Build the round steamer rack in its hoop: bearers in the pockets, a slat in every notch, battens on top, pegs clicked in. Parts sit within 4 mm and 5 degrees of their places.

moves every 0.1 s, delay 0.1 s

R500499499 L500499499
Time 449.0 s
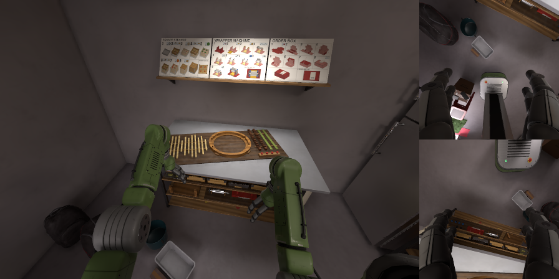C534 R559653334500600500401500484126t518426647i518574647m482574647r482426647e548618263 L451642368500600500599500516126t518574647i518426647m482426647r482574647e449595292 E490534

E503510
E510534
L499500498 E517561
E522576
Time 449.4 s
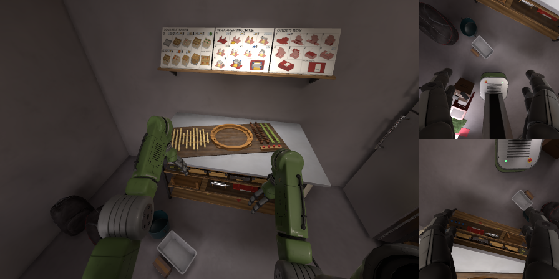C538 R562651334500600500401500486126t518426647i518574647m482574647r482426647e549616263 L454640369500600500599500514126t518574647i518426647m482426647r482574647e450593294 E491539

E520569
E513545
hold
hold
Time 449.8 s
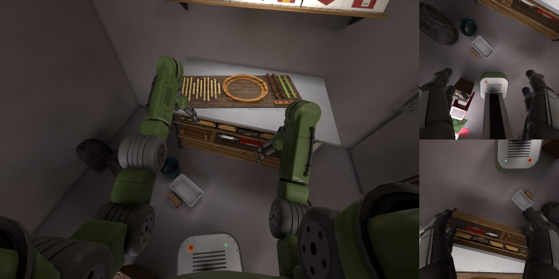C554 R570645332500600500400500494126t518426647i518574647m482574647r482426647e551610262 L465634376500600500600500507126t518574647i518426647m482426647r482574647e456587300 E496554

hold
hold
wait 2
B501499500
B505495499
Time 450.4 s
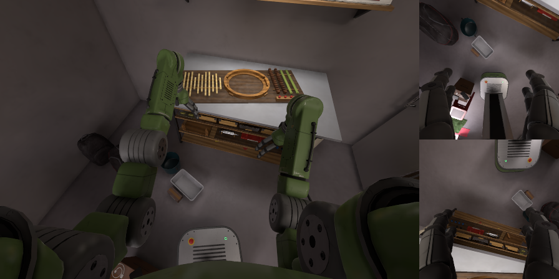C555 R570645332500600500400500494126t518426647i518574647m482574647r482426647e551610262 L466634376500600500600500506126t518574647i518426647m482426647r482574647e456586301 E496555

B513488498
B522480497
B529473496
B535466495
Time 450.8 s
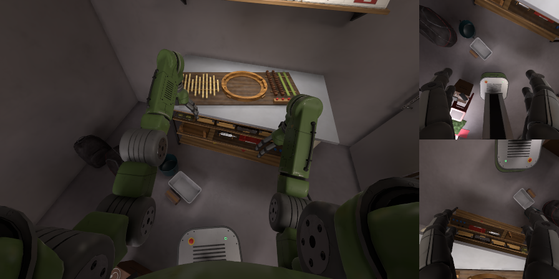C554 R571644333500600500400500494126t518426647i518574647m482574647r482426647e552610263 L466633377501600500600499506126t518574647i518426647m482426647r482574647e456586302 E496555

B541461494
B545458494
B547455494
B548454493
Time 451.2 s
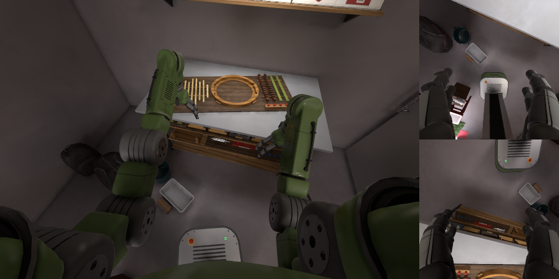C555 R570645332500600500400500494126t518426647i518574647m482574647r482426647e552610263 L466634376500600500600500506126t518574647i518426647m482426647r482574647e456586301 E496555

B548455493
B546457494
B543459494
B538463494
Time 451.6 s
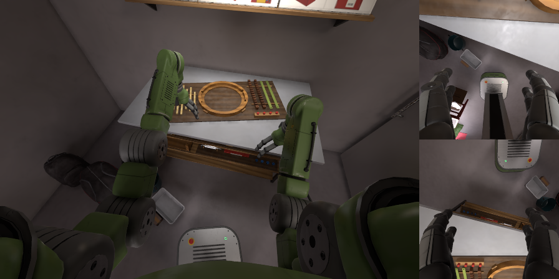C555 R570645331500600500400500494126t518426647i518574647m482574647r482426647e549610259 L466634376500600500600500506126t518574647i518426647m482426647r482574647e453586297 E496555

B533469495
R497498496 B526476497
B518483498
B510490498
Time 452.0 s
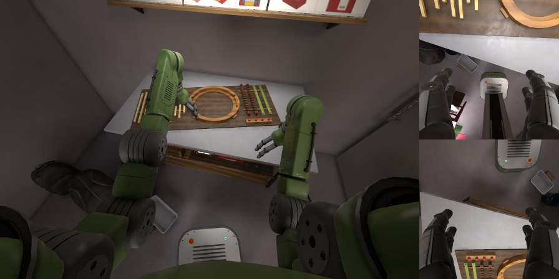C555 R569645331500600500400499494126t518426647i518574647m482574647r482426647e549610259 L465634375500600500600500506126t518574647i518426647m482426647r482574647e453586298 E496555

B504496499
B505499499
B511499498
B519498496
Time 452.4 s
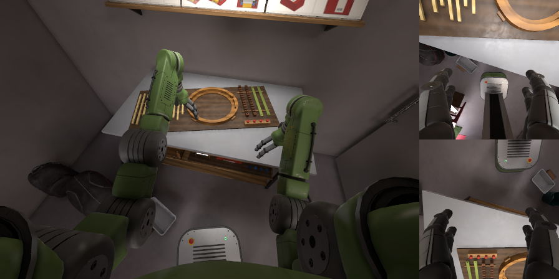C555 R570644332500600500400500494126t518426647i518574647m482574647r482426647e551610262 L466633376500600500600500506126t518574647i518426647m482426647r482574647e456587301 E496555

B525497495
B531496494
B536494492
B540494491
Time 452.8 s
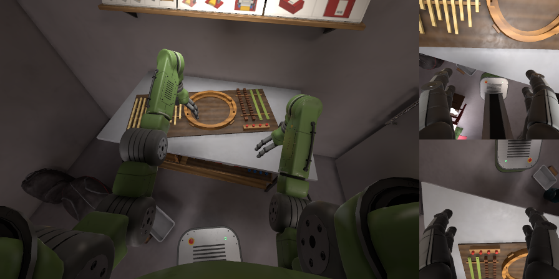C555 R570645332500600500400500494126t518426647i518574647m482574647r482426647e551610261 L466634376500600500600500506126t518574647i518426647m482426647r482574647e456586299 E496555

B544494491
B548493490
B551492489
B552493489
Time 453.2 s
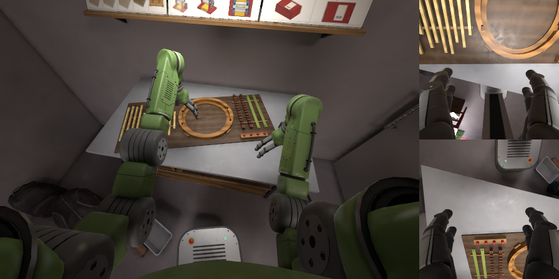C555 R570645332500600500400500494126t518426647i518574647m482574647r482426647e551610260 L466633376500600500600500506126t518574647i518426647m482426647r482574647e456586299 E496555

B554493489
B554492489
B553492489
B551492489
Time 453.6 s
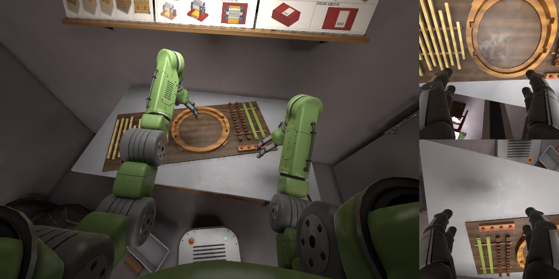C555 R570645331500600500400500494126t518426647i518574647m482574647r482426647e551610259 L466634376500600500600500506126t518574647i518426647m482426647r482574647e456586297 E496555

B549493489
B546493490
B543494491
B538495492
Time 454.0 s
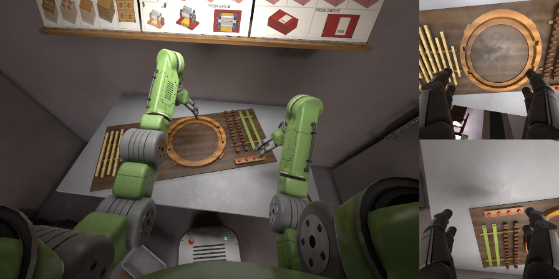C555 R570645331500600500400500494126t518426647i518574647m482574647r482426647e551610261 L466634376500600500600500506126t518574647i518426647m482426647r482574647e456586300 E496555

B533496493
B528496494
B522497496
B515498497
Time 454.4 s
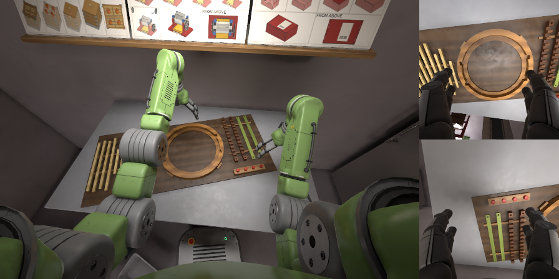C555 R570645331500600500400500494126t518426647i518574647m482574647r482426647e551610260 L466634375500600500600500506126t518574647i518426647m482426647r482574647e456586299 E496555

B508499498
hold
hold
hold
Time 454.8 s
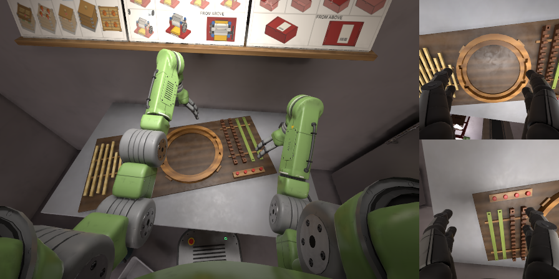C555 R570645331500600500400500494126t518426647i518574647m482574647r482426647e551610261 L466634375500600500600500506126t518574647i518426647m482426647r482574647e456586300 E496555

hold
hold
R497502504t500502500i500499500m500499500r500501500 L498500499500496500500t500498500i500502500m500502500r500498500
R494505508500499500500t500507500i500493500m500493500r500507500 L494500496500491500500t500493500i500507500m500507500r500493500
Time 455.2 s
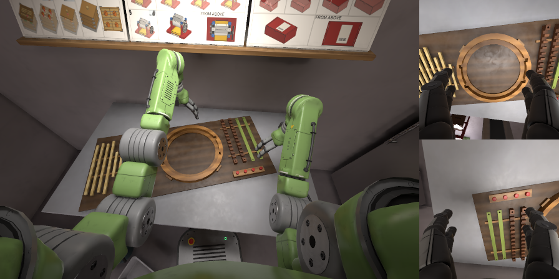C555 R570645332500600500400500494126t518426647i518574647m482574647r482426647e551610262 L466633376500600500600500506126t518574647i518426647m482426647r482574647e456586301 E496555

R486508518500498500500t500512500i500488500m500488500r500512500 L487499490500481500500t500488500i500512500m500512500r500488500
R478512529500497500500t500511500i500489500m500489500r500511500e498506525 L479499486500472500500t500489500i500511500m500511500r500489500
R470516542501497500500t500509499i500490499m500490499r500510499e496503534 L472499482500466500500t500491500i500511500m500511500r500489500e494505496
R464519551501497500500t500506500i500489500m500489500r500511500 L467500480500464500500t500494500i500511500m500511500r500489500
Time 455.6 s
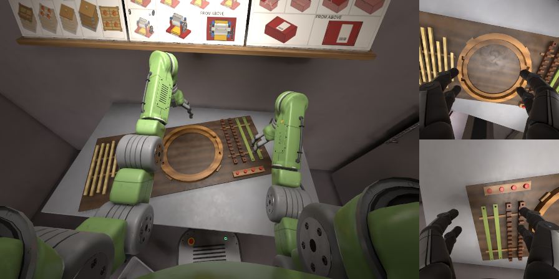C555 R563649342500600499400500491107t518438647i518562647m482562647r482438647e551611269 L459633372500600500592500538107t518562647i518438647m482438647r482562647e453589298 E496555

R462521553501497500500t500505500i500489500m500489500r500511500 L465501478500464500500t500495500i500511500m500511500r500489500
R464522551502497500500t500505500i500488500m500488500r500512500e489501542 L464504478499464500500t500495500i500511500m500511500r500489500e485507483
R469523545503497500500t500506500i500489500m500489500r500511500e493497521 L464505477499463500500t500494500i500511500m500511500r500489500e486504483
R473522537503497500500t500507500i500489500m500489500r500511500 L465507476499464500500t500492500i500504500m500504500r500496500
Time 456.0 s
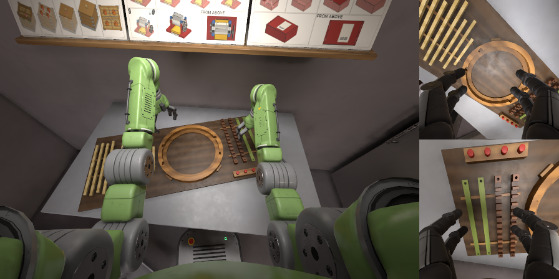C555 R548659364500600498401500486087t518446647i518549647m482549647r482451647e548612287 L444634363500600501559499581088t518555647i518451647m482451647r482549647e447593289 E496555

R479521528502497500500t500508500i500488500m500488500r500512500e494498517 L466510476499464500500t500492500i500504500m500504500r500496500e488507484
R485520521502497501500t500509500i500488500m500488500r500512500 L466512477499463500500i500501500m500501500r500499500
R492518512t500509500i500488500m500488500r500512500 L466514478499464500500t500496500i500514499m500514499r500486499
R496515506t500509500i500488500m500488500r500512500 L466515478499464501500t500501500i500502500m500502500r500498500
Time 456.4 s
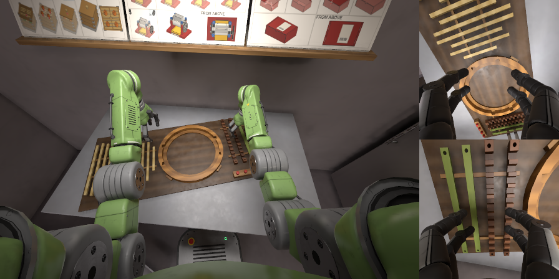C555 R541668375500600498402500482067t518454647i518537647m482537647r482463647e544610299 L431638355501600501515499599075t518547647i518455647m482455647r482545647e442597281 E496555

R499511502t500511500i500488500m500488500r500512500 L466516478499464500500t500497500
R500506500t500512500i500493500m500493500r500507500 L465517478499464500500e489514488
R500502499t500512500i500494500m500494500r500506500e500501500 L466518477499464500500i500497500m500497500r500503500e490512488
R500501498t500512500i500496500m500496500r500504500 L466518478500464501500
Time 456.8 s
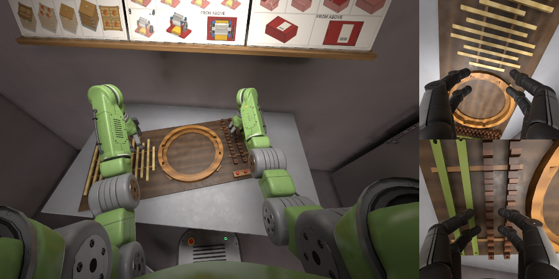C555 R540673378500600499402500482041t518466647i518524647m482524647r482476647e544611300 L416645346501600500462500592070t518544647i518459647m482459647r482542647e437604275 E496555

Rt500503499i500493498m500493498r500507498 L466518478500464501500
Rt500512496i500480493m500480493r500520493 L466518478499465501500
Rt500504500i500499500m500499500r500501500 L468518479499464500500
Rt500509498i500491497m500491497r500509497 L470517480500464500500
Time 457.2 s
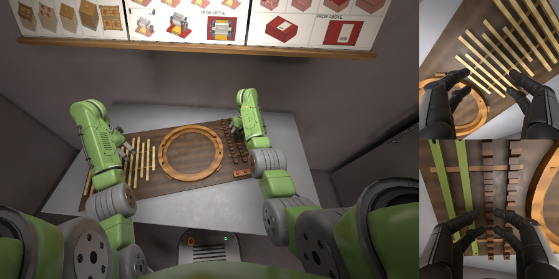C555 R540673378500600500402500482023t518477646i518516645m482516645r482484645e544611300 L401653337500600500420500559070t518543647i518457647m482457647r482543647e433611270 E496555

Rt500499502i500510503m500510503r500490503 L473516483500465501500
Rt500498501i500507502m500507502r500493502 L477515485500466501500
L483513488500469500500
L489512491500475500500
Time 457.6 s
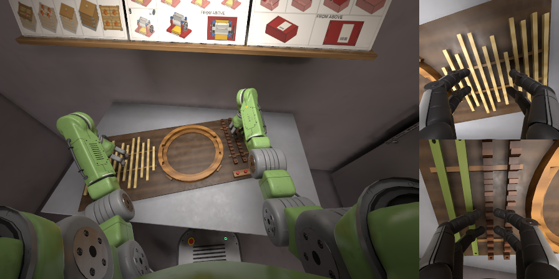C555 R540673378500600500402500482020t518481646i518517646m482517646r482483646e544611300 L388661329500600500400500504070t518543647i518457647m482457647r482543647e429618267 E496555

L493509495500483501500
L497507497500490501500
L499505498
L500503498
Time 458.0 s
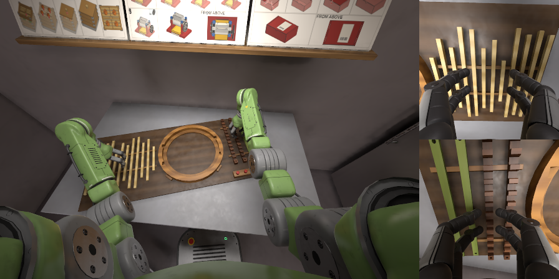C555 R540673378500600500402500482023t518480646i518519646m482519646r482481646e544611300 L385665328500600500402500481070t518543647i518457647m482457647r482543647e428622266 E496555

L501501499
L501500499500500500500
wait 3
R501499499
R501498498 L501498498
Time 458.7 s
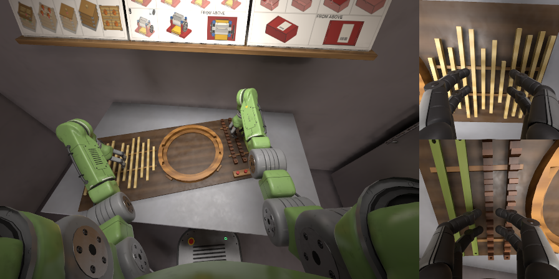C555 R540673378500600500402500482023t518480646i518519646m482519646r482481646e544611300 L385666328500600500402500481070t518543647i518457647m482457647r482543647e428622266 E496555

hold
R501499498
hold
hold
R501509500500499500500 L501499499
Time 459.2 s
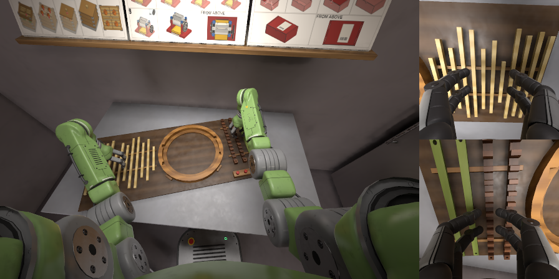C555 R540673377500600500402500482023t518480646i518519646m482519646r482481646e544611300 L385666327500600500402500481070t518543647i518457647m482457647r482543647e428622266 E496555

R502517501
R502520501
R501519501
R501515500
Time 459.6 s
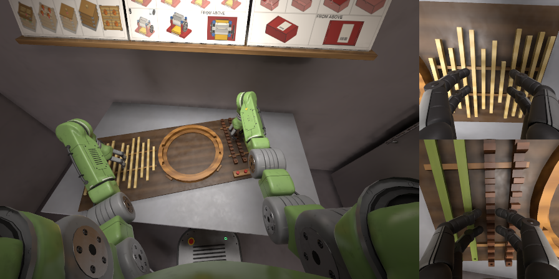C555 R540679378500600499402500481023t518480646i518519646m482519646r482481646e544612301 L385666327500600500402500481070t518543647i518457647m482457647r482543647e428622266 E496555

R501511499
R501506499
R501503498
hold
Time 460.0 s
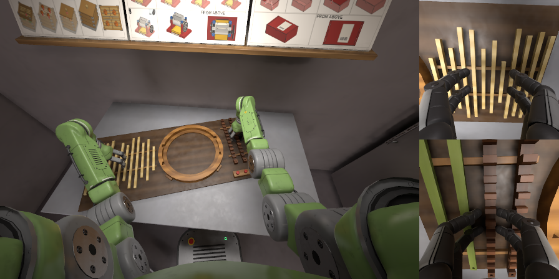C555 R540684378500600500402500481024t518480646i518520647m482520646r482481646e544614301 L385666327500600500402500481070t518543647i518457647m482457647r482543647e428622266 E496555

R501500499
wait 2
Rt500502500i500497500m500497500r500502500
R500500499t500504500i500495500m500495500r500505500
Rt500504500
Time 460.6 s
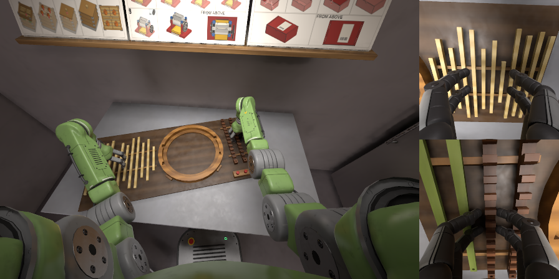C555 R541685378500600500402500481022t518481646i518519647m482519647r482481646e544614301 L385666327500600500402500481070t518543647i518457647m482457647r482543647e428622266 E496555

Rt500499500i500499500m500499500r500501500
Rt500503499i500495498m500495498r500505498
Rt500507497i500489495m500489495r500511495
R501494499t500511496i500484493m500484493r500516493
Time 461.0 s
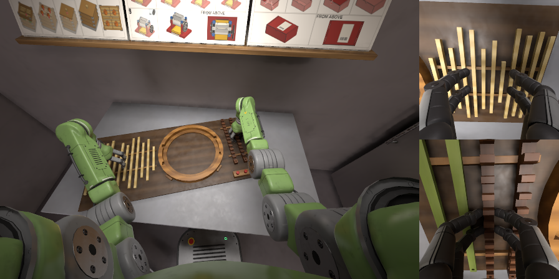C555 R540685378500600500402500481018t518482646i518516647m482516647r482484647e544614301 L385666327500600500402500481070t518543647i518457647m482457647r482543647e428622266 E496555

R500489498500499500500
R494483495500494500500
R487480491500487501500i500487495m500486495
R473479484499479502500
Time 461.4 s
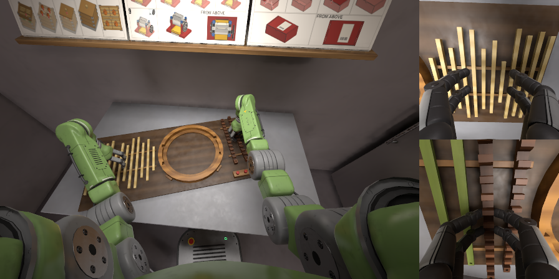C555 R539680377500600500403500475013t518485646i518514645m482514645r482485645e544613300 L385666327500600500402500481070t518543647i518457647m482457647r482543647e428622266 E496555

R460482477498472502500
R450488472498468502500
R444494469498466502500
R441498467497466503500
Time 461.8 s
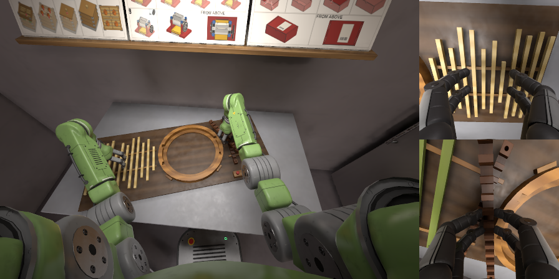C555 R520673367497600498422497437013t518485646i518514645m482514646r482485646e538613294 L385666327500600500402500481070t518543647i518457647m482457647r482543647e428622266 E496555

R442499467497467503500
R444500468497467502500
R447500470497467501500e477490496 Le500501501
R452501473496467501500
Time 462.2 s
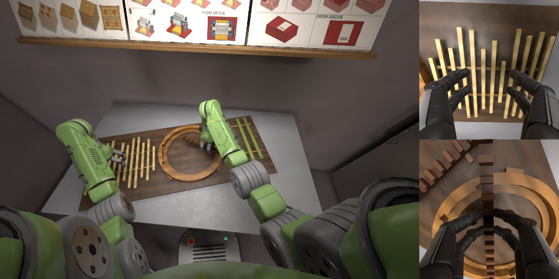C555 R495673354498600492462492408013t518485646i518514645m482514646r482485646e529613288 L385666327500600500402500481070t518543647i518457647m482457647r482543647e428622266 E496555

R460502477496468501500
R470505483497471501500
R479506488498476501500
R488507491498484501500
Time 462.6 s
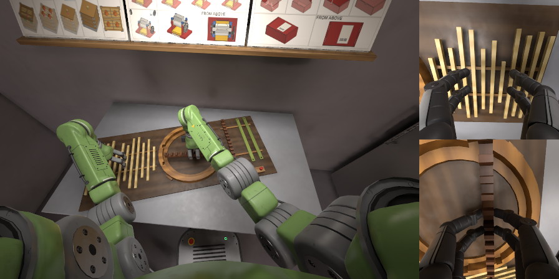C555 R479676346502599487507487401013t518485646i518514645m482514646r482485646e520610288 L386667328500600500402500481070t518543647i518457647m482457647r482543647e429623266 E496555

R494506495499492501500
R499505498500497501500
R501503499
R501501499
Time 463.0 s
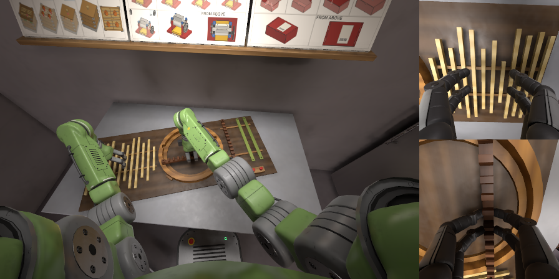C555 R476679344503599486519486403013t518485646i518514645m482514646r482485646e517609288 L386666327500600500402500481070t518543647i518457647m482457647r482543647e429623266 E496555

R501500499
hold
hold
R501502499501500500500
R502505498502500500500
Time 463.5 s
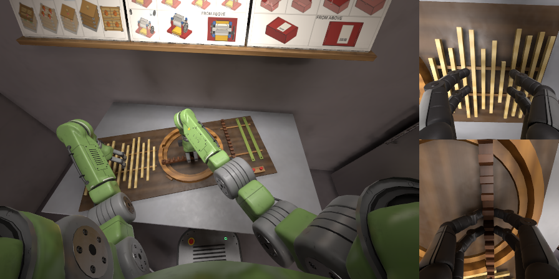C555 R476679344503599486518486403013t518485646i518514645m482514646r482485646e517610288 L386667327500600500402500481070t518543647i518457647m482457647r482543647e429623266 E496555

R502506498
R501503499
R499503499
hold
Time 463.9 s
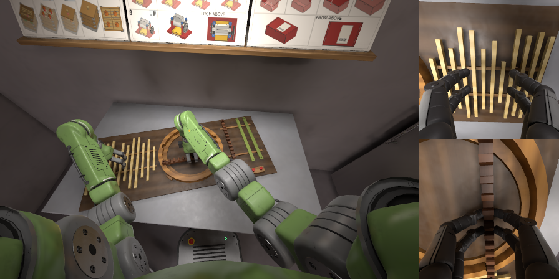C555 R476681344503599488518488402013t518485645i518514645m482514646r482485645e518611288 L385666328500600500402500481070t518543647i518457647m482457647r482543647e428623266 E496555

R499503500501500500500
R500503501502500500500
R501505500505500501500
R501504499508500502500
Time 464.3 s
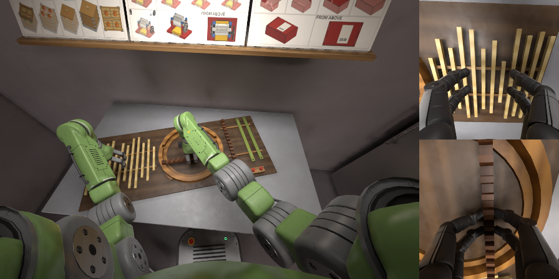C555 R476682345503599490518489402013t518485645i518514646m482514646r482485645e517612287 L385667328500600500402500481070t518543647i518457647m482457647r482543647e428623266 E496555

R502505497508500501500
R502505497507500501500
R502506498505500501500
R501504499
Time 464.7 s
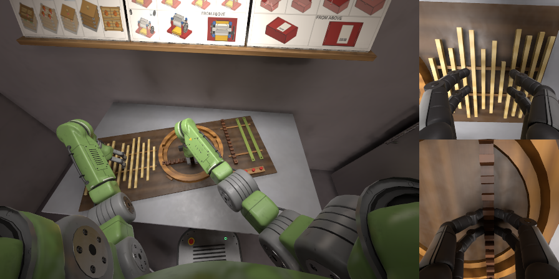C555 R476685344501600501518501402013t518485645i518514646m482514646r482485645e520617281 L386666328500600500402500481070t518543647i518457647m482457647r482543647e428623266 E496555

R501502499
R501500499
hold
hold
R501499499t500507497i500490496m500489495r500510496
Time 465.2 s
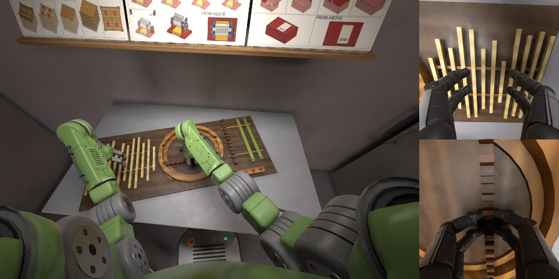C555 R476686344501600501518501402013t518485645i518514646m482514646r482485645e521618280 L386667327500600500402500481070t518543647i518457647m482457647r482543647e429623266 E496555

R501500499t500502499i500497499m500496499r500504499
Rt500499500i500501500m500501500r500499500
Rt500499500i500501500r500499500
R501499499t500498500i500502500m500502500r500498500
R501498499t500498500i500502500m500502500r500498500
R501494499t500497500i500503500m500503500r500497500
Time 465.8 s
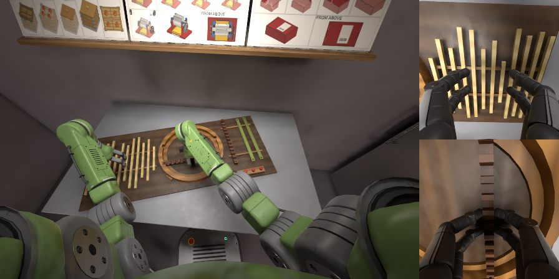C555 R476686344501600502518501402017t518483646i518516646m482516646r482483646e521618280 L386667328500600500402500481070t518543647i518457647m482457647r482543647e428623266 E496555

R501489499t500498500i500504500m500504500
R502483500500502500500t500498500m500504500r500497500
R505479501500505500500t500498501i500503501
R512478506500512500500r500498501
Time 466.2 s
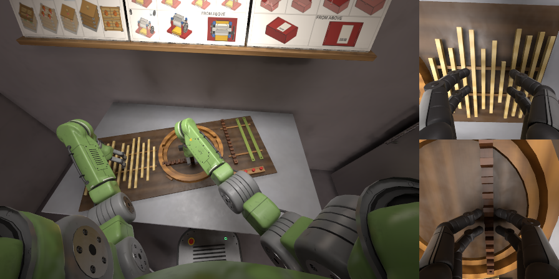C555 R476682344501600502517501402023t518480646i518520646m482520646r482480646e521617280 L386667328500600500402500481070t518543647i518457647m482457647r482543647e428623266 E496555

R520480511499520500500
R530487518499526500500i500501500
R538493523500529500500m500501501
R542498525500531500500
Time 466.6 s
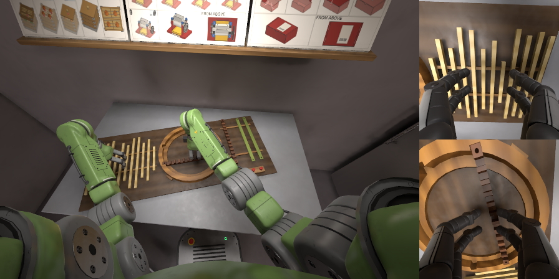C555 R484674349501600501490501400027t518478647i518521647m482521646r482478647e524615282 L386667328500600500402500481070t518543647i518457647m482457647r482543647e429623266 E496555

R543499526500531500500
R543499525500530500500
R544499525500531500500
R542499525500531500500
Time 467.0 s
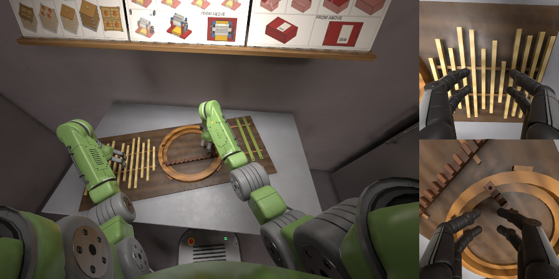C555 R502674360500600500447500415027t518478647i518522647m482522647r482478647e530615288 L385666327500600500402500481070t518543647i518457647m482457647r482543647e428623266 E496555

R539499523500530500500
R535499520500530500500
R530499517501530500500
R523499513501526499500
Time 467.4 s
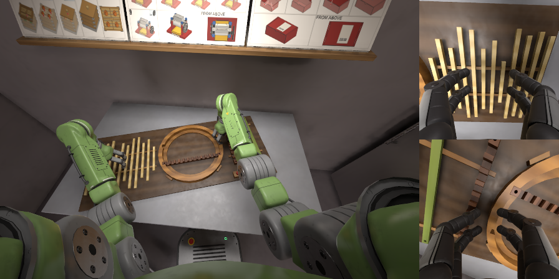C555 R519674370500600499415499448027t518478647i518522647m482522647r482478647e536614295 L385666327500600500402500481070t518543647i518457647m482457647r482543647e428623266 E496555

R517499509501521499500
R511499505500515500500
R506499502500508500500
R502499500501503500500
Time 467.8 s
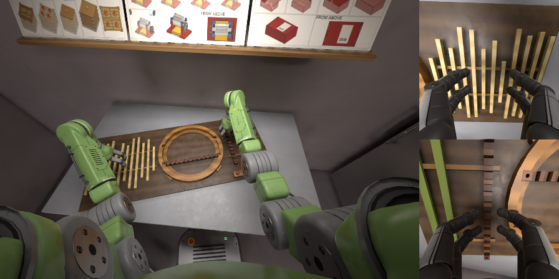C555 R527673375500600499402500478027t518478647i518522647m482522647r482478647e538613299 L385666327500600500402500481070t518543647i518457647m482457647r482543647e428623266 E496555

hold
R501499499500500500500
R501499499
hold
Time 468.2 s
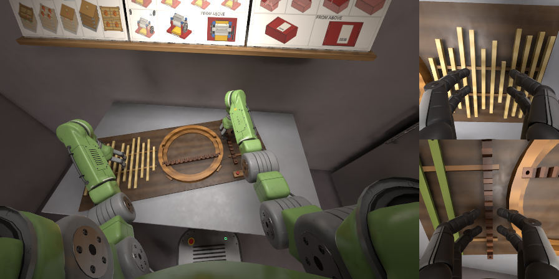C555 R527673376500600500402500481027t518478647i518522647m482522647r482478647e539613299 L385666327500600500402500481070t518543647i518457647m482457647r482543647e428623266 E496555

hold
R501501495
R502504491
R503509487
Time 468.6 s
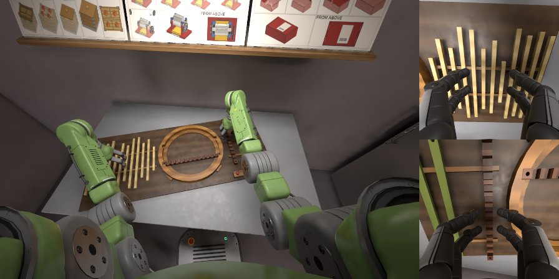C555 R527674374500600500402500481027t518478647i518522647m482522647r482478647e539613298 L385667327500600500402500481070t518543647i518457647m482457647r482543647e428623266 E496555

R504513486
R503517489e502506492 Le500501501
R502518494
R501516498
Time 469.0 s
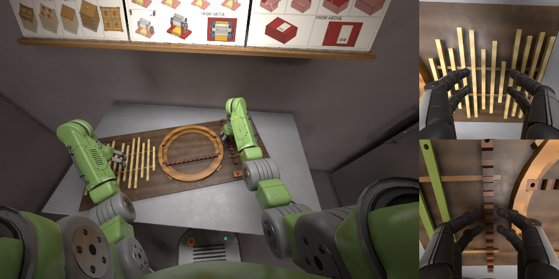C555 R528680370500600500402500481027t518478647i518522647m482522647r482478647e539618294 L385667327500600500402500481070t518543647i518457647m482457647r482543647e428624266 E496555

R501513499
R500507499
R500503499
R501500499
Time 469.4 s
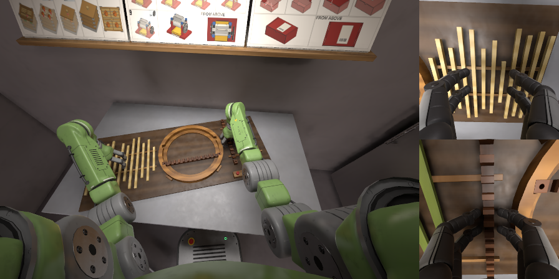C555 R528686370500600500402500481027t518478647i518522647m482522647r482478647e540619293 L385667327500600500402500481070t518543647i518457647m482457647r482543647e428624266 E496555

hold
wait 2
R501498499
Re499503502 L501498499e499501502
Re499506502 Le499502502
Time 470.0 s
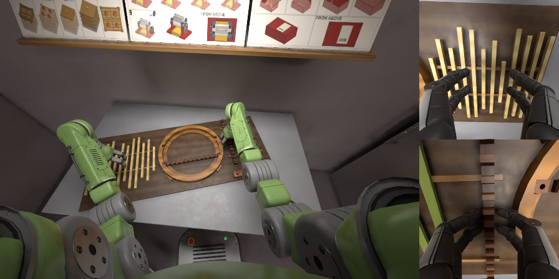C555 R528685370500600500402500481027t518478647i518522647m482522647r482478647e540619293 L385667327500600500402500481070t518543647i518457647m482457647r482543647e428624266 E496555

Re499505502 L501499499e499503502
Re499503502 Le499502502
R500500499e499502502 Le499501502
Re499501502 Le499501502
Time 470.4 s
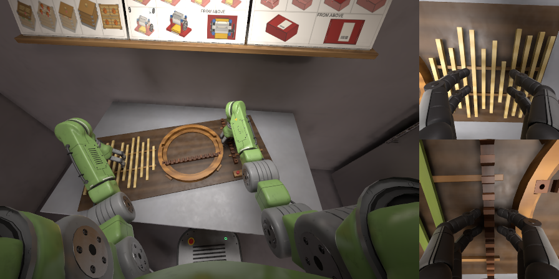C555 R528683370500600500402500481027t518478647i518522647m482522647r482478647e540619293 L385665327500600500402500481070t518543647i518457647m482457647r482543647e428623266 E496555

Re500504502
hold
hold
hold
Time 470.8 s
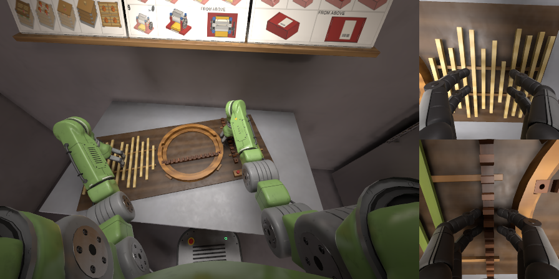C555 R528682370500600500402500481027t518478647i518522647m482522647r482478647e540620293 L385663327500600500402500481070t518543647i518457647m482457647r482543647e428622266 E496555

L501500499
hold
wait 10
R501498499e500502501 L501498499e499501502
Re500505502 Le498504503
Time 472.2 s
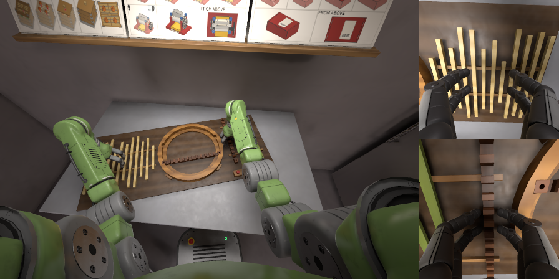C555 R528682370500600500402500481027t518478647i518522647m482522647r482478647e540620293 L385663327500600500402500481070t518543647i518457647m482457647r482543647e428622266 E496555

Re499509502 Le498505503
Re499509502 Le498505503
R500500499e499507503 Le498504503
R500500499e499504502 L500500499e499503502
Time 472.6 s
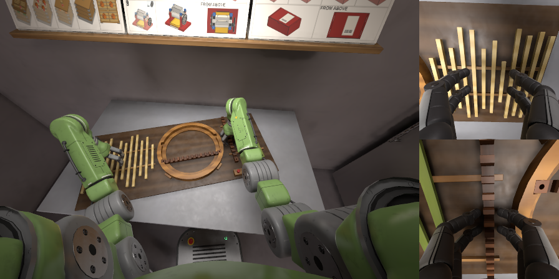C555 R528678370500600500402500481027t518478647i518522647m482522647r482478647e540620293 L386660327500600500402500481070t518543647i518457647m482457647r482543647e428621267 E496555

R501500499e499502502 Le499501502
Re499501502 L501499499e499500502
Re499501502 Le499500502
hold
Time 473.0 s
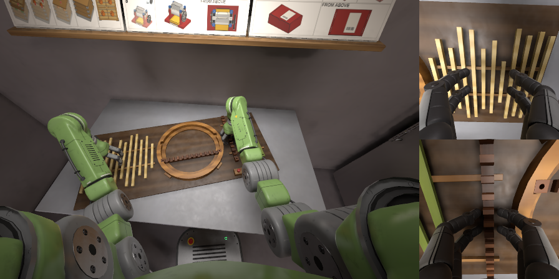C555 R528677370500600500402500481027t518478647i518522647m482522647r482478647e540620293 L385658327500600500402500481070t518543647i518457647m482457647r482543647e427620267 E496555

hold
Rt500503500i500498500m500497500r500503500 L496499500t500498500i500502500m500502500r500498500
R501500499t500505500i500495500m500494500r500505500 L490499501t500492500i500508500m500508500r500492500
Rt500505500r500505500 L476499505t500488500i500512500m500512500r500488500e485492512
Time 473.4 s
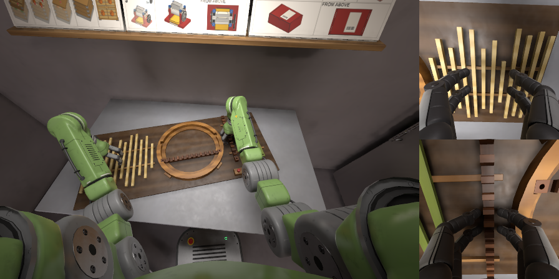C555 R528677370500600500402500481027t518479647i518522647m482522647r482479647e539620294 L385658328500600500402500481069t518543647i518458647m482458647r482543647e427620268 E496555

R500500499t500505500i500495500m500494500r500505500 L461500508t500488500i500512500m500512500r500488500e476487517
Rt500502499i500498499m500497499r500503499 L449499512t500488500i500512500m500512500r500488500
R500499499t500505498i500493498m500491497r500508497 L444500512t500487500i500512500m500512500r500488500
R500494499t500509496i500487495m500486494r500513495 L446501512t500487500i500513500m500513500r500487500
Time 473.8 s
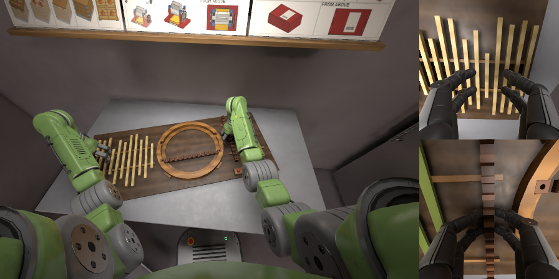C555 R528677370500600500402500481016t518484647i518517646m482516647r482484647e539620294 L369658332501600499402501481043t518529647i518470647m482470647r482530647e417615275 E496555

R500489499500499500500t500511496i500484494m500483493r500516494 L453504510t500497499i500504499m500504499r500496499
R497484499500494501500r500516494 L463508507t500493498i500510497m500510497r500490497
R491480499500487501500 L474511505t500498500i500504500m500504500r500496500
R480479500499479502500 L484514503t500495499i500505499m500505499r500495499
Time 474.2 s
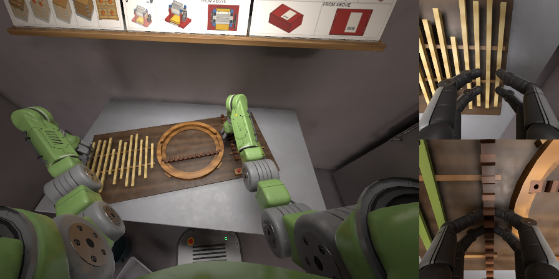C555 R528673370500600500403500478013t518486646i518515646m482514646r482485646e540618293 L349661336501600499402501481023t518519646i518480646m482480646r482520646e403607282 E496555

R469482500499472502500 L492514501t500493498i500509498m500509498r500491498
R461488501499468503500 L497512500t500499500i500501500m500501500r500499500
R456494501498467503500 L500507500t500497500i500505499m500505499r500495499
R454497501498467502500 L501503499t500504502i500495502m500495502r500505502
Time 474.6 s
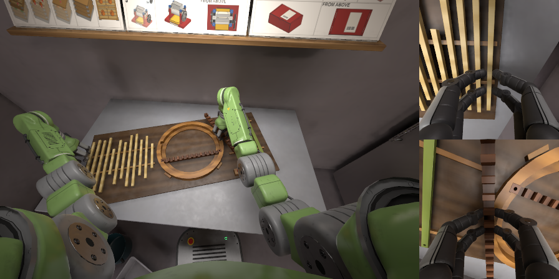C555 R517666370498600499415497447013t518486646i518515646m482514646r482486646e534613297 L344667338501600499402501481009t518513645i518488645m482488645r482512645e399606284 E496555

R454498501498467502500
R456498501498466502500
R458498501498467502500
R463500501497468502500
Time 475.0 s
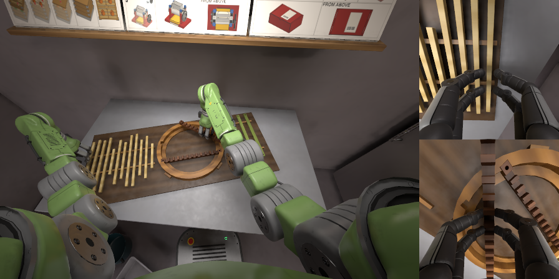C555 R497666371497600493451492413013t518486646i518515646m482514646r482486646e524605304 L344668338500600500402500481014t518515647i518485646m482485646r482515646e400607284 E496555

R469502501497468502500
R477504500498471501500
R484506500499477501500
R491506500500485501500
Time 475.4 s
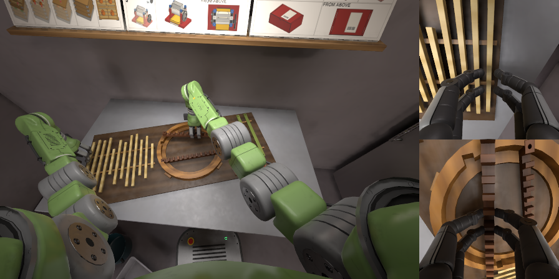C555 R481667372501599486503486401013t518486646i518515646m482514646r482486646e514593311 L344668338500600500402500481016t518516647i518484646m482484646r482516646e400607284 E496555

R496505499500491501500
R499504498
R501502498
hold
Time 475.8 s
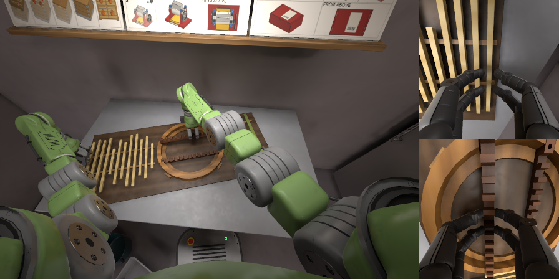C555 R477670372503599486519485403013t518486646i518515646m482514646r482486646e510587315 L344668338500600500402500481016t518516647i518484646m482484646r482516646e400607284 E496555

hold
hold
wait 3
L502498498
hold
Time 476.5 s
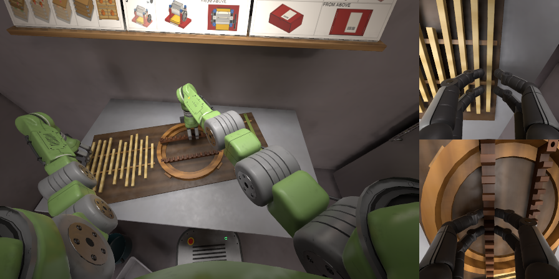C555 R477671373502599486518486403013t518486646i518515646m482514646r482486646e510587315 L344668338500600500402500481016t518516647i518484646m482484646r482516646e400607284 E496555

hold
R503502496501499501500e502512497 L502506499
R503505496501498501500e503517493 L501513499
R503505496e502511496 L501515499
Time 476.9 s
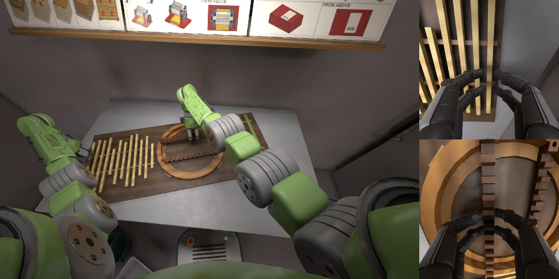C555 R477671373502599486519486403013t518486646i518515646m482514646r482486646e511589314 L344669338500600500402500481016t518516647i518484646m482484646r482516646e400608284 E496555

R502503497 L500514499
R501503497 L499511499
R500503497 L498508498
R500503498501500500500 L498504498
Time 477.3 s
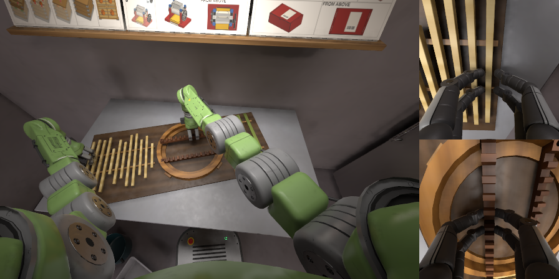C555 R477672373502599487520487403013t519486646i518515646m482514646r482486646e511591314 L343676338500600500402500481016t518516647i518484646m482484646r482516646e399608285 E496555

R500503500502500501500 L498502499
R501504499505500501500
R503502497508500502500
R504504494509500502500
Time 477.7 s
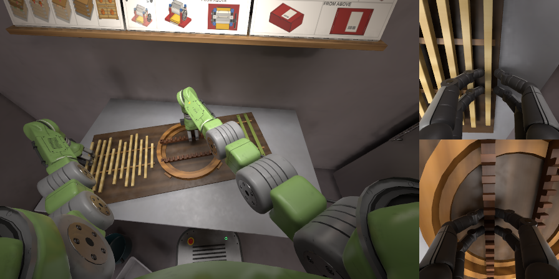C555 R477674373501600490520490402013t519486646i518515646m482515646r482486646e512595311 L343677337500600500402500481016t518516647i518484646m482484646r482516646e399608284 E496555

R503506495507500502500
R502506496504500501500
R501505497i500486494m500486494r500514494
hold
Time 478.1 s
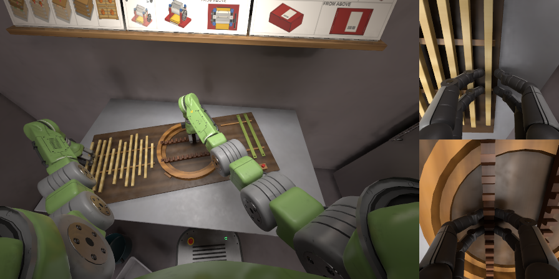C555 R477676372499600501520501402013t519486646i518515646m482514646r482486646e515608304 L343677337500600500402500481016t518516647i518484646m482484646r482516646e399608284 E496555

hold
hold
R501500498t500507497i500489496m500489496r500511495 L501499498t500497500i500502500m500502500r500498500
Rt500503499i500496499m500496499r500504499 Lt500498499i500502499m500502499r500498499
Rt500499500i500501500m500501500r500499500 Lt500494498i500508498m500508498r500492498
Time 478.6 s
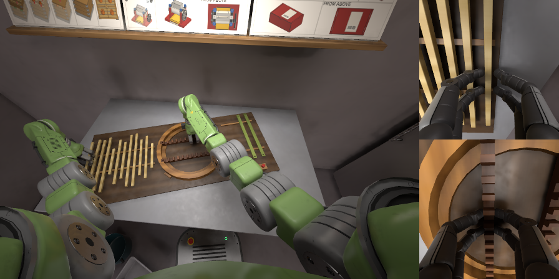C555 R477677372499600501520501402013t519486646i518515646m482514646r482485646e515608303 L342677337500600500402500481014t518515647i518484646m482484646r482516646e399608284 E496555

Rt500499500r500499500 Lt500491496i500514495m500514495r500486495
Rt500498500i500502500m500502500r500499500 L502499499t500489496i500516494m500515494r500485494
R502497498t500498500i500502500m500503500r500498500 L502498499
R502491499t500495500i500505500m500505500r500495500 L502494499i500513494
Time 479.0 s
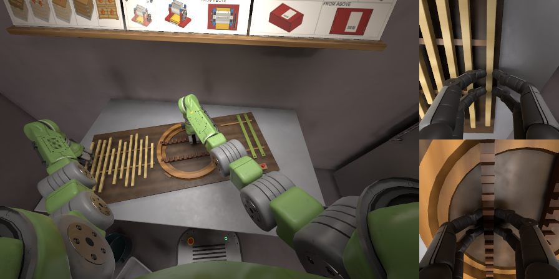C555 R477677372499600501520501402017t519483646i518516646m482516646r482483647e515608304 L343677337500600500402500481007t518512646i518489645m482488645r482512645e399608284 E496555

R502483499m500505500r500495500 L503490499
R503474498500501500500 L508485500
R506468498500504500500 L515482501
R518466498500511500500i500501501m500501500 L529481504
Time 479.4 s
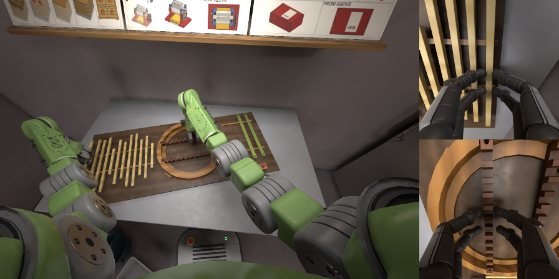C555 R478669372499600501519501402026t519479646i518521646m482521646r482478647e515607303 L345673338500600500402500481007t518511646i518488645m482489645r482512645e400608284 E496555

R531470496499518500500 L542484507
R546480494499523500500 L553489509500501500500
R558490493499526499500 L559494511
R563497493499527499500 L561498511
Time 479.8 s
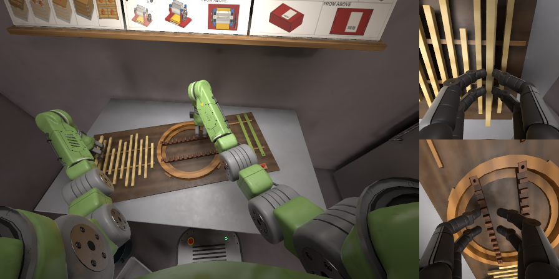C555 R493658370499600501491501400027t519478646i518522647m482522646r482478647e522609300 L363667341499600501402499482007t518511646i518488645m482489645r482512645e411614282 E496555

R565499494499528499500 L561500511
R566500493499528499500 L561501511500500499500
R565500493499528499500 L560500511
R565500493499528500500 L561500511
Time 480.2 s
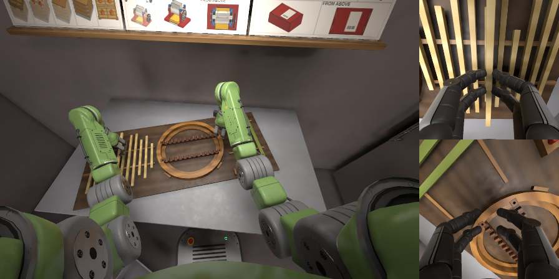C555 R519658368500600501452501412027t519478646i518522647m482522646r482478647e534615295 L388667346499600501402499482007t518511646i518488645m482489645r482512645e424621279 E496555

R565500493499527500500 L560499511
R564501493499527499500 L560499512
R560500494499528499500 L560499512501500500500
R553500494499528499500 L560500511
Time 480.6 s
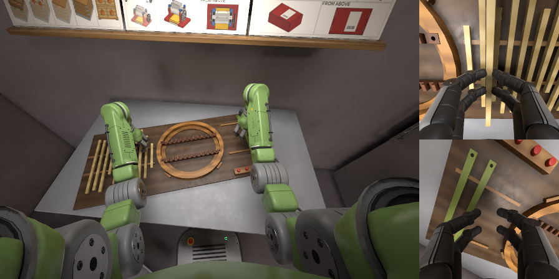C555 R543658365499600501424500434027t519478646i518522647m482522646r482478647e545618291 L411667351499600501402499482007t518511646i518488645m482489645r482512645e434623279 E496555

R545500494499526499500 L559500510
R534500495500523499500 L557499510
R524499497500519500500 L554499510
R514499498500513500500e505496502 L546499509
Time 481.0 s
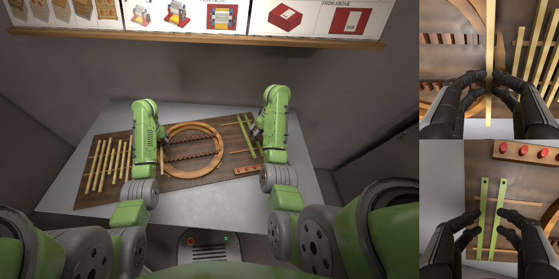C555 R563658363500600500404500472027t519478646i518522647m482522646r482478647e553619290 L439667356498600502402499482007t518511646i518488645m482489645r482512645e444625280 E496555

R507499498500507499500e502495501 L539499507501500499500
R502499498500503499500e500496500 L530500505
L522501503
L513502501
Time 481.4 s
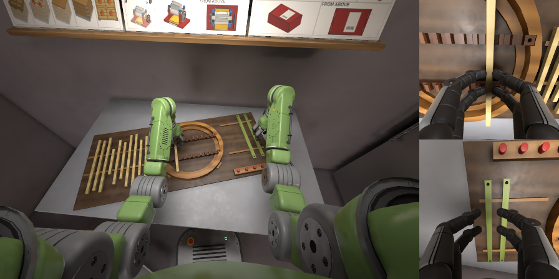C555 R567659363500600500402500481027t519478646i518522647m482522646r482478647e554618289 L455668359499600502402499482007t518511646i518488645m482489645r482512645e450625283 E496555

L506503500
L502503499
L500503499
L499503499
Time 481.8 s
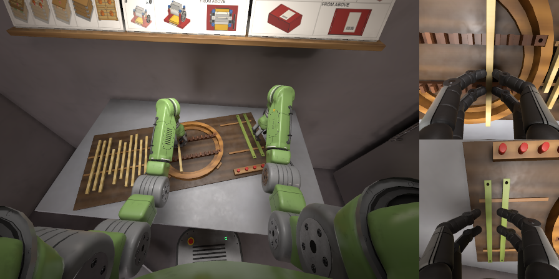C555 R566659363500600500402500481027t519478646i518522647m482522646r482478647e554618289 L458669360499600502402500482007t518511646i518488645m482489645r482512645e452625283 E496555

L499501499
hold
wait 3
R499499499 L498500499
hold
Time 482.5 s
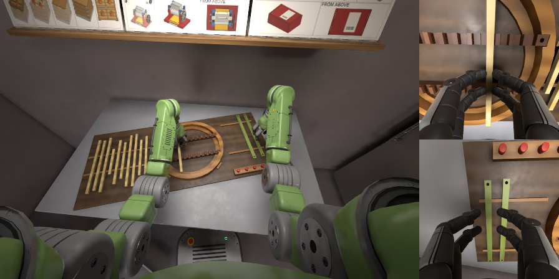C555 R566659363500600500402500481027t519478646i518522647m482522646r482478647e554618289 L458670360499600502402500482007t518511646i518488645m482489645r482512645e452625283 E496555

hold
R499499499
hold
Le500506504
L500502499
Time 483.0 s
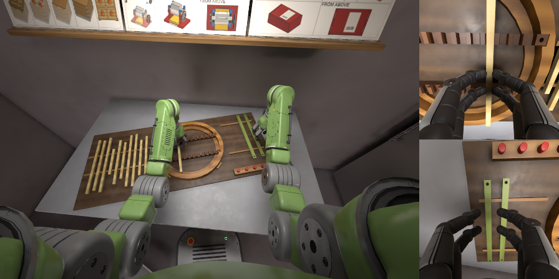C555 R566659363500600500402500481027t519478646i518522647m482522646r482478647e554618290 L457670360499600502402500482007t518511646i518488645m482489645r482512645e452626283 E496555

L500504500499500500500
L500503499
L500503497499500500500
L500504497499500500500
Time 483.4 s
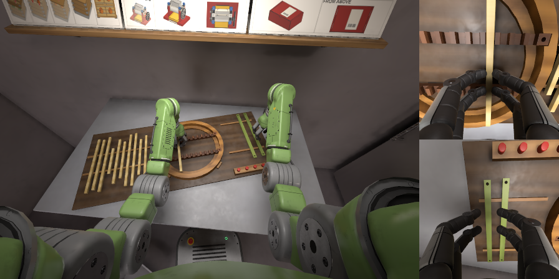C555 R566657363500600500402500481027t519478646i518522647m482522646r482478647e554617290 L457670360499600501402499482007t518511646i518488645m482489645r482512645e452626284 E496555

L499505498498500500500
L499505499
L500504499
hold
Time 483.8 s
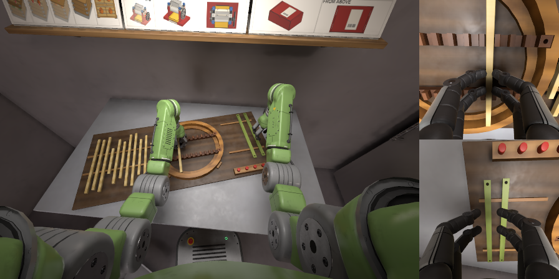C555 R566657363500600500402500481027t519478646i518522647m482522646r482478647e554617290 L457672359499600499402499482007t518511646i518488645m482489645r482512645e452626284 E496555

hold
L499499499
hold
Lt500493497i500509496m500509496r500490496
L500500499t500498499i500503499m500503499r500497499
Lt500501500i500499500m500499500r500501500
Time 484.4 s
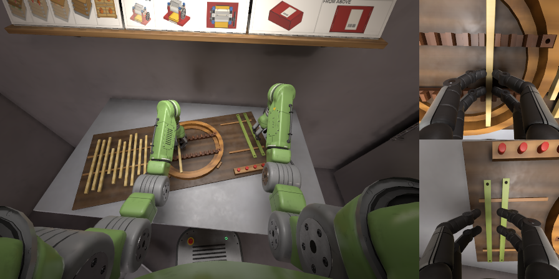C555 R566657363500600500402500481027t519478646i518522647m482522646r482478647e554617290 L457673359499600499402499482007t518511646i518488645m482488645r482512645e452626284 E496555

Lt500502500i500499500m500499500
L499499499t500502500i500498500m500498500r500502500
Lt500502500i500498500m500498500r500502500
L499498499t500502500i500498500m500498500r500503500
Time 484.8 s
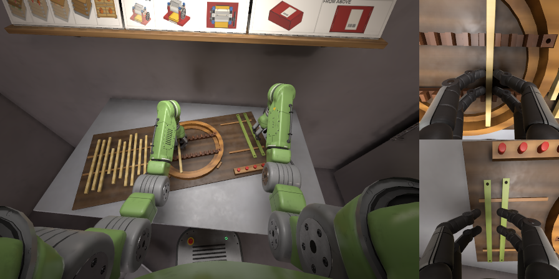C555 R566657363500600500402500481027t519478646i518522647m482522646r482478647e554617290 L457673359499600499402499482012t518514646i518486646m482486646r482514646e452626284 E496555

L500496499t500503500i500498500m500498500
L499494499i500498500m500497500r500502500
L493491497t500502501i500497501m500497501r500502501
L485489496
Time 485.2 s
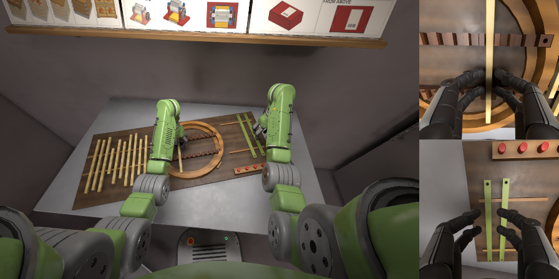C555 R566657363500600500402500481027t519478646i518522647m482522646r482478647e554617290 L457671359499600499402499482017t518517646i518484646m482484646r482516646e452626284 E496555

L470489493t500501501r500502501
L457490490t500501500
L446493488
L440496487
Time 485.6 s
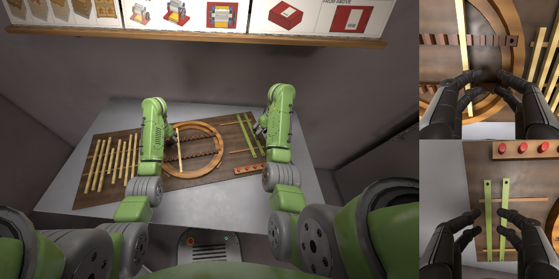C555 R566657363500600500402500481027t519478646i518522647m482522646r482478647e554617290 L442667357499600500402499482020t518518647i518482647m482482647r482518647e447625283 E496555

L439498487
L438499487
L439500487
L438499487
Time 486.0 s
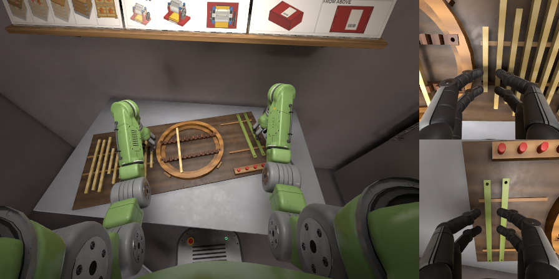C555 R566657363500600500402500481027t519478646i518522647m482522646r482478647e554617290 L419667352500600499402500482021t518519647i518482647m482482647r482518647e437624280 E496555

L439499486500500500500
L439499487
L439500487
L439499487
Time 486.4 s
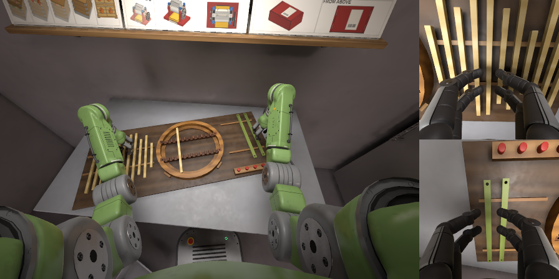C555 R566657363500600500402500481027t519478646i518522647m482522646r482478647e554617290 L389667347501600499402501482021t518519647i518482647m482482647r482518647e426622280 E496555

L441499487
L444498488
L451498489
L459498491
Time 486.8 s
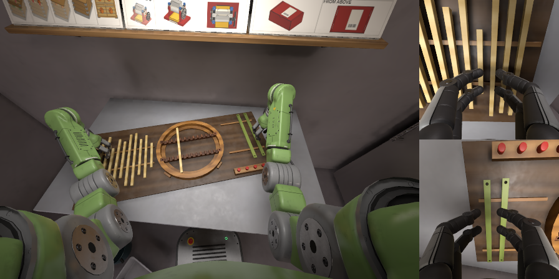C555 R566657363500600500402500481027t519478646i518522647m482522646r482478647e555617290 L364667342501600499402501482021t518519647i518482647m482482647r482518647e413616282 E496555

L470499493
L479499495
L488498497501499501500
L494498498
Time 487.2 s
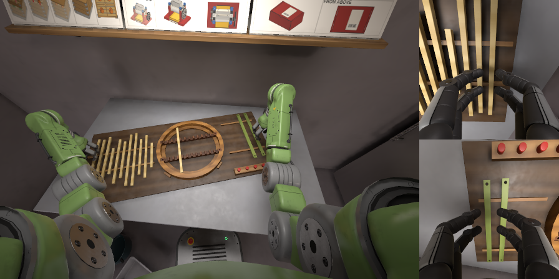C555 R566657363500600500402500481027t519478646i518522647m482522646r482478647e555617290 L352667339501600499402500482021t518519647i518482647m482482647r482518647e405612284 E496555

hold
hold
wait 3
L502499499
hold
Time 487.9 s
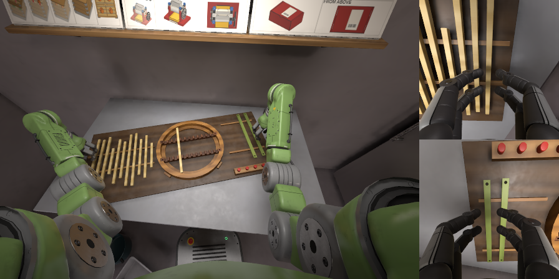C555 R566657363500600500402500481027t519478646i518522647m482522646r482478647e555617290 L350667339500600500402500481021t518519647i518482647m482482647r482518647e404611283 E496555

hold
hold
L502505499t500498499i500503499m500502499r500497499
L502512499500501500500t500494498i500508497m500508497r500492497
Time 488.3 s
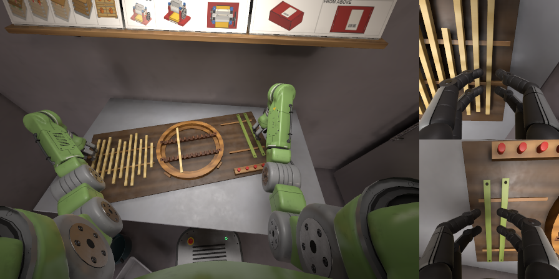C555 R566657363500600500402500481027t519478646i518522647m482522646r482478647e555617290 L351667339500600500402500481021t518519647i518482647m482482647r482518647e404611283 E496555

L502515499t500498499i500502499m500502499r500497499
L501514500t500496499i500507498m500507498r500493498
L499511499t500502501i500497502m500497502r500503502
L497507498t500498500i500503500m500502500r500498500
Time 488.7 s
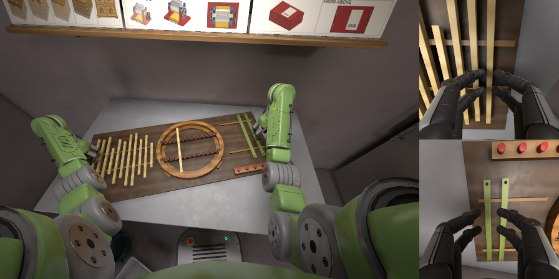C555 R566657363500600500402500481027t519478646i518522647m482522646r482478647e555617290 L351673339500600499402500482012t518515645i518487645m482486645r482513645e404613283 E496555

L496504498t500502501i500496502m500496502r500504502
L497502498i500497501
hold
hold
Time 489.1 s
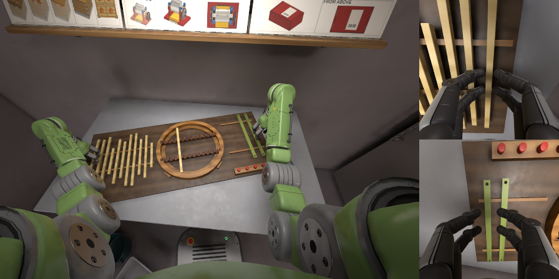C555 R566657363500600500402500481027t519478646i518522647m482522646r482478647e555617290 L349676339500600500402500482014t518515646i518486646m482485646r482515646e403613284 E496555

hold
L501499499t500499500i500502500m500502500r500497500
L501500499t500496500i500504500m500504500r500496500
hold
Lt500499500i500503499m500503499r500496499
Lt500496498i500508496m500508496r500491496
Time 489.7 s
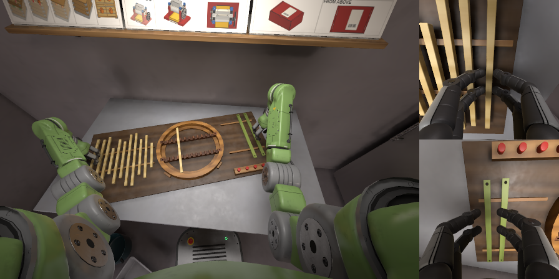C555 R566657363500600500402500481027t519478646i518522647m482522646r482478647e555617290 L349676339500600500402500482011t518513646i518487647m482487647r482513647e403613283 E496555

L501498499t500492496i500514494m500514494r500486493
L501494499t500490495i500515493m500515493r500484492
L502490499i500513494r500485493
L508485500
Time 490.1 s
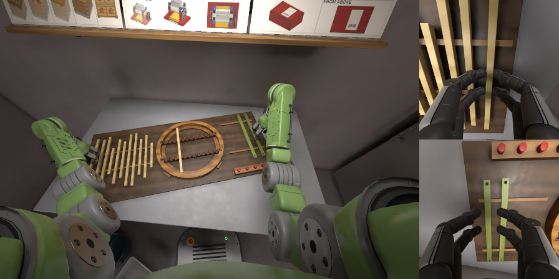C555 R566657363500600500402500481027t519478646i518522647m482522646r482478647e555617290 L349675339500600500402500482007t518512645i518489645m482488646r482511646e403613283 E496555

L517482502
L532482506
L547485509500500500500
L558489511
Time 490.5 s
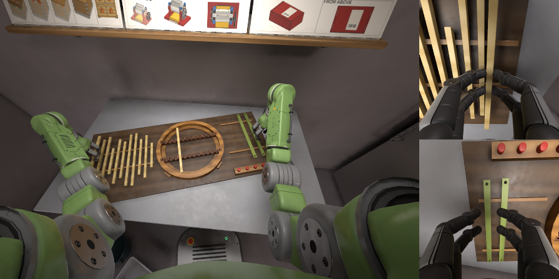C555 R567657363500600500402500481027t519478646i518522647m482522646r482478647e555617290 L357669340500600500402500482007t518512645i518489645m482488645r482511646e408615283 E496555

L565494512
L568498512500500499500
L568500512
Re500501501 L567500513500500499500e530505498
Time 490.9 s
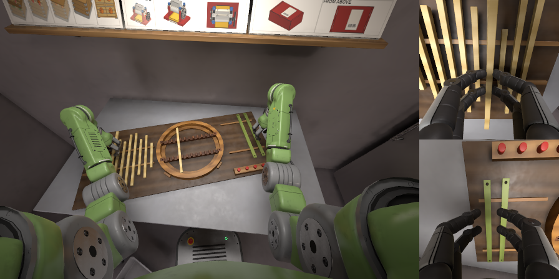C555 R566657363500600500402500481027t519478646i518522647m482522646r482478647e554617290 L379666345499600501402499482007t518512645i518489645m482488645r482511646e422621280 E496555

L567500513e529503499
L568500513
L567500513
L566499512501500499500
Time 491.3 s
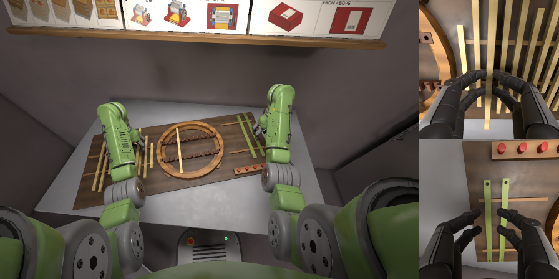C555 R566658363500600500402500481027t519478646i518522647m482522646r482478647e554618290 L411667351499600501402499482007t518512645i518489645m482488645r482511646e435624279 E496555

L566499512
L564500512
L560499511
L553499509
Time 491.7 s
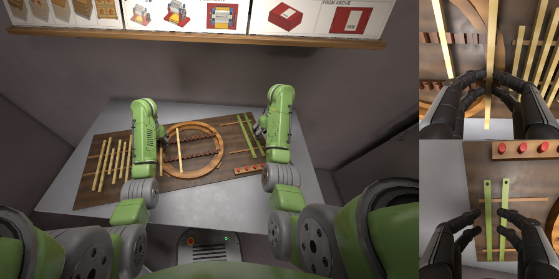C555 R566658363500600500402500481027t519478646i518522647m482522646r482478647e554618290 L440667357499600502402499482007t518512645i518489645m482488645r482511646e445625281 E496555

L544499508
L534500506501500500500
L524501504
L514502502
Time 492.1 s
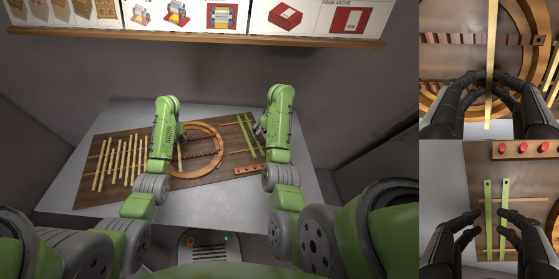C555 R566658363500600500402500481027t519478646i518522647m482522646r482478647e554618290 L459667360499600502402499482007t518512645i518489645m482488645r482511646e452624285 E496555

L507502500
L503503499
L500503499
L499502499
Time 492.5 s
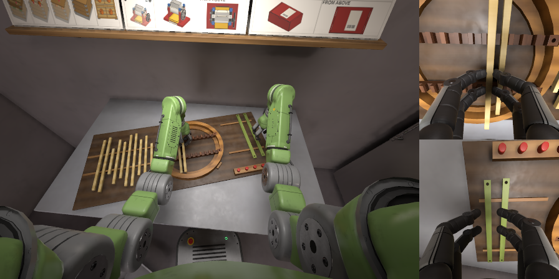C555 R566658363500600500402500481027t519478646i518522647m482522646r482478647e554618290 L464668361499600502402499482007t518512645i518489645m482488645r482511646e454625285 E496555

L499501499
hold
hold
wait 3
L498499498
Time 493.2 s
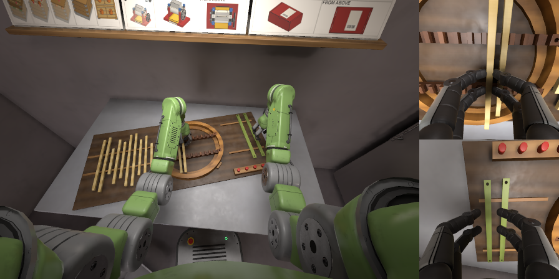C555 R566658363500600500402500481027t519478646i518522647m482522646r482478647e554618290 L464669361499600502402500482007t518512645i518489645m482488645r482511646e454625285 E496555

hold
hold
hold
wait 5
L499503500499498500500
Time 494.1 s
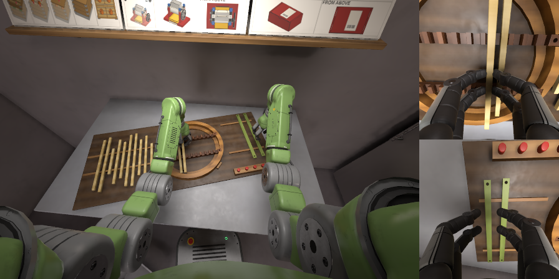C555 R566658363500600500402500481027t519478646i518522647m482522646r482478647e554618290 L463669361499600502402500482007t518512645i518489645m482488645r482511646e454625285 E496555

L499506500499497500500
L500505498499498500500
L500502497
L500502497499500499500
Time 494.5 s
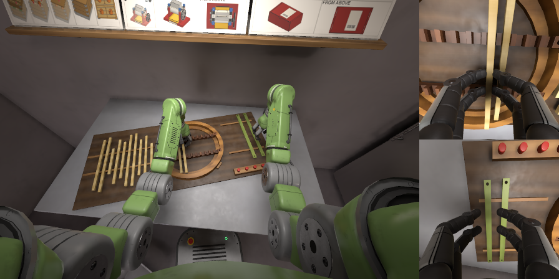C555 R566658363500600500402500481027t519478646i518522647m482522646r482478647e554618290 L463671361499600500402499479007t518512645i518489645m482488645r482511646e454625285 E496555

L500503498498500499500
L499503499
L499502500
hold
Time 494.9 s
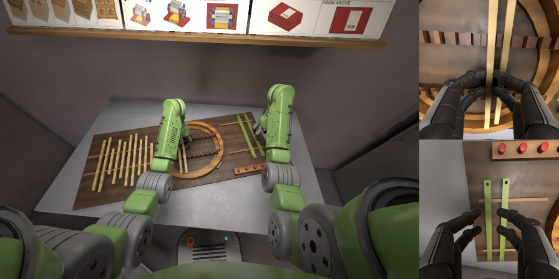C555 R566658363500600500402500481027t519478646i518522647m482522646r482478647e554618290 L463673361500600499402499479007t518512645i518489645m482488645r482511645e454625286 E496555

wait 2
Lt500495498i500506498m500508497r500493497
L499499498t500499500i500501500m500501500r500499500
Lt500501500i500499500m500499500r500501500
L499499499t500502500i500499500m500499500r500502500
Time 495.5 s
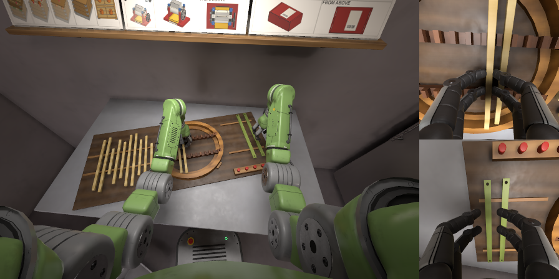C555 R566658363500600500402500481027t519478646i518522647m482522646r482478647e554618290 L463673361500600499402499479008t518512645i518488646m482487646r482511646e454625286 E496555

L500499499t500503500i500498500m500498500r500503500
L500498499i500498499
L499497499t500502500r500503500
L498495499
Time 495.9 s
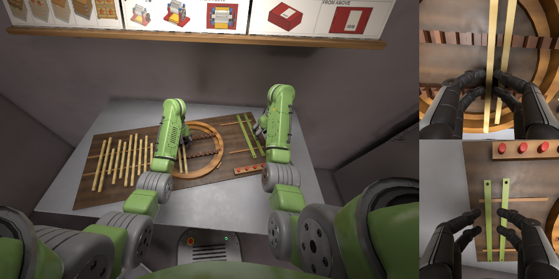C555 R566658363500600500402500481027t519478646i518522647m482522646r482478647e554618290 L463672361500600499402499479013t518515645i518486646m482485646r482513646e454625286 E496555

L493492497i500498500m500498499r500503500
L485490496t500501501i500497501m500498500r500503501
L471491493t500502501m500497500
L457492491i500498501m500498501r500502501
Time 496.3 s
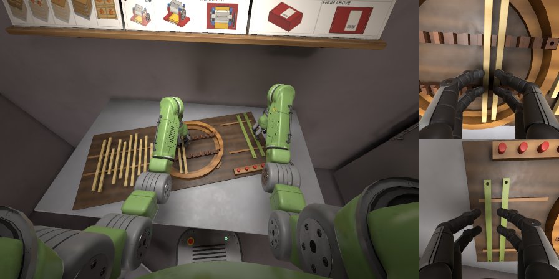C555 R566658363500600500402500481027t519478646i518522647m482522646r482478647e554618290 L461670360500600499402500479015t518516645i518484645m482484646r482516646e453625286 E496555

L447495488
L441497487500501500500t500501500
L439499487
L438499487
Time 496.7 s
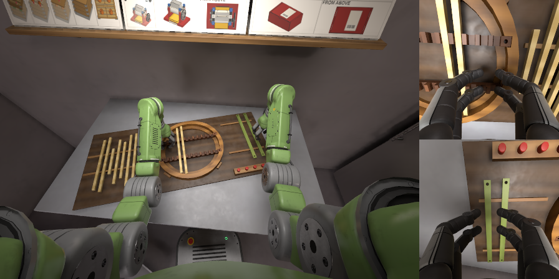C555 R566658363500600500402500481027t519478646i518522647m482522646r482478647e554618290 L439667356500600499402500479019t518518646i518482646m482482646r482518647e444625282 E496555

L439499487
L440500487
L439499487500501501500
L439499487
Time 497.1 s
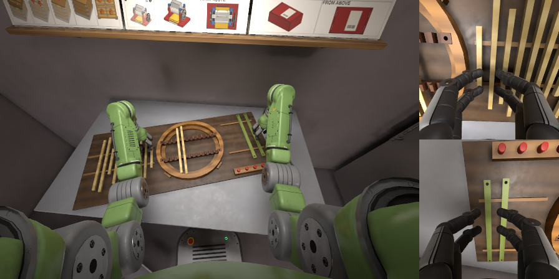C555 R566658363500600500402500481027t519478646i518522647m482522646r482478647e554618290 L412668351501600499402500480020t518518646i518482646m482482647r482518647e434624280 E496555

L439499487
L441499487
L442499487501500501500
L445499488
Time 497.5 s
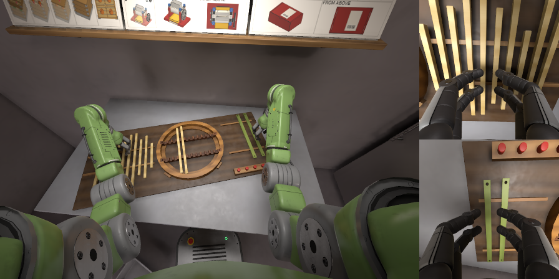C555 R566658363500600500402500481027t519478646i518522647m482522646r482478647e554618290 L386667346501600499402500481020t518518646i518482646m482482647r482518647e423621281 E496555

L452499490
L460499491
L469498493
L478498495501501501500
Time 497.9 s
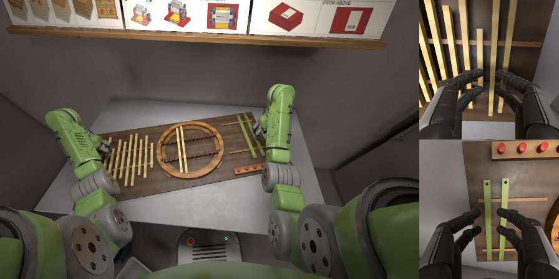C555 R566657363500600500402500481027t519478646i518522647m482522646r482478647e555618290 L365668342501600499402500481020t518518646i518482646m482482647r482518647e412617282 E496555

L487499496
L495499497
L499498499
hold
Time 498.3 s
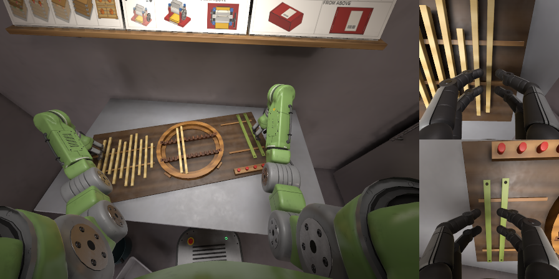C555 R566658363500600500402500481027t519478646i518522647m482522646r482478647e555618290 L358668340500600500402500482020t518518646i518482646m482482647r482518647e408615283 E496555

L501499499
hold
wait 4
L502498499
hold
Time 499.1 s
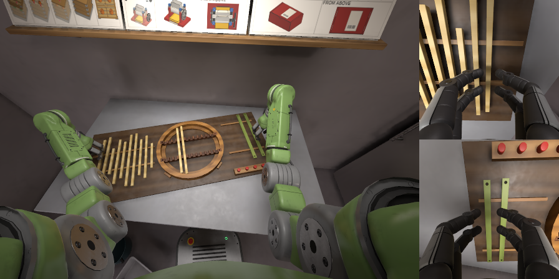C555 R566658363500600500402500481027t519478646i518522647m482522646r482478647e555618290 L358668340500600500402500482020t518518646i518482646m482482647r482518647e408615283 E496555

L502499499
hold
hold
L501506499t500498500i500502500m500502500r500498500
L501513499i500504499m500505499r500495499
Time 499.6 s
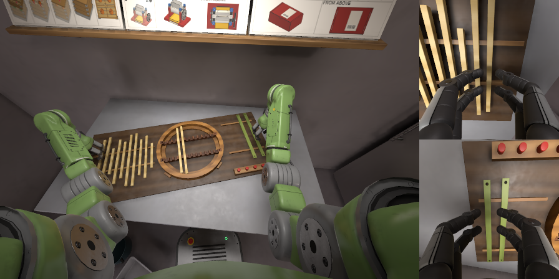C555 R566658363500600500402500481027t519478646i518522647m482522646r482478647e555618290 L358667341500600500402500482020t518518646i518482646m482482647r482518647e409615283 E496555

L501515499t500499500i500501500m500502500r500498500
L501513499500500500500t500497499i500504499m500505499r500495499
L498511498t500500501i500499501m500499501r500501501
L496508498
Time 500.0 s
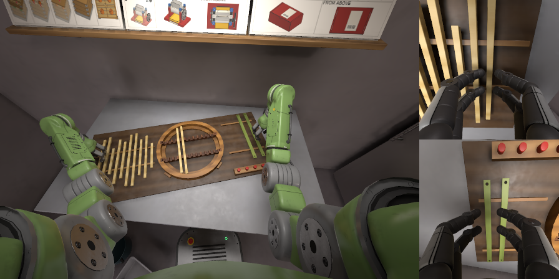C555 R566658363500600500402500481027t519478646i518522647m482522646r482478647e555618290 L358673341500600500402500482016t518517646i518485646m482485646r482515646e409617282 E496555

L496504497t500501501
L497502498m500499500
Lr500501500
hold
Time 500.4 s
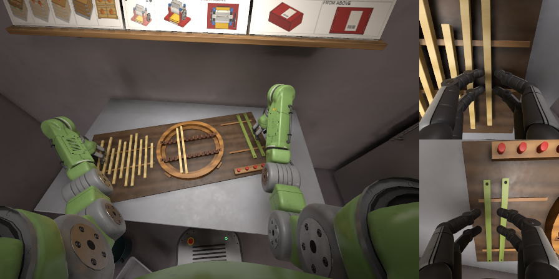C555 R566658363500600500402500481027t519478646i518522647m482522646r482478647e555618290 L356676340500600500402500482017t518516647i518484647m482484647r482516647e408617282 E496555

hold
Lt500497500i500502500m500502500r500498500
L501500499t500495498i500506498m500506498r500493498
Lt500497500i500502500m500502500r500497500
Lt500498499i500503499m500503499r500497499
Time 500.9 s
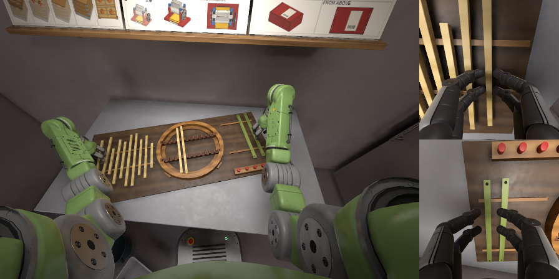C555 R566658363500600500402500481027t519478646i518522647m482522646r482478647e555618290 L356677340500600500402500482013t518514647i518485647m482486646r482514647e408617282 E496555

Lt500494498i500508497m500508497r500492497
L501498499t500490496i500514494m500514494r500486494
L501494499t500490496i500515494m500515494r500484493
L502490499
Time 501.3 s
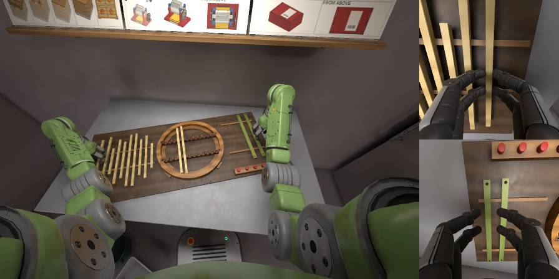C555 R566658363500600500402500481027t519478646i518522647m482522646r482478647e555618290 L356677340500600500402500482007t518511646i518488646m482488645r482512646e408617282 E496555

L507485500i500514494
L515482502
L530482505r500486494
L543484507
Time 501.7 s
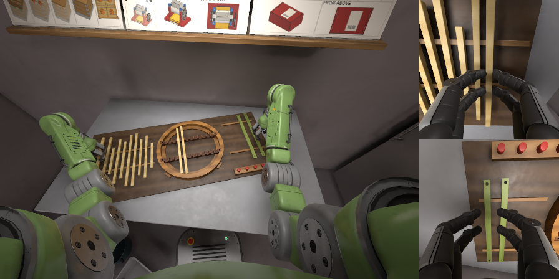C555 R566657363500600500402500481027t519478646i518522647m482522646r482478647e555618290 L361670341500600500402500482007t518511646i518488646m482489646r482511646e410617282 E496555

L553489510
L559494511
L562498511500500499500
L562500512
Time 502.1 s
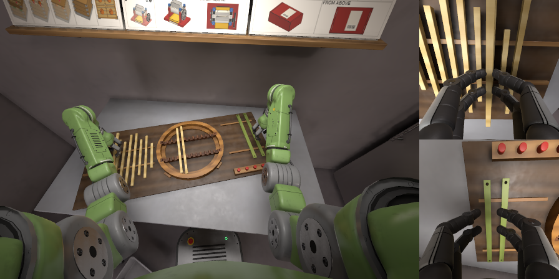C555 R566658363500600500402500481027t519478646i518522647m482522646r482478647e554618290 L383666345499600500402499482007t518511646i518488646m482489646r482512646e421621281 E496555

L562500512
L561499512
L561499511
L561500511
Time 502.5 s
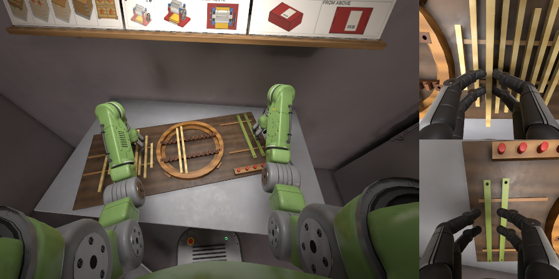C555 R566658363500600500402500481027t519478646i518522647m482522646r482478647e554618290 L410666351499600501402499482007t518511646i518488646m482489646r482512646e432624280 E496555

L560500511501500499500
L560500511
L560499511
L560498512
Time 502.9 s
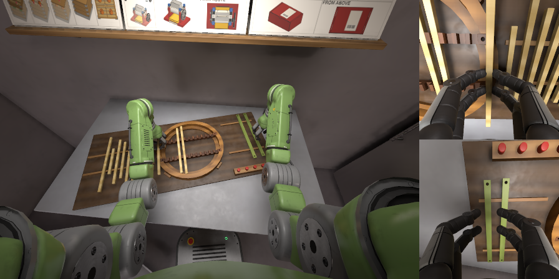C555 R566658363500600500402500481027t519478646i518522647m482522646r482478647e554618290 L433667355500600501402500482007t518511646i518488646m482489646r482512646e442626281 E496555

L560499512
L560499511501500500500
L558499510
L554499510
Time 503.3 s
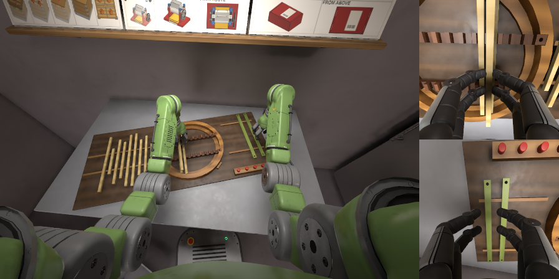C555 R566658363500600500402500481027t519478646i518522647m482522646r482478647e554618290 L459667360499600501402499482007t518511646i518488646m482489646r482512646e453625285 E496555

L548499509
L540499507
L530499505501500499500
L521500504
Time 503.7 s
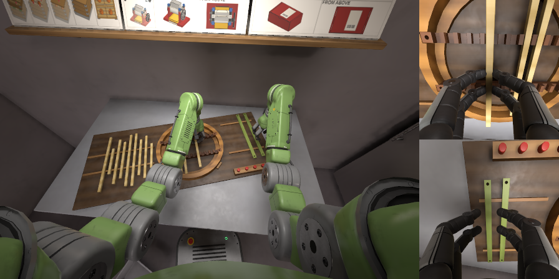C555 R566658363500600500402500481027t519478646i518522647m482522646r482478647e554618290 L482667365499600501402499482007t518511646i518488646m482489646r482512646e462622290 E496555

L512502502
L505503500
L501503499
L500503499
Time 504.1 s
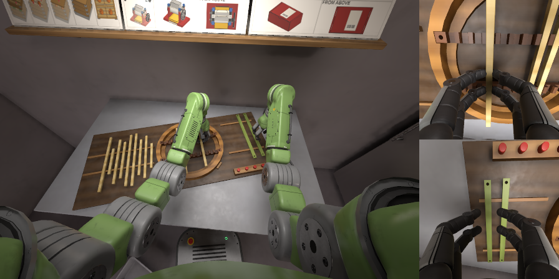C555 R566658363500600500402500481027t519478646i518522647m482522646r482478647e554618290 L487668366499600502402500481007t518511646i518488646m482489646r482512646e465620292 E496555

L499502499
L499502498
hold
hold
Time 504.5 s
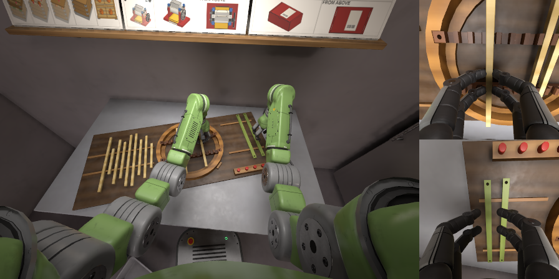C555 R566658363500600500402500481027t519478646i518522647m482522646r482478647e554618290 L487669366499600502402500481007t518511646i518488646m482489646r482512646e465621292 E496555

hold
hold
hold
L497499499
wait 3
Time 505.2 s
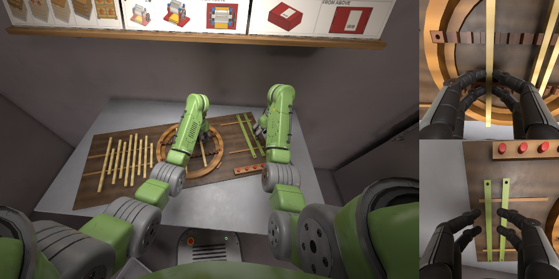C555 R566658363500600500402500481027t519478646i518522647m482522646r482478647e554618290 L487669366499600502402500482007t518511646i518488646m482489646r482512646e464621292 E496555

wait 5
L499502499
L499505499499500500500
L499504498
L500502497
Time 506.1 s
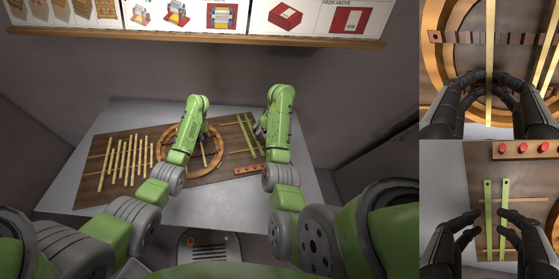C555 R566658363500600500402500481027t519478646i518522647m482522646r482478647e554618290 L487671366499600501402500482007t518511646i518488646m482489646r482512646e465621292 E496555

L500503497499500500500
L499505498497500499500
L499505499
L499504499
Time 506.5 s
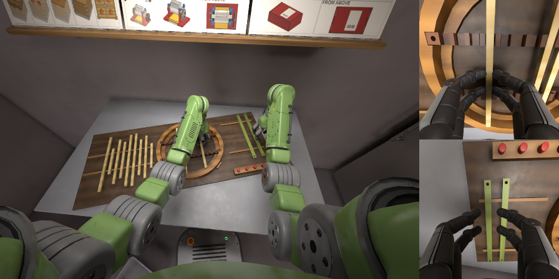C555 R566658363500600500402500481027t519478646i518522647m482522646r482478647e554618290 L487673365500600498402500482007t518511646i518488646m482489646r482512646e464621292 E496555

L499502499
hold
hold
hold
Lt500495498i500507497m500507497r500493497
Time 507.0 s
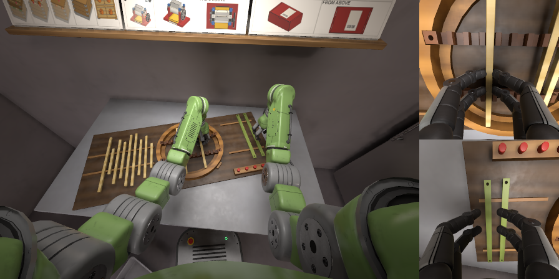C555 R566658363500600500402500481027t519478646i518522647m482522646r482478647e554618290 L487674365500600498402500482007t518511646i518488646m482489646r482512646e464621293 E496555

L499500499t500500499i500501500m500501500r500499500
Lt500501500i500499500m500499500r500501500
Lt500502500i500498500m500498500r500502500
Lt500502500i500498500m500498500r500502500
L499498498t500503500i500497500m500497500r500503500
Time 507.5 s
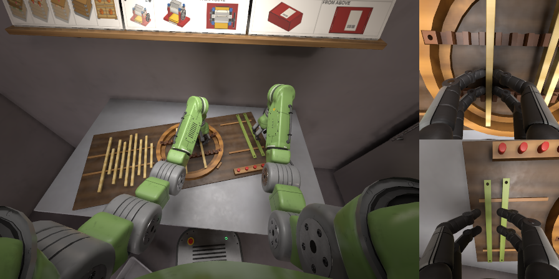C555 R566658363500600500402500481027t519478646i518522647m482522646r482478647e554618290 L487674365500600498402500481011t518514646i518486646m482486646r482514646e464621293 E496555

L499495498
L498493498t500503500m500497500r500503500
L493491498i500498500
L485489496m500498500r500502500
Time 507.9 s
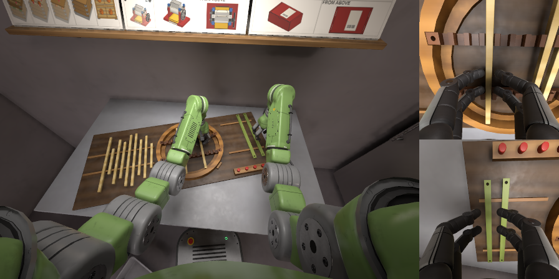C555 R566658363500600500402500481027t519478646i518522647m482522646r482478647e554618290 L486672365500600498402500482017t518517646i518484646m482484646r482516646e464621292 E496555

L470488493
L456489490i500499500
L445493488t500501500
L438496487500500501500
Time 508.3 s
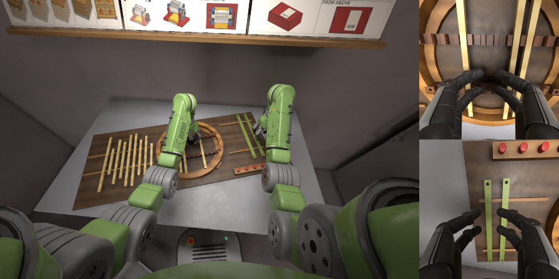C555 R566658363500600500402500481027t519478646i518522647m482522646r482478647e554618290 L475668363500600499402500481019t518518646i518483646m482482646r482518646e459623290 E496555

L436499486
L436499486
L436500486
L436500486
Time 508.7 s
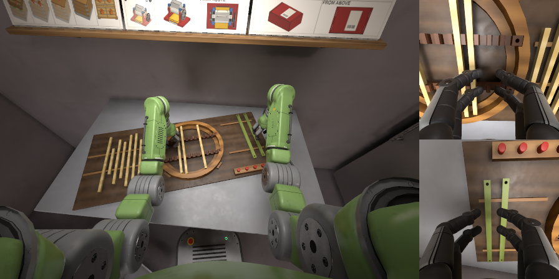C555 R566658363500600500402500481027t519478646i518522647m482522646r482478647e554618290 L445667357500600499402500482020t518518646i518482646m482482646r482518646e448625284 E496555

L437500486
L437499486
L437499486
L438500486
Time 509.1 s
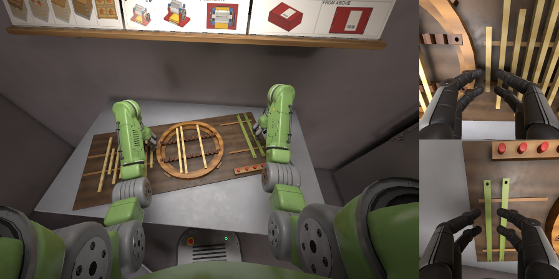C555 R566658363500600500402500481027t519478646i518522647m482522646r482478647e554618290 L417667352500600499402500482020t518518646i518482646m482482646r482518646e438625281 E496555

L438500487501500500500
L438499487
L440499487
L443499487
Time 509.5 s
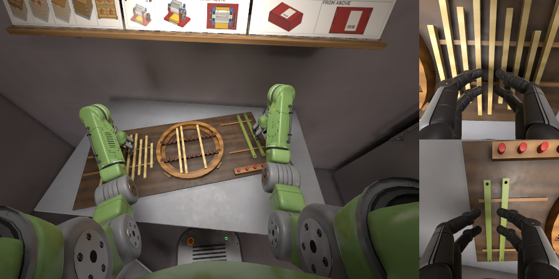C555 R566658363500600500402500481027t519478646i518522647m482522646r482478647e554618290 L391667347501600500402501482020t518518646i518482646m482482646r482518646e427623280 E496555

L450499488
L458498490
L468498493
L478498495
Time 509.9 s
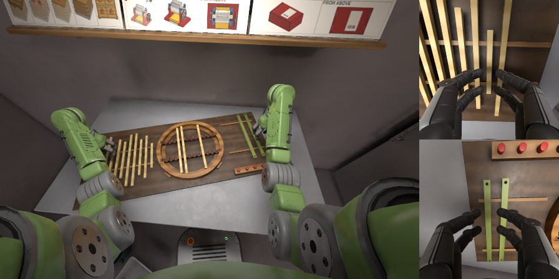C555 R566657363500600500402500481027t519478646i518522647m482522646r482478647e555618290 L372667343501600500402501482020t518518646i518482646m482482646r482518646e416619282 E496555

L488499496
L494499497
L498499498
hold
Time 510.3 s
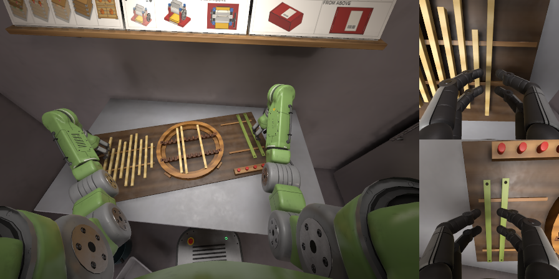C555 R566658363500600500402500481027t519478646i518522647m482522646r482478647e555618290 L365667341501600500402501482020t518518646i518482646m482482646r482518646e412618282 E496555

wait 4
L502499499
hold
L502499499
hold
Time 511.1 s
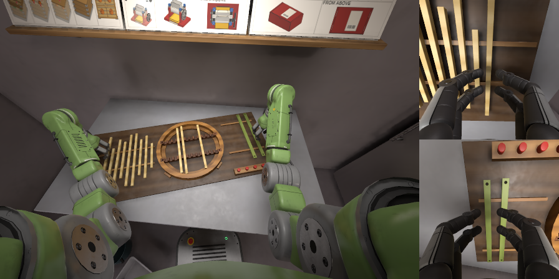C555 R566658363500600500402500481027t519478646i518522647m482522646r482478647e555618290 L365667342500600500402500482020t518518646i518482646m482482646r482518646e412618282 E496555

hold
L501506500t500499500i500501500m500502500r500498500
L501512500501501501500i500502500r500497499
L501515499t500495499i500508498m500508498r500491498
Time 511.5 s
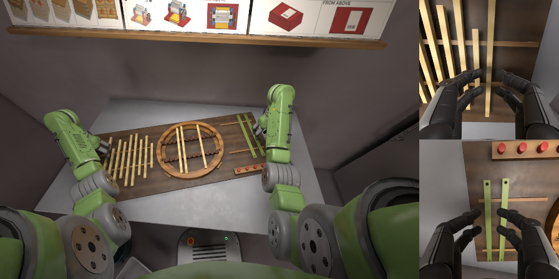C555 R566658363500600500402500481027t519478646i518522647m482522646r482478647e555618290 L365669342500600500402500482020t518518646i518482646m482483646r482517646e412618282 E496555

L501514499t500501500i500500501m500500501r500499500
L499511499t500497499i500505498m500506498r500494498
L496507498500500500500t500501501i500497501m500497501r500504501
L496504498r500503501
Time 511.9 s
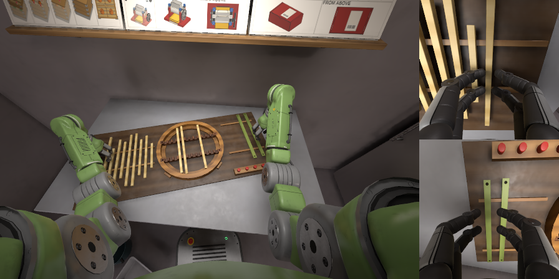C555 R566658363500600500402500481027t519478646i518522647m482522646r482478647e555618290 L365675342500600500402500482014t518516645i518486645m482487645r482512645e413620281 E496555

L497503498
Lm500498501
hold
hold
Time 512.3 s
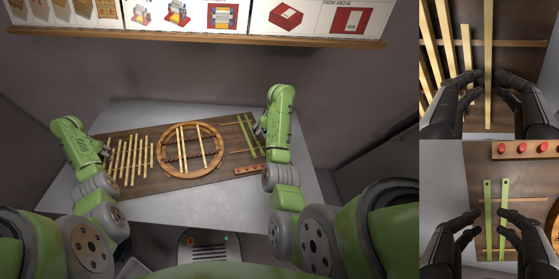C555 R566658363500600500402500481027t519478646i518522647m482522646r482478647e555618290 L363676341500600500402500482017t518517646i518484646m482484646r482516646e412620282 E496555

L500499499t500498500i500501500m500502500r500498500
Lt500495500i500504500m500505500r500496500
hold
L501499499t500499500i500502500m500501500r500499500
Lt500498499i500504498m500505498r500495498
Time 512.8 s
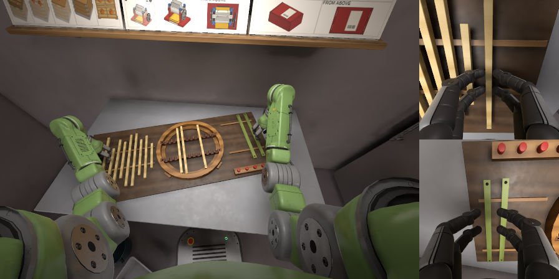C555 R566658363500600500402500481027t519478646i518522647m482522646r482478647e555618290 L363677341500600500402500482011t518513647i518486646m482487647r482513646e412620281 E496555

Lt500494497i500510496m500511495r500489496
L501495499t500489495i500515493m500516493r500484493
L502490499i500514494
L507485500t500491496
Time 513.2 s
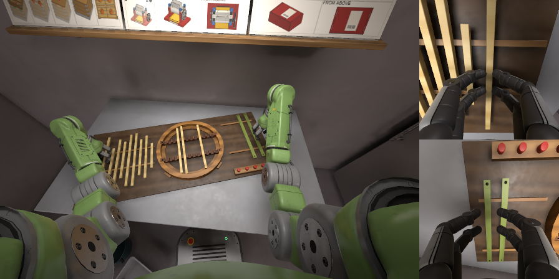C555 R566658363500600500402500481027t519478646i518522647m482522646r482478647e555618290 L363676341500600500402500482008t518512646i518488645m482488646r482512646e412620281 E496555

L515483501
L530482505
L543484508
L554489510
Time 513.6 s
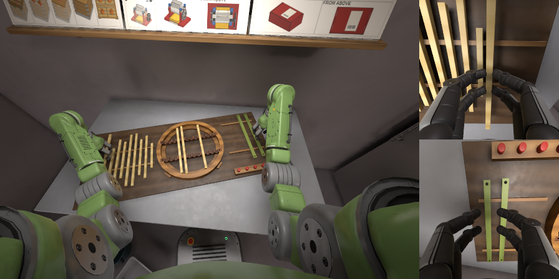C555 R566657363500600500402500481027t519478646i518522647m482522646r482478647e555618290 L370669343500600501402500482007t518512646i518488645m482489646r482512646e416620281 E496555

L560494512
L562498512
L562499512
L562500512501499499500
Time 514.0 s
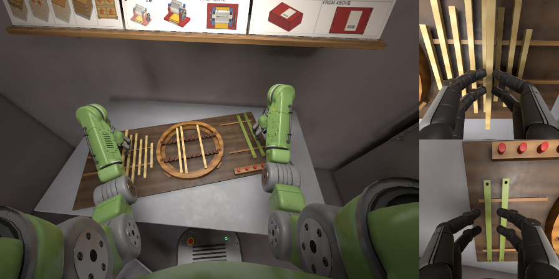C555 R566658363500600500402500481027t519478646i518522647m482522646r482478647e554618290 L391666347499600501402499482007t518512646i518488645m482489646r482512646e427624280 E496555

L562500512
L562500511
L562499511
L561499512
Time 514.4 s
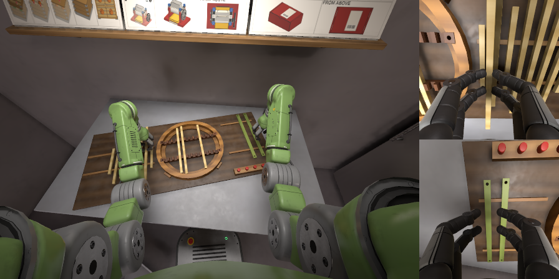C555 R566658363500600500402500481027t519478646i518522647m482522646r482478647e554618290 L421667353499600501402499481007t518512646i518488645m482489646r482512646e438626280 E496555

L560499512
L558500511
L556499511
L549499509
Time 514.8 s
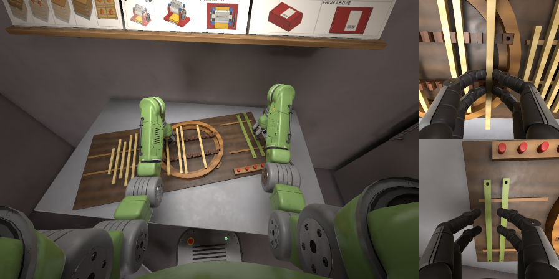C555 R566658363500600500402500481027t519478646i518522647m482522646r482478647e554618290 L447667358499600501402499481007t518512646i518488645m482489646r482511646e448626283 E496555

L541499507501500500500
L531500505
L522501503501500499500
L513501502
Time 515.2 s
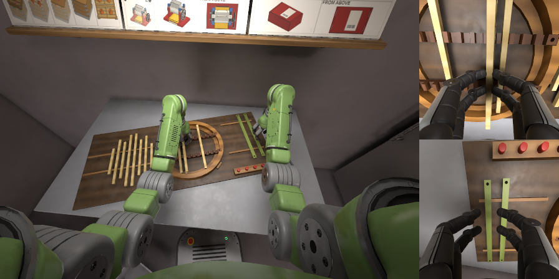C555 R566658363500600500402500481027t519478646i518522647m482522646r482478647e554618290 L465667362498600501402499481007t518512646i518488645m482489646r482511646e455625287 E496555

L506502500
L502503500
L500503499
L499502499
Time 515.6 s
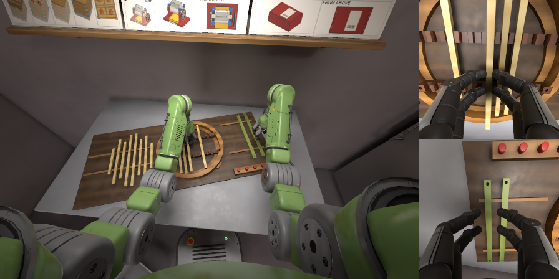C555 R566658363500600500402500481027t519478646i518522647m482522646r482478647e554618290 L469668362499600502402500481007t518512646i518488645m482489646r482511646e457625287 E496555

L499501499
hold
L499500498
hold
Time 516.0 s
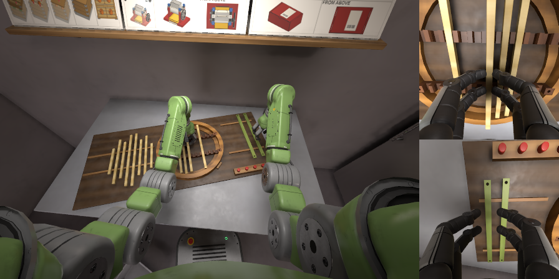C555 R566658363500600500402500481027t519478646i518522647m482522646r482478647e554618290 L469669363499600502402500481007t518512646i518488645m482489646r482511646e457625287 E496555

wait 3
L499499499
L498499499
hold
hold
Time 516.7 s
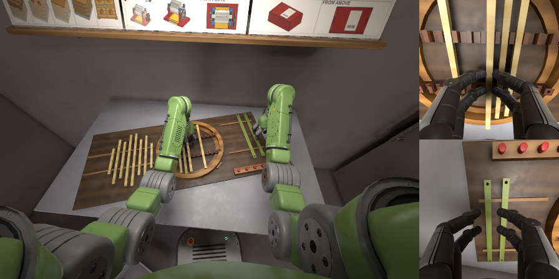C555 R566658363500600500402500481027t519478646i518522647m482522646r482478647e554618290 L469669363499600502402500481007t518512646i518488645m482489646r482511646e456625287 E496555

hold
L499502498i500512495r500485493
L499504498
L499503497500499501500
L500502497
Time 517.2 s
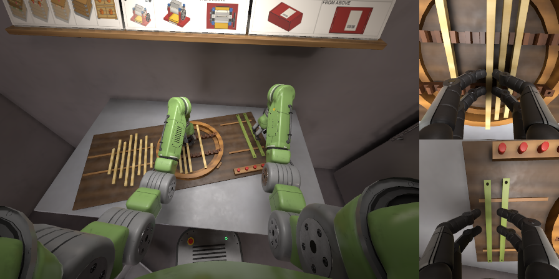C555 R566658363500600500402500481027t519478646i518522647m482522646r482478647e554618290 L469670362500600502402500481007t518511646i518488645m482488646r482511646e456626287 E496555

L500503498499500500500
L500504498498500499500
L499503499498500499500
L499502499
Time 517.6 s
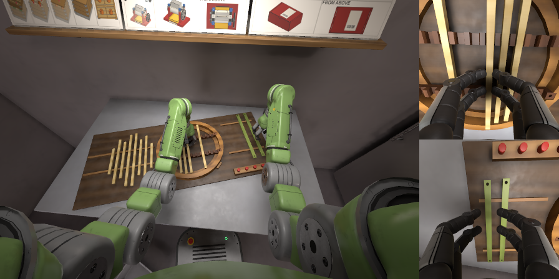C555 R566658363500600500402500481027t519478646i518522647m482522646r482478647e554618290 L469672362499600501402499481007t518511646i518488645m482488646r482511646e456626287 E496555

hold
hold
L499499499t500494497i500509496m500511495r500489495
Lt500498499i500503499m500504499r500496499
Lt500501500i500499500m500499500r500501500
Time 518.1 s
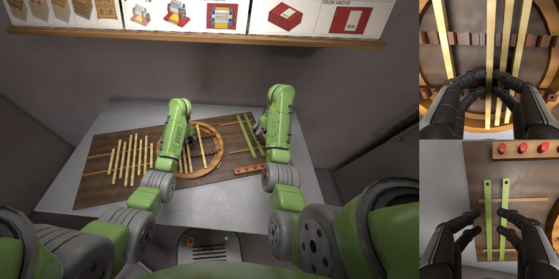C555 R566658363500600500402500481027t519478646i518522647m482522646r482478647e554618290 L469673362499600500402499481007t518511645i518488645m482488646r482511645e456626287 E496555

Lt500501500i500499500m500499500
L499498499t500502500i500498500m500499500r500502500
Lt500503500i500498500m500498500r500503500
L499497499t500504500i500498500r500503500
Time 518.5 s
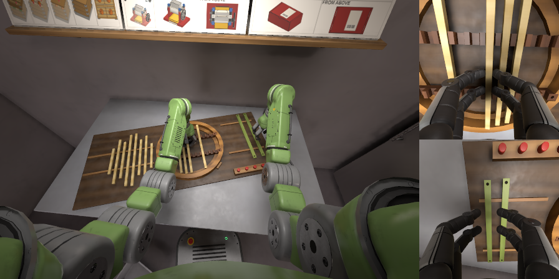C555 R566658363500600500402500481027t519478646i518522647m482522646r482478647e554618290 L469672362499600500402499481010t518513645i518486646m482486646r482512646e456626287 E496555

L498495498r500503500
L493492497m500498500
L485491495
L470491492t500501501i500499501m500498500r500502501
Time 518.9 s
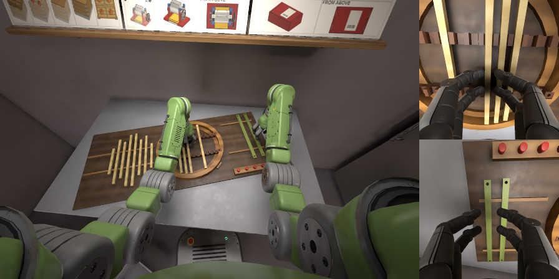C555 R566658363500600500402500481027t519478646i518522647m482522646r482478647e554618290 L468670361500600500402499481016t518517645i518484646m482484646r482516646e456625287 E496555

L456491488i500498501m500498500
L444494485t500501501r500502501
L438497484
L436499483t500501500i500499500
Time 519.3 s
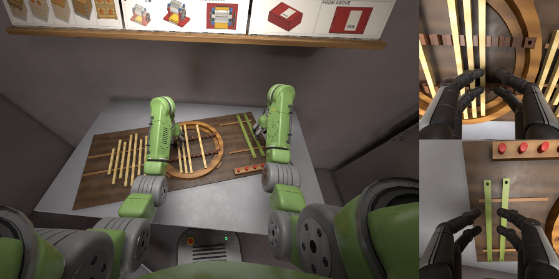C555 R566658363500600500402500481027t519478646i518522647m482522646r482478647e554618290 L454667358500600500402500481019t518518646i518483647m482482646r482517646e449627283 E496555

L436500483r500501500
L437500483
L437499483
L437499483500501501500
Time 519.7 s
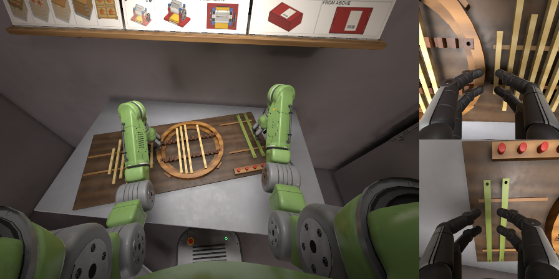C555 R566658363500600500402500481027t519478646i518522647m482522646r482478647e554618290 L423667351500600500402500481021t518519646i518482647m482482647r482518647e439627279 E496555

L437499483
L439499484
L442500485
L449499487
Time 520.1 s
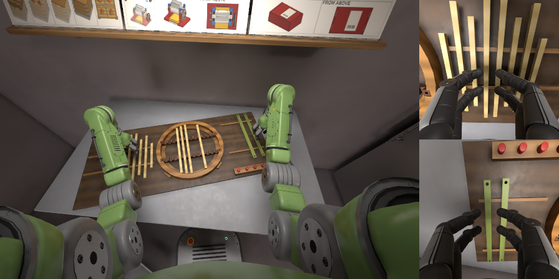C555 R566658363500600500402500481027t519478646i518522647m482522646r482478647e554618290 L396667344500600500402500482021t518519646i518482647m482482647r482518647e428625277 E496555

L457499488
L468499491
L477498493
L487498495
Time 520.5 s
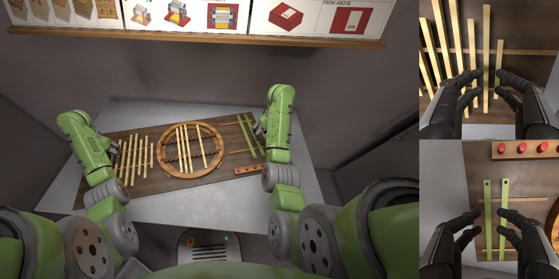C555 R566658363500600500402500481027t519478646i518522647m482522646r482478647e555618290 L378667340500600500402500482021t518519646i518482647m482482647r482518647e420623278 E496555

L493499497
L498499499500500500500
L500499499
L501499499
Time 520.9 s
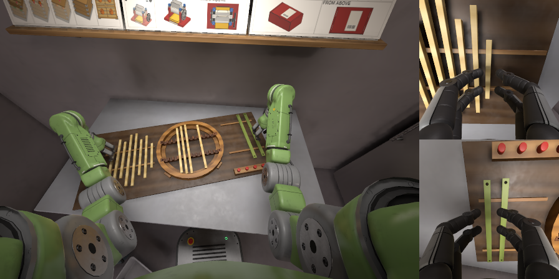C555 R566658363500600500402500481027t519478646i518522647m482522646r482478647e555618290 L372667339500600500402500482021t518519646i518482647m482482647r482518647e417622278 E496555

hold
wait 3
L502499499
hold
hold
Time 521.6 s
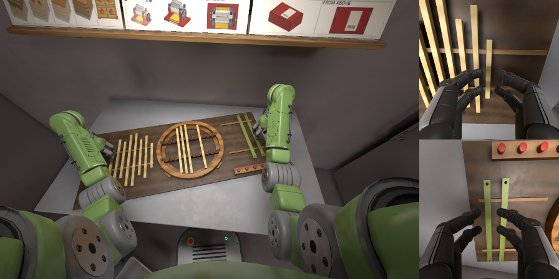C555 R566658363500600500402500481027t519478646i518522647m482522646r482478647e555618290 L373667339500600500402500481021t518519646i518482647m482482647r482518647e418622278 E496555

hold
L501506499t500499499i500502499m500502499r500498499
L501513499t500495499i500508498m500507498r500492498
L502516499t500499500i500502500m500501500r500498500
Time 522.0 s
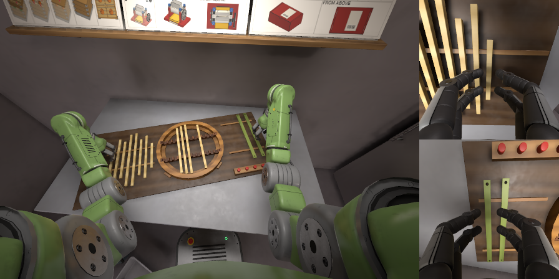C555 R566658363500600500402500481027t519478646i518522647m482522646r482478647e554618290 L373669339500600500402500481019t518518646i518483646m482483646r482518646e418622278 E496555

L501514499501501500500t500496499i500506498m500506498r500494498
L498511498t500501501i500497501m500498501r500502501
L495508498r500502501
L495505498
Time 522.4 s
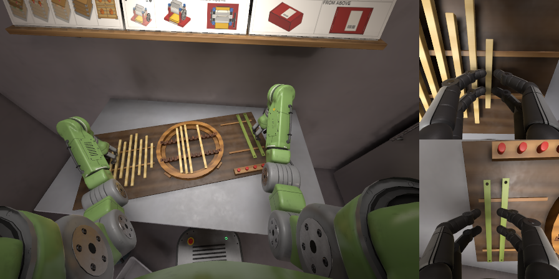C555 R566658363500600500402500481027t519478646i518522647m482522646r482478647e554618290 L372675339500600500402500482013t518515646i518486645m482486645r482514645e418625277 E496555

L497502498
hold
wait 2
L501500499t500495500i500505500m500504500r500496500
hold
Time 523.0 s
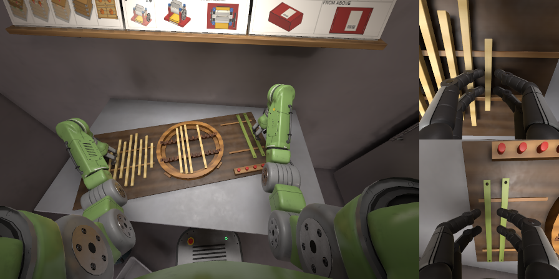C555 R566658363500600500402500481027t519478646i518522647m482522646r482478647e555618290 L371676338500600500402500482017t518517647i518484646m482484646r482516647e417625277 E496555

Lt500498500i500502500m500502500r500499500
Lt500496498i500505498m500505498r500494498
Lt500492496i500511495m500511495r500488495
Lt500489495i500516493m500516493r500483493
L500495499
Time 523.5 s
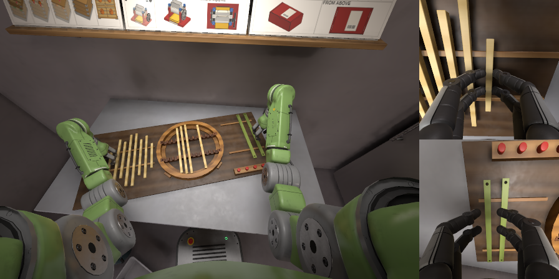C555 R566658363500600500402500481027t519478646i518522647m482522646r482478647e555618290 L371677338500600500402500482008t518512646i518488646m482488646r482512646e418625277 E496555

L502490499
L507485500
L516483502
L530482506
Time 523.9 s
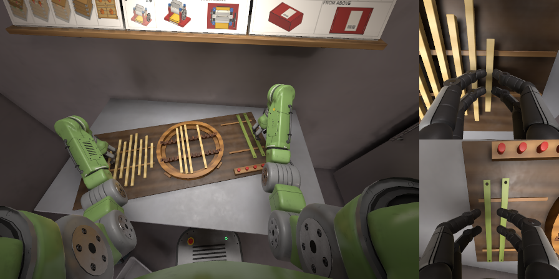C555 R566658363500600500402500481027t519478646i518522647m482522646r482478647e555618290 L373672339500600501402500482007t518511646i518488646m482488645r482511646e418624277 E496555

L545484508
L556490510
L563495512
L565498513
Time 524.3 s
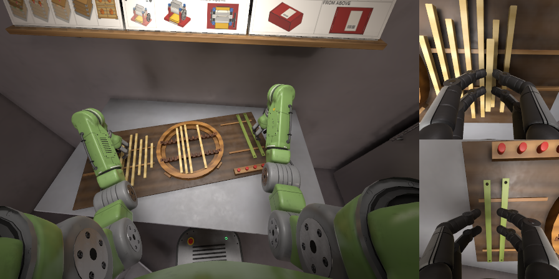C555 R566658363500600500402500481027t519478646i518522647m482522646r482478647e554618290 L393667343500600501402500482007t518511646i518488646m482488645r482511646e426626276 E496555

L565499513499499499500
L563500512
L560500511
L553500509
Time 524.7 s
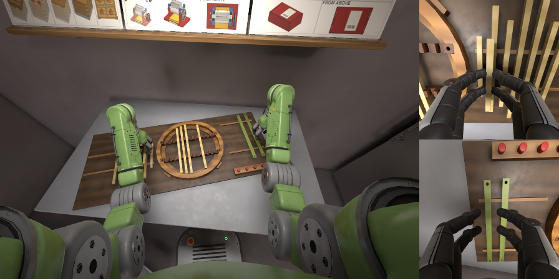C555 R566658363500600500402500481027t519478646i518522647m482522646r482478647e554618290 L420667348499600500402499481007t518511646i518488646m482488645r482511646e437628276 E496555

L544499508
L534500506
L524501504
L514502502
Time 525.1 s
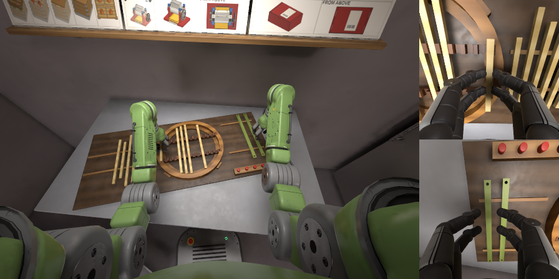C555 R566658363500600500402500481027t519478646i518522647m482522646r482478647e554618290 L438667351500600500402499481007t518511646i518488646m482488645r482511646e444628278 E496555

L507503501
L503504500
L501503499
L500503498
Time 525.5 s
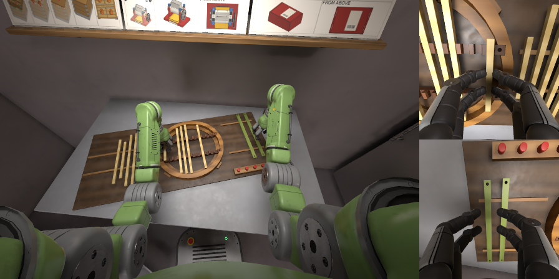C555 R566658363500600500402500481027t519478646i518522647m482522646r482478647e554618290 L441669352500600500402500481007t518511646i518488646m482488645r482511646e445629279 E496555

hold
L499500499
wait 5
L499500499
hold
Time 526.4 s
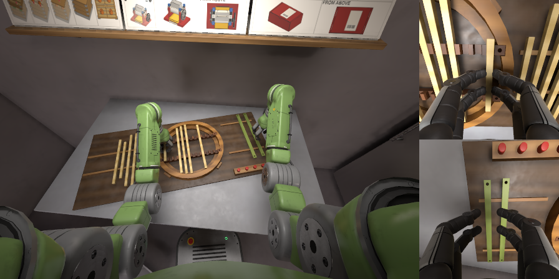C555 R566658363500600500402500481027t519478646i518522647m482522646r482478647e554618290 L441669352500600500402500481007t518511646i518488646m482488645r482511646e445629278 E496555

hold
hold
L500502498500499501500
L499505497500498501500
L499507498
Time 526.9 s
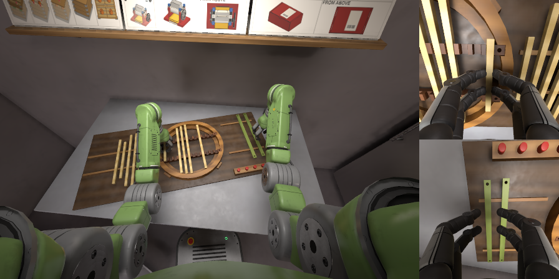C555 R566658363500600500402500481027t519478646i518522647m482522646r482478647e554618290 L441670352500600500402500481007t518511646i518488646m482488645r482511646e445630278 E496555

L499507499
L499505499
hold
hold
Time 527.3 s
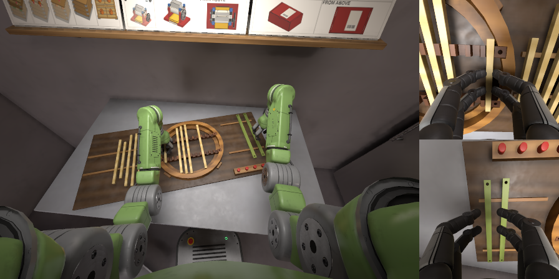C555 R566658363500600500402500481027t519478646i518522647m482522646r482478647e554618290 L440673352499600500402499480007t518511646i518488646m482488645r482511646e445631277 E496555

L500499499
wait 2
L500500499t500495498i500507497m500507497r500492497
Lt500501500i500501500m500501500r500499500
Li500499500m500499500r500501500
Lt500502500i500498500m500499500r500502500
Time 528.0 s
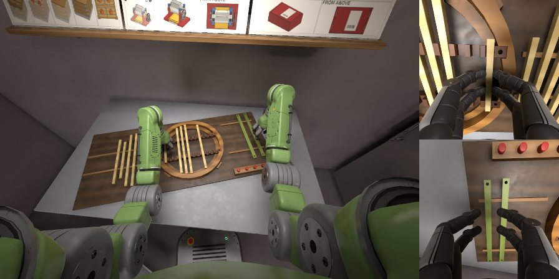C555 R566658363500600500402500481027t519478646i518522647m482522646r482478647e554618290 L440674352499600500402499480009t518513646i518488646m482487646r482512646e445631277 E496555

Lt500502500i500498500m500498500r500502500
L499499499t500503500i500498500m500498500r500503500
L499497499i500498500m500497500r500504500
L499494499m500498500r500505500
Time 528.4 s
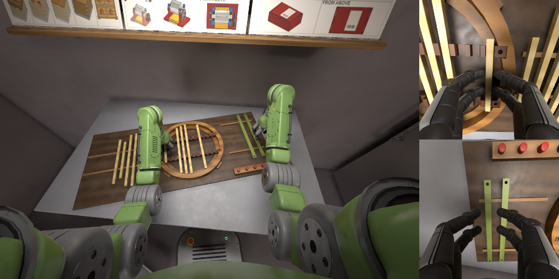C555 R566658363500600500402500481027t519478646i518522647m482522646r482478647e554618290 L440673352499600500402499480013t518515646i518486646m482485646r482513646e445631277 E496555

L494491498m500499500
L487489497t500501500i500499500
L474489495i500498500m500499500
L460490494t500502501r500501501
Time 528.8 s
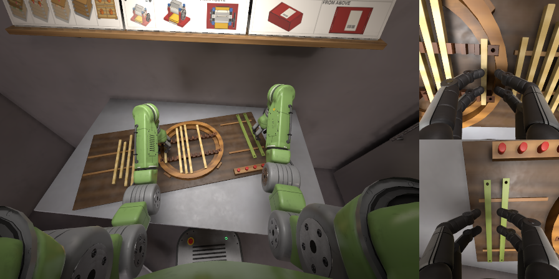C555 R566658363500600500402500481027t519478646i518522647m482522646r482478647e554618290 L438670351499600500402499480016t518516646i518484646m482484646r482517646e444630278 E496555

L450493493m500498501
L445496492500501500500
L443498492i500499501
L444499492
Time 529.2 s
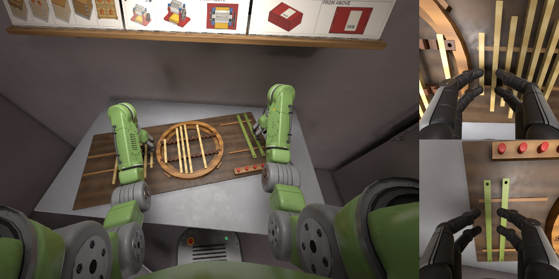C555 R566658363500600500402500481027t519478646i518522647m482522646r482478647e554618290 L415667349500600500402500481020t518518647i518482646m482482647r482518647e437628278 E496555

L445499492
L448499492
L455499493
L462499494
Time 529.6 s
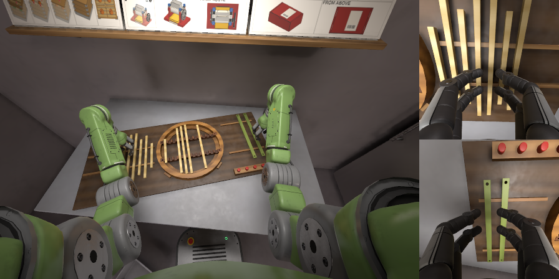C555 R566658363500600500402500481027t519478646i518522647m482522646r482478647e554618290 L392667346500600500402500481021t518518647i518481647m482482647r482518647e427625280 E496555

L470498495
L480499496
L488499497501501500500
L494499498
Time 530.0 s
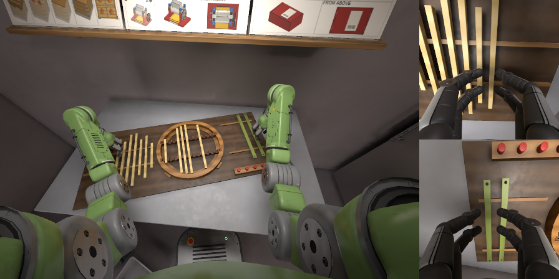C555 R566658363500600500402500481027t519478646i518522647m482522646r482478647e555618290 L381667345500600500402500481021t518518647i518481647m482482647r482518647e421622281 E496555

hold
L500498499
hold
hold
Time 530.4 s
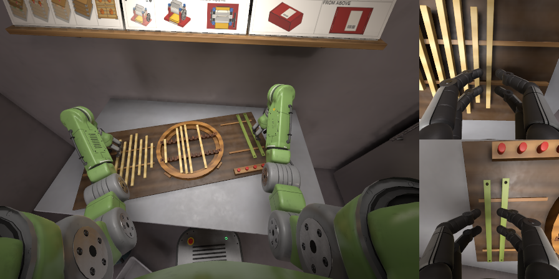C555 R566658363500600500402500481027t519478646i518522647m482522646r482478647e554618290 L379667344500600500402500482021t518518647i518481647m482482647r482518647e420622281 E496555

hold
hold
hold
L502499499
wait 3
L500506499
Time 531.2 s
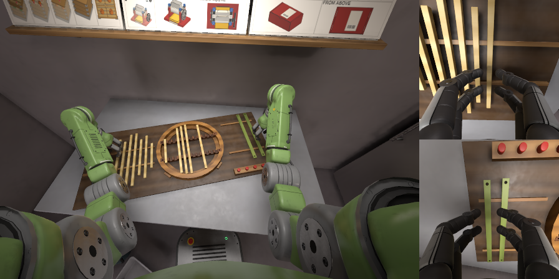C555 R566658363500600500402500481027t519478646i518522647m482522646r482478647e554618290 L379667344500600500402500482021t518518647i518481647m482482647r482518647e420622281 E496555

L500513499
L500516499
L500515499
L499511498
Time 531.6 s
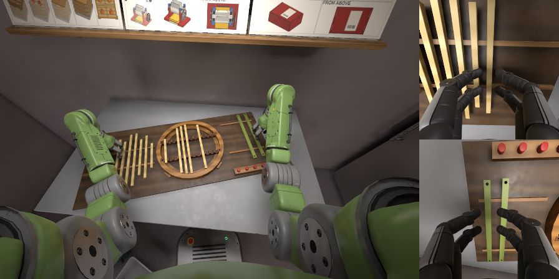C555 R566658363500600500402500481027t519478646i518522647m482522646r482478647e554618290 L379672345500600500402500482021t518518647i518481647m482482647r482518647e420624281 E496555

L497508498
L497505498
L497502498
L498500498
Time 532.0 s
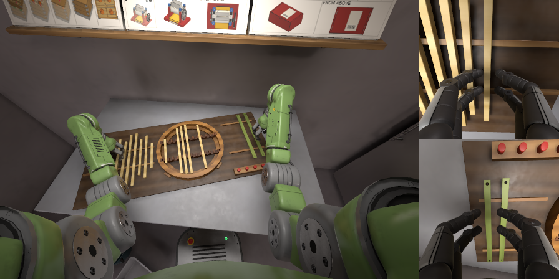C555 R566658363500600500402500481027t519478646i518522647m482522646r482478647e554618290 L378676344500600500402500482021t518518647i518482647m482482647r482518647e420625280 E496555

hold
hold
Lt500496500i500504500m500504500r500497500
L501500499t500494500i500506500m500506500r500495500
Lr500495500
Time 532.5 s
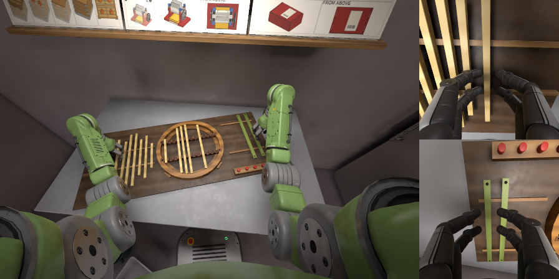C555 R566658363500600500402500481027t519478646i518522647m482522646r482478647e554618290 L377676344500600500402500482020t518518647i518482647m482482647r482518647e419625280 E496555

Lt500498499i500503499m500503499r500497499
Lt500494498i500509497m500508497r500492497
L500498499t500490496i500514494m500514494r500486494
L500495499t500488495i500517493m500517493r500483493
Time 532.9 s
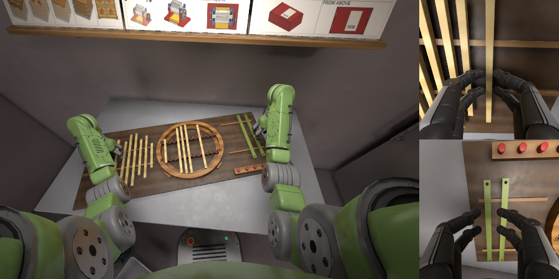C555 R566658363500600500402500481027t519478646i518522647m482522646r482478647e555618290 L377677344500600500402500482010t518513646i518487647m482487646r482513646e420625280 E496555

L502490499
L507485500i500516493r500485494
L514482502
L527483505
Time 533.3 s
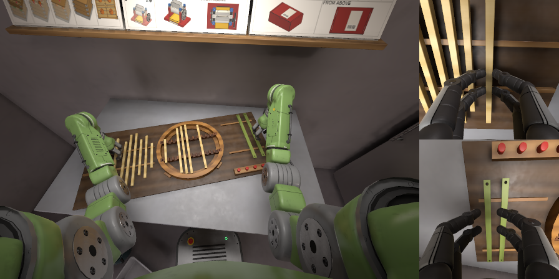C555 R566658363500600500402500481027t519478646i518522647m482522646r482478647e555618290 L378673344500600501402500482007t518511646i518488646m482489646r482512646e420624280 E496555

L540484508
L550489509
L556495510
L558498511500500500500
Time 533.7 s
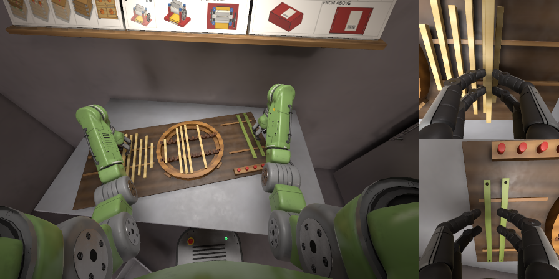C555 R566658363500600500402500481027t519478646i518522647m482522646r482478647e555618290 L394667347500600501402500481007t518511646i518488646m482489646r482512646e427625280 E496555

L558499511
L557500511
L557500511501500499500
L555499511
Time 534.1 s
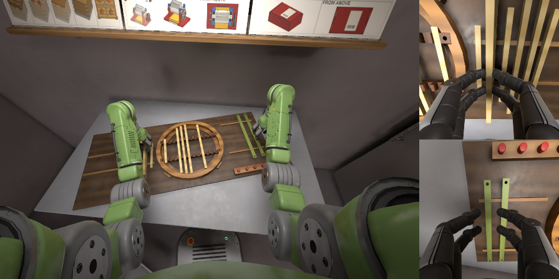C555 R566658363500600500402500481027t519478646i518522647m482522646r482478647e554618290 L419667352499600501402499481007t518511646i518488646m482489646r482512646e437627280 E496555

L552499510
L546499508
L539500506
L529500505501500500500
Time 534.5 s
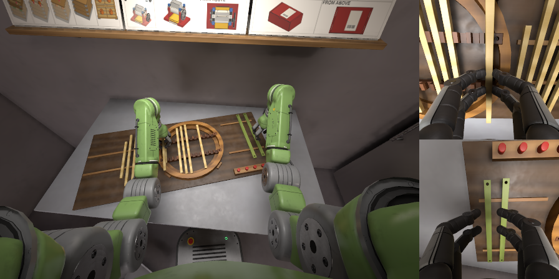C555 R566658363500600500402500481027t519478646i518522647m482522646r482478647e554618290 L441667357499600502402499481007t518511646i518488646m482489646r482512646e445628282 E496555

L520501503
L513501502
L506502501
L502503499501500499500
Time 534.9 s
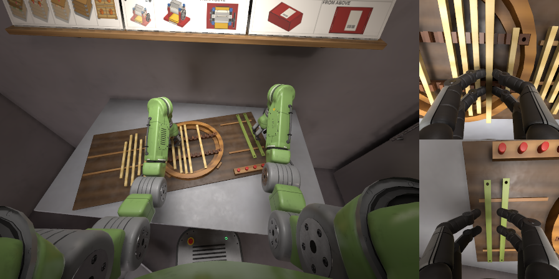C555 R566658363500600500402500481027t519478646i518522647m482522646r482478647e554618290 L451667359499600502402499481007t518511646i518488646m482489646r482512646e449627284 E496555

L500503499
L499503498
hold
L500500499
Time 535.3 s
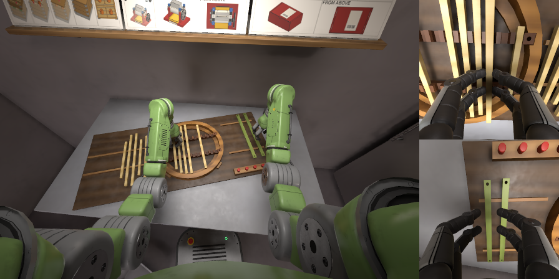C555 R566658363500600500402500481027t519478646i518522647m482522646r482478647e554618290 L452669359499600503402500481007t518511646i518488646m482489646r482512646e449628283 E496555

hold
hold
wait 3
L498500498
hold
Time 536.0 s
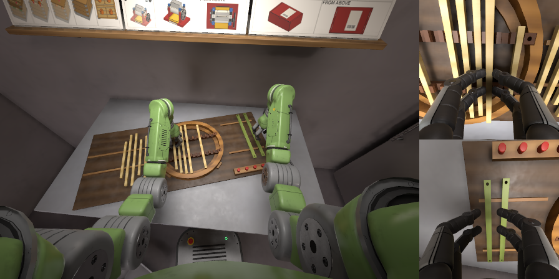C555 R566658363500600500402500481027t519478646i518522647m482522646r482478647e554618290 L452669359500600503402500481007t518511646i518488646m482489646r482512646e449628283 E496555

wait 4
L500499499
hold
hold
L500502499499500500500
L500505498499501500500
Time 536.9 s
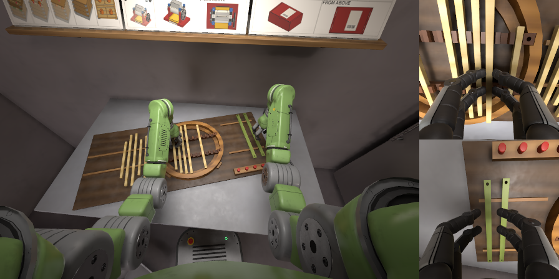C555 R566658363500600500402500481027t519478646i518522647m482522646r482478647e554618290 L451669359500600503402500481007t518511646i518488646m482489646r482512646e449629283 E496555

L500504497
L499502497
L499502498499500500500
L500504498497500500500
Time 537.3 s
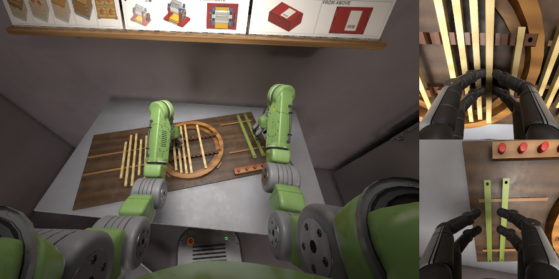C555 R566658363500600500402500481027t519478646i518522647m482522646r482478647e554618290 L451671358500600502402500482007t518511646i518488646m482489646r482512646e449629283 E496555

L500503499
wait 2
Lt500492496i500512495m500511495r500488495
Lt500497499i500504499m500504499r500496499
Lt500501500i500499500m500499500r500501500
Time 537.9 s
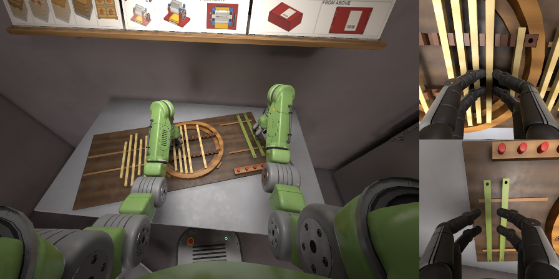C555 R566658363500600500402500481027t519478646i518522647m482522646r482478647e554618290 L452672358500600499402499482007t518511646i518489646m482489646r482512646e449628284 E496555

L500499499t500501500r500501500
Lt500501500i500498500m500498500r500501500
L500498499t500502500i500497500m500497500r500502500
L500497499t500504499i500495500m500495500r500504499
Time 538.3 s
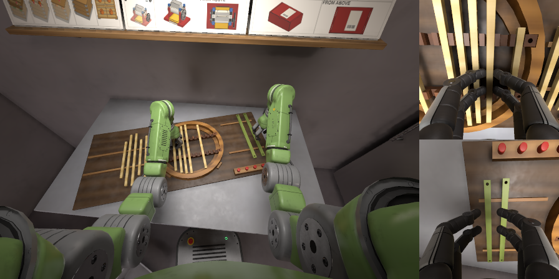C555 R566658363500600500402500481027t519478646i518522647m482522646r482478647e554618290 L452672358500600499402499482010t518514647i518488646m482488646r482514647e449628284 E496555

L499495499i500494500m500495500
L494492497t500502500i500497500m500497500r500502500
L485491495i500498500m500498500
L471491492t500501501
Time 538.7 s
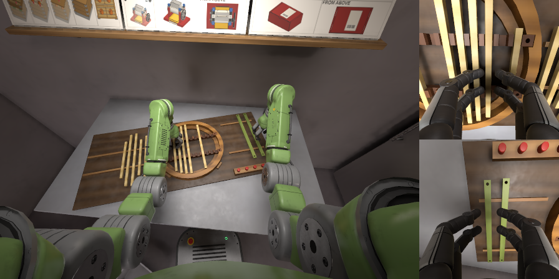C555 R566658363500600500402500481027t519478646i518522647m482522646r482478647e554618290 L450670358499600499402499482019t518517646i518482646m482483646r482518646e449628284 E496555

L458492488r500501500
L448494485
L443497483m500499501
L441499483500499500500
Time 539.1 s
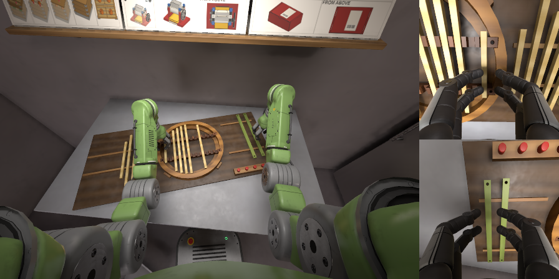C555 R566658363500600500402500481027t519478646i518522647m482522646r482478647e554618290 L434667354500600500402500482020t518518647i518482646m482483646r482518646e443628281 E496555

L441500483
L442499484
L445499484
L452499486
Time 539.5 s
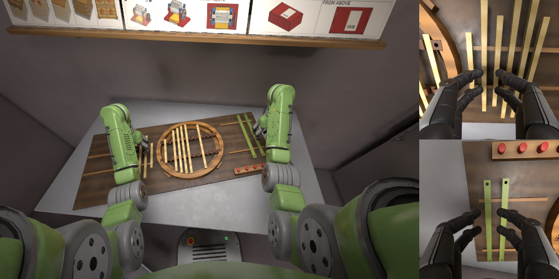C555 R566658363500600500402500481027t519478646i518522647m482522646r482478647e554618290 L409667347501600500402501481020t518518647i518482646m482481647r482519646e433627278 E496555

L460499488
L469499490
L478499493
L487499495
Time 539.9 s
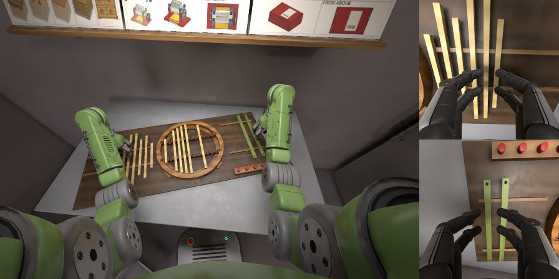C555 R566658363500600500402500481027t519478646i518522647m482522646r482478647e555618290 L392667343501600500402500481020t518518647i518482646m482482647r482519646e426626277 E496555

L494498497
hold
L500499499
hold
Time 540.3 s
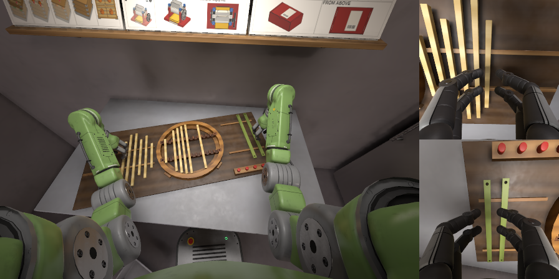C555 R566658363500600500402500481027t519478646i518522647m482522646r482478647e554618290 L387667341500600500402500481020t518518647i518482646m482482647r482519646e424625277 E496555

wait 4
L501499499
hold
L501499500
hold
hold
L500507499t500498500i500502501m500502500r500498501
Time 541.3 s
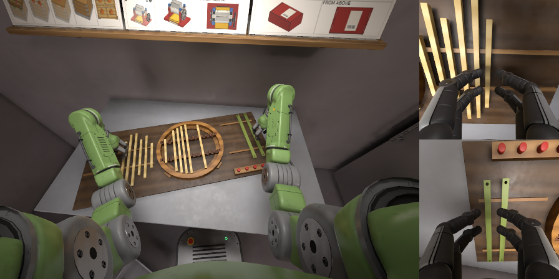C555 R566658363500600500402500481027t519478646i518522647m482522646r482478647e554618290 L387667342500600500402500481020t518518647i518482646m482482647r482519646e425625278 E496555

L500514499501501500500t500497499i500503499m500505498r500497499
L501516499t500493497i500509497m500510496r500491497
L501513499t500499500i500502500m500502500r500498500
L500509498t500501501i500499501m500498501r500501501
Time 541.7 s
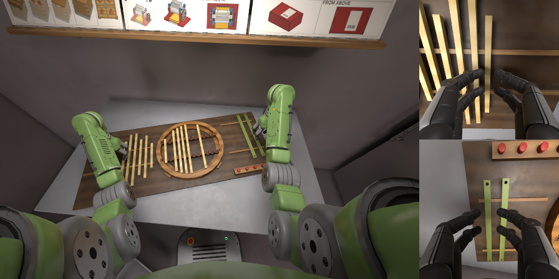C555 R566658363500600500402500481027t519478646i518522647m482522646r482478647e554618290 L387672342500600500402500482014t518515646i518485645m482486645r482516646e425627277 E496555

L500505498i500496502
hold
L500500499
L498500499
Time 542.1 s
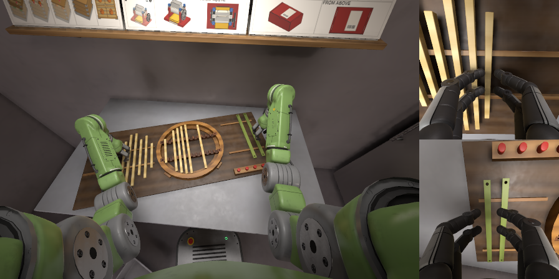C555 R566658363500600500402500481027t519478646i518522647m482522646r482478647e554618290 L387675342500600500402500482015t518516647i518485646m482485646r482516646e425628276 E496555

L496500498
L495499498
L496499498
L498500499
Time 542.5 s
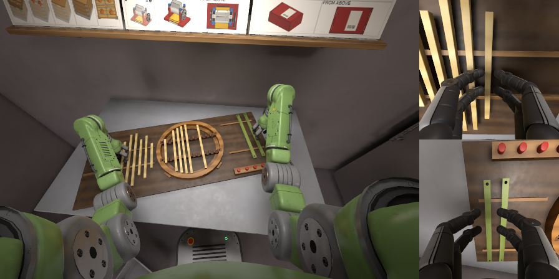C555 R566658363500600500402500481027t519478646i518522647m482522646r482478647e554618290 L385675341500600500402500482016t518516647i518484647m482484646r482516646e424628276 E496555

L500501499
L501501499
L502502499
hold
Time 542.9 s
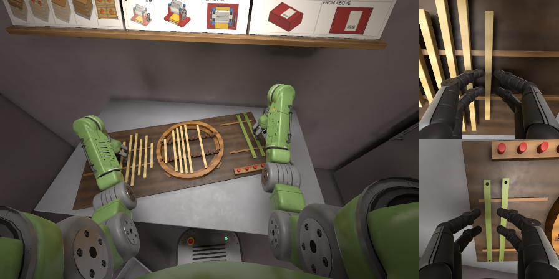C555 R566658363500600500402500481027t519478646i518522647m482522646r482478647e554618290 L385676341500600500402500482016t518516647i518484647m482484646r482516646e424628276 E496555

hold
hold
Lt500496500i500505500m500504500r500495500
L500500499
Lt500496500i500504500
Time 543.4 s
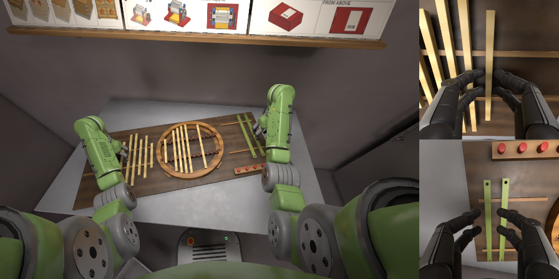C555 R566658363500600500402500481027t519478646i518522647m482522646r482478647e554618290 L385676341500600500402500482015t518515647i518484647m482484646r482516646e425628276 E496555

Lt500496498i500505498m500505498r500495498
Lt500492497i500511495m500511496r500490496
L501499499t500490495i500516492m500515493r500485493
L501495499
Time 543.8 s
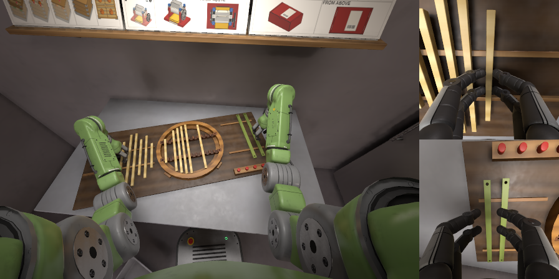C555 R566658363500600500402500481027t519478646i518522647m482522646r482478647e554618290 L385677341500600500402500482008t518512646i518488646m482487646r482512646e424629276 E496555

L502490499t500490495
L506485500
L513482502t500490496i500514494
L527483505
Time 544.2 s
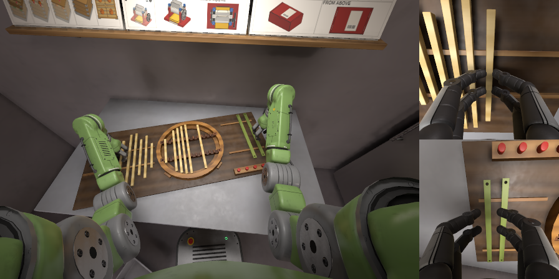C555 R566658363500600500402500481027t519478646i518522647m482522646r482478647e555618290 L386673341500600501402500482007t518511646i518489646m482489645r482512646e425628276 E496555

L540485507
L550489509501500500500
L555494511
L556498511
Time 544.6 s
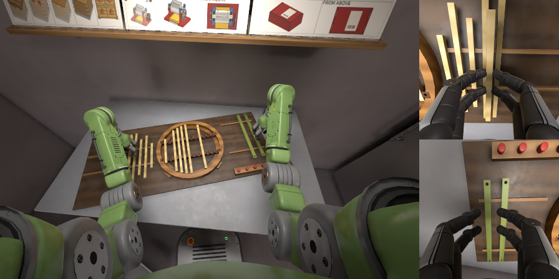C555 R566658363500600500402500481027t519478646i518522647m482522646r482478647e555618290 L399667344499600501402500482007t518511646i518489646m482489645r482512646e432628276 E496555

L557499511
L555499510501499499500
L551500509
L545500508
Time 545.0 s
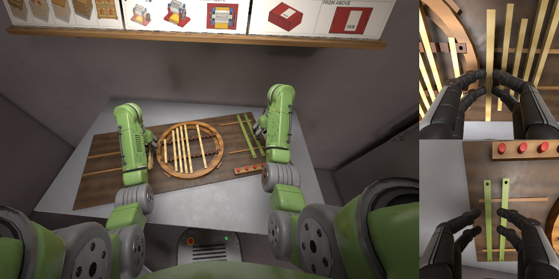C555 R566658363500600500402500481027t519478646i518522647m482522646r482478647e554618290 L426667350499600502402499481007t518511646i518489646m482489645r482512646e440629276 E496555

L539499507
L529499505501500500500
L521501504
L513502502
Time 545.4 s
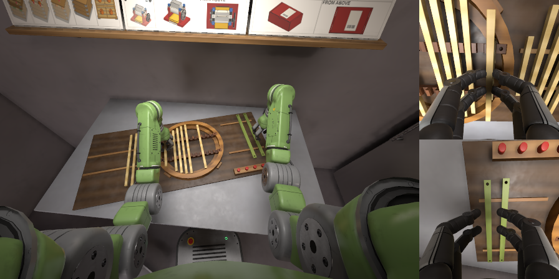C555 R566658363500600500402500481027t519478646i518522647m482522646r482478647e554618290 L443667353499600503402499481007t518511646i518489646m482489645r482512646e446630278 E496555

L506503500
L502503499
L500504499
L500503499
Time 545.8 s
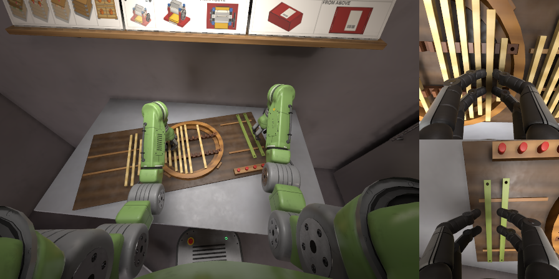C555 R566658363500600500402500481027t519478646i518522647m482522646r482478647e554618290 L447668354499600503402499481007t518511646i518489646m482489645r482512646e448630278 E496555

hold
hold
L499500498
hold
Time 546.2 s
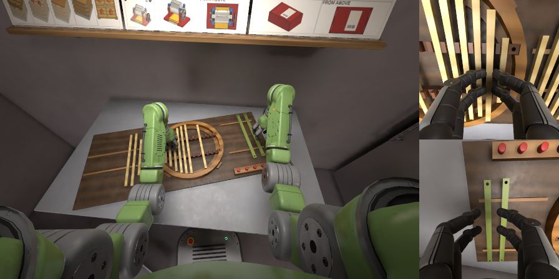C555 R566658363500600500402500481027t519478646i518522647m482522646r482478647e554618290 L447669354499600503402500481007t518511646i518489646m482489645r482512646e448631278 E496555

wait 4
L499499499
hold
hold
hold
L500502499
L500505499
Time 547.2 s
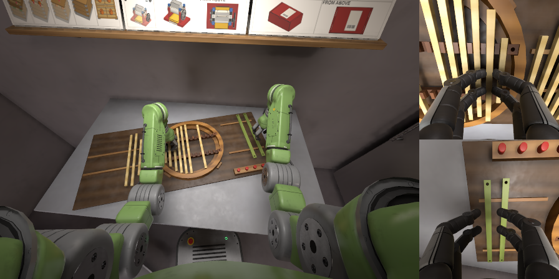C555 R566658363500600500402500481027t519478646i518522647m482522646r482478647e554618290 L446669354499600503402500481007t518511646i518489646m482489645r482512646e448631278 E496555

L500504497
L500501497
L500502497499500500500
L499503498497500500500
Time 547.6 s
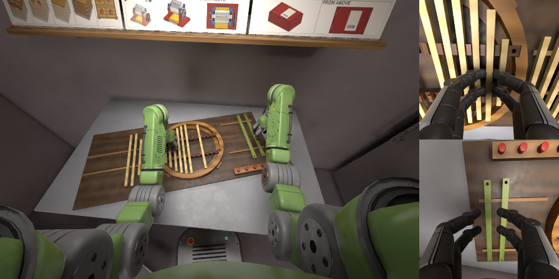C555 R566658363500600500402500481027t519478646i518522647m482522646r482478647e554618290 L447671353499600503402500481007t518511646i518489646m482489645r482512646e448632277 E496555

L499503499
L500502500
hold
hold
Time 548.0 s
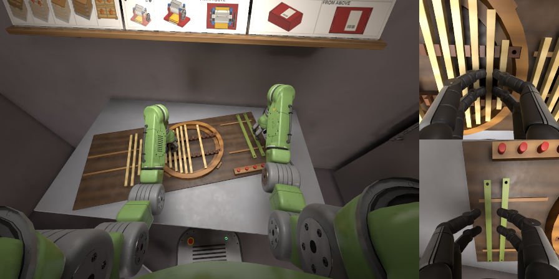C555 R566658363500600500402500481027t519478646i518522647m482522646r482478647e554618290 L446673353499600500402499481007t518511646i518489646m482489645r482511646e448631278 E496555

Lt500492497i500510496m500510496r500489495
L500499499t500497499i500503499m500504499r500496499
Lt500501500i500499500m500499500r500501500
Lt500501500i500499500m500499500r500501500
L499499499t500502500i500498500m500498500r500502500
L499498499t500503500i500497500m500497500r500502500
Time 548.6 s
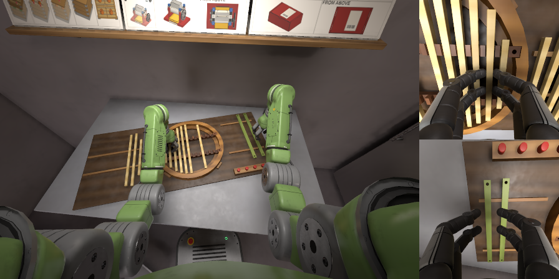C555 R566658363500600500402500481027t519478646i518522647m482522646r482478647e554618290 L447672353499600500402499481009t518513646i518488646m482487646r482513646e448631279 E496555

L499497499t500504500i500496500m500496500r500504500
L499496499t500504500i500496500m500496500r500504500
L493493498t500504500i500498500m500499500r500502500
L485491497
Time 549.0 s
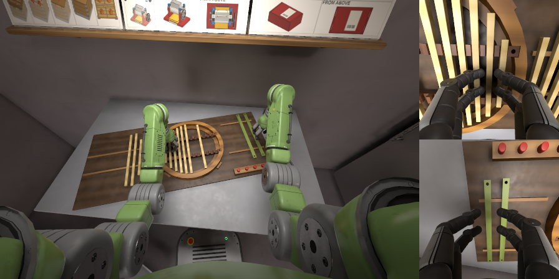C555 R566658363500600500402500481027t519478646i518522647m482522646r482478647e554618290 L446671353499600500402499481017t518516646i518484646m482483646r482516646e447631279 E496555

L471491496t500501500m500500501r500501500
L457492494i500499500m500499500
L446495493500500499500i500499501m500498501
L441497492i500498501
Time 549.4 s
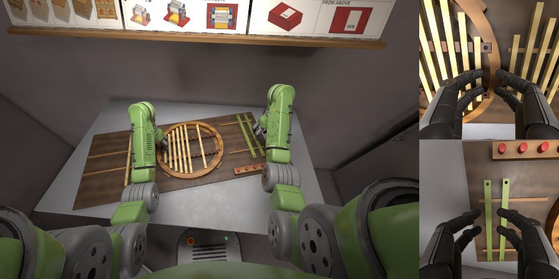C555 R566658363500600500402500481027t519478646i518522647m482522646r482478647e554618290 L432668351500600500402500481019t518518646i518483646m482483646r482517646e443629278 E496555

L440498492r500501501
L443499493
L451499494
L458499494t500500501
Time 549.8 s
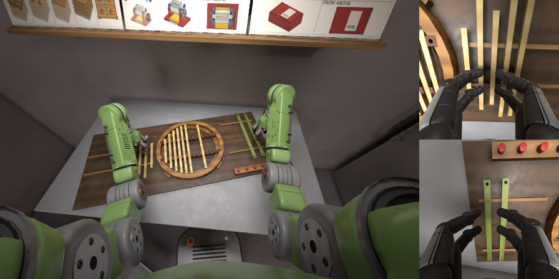C555 R566658363500600500402500481027t519478646i518522647m482522646r482478647e554618290 L407668349501600500402501481020t518518646i518482647m482482647r482519647e434627279 E496555

L468499495
L477499496
L486499497
L494499498
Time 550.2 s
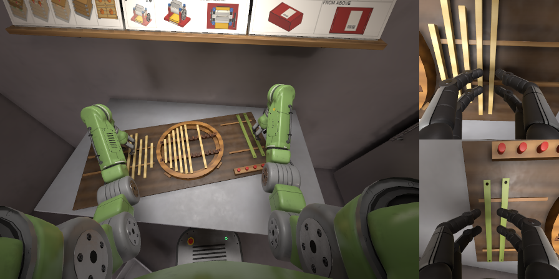C555 R566658363500600500402500481027t519478646i518522647m482522646r482478647e555618290 L394668347500600500402500481021t518518647i518482647m482482647r482519647e427625280 E496555

L498499499
L500499499
hold
hold
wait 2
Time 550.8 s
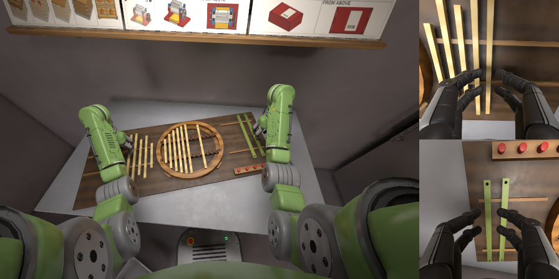C555 R566658363500600500402500481027t519478646i518522647m482522646r482478647e554618290 L393668347500600500402500481021t518518647i518482647m482482647r482519647e426625280 E496555

L501499499
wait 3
L501506499
L501513498
L500514498
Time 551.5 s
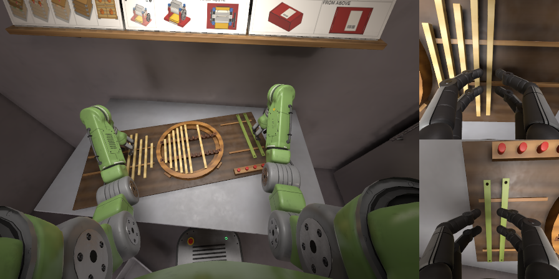C555 R566658363500600500402500481027t519478646i518522647m482522646r482478647e554618290 L393670347500600500402500481021t518518647i518482647m482482647r482519647e426626280 E496555

L500513499
L498511499500501500500
L496508498
L496505497500500500500
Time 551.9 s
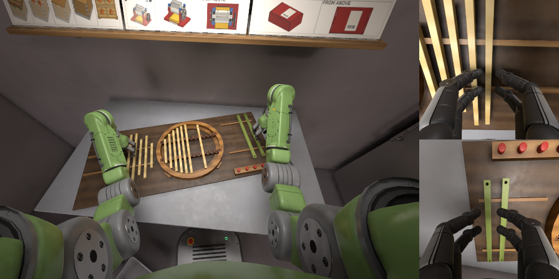C555 R566658363500600500402500481027t519478646i518522647m482522646r482478647e554618290 L393675347500600500402500482020t518518647i518482647m482482647r482519647e427628280 E496555

L497503498m500499500
hold
hold
hold
Lt500497500i500502500m500502500r500497500
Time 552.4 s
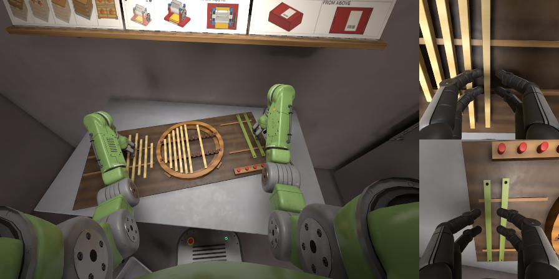C555 R566658363500600500402500481027t519478646i518522647m482522646r482478647e554618290 L391676347500600500402500482020t518518647i518482647m482482647r482519647e426628279 E496555

L501500499t500494500i500505500m500505500r500494500
hold
Lt500496500i500505500m500505500r500495500
L500499499t500497499i500504499m500504499r500495498
Lt500493497i500509497m500508497r500490496
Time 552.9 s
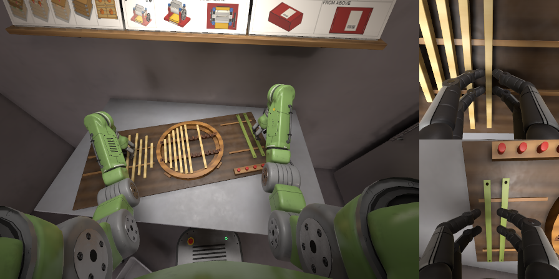C555 R566658363500600500402500481027t519478646i518522647m482522646r482478647e554618290 L391677347500600500402500482011t518513647i518486647m482486647r482514647e426628279 E496555

L500495499t500490495i500514494m500513494r500485493
L501490499t500491496i500513494r500488494
L507485500r500488495
L515483502t500491496i500514493m500514494r500487494
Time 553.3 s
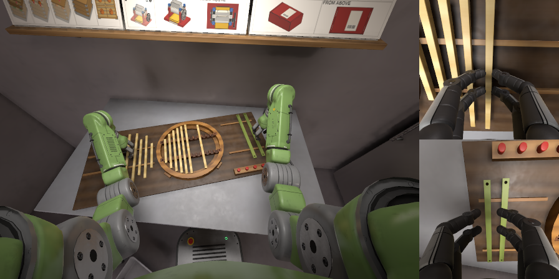C555 R566658363500600500402500481027t519478646i518522647m482522646r482478647e554618290 L391675347500600500402500482007t518511646i518488646m482488646r482511646e426627279 E496555

L528483505t500490496i500515494r500486494
L540484507m500515494
L551489509
L557494511
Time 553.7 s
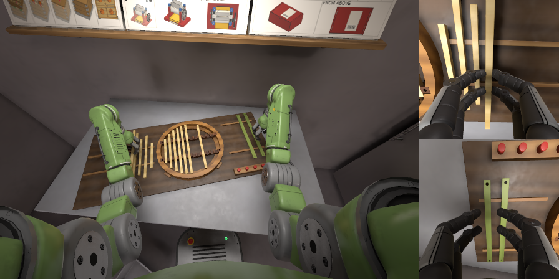C555 R566658363500600500402500481027t519478646i518522647m482522646r482478647e555618290 L403668349500600500402500482007t518511646i518488646m482488646r482511646e431627280 E496555

L559498511501500500500
L560499511
L559500511
L558499511
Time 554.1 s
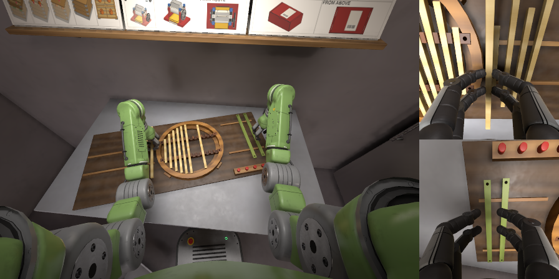C555 R566658363500600500402500481027t519478646i518522647m482522646r482478647e554618290 L428667354499600501402499481007t518511646i518488646m482488646r482511646e441628281 E496555

L559499511
L559499511
L557499511501500499500
L553498510
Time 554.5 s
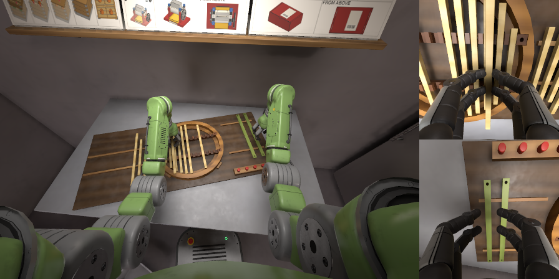C555 R566658363500600500402500481027t519478646i518522647m482522646r482478647e554618290 L453667359499600501402499481007t518511646i518488646m482488646r482511646e450627285 E496555

L547498508
L539499507501500499500
L530500505
L521500503
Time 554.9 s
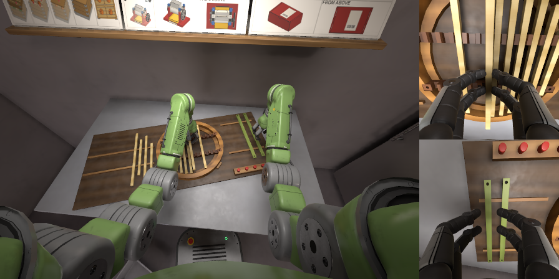C555 R566658363500600500402500481027t519478646i518522647m482522646r482478647e554618290 L474667363499600501402499481007t518511646i518488646m482488646r482511646e459624289 E496555

L512501502
L506503500
L502503499m500514494r500487495
L500503499
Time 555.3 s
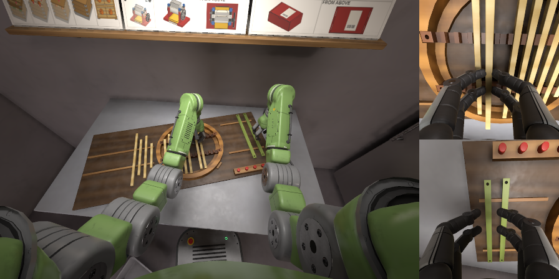C555 R566658363500600500402500481027t519478646i518522647m482522646r482478647e554618290 L481668365499600502402500481007t518511646i518488646m482488646r482511646e462623291 E496555

L499502499
L498501499
hold
hold
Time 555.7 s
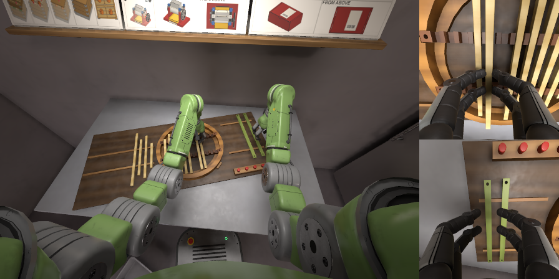C555 R566658363500600500402500481027t519478646i518522647m482522646r482478647e554618290 L481669365500600502402500481007t518511646i518488646m482488646r482511646e462624290 E496555

hold
Lt500491496i500514494m500513495r500488495
hold
L498499498
hold
L499499499
hold
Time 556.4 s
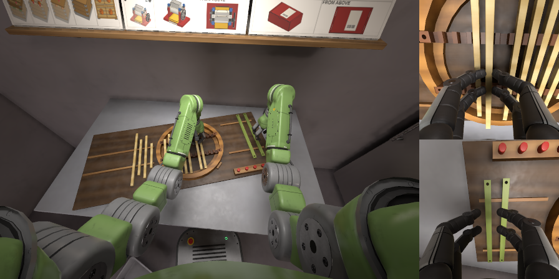C555 R566658363500600500402500481027t519478646i518522647m482522646r482478647e554618290 L481669365500600502402500481007t518511646i518488646m482488646r482511646e462624290 E496555

Li500513494
Lm500512495
L499502499
L499505498
L499504498499501500500
L499502497i500514494m500513494
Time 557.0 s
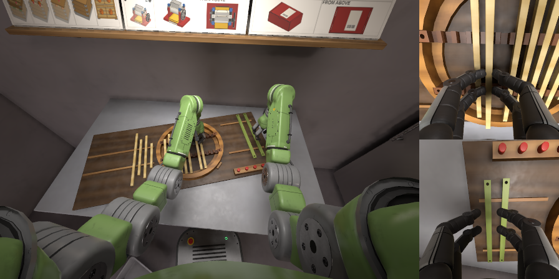C555 R566658363500600500402500481027t519478646i518522647m482522646r482478647e554618290 L481670365500600502402500481007t518511646i518488646m482488646r482511646e462624290 E496555

L499502497499500500500
L499504498498500500500
L500503499
L499502499
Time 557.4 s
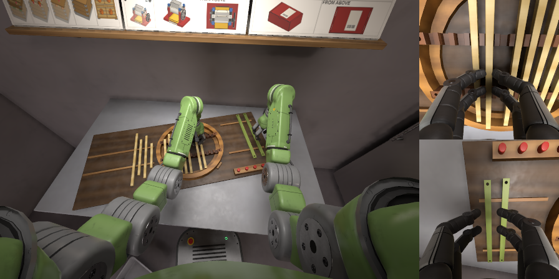C555 R566658363500600500402500481027t519478646i518522647m482522646r482478647e554618290 L481672364500600500402500482007t518511646i518488646m482488646r482511646e462624291 E496555

hold
Lt500490495i500515493m500513494r500487494
Lr500486494
Lm500514494
Lt500492497i500511495m500510496r500489496
L500499499t500497499i500504499m500504499r500496499
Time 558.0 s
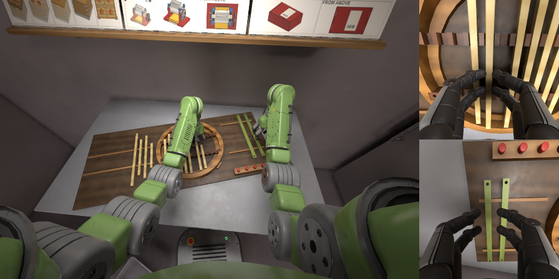C555 R566658363500600500402500481027t519478646i518522647m482522646r482478647e554618290 L481673364500600499402500482007t518511646i518488646m482488645r482511646e462624291 E496555

L500498499t500501500i500499500m500499500r500501500
Lt500501500r500501500
Lt500501500i500498500m500498500r500501500
Lt500502500i500497500m500497500r500502500
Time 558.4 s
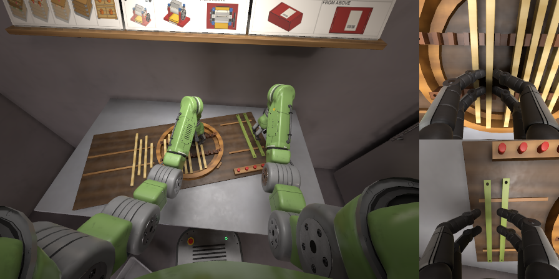C555 R566658363500600500402500481027t519478646i518522647m482522646r482478647e554618290 L481672364500600499402500482010t518513646i518487646m482487646r482513647e462624291 E496555

L499498499t500504499i500495500m500495500r500504499
L499496499i500495500m500495500
L498495498m500495500
L493493497t500501500i500499500m500499500
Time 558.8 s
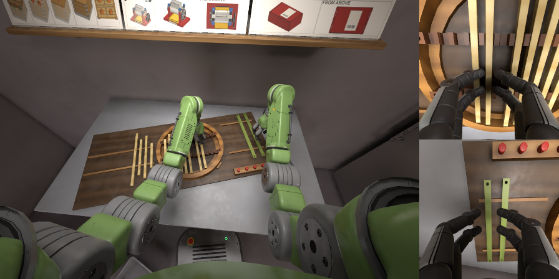C555 R566658363500600500402500481027t519478646i518522647m482522646r482478647e554618290 L481672364500600499402500482017t518516646i518483646m482484646r482516646e462624291 E496555

L485491496t500501501i500500501m500500501r500501501
L470491493i500500501m500500501
L456492490
L446495488
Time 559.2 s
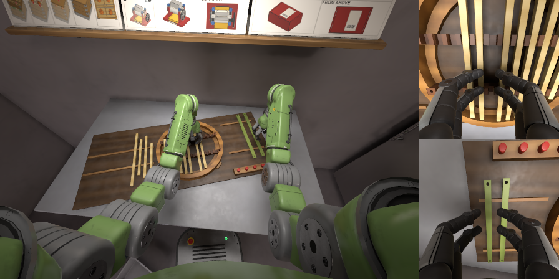C555 R566658363500600500402500481027t519478646i518522647m482522646r482478647e554618290 L474669363500600499402500482020t518518646i518482646m482482646r482518647e458624289 E496555

L440497487
L437499486
L437499487500499500500
L437499487
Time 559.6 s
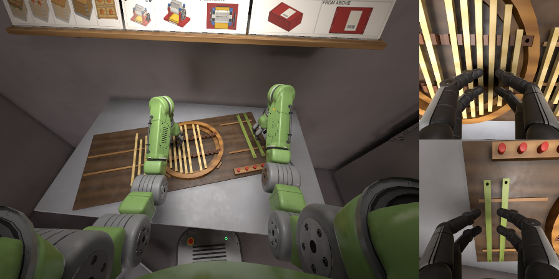C555 R566658363500600500402500481027t519478646i518522647m482522646r482478647e554618290 L449667358500600500402500482020t518518647i518482647m482482646r482518647e448627284 E496555

L437500486
L440500486
L443500488
L450499489
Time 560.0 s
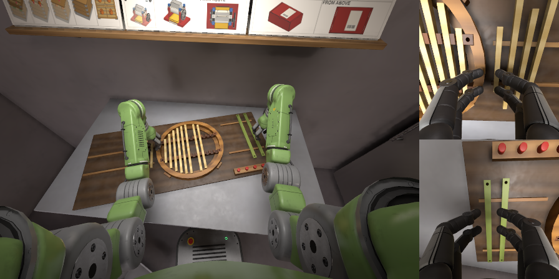C555 R566658363500600500402500481027t519478646i518522647m482522646r482478647e554618290 L423667353501600500402501481020t518518647i518482647m482482646r482518647e438628281 E496555

L458499491
L468499493
L477499494
L486499496
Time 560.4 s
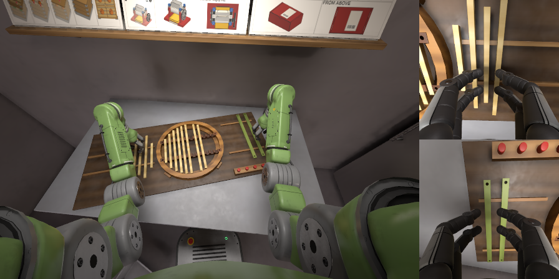C555 R566658363500600500402500481027t519478646i518522647m482522646r482478647e555618290 L404667349501600500402501481020t518518647i518482647m482482646r482518647e431626281 E496555

L493499497
L498499498
hold
hold
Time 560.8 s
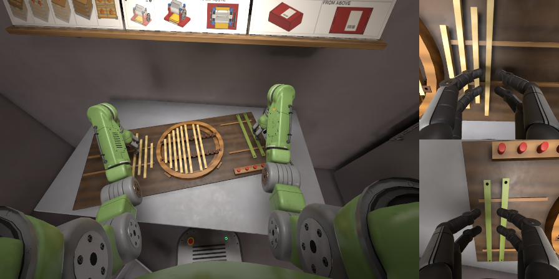C555 R566658363500600500402500481027t519478646i518522647m482522646r482478647e554618290 L400667348500600500402500481020t518518647i518482647m482482646r482518647e429626280 E496555

hold
hold
L501499499
hold
L501499499
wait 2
L500507499501501500500
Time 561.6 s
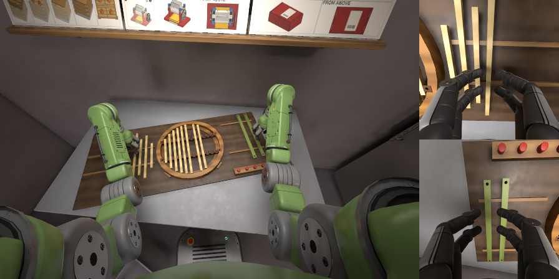C555 R566658363500600500402500481027t519478646i518522647m482522646r482478647e554618290 L400667349500600500402500481020t518518647i518482647m482482646r482518647e429626280 E496555

L499515499
L498516498
L499513498
L500509498
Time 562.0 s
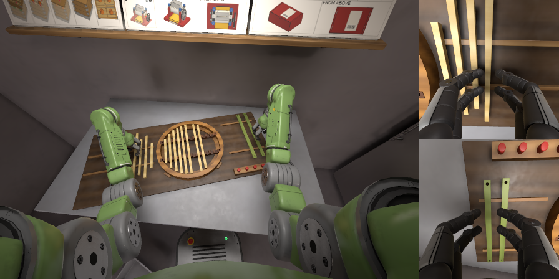C555 R566658363500600500402500481027t519478646i518522647m482522646r482478647e554618290 L400673348500600500402500482020t518518647i518482647m482482646r482518647e430628280 E496555

L500505499
L500502499
hold
L499499498i500499500
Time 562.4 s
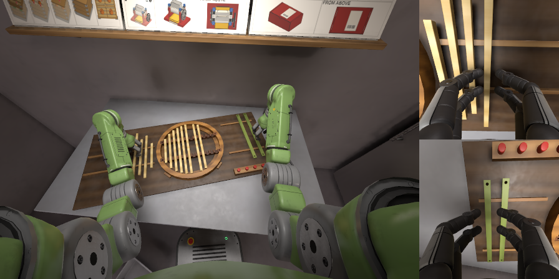C555 R566658363500600500402500481027t519478646i518522647m482522646r482478647e554618290 L400675348500600500402500482020t518518647i518482647m482482646r482518647e430629279 E496555

L497500498
L496500498
L497499499
L498500499
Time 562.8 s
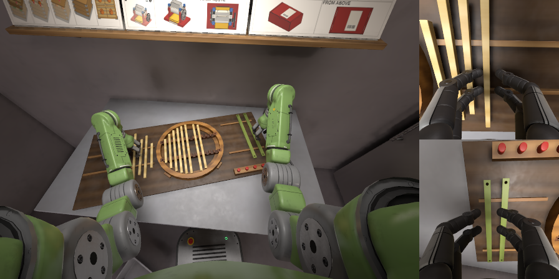C555 R566658363500600500402500481027t519478646i518522647m482522646r482478647e554618290 L398676348500600500402500482021t518518647i518481647m482482646r482518647e429629279 E496555

hold
L501501499
L501501499
hold
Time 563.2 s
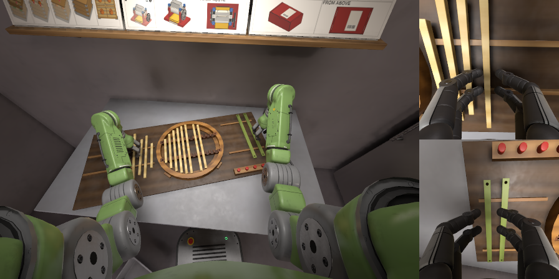C555 R566658363500600500402500481027t519478646i518522647m482522646r482478647e554618290 L398676348500600500402500482021t518518647i518481647m482482646r482518647e429629279 E496555

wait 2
L501500499t500495500i500505500m500505500r500495500
hold
Lt500495500i500505500r500494500
Lt500499499i500502499r500498499
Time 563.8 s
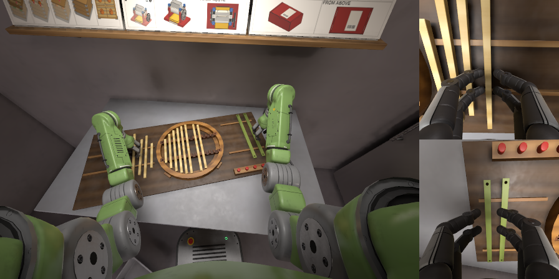C555 R566658363500600500402500481027t519478646i518522647m482522646r482478647e554618290 L398677348500600500402500482015t518515647i518484647m482485647r482515647e429629279 E496555

Lt500496498i500507497m500506497r500493497
Lt500492497i500512495m500512495r500488495
L500495499t500489496i500516493m500516493r500484493
L501490499
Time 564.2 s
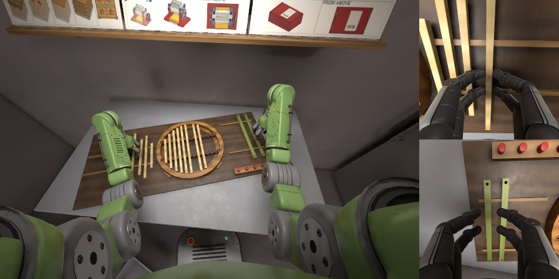C555 R566658363500600500402500481027t519478646i518522647m482522646r482478647e554618290 L398676348500600500402500482008t518511646i518488646m482488645r482512646e429629279 E496555

L506485500
L514483502i500514494
L528483505
L542484508
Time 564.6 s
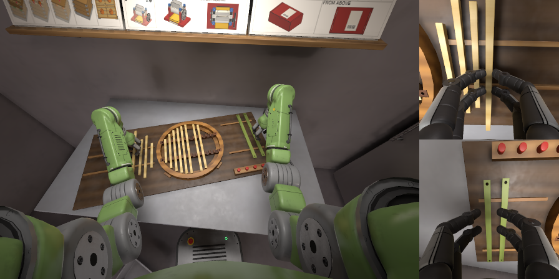C555 R566658363500600500402500481027t519478646i518522647m482522646r482478647e555618290 L403670349500600501402500482007t518511646i518488645m482488645r482511646e430628279 E496555

L552489510
L558494511500500500500
L559497511
L559499511
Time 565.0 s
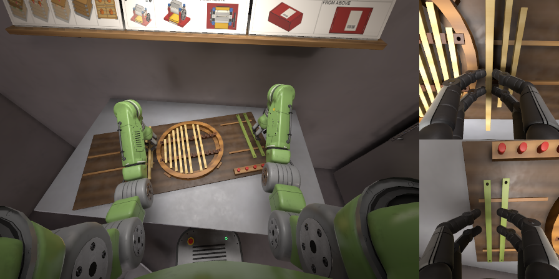C555 R566658363500600500402500481027t519478646i518522647m482522646r482478647e554618290 L425667354499600501402499482007t518511646i518488645m482488645r482511646e438628281 E496555

L558499511501500499500
L558499511
L557499511
L554499510
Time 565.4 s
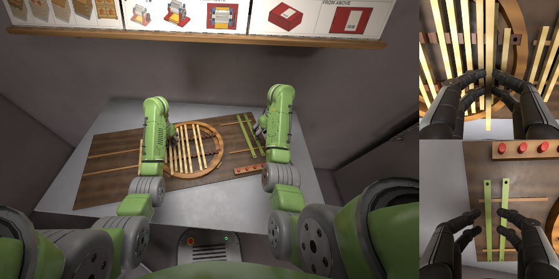C555 R566658363500600500402500481027t519478646i518522647m482522646r482478647e554618290 L451667359499600501402500482007t518511646i518488645m482488645r482511646e448628284 E496555

L547499509501500499500
L540499507
L530500505
L521501503
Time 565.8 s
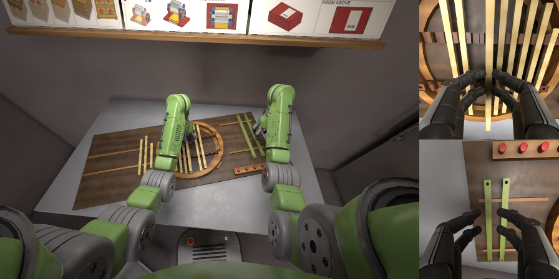C555 R566658363500600500402500481027t519478646i518522647m482522646r482478647e554618290 L470667362499600501402500482007t518511646i518488645m482488645r482511646e456626288 E496555

L512501502
L506502500501499500500
L502503499
L500503499
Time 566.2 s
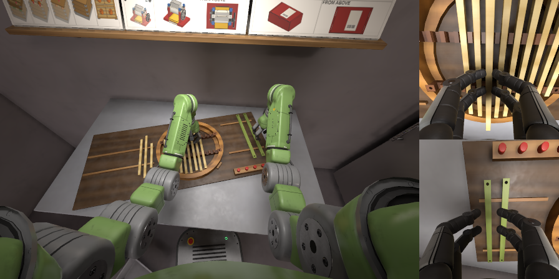C555 R566658363500600500402500481027t519478646i518522647m482522646r482478647e554618290 L475668363499600502402500481007t518511646i518488645m482488645r482511646e459625289 E496555

L499502499m500513495
L499501499
L499500499
hold
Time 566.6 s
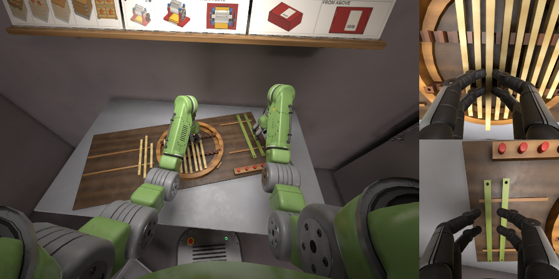C555 R566658363500600500402500481027t519478646i518522647m482522646r482478647e554618290 L475669364499600502402500481007t518511646i518488645m482488645r482511646e459625289 E496555

hold
hold
hold
L498499498
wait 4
Lt500490496
hold
hold
hold
L499502499499501500500
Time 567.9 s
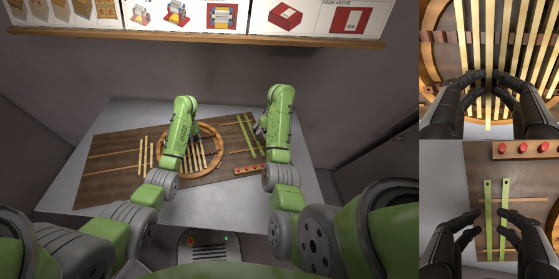C555 R566658363500600500402500481027t519478646i518522647m482522646r482478647e554618290 L475669363499600502402500481007t518511646i518488645m482488646r482511646e459626289 E496555

L499505499498501499500
L499505498
L500503497
L500503497499500500500
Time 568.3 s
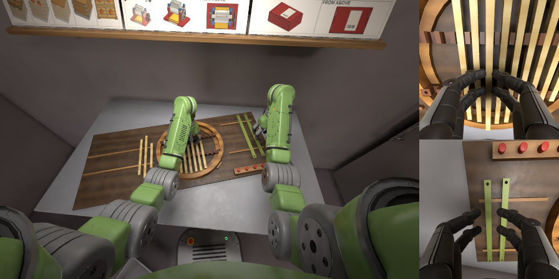C555 R566658363500600500402500481027t519478646i518522647m482522646r482478647e554618290 L475671363500600500402500482007t518511646i518488645m482488646r482511646e459625289 E496555

L499503498498500500500
L499502499
L499501500
hold
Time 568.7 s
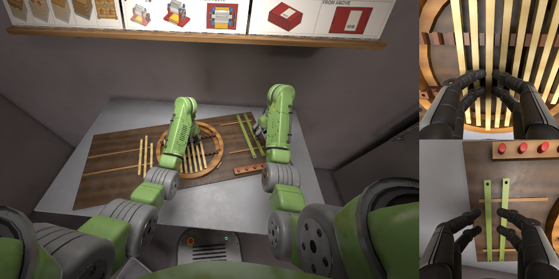C555 R566658363500600500402500481027t519478646i518522647m482522646r482478647e554618290 L475672363500600499402500482007t518511646i518488645m482488646r482511646e459625290 E496555

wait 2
Lt500495498i500507498m500507498r500493498
Lt500501500i500501500m500501500r500499500
L499499499i500499500m500499500r500501500
Lt500501500i500498500m500498500r500502500
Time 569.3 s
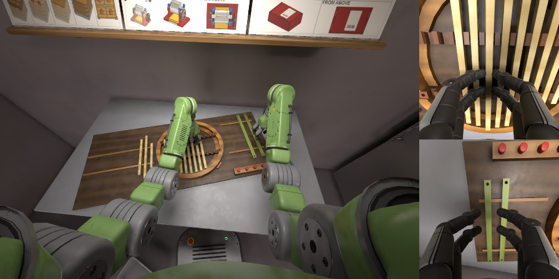C555 R566658363500600500402500481027t519478646i518522647m482522646r482478647e554618290 L475673363500600499402500482008t518511646i518487646m482488646r482511646e459625290 E496555

Lt500502500i500498500m500497500r500502500
L500499499t500503500i500497500m500497500r500503500
L500497498t500504500i500496500m500495500r500505500
L498495498t500504500i500495500r500505500
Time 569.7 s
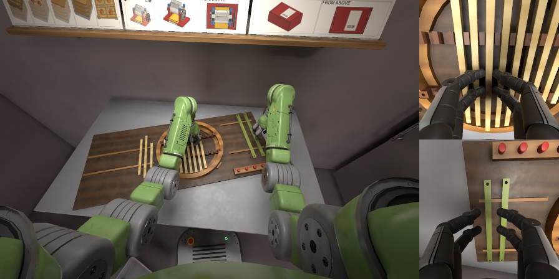C555 R566658363500600500402500481027t519478646i518522647m482522646r482478647e554618290 L475672363500600499402500482011t518513646i518486646m482486645r482513646e459625290 E496555

L493493497i500497500m500496500
L485491495t500501500i500501500m500500501r500501500
L470490491t500501501i500501501m500500501r500501501
L457491488t500501501i500500501
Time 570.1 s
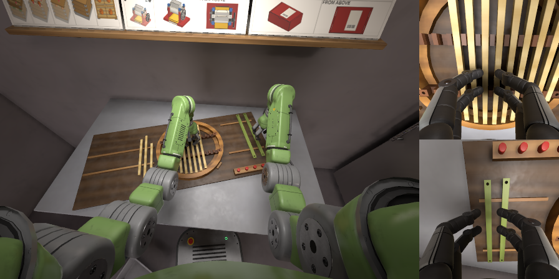C555 R566658363500600500402500481027t519478646i518522647m482522646r482478647e554618290 L473670362500600499402500482019t518517646i518482646m482482645r482517646e457625289 E496555

L446495485500500500500
L439497483t500501500i500499500m500499500
L437499482
L438500482
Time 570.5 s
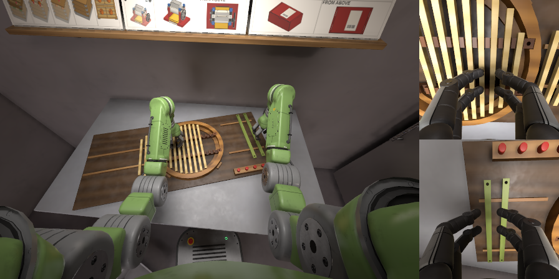C555 R566658363500600500402500481027t519478646i518522647m482522646r482478647e554618290 L450667357501600499402501482019t518518647i518482647m482482646r482518647e449628283 E496555

L440500483500500501500r500501500
L443499484
L450499485
L457500487
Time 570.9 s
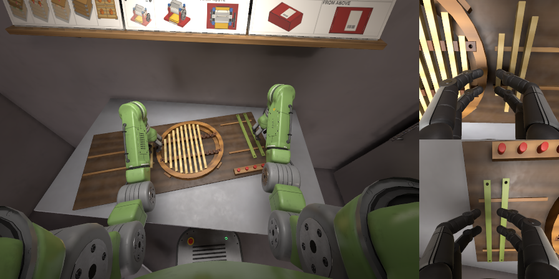C555 R566658363500600500402500481027t519478646i518522647m482522646r482478647e554618290 L425667350501600500402501482020t518518647i518482646m482481646r482518647e439629278 E496555

L468500490
L477499493
L486499496
L493499497
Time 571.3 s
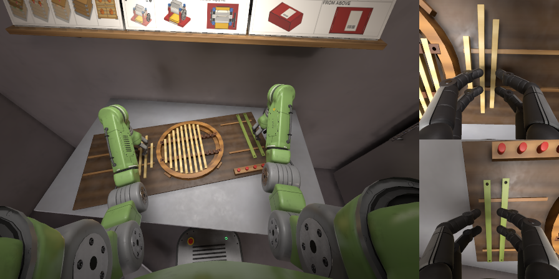C555 R566658363500600500402500481027t519478646i518522647m482522646r482478647e555618290 L411667346501600500402501482020t518518647i518482646m482481646r482519647e434628277 E496555

L498499498501500501500
hold
L500499499
hold
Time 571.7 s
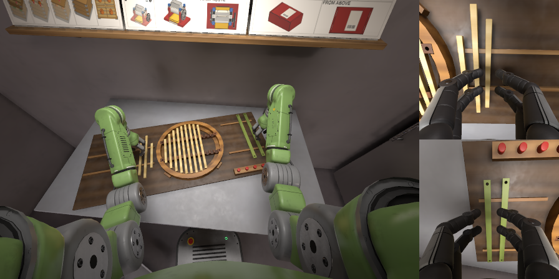C555 R566658363500600500402500481027t519478646i518522647m482522646r482478647e554618290 L408667346500600500402500482020t518518647i518482646m482481646r482519647e433629276 E496555

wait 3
L501499499
hold
L501500499
hold
hold
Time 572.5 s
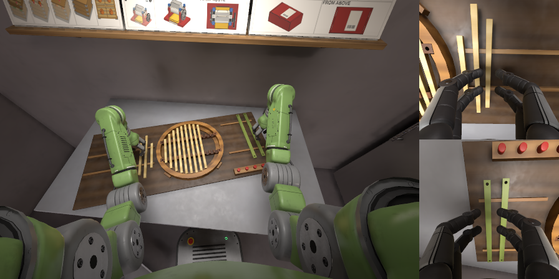C555 R566658363500600500402500481027t519478646i518522647m482522646r482478647e554618290 L408667346500600500402500482020t518518647i518482646m482481646r482519647e434629276 E496555

L500506499t500498500i500502500m500502500r500497500
L500514498t500497499i500504499m500504499r500495499
L499516498t500498500i500502500m500502500r500498500
L499513498500500500500t500497499i500504499m500504499r500496499
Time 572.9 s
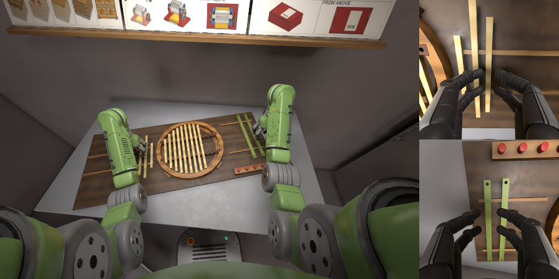C555 R566658363500600500402500481027t519478646i518522647m482522646r482478647e554618290 L408672345500600500402500482016t518516646i518484646m482483646r482516646e434630276 E496555

L500509498t500493498i500509497m500510497r500491497
L500505499t500501500i500499500m500500501r500501500
Li500497501r500503501
L499500498i500494502m500494502
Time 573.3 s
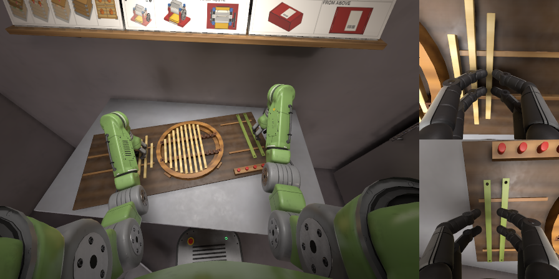C555 R566658363500600500402500481027t519478646i518522647m482522646r482478647e554618290 L408675346500600500402500482009t518513645i518488645m482488645r482512645e434632275 E496555

L498500498
L497500498
L496500498m500499500
L496499498
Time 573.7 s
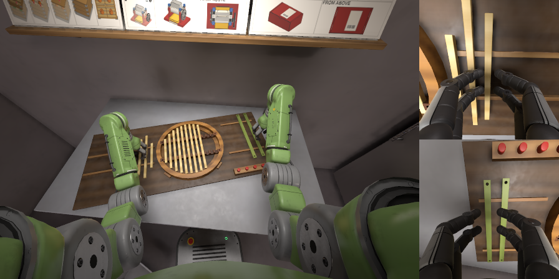C555 R566658363500600500402500481027t519478646i518522647m482522646r482478647e554618290 L407676345500600500402500482017t518516646i518483646m482483647r482516646e434632275 E496555

L498500499
L500501499
L501501499
L501501500
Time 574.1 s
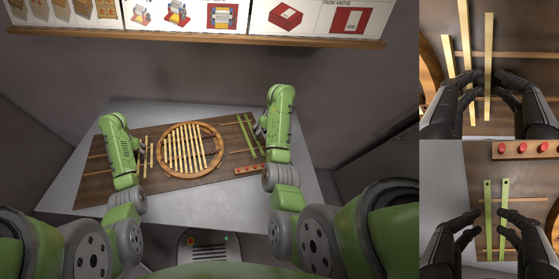C555 R566658363500600500402500481027t519478646i518522647m482522646r482478647e554618290 L406676345500600500402500482017t518516646i518483646m482483647r482516646e433632275 E496555

hold
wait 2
Lt500496500i500505500m500505500r500496500
L500500498
Lr500496500
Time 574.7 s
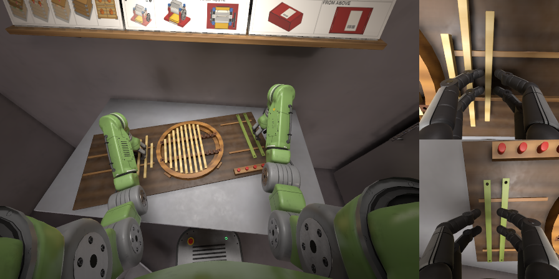C555 R566658363500600500402500481027t519478646i518522647m482522646r482478647e554618290 L406676345500600500402500482016t518516646i518484647m482484647r482516647e433632275 E496555

Li500503499m500504499r500496499
Lt500495498i500509496m500509496r500491496
L500499499t500491496i500515493m500515493r500485493
L501495500t500490496m500516493r500484493
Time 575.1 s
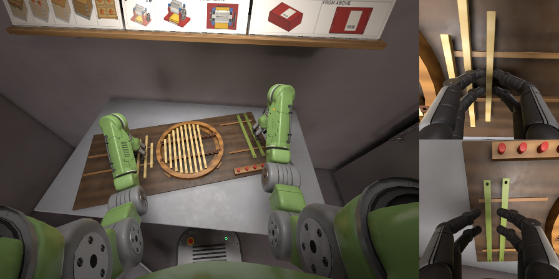C555 R566658363500600500402500481027t519478646i518522647m482522646r482478647e554618290 L406677345500600500402500482009t518513646i518488646m482488647r482513646e433632275 E496555

L502490500m500515493
L507485500t500491496
L514483501
L529482505m500514494
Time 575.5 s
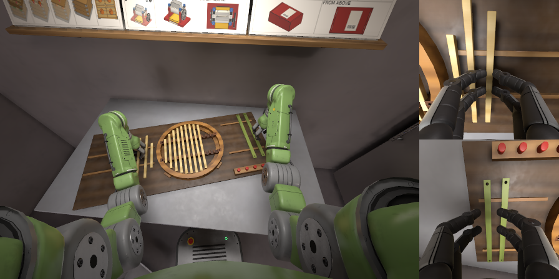C555 R566658363500600500402500481027t519478646i518522647m482522646r482478647e554618290 L407673345500600500402500482007t518512646i518489645m482489646r482512646e434631275 E496555

L543484508
L553489510501500500500
L559494512
L561498512
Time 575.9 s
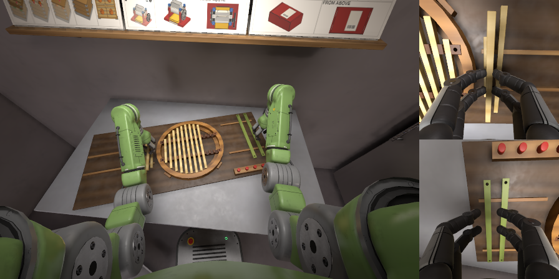C555 R566658363500600500402500481027t519478646i518522647m482522646r482478647e554618290 L424667349499600501402499482007t518512646i518489645m482489646r482512646e440630277 E496555

L562499512
L562499512
L562498512501500499500
L561498511
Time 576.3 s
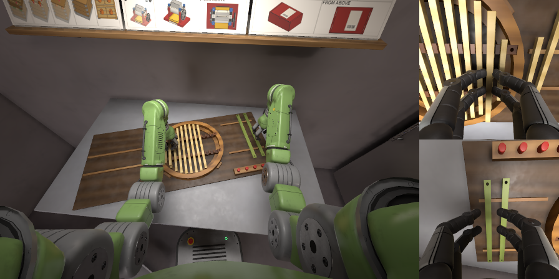C555 R566658363500600500402500481027t519478646i518522647m482522646r482478647e554618290 L451667354499600501402499482007t518512646i518489645m482489646r482512646e449629280 E496555

L560499511
L558499511501500499500
L556499511
L549498509502500499500
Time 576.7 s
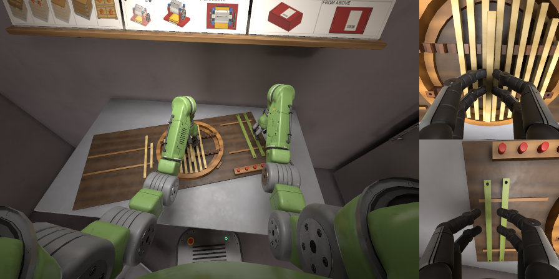C555 R566658363500600500402500481027t519478646i518522647m482522646r482478647e554618290 L474667358499600501402499482007t518512646i518489645m482489646r482512646e460626286 E496555

L541498507
L531499505
L521501504
L512502503
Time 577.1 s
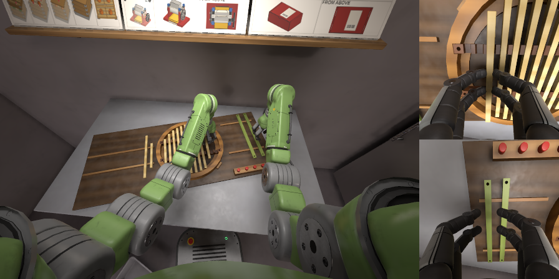C555 R566658363500600500402500481027t519478646i518522647m482522646r482478647e554618290 L494666362499600502402499482007t518512646i518489645m482489646r482512646e469622291 E496555

L505503501
L501504499
L500503499
L499502499
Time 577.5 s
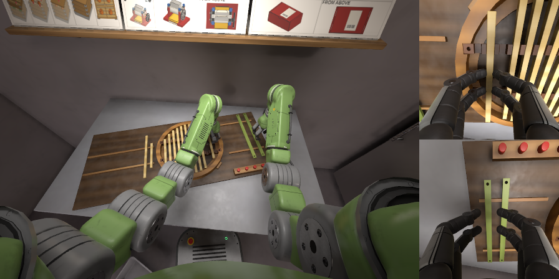C555 R566658363500600500402500481027t519478646i518522647m482522646r482478647e554618290 L499668363499600502402500482007t518512646i518489645m482489646r482512646e470621292 E496555

hold
L499500499
hold
hold
hold
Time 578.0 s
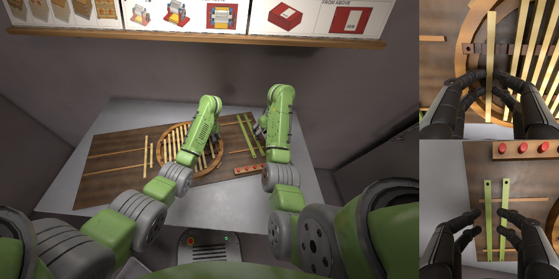C555 R566658363500600500402500481027t519478646i518522647m482522646r482478647e554618290 L500669364500600503402500482007t518512646i518489645m482489646r482512646e470621292 E496555

hold
hold
L497499498
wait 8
L499503499500499501500
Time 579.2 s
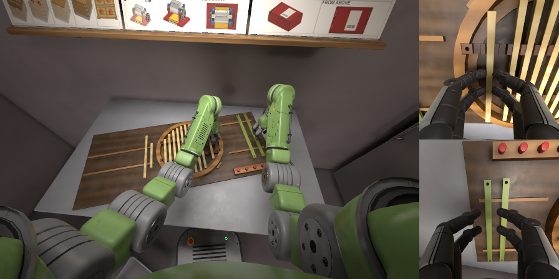C555 R566658363500600500402500481027t519478646i518522647m482522646r482478647e554618290 L499669363500600503402500482007t518512646i518489645m482489646r482512646e470622291 E496555

L499506499499499501500
L500505498
L500502497
L499503497499500500500
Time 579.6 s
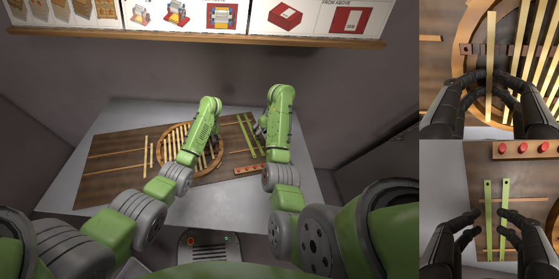C555 R566658363500600500402500481027t519478646i518522647m482522646r482478647e554618290 L499671363499600502402499481007t518512646i518489645m482489646r482512646e470621292 E496555

L499504498497500499500
L499504499
L499504500
Lt500490495i500512495
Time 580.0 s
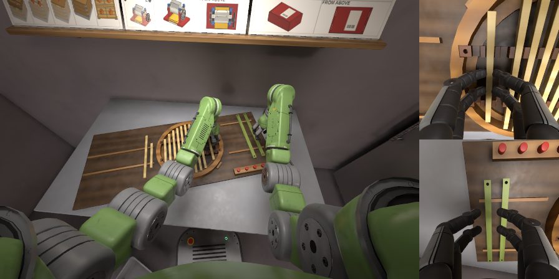C555 R566658363500600500402500481027t519478646i518522647m482522646r482478647e554618290 L499673363499600499402499481007t518512646i518489645m482489646r482512646e470621293 E496555

hold
hold
Lt500495498i500507497m500507497r500492497
L499500499t500500501i500501500m500501500r500500501
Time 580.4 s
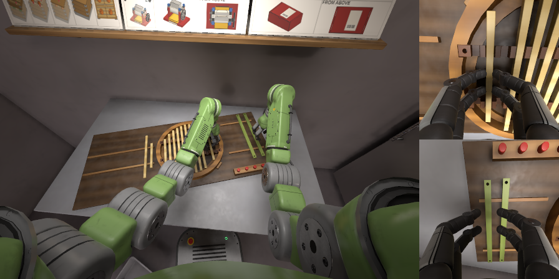C555 R566658363500600500402500481027t519478646i518522647m482522646r482478647e554618290 L499674363499600499402499481007t518511645i518489646m482489646r482511646e470621293 E496555

Lt500501500i500499500m500499500r500501500
Lt500502500i500499500m500499500r500502500
L499498499t500502499i500498499m500498499r500502499
Lt500503500i500497500m500498500r500503500
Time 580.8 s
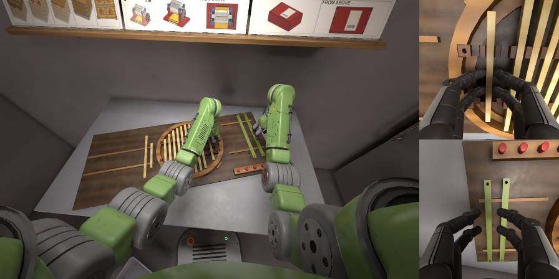C555 R566658363500600500402500481027t519478646i518522647m482522646r482478647e554618290 L499674363499600499402499481011t518513646i518487646m482487646r482513646e470621293 E496555

L499496498t500502500m500498500r500502500
L498493498i500497500m500497500r500503500
L492490497t500502500i500497500m500497500
L483488496t500502501i500498501
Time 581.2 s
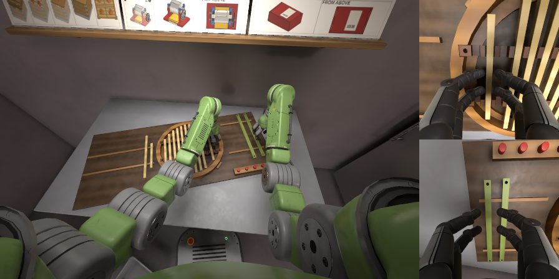C555 R566658363500600500402500481027t519478646i518522647m482522646r482478647e554618290 L499672363499600499402499481016t518516646i518484646m482484646r482516646e470621293 E496555

L468488494i500498501m500498501r500502501
L454489492
L442493491
L436497490
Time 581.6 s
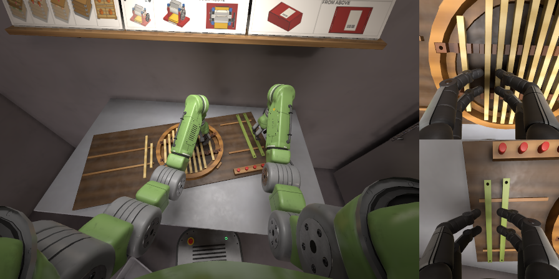C555 R566658363500600500402500481027t519478646i518522647m482522646r482478647e554618290 L486668361500600499402500481020t518518647i518482647m482482647r482518647e464624290 E496555

L434499489
L434499489
L433500489500500501500
L433500489
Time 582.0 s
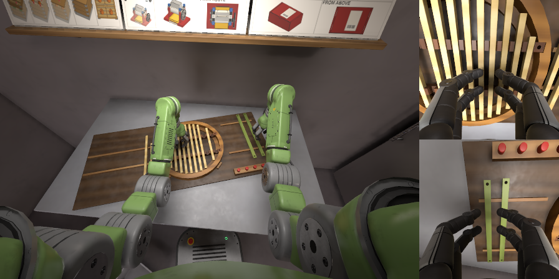C555 R566658363500600500402500481027t519478646i518522647m482522646r482478647e554618290 L456667357500600500402500481020t518518647i518482647m482482647r482519647e452628284 E496555

L435500489
L439500490500500500500
L446500491
L455500492
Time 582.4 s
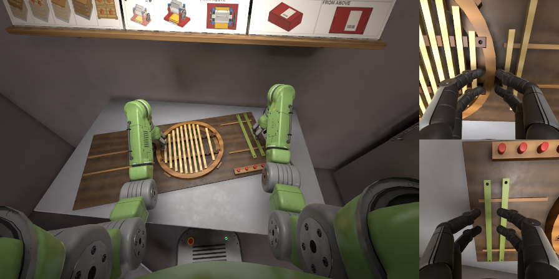C555 R566658363500600500402500481027t519478646i518522647m482522646r482478647e554618290 L429667353501600500402501481020t518518647i518482647m482482647r482519647e442629281 E496555

L466499494
L476498496
L485499497
L492499498
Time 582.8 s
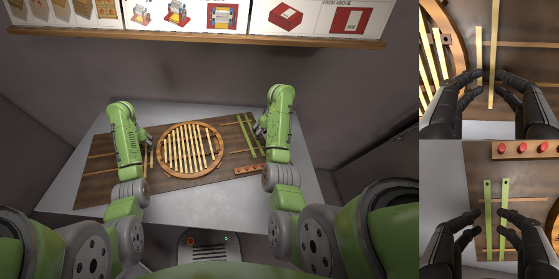C555 R566658363500600500402500481027t519478646i518522647m482522646r482478647e554618290 L415667351501600500402501481020t518518647i518482647m482482647r482519647e436628280 E496555

hold
hold
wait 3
L501500498
hold
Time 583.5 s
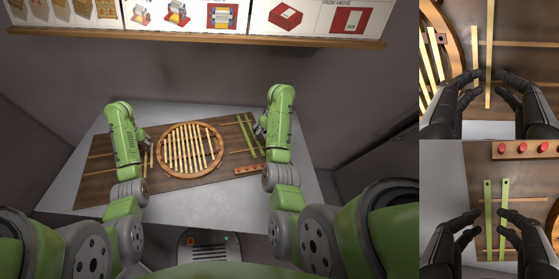C555 R566658363500600500402500481027t519478646i518522647m482522646r482478647e554618290 L414667351500600500402500481020t518518647i518482647m482482647r482519647e435628281 E496555

L501499499
hold
hold
L500506499500501500500
L500513499
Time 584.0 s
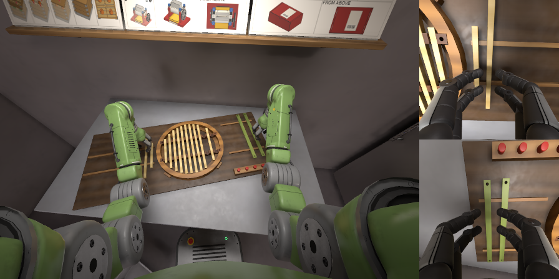C555 R566658363500600500402500481027t519478646i518522647m482522646r482478647e554618290 L414667351500600500402500481020t518518647i518482647m482482647r482519647e435628280 E496555

L500515499
L500513500
L499510499
L497508498
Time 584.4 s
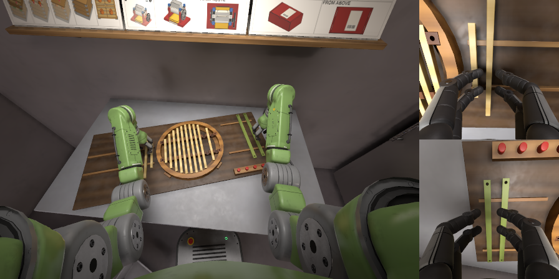C555 R566658363500600500402500481027t519478646i518522647m482522646r482478647e554618290 L414673351500600500402500482020t518518647i518482647m482482647r482519647e435630280 E496555

L496505498
L497502498
L498501498
hold
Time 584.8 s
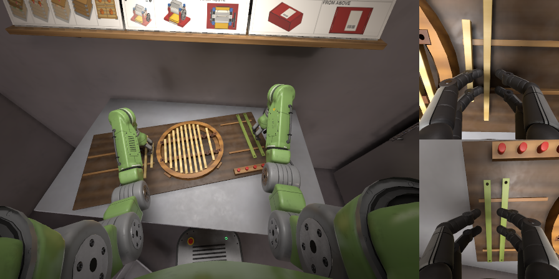C555 R566658363500600500402500481027t519478646i518522647m482522646r482478647e554618290 L413676351500600500402500482020t518518647i518482647m482482647r482519647e435631279 E496555

hold
hold
Lt500495500i500505500m500506500r500494500
L500500499
Lt500495500i500505500r500494500
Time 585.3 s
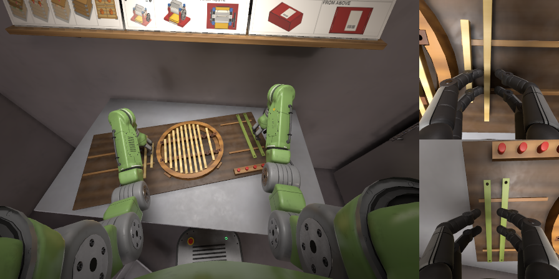C555 R566658363500600500402500481027t519478646i518522647m482522646r482478647e554618290 L413676351500600500402500482017t518516647i518483647m482484647r482517647e435631279 E496555

Lt500498499i500502499m500503499r500497499
Lt500495498i500507497m500508497r500492497
Lt500491496i500513494m500514494r500486494
L500495499t500489495i500516493m500517492r500483492
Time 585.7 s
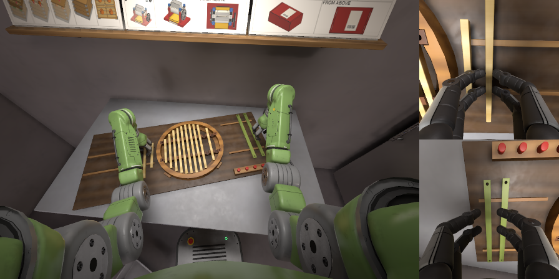C555 R566658363500600500402500481027t519478646i518522647m482522646r482478647e554618290 L413676351500600500402500482009t518512646i518487646m482488646r482512646e435631279 E496555

L502490499t500490496i500515494m500515493
L507485500
L514482502r500485493
L528483505
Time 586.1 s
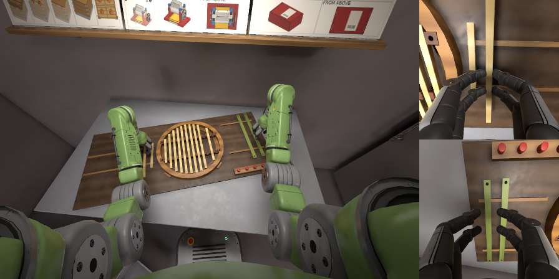C555 R566658363500600500402500481027t519478646i518522647m482522646r482478647e554618290 L414673351500600500402500482007t518511646i518488645m482489646r482512646e435630279 E496555

L543485508501500500500
L554489510
L559494511
L562498512
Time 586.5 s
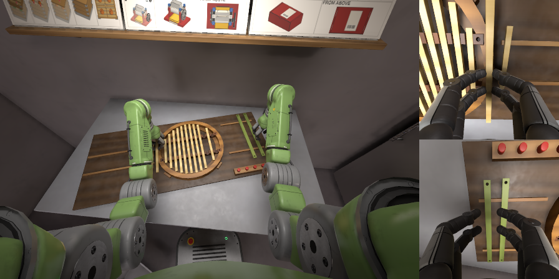C555 R566658363500600500402500481027t519478646i518522647m482522646r482478647e554618290 L434667355500600501402500482007t518511646i518488645m482489646r482512646e442629281 E496555

L561499512
L561499512501500500500
L561499511
L559498510
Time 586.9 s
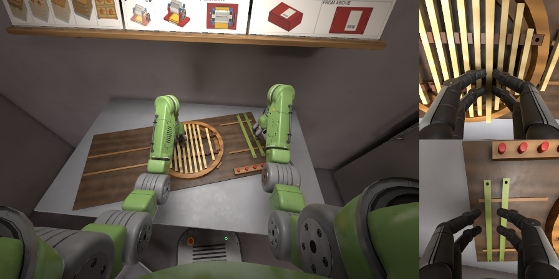C555 R566658363500600500402500481027t519478646i518522647m482522646r482478647e554618290 L457667360499600501402499482007t518511646i518488645m482489646r482512646e452627286 E496555

L555498510501500499500
L548499509
L541499508
L531499506502500499500
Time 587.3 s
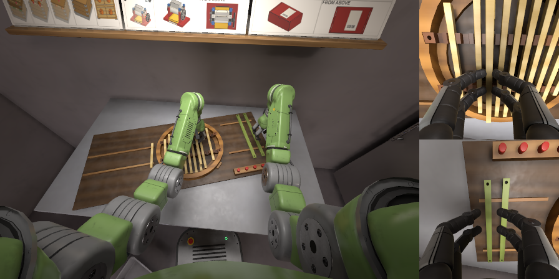C555 R566658363500600500402500481027t519478646i518522647m482522646r482478647e554618290 L483667365499600501402499481007t518511646i518488645m482489646r482512646e462623291 E496555

L522500504
L513502501
L505502500
L501503500
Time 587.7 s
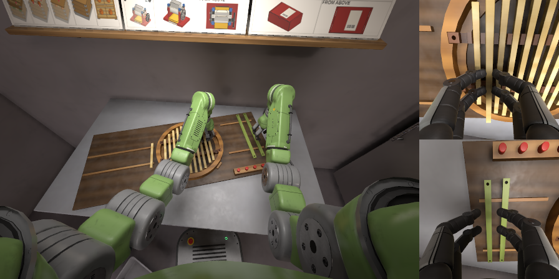C555 R566658363500600500402500481027t519478646i518522647m482522646r482478647e554618290 L492667367499600503402500481007t518511646i518488645m482489646r482512646e467621293 E496555

L500502500
L499502499
hold
hold
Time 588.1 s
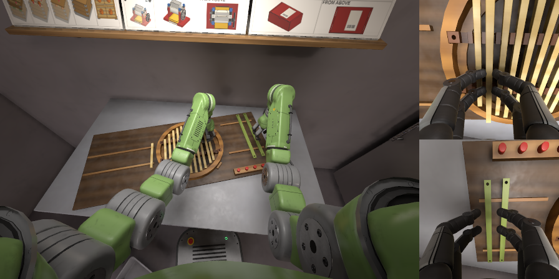C555 R566658363500600500402500481027t519478646i518522647m482522646r482478647e554618290 L493669367499600503402500481007t518511646i518488645m482489646r482512646e468621293 E496555

hold
hold
hold
L498499499
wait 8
L498503498499501500500
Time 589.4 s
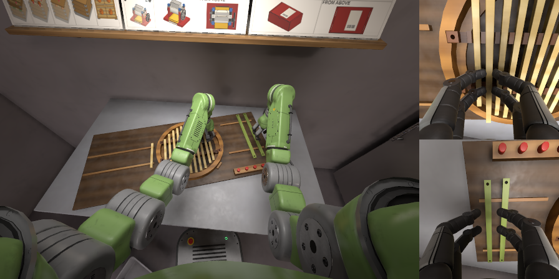C555 R566658363500600500402500481027t519478646i518522647m482522646r482478647e554618290 L493669367500600503402500481007t518511646i518488645m482489646r482512646e467621293 E496555

L498506497
L499505497499501500500
L500503496
L500503497498500500500
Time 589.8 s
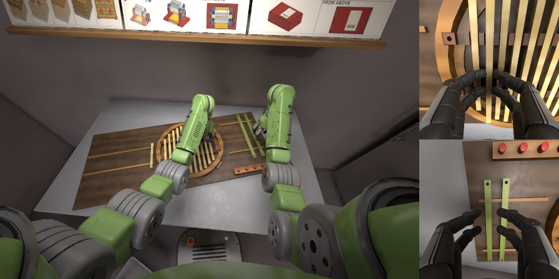C555 R566658363500600500402500481027t519478646i518522647m482522646r482478647e554618290 L492671366499600502401500483007t518511646i518488645m482489646r482512646e467621293 E496555

L499504498497500500500
hold
L499501500
hold
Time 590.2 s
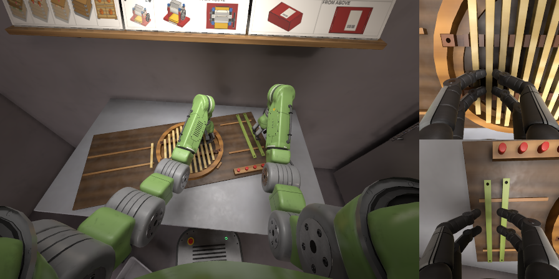C555 R566658363500600500402500481027t519478646i518522647m482522646r482478647e554618290 L492672366499600499401499483007t518511646i518488646m482489646r482511646e468620294 E496555

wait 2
Lt500492496i500511495m500512495r500488495
Lt500497499i500504499m500505499r500495499
L499499498t500501500i500499500m500499500r500501500
Lt500501500i500499500
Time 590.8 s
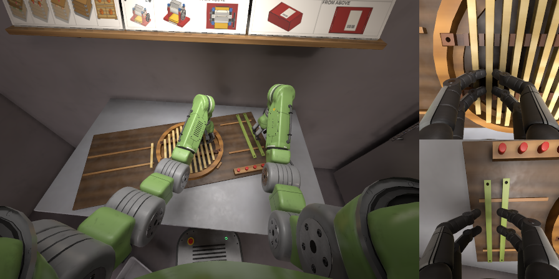C555 R566658363500600500402500481027t519478646i518522647m482522646r482478647e554618290 L492672366499600499401499483008t518512646i518488646m482488646r482512646e468620294 E496555

L499499499t500502500i500498500m500498500r500502500
Lt500503500i500498500m500497500r500503500
L498497499t500504500i500496500m500496500r500504500
L497495498t500504500i500496500m500495500r500505500
L492493497t500504500i500498500m500497500
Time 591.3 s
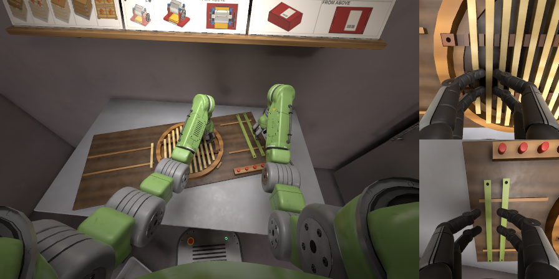C555 R566658363500600500402500481027t519478646i518522647m482522646r482478647e554618290 L492672366499600499401499483013t518514646i518485646m482486646r482514646e468620294 E496555

L484491494r500502500
L469491490
L455491486t500501501i500499501m500499501
L443494483500499500500r500501501
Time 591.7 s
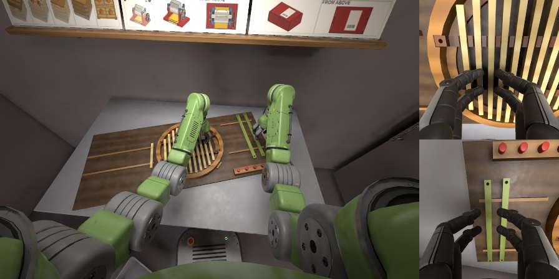C555 R566658363500600500402500481027t519478646i518522647m482522646r482478647e554618290 L485669364499600499401499483019t518518646i518483646m482483646r482518646e464623292 E496555

L437497481
L435499481
L435500481500500500500
L437500481
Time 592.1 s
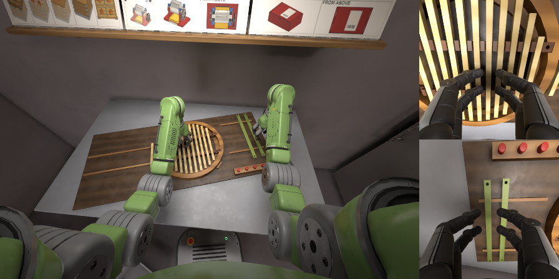C555 R566658363500600500402500481027t519478646i518522647m482522646r482478647e554618290 L460667357500600500402500482021t518519647i518482647m482482647r482519647e453628284 E496555

L440500482
L446500484
L454500487
L465500490
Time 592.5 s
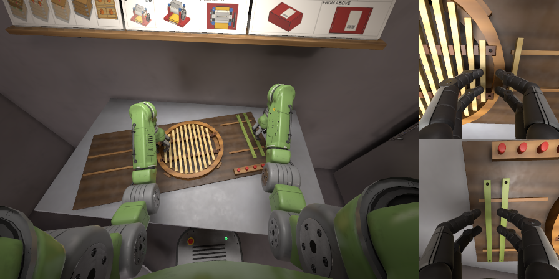C555 R566658363500600500402500481027t519478646i518522647m482522646r482478647e554618290 L435667350501600500402501482021t518519647i518482647m482482647r482519647e443630278 E496555

L475500492
L485499495500499501500
L492499496
hold
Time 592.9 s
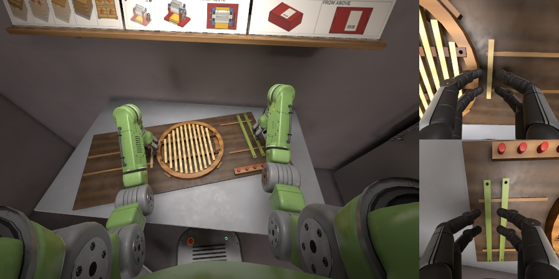C555 R566658363500600500402500481027t519478646i518522647m482522646r482478647e554618290 L423667347500600500402500482021t518519647i518482647m482482647r482519647e439630276 E496555

L500499499500500500500
hold
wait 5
L501500499
hold
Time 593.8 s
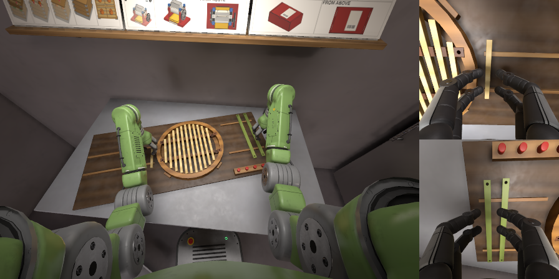C555 R566658363500600500402500481027t519478646i518522647m482522646r482478647e554618290 L422667347500600500402500481021t518519647i518482647m482482647r482519647e439630276 E496555

hold
hold
L499504498500501500500t500498499i500503499m500503499r500497499
L497510498t500494498i500508497m500509497r500491497
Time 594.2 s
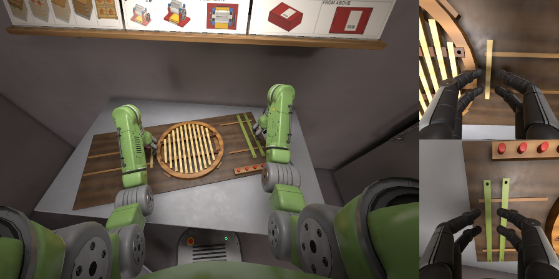C555 R566658363500600500402500481027t519478646i518522647m482522646r482478647e554618290 L422668347500600500402500481021t518519647i518482647m482482647r482519647e439630276 E496555

L497513499500501500500t500498499i500503499m500503499r500497499
L498513499t500496499i500507498m500507498r500493498
L499510498t500502502i500497502m500496502r500503502
L499507498t500501501
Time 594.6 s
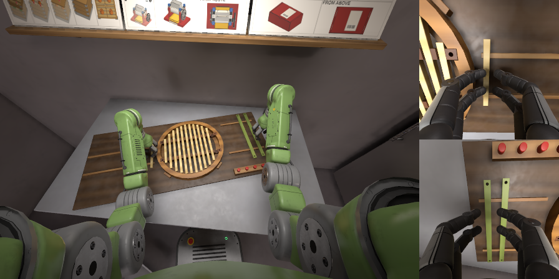C555 R566658363500600500402500481027t519478646i518522647m482522646r482478647e554618290 L422673347500600500401500483012t518515645i518487645m482487645r482513645e439632275 E496555

L498504498
L497504498i500496501
L495504498i500495502m500495502r500501500
L492504497m500495502
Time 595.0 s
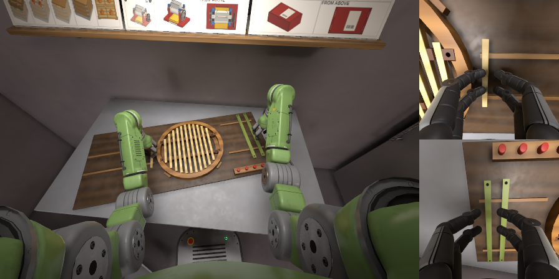C555 R566658363500600500402500481027t519478646i518522647m482522646r482478647e554618291 L420674347500600500401501483014t518516646i518486645m482486646r482516647e438633275 E496555

L490504497
L489504497m500498501
L492502497
L496500497m500502500
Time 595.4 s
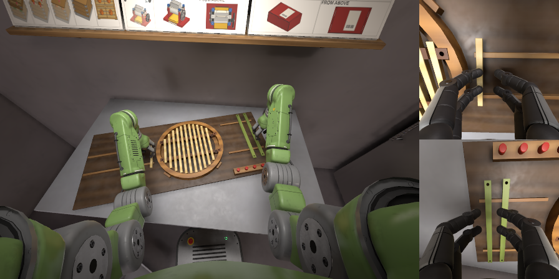C555 R566658363500600500402500481027t519478646i518522647m482522646r482478647e554618291 L417674347501600501401501483019t518516646i518481647m482480647r482516647e437633275 E496555

L500495498i500502500
L504491498i500502500m500503500
L505489499
L504491499
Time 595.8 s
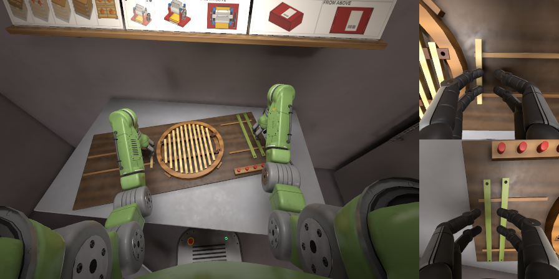C555 R566658363500600500402500481027t519478646i518522647m482522646r482478647e555618290 L418671346500600500401500483017t518516646i518483647m482483647r482516647e438632275 E496555

Li500501499m500501499
hold
hold
L500499499
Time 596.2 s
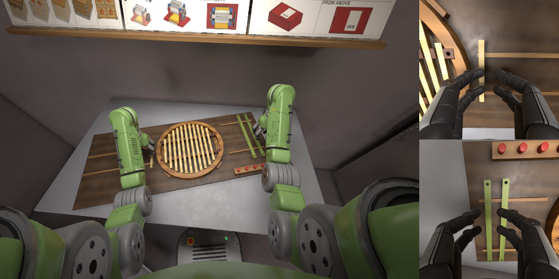C555 R566658363500600500402500481027t519478646i518522647m482522646r482478647e554618290 L419670346500600500401500483016t518516646i518484646m482484646r482516647e438631275 E496555

L501499499
L503502499500501500500
L505506500
L506508500
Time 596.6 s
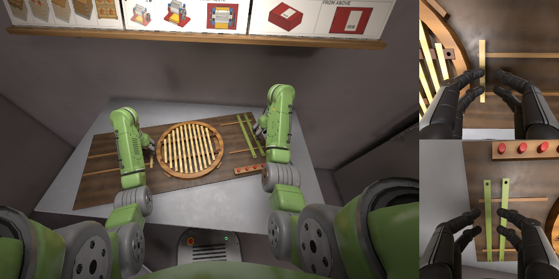C555 R566658363500600500402500481027t519478646i518522647m482522646r482478647e554618290 L419671346500600500401500484016t518516646i518484646m482484646r482516647e438631275 E496555

L505508500
L502507499
L500506499
L498504499
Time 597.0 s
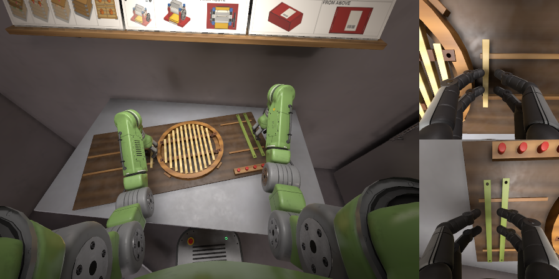C555 R566658363500600500402500481027t519478646i518522647m482522646r482478647e554618290 L421674347500600500401500484016t518516646i518484646m482484646r482516647e439633275 E496555

L497502498
L494502498
L491502498i500500501m500500501
L490502497
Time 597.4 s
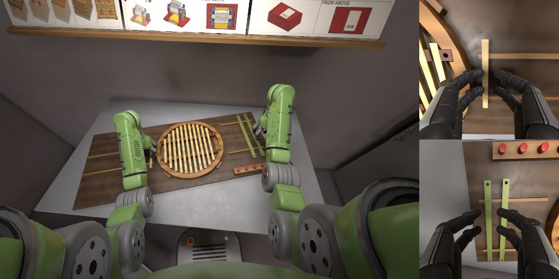C555 R566658363500600500402500481027t519478646i518522647m482522646r482478647e554618290 L419674347500600500401500484016t518516646i518483646m482484646r482516647e438633275 E496555

L491501496
L494499497
L497497498
L501493499i500501500
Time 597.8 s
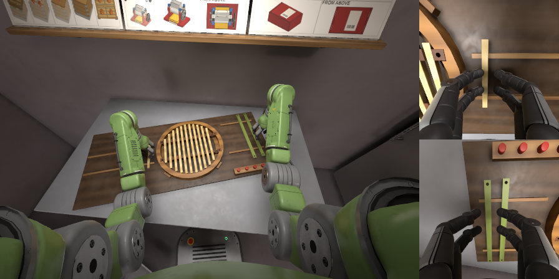C555 R566658363500600500402500481027t519478646i518522647m482522646r482478647e554618290 L417674346500600500401500484017t518516646i518483647m482483647r482516647e437633275 E496555

L504489499
L505489499
L504491500
hold
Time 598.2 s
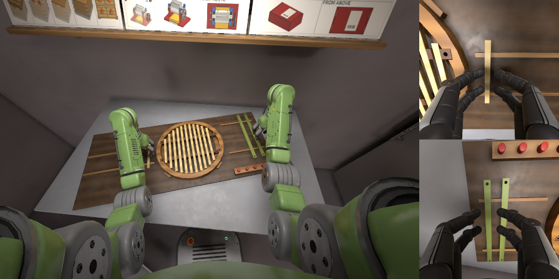C555 R566658363500600500402500481027t519478646i518522647m482522646r482478647e554618290 L418670346500600500401500484016t518516646i518484647m482484647r482516647e438632275 E496555

L500498499
hold
hold
L500505499
L501510499
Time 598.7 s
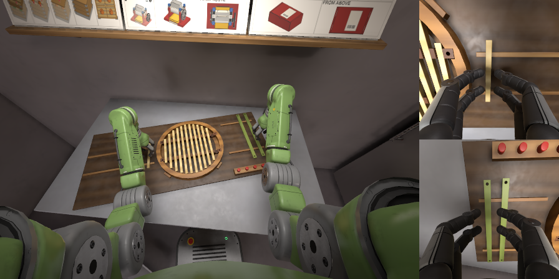C555 R566658363500600500402500481027t519478646i518522647m482522646r482478647e554618290 L419670346500600500401500484016t518516646i518484647m482484647r482516647e438631275 E496555

L501511499
L500510499
L500509499
L500507499
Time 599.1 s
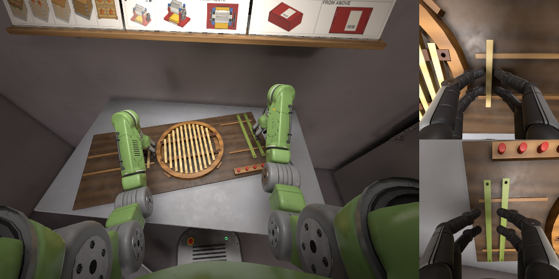C555 R566658363500600500402500481027t519478646i518522647m482522646r482478647e554618290 L419674346500600500401500484016t518516646i518484647m482484647r482516647e438633275 E496555

hold
L500501499
hold
Le501494498
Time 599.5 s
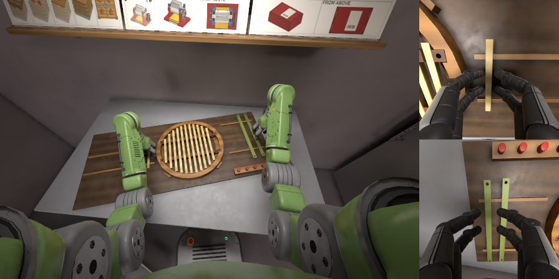C555 R566658363500600500402500481027t519478646i518522647m482522646r482478647e554618290 L419676346500600500401500484016t518516646i518484647m482484647r482516647e438634274 E496555

hold
hold
Lt500498501i500504500m500504500r500497500
L500500499t500496501i500505500m500505500r500495500
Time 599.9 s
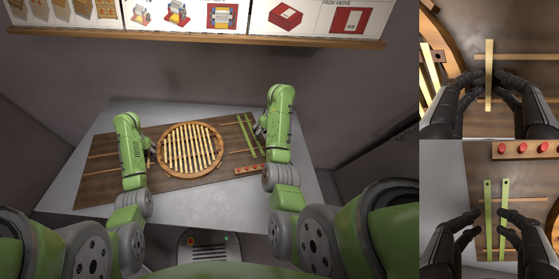C555 R566658363500600500402500481027t519478646i518522647m482522646r482478647e554618290 L419677346500600500401500484016t518516646i518484647m482484647r482516647e438633274 E496555

Lt500499500i500503499m500503499r500497499
Lt500494498i500509497m500509497r500491497
Lt500491496i500514494m500514494r500486494
Lt500488495i500516493m500517493r500483493
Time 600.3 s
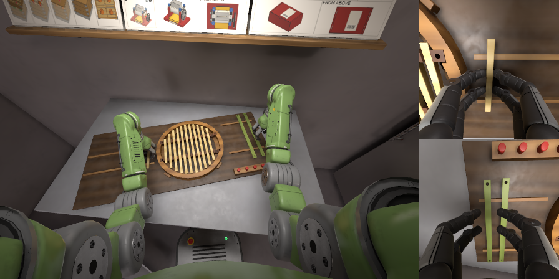C555 R566658363500600500402500481027t519478646i518522647m482522646r482478647e554618290 L419677346500600500401500484009t518513647i518488646m482488646r482512646e438633274 E496555

L500495499
Re500501501 L501490499i500515493e500493501
L507485500m500516493
L516482502r500484493
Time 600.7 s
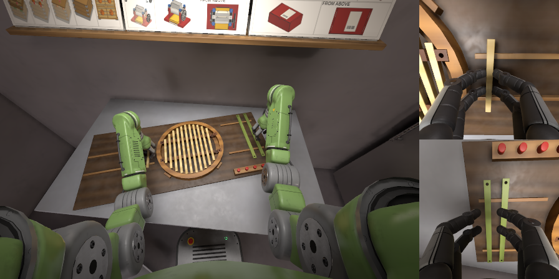C555 R566658363500600500402500481027t519478646i518522647m482522646r482478647e554619290 L419675346500600500401500484007t518512646i518489646m482489646r482512646e438632274 E496555

L531482506
L546484509
L558489512500499500500
L564495513
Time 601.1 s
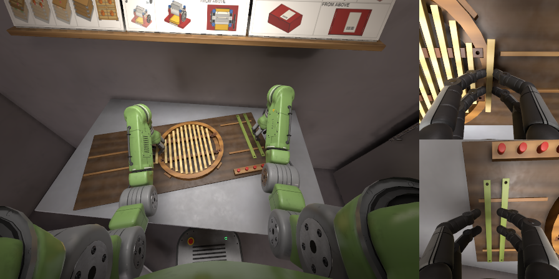C555 R566659363500600500402500481027t519478646i518522647m482522646r482478647e554619290 L435668350500600500401500483007t518512646i518489646m482489646r482512646e442630276 E496555

L566498513
L566499513
L566499513
L565499513
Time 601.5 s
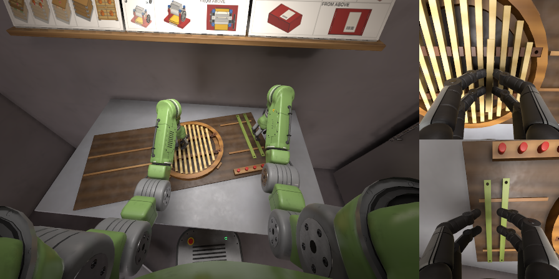C555 R566659363500600500402500481027t519478646i518522647m482522646r482478647e554619290 L463668355499600500402499483007t518512646i518489646m482489646r482512646e452628282 E496555

L564498513501499499500
L560498512
L553498511
L545499509
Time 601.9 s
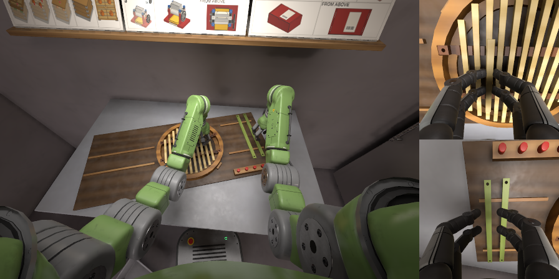C555 R566659363500600500402500481027t519478646i518522647m482522646r482478647e554619290 L490668361499600499402499482007t518512646i518489646m482489646r482512646e465624289 E496555

L534500507
L524501504
L513502502
L506504501
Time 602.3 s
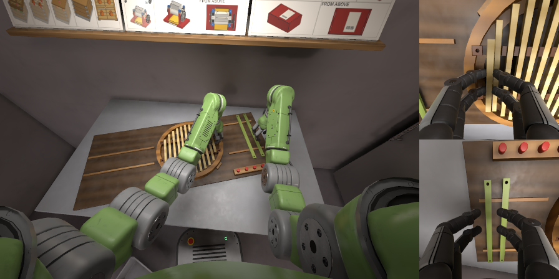C555 R566659363500600500402500481027t519478646i518522647m482522646r482478647e554619290 L504668364499600500402499482007t518512646i518489646m482489646r482512646e473618294 E496555

L502504500
L500504499
L499503499
L498502499
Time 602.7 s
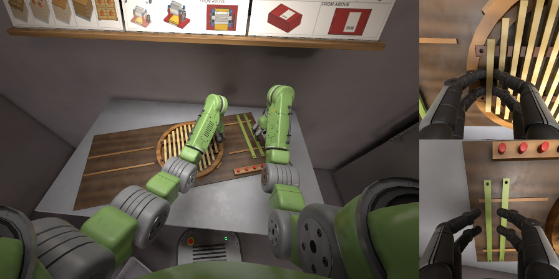C555 R566659363500600500402500481027t519478646i518522647m482522646r482478647e554619290 L505671364500600500402500482007t518512646i518489646m482489646r482512646e474618294 E496555

hold
hold
L499499499500499500500
hold
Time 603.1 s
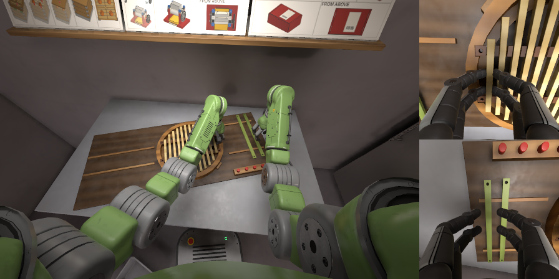C555 R566659363500600500402500481027t519478646i518522647m482522646r482478647e554619290 L505671364500600500402500482007t518512646i518489646m482489646r482512646e473618294 E496555

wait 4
L498499498
hold
hold
hold
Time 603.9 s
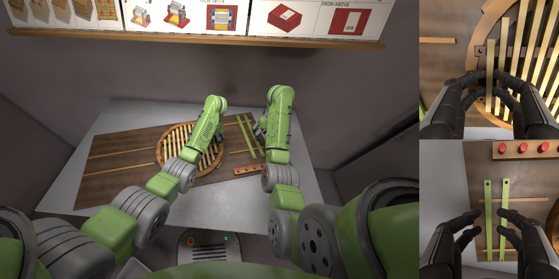C555 R566659363500600500402500481027t519478646i518522647m482522646r482478647e554619290 L505671364500600500402500481007t518512646i518489646m482489646r482512646e473618294 E496555

L499501499e501505505
L499504499499499501500
L499505499
L500503500500500500500
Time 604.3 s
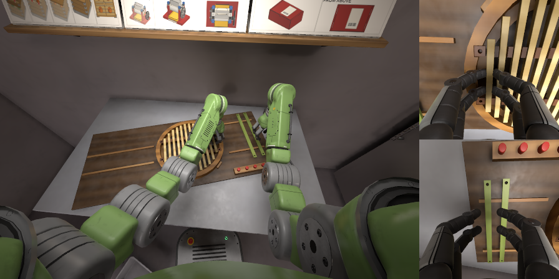C555 R566656363500600500402500481027t519478646i518522647m482522646r482478647e554618290 L505670364499600499402499480007t518512646i518489646m482489646r482512646e474618294 E496555

L499503498
hold
hold
L499500499
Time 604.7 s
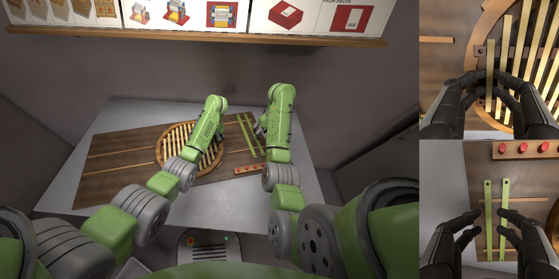C555 R566657363500600500402500481027t519478646i518522647m482522646r482478647e554618290 L505671364499600499402499480007t518512646i518489646m482489646r482512646e474618294 E496555

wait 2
Rt500502500i500498500m500498500r500502500 Lt500492497i500511496m500512495r500488495
Rt500503499i500494498m500495498r500506498 L499498498t500497499i500504499m500504499r500496499
Rt500501500i500499500m500498500r500502500 Lt500501500i500499500m500499500r500501500
R498498499r500501500 Lt500501500i500499500m500499500r500501500
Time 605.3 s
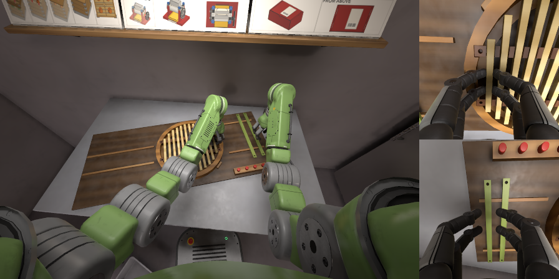C555 R566657363500600500402500481022t519480646i518519646m482519646r482480646e554618290 L505671364499600499402499480008t518512646i518488646m482488647r482512646e474618294 E496555

R495498503 Lt500502500i500498500m500499500r500502500
R490499509i500501500e497495510 L498498499t500503500m500498500r500503500
R481503520e494492518 L498493499t500505500i500497499m500496499r500505500
R473506529 L497487499t500505500r500505500
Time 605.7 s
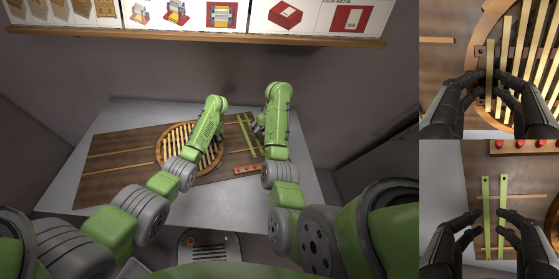C555 R563657366500600500402500481024t519480646i518520647m482520646r482480646e553617292 L505671364499600499402499480013t518515646i518486647m482486647r482514646e474618295 E496555

R471510530 L492480497t500502500i500497500m500497500r500503500
R475513526 L485474495i500497500
R483514517 L471473490
R490513508 L456476485i500498500m500499500
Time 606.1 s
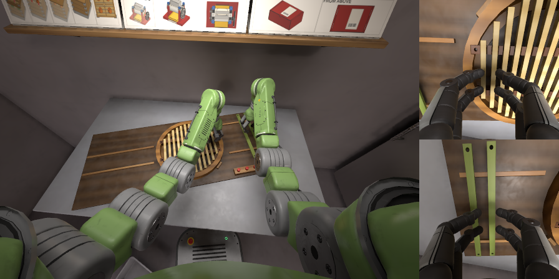C555 R554661377500600499402500481024t519480646i518520646m482520646r482480646e549614302 L502663363499600500402499481019t518518646i518483646m482482646r482518646e472618293 E496555

R495511502 L445484481t500501500r500501500
R498507499 L440492480i500499501
R499503499 L437497480
L436499480
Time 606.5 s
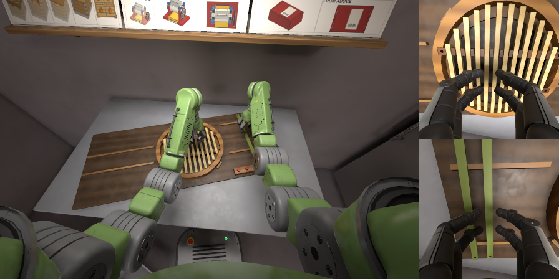C555 R551667380500600500402500481024t519480646i518520646m482520646r482480646e548615304 L477656356500600500402500480021t518519646i518481646m482482646r482518646e462622287 E496555

L436500480
L437500480
L438500480
L437500480
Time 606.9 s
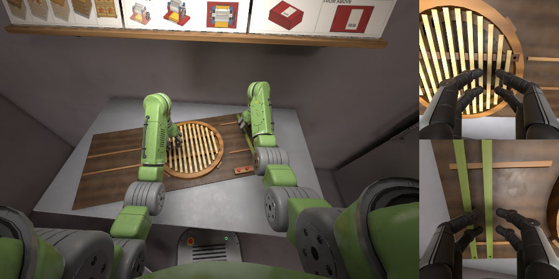C555 R551667380500600500402500481024t519480646i518520646m482520646r482480646e549615304 L454656349500600500402500480022t518519646i518481647m482482646r482519646e450621277 E496555

L437500480
L437500480500500500500
L437500479
L437500479
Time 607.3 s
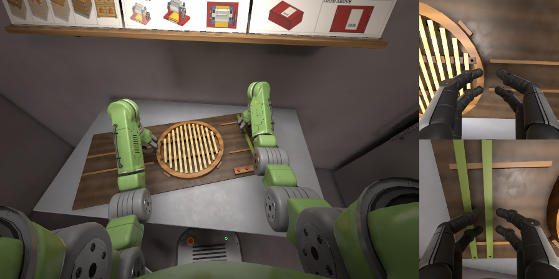C555 R551667380500600500402500481024t519480646i518520646m482520646r482480646e549615304 L424656340501600500402501480022t518519646i518481647m482482646r482519646e441621270 E496555

L439500480
L443500482
L450499484
L458499486
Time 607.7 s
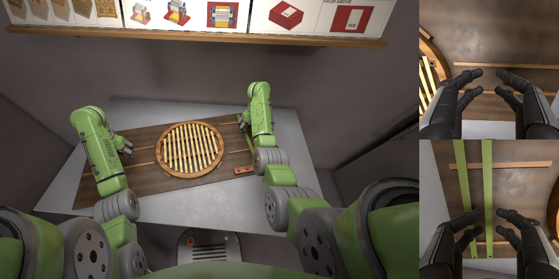C555 R551667380500600500402500481024t519480646i518520646m482520646r482480646e549615304 L398656333501600500402501481022t518519646i518481647m482482646r482519646e433620268 E496555

L467500488
L477499491500501501500
L487498495
L493499497
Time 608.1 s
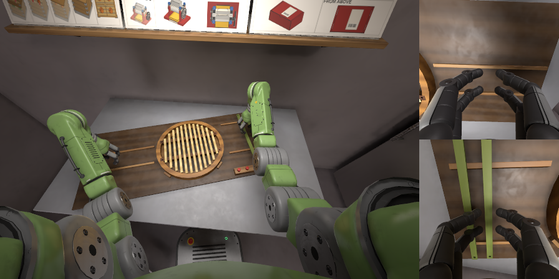C555 R551667380500600500402500481024t519480646i518520646m482520646r482480646e549615304 L386656329501600500402501481022t518519646i518481647m482482646r482519646e427619268 E496555

hold
hold
hold
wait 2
R501499498 L502499499
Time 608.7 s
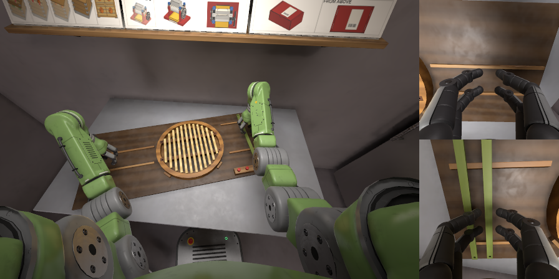C555 R551667380500600500402500481024t519480646i518520646m482520646r482480646e549615304 L384656328500600500402500481022t518519646i518481647m482482646r482519646e426619268 E496555

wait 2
R501499499
hold
R501501499
R501506499
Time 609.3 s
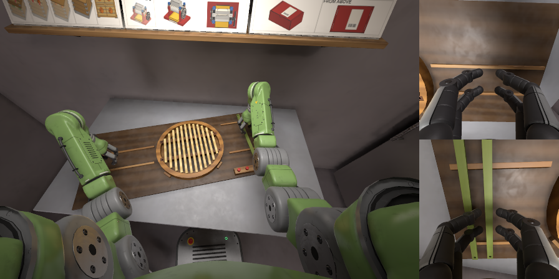C555 R552667380500600500402500481024t519480646i518520646m482520646r482480646e549615304 L385656328500600500402500481022t518519646i518481647m482482646r482519646e426619268 E496555

R501512500
R501515500
R501514499
R500512498
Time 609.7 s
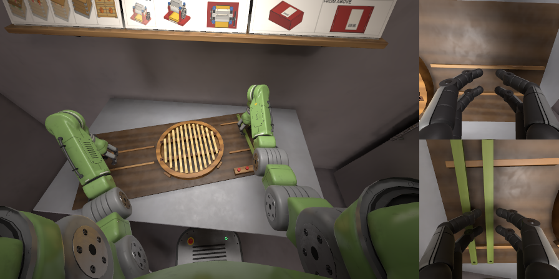C555 R552671381500600500402500481024t519480646i518520646m482520646r482480646e549616304 L385656328500600500402500481022t518519646i518481647m482482646r482519646e426619268 E496555

R500509498
R500505499
R501502499
hold
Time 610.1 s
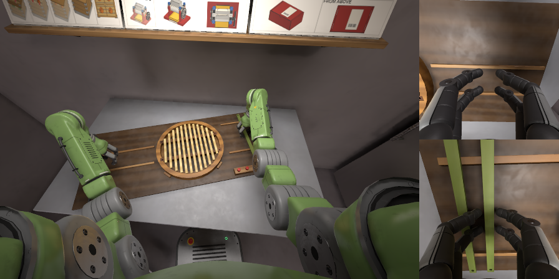C555 R552676380500600500402500481024t519480646i518520646m482520646r482480646e549618303 L385656328500600500402500481022t518519646i518481647m482482646r482519646e426619268 E496555

hold
hold
Rt500505500i500495500m500495500r500505500
R500500499
hold
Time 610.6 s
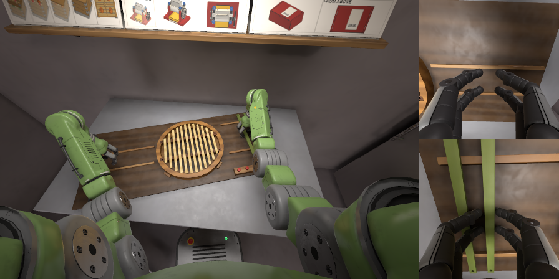C555 R552676380500600500402500481023t519481646i518520646m482519646r482481646e549618303 L385656328500600500402500481022t518519646i518481647m482482646r482519646e426619268 E496555

Rt500502499i500496499m500496499r500504499
Rt500506497i500491496m500490496r500510496
Rt500510496i500485494m500485494r500515494
R500495499t500510496i500485494m500484494r500516494
R499489498m500485494r500515494
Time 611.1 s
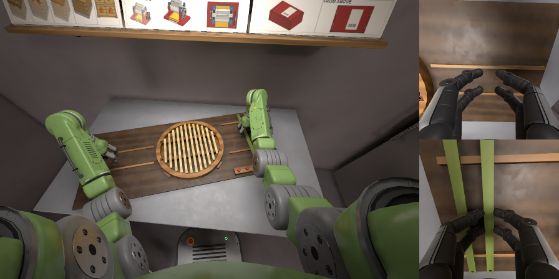C555 R552676380500600500402500481014t519485646i518515646m482515646r482485646e549618303 L385656328500600500402500481022t518519646i518481647m482482646r482519646e426619268 E496555

R495484496500495500500
R487481492500489500500
R474481485500481500500
R461483479500475500500
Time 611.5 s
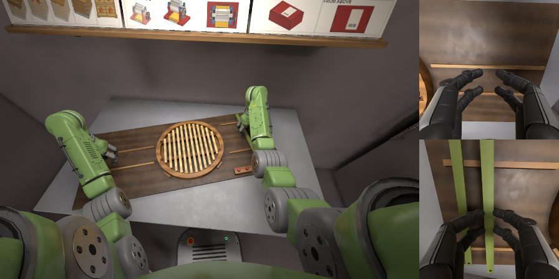C555 R549670379500600500404500474013t519485646i518514646m482514646r482485646e548617302 L385656328500600500402500481022t518519646i518481647m482482646r482519646e426619268 E496555

R450489475500472500500
R444494472499471500500
R442498471499471500500
R442499471499471500500
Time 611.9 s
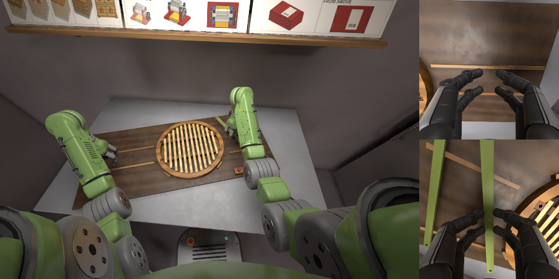C555 R529665369500600501421501438013t519485646i518514646m482514646r482485646e540620294 L385656328500600500402500481022t518519646i518481647m482482646r482519646e426619268 E496555

R442500471499471501500
R443500471499471501500
R445500472500471500500
R448499473500471500500
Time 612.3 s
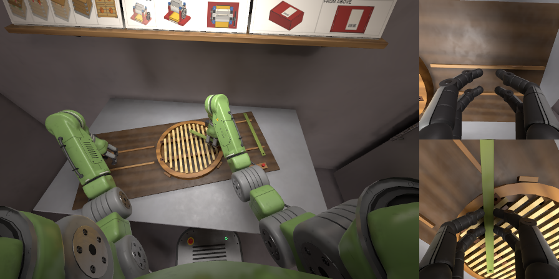C555 R503665358500600500455500411013t519485646i518514646m482514646r482485646e530621287 L385656328500600500402500481022t518519646i518481647m482482646r482519646e427619268 E496555

R454500476499472501500
R462501480499473501500
R472502485500475501500
R480502489500480501500
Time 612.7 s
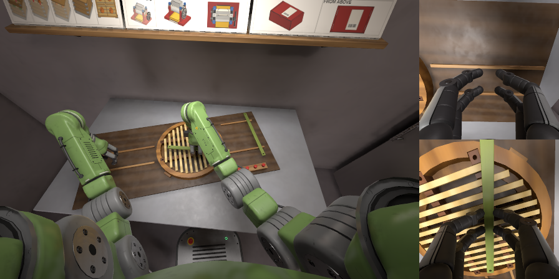C555 R483666348501600500496500400013t519485646i518514646m482514646r482485646e522620284 L385656329500600500402500481022t518519646i518481647m482482646r482519646e427619269 E496555

R488502493500487501500
R494503496500492501500
R499502498
R501501499
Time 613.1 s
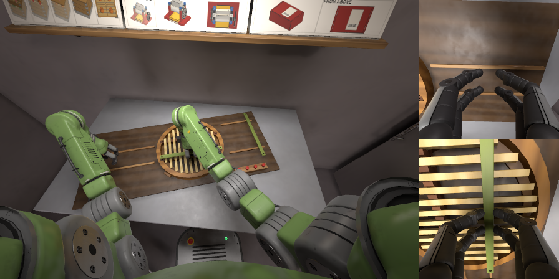C555 R476667345500600500518500402013t519485646i518514646m482514646r482485646e520620283 L385656329500600500402500481022t518519646i518481647m482482646r482519646e427619269 E496555

R501500499
hold
hold
R501503499
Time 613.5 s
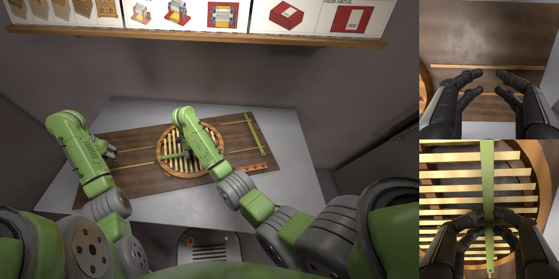C555 R476668345500600500519500402013t519485646i518514646m482514646r482485646e520620282 L385656328500600500402500481022t518519646i518481647m482482646r482519646e427619269 E496555

R501506499
R501506499501499500500
R501503499
R501502498500500500500
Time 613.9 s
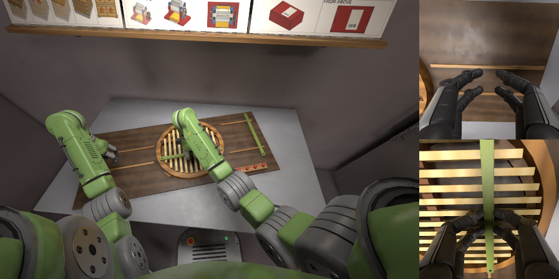C555 R476670345500600500519500402013t519485646i518514646m482514646r482485646e520621282 L385656328500600500402500481022t518519646i518481647m482482646r482519646e427619269 E496555

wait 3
R501500499t500505498i500493497m500492497r500508497
Rt500499500i500499500m500499500r500501500
Ri500501500m500501500r500499500
Rt500498500i500502500m500502500r500498500
Rt500498500i500502500m500502500r500498500
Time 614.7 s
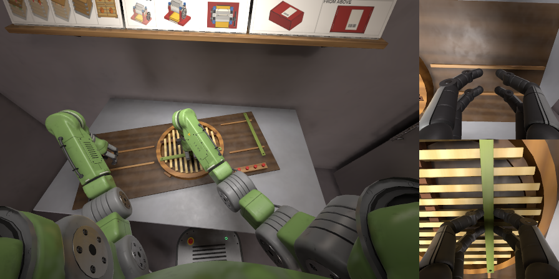C555 R476670345500600500519500402015t519484646i518515646m482515646r482484646e520622282 L385656329500600500402500481022t518519646i518481647m482482646r482519646e427619269 E496555

Rt500497500i500503500m500503500r500497500
R502498499t500497500i500504500m500504500r500496500
R502497499t500499500i500504500m500505500r500496500
R503494500500502500500t500499500r500497500
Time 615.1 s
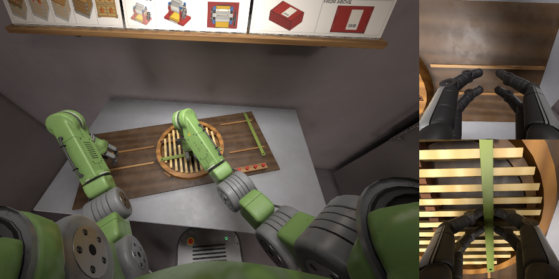C555 R476670344500600500519500402021t519481646i518518646m482518646r482482646e520622282 L385656329500600500402500481022t518519646i518481647m482482646r482519646e427619269 E496555

R506493501500504500500t500499500
R516493506500511500500i500501501m500501501
R529494512500518500500t500498501i500501501
R544496519500523500500
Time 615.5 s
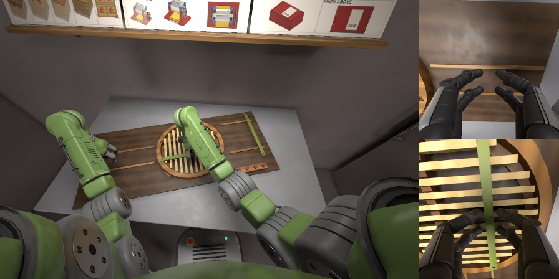C555 R479668346500600500511500401025t519480646i518521646m482521646r482479646e521621282 L385656329500600500402500481022t518519646i518481647m482482646r482519646e427619269 E496555

R555497524500526500500i500501500
R560498526500527500500r500499501
R562499526500526500500
R562499527500526499500
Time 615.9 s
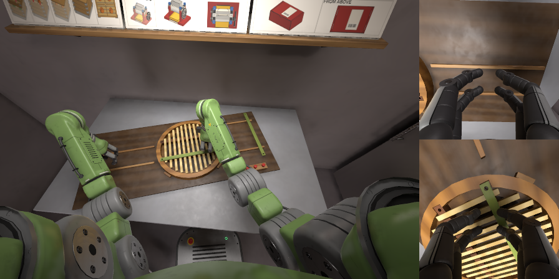C555 R501667355499600500474500403028t519478647i518522647m482521647r482479646e530622286 L385656329500600500402500481022t518519646i518481647m482482646r482519646e427619269 E496555

R562500527500527499500
R562499527501527499500
R562499527501527499500m500501500
R561499526500527500500
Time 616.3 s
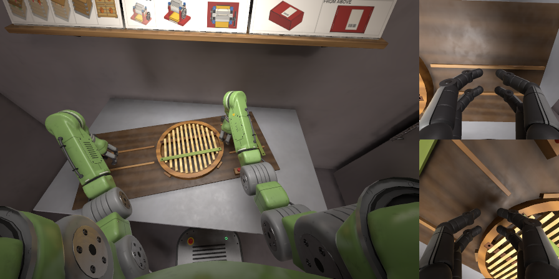C555 R528667367500600500438500421028t519478647i518522647m482521647r482478647e539621293 L385656328500600500402500481022t518519646i518481647m482482646r482519646e427619268 E496555

R557499524500527500500
R550499522501526499500
R542499518501525499500
R532499513501523499500
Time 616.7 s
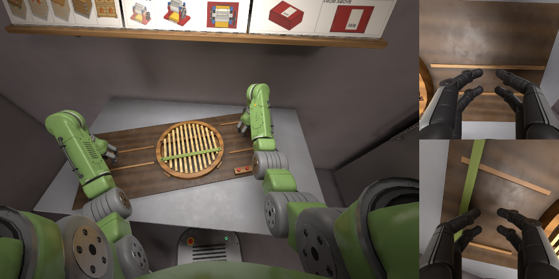C555 R552667378500600499412499452028t519478647i518522647m482522647r482478647e549616302 L385656328500600500402500481022t518519646i518481647m482482646r482519646e426619268 E496555

R523499509501519499500
R514499505501513500500
R507499503501507500500
R503500500500503500500
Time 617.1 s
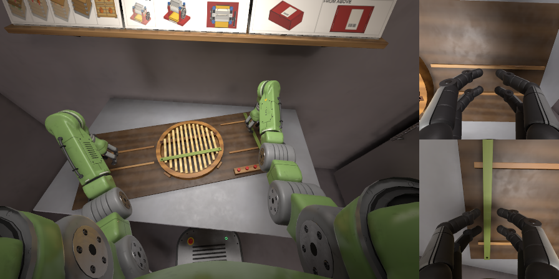C555 R563667383500600500402500479028t519478647i518522647m482522647r482478647e554613306 L385656328500600500402500481022t518519646i518481647m482482646r482519646e426619268 E496555

hold
hold
R499506499
R499512500
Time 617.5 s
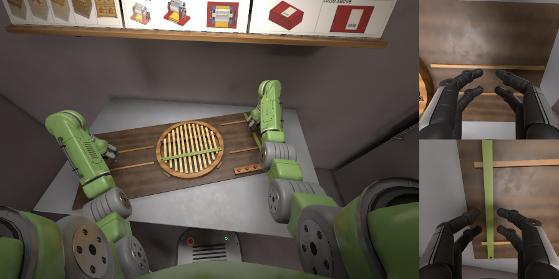C555 R564667383500600500402500482028t519478647i518522647m482522647r482478647e555613307 L385656328500600500402500481022t518519646i518481647m482482646r482519646e426619268 E496555

R500515499
R500514499501500500500
R500512499
R500508499
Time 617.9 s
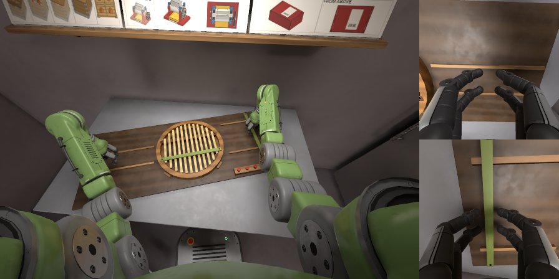C555 R563673383500600500402500482028t519478647i518522647m482522647r482478647e554614306 L385656328500600500402500481022t518519646i518481647m482482646r482519646e426619268 E496555

R501504499
R501501499
R500500499
hold
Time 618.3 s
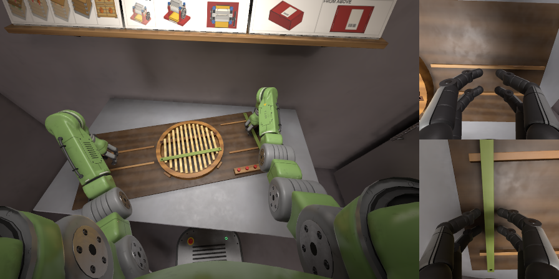C555 R563676383500600500402500482028t519478647i518522647m482522647r482478647e554615306 L385656328500600500402500481022t518519646i518481647m482482646r482519646e426619268 E496555

hold
hold
Rt500506500i500495500m500494500r500506500
hold
R501500499t500506500r500506500
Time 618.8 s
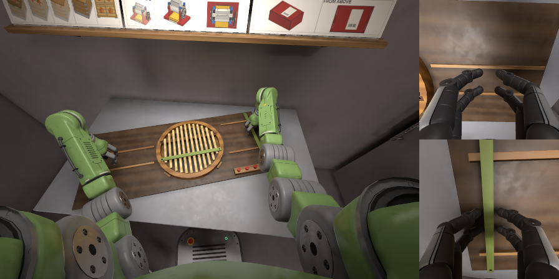C555 R563676383500600500402500482024t519481647i518520647m482520647r482480647e554615306 L385656328500600500402500481022t518519646i518481647m482482646r482519646e426619268 E496555

Rt500503500i500495500m500496500r500504500
Rt500504499i500495499m500494498r500506498
R500498498t500508496i500489496m500488495r500512495
R500495498t500511495i500486494m500484493r500516493
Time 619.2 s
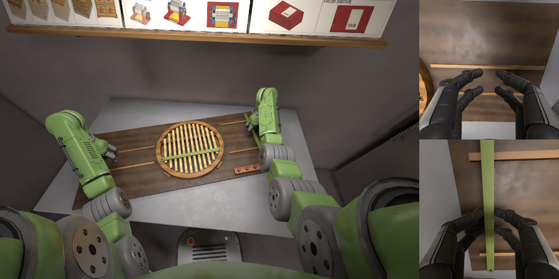C555 R563676383500600500402500482016t519484647i518516647m482516647r482484647e554615306 L385656328500600500402500481022t518519646i518481647m482482646r482519646e426619268 E496555

R499490499500499500500t500509496i500488495m500487495r500513495
R494484498500495500500t500510496i500486494m500486494r500514494
R486481496500490500500i500485494m500485494r500515494
R471481494500484500500
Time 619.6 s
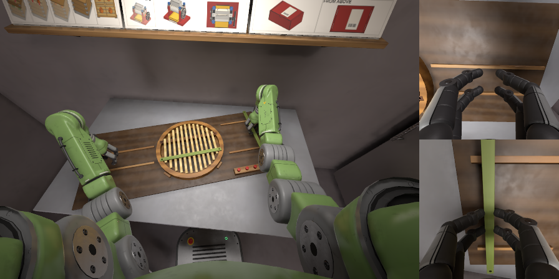C555 R561671383500600500403500477013t519486646i518515646m482515646r482486646e554614306 L385656328500600500402500481022t518519646i518481647m482482646r482519646e426619268 E496555

R458483493500478500500
R448488492500476499500
R442494491499475500500
R439498490499475500500
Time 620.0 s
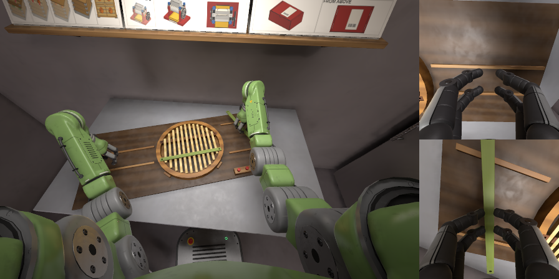C555 R542666381501600501415501447013t519486646i518515646m482515646r482486646e546615304 L385656328500600500402500481022t518519646i518481647m482482646r482519646e426619268 E496555

R439499491500475500500
R439500490500475501500
R440499490500474501500
R440499490500474500500
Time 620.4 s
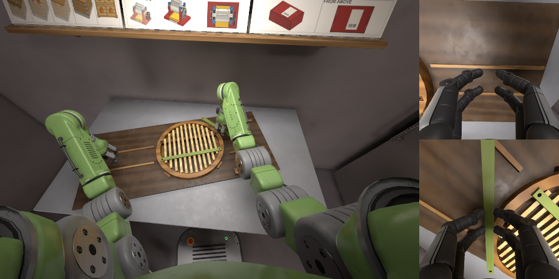C555 R519665378501600500437501422013t519486646i518515646m482515646r482486646e535614302 L385656328500600500402500481022t518519646i518481647m482482646r482519646e427619268 E496555

R441499491500475500500
R443499491500475501500
R446499491500475501500
R452499492500475501500
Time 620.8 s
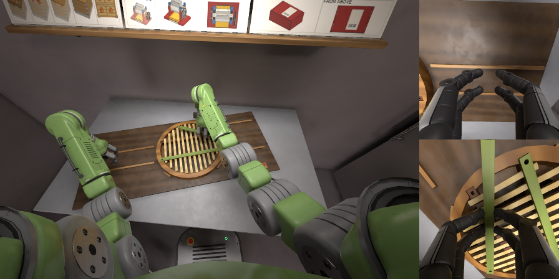C555 R490666374501600500476500403013t519486646i518515646m482515646r482486646e522611303 L385656328500600500402500481022t518519646i518481647m482482646r482519646e427619268 E496555

R460500493500476501500
R470501494500479501500
R479502495500483501500
R488503497501488501500
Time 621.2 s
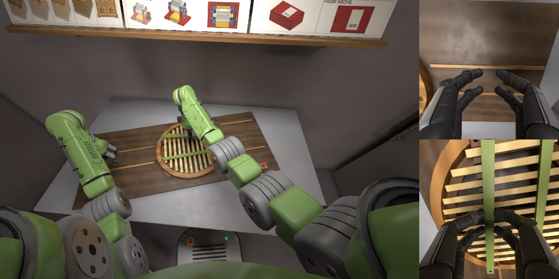C555 R474666371501600499510499401013t519486646i518515646m482515646r482486646e513605304 L385656328500600500402500481022t518519646i518481647m482482646r482519646e427619268 E496555

R494503498501493501500
R499502499
R501500499
hold
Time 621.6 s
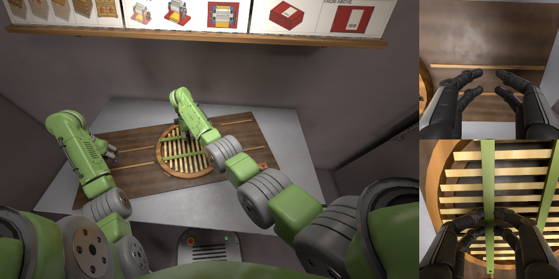C555 R471668371500600500519500402013t519486646i518515646m482515646r482486646e510603305 L385656328500600500402500481022t518519646i518481647m482482646r482519646e427619268 E496555

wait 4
R502499499
hold
hold
hold
R502502499500499500500
R502504499499499499500
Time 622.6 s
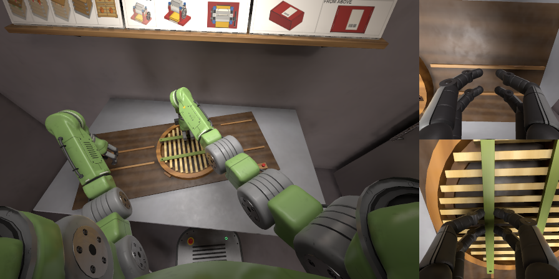C555 R471668371500600500519500402013t519486646i518515646m482515646r482486646e511604304 L385656328500600500402500481022t518519646i518481647m482482646r482519646e427619268 E496555

R502504499
R501503498
R501502499
hold
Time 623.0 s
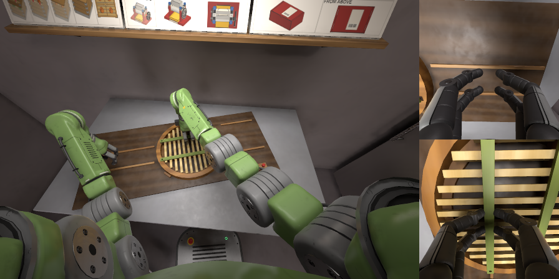C555 R471670371501600499520499402013t519486646i518515646m482515646r482486646e510603305 L385657328500600500402500481022t518519646i518481647m482482646r482519646e427619268 E496555

hold
hold
R501500498t500505498i500492497m500492497r500508497
Rt500499500i500499500m500499500r500501500
Ri500501500m500501500r500499500
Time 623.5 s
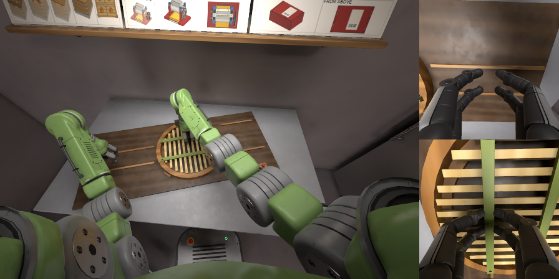C555 R471670372501600499520499402013t519486646i518515646m482515646r482486646e510603305 L385656328500600500402500481022t518519646i518481647m482482646r482519646e427619268 E496555

Rt500499500i500502500m500501500r500498500
Rt500498500i500502500m500502500r500497500
R501499499t500497500i500503500m500503500r500497500
R501497499t500494500i500504500m500506500r500494500
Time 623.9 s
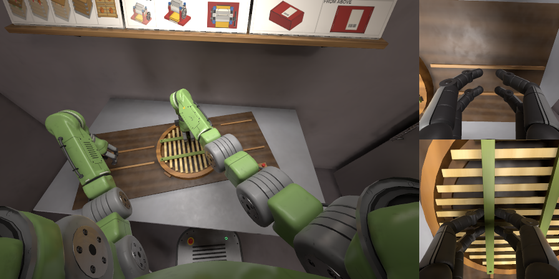C555 R471670371501600499520499402018t519484646i518518646m482517646r482484646e510603305 L385656328500600500402500481022t518519646i518481647m482482646r482519646e427619268 E496555

R502495498r500493500
R503492498m500503500r500496500
R506491497501502500500
R516490493500506500500
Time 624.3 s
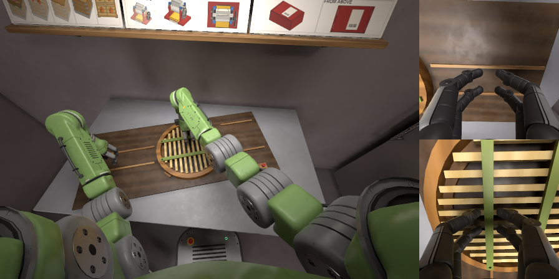C555 R471669371501600499519499402027t519478646i518521646m482522646r482478646e510603305 L385656328500600500402500481022t518519646i518481647m482482646r482519646e427619268 E496555

R528492488500509500500
R542495484500512500500
R553498480500514500500
R557499477499514500500
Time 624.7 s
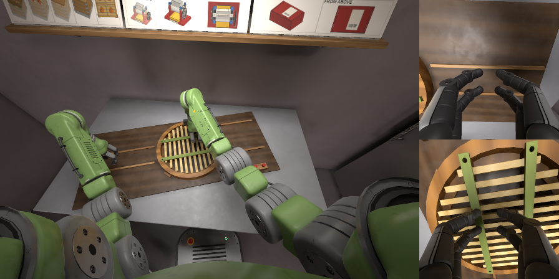C555 R485666366500600500504500400027t519478646i518521646m482522646r482478646e518612299 L385657328500600500402500481022t518519646i518481647m482482646r482519646e427619268 E496555

R559499476499514500500
R559500477499515500500
R559500477499515499500
R560500477499514499500
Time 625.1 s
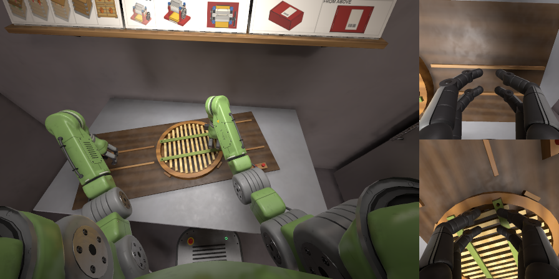C555 R509665356499600501482501402027t519478646i518521646m482522646r482478646e532622286 L385656328500600500402500481022t518519646i518481647m482482646r482519646e426619269 E496555

R559501477499514499500
R560501478499515499500
R560500478499515499500
R560500477499515499500
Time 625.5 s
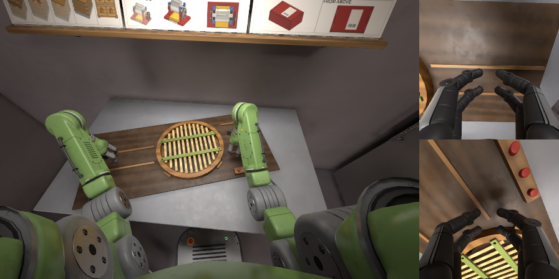C555 R531665348500600501464501407027t519478646i518521646m482522646r482478646e542626274 L385656329500600500402500481022t518519646i518481647m482482646r482519646e426619269 E496555

R559500477499514500500
R559500477499514500500
R559501477499514499500
R558501477499515499500
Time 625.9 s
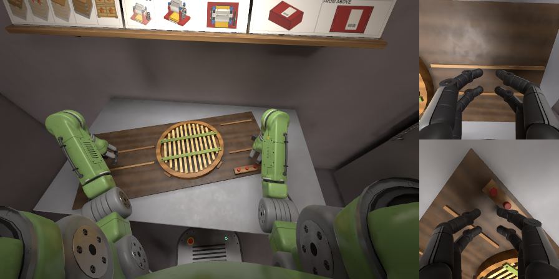C555 R556665338499600501445500416027t519478646i518521646m482522646r482478646e549627265 L385656329500600500402500481022t518519646i518481647m482482646r482519646e426619269 E496555

R554500479499515499500
R548500482500514499500
R541500484500514499500
R532500487499512499500
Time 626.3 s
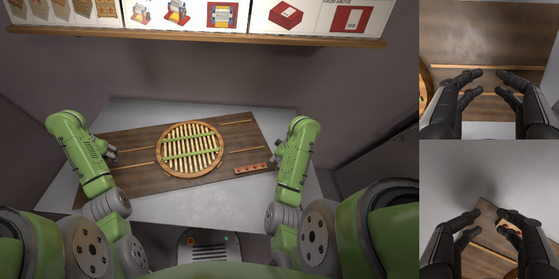C555 R581666329499600501427500432027t519478646i518521646m482522646r482478646e553627261 L385656329500600500402500481022t518519646i518481647m482482646r482519646e426619269 E496555

R523500490499510499500
R513500494500507499500
R507500497500504499500
hold
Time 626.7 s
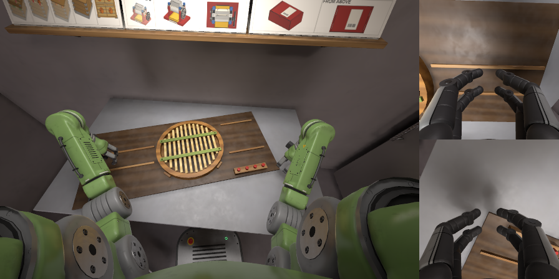C555 R590666325500600501418500442027t519478646i518521646m482522646r482478646e555627260 L385656329500600500402500481022t518519646i518481647m482482646r482519646e426619269 E496555

R501499499
hold
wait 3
R500500499
R499500499
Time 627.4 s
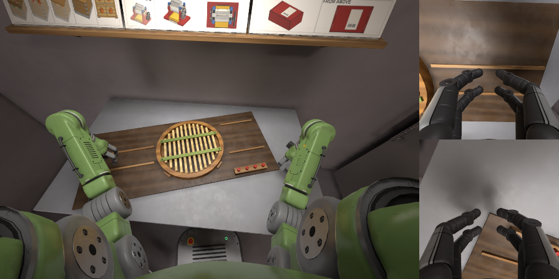C555 R590666325500600500418500443027t519478646i518521646m482522646r482478646e556627260 L385656329500600500402500481022t518519646i518481647m482482646r482519646e426619269 E496555

hold
R500500499
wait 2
B500500501
B496503509
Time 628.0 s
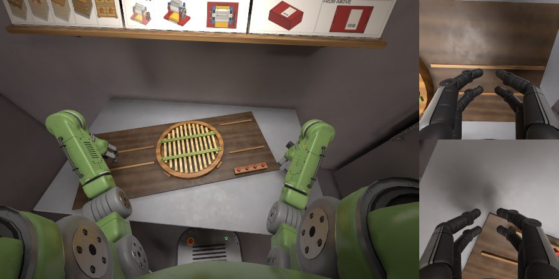C555 R590666325500600500418500443027t519478646i518521646m482522646r482478646e555627260 L385656329500600500402500481022t518519646i518481647m482482646r482519646e426619269 E496555

B490509524
B484515540
B478520554
B474523563
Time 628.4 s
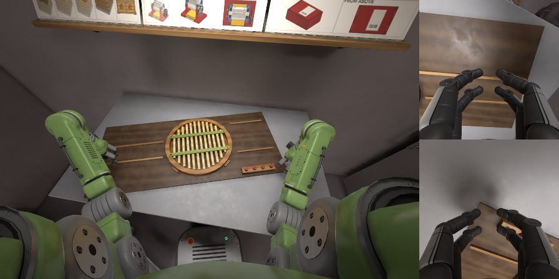C555 R589666324500600500418500443027t519478646i518521646m482522646r482478646e553627258 L384656328499600499402499481022t518519646i518481647m482482646r482519646e424619267 E496555

B472524567
B472523567
B474521562
B479518551
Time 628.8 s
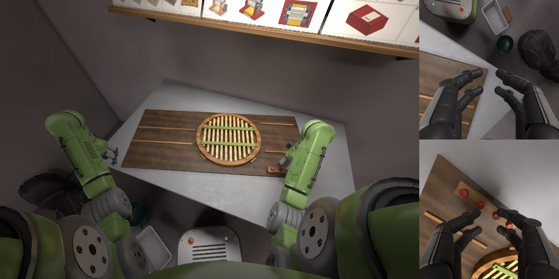C555 R590665325501600500418501443027t519478646i518521646m482522646r482478646e559627260 L385657329500600500402500481022t518519646i518481647m482482646r482519646e430619272 E496555

B485513537
B492507520
hold
hold
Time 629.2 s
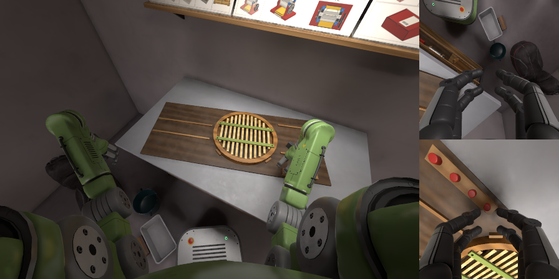C554 R591665326501600500418501443027t519478646i518521646m482522646r482478646e557627262 L385657329501600500402501481022t518519646i518481647m482482646r482519646e428619270 E496555

hold
hold
hold
hold
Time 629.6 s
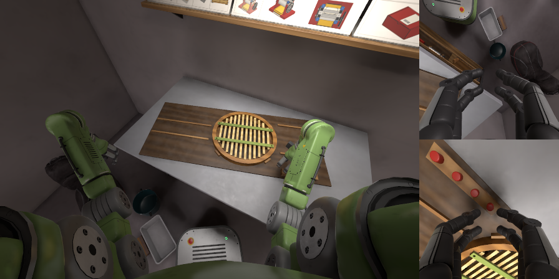C555 R590666325500600500418500443027t519478646i518521646m482522646r482478646e555627260 L384656328500600500402500481022t518519646i518481647m482482646r482519646e426619268 E496555

hold
hold
hold
hold
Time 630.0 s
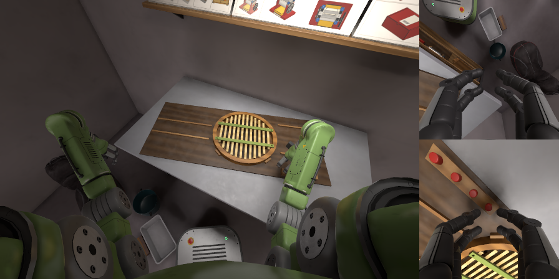C555 R590666325500600500418500443027t519478646i518521646m482522646r482478646e556627260 L385656329500600500402500481022t518519646i518481647m482482646r482519646e426619269 E496555

hold
hold
hold
hold
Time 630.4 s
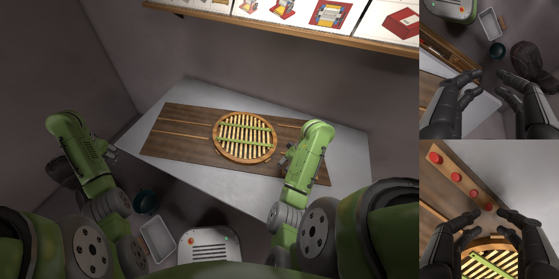C555 R590666325500600500418500443027t519478646i518521646m482522646r482478646e555627260 L385656329500600500402500481022t518519646i518481647m482482646r482519646e426619269 E496555

hold
hold
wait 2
R501505498
R501510498500501500500t500503499i500494499m500495499r500505499
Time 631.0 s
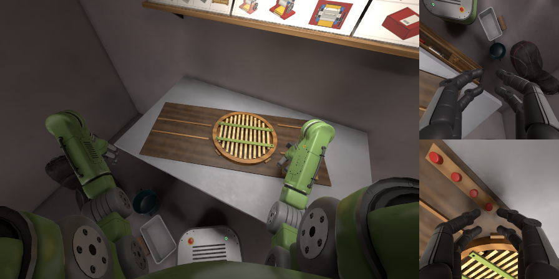C555 R590666325500600500418500443027t519478646i518521646m482522646r482478646e555627260 L385656329500600500402500481022t518519646i518481647m482482646r482519646e426619269 E496555

R501512499t500501500i500499500m500499500r500501500e499504498
R501511499t500501500i500497500m500498500r500502500e499502498
R500508499t500505499i500492498m500492498r500507498e499502498
R500504499t500500501i500499500m500499500r500500501
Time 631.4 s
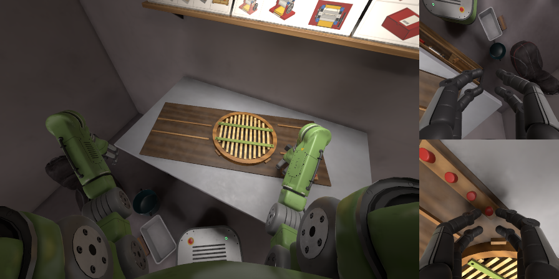C555 R590671325500600500418500443023t519479646i518519646m482520646r482480646e555629259 L385657329500600500402500481022t518519646i518481647m482482646r482519646e426619269 E496555

Rt500504499i500494498m500494498r500506498
R500500499t500498501i500505501m500504501r500497501
Rr500497501
hold
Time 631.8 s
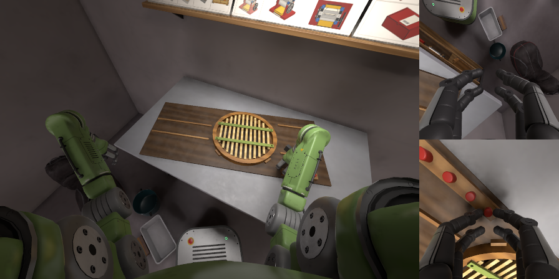C555 R590672325500600500418500443016t519482646i518514645m482515645r482484645e555630259 L385656329500600500402500481022t518519646i518481647m482482646r482519646e426619269 E496555

Ri500503501m500502501
Rm500501501
Rt500502500i500498500m500499500r500502500
R501500499t500505500i500496500m500496500r500505500
Rm500495500
Rt500505500i500496500r500505500
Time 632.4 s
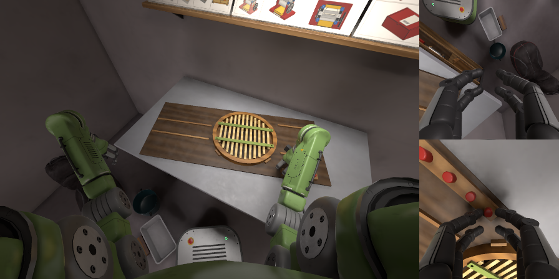C555 R590672325500600500418500443018t519483646i518517646m482518646r482483646e555630259 L385656329500600500402500481022t518519646i518481647m482482646r482519646e426619269 E496555

Rt500505500i500496500m500496500r500505500
Ri500496500m500495500
Rt500504498i500493498m500494498r500506498
Rt500514493i500479490m500480490r500519490
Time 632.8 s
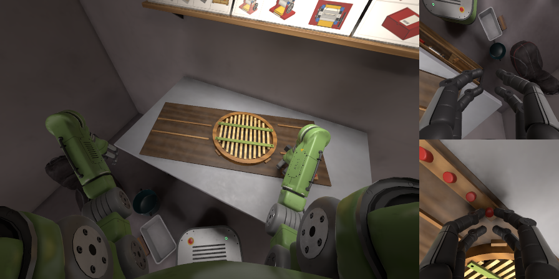C555 R590672325500600500418500443012t519487647i518515647m482514646r482487646e555630259 L385656329500600500402500481022t518519646i518481647m482482646r482519646e426619269 E496555

R500499499t500523488i500467481m500470482r500530482
R500494500t500522488m500475484r500525484
R500489500t500523487i500467480m500476485r500524485
R500482499t500522488i500467481
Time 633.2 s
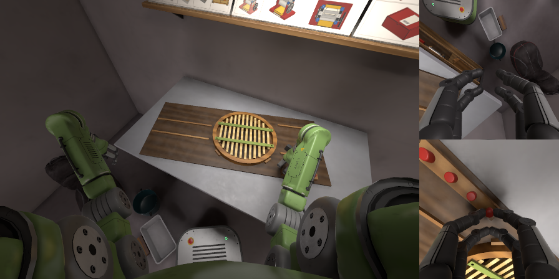C555 R590670325500600500418500443009t519489646i518513646m482505643r482495643e555629259 L385656329500600500402500481022t518519646i518481647m482482646r482519646e426619269 E496555

R500478499
R500477500500499500500t500522488i500466480m500476485r500525485
R497480502500495500500
R490487508500487500500
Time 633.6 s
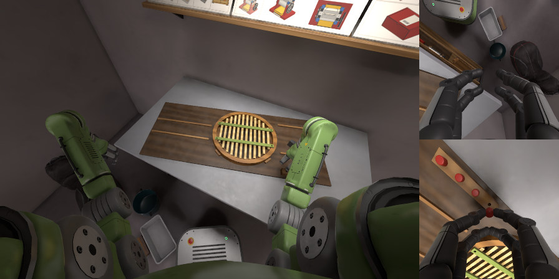C555 R590663325500600500418501443009t519489646i518514646m482505643r482495643e556624260 L385656329500600500402500481022t518519646i518481647m482482646r482519646e426619269 E496555

R481493516500479500500
R472497524500473501500
R464499530500469501500
R460500534500468500500
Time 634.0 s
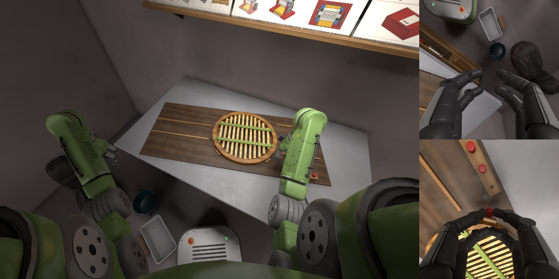C555 R580659334500600500442500418009t519489646i518514646m482505643r482495643e555621264 L385656329500600500402500481022t518519646i518481647m482482646r482519646e426619269 E496555

R458499535500468500500
R458499535501468501500
R459499535501468501500
R459499535501468500500
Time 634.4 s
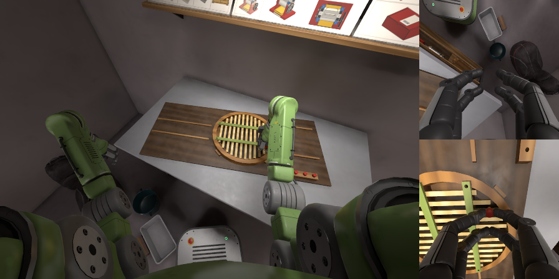C555 R565659347500600499481499402009t519489646i518514646m482505643r482495643e552618275 L385656329500600500402500481022t518519646i518481647m482482646r482519646e426619269 E496555

R459499535502468500500
R458499536502468501500
R459499536501468501500
R459499536501468501500
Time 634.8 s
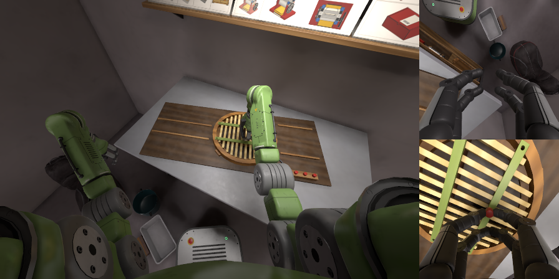C555 R547659363501600499528499404009t519489646i518514646m482505643r482495643e547613288 L385656329500600500402500481022t518519646i518481647m482482646r482519646e426619269 E496555

R459499535501468501500e482475532 Le499501501
R460498534502468501500
R462498532502468501500
R467500528502468501500
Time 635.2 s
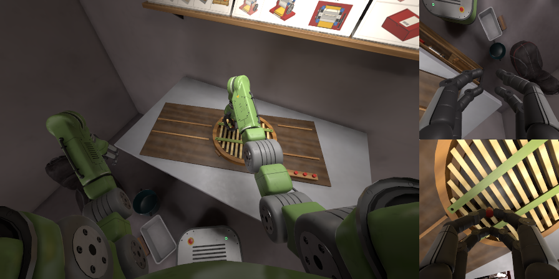C555 R527660380501600498574499433009t519489646i518514646m482505643r482495643e539603303 L385657328500600500402500481022t518519646i518481647m482482646r482519646e427620268 E496555

R473501524502469501500
R480502518502473501500
R486503513501478501500
R492504507501485501500
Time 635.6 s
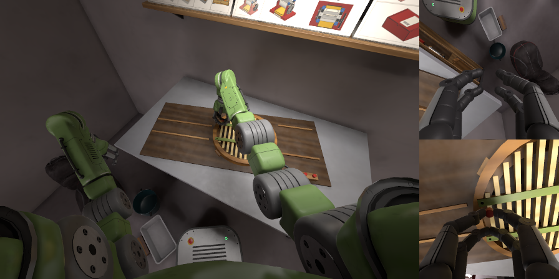C555 R517660389501600499594499466009t519489646i518514646m482505643r482495643e532594314 L385657328500600500402500481022t518519646i518481647m482482646r482519646e427620268 E496555

R496504503502491501500
R500504501
Re500504502
R502500499
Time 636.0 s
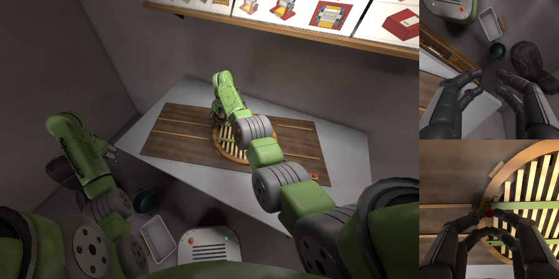C555 R514663392500600500598500481009t519489646i518514646m482505643r482495643e531592316 L385657328500600500402500481022t518519646i518481647m482482646r482519646e427620268 E496555

R501500498500500500500
hold
hold
hold
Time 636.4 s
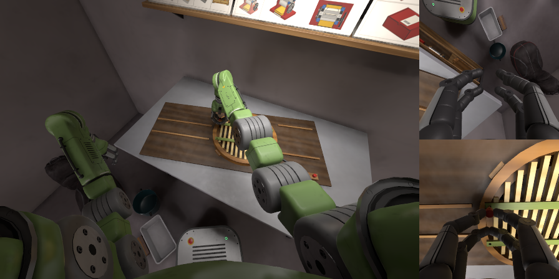C555 R514662392500600500598500482009t519489646i518514646m482505643r482495643e531592316 L385657328500600500402500481022t518519646i518481647m482482646r482519646e427619268 E496555

hold
R502499498
hold
R502499498
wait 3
R501500498t500523487i500464478m500474483r500526483
R502502498i500464477
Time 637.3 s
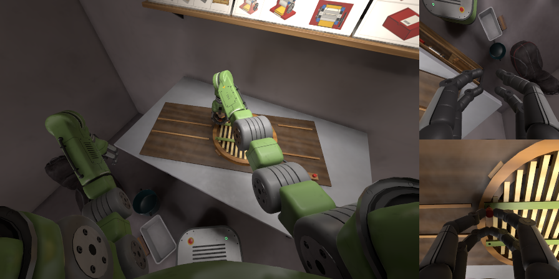C555 R514662392500600500598500481009t519489646i518514646m482505643r482495643e531592316 L385657328500600500402500481022t518519646i518481647m482482646r482519646e427619268 E496555

R502504498m500473483
R501504499r500527482
R500504499
R500505498
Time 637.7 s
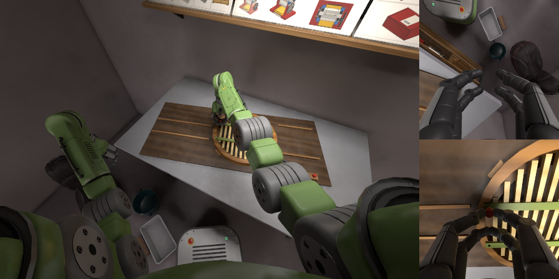C555 R514664392500600500598500481008t519489646i518513646m482505643r482495643e531593316 L385657328500600500402500481022t518519646i518481647m482482646r482519646e427619268 E496555

R501505498
R501505498
R502505498
R502504498
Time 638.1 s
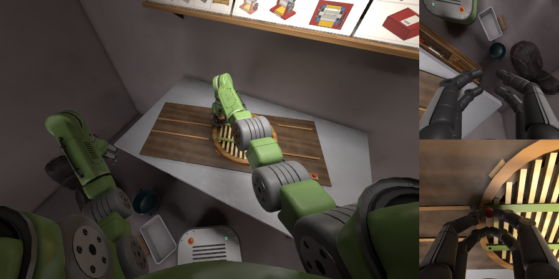C555 R514666392500600500598500481008t519489646i518513645m482505643r482495643e531593317 L385657328500600500402500481022t518519646i518481647m482482646r482519646e427619268 E496555

hold
hold
hold
R501503497
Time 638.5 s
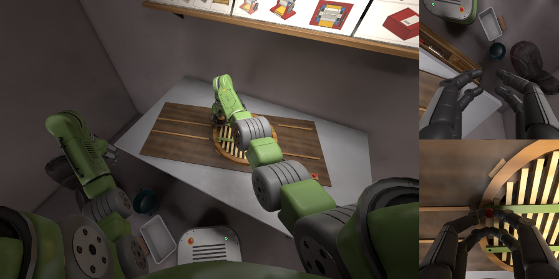C555 R514667392500600500598500481008t519489646i518513645m482505643r482495643e531594317 L385657328500600500402500481022t518519646i518481647m482482646r482519646e427619268 E496555

R501506498
R502508498
R502509497
hold
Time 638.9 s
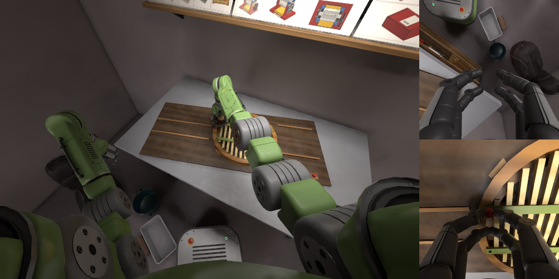C555 R514668393500600501598500481008t519489645i518513645m482505643r482495643e531594318 L385657328500600500402500481022t518519646i518481647m482482646r482519646e427619269 E496555

R502508497
R502506497
R502502497
hold
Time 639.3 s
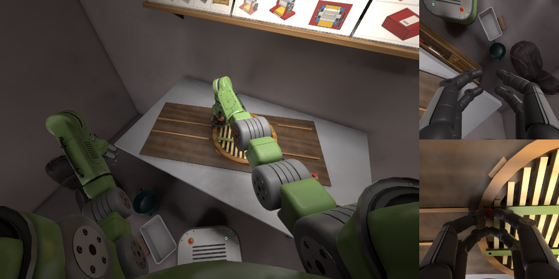C555 R514669393500600501598500481008t518488645i518513645m482505643r482495643e531594318 L385657329500600500402500481022t518519646i518481647m482482646r482519646e427619269 E496555

hold
hold
R501499498t500513494i500481491m500486492r500514492
R501498498t499500500i500499500m500499500r500501500
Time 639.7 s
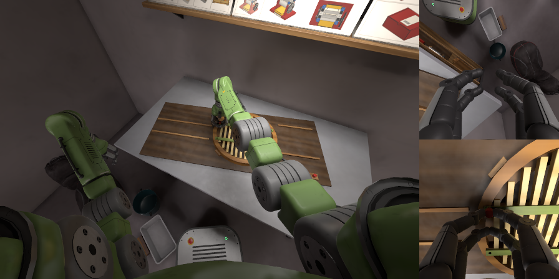C555 R514669392500600500598500481008t519488645i518513645m482505643r482495643e531594317 L385657328500600500402500481022t518519646i518481647m482482646r482519646e427619268 E496555

Rt500499500i500501500m500501500r500499500
R501498498t500499500i500501500m500501500r500499500
Rt500499500i500501500m500501500r500499500
R501497498t500498500i500502500m500502500r500498500
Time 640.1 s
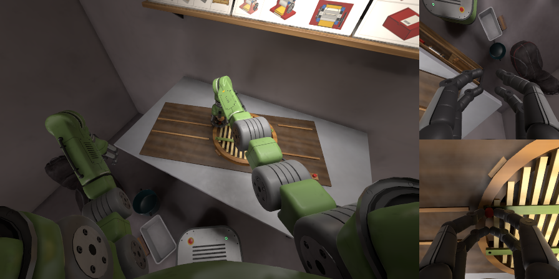C555 R514669392500600500598500481013t518486646i518515646m482507643r482493643e531594317 L385657328500600500402500481022t518519646i518481647m482482646r482519646e427619268 E496555

Rt500493500i500507500m500509501r500490501
Rt500492500i500508500m500511502r500488502
R502497498t500495501i500505501m500511503r500489503
R502495498m500507502r500493502
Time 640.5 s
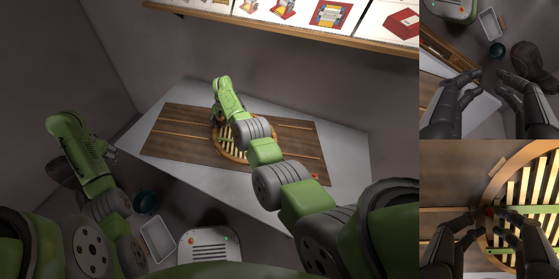C555 R514668392500600500598500481026t518479646i518521646m482516645r482484645e531594317 L385657328500600500402500481022t518519646i518481647m482482646r482519646e427619268 E496555

R502493497500502501500m500504501r500496501
R505492495500505501500m500503501
R514492489500512500500
R523493481499521500500
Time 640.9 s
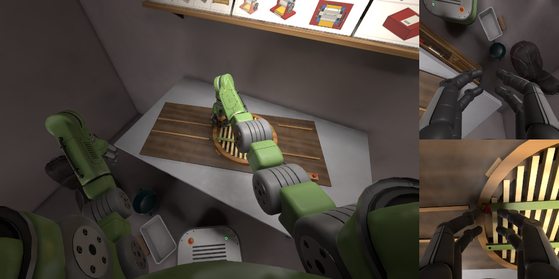C555 R516665391499600500597501476028t518478647i518522647m482521646r482479646e532595315 L385657328500600500402500481022t518519646i518481647m482482646r482519646e427619268 E496555

R534495472499527500500
R543497466499531500500
R547500462499532500500
R548500461499533499500
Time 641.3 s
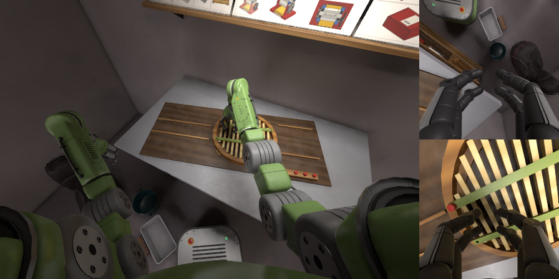C555 R528664381499600501583501444027t518479647i518522647m482522647r482479646e539605303 L385657328500600500402500481022t518519646i518481647m482482646r482519646e427619268 E496555

R549501461499533499500
R549501462498532500500
R548501462498532500500
R549500461498533499500
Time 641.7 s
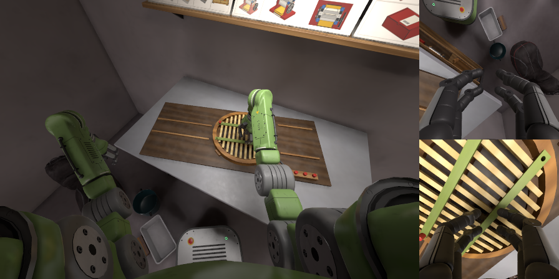C555 R551664363499600501542501409027t518479647i518522647m482522647r482479646e548614288 L385657328500600500402500481022t518519646i518481647m482482646r482519646e426619269 E496555

R549500461498533499500
R549501462499532500500
R549501462499532500500
R548501462498533499500
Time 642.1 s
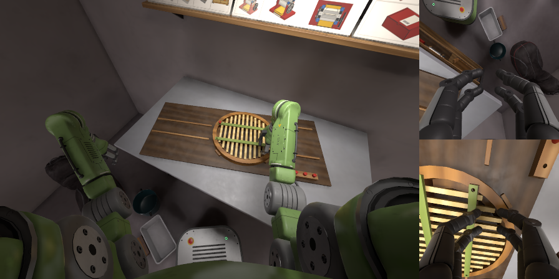C555 R571664346499600501495501400027t518479647i518522647m482522647r482479646e553619274 L385657329500600500402500481022t518519646i518481647m482482646r482519646e426619269 E496555

R546501463498533499500
R544500464499532500500
R539501468499532500500
R534502473499531499500
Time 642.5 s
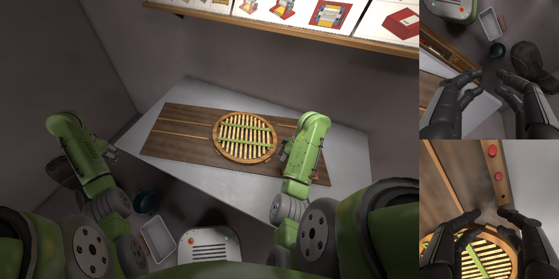C555 R590664331499600501449500414027t518479647i518522647m482522647r482479646e557621265 L385657329500600500402500481022t518519646i518481647m482482646r482519646e426619269 E496555

R526502480499528499500
R518503485499523500500
R511503490499515500500
R506503495499509500500
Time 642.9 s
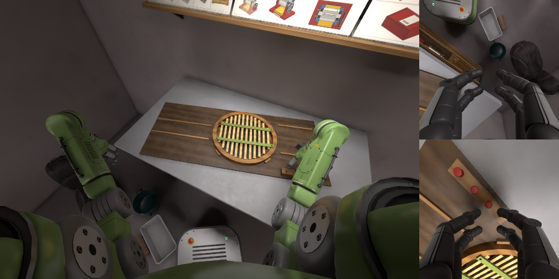C555 R600665323499600500420499439027t518479647i518522647m482522647r482479646e559624262 L385657329500600500402500481022t518519646i518481647m482482646r482519646e426619269 E496555

R503501498
R501501499
hold
hold
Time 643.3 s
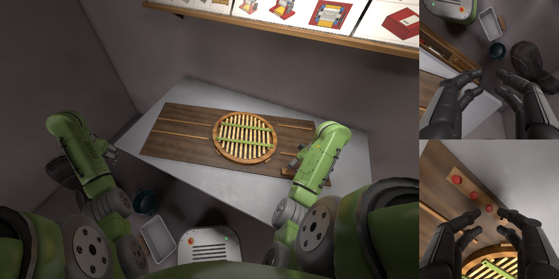C555 R601666322499600500417499444027t518479647i518522647m482522647r482479646e559624262 L385657329500600500402500481022t518519646i518481647m482482646r482519646e426619269 E496555

hold
hold
hold
R499500499
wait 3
R499505500
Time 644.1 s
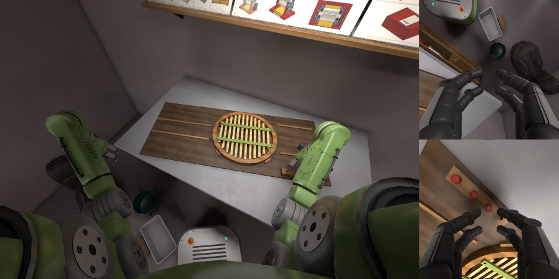C555 R600666322499600499418499443027t518479647i518522647m482522647r482479646e559624262 L385657329500600500402500481022t518519646i518481647m482482646r482519646e426619269 E496555

R499511500501500499500
R499513500
R499511500
R500508499
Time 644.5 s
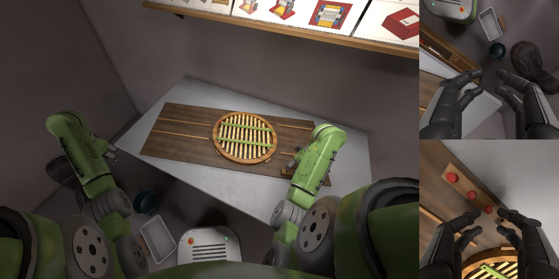C555 R600669323500600500417500443027t518479647i518522647m482522647r482479646e558627261 L385657329500600500402500481022t518519646i518481647m482482646r482519646e426619269 E496555

R501504499
R501501499
hold
hold
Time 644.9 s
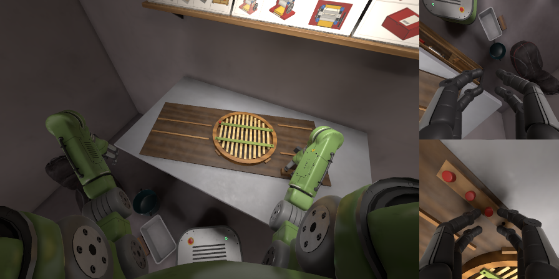C555 R600672323500600500418500443027t518479647i518522647m482522647r482479646e558628261 L385657329500600500402500481022t518519646i518481647m482482646r482519646e426619269 E496555

Rt500504500i500497500m500497500r500502501
R501500498t500506500i500491500m500491500r500508501
Rt500506500i500489500m500489500r500510500
R501501499t500506500i500495500m500501500r500506500
Rt500503499i500498499m500501499
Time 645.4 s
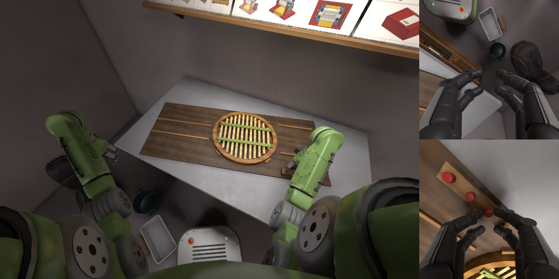C555 R600672323500600500418500443014t518484647i518514647m482514647r482486647e558628261 L385657329500600500402500481022t518519646i518481647m482482646r482519646e426619269 E496555

Rt500511495i500485493m500485493r500515493
Rt500519490i500472485m500470485r500527485
R500499499t500526486i500463477m500462478r500535477
R500494499t500525486i500463477m500471482r500528482
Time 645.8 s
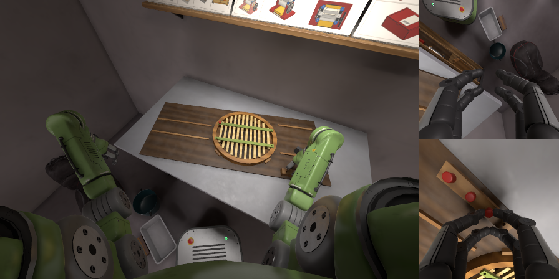C555 R600672323500600500418500443009t518487646i518513646m482506643r482495643e558628261 L385657329500600500402500481022t518519646i518481647m482482646r482519646e426619269 E496555

R500488499t500526486r500528482
R500482499
R500477500m500472482
R498477500
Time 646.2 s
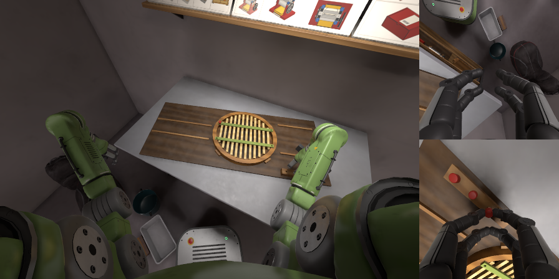C555 R600667323500600500418501443008t518488646i518512645m482505643r482496643e558626261 L385657329500600500402500481022t518519646i518481647m482482646r482519646e426619269 E496555

R495480502
R486487507
R474493513
R460497520
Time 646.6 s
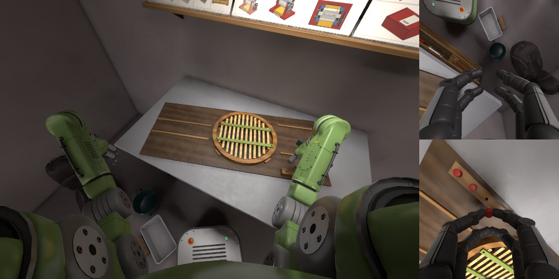C555 R596659325500600500418501443008t518488646i518512645m482505643r482496643e558621262 L385657329500600500402500481022t518519646i518481647m482482646r482519646e426619269 E496555

R450499525t500524487i500465479m500473483r500527483
R445500529
R443499530
R442499530
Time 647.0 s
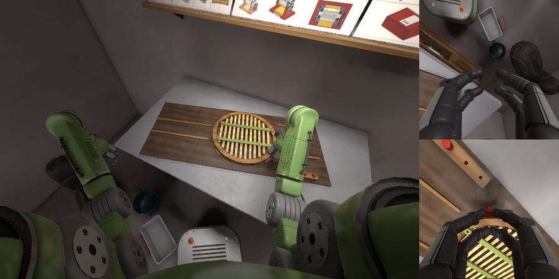C555 R578659335501600500418501443008t518488646i518512645m482505643r482496643e554622266 L385657329500600500402500481022t518519646i518481647m482482646r482519646e426619269 E496555

R443499530
R443500529
R442499529
R442499530
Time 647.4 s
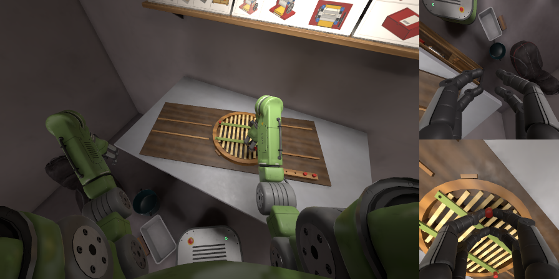C555 R550659350501600499418501443008t518488646i518512645m482505643r482496643e548622276 L385657329500600500402500481022t518519646i518481647m482482646r482519646e426619269 E496555

R443499530
R445499529
R447498528
R454499524
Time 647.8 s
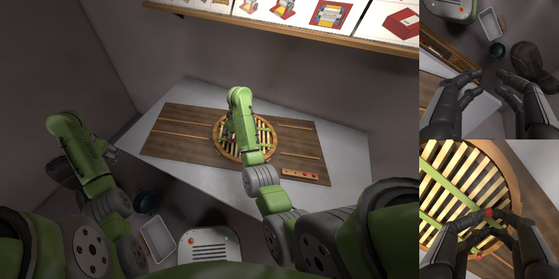C555 R525659363501600499418500443008t518488646i518512645m482505643r482496643e539620289 L385657328500600500402500481022t518519646i518481647m482482646r482519646e426619269 E496555

R461500520
R471502515
R480503511
R489504506
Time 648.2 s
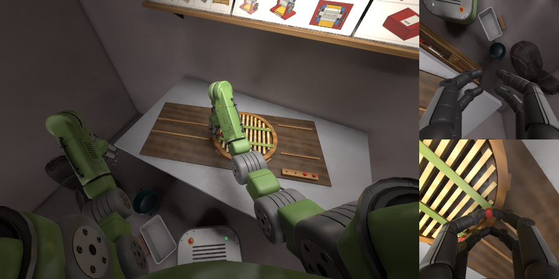C555 R510660371501600499418500443008t518488646i518512645m482505643r482496643e531616299 L385657328500600500402500481022t518519646i518481647m482482646r482519646e427619268 E496555

R495504503
R499504500
hold
R501500499
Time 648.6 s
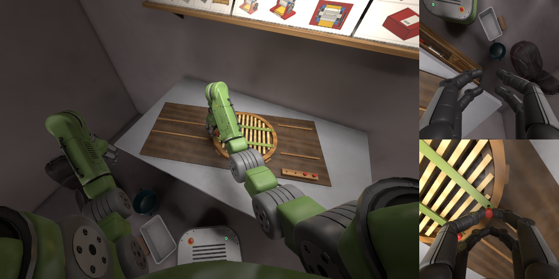C555 R507662373501600500417500443008t518488646i518512645m482505643r482496643e529616301 L385657328500600500402500481022t518519646i518481647m482482646r482519646e427619268 E496555

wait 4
R502499499
hold
R502499499
hold
hold
R502501498
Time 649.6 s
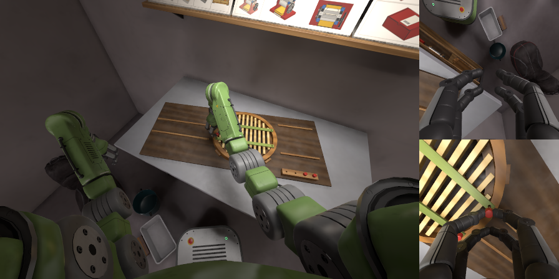C555 R507662373500600500418500443008t518488646i518512645m482505643r482496643e529616301 L385657328500600500402500481022t518519646i518481647m482482646r482519646e427619268 E496555

R502503498t500525486i500464478m500472482r500528482
R502504498500501501500
R501504499
R501504499
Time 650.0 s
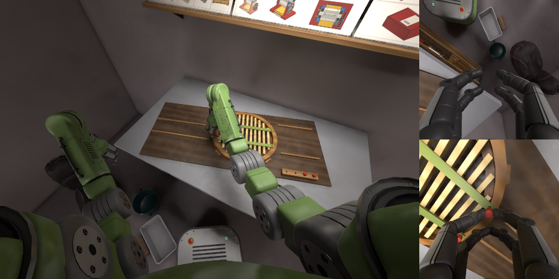C555 R508664373500600500417500444008t518488646i518512645m482505643r482496643e530617300 L385657328500600500402500481022t518519646i518481647m482482646r482519646e427619268 E496555

R502505499
R502505499
R501505499
R501505499
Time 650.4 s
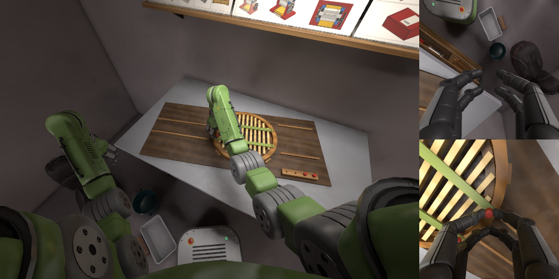C555 R508666373500600500417500444008t518488646i518512645m482505643r482496643e530618300 L385657328500600500402500481022t518519646i518481647m482482646r482519646e427619269 E496555

hold
R501502499
hold
hold
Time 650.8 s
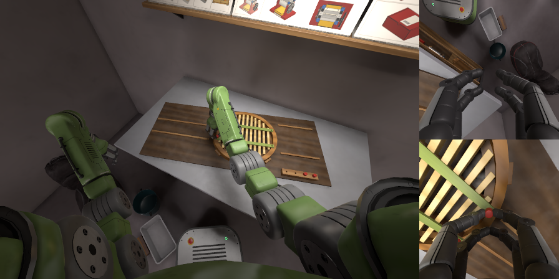C555 R508667373500600500417500444008t518488646i518512645m482505643r482496643e530618300 L385657328500600500402500481022t518519646i518481647m482482646r482519646e427619269 E496555

hold
R501503499
R501506499
R502507499
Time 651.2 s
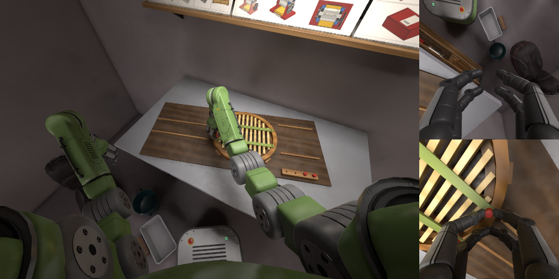C555 R508668373500600500417500444008t518488645i518512645m482505643r482496643e530618300 L385657328500600500402500481022t518519646i518481647m482482646r482519646e427619269 E496555

R502508498
R501509498
hold
R502503499
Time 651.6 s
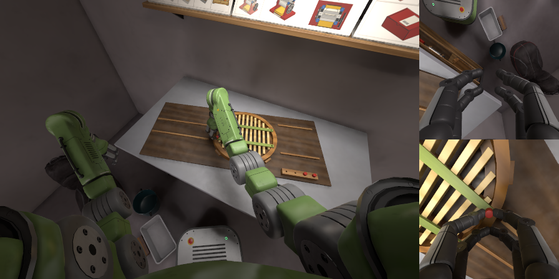C555 R508669374500600500417500444008t518488645i518513645m482505643r482496643e530618300 L385657329500600500402500481022t518519646i518481647m482482646r482519646e427619269 E496555

R502501498
hold
hold
hold
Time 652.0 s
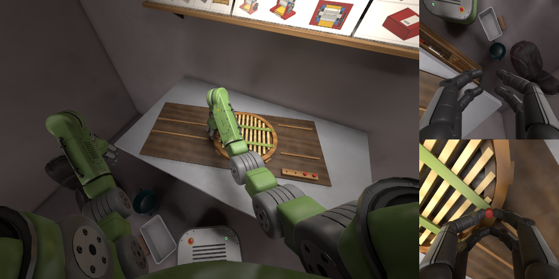C555 R508669373500600500417500444008t518488645i518513645m482505643r482496643e530618300 L385657328500600500402500481022t518519646i518481647m482482646r482519646e427619269 E496555

R501500499t500513494i500480491m500485492r500515492
R501499499t501500500i500499500m500499500r500501500
Rt500499500i500501500m500501500r500499500
R501498499t500499500i500501500m500501500r500499500
Rt500499499i500501499m500501499r500499499
Rt500498500i500502500m500502500r500498500
R501498499t500493500i500507500m500509501r500489501
Rt500492501i500507501m500511503r500488503
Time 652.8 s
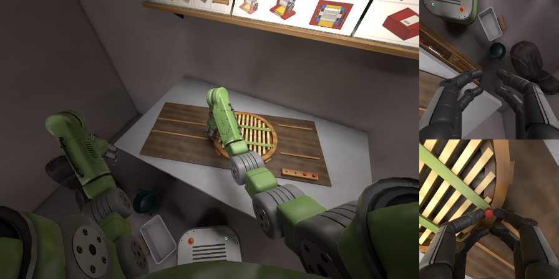C555 R508669373500600500417500444015t518485646i518515646m482508643r482493643e530618300 L385657328500600500402500481022t518519646i518481647m482482646r482519646e427619268 E496555

R501497499t500495501m500511503r500488503
R502495499
R503493498m500504501r500496501
R506492496
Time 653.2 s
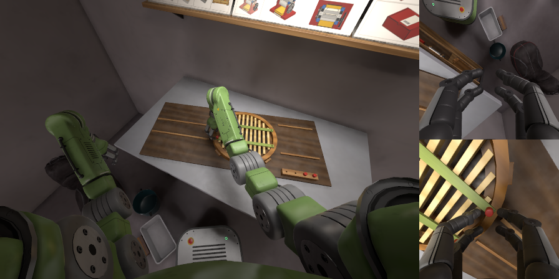C555 R508667373500600500417500444028t518478647i518522647m482520646r482480647e530618300 L385657328500600500402500481022t518519646i518481647m482482646r482519646e427619268 E496555

R515492491
R527492486m500501500r500499500
R540495480
R550498475
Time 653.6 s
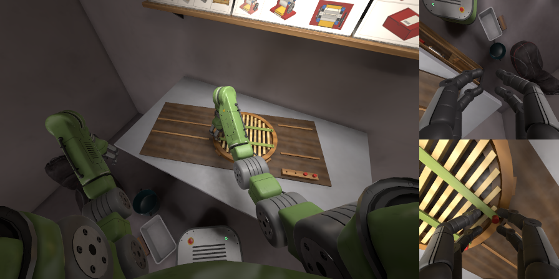C555 R514664370499600501417500444028t518478647i518522647m482521647r482479647e533620296 L385657328500600500402500481022t518519646i518481647m482482646r482519646e427619268 E496555

R556499472
R557500471
R557500471
R557500471
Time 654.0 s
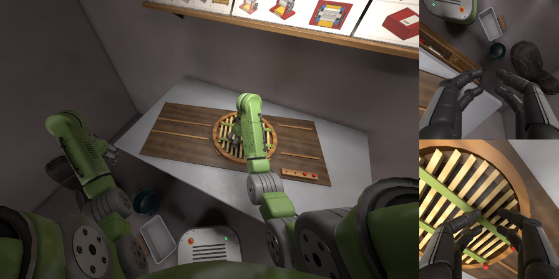C555 R539664357499600501417500444028t518478647i518522647m482522647r482478647e543625285 L385657328500600500402500481022t518519646i518481647m482482646r482519646e426619269 E496555

R557500471
R558501471
R558501471
R558501471
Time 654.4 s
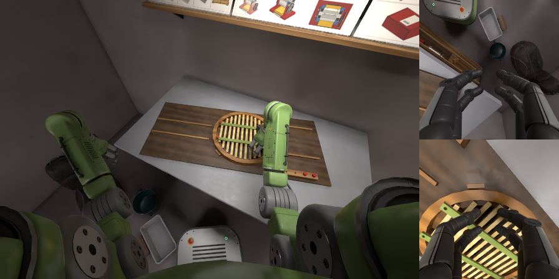C555 R563664345499600501417500444028t518478647i518522647m482522647r482478647e551627274 L385657329500600500402500481022t518519646i518481647m482482646r482519646e426619269 E496555

R557500471
R557500471
R555500472
R552500473
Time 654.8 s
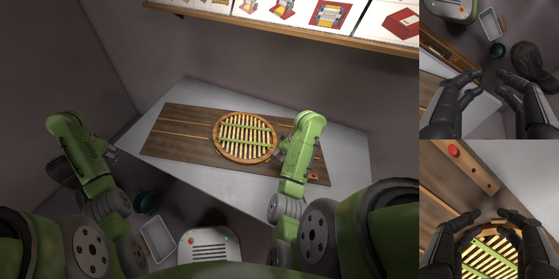C555 R584664334499600501417499444028t518478647i518522647m482522647r482478647e557626266 L385657329500600500402500481022t518519646i518481647m482482646r482519646e426619269 E496555

R546501476
R539502480
R531502485
R522502489
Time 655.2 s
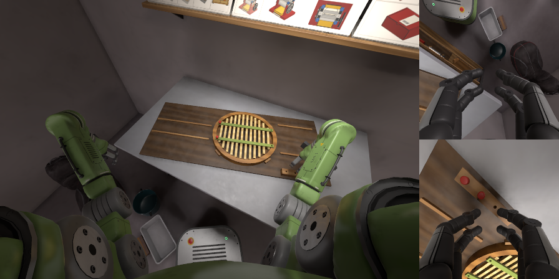C555 R606664323499600501417499444028t518478647i518522647m482522647r482478647e562625264 L385657329500600500402500481022t518519646i518481647m482482646r482519646e426619269 E496555

R513502492
R507502495
R503502498
hold
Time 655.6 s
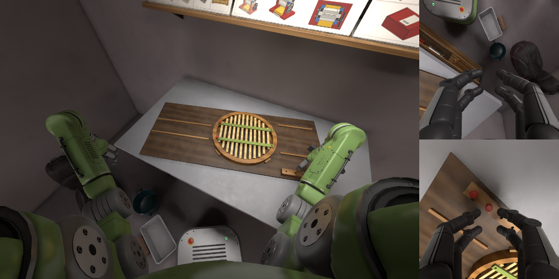C555 R611666321499600500417499444028t518478647i518522647m482522647r482478647e564625264 L385657329500600500402500481022t518519646i518481647m482482646r482519646e426619269 E496555

hold
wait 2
R499500499
hold
R499500499
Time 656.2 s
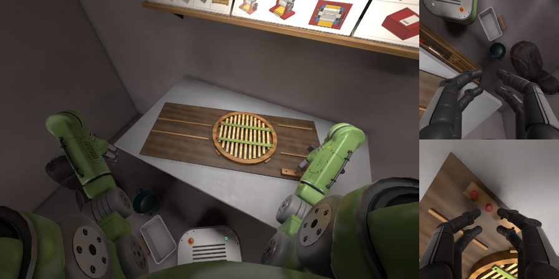C555 R611666321499600500417500444028t518478647i518522647m482522647r482478647e564625264 L385657329500600500402500481022t518519646i518481647m482482646r482519646e426619269 E496555

hold
hold
R500505499500499499500
R499510499
R499512500
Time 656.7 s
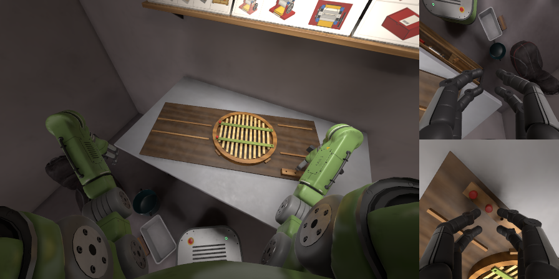C555 R611668321500600500418500443028t518478647i518522647m482522647r482478647e563626264 L385657329500600500402500481022t518519646i518481647m482482646r482519646e426619269 E496555

R500511500
R500508499
R500504498
R500501499
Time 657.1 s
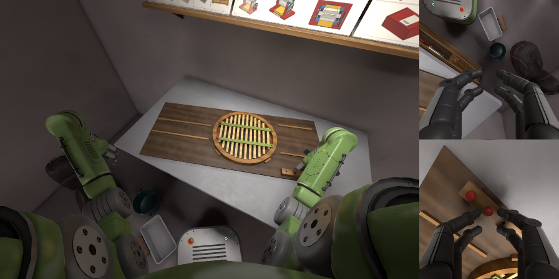C555 R610672321500600500418500443028t518478647i518522647m482522647r482478647e563628263 L385657329500600500402500481022t518519646i518481647m482482646r482519646e426619269 E496555

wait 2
R500500499t500503500i500497500m500497500r500503500
R501501498t500509500i500492500m500492500r500509500
Rt500503499i500496499m500496499r500504499
Rt500511496i500483494m500483494r500517494
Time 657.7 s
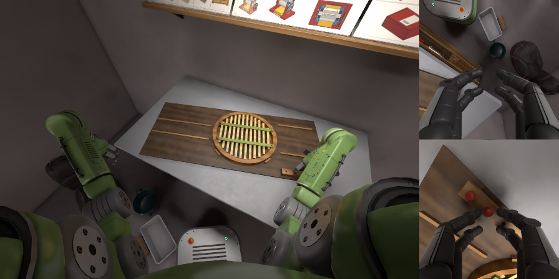C555 R611672321500600500418500443023t518481647i518520647m482520647r482481647e563629263 L385657329500600500402500481022t518519646i518481647m482482646r482519646e426619269 E496555

Rt500520490i500470485m500470485r500529485
R500499500t500527486i500463479m500464479r500536478
Rm500473484r500527484
R500498499i500467481r500526484
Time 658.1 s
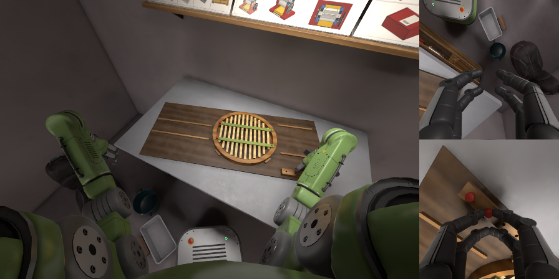C555 R611672321500600500418500443009t518487645i518512644m482505642r482495642e563629263 L385657329500600500402500481022t518519646i518481647m482482646r482519646e426619269 E496555

R500494499
R500489499i500467480
R500482499
R500478499
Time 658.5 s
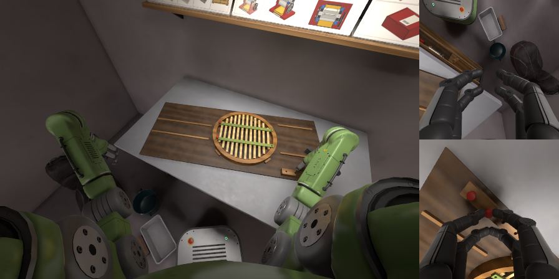C555 R611670321500600500418500443008t518488645i518512645m482505642r482495642e563628263 L385657329500600500402500481022t518519646i518481647m482482646r482519646e426619269 E496555

R499477500
R498480504
R495487513
R491493524
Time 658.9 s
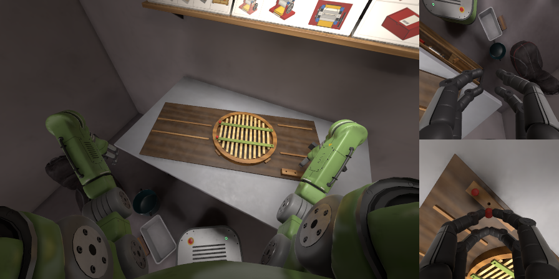C555 R610661322501600500418501443008t518488645i518512644m482505642r482495642e564623265 L385657329500600500402500481022t518519646i518481647m482482646r482519646e426619269 E496555

R485497537
R481499547
R479499552
R478499553
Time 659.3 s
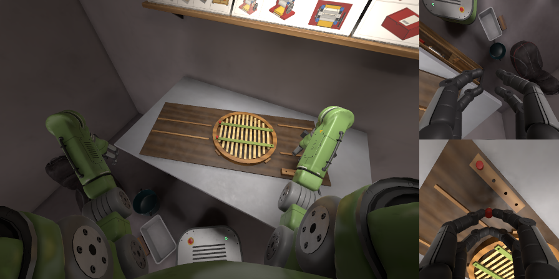C555 R604659337500600499418500443008t518488645i518512644m482505642r482495642e566621275 L385656329500600500402500481022t518519646i518481647m482482646r482519646e426619269 E496555

R478499554
R478499554
R478498552
R479498549
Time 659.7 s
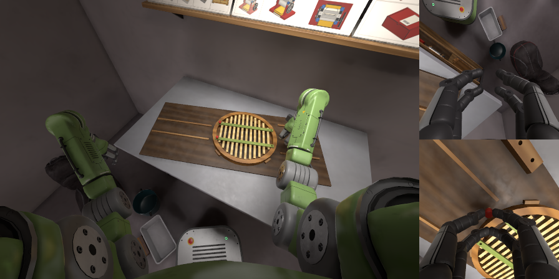C555 R596659357500600499418499443008t518488645i518512644m482505642r482495642e567617292 L385657329500600500402500481022t518519646i518481647m482482646r482519646e426619269 E496555

R482499543
R485501536
R489502527e498478521 Le499501501
R492503520502500501500e498482516
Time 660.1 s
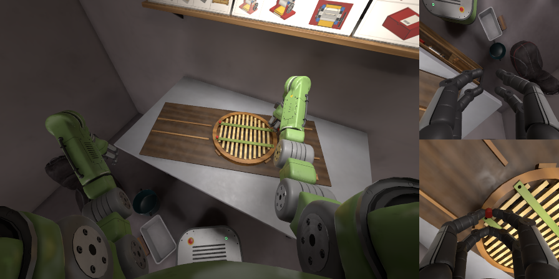C555 R587660379500600498418499443008t518488645i518512644m482505642r482495642e566608307 L385657328500600500402500481022t518519646i518481647m482482646r482519646e426619268 E496555

R495504511e499492510
R498505505
R500503502
R501502499
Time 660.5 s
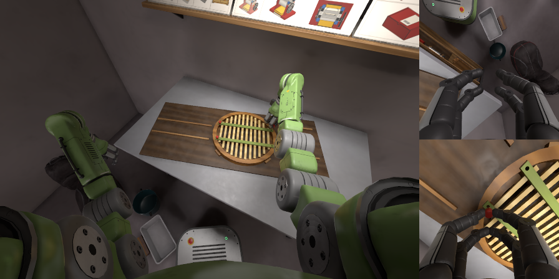C555 R585662386499600499418499443008t518488645i518512644m482505642r482495642e565603311 L385657328500600500402500481022t518519646i518481647m482482646r482519646e426620268 E496555

hold
R500500499
hold
hold
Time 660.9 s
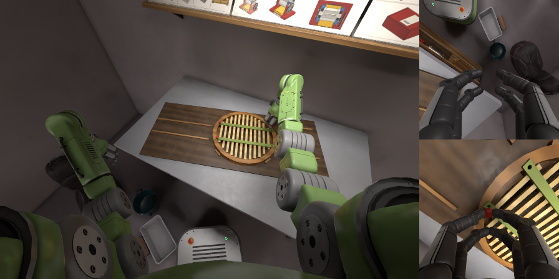C555 R585662386499600500418500443008t518488645i518512644m482505642r482495642e565603311 L385657328500600500402500481022t518519646i518481647m482482646r482519646e426620268 E496555

R500499498
hold
hold
R500500498500500499500
R500501497
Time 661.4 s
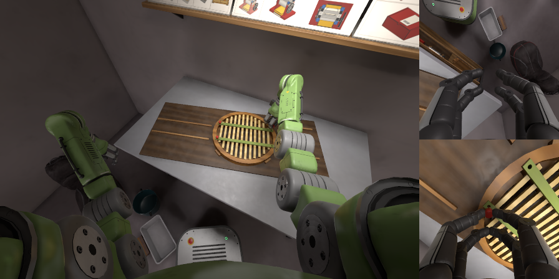C555 R585663386499600500418500443008t518488645i518512644m482505642r482495642e565604311 L385657328500600500402500481022t518519646i518481647m482482646r482519646e426620268 E496555

R500502498
R500503498
R500503498
R500503499
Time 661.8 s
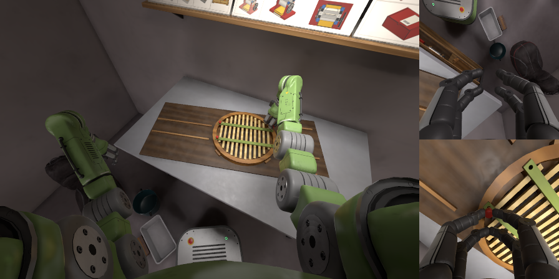C555 R585664386500600500418500443008t518488645i518512644m482505642r482495642e565604311 L385657328500600500402500481022t518519646i518481647m482482646r482519646e426620268 E496555

R500502499
R500501498
R500500498
hold
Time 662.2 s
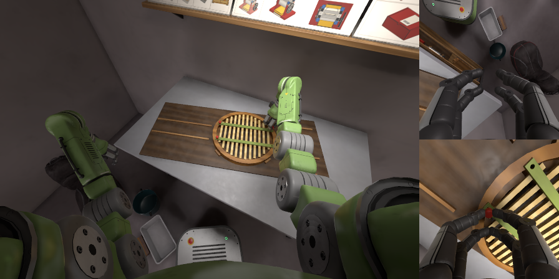C555 R585665386500600500418500443008t518488645i518512644m482505642r482495642e565605311 L385657328500600500402500481022t518519646i518481647m482482646r482519646e426620268 E496555

hold
R500501499500501500500
R500502500
R500504499
R500505499
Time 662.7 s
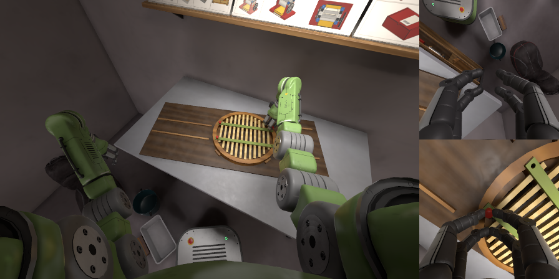C555 R585666386500600500417500444008t518488645i518512644m482505642r482495642e565605311 L385657328500600500402500481022t518519646i518481647m482482646r482519646e426620269 E496555

R500505498
R500505498
hold
hold
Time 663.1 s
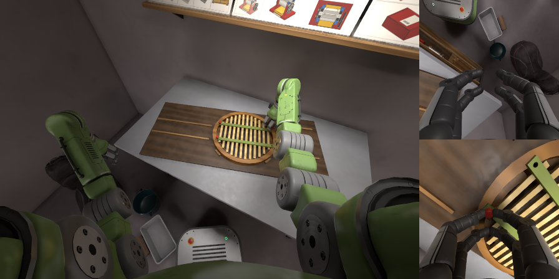C555 R585667386500600500417500444008t518488645i518512644m482505642r482495642e565605311 L385657328500600500402500481022t518519646i518481647m482482646r482519646e426620269 E496555

hold
R500503499
R500506499
R500508498
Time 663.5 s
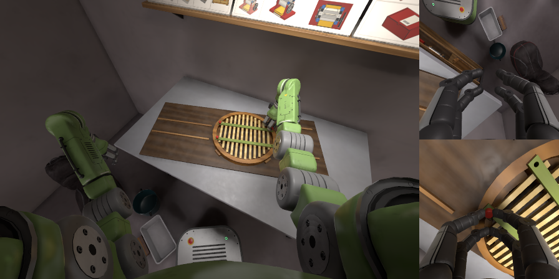C555 R585668386500600500417500444008t518488645i518512644m482505642r482495642e565605312 L385657328500600500402500481022t518519646i518481647m482482646r482519646e426620269 E496555

R500509498
R500509498
hold
R500503499
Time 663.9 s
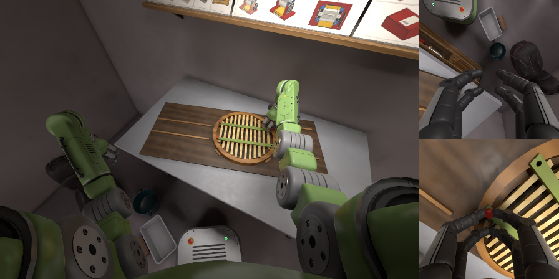C555 R585669387501600500417500444008t518488645i518512644m482505642r482495642e565605312 L385657329500600500402500481022t518519646i518481647m482482646r482519646e426620269 E496555

R500501499
hold
hold
hold
R500500498t500519491i500474487m500480489r500520488
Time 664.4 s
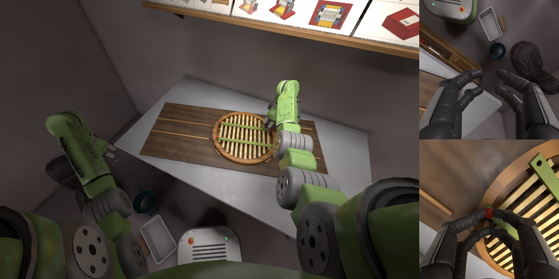C555 R585669386501600500417500444008t519488645i518512644m482505642r482495642e565605312 L385657328500600500402500481022t518519646i518481647m482482646r482519646e426620269 E496555

R500499499t500507498i500490497m500493497r500507497
R500498499t500499500i500501500m500501500r500499500
Rt500499500r500499500
Rt500499499i500501499m500501499r500499499
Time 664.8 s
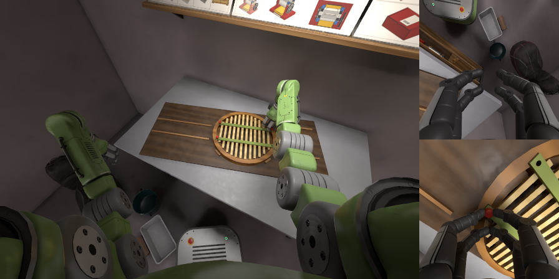C555 R585669386500600500417500444012t519486646i518514645m482506643r482493643e565605311 L385657328500600500402500481022t518519646i518481647m482482646r482519646e426620269 E496555

R500498498t500498500i500501500m500502500r500499500
Rt500495500i500505500m500507501r500493501
Rt500493501i500507501m500510503r500490503
R500497499i500506501m500511503r500489503
R501495499t500497501m500509503r500491503
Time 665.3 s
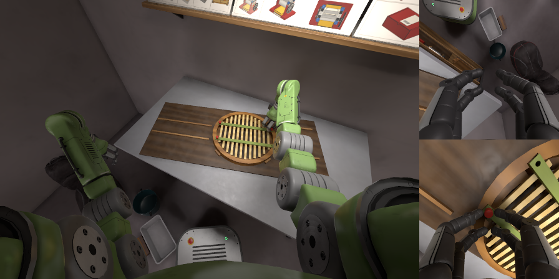C555 R585669386500600500417500444018t519482645i518517645m482510643r482490643e565605311 L385657328500600500402500481022t518519646i518481647m482482646r482519646e426620268 E496555

R501492497
R502491494i500501501
R507491484m500502500r500498500
R514492473
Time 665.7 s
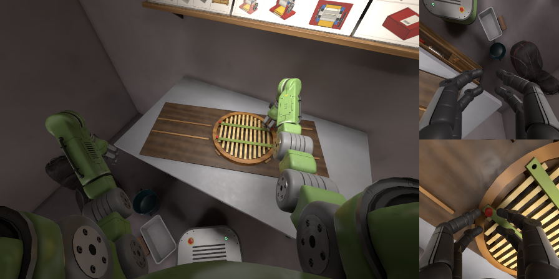C555 R585666385500600500417500444027t519478646i518521646m482520646r482479647e565606310 L385657328500600500402500481022t518519646i518481647m482482646r482519646e426620268 E496555

R522495460m500501500
R527497450
R529499444
R530500442
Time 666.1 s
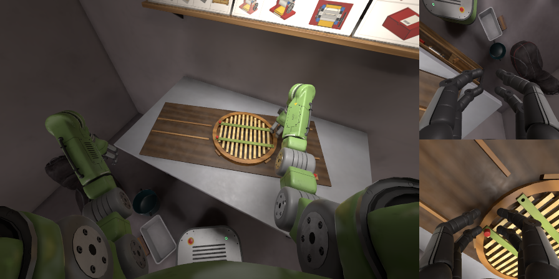C555 R594664370500600501417501444028t519478646i518522647m482522646r482478646e567615297 L385657328500600500402500481022t518519646i518481647m482482646r482519646e426620268 E496555

R531500442
R531500442
R530500444
R528501447
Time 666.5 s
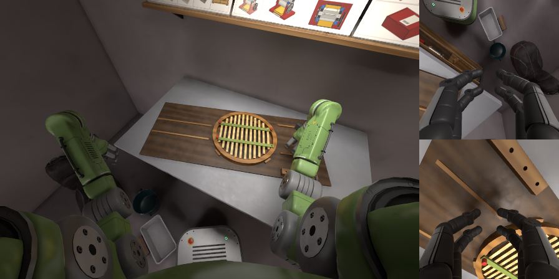C555 R607664345500600501417501444028t519478646i518522647m482522646r482478646e568621280 L385657329500600500402500481022t518519646i518481647m482482646r482519646e426620269 E496555

R525501454
R521502460
R517502469
R512503477
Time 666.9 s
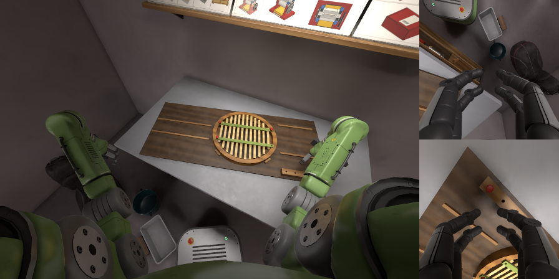C555 R617664326500600501417501444028t519478646i518522647m482522646r482478646e569623269 L385657329500600500402500481022t518519646i518481647m482482646r482519646e426620269 E496555

R507503486
R503503493
R501502496
R501501498
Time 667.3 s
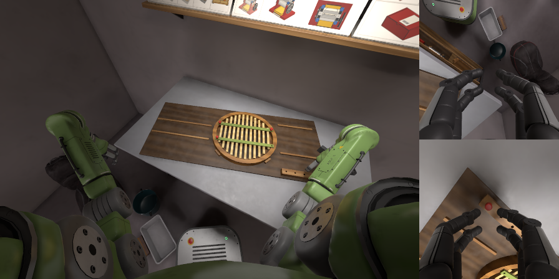C555 R620665319500600500417500444028t519478646i518522647m482522646r482478646e569624266 L385657329500600500402500481022t518519646i518481647m482482646r482519646e426620269 E496555

hold
hold
hold
R499505500t500502499i500496499m500497499r500503499
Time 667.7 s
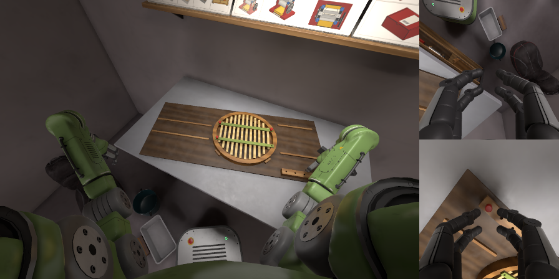C555 R621666319500600500417500444028t519478646i518522647m482522646r482478646e569624266 L385657329500600500402500481022t518519646i518481647m482482646r482519646e426620269 E496555

R500511500t500509497i500486495m500487496r500513496
R500513500500499501500t500503499i500495498m500496499r500504499
R500511499t500509497i500486495m500487495r500513495
R500508499t500496502i500507503m500506503r500494503
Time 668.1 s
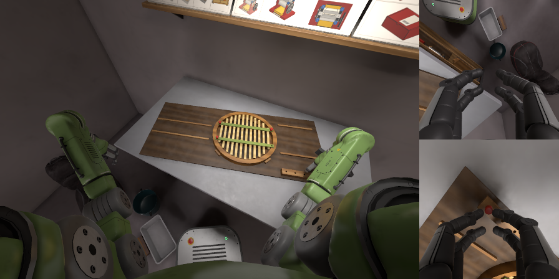C555 R621670319499600500418499443014t519483645i518514644m482514644r482486644e569626266 L385657329500600500402500481022t518519646i518481647m482482646r482519646e426620269 E496555

R500504499i500507503
Rt500494503i500510504
Ri500505501m500504501r500496501
Ri500501500
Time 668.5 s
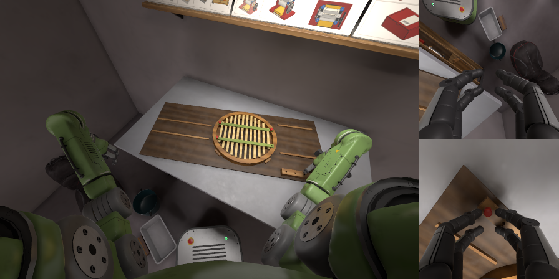C555 R621672319499600500418499443024t519480647i518520647m482519647r482481647e568627266 L385657329500600500402500481022t518519646i518481647m482482646r482519646e426620269 E496555

Rt500501500
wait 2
R501500499t500506500i500495500m500495500r500505500
hold
Rt500506500i500495500m500495500r500505500
Rt500505500i500495500m500495500r500505500
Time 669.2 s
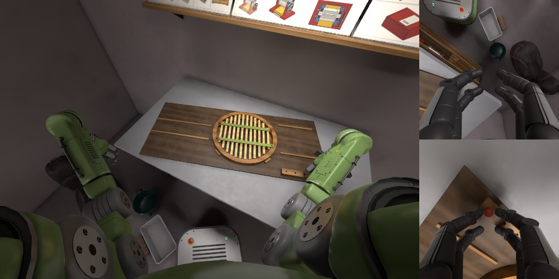C555 R621672319499600500418499443020t519483647i518518647m482518647r482482647e569627266 L385657329500600500402500481022t518519646i518481647m482482646r482519646e426620269 E496555

Ri500495500m500495500r500505500
Rt500510495i500486494m500486494r500514494
R500501499t500520490i500473486m500475486r500525486
R500500500t500521488i500471483m500475485r500525485
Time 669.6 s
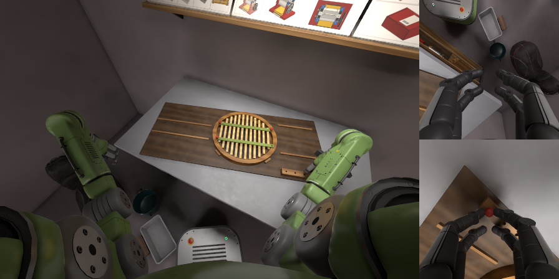C555 R621672319499600500418499443011t519487647i518514647m482510646r482490646e569627266 L385657329500600500402500481022t518519646i518481647m482482646r482519646e426620269 E496555

R500494500t500518491i500475487m500484491r500517491
R500488499t500519491i500474487m500482491r500518491
R500482499t500520490i500472485m500480489r500520489
R500478499t500521490i500471485
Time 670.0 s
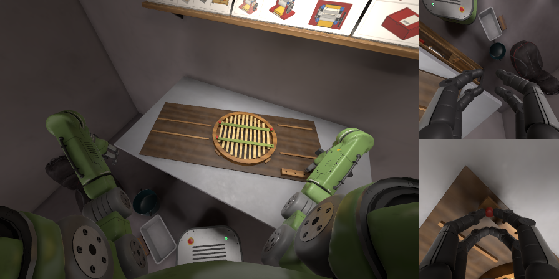C555 R621670319499600500418499443009t519488646i518513646m482505643r482495643e569626266 L384657329500600500402500481022t518519646i518481647m482482646r482519646e426620269 E496555

R499477500t500520490i500472485
R496479502i500473486m500481490r500519490
R489486510e497487504 Le500501501
R481493518500500500500t500519491i500474487m500483491r500517491e494491506
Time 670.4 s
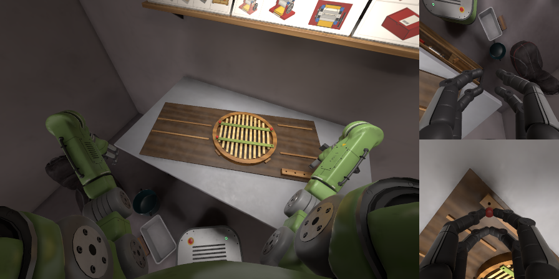C555 R620661320500600500417500443009t519488646i518513646m482505643r482495643e569621267 L385657329500600500402500481022t518519646i518481647m482482646r482519646e426620269 E496555

R471498528t500518491e492497511
R463499536t500518492i500475488m500484491
R459499539i500476488r500516492
R458499540t500517492m500484492
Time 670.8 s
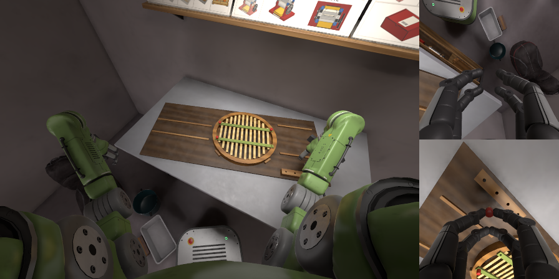C555 R611660329500600500418500443009t519488646i518513646m482505643r482495643e566619271 L385657329500600500402500481022t518519646i518481647m482482646r482519646e426621269 E496555

R458499539
R460499537t500516493i500478490m500486493r500514493
R466500532m500487493r500513493
R471501527t500515493i500479490
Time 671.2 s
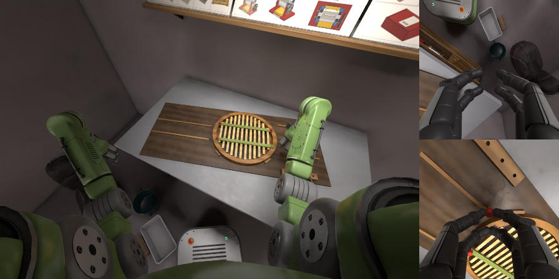C555 R591660349500600499417500444009t519488647i518513646m482505643r482495644e563619281 L385657329500600500402500481022t518519646i518481647m482482646r482519646e426621269 E496555

R478503520i500480491m500488494r500512494
R484504515t500514493m500489494r500511494
R491504509t500514494i500481492m500489495r500511495
R495504504
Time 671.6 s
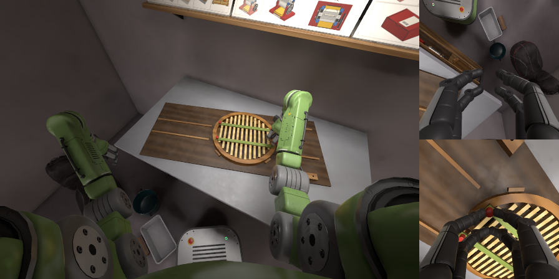C555 R581661359500600499417500444009t519488647i518514646m482505643r482494644e560619287 L385657328500600500402500481022t518519646i518481647m482482646r482519646e426621269 E496555

R498503500i500480491
R500502499i500481491
R501501499t500513494m500490495
hold
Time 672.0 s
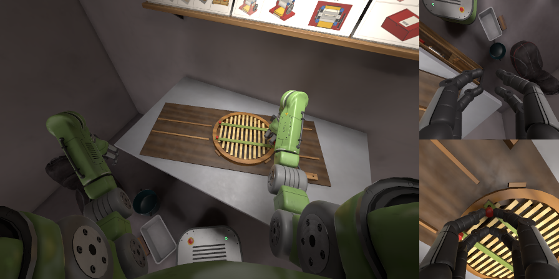C555 R580663360500600500418500443009t519488647i518514646m482506644r482494644e559619288 L385657328500600500402500481022t518519646i518481647m482482646r482519646e426621269 E496555

Ri500482492r500510495
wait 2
R500501498t500520490i500472485m500481489r500519489
R500503498t500527485i500463477m500472481r500528481
R500504498t500527484i500463476m500471480r500529480
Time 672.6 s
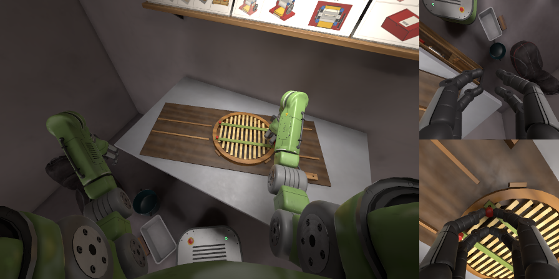C555 R580663360500600500417500443009t519488647i518514646m482506644r482494644e560620288 L385657328500600500402500481022t518519646i518481647m482482646r482519646e426621269 E496555

R500504499t500528484i500462476m500471481
hold
R500501498
hold
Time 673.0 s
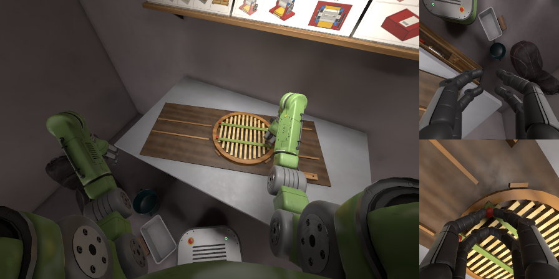C555 R580665360500600500418500443008t519489646i518513646m482505643r482495643e559621288 L385657328500600500402500481022t518519646i518481647m482482646r482519646e426621269 E496555

R501501498
R501502499
R501503499
R500504499
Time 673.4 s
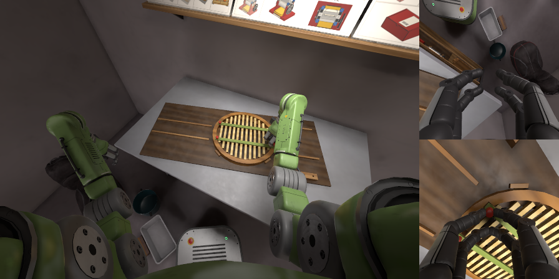C555 R580666360500600500417500443008t519489646i518513646m482505643r482495643e559621287 L385657328500600500402500481022t518519646i518481647m482482646r482519646e426621269 E496555

R500505499
R500505499
R500504499
hold
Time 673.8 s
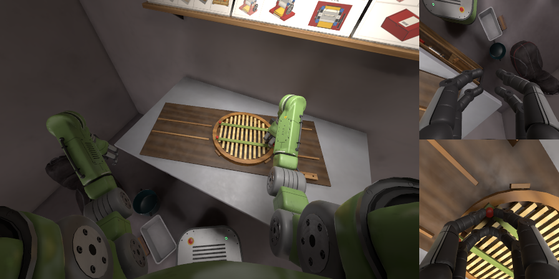C555 R580668360500600500417500444008t519489646i518513646m482505643r482495643e560622287 L385657329500600500402500481022t518519646i518481647m482482646r482519646e426621269 E496555

hold
R500503498
R500506499
R500508499
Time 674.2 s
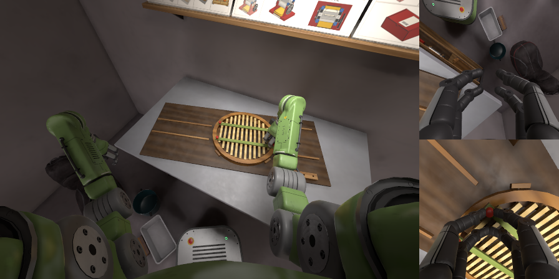C555 R580668360500600500418500443008t519489646i518513646m482505643r482495643e559622287 L385657329500600500402500481022t518519646i518481647m482482646r482519646e426621269 E496555

R500510499
hold
R501505499
R501503499500500500500
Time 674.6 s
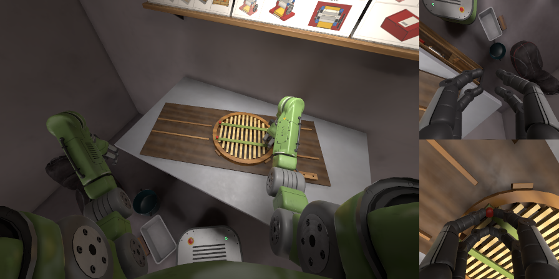C555 R580670360500600500417500444008t519489646i518513646m482505643r482495643e560623288 L385657329500600500402500481022t518519646i518481647m482482646r482519646e426621270 E496555

R500502499
R500501499
hold
hold
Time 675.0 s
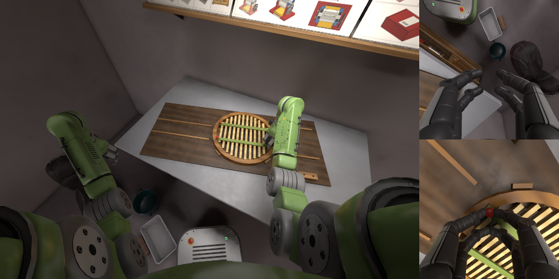C555 R580670360500600499417500444008t519489646i518513646m482505643r482495643e559623287 L385657329500600500402500481022t518519646i518481647m482482646r482519646e426621269 E496555

Rt500521490i500470484m500478487r500523487
R500499499t500507497i500489496m500492496r500508496
Rt500499500i500500501m500501500r500499500
R501499499t500499500i500501500r500499500
Rt500499500i500502500m500501500r500499500
R501499499t500498500m500502500r500498500
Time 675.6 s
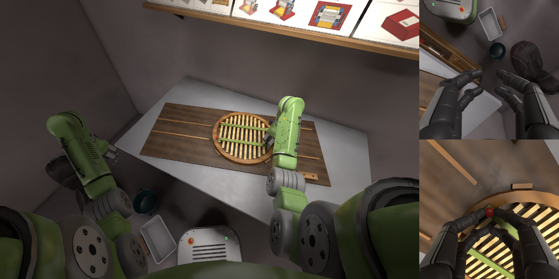C555 R580669360500600500417500444013t519487647i518515647m482507644r482493644e559623287 L385657329500600500402500481022t518519646i518481647m482482646r482519646e426621269 E496555

R500498499t500494499i500505499m500507500r500494500
Rt500492500i500509500m500511502r500489502
R500494499i500507500m500512502r500489502
R501489499i500503500m500509502r500491502
R502484499500501500500i500499500
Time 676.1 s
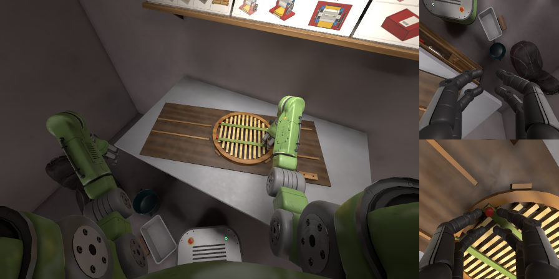C555 R580668360500600500417500444027t519479647i518523646m482516645r482484645e559622287 L385657328500600500402500481022t518519646i518481647m482482646r482519646e426621269 E496555

R505480498500503500500m500503501r500497501
R515479495500507500500
R526481493500512500500
R540487491500516500500r500499500
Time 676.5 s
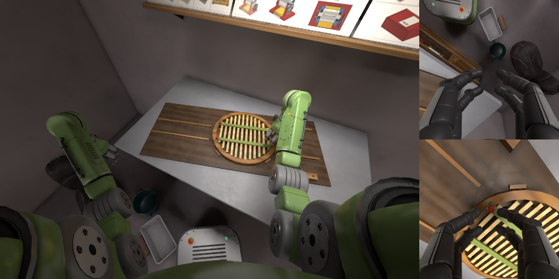C555 R583661359500600500415500448028t519478647i518522646m482521646r482479646e561619288 L385657328500600500402500481022t518519646i518481647m482482646r482519646e426621269 E496555

R551493488500517500500
R557498487500518500500
R558499487500518500500
R556499487500518500500
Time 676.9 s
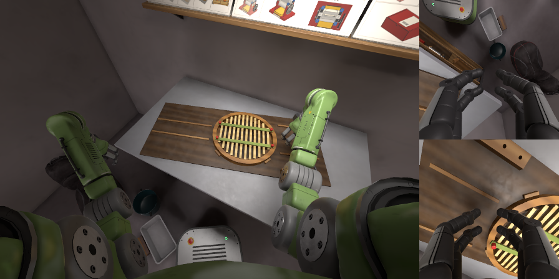C555 R603657354500600500404500471027t519478647i518522646m482521646r482478646e570616288 L385657328500600500402500481022t518519646i518481647m482482646r482519646e426621269 E496555

R553499487500518499500
R547499489500518499500
R540499490500517499500
R530499492500515499500
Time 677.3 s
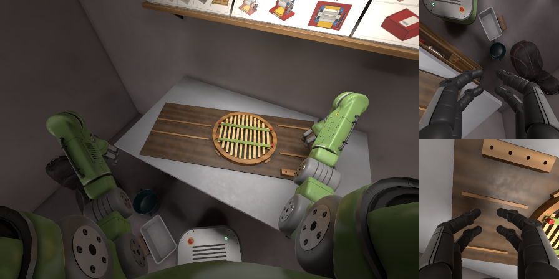C555 R626657349499600500400499498027t519478647i518522646m482521646r482478646e581613289 L384657328500600500402500481022t518519646i518481647m482482646r482519646e426621269 E496555

R521499494500513499500
R512499497501509499500
R506499498501505499500
hold
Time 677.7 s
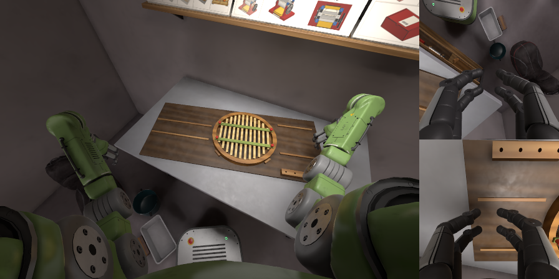C555 R636657347499600500401500517027t519478647i518522646m482521646r482478646e587611290 L384657328500600500402500481022t518519646i518481647m482482646r482519646e426621269 E496555

hold
R499499499500500500500
hold
hold
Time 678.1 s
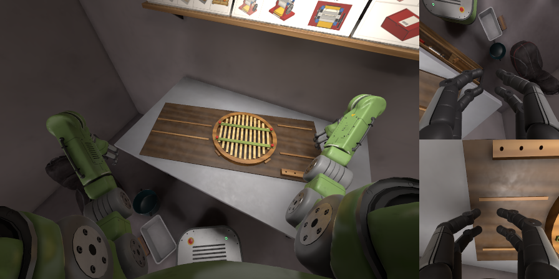C555 R637657347500600500402500519027t519478647i518522646m482521646r482478646e587611290 L384657328500600500402500481022t518519646i518481647m482482646r482519646e426621269 E496555

hold
hold
hold
hold
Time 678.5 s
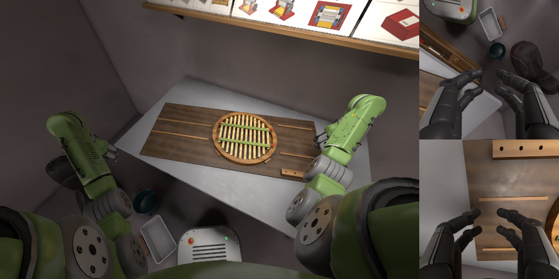C555 R637657347500600500402500519027t519478647i518522646m482521646r482478646e587611290 L384657328500600500402500481022t518519646i518481647m482482646r482519646e426621269 E496555

done
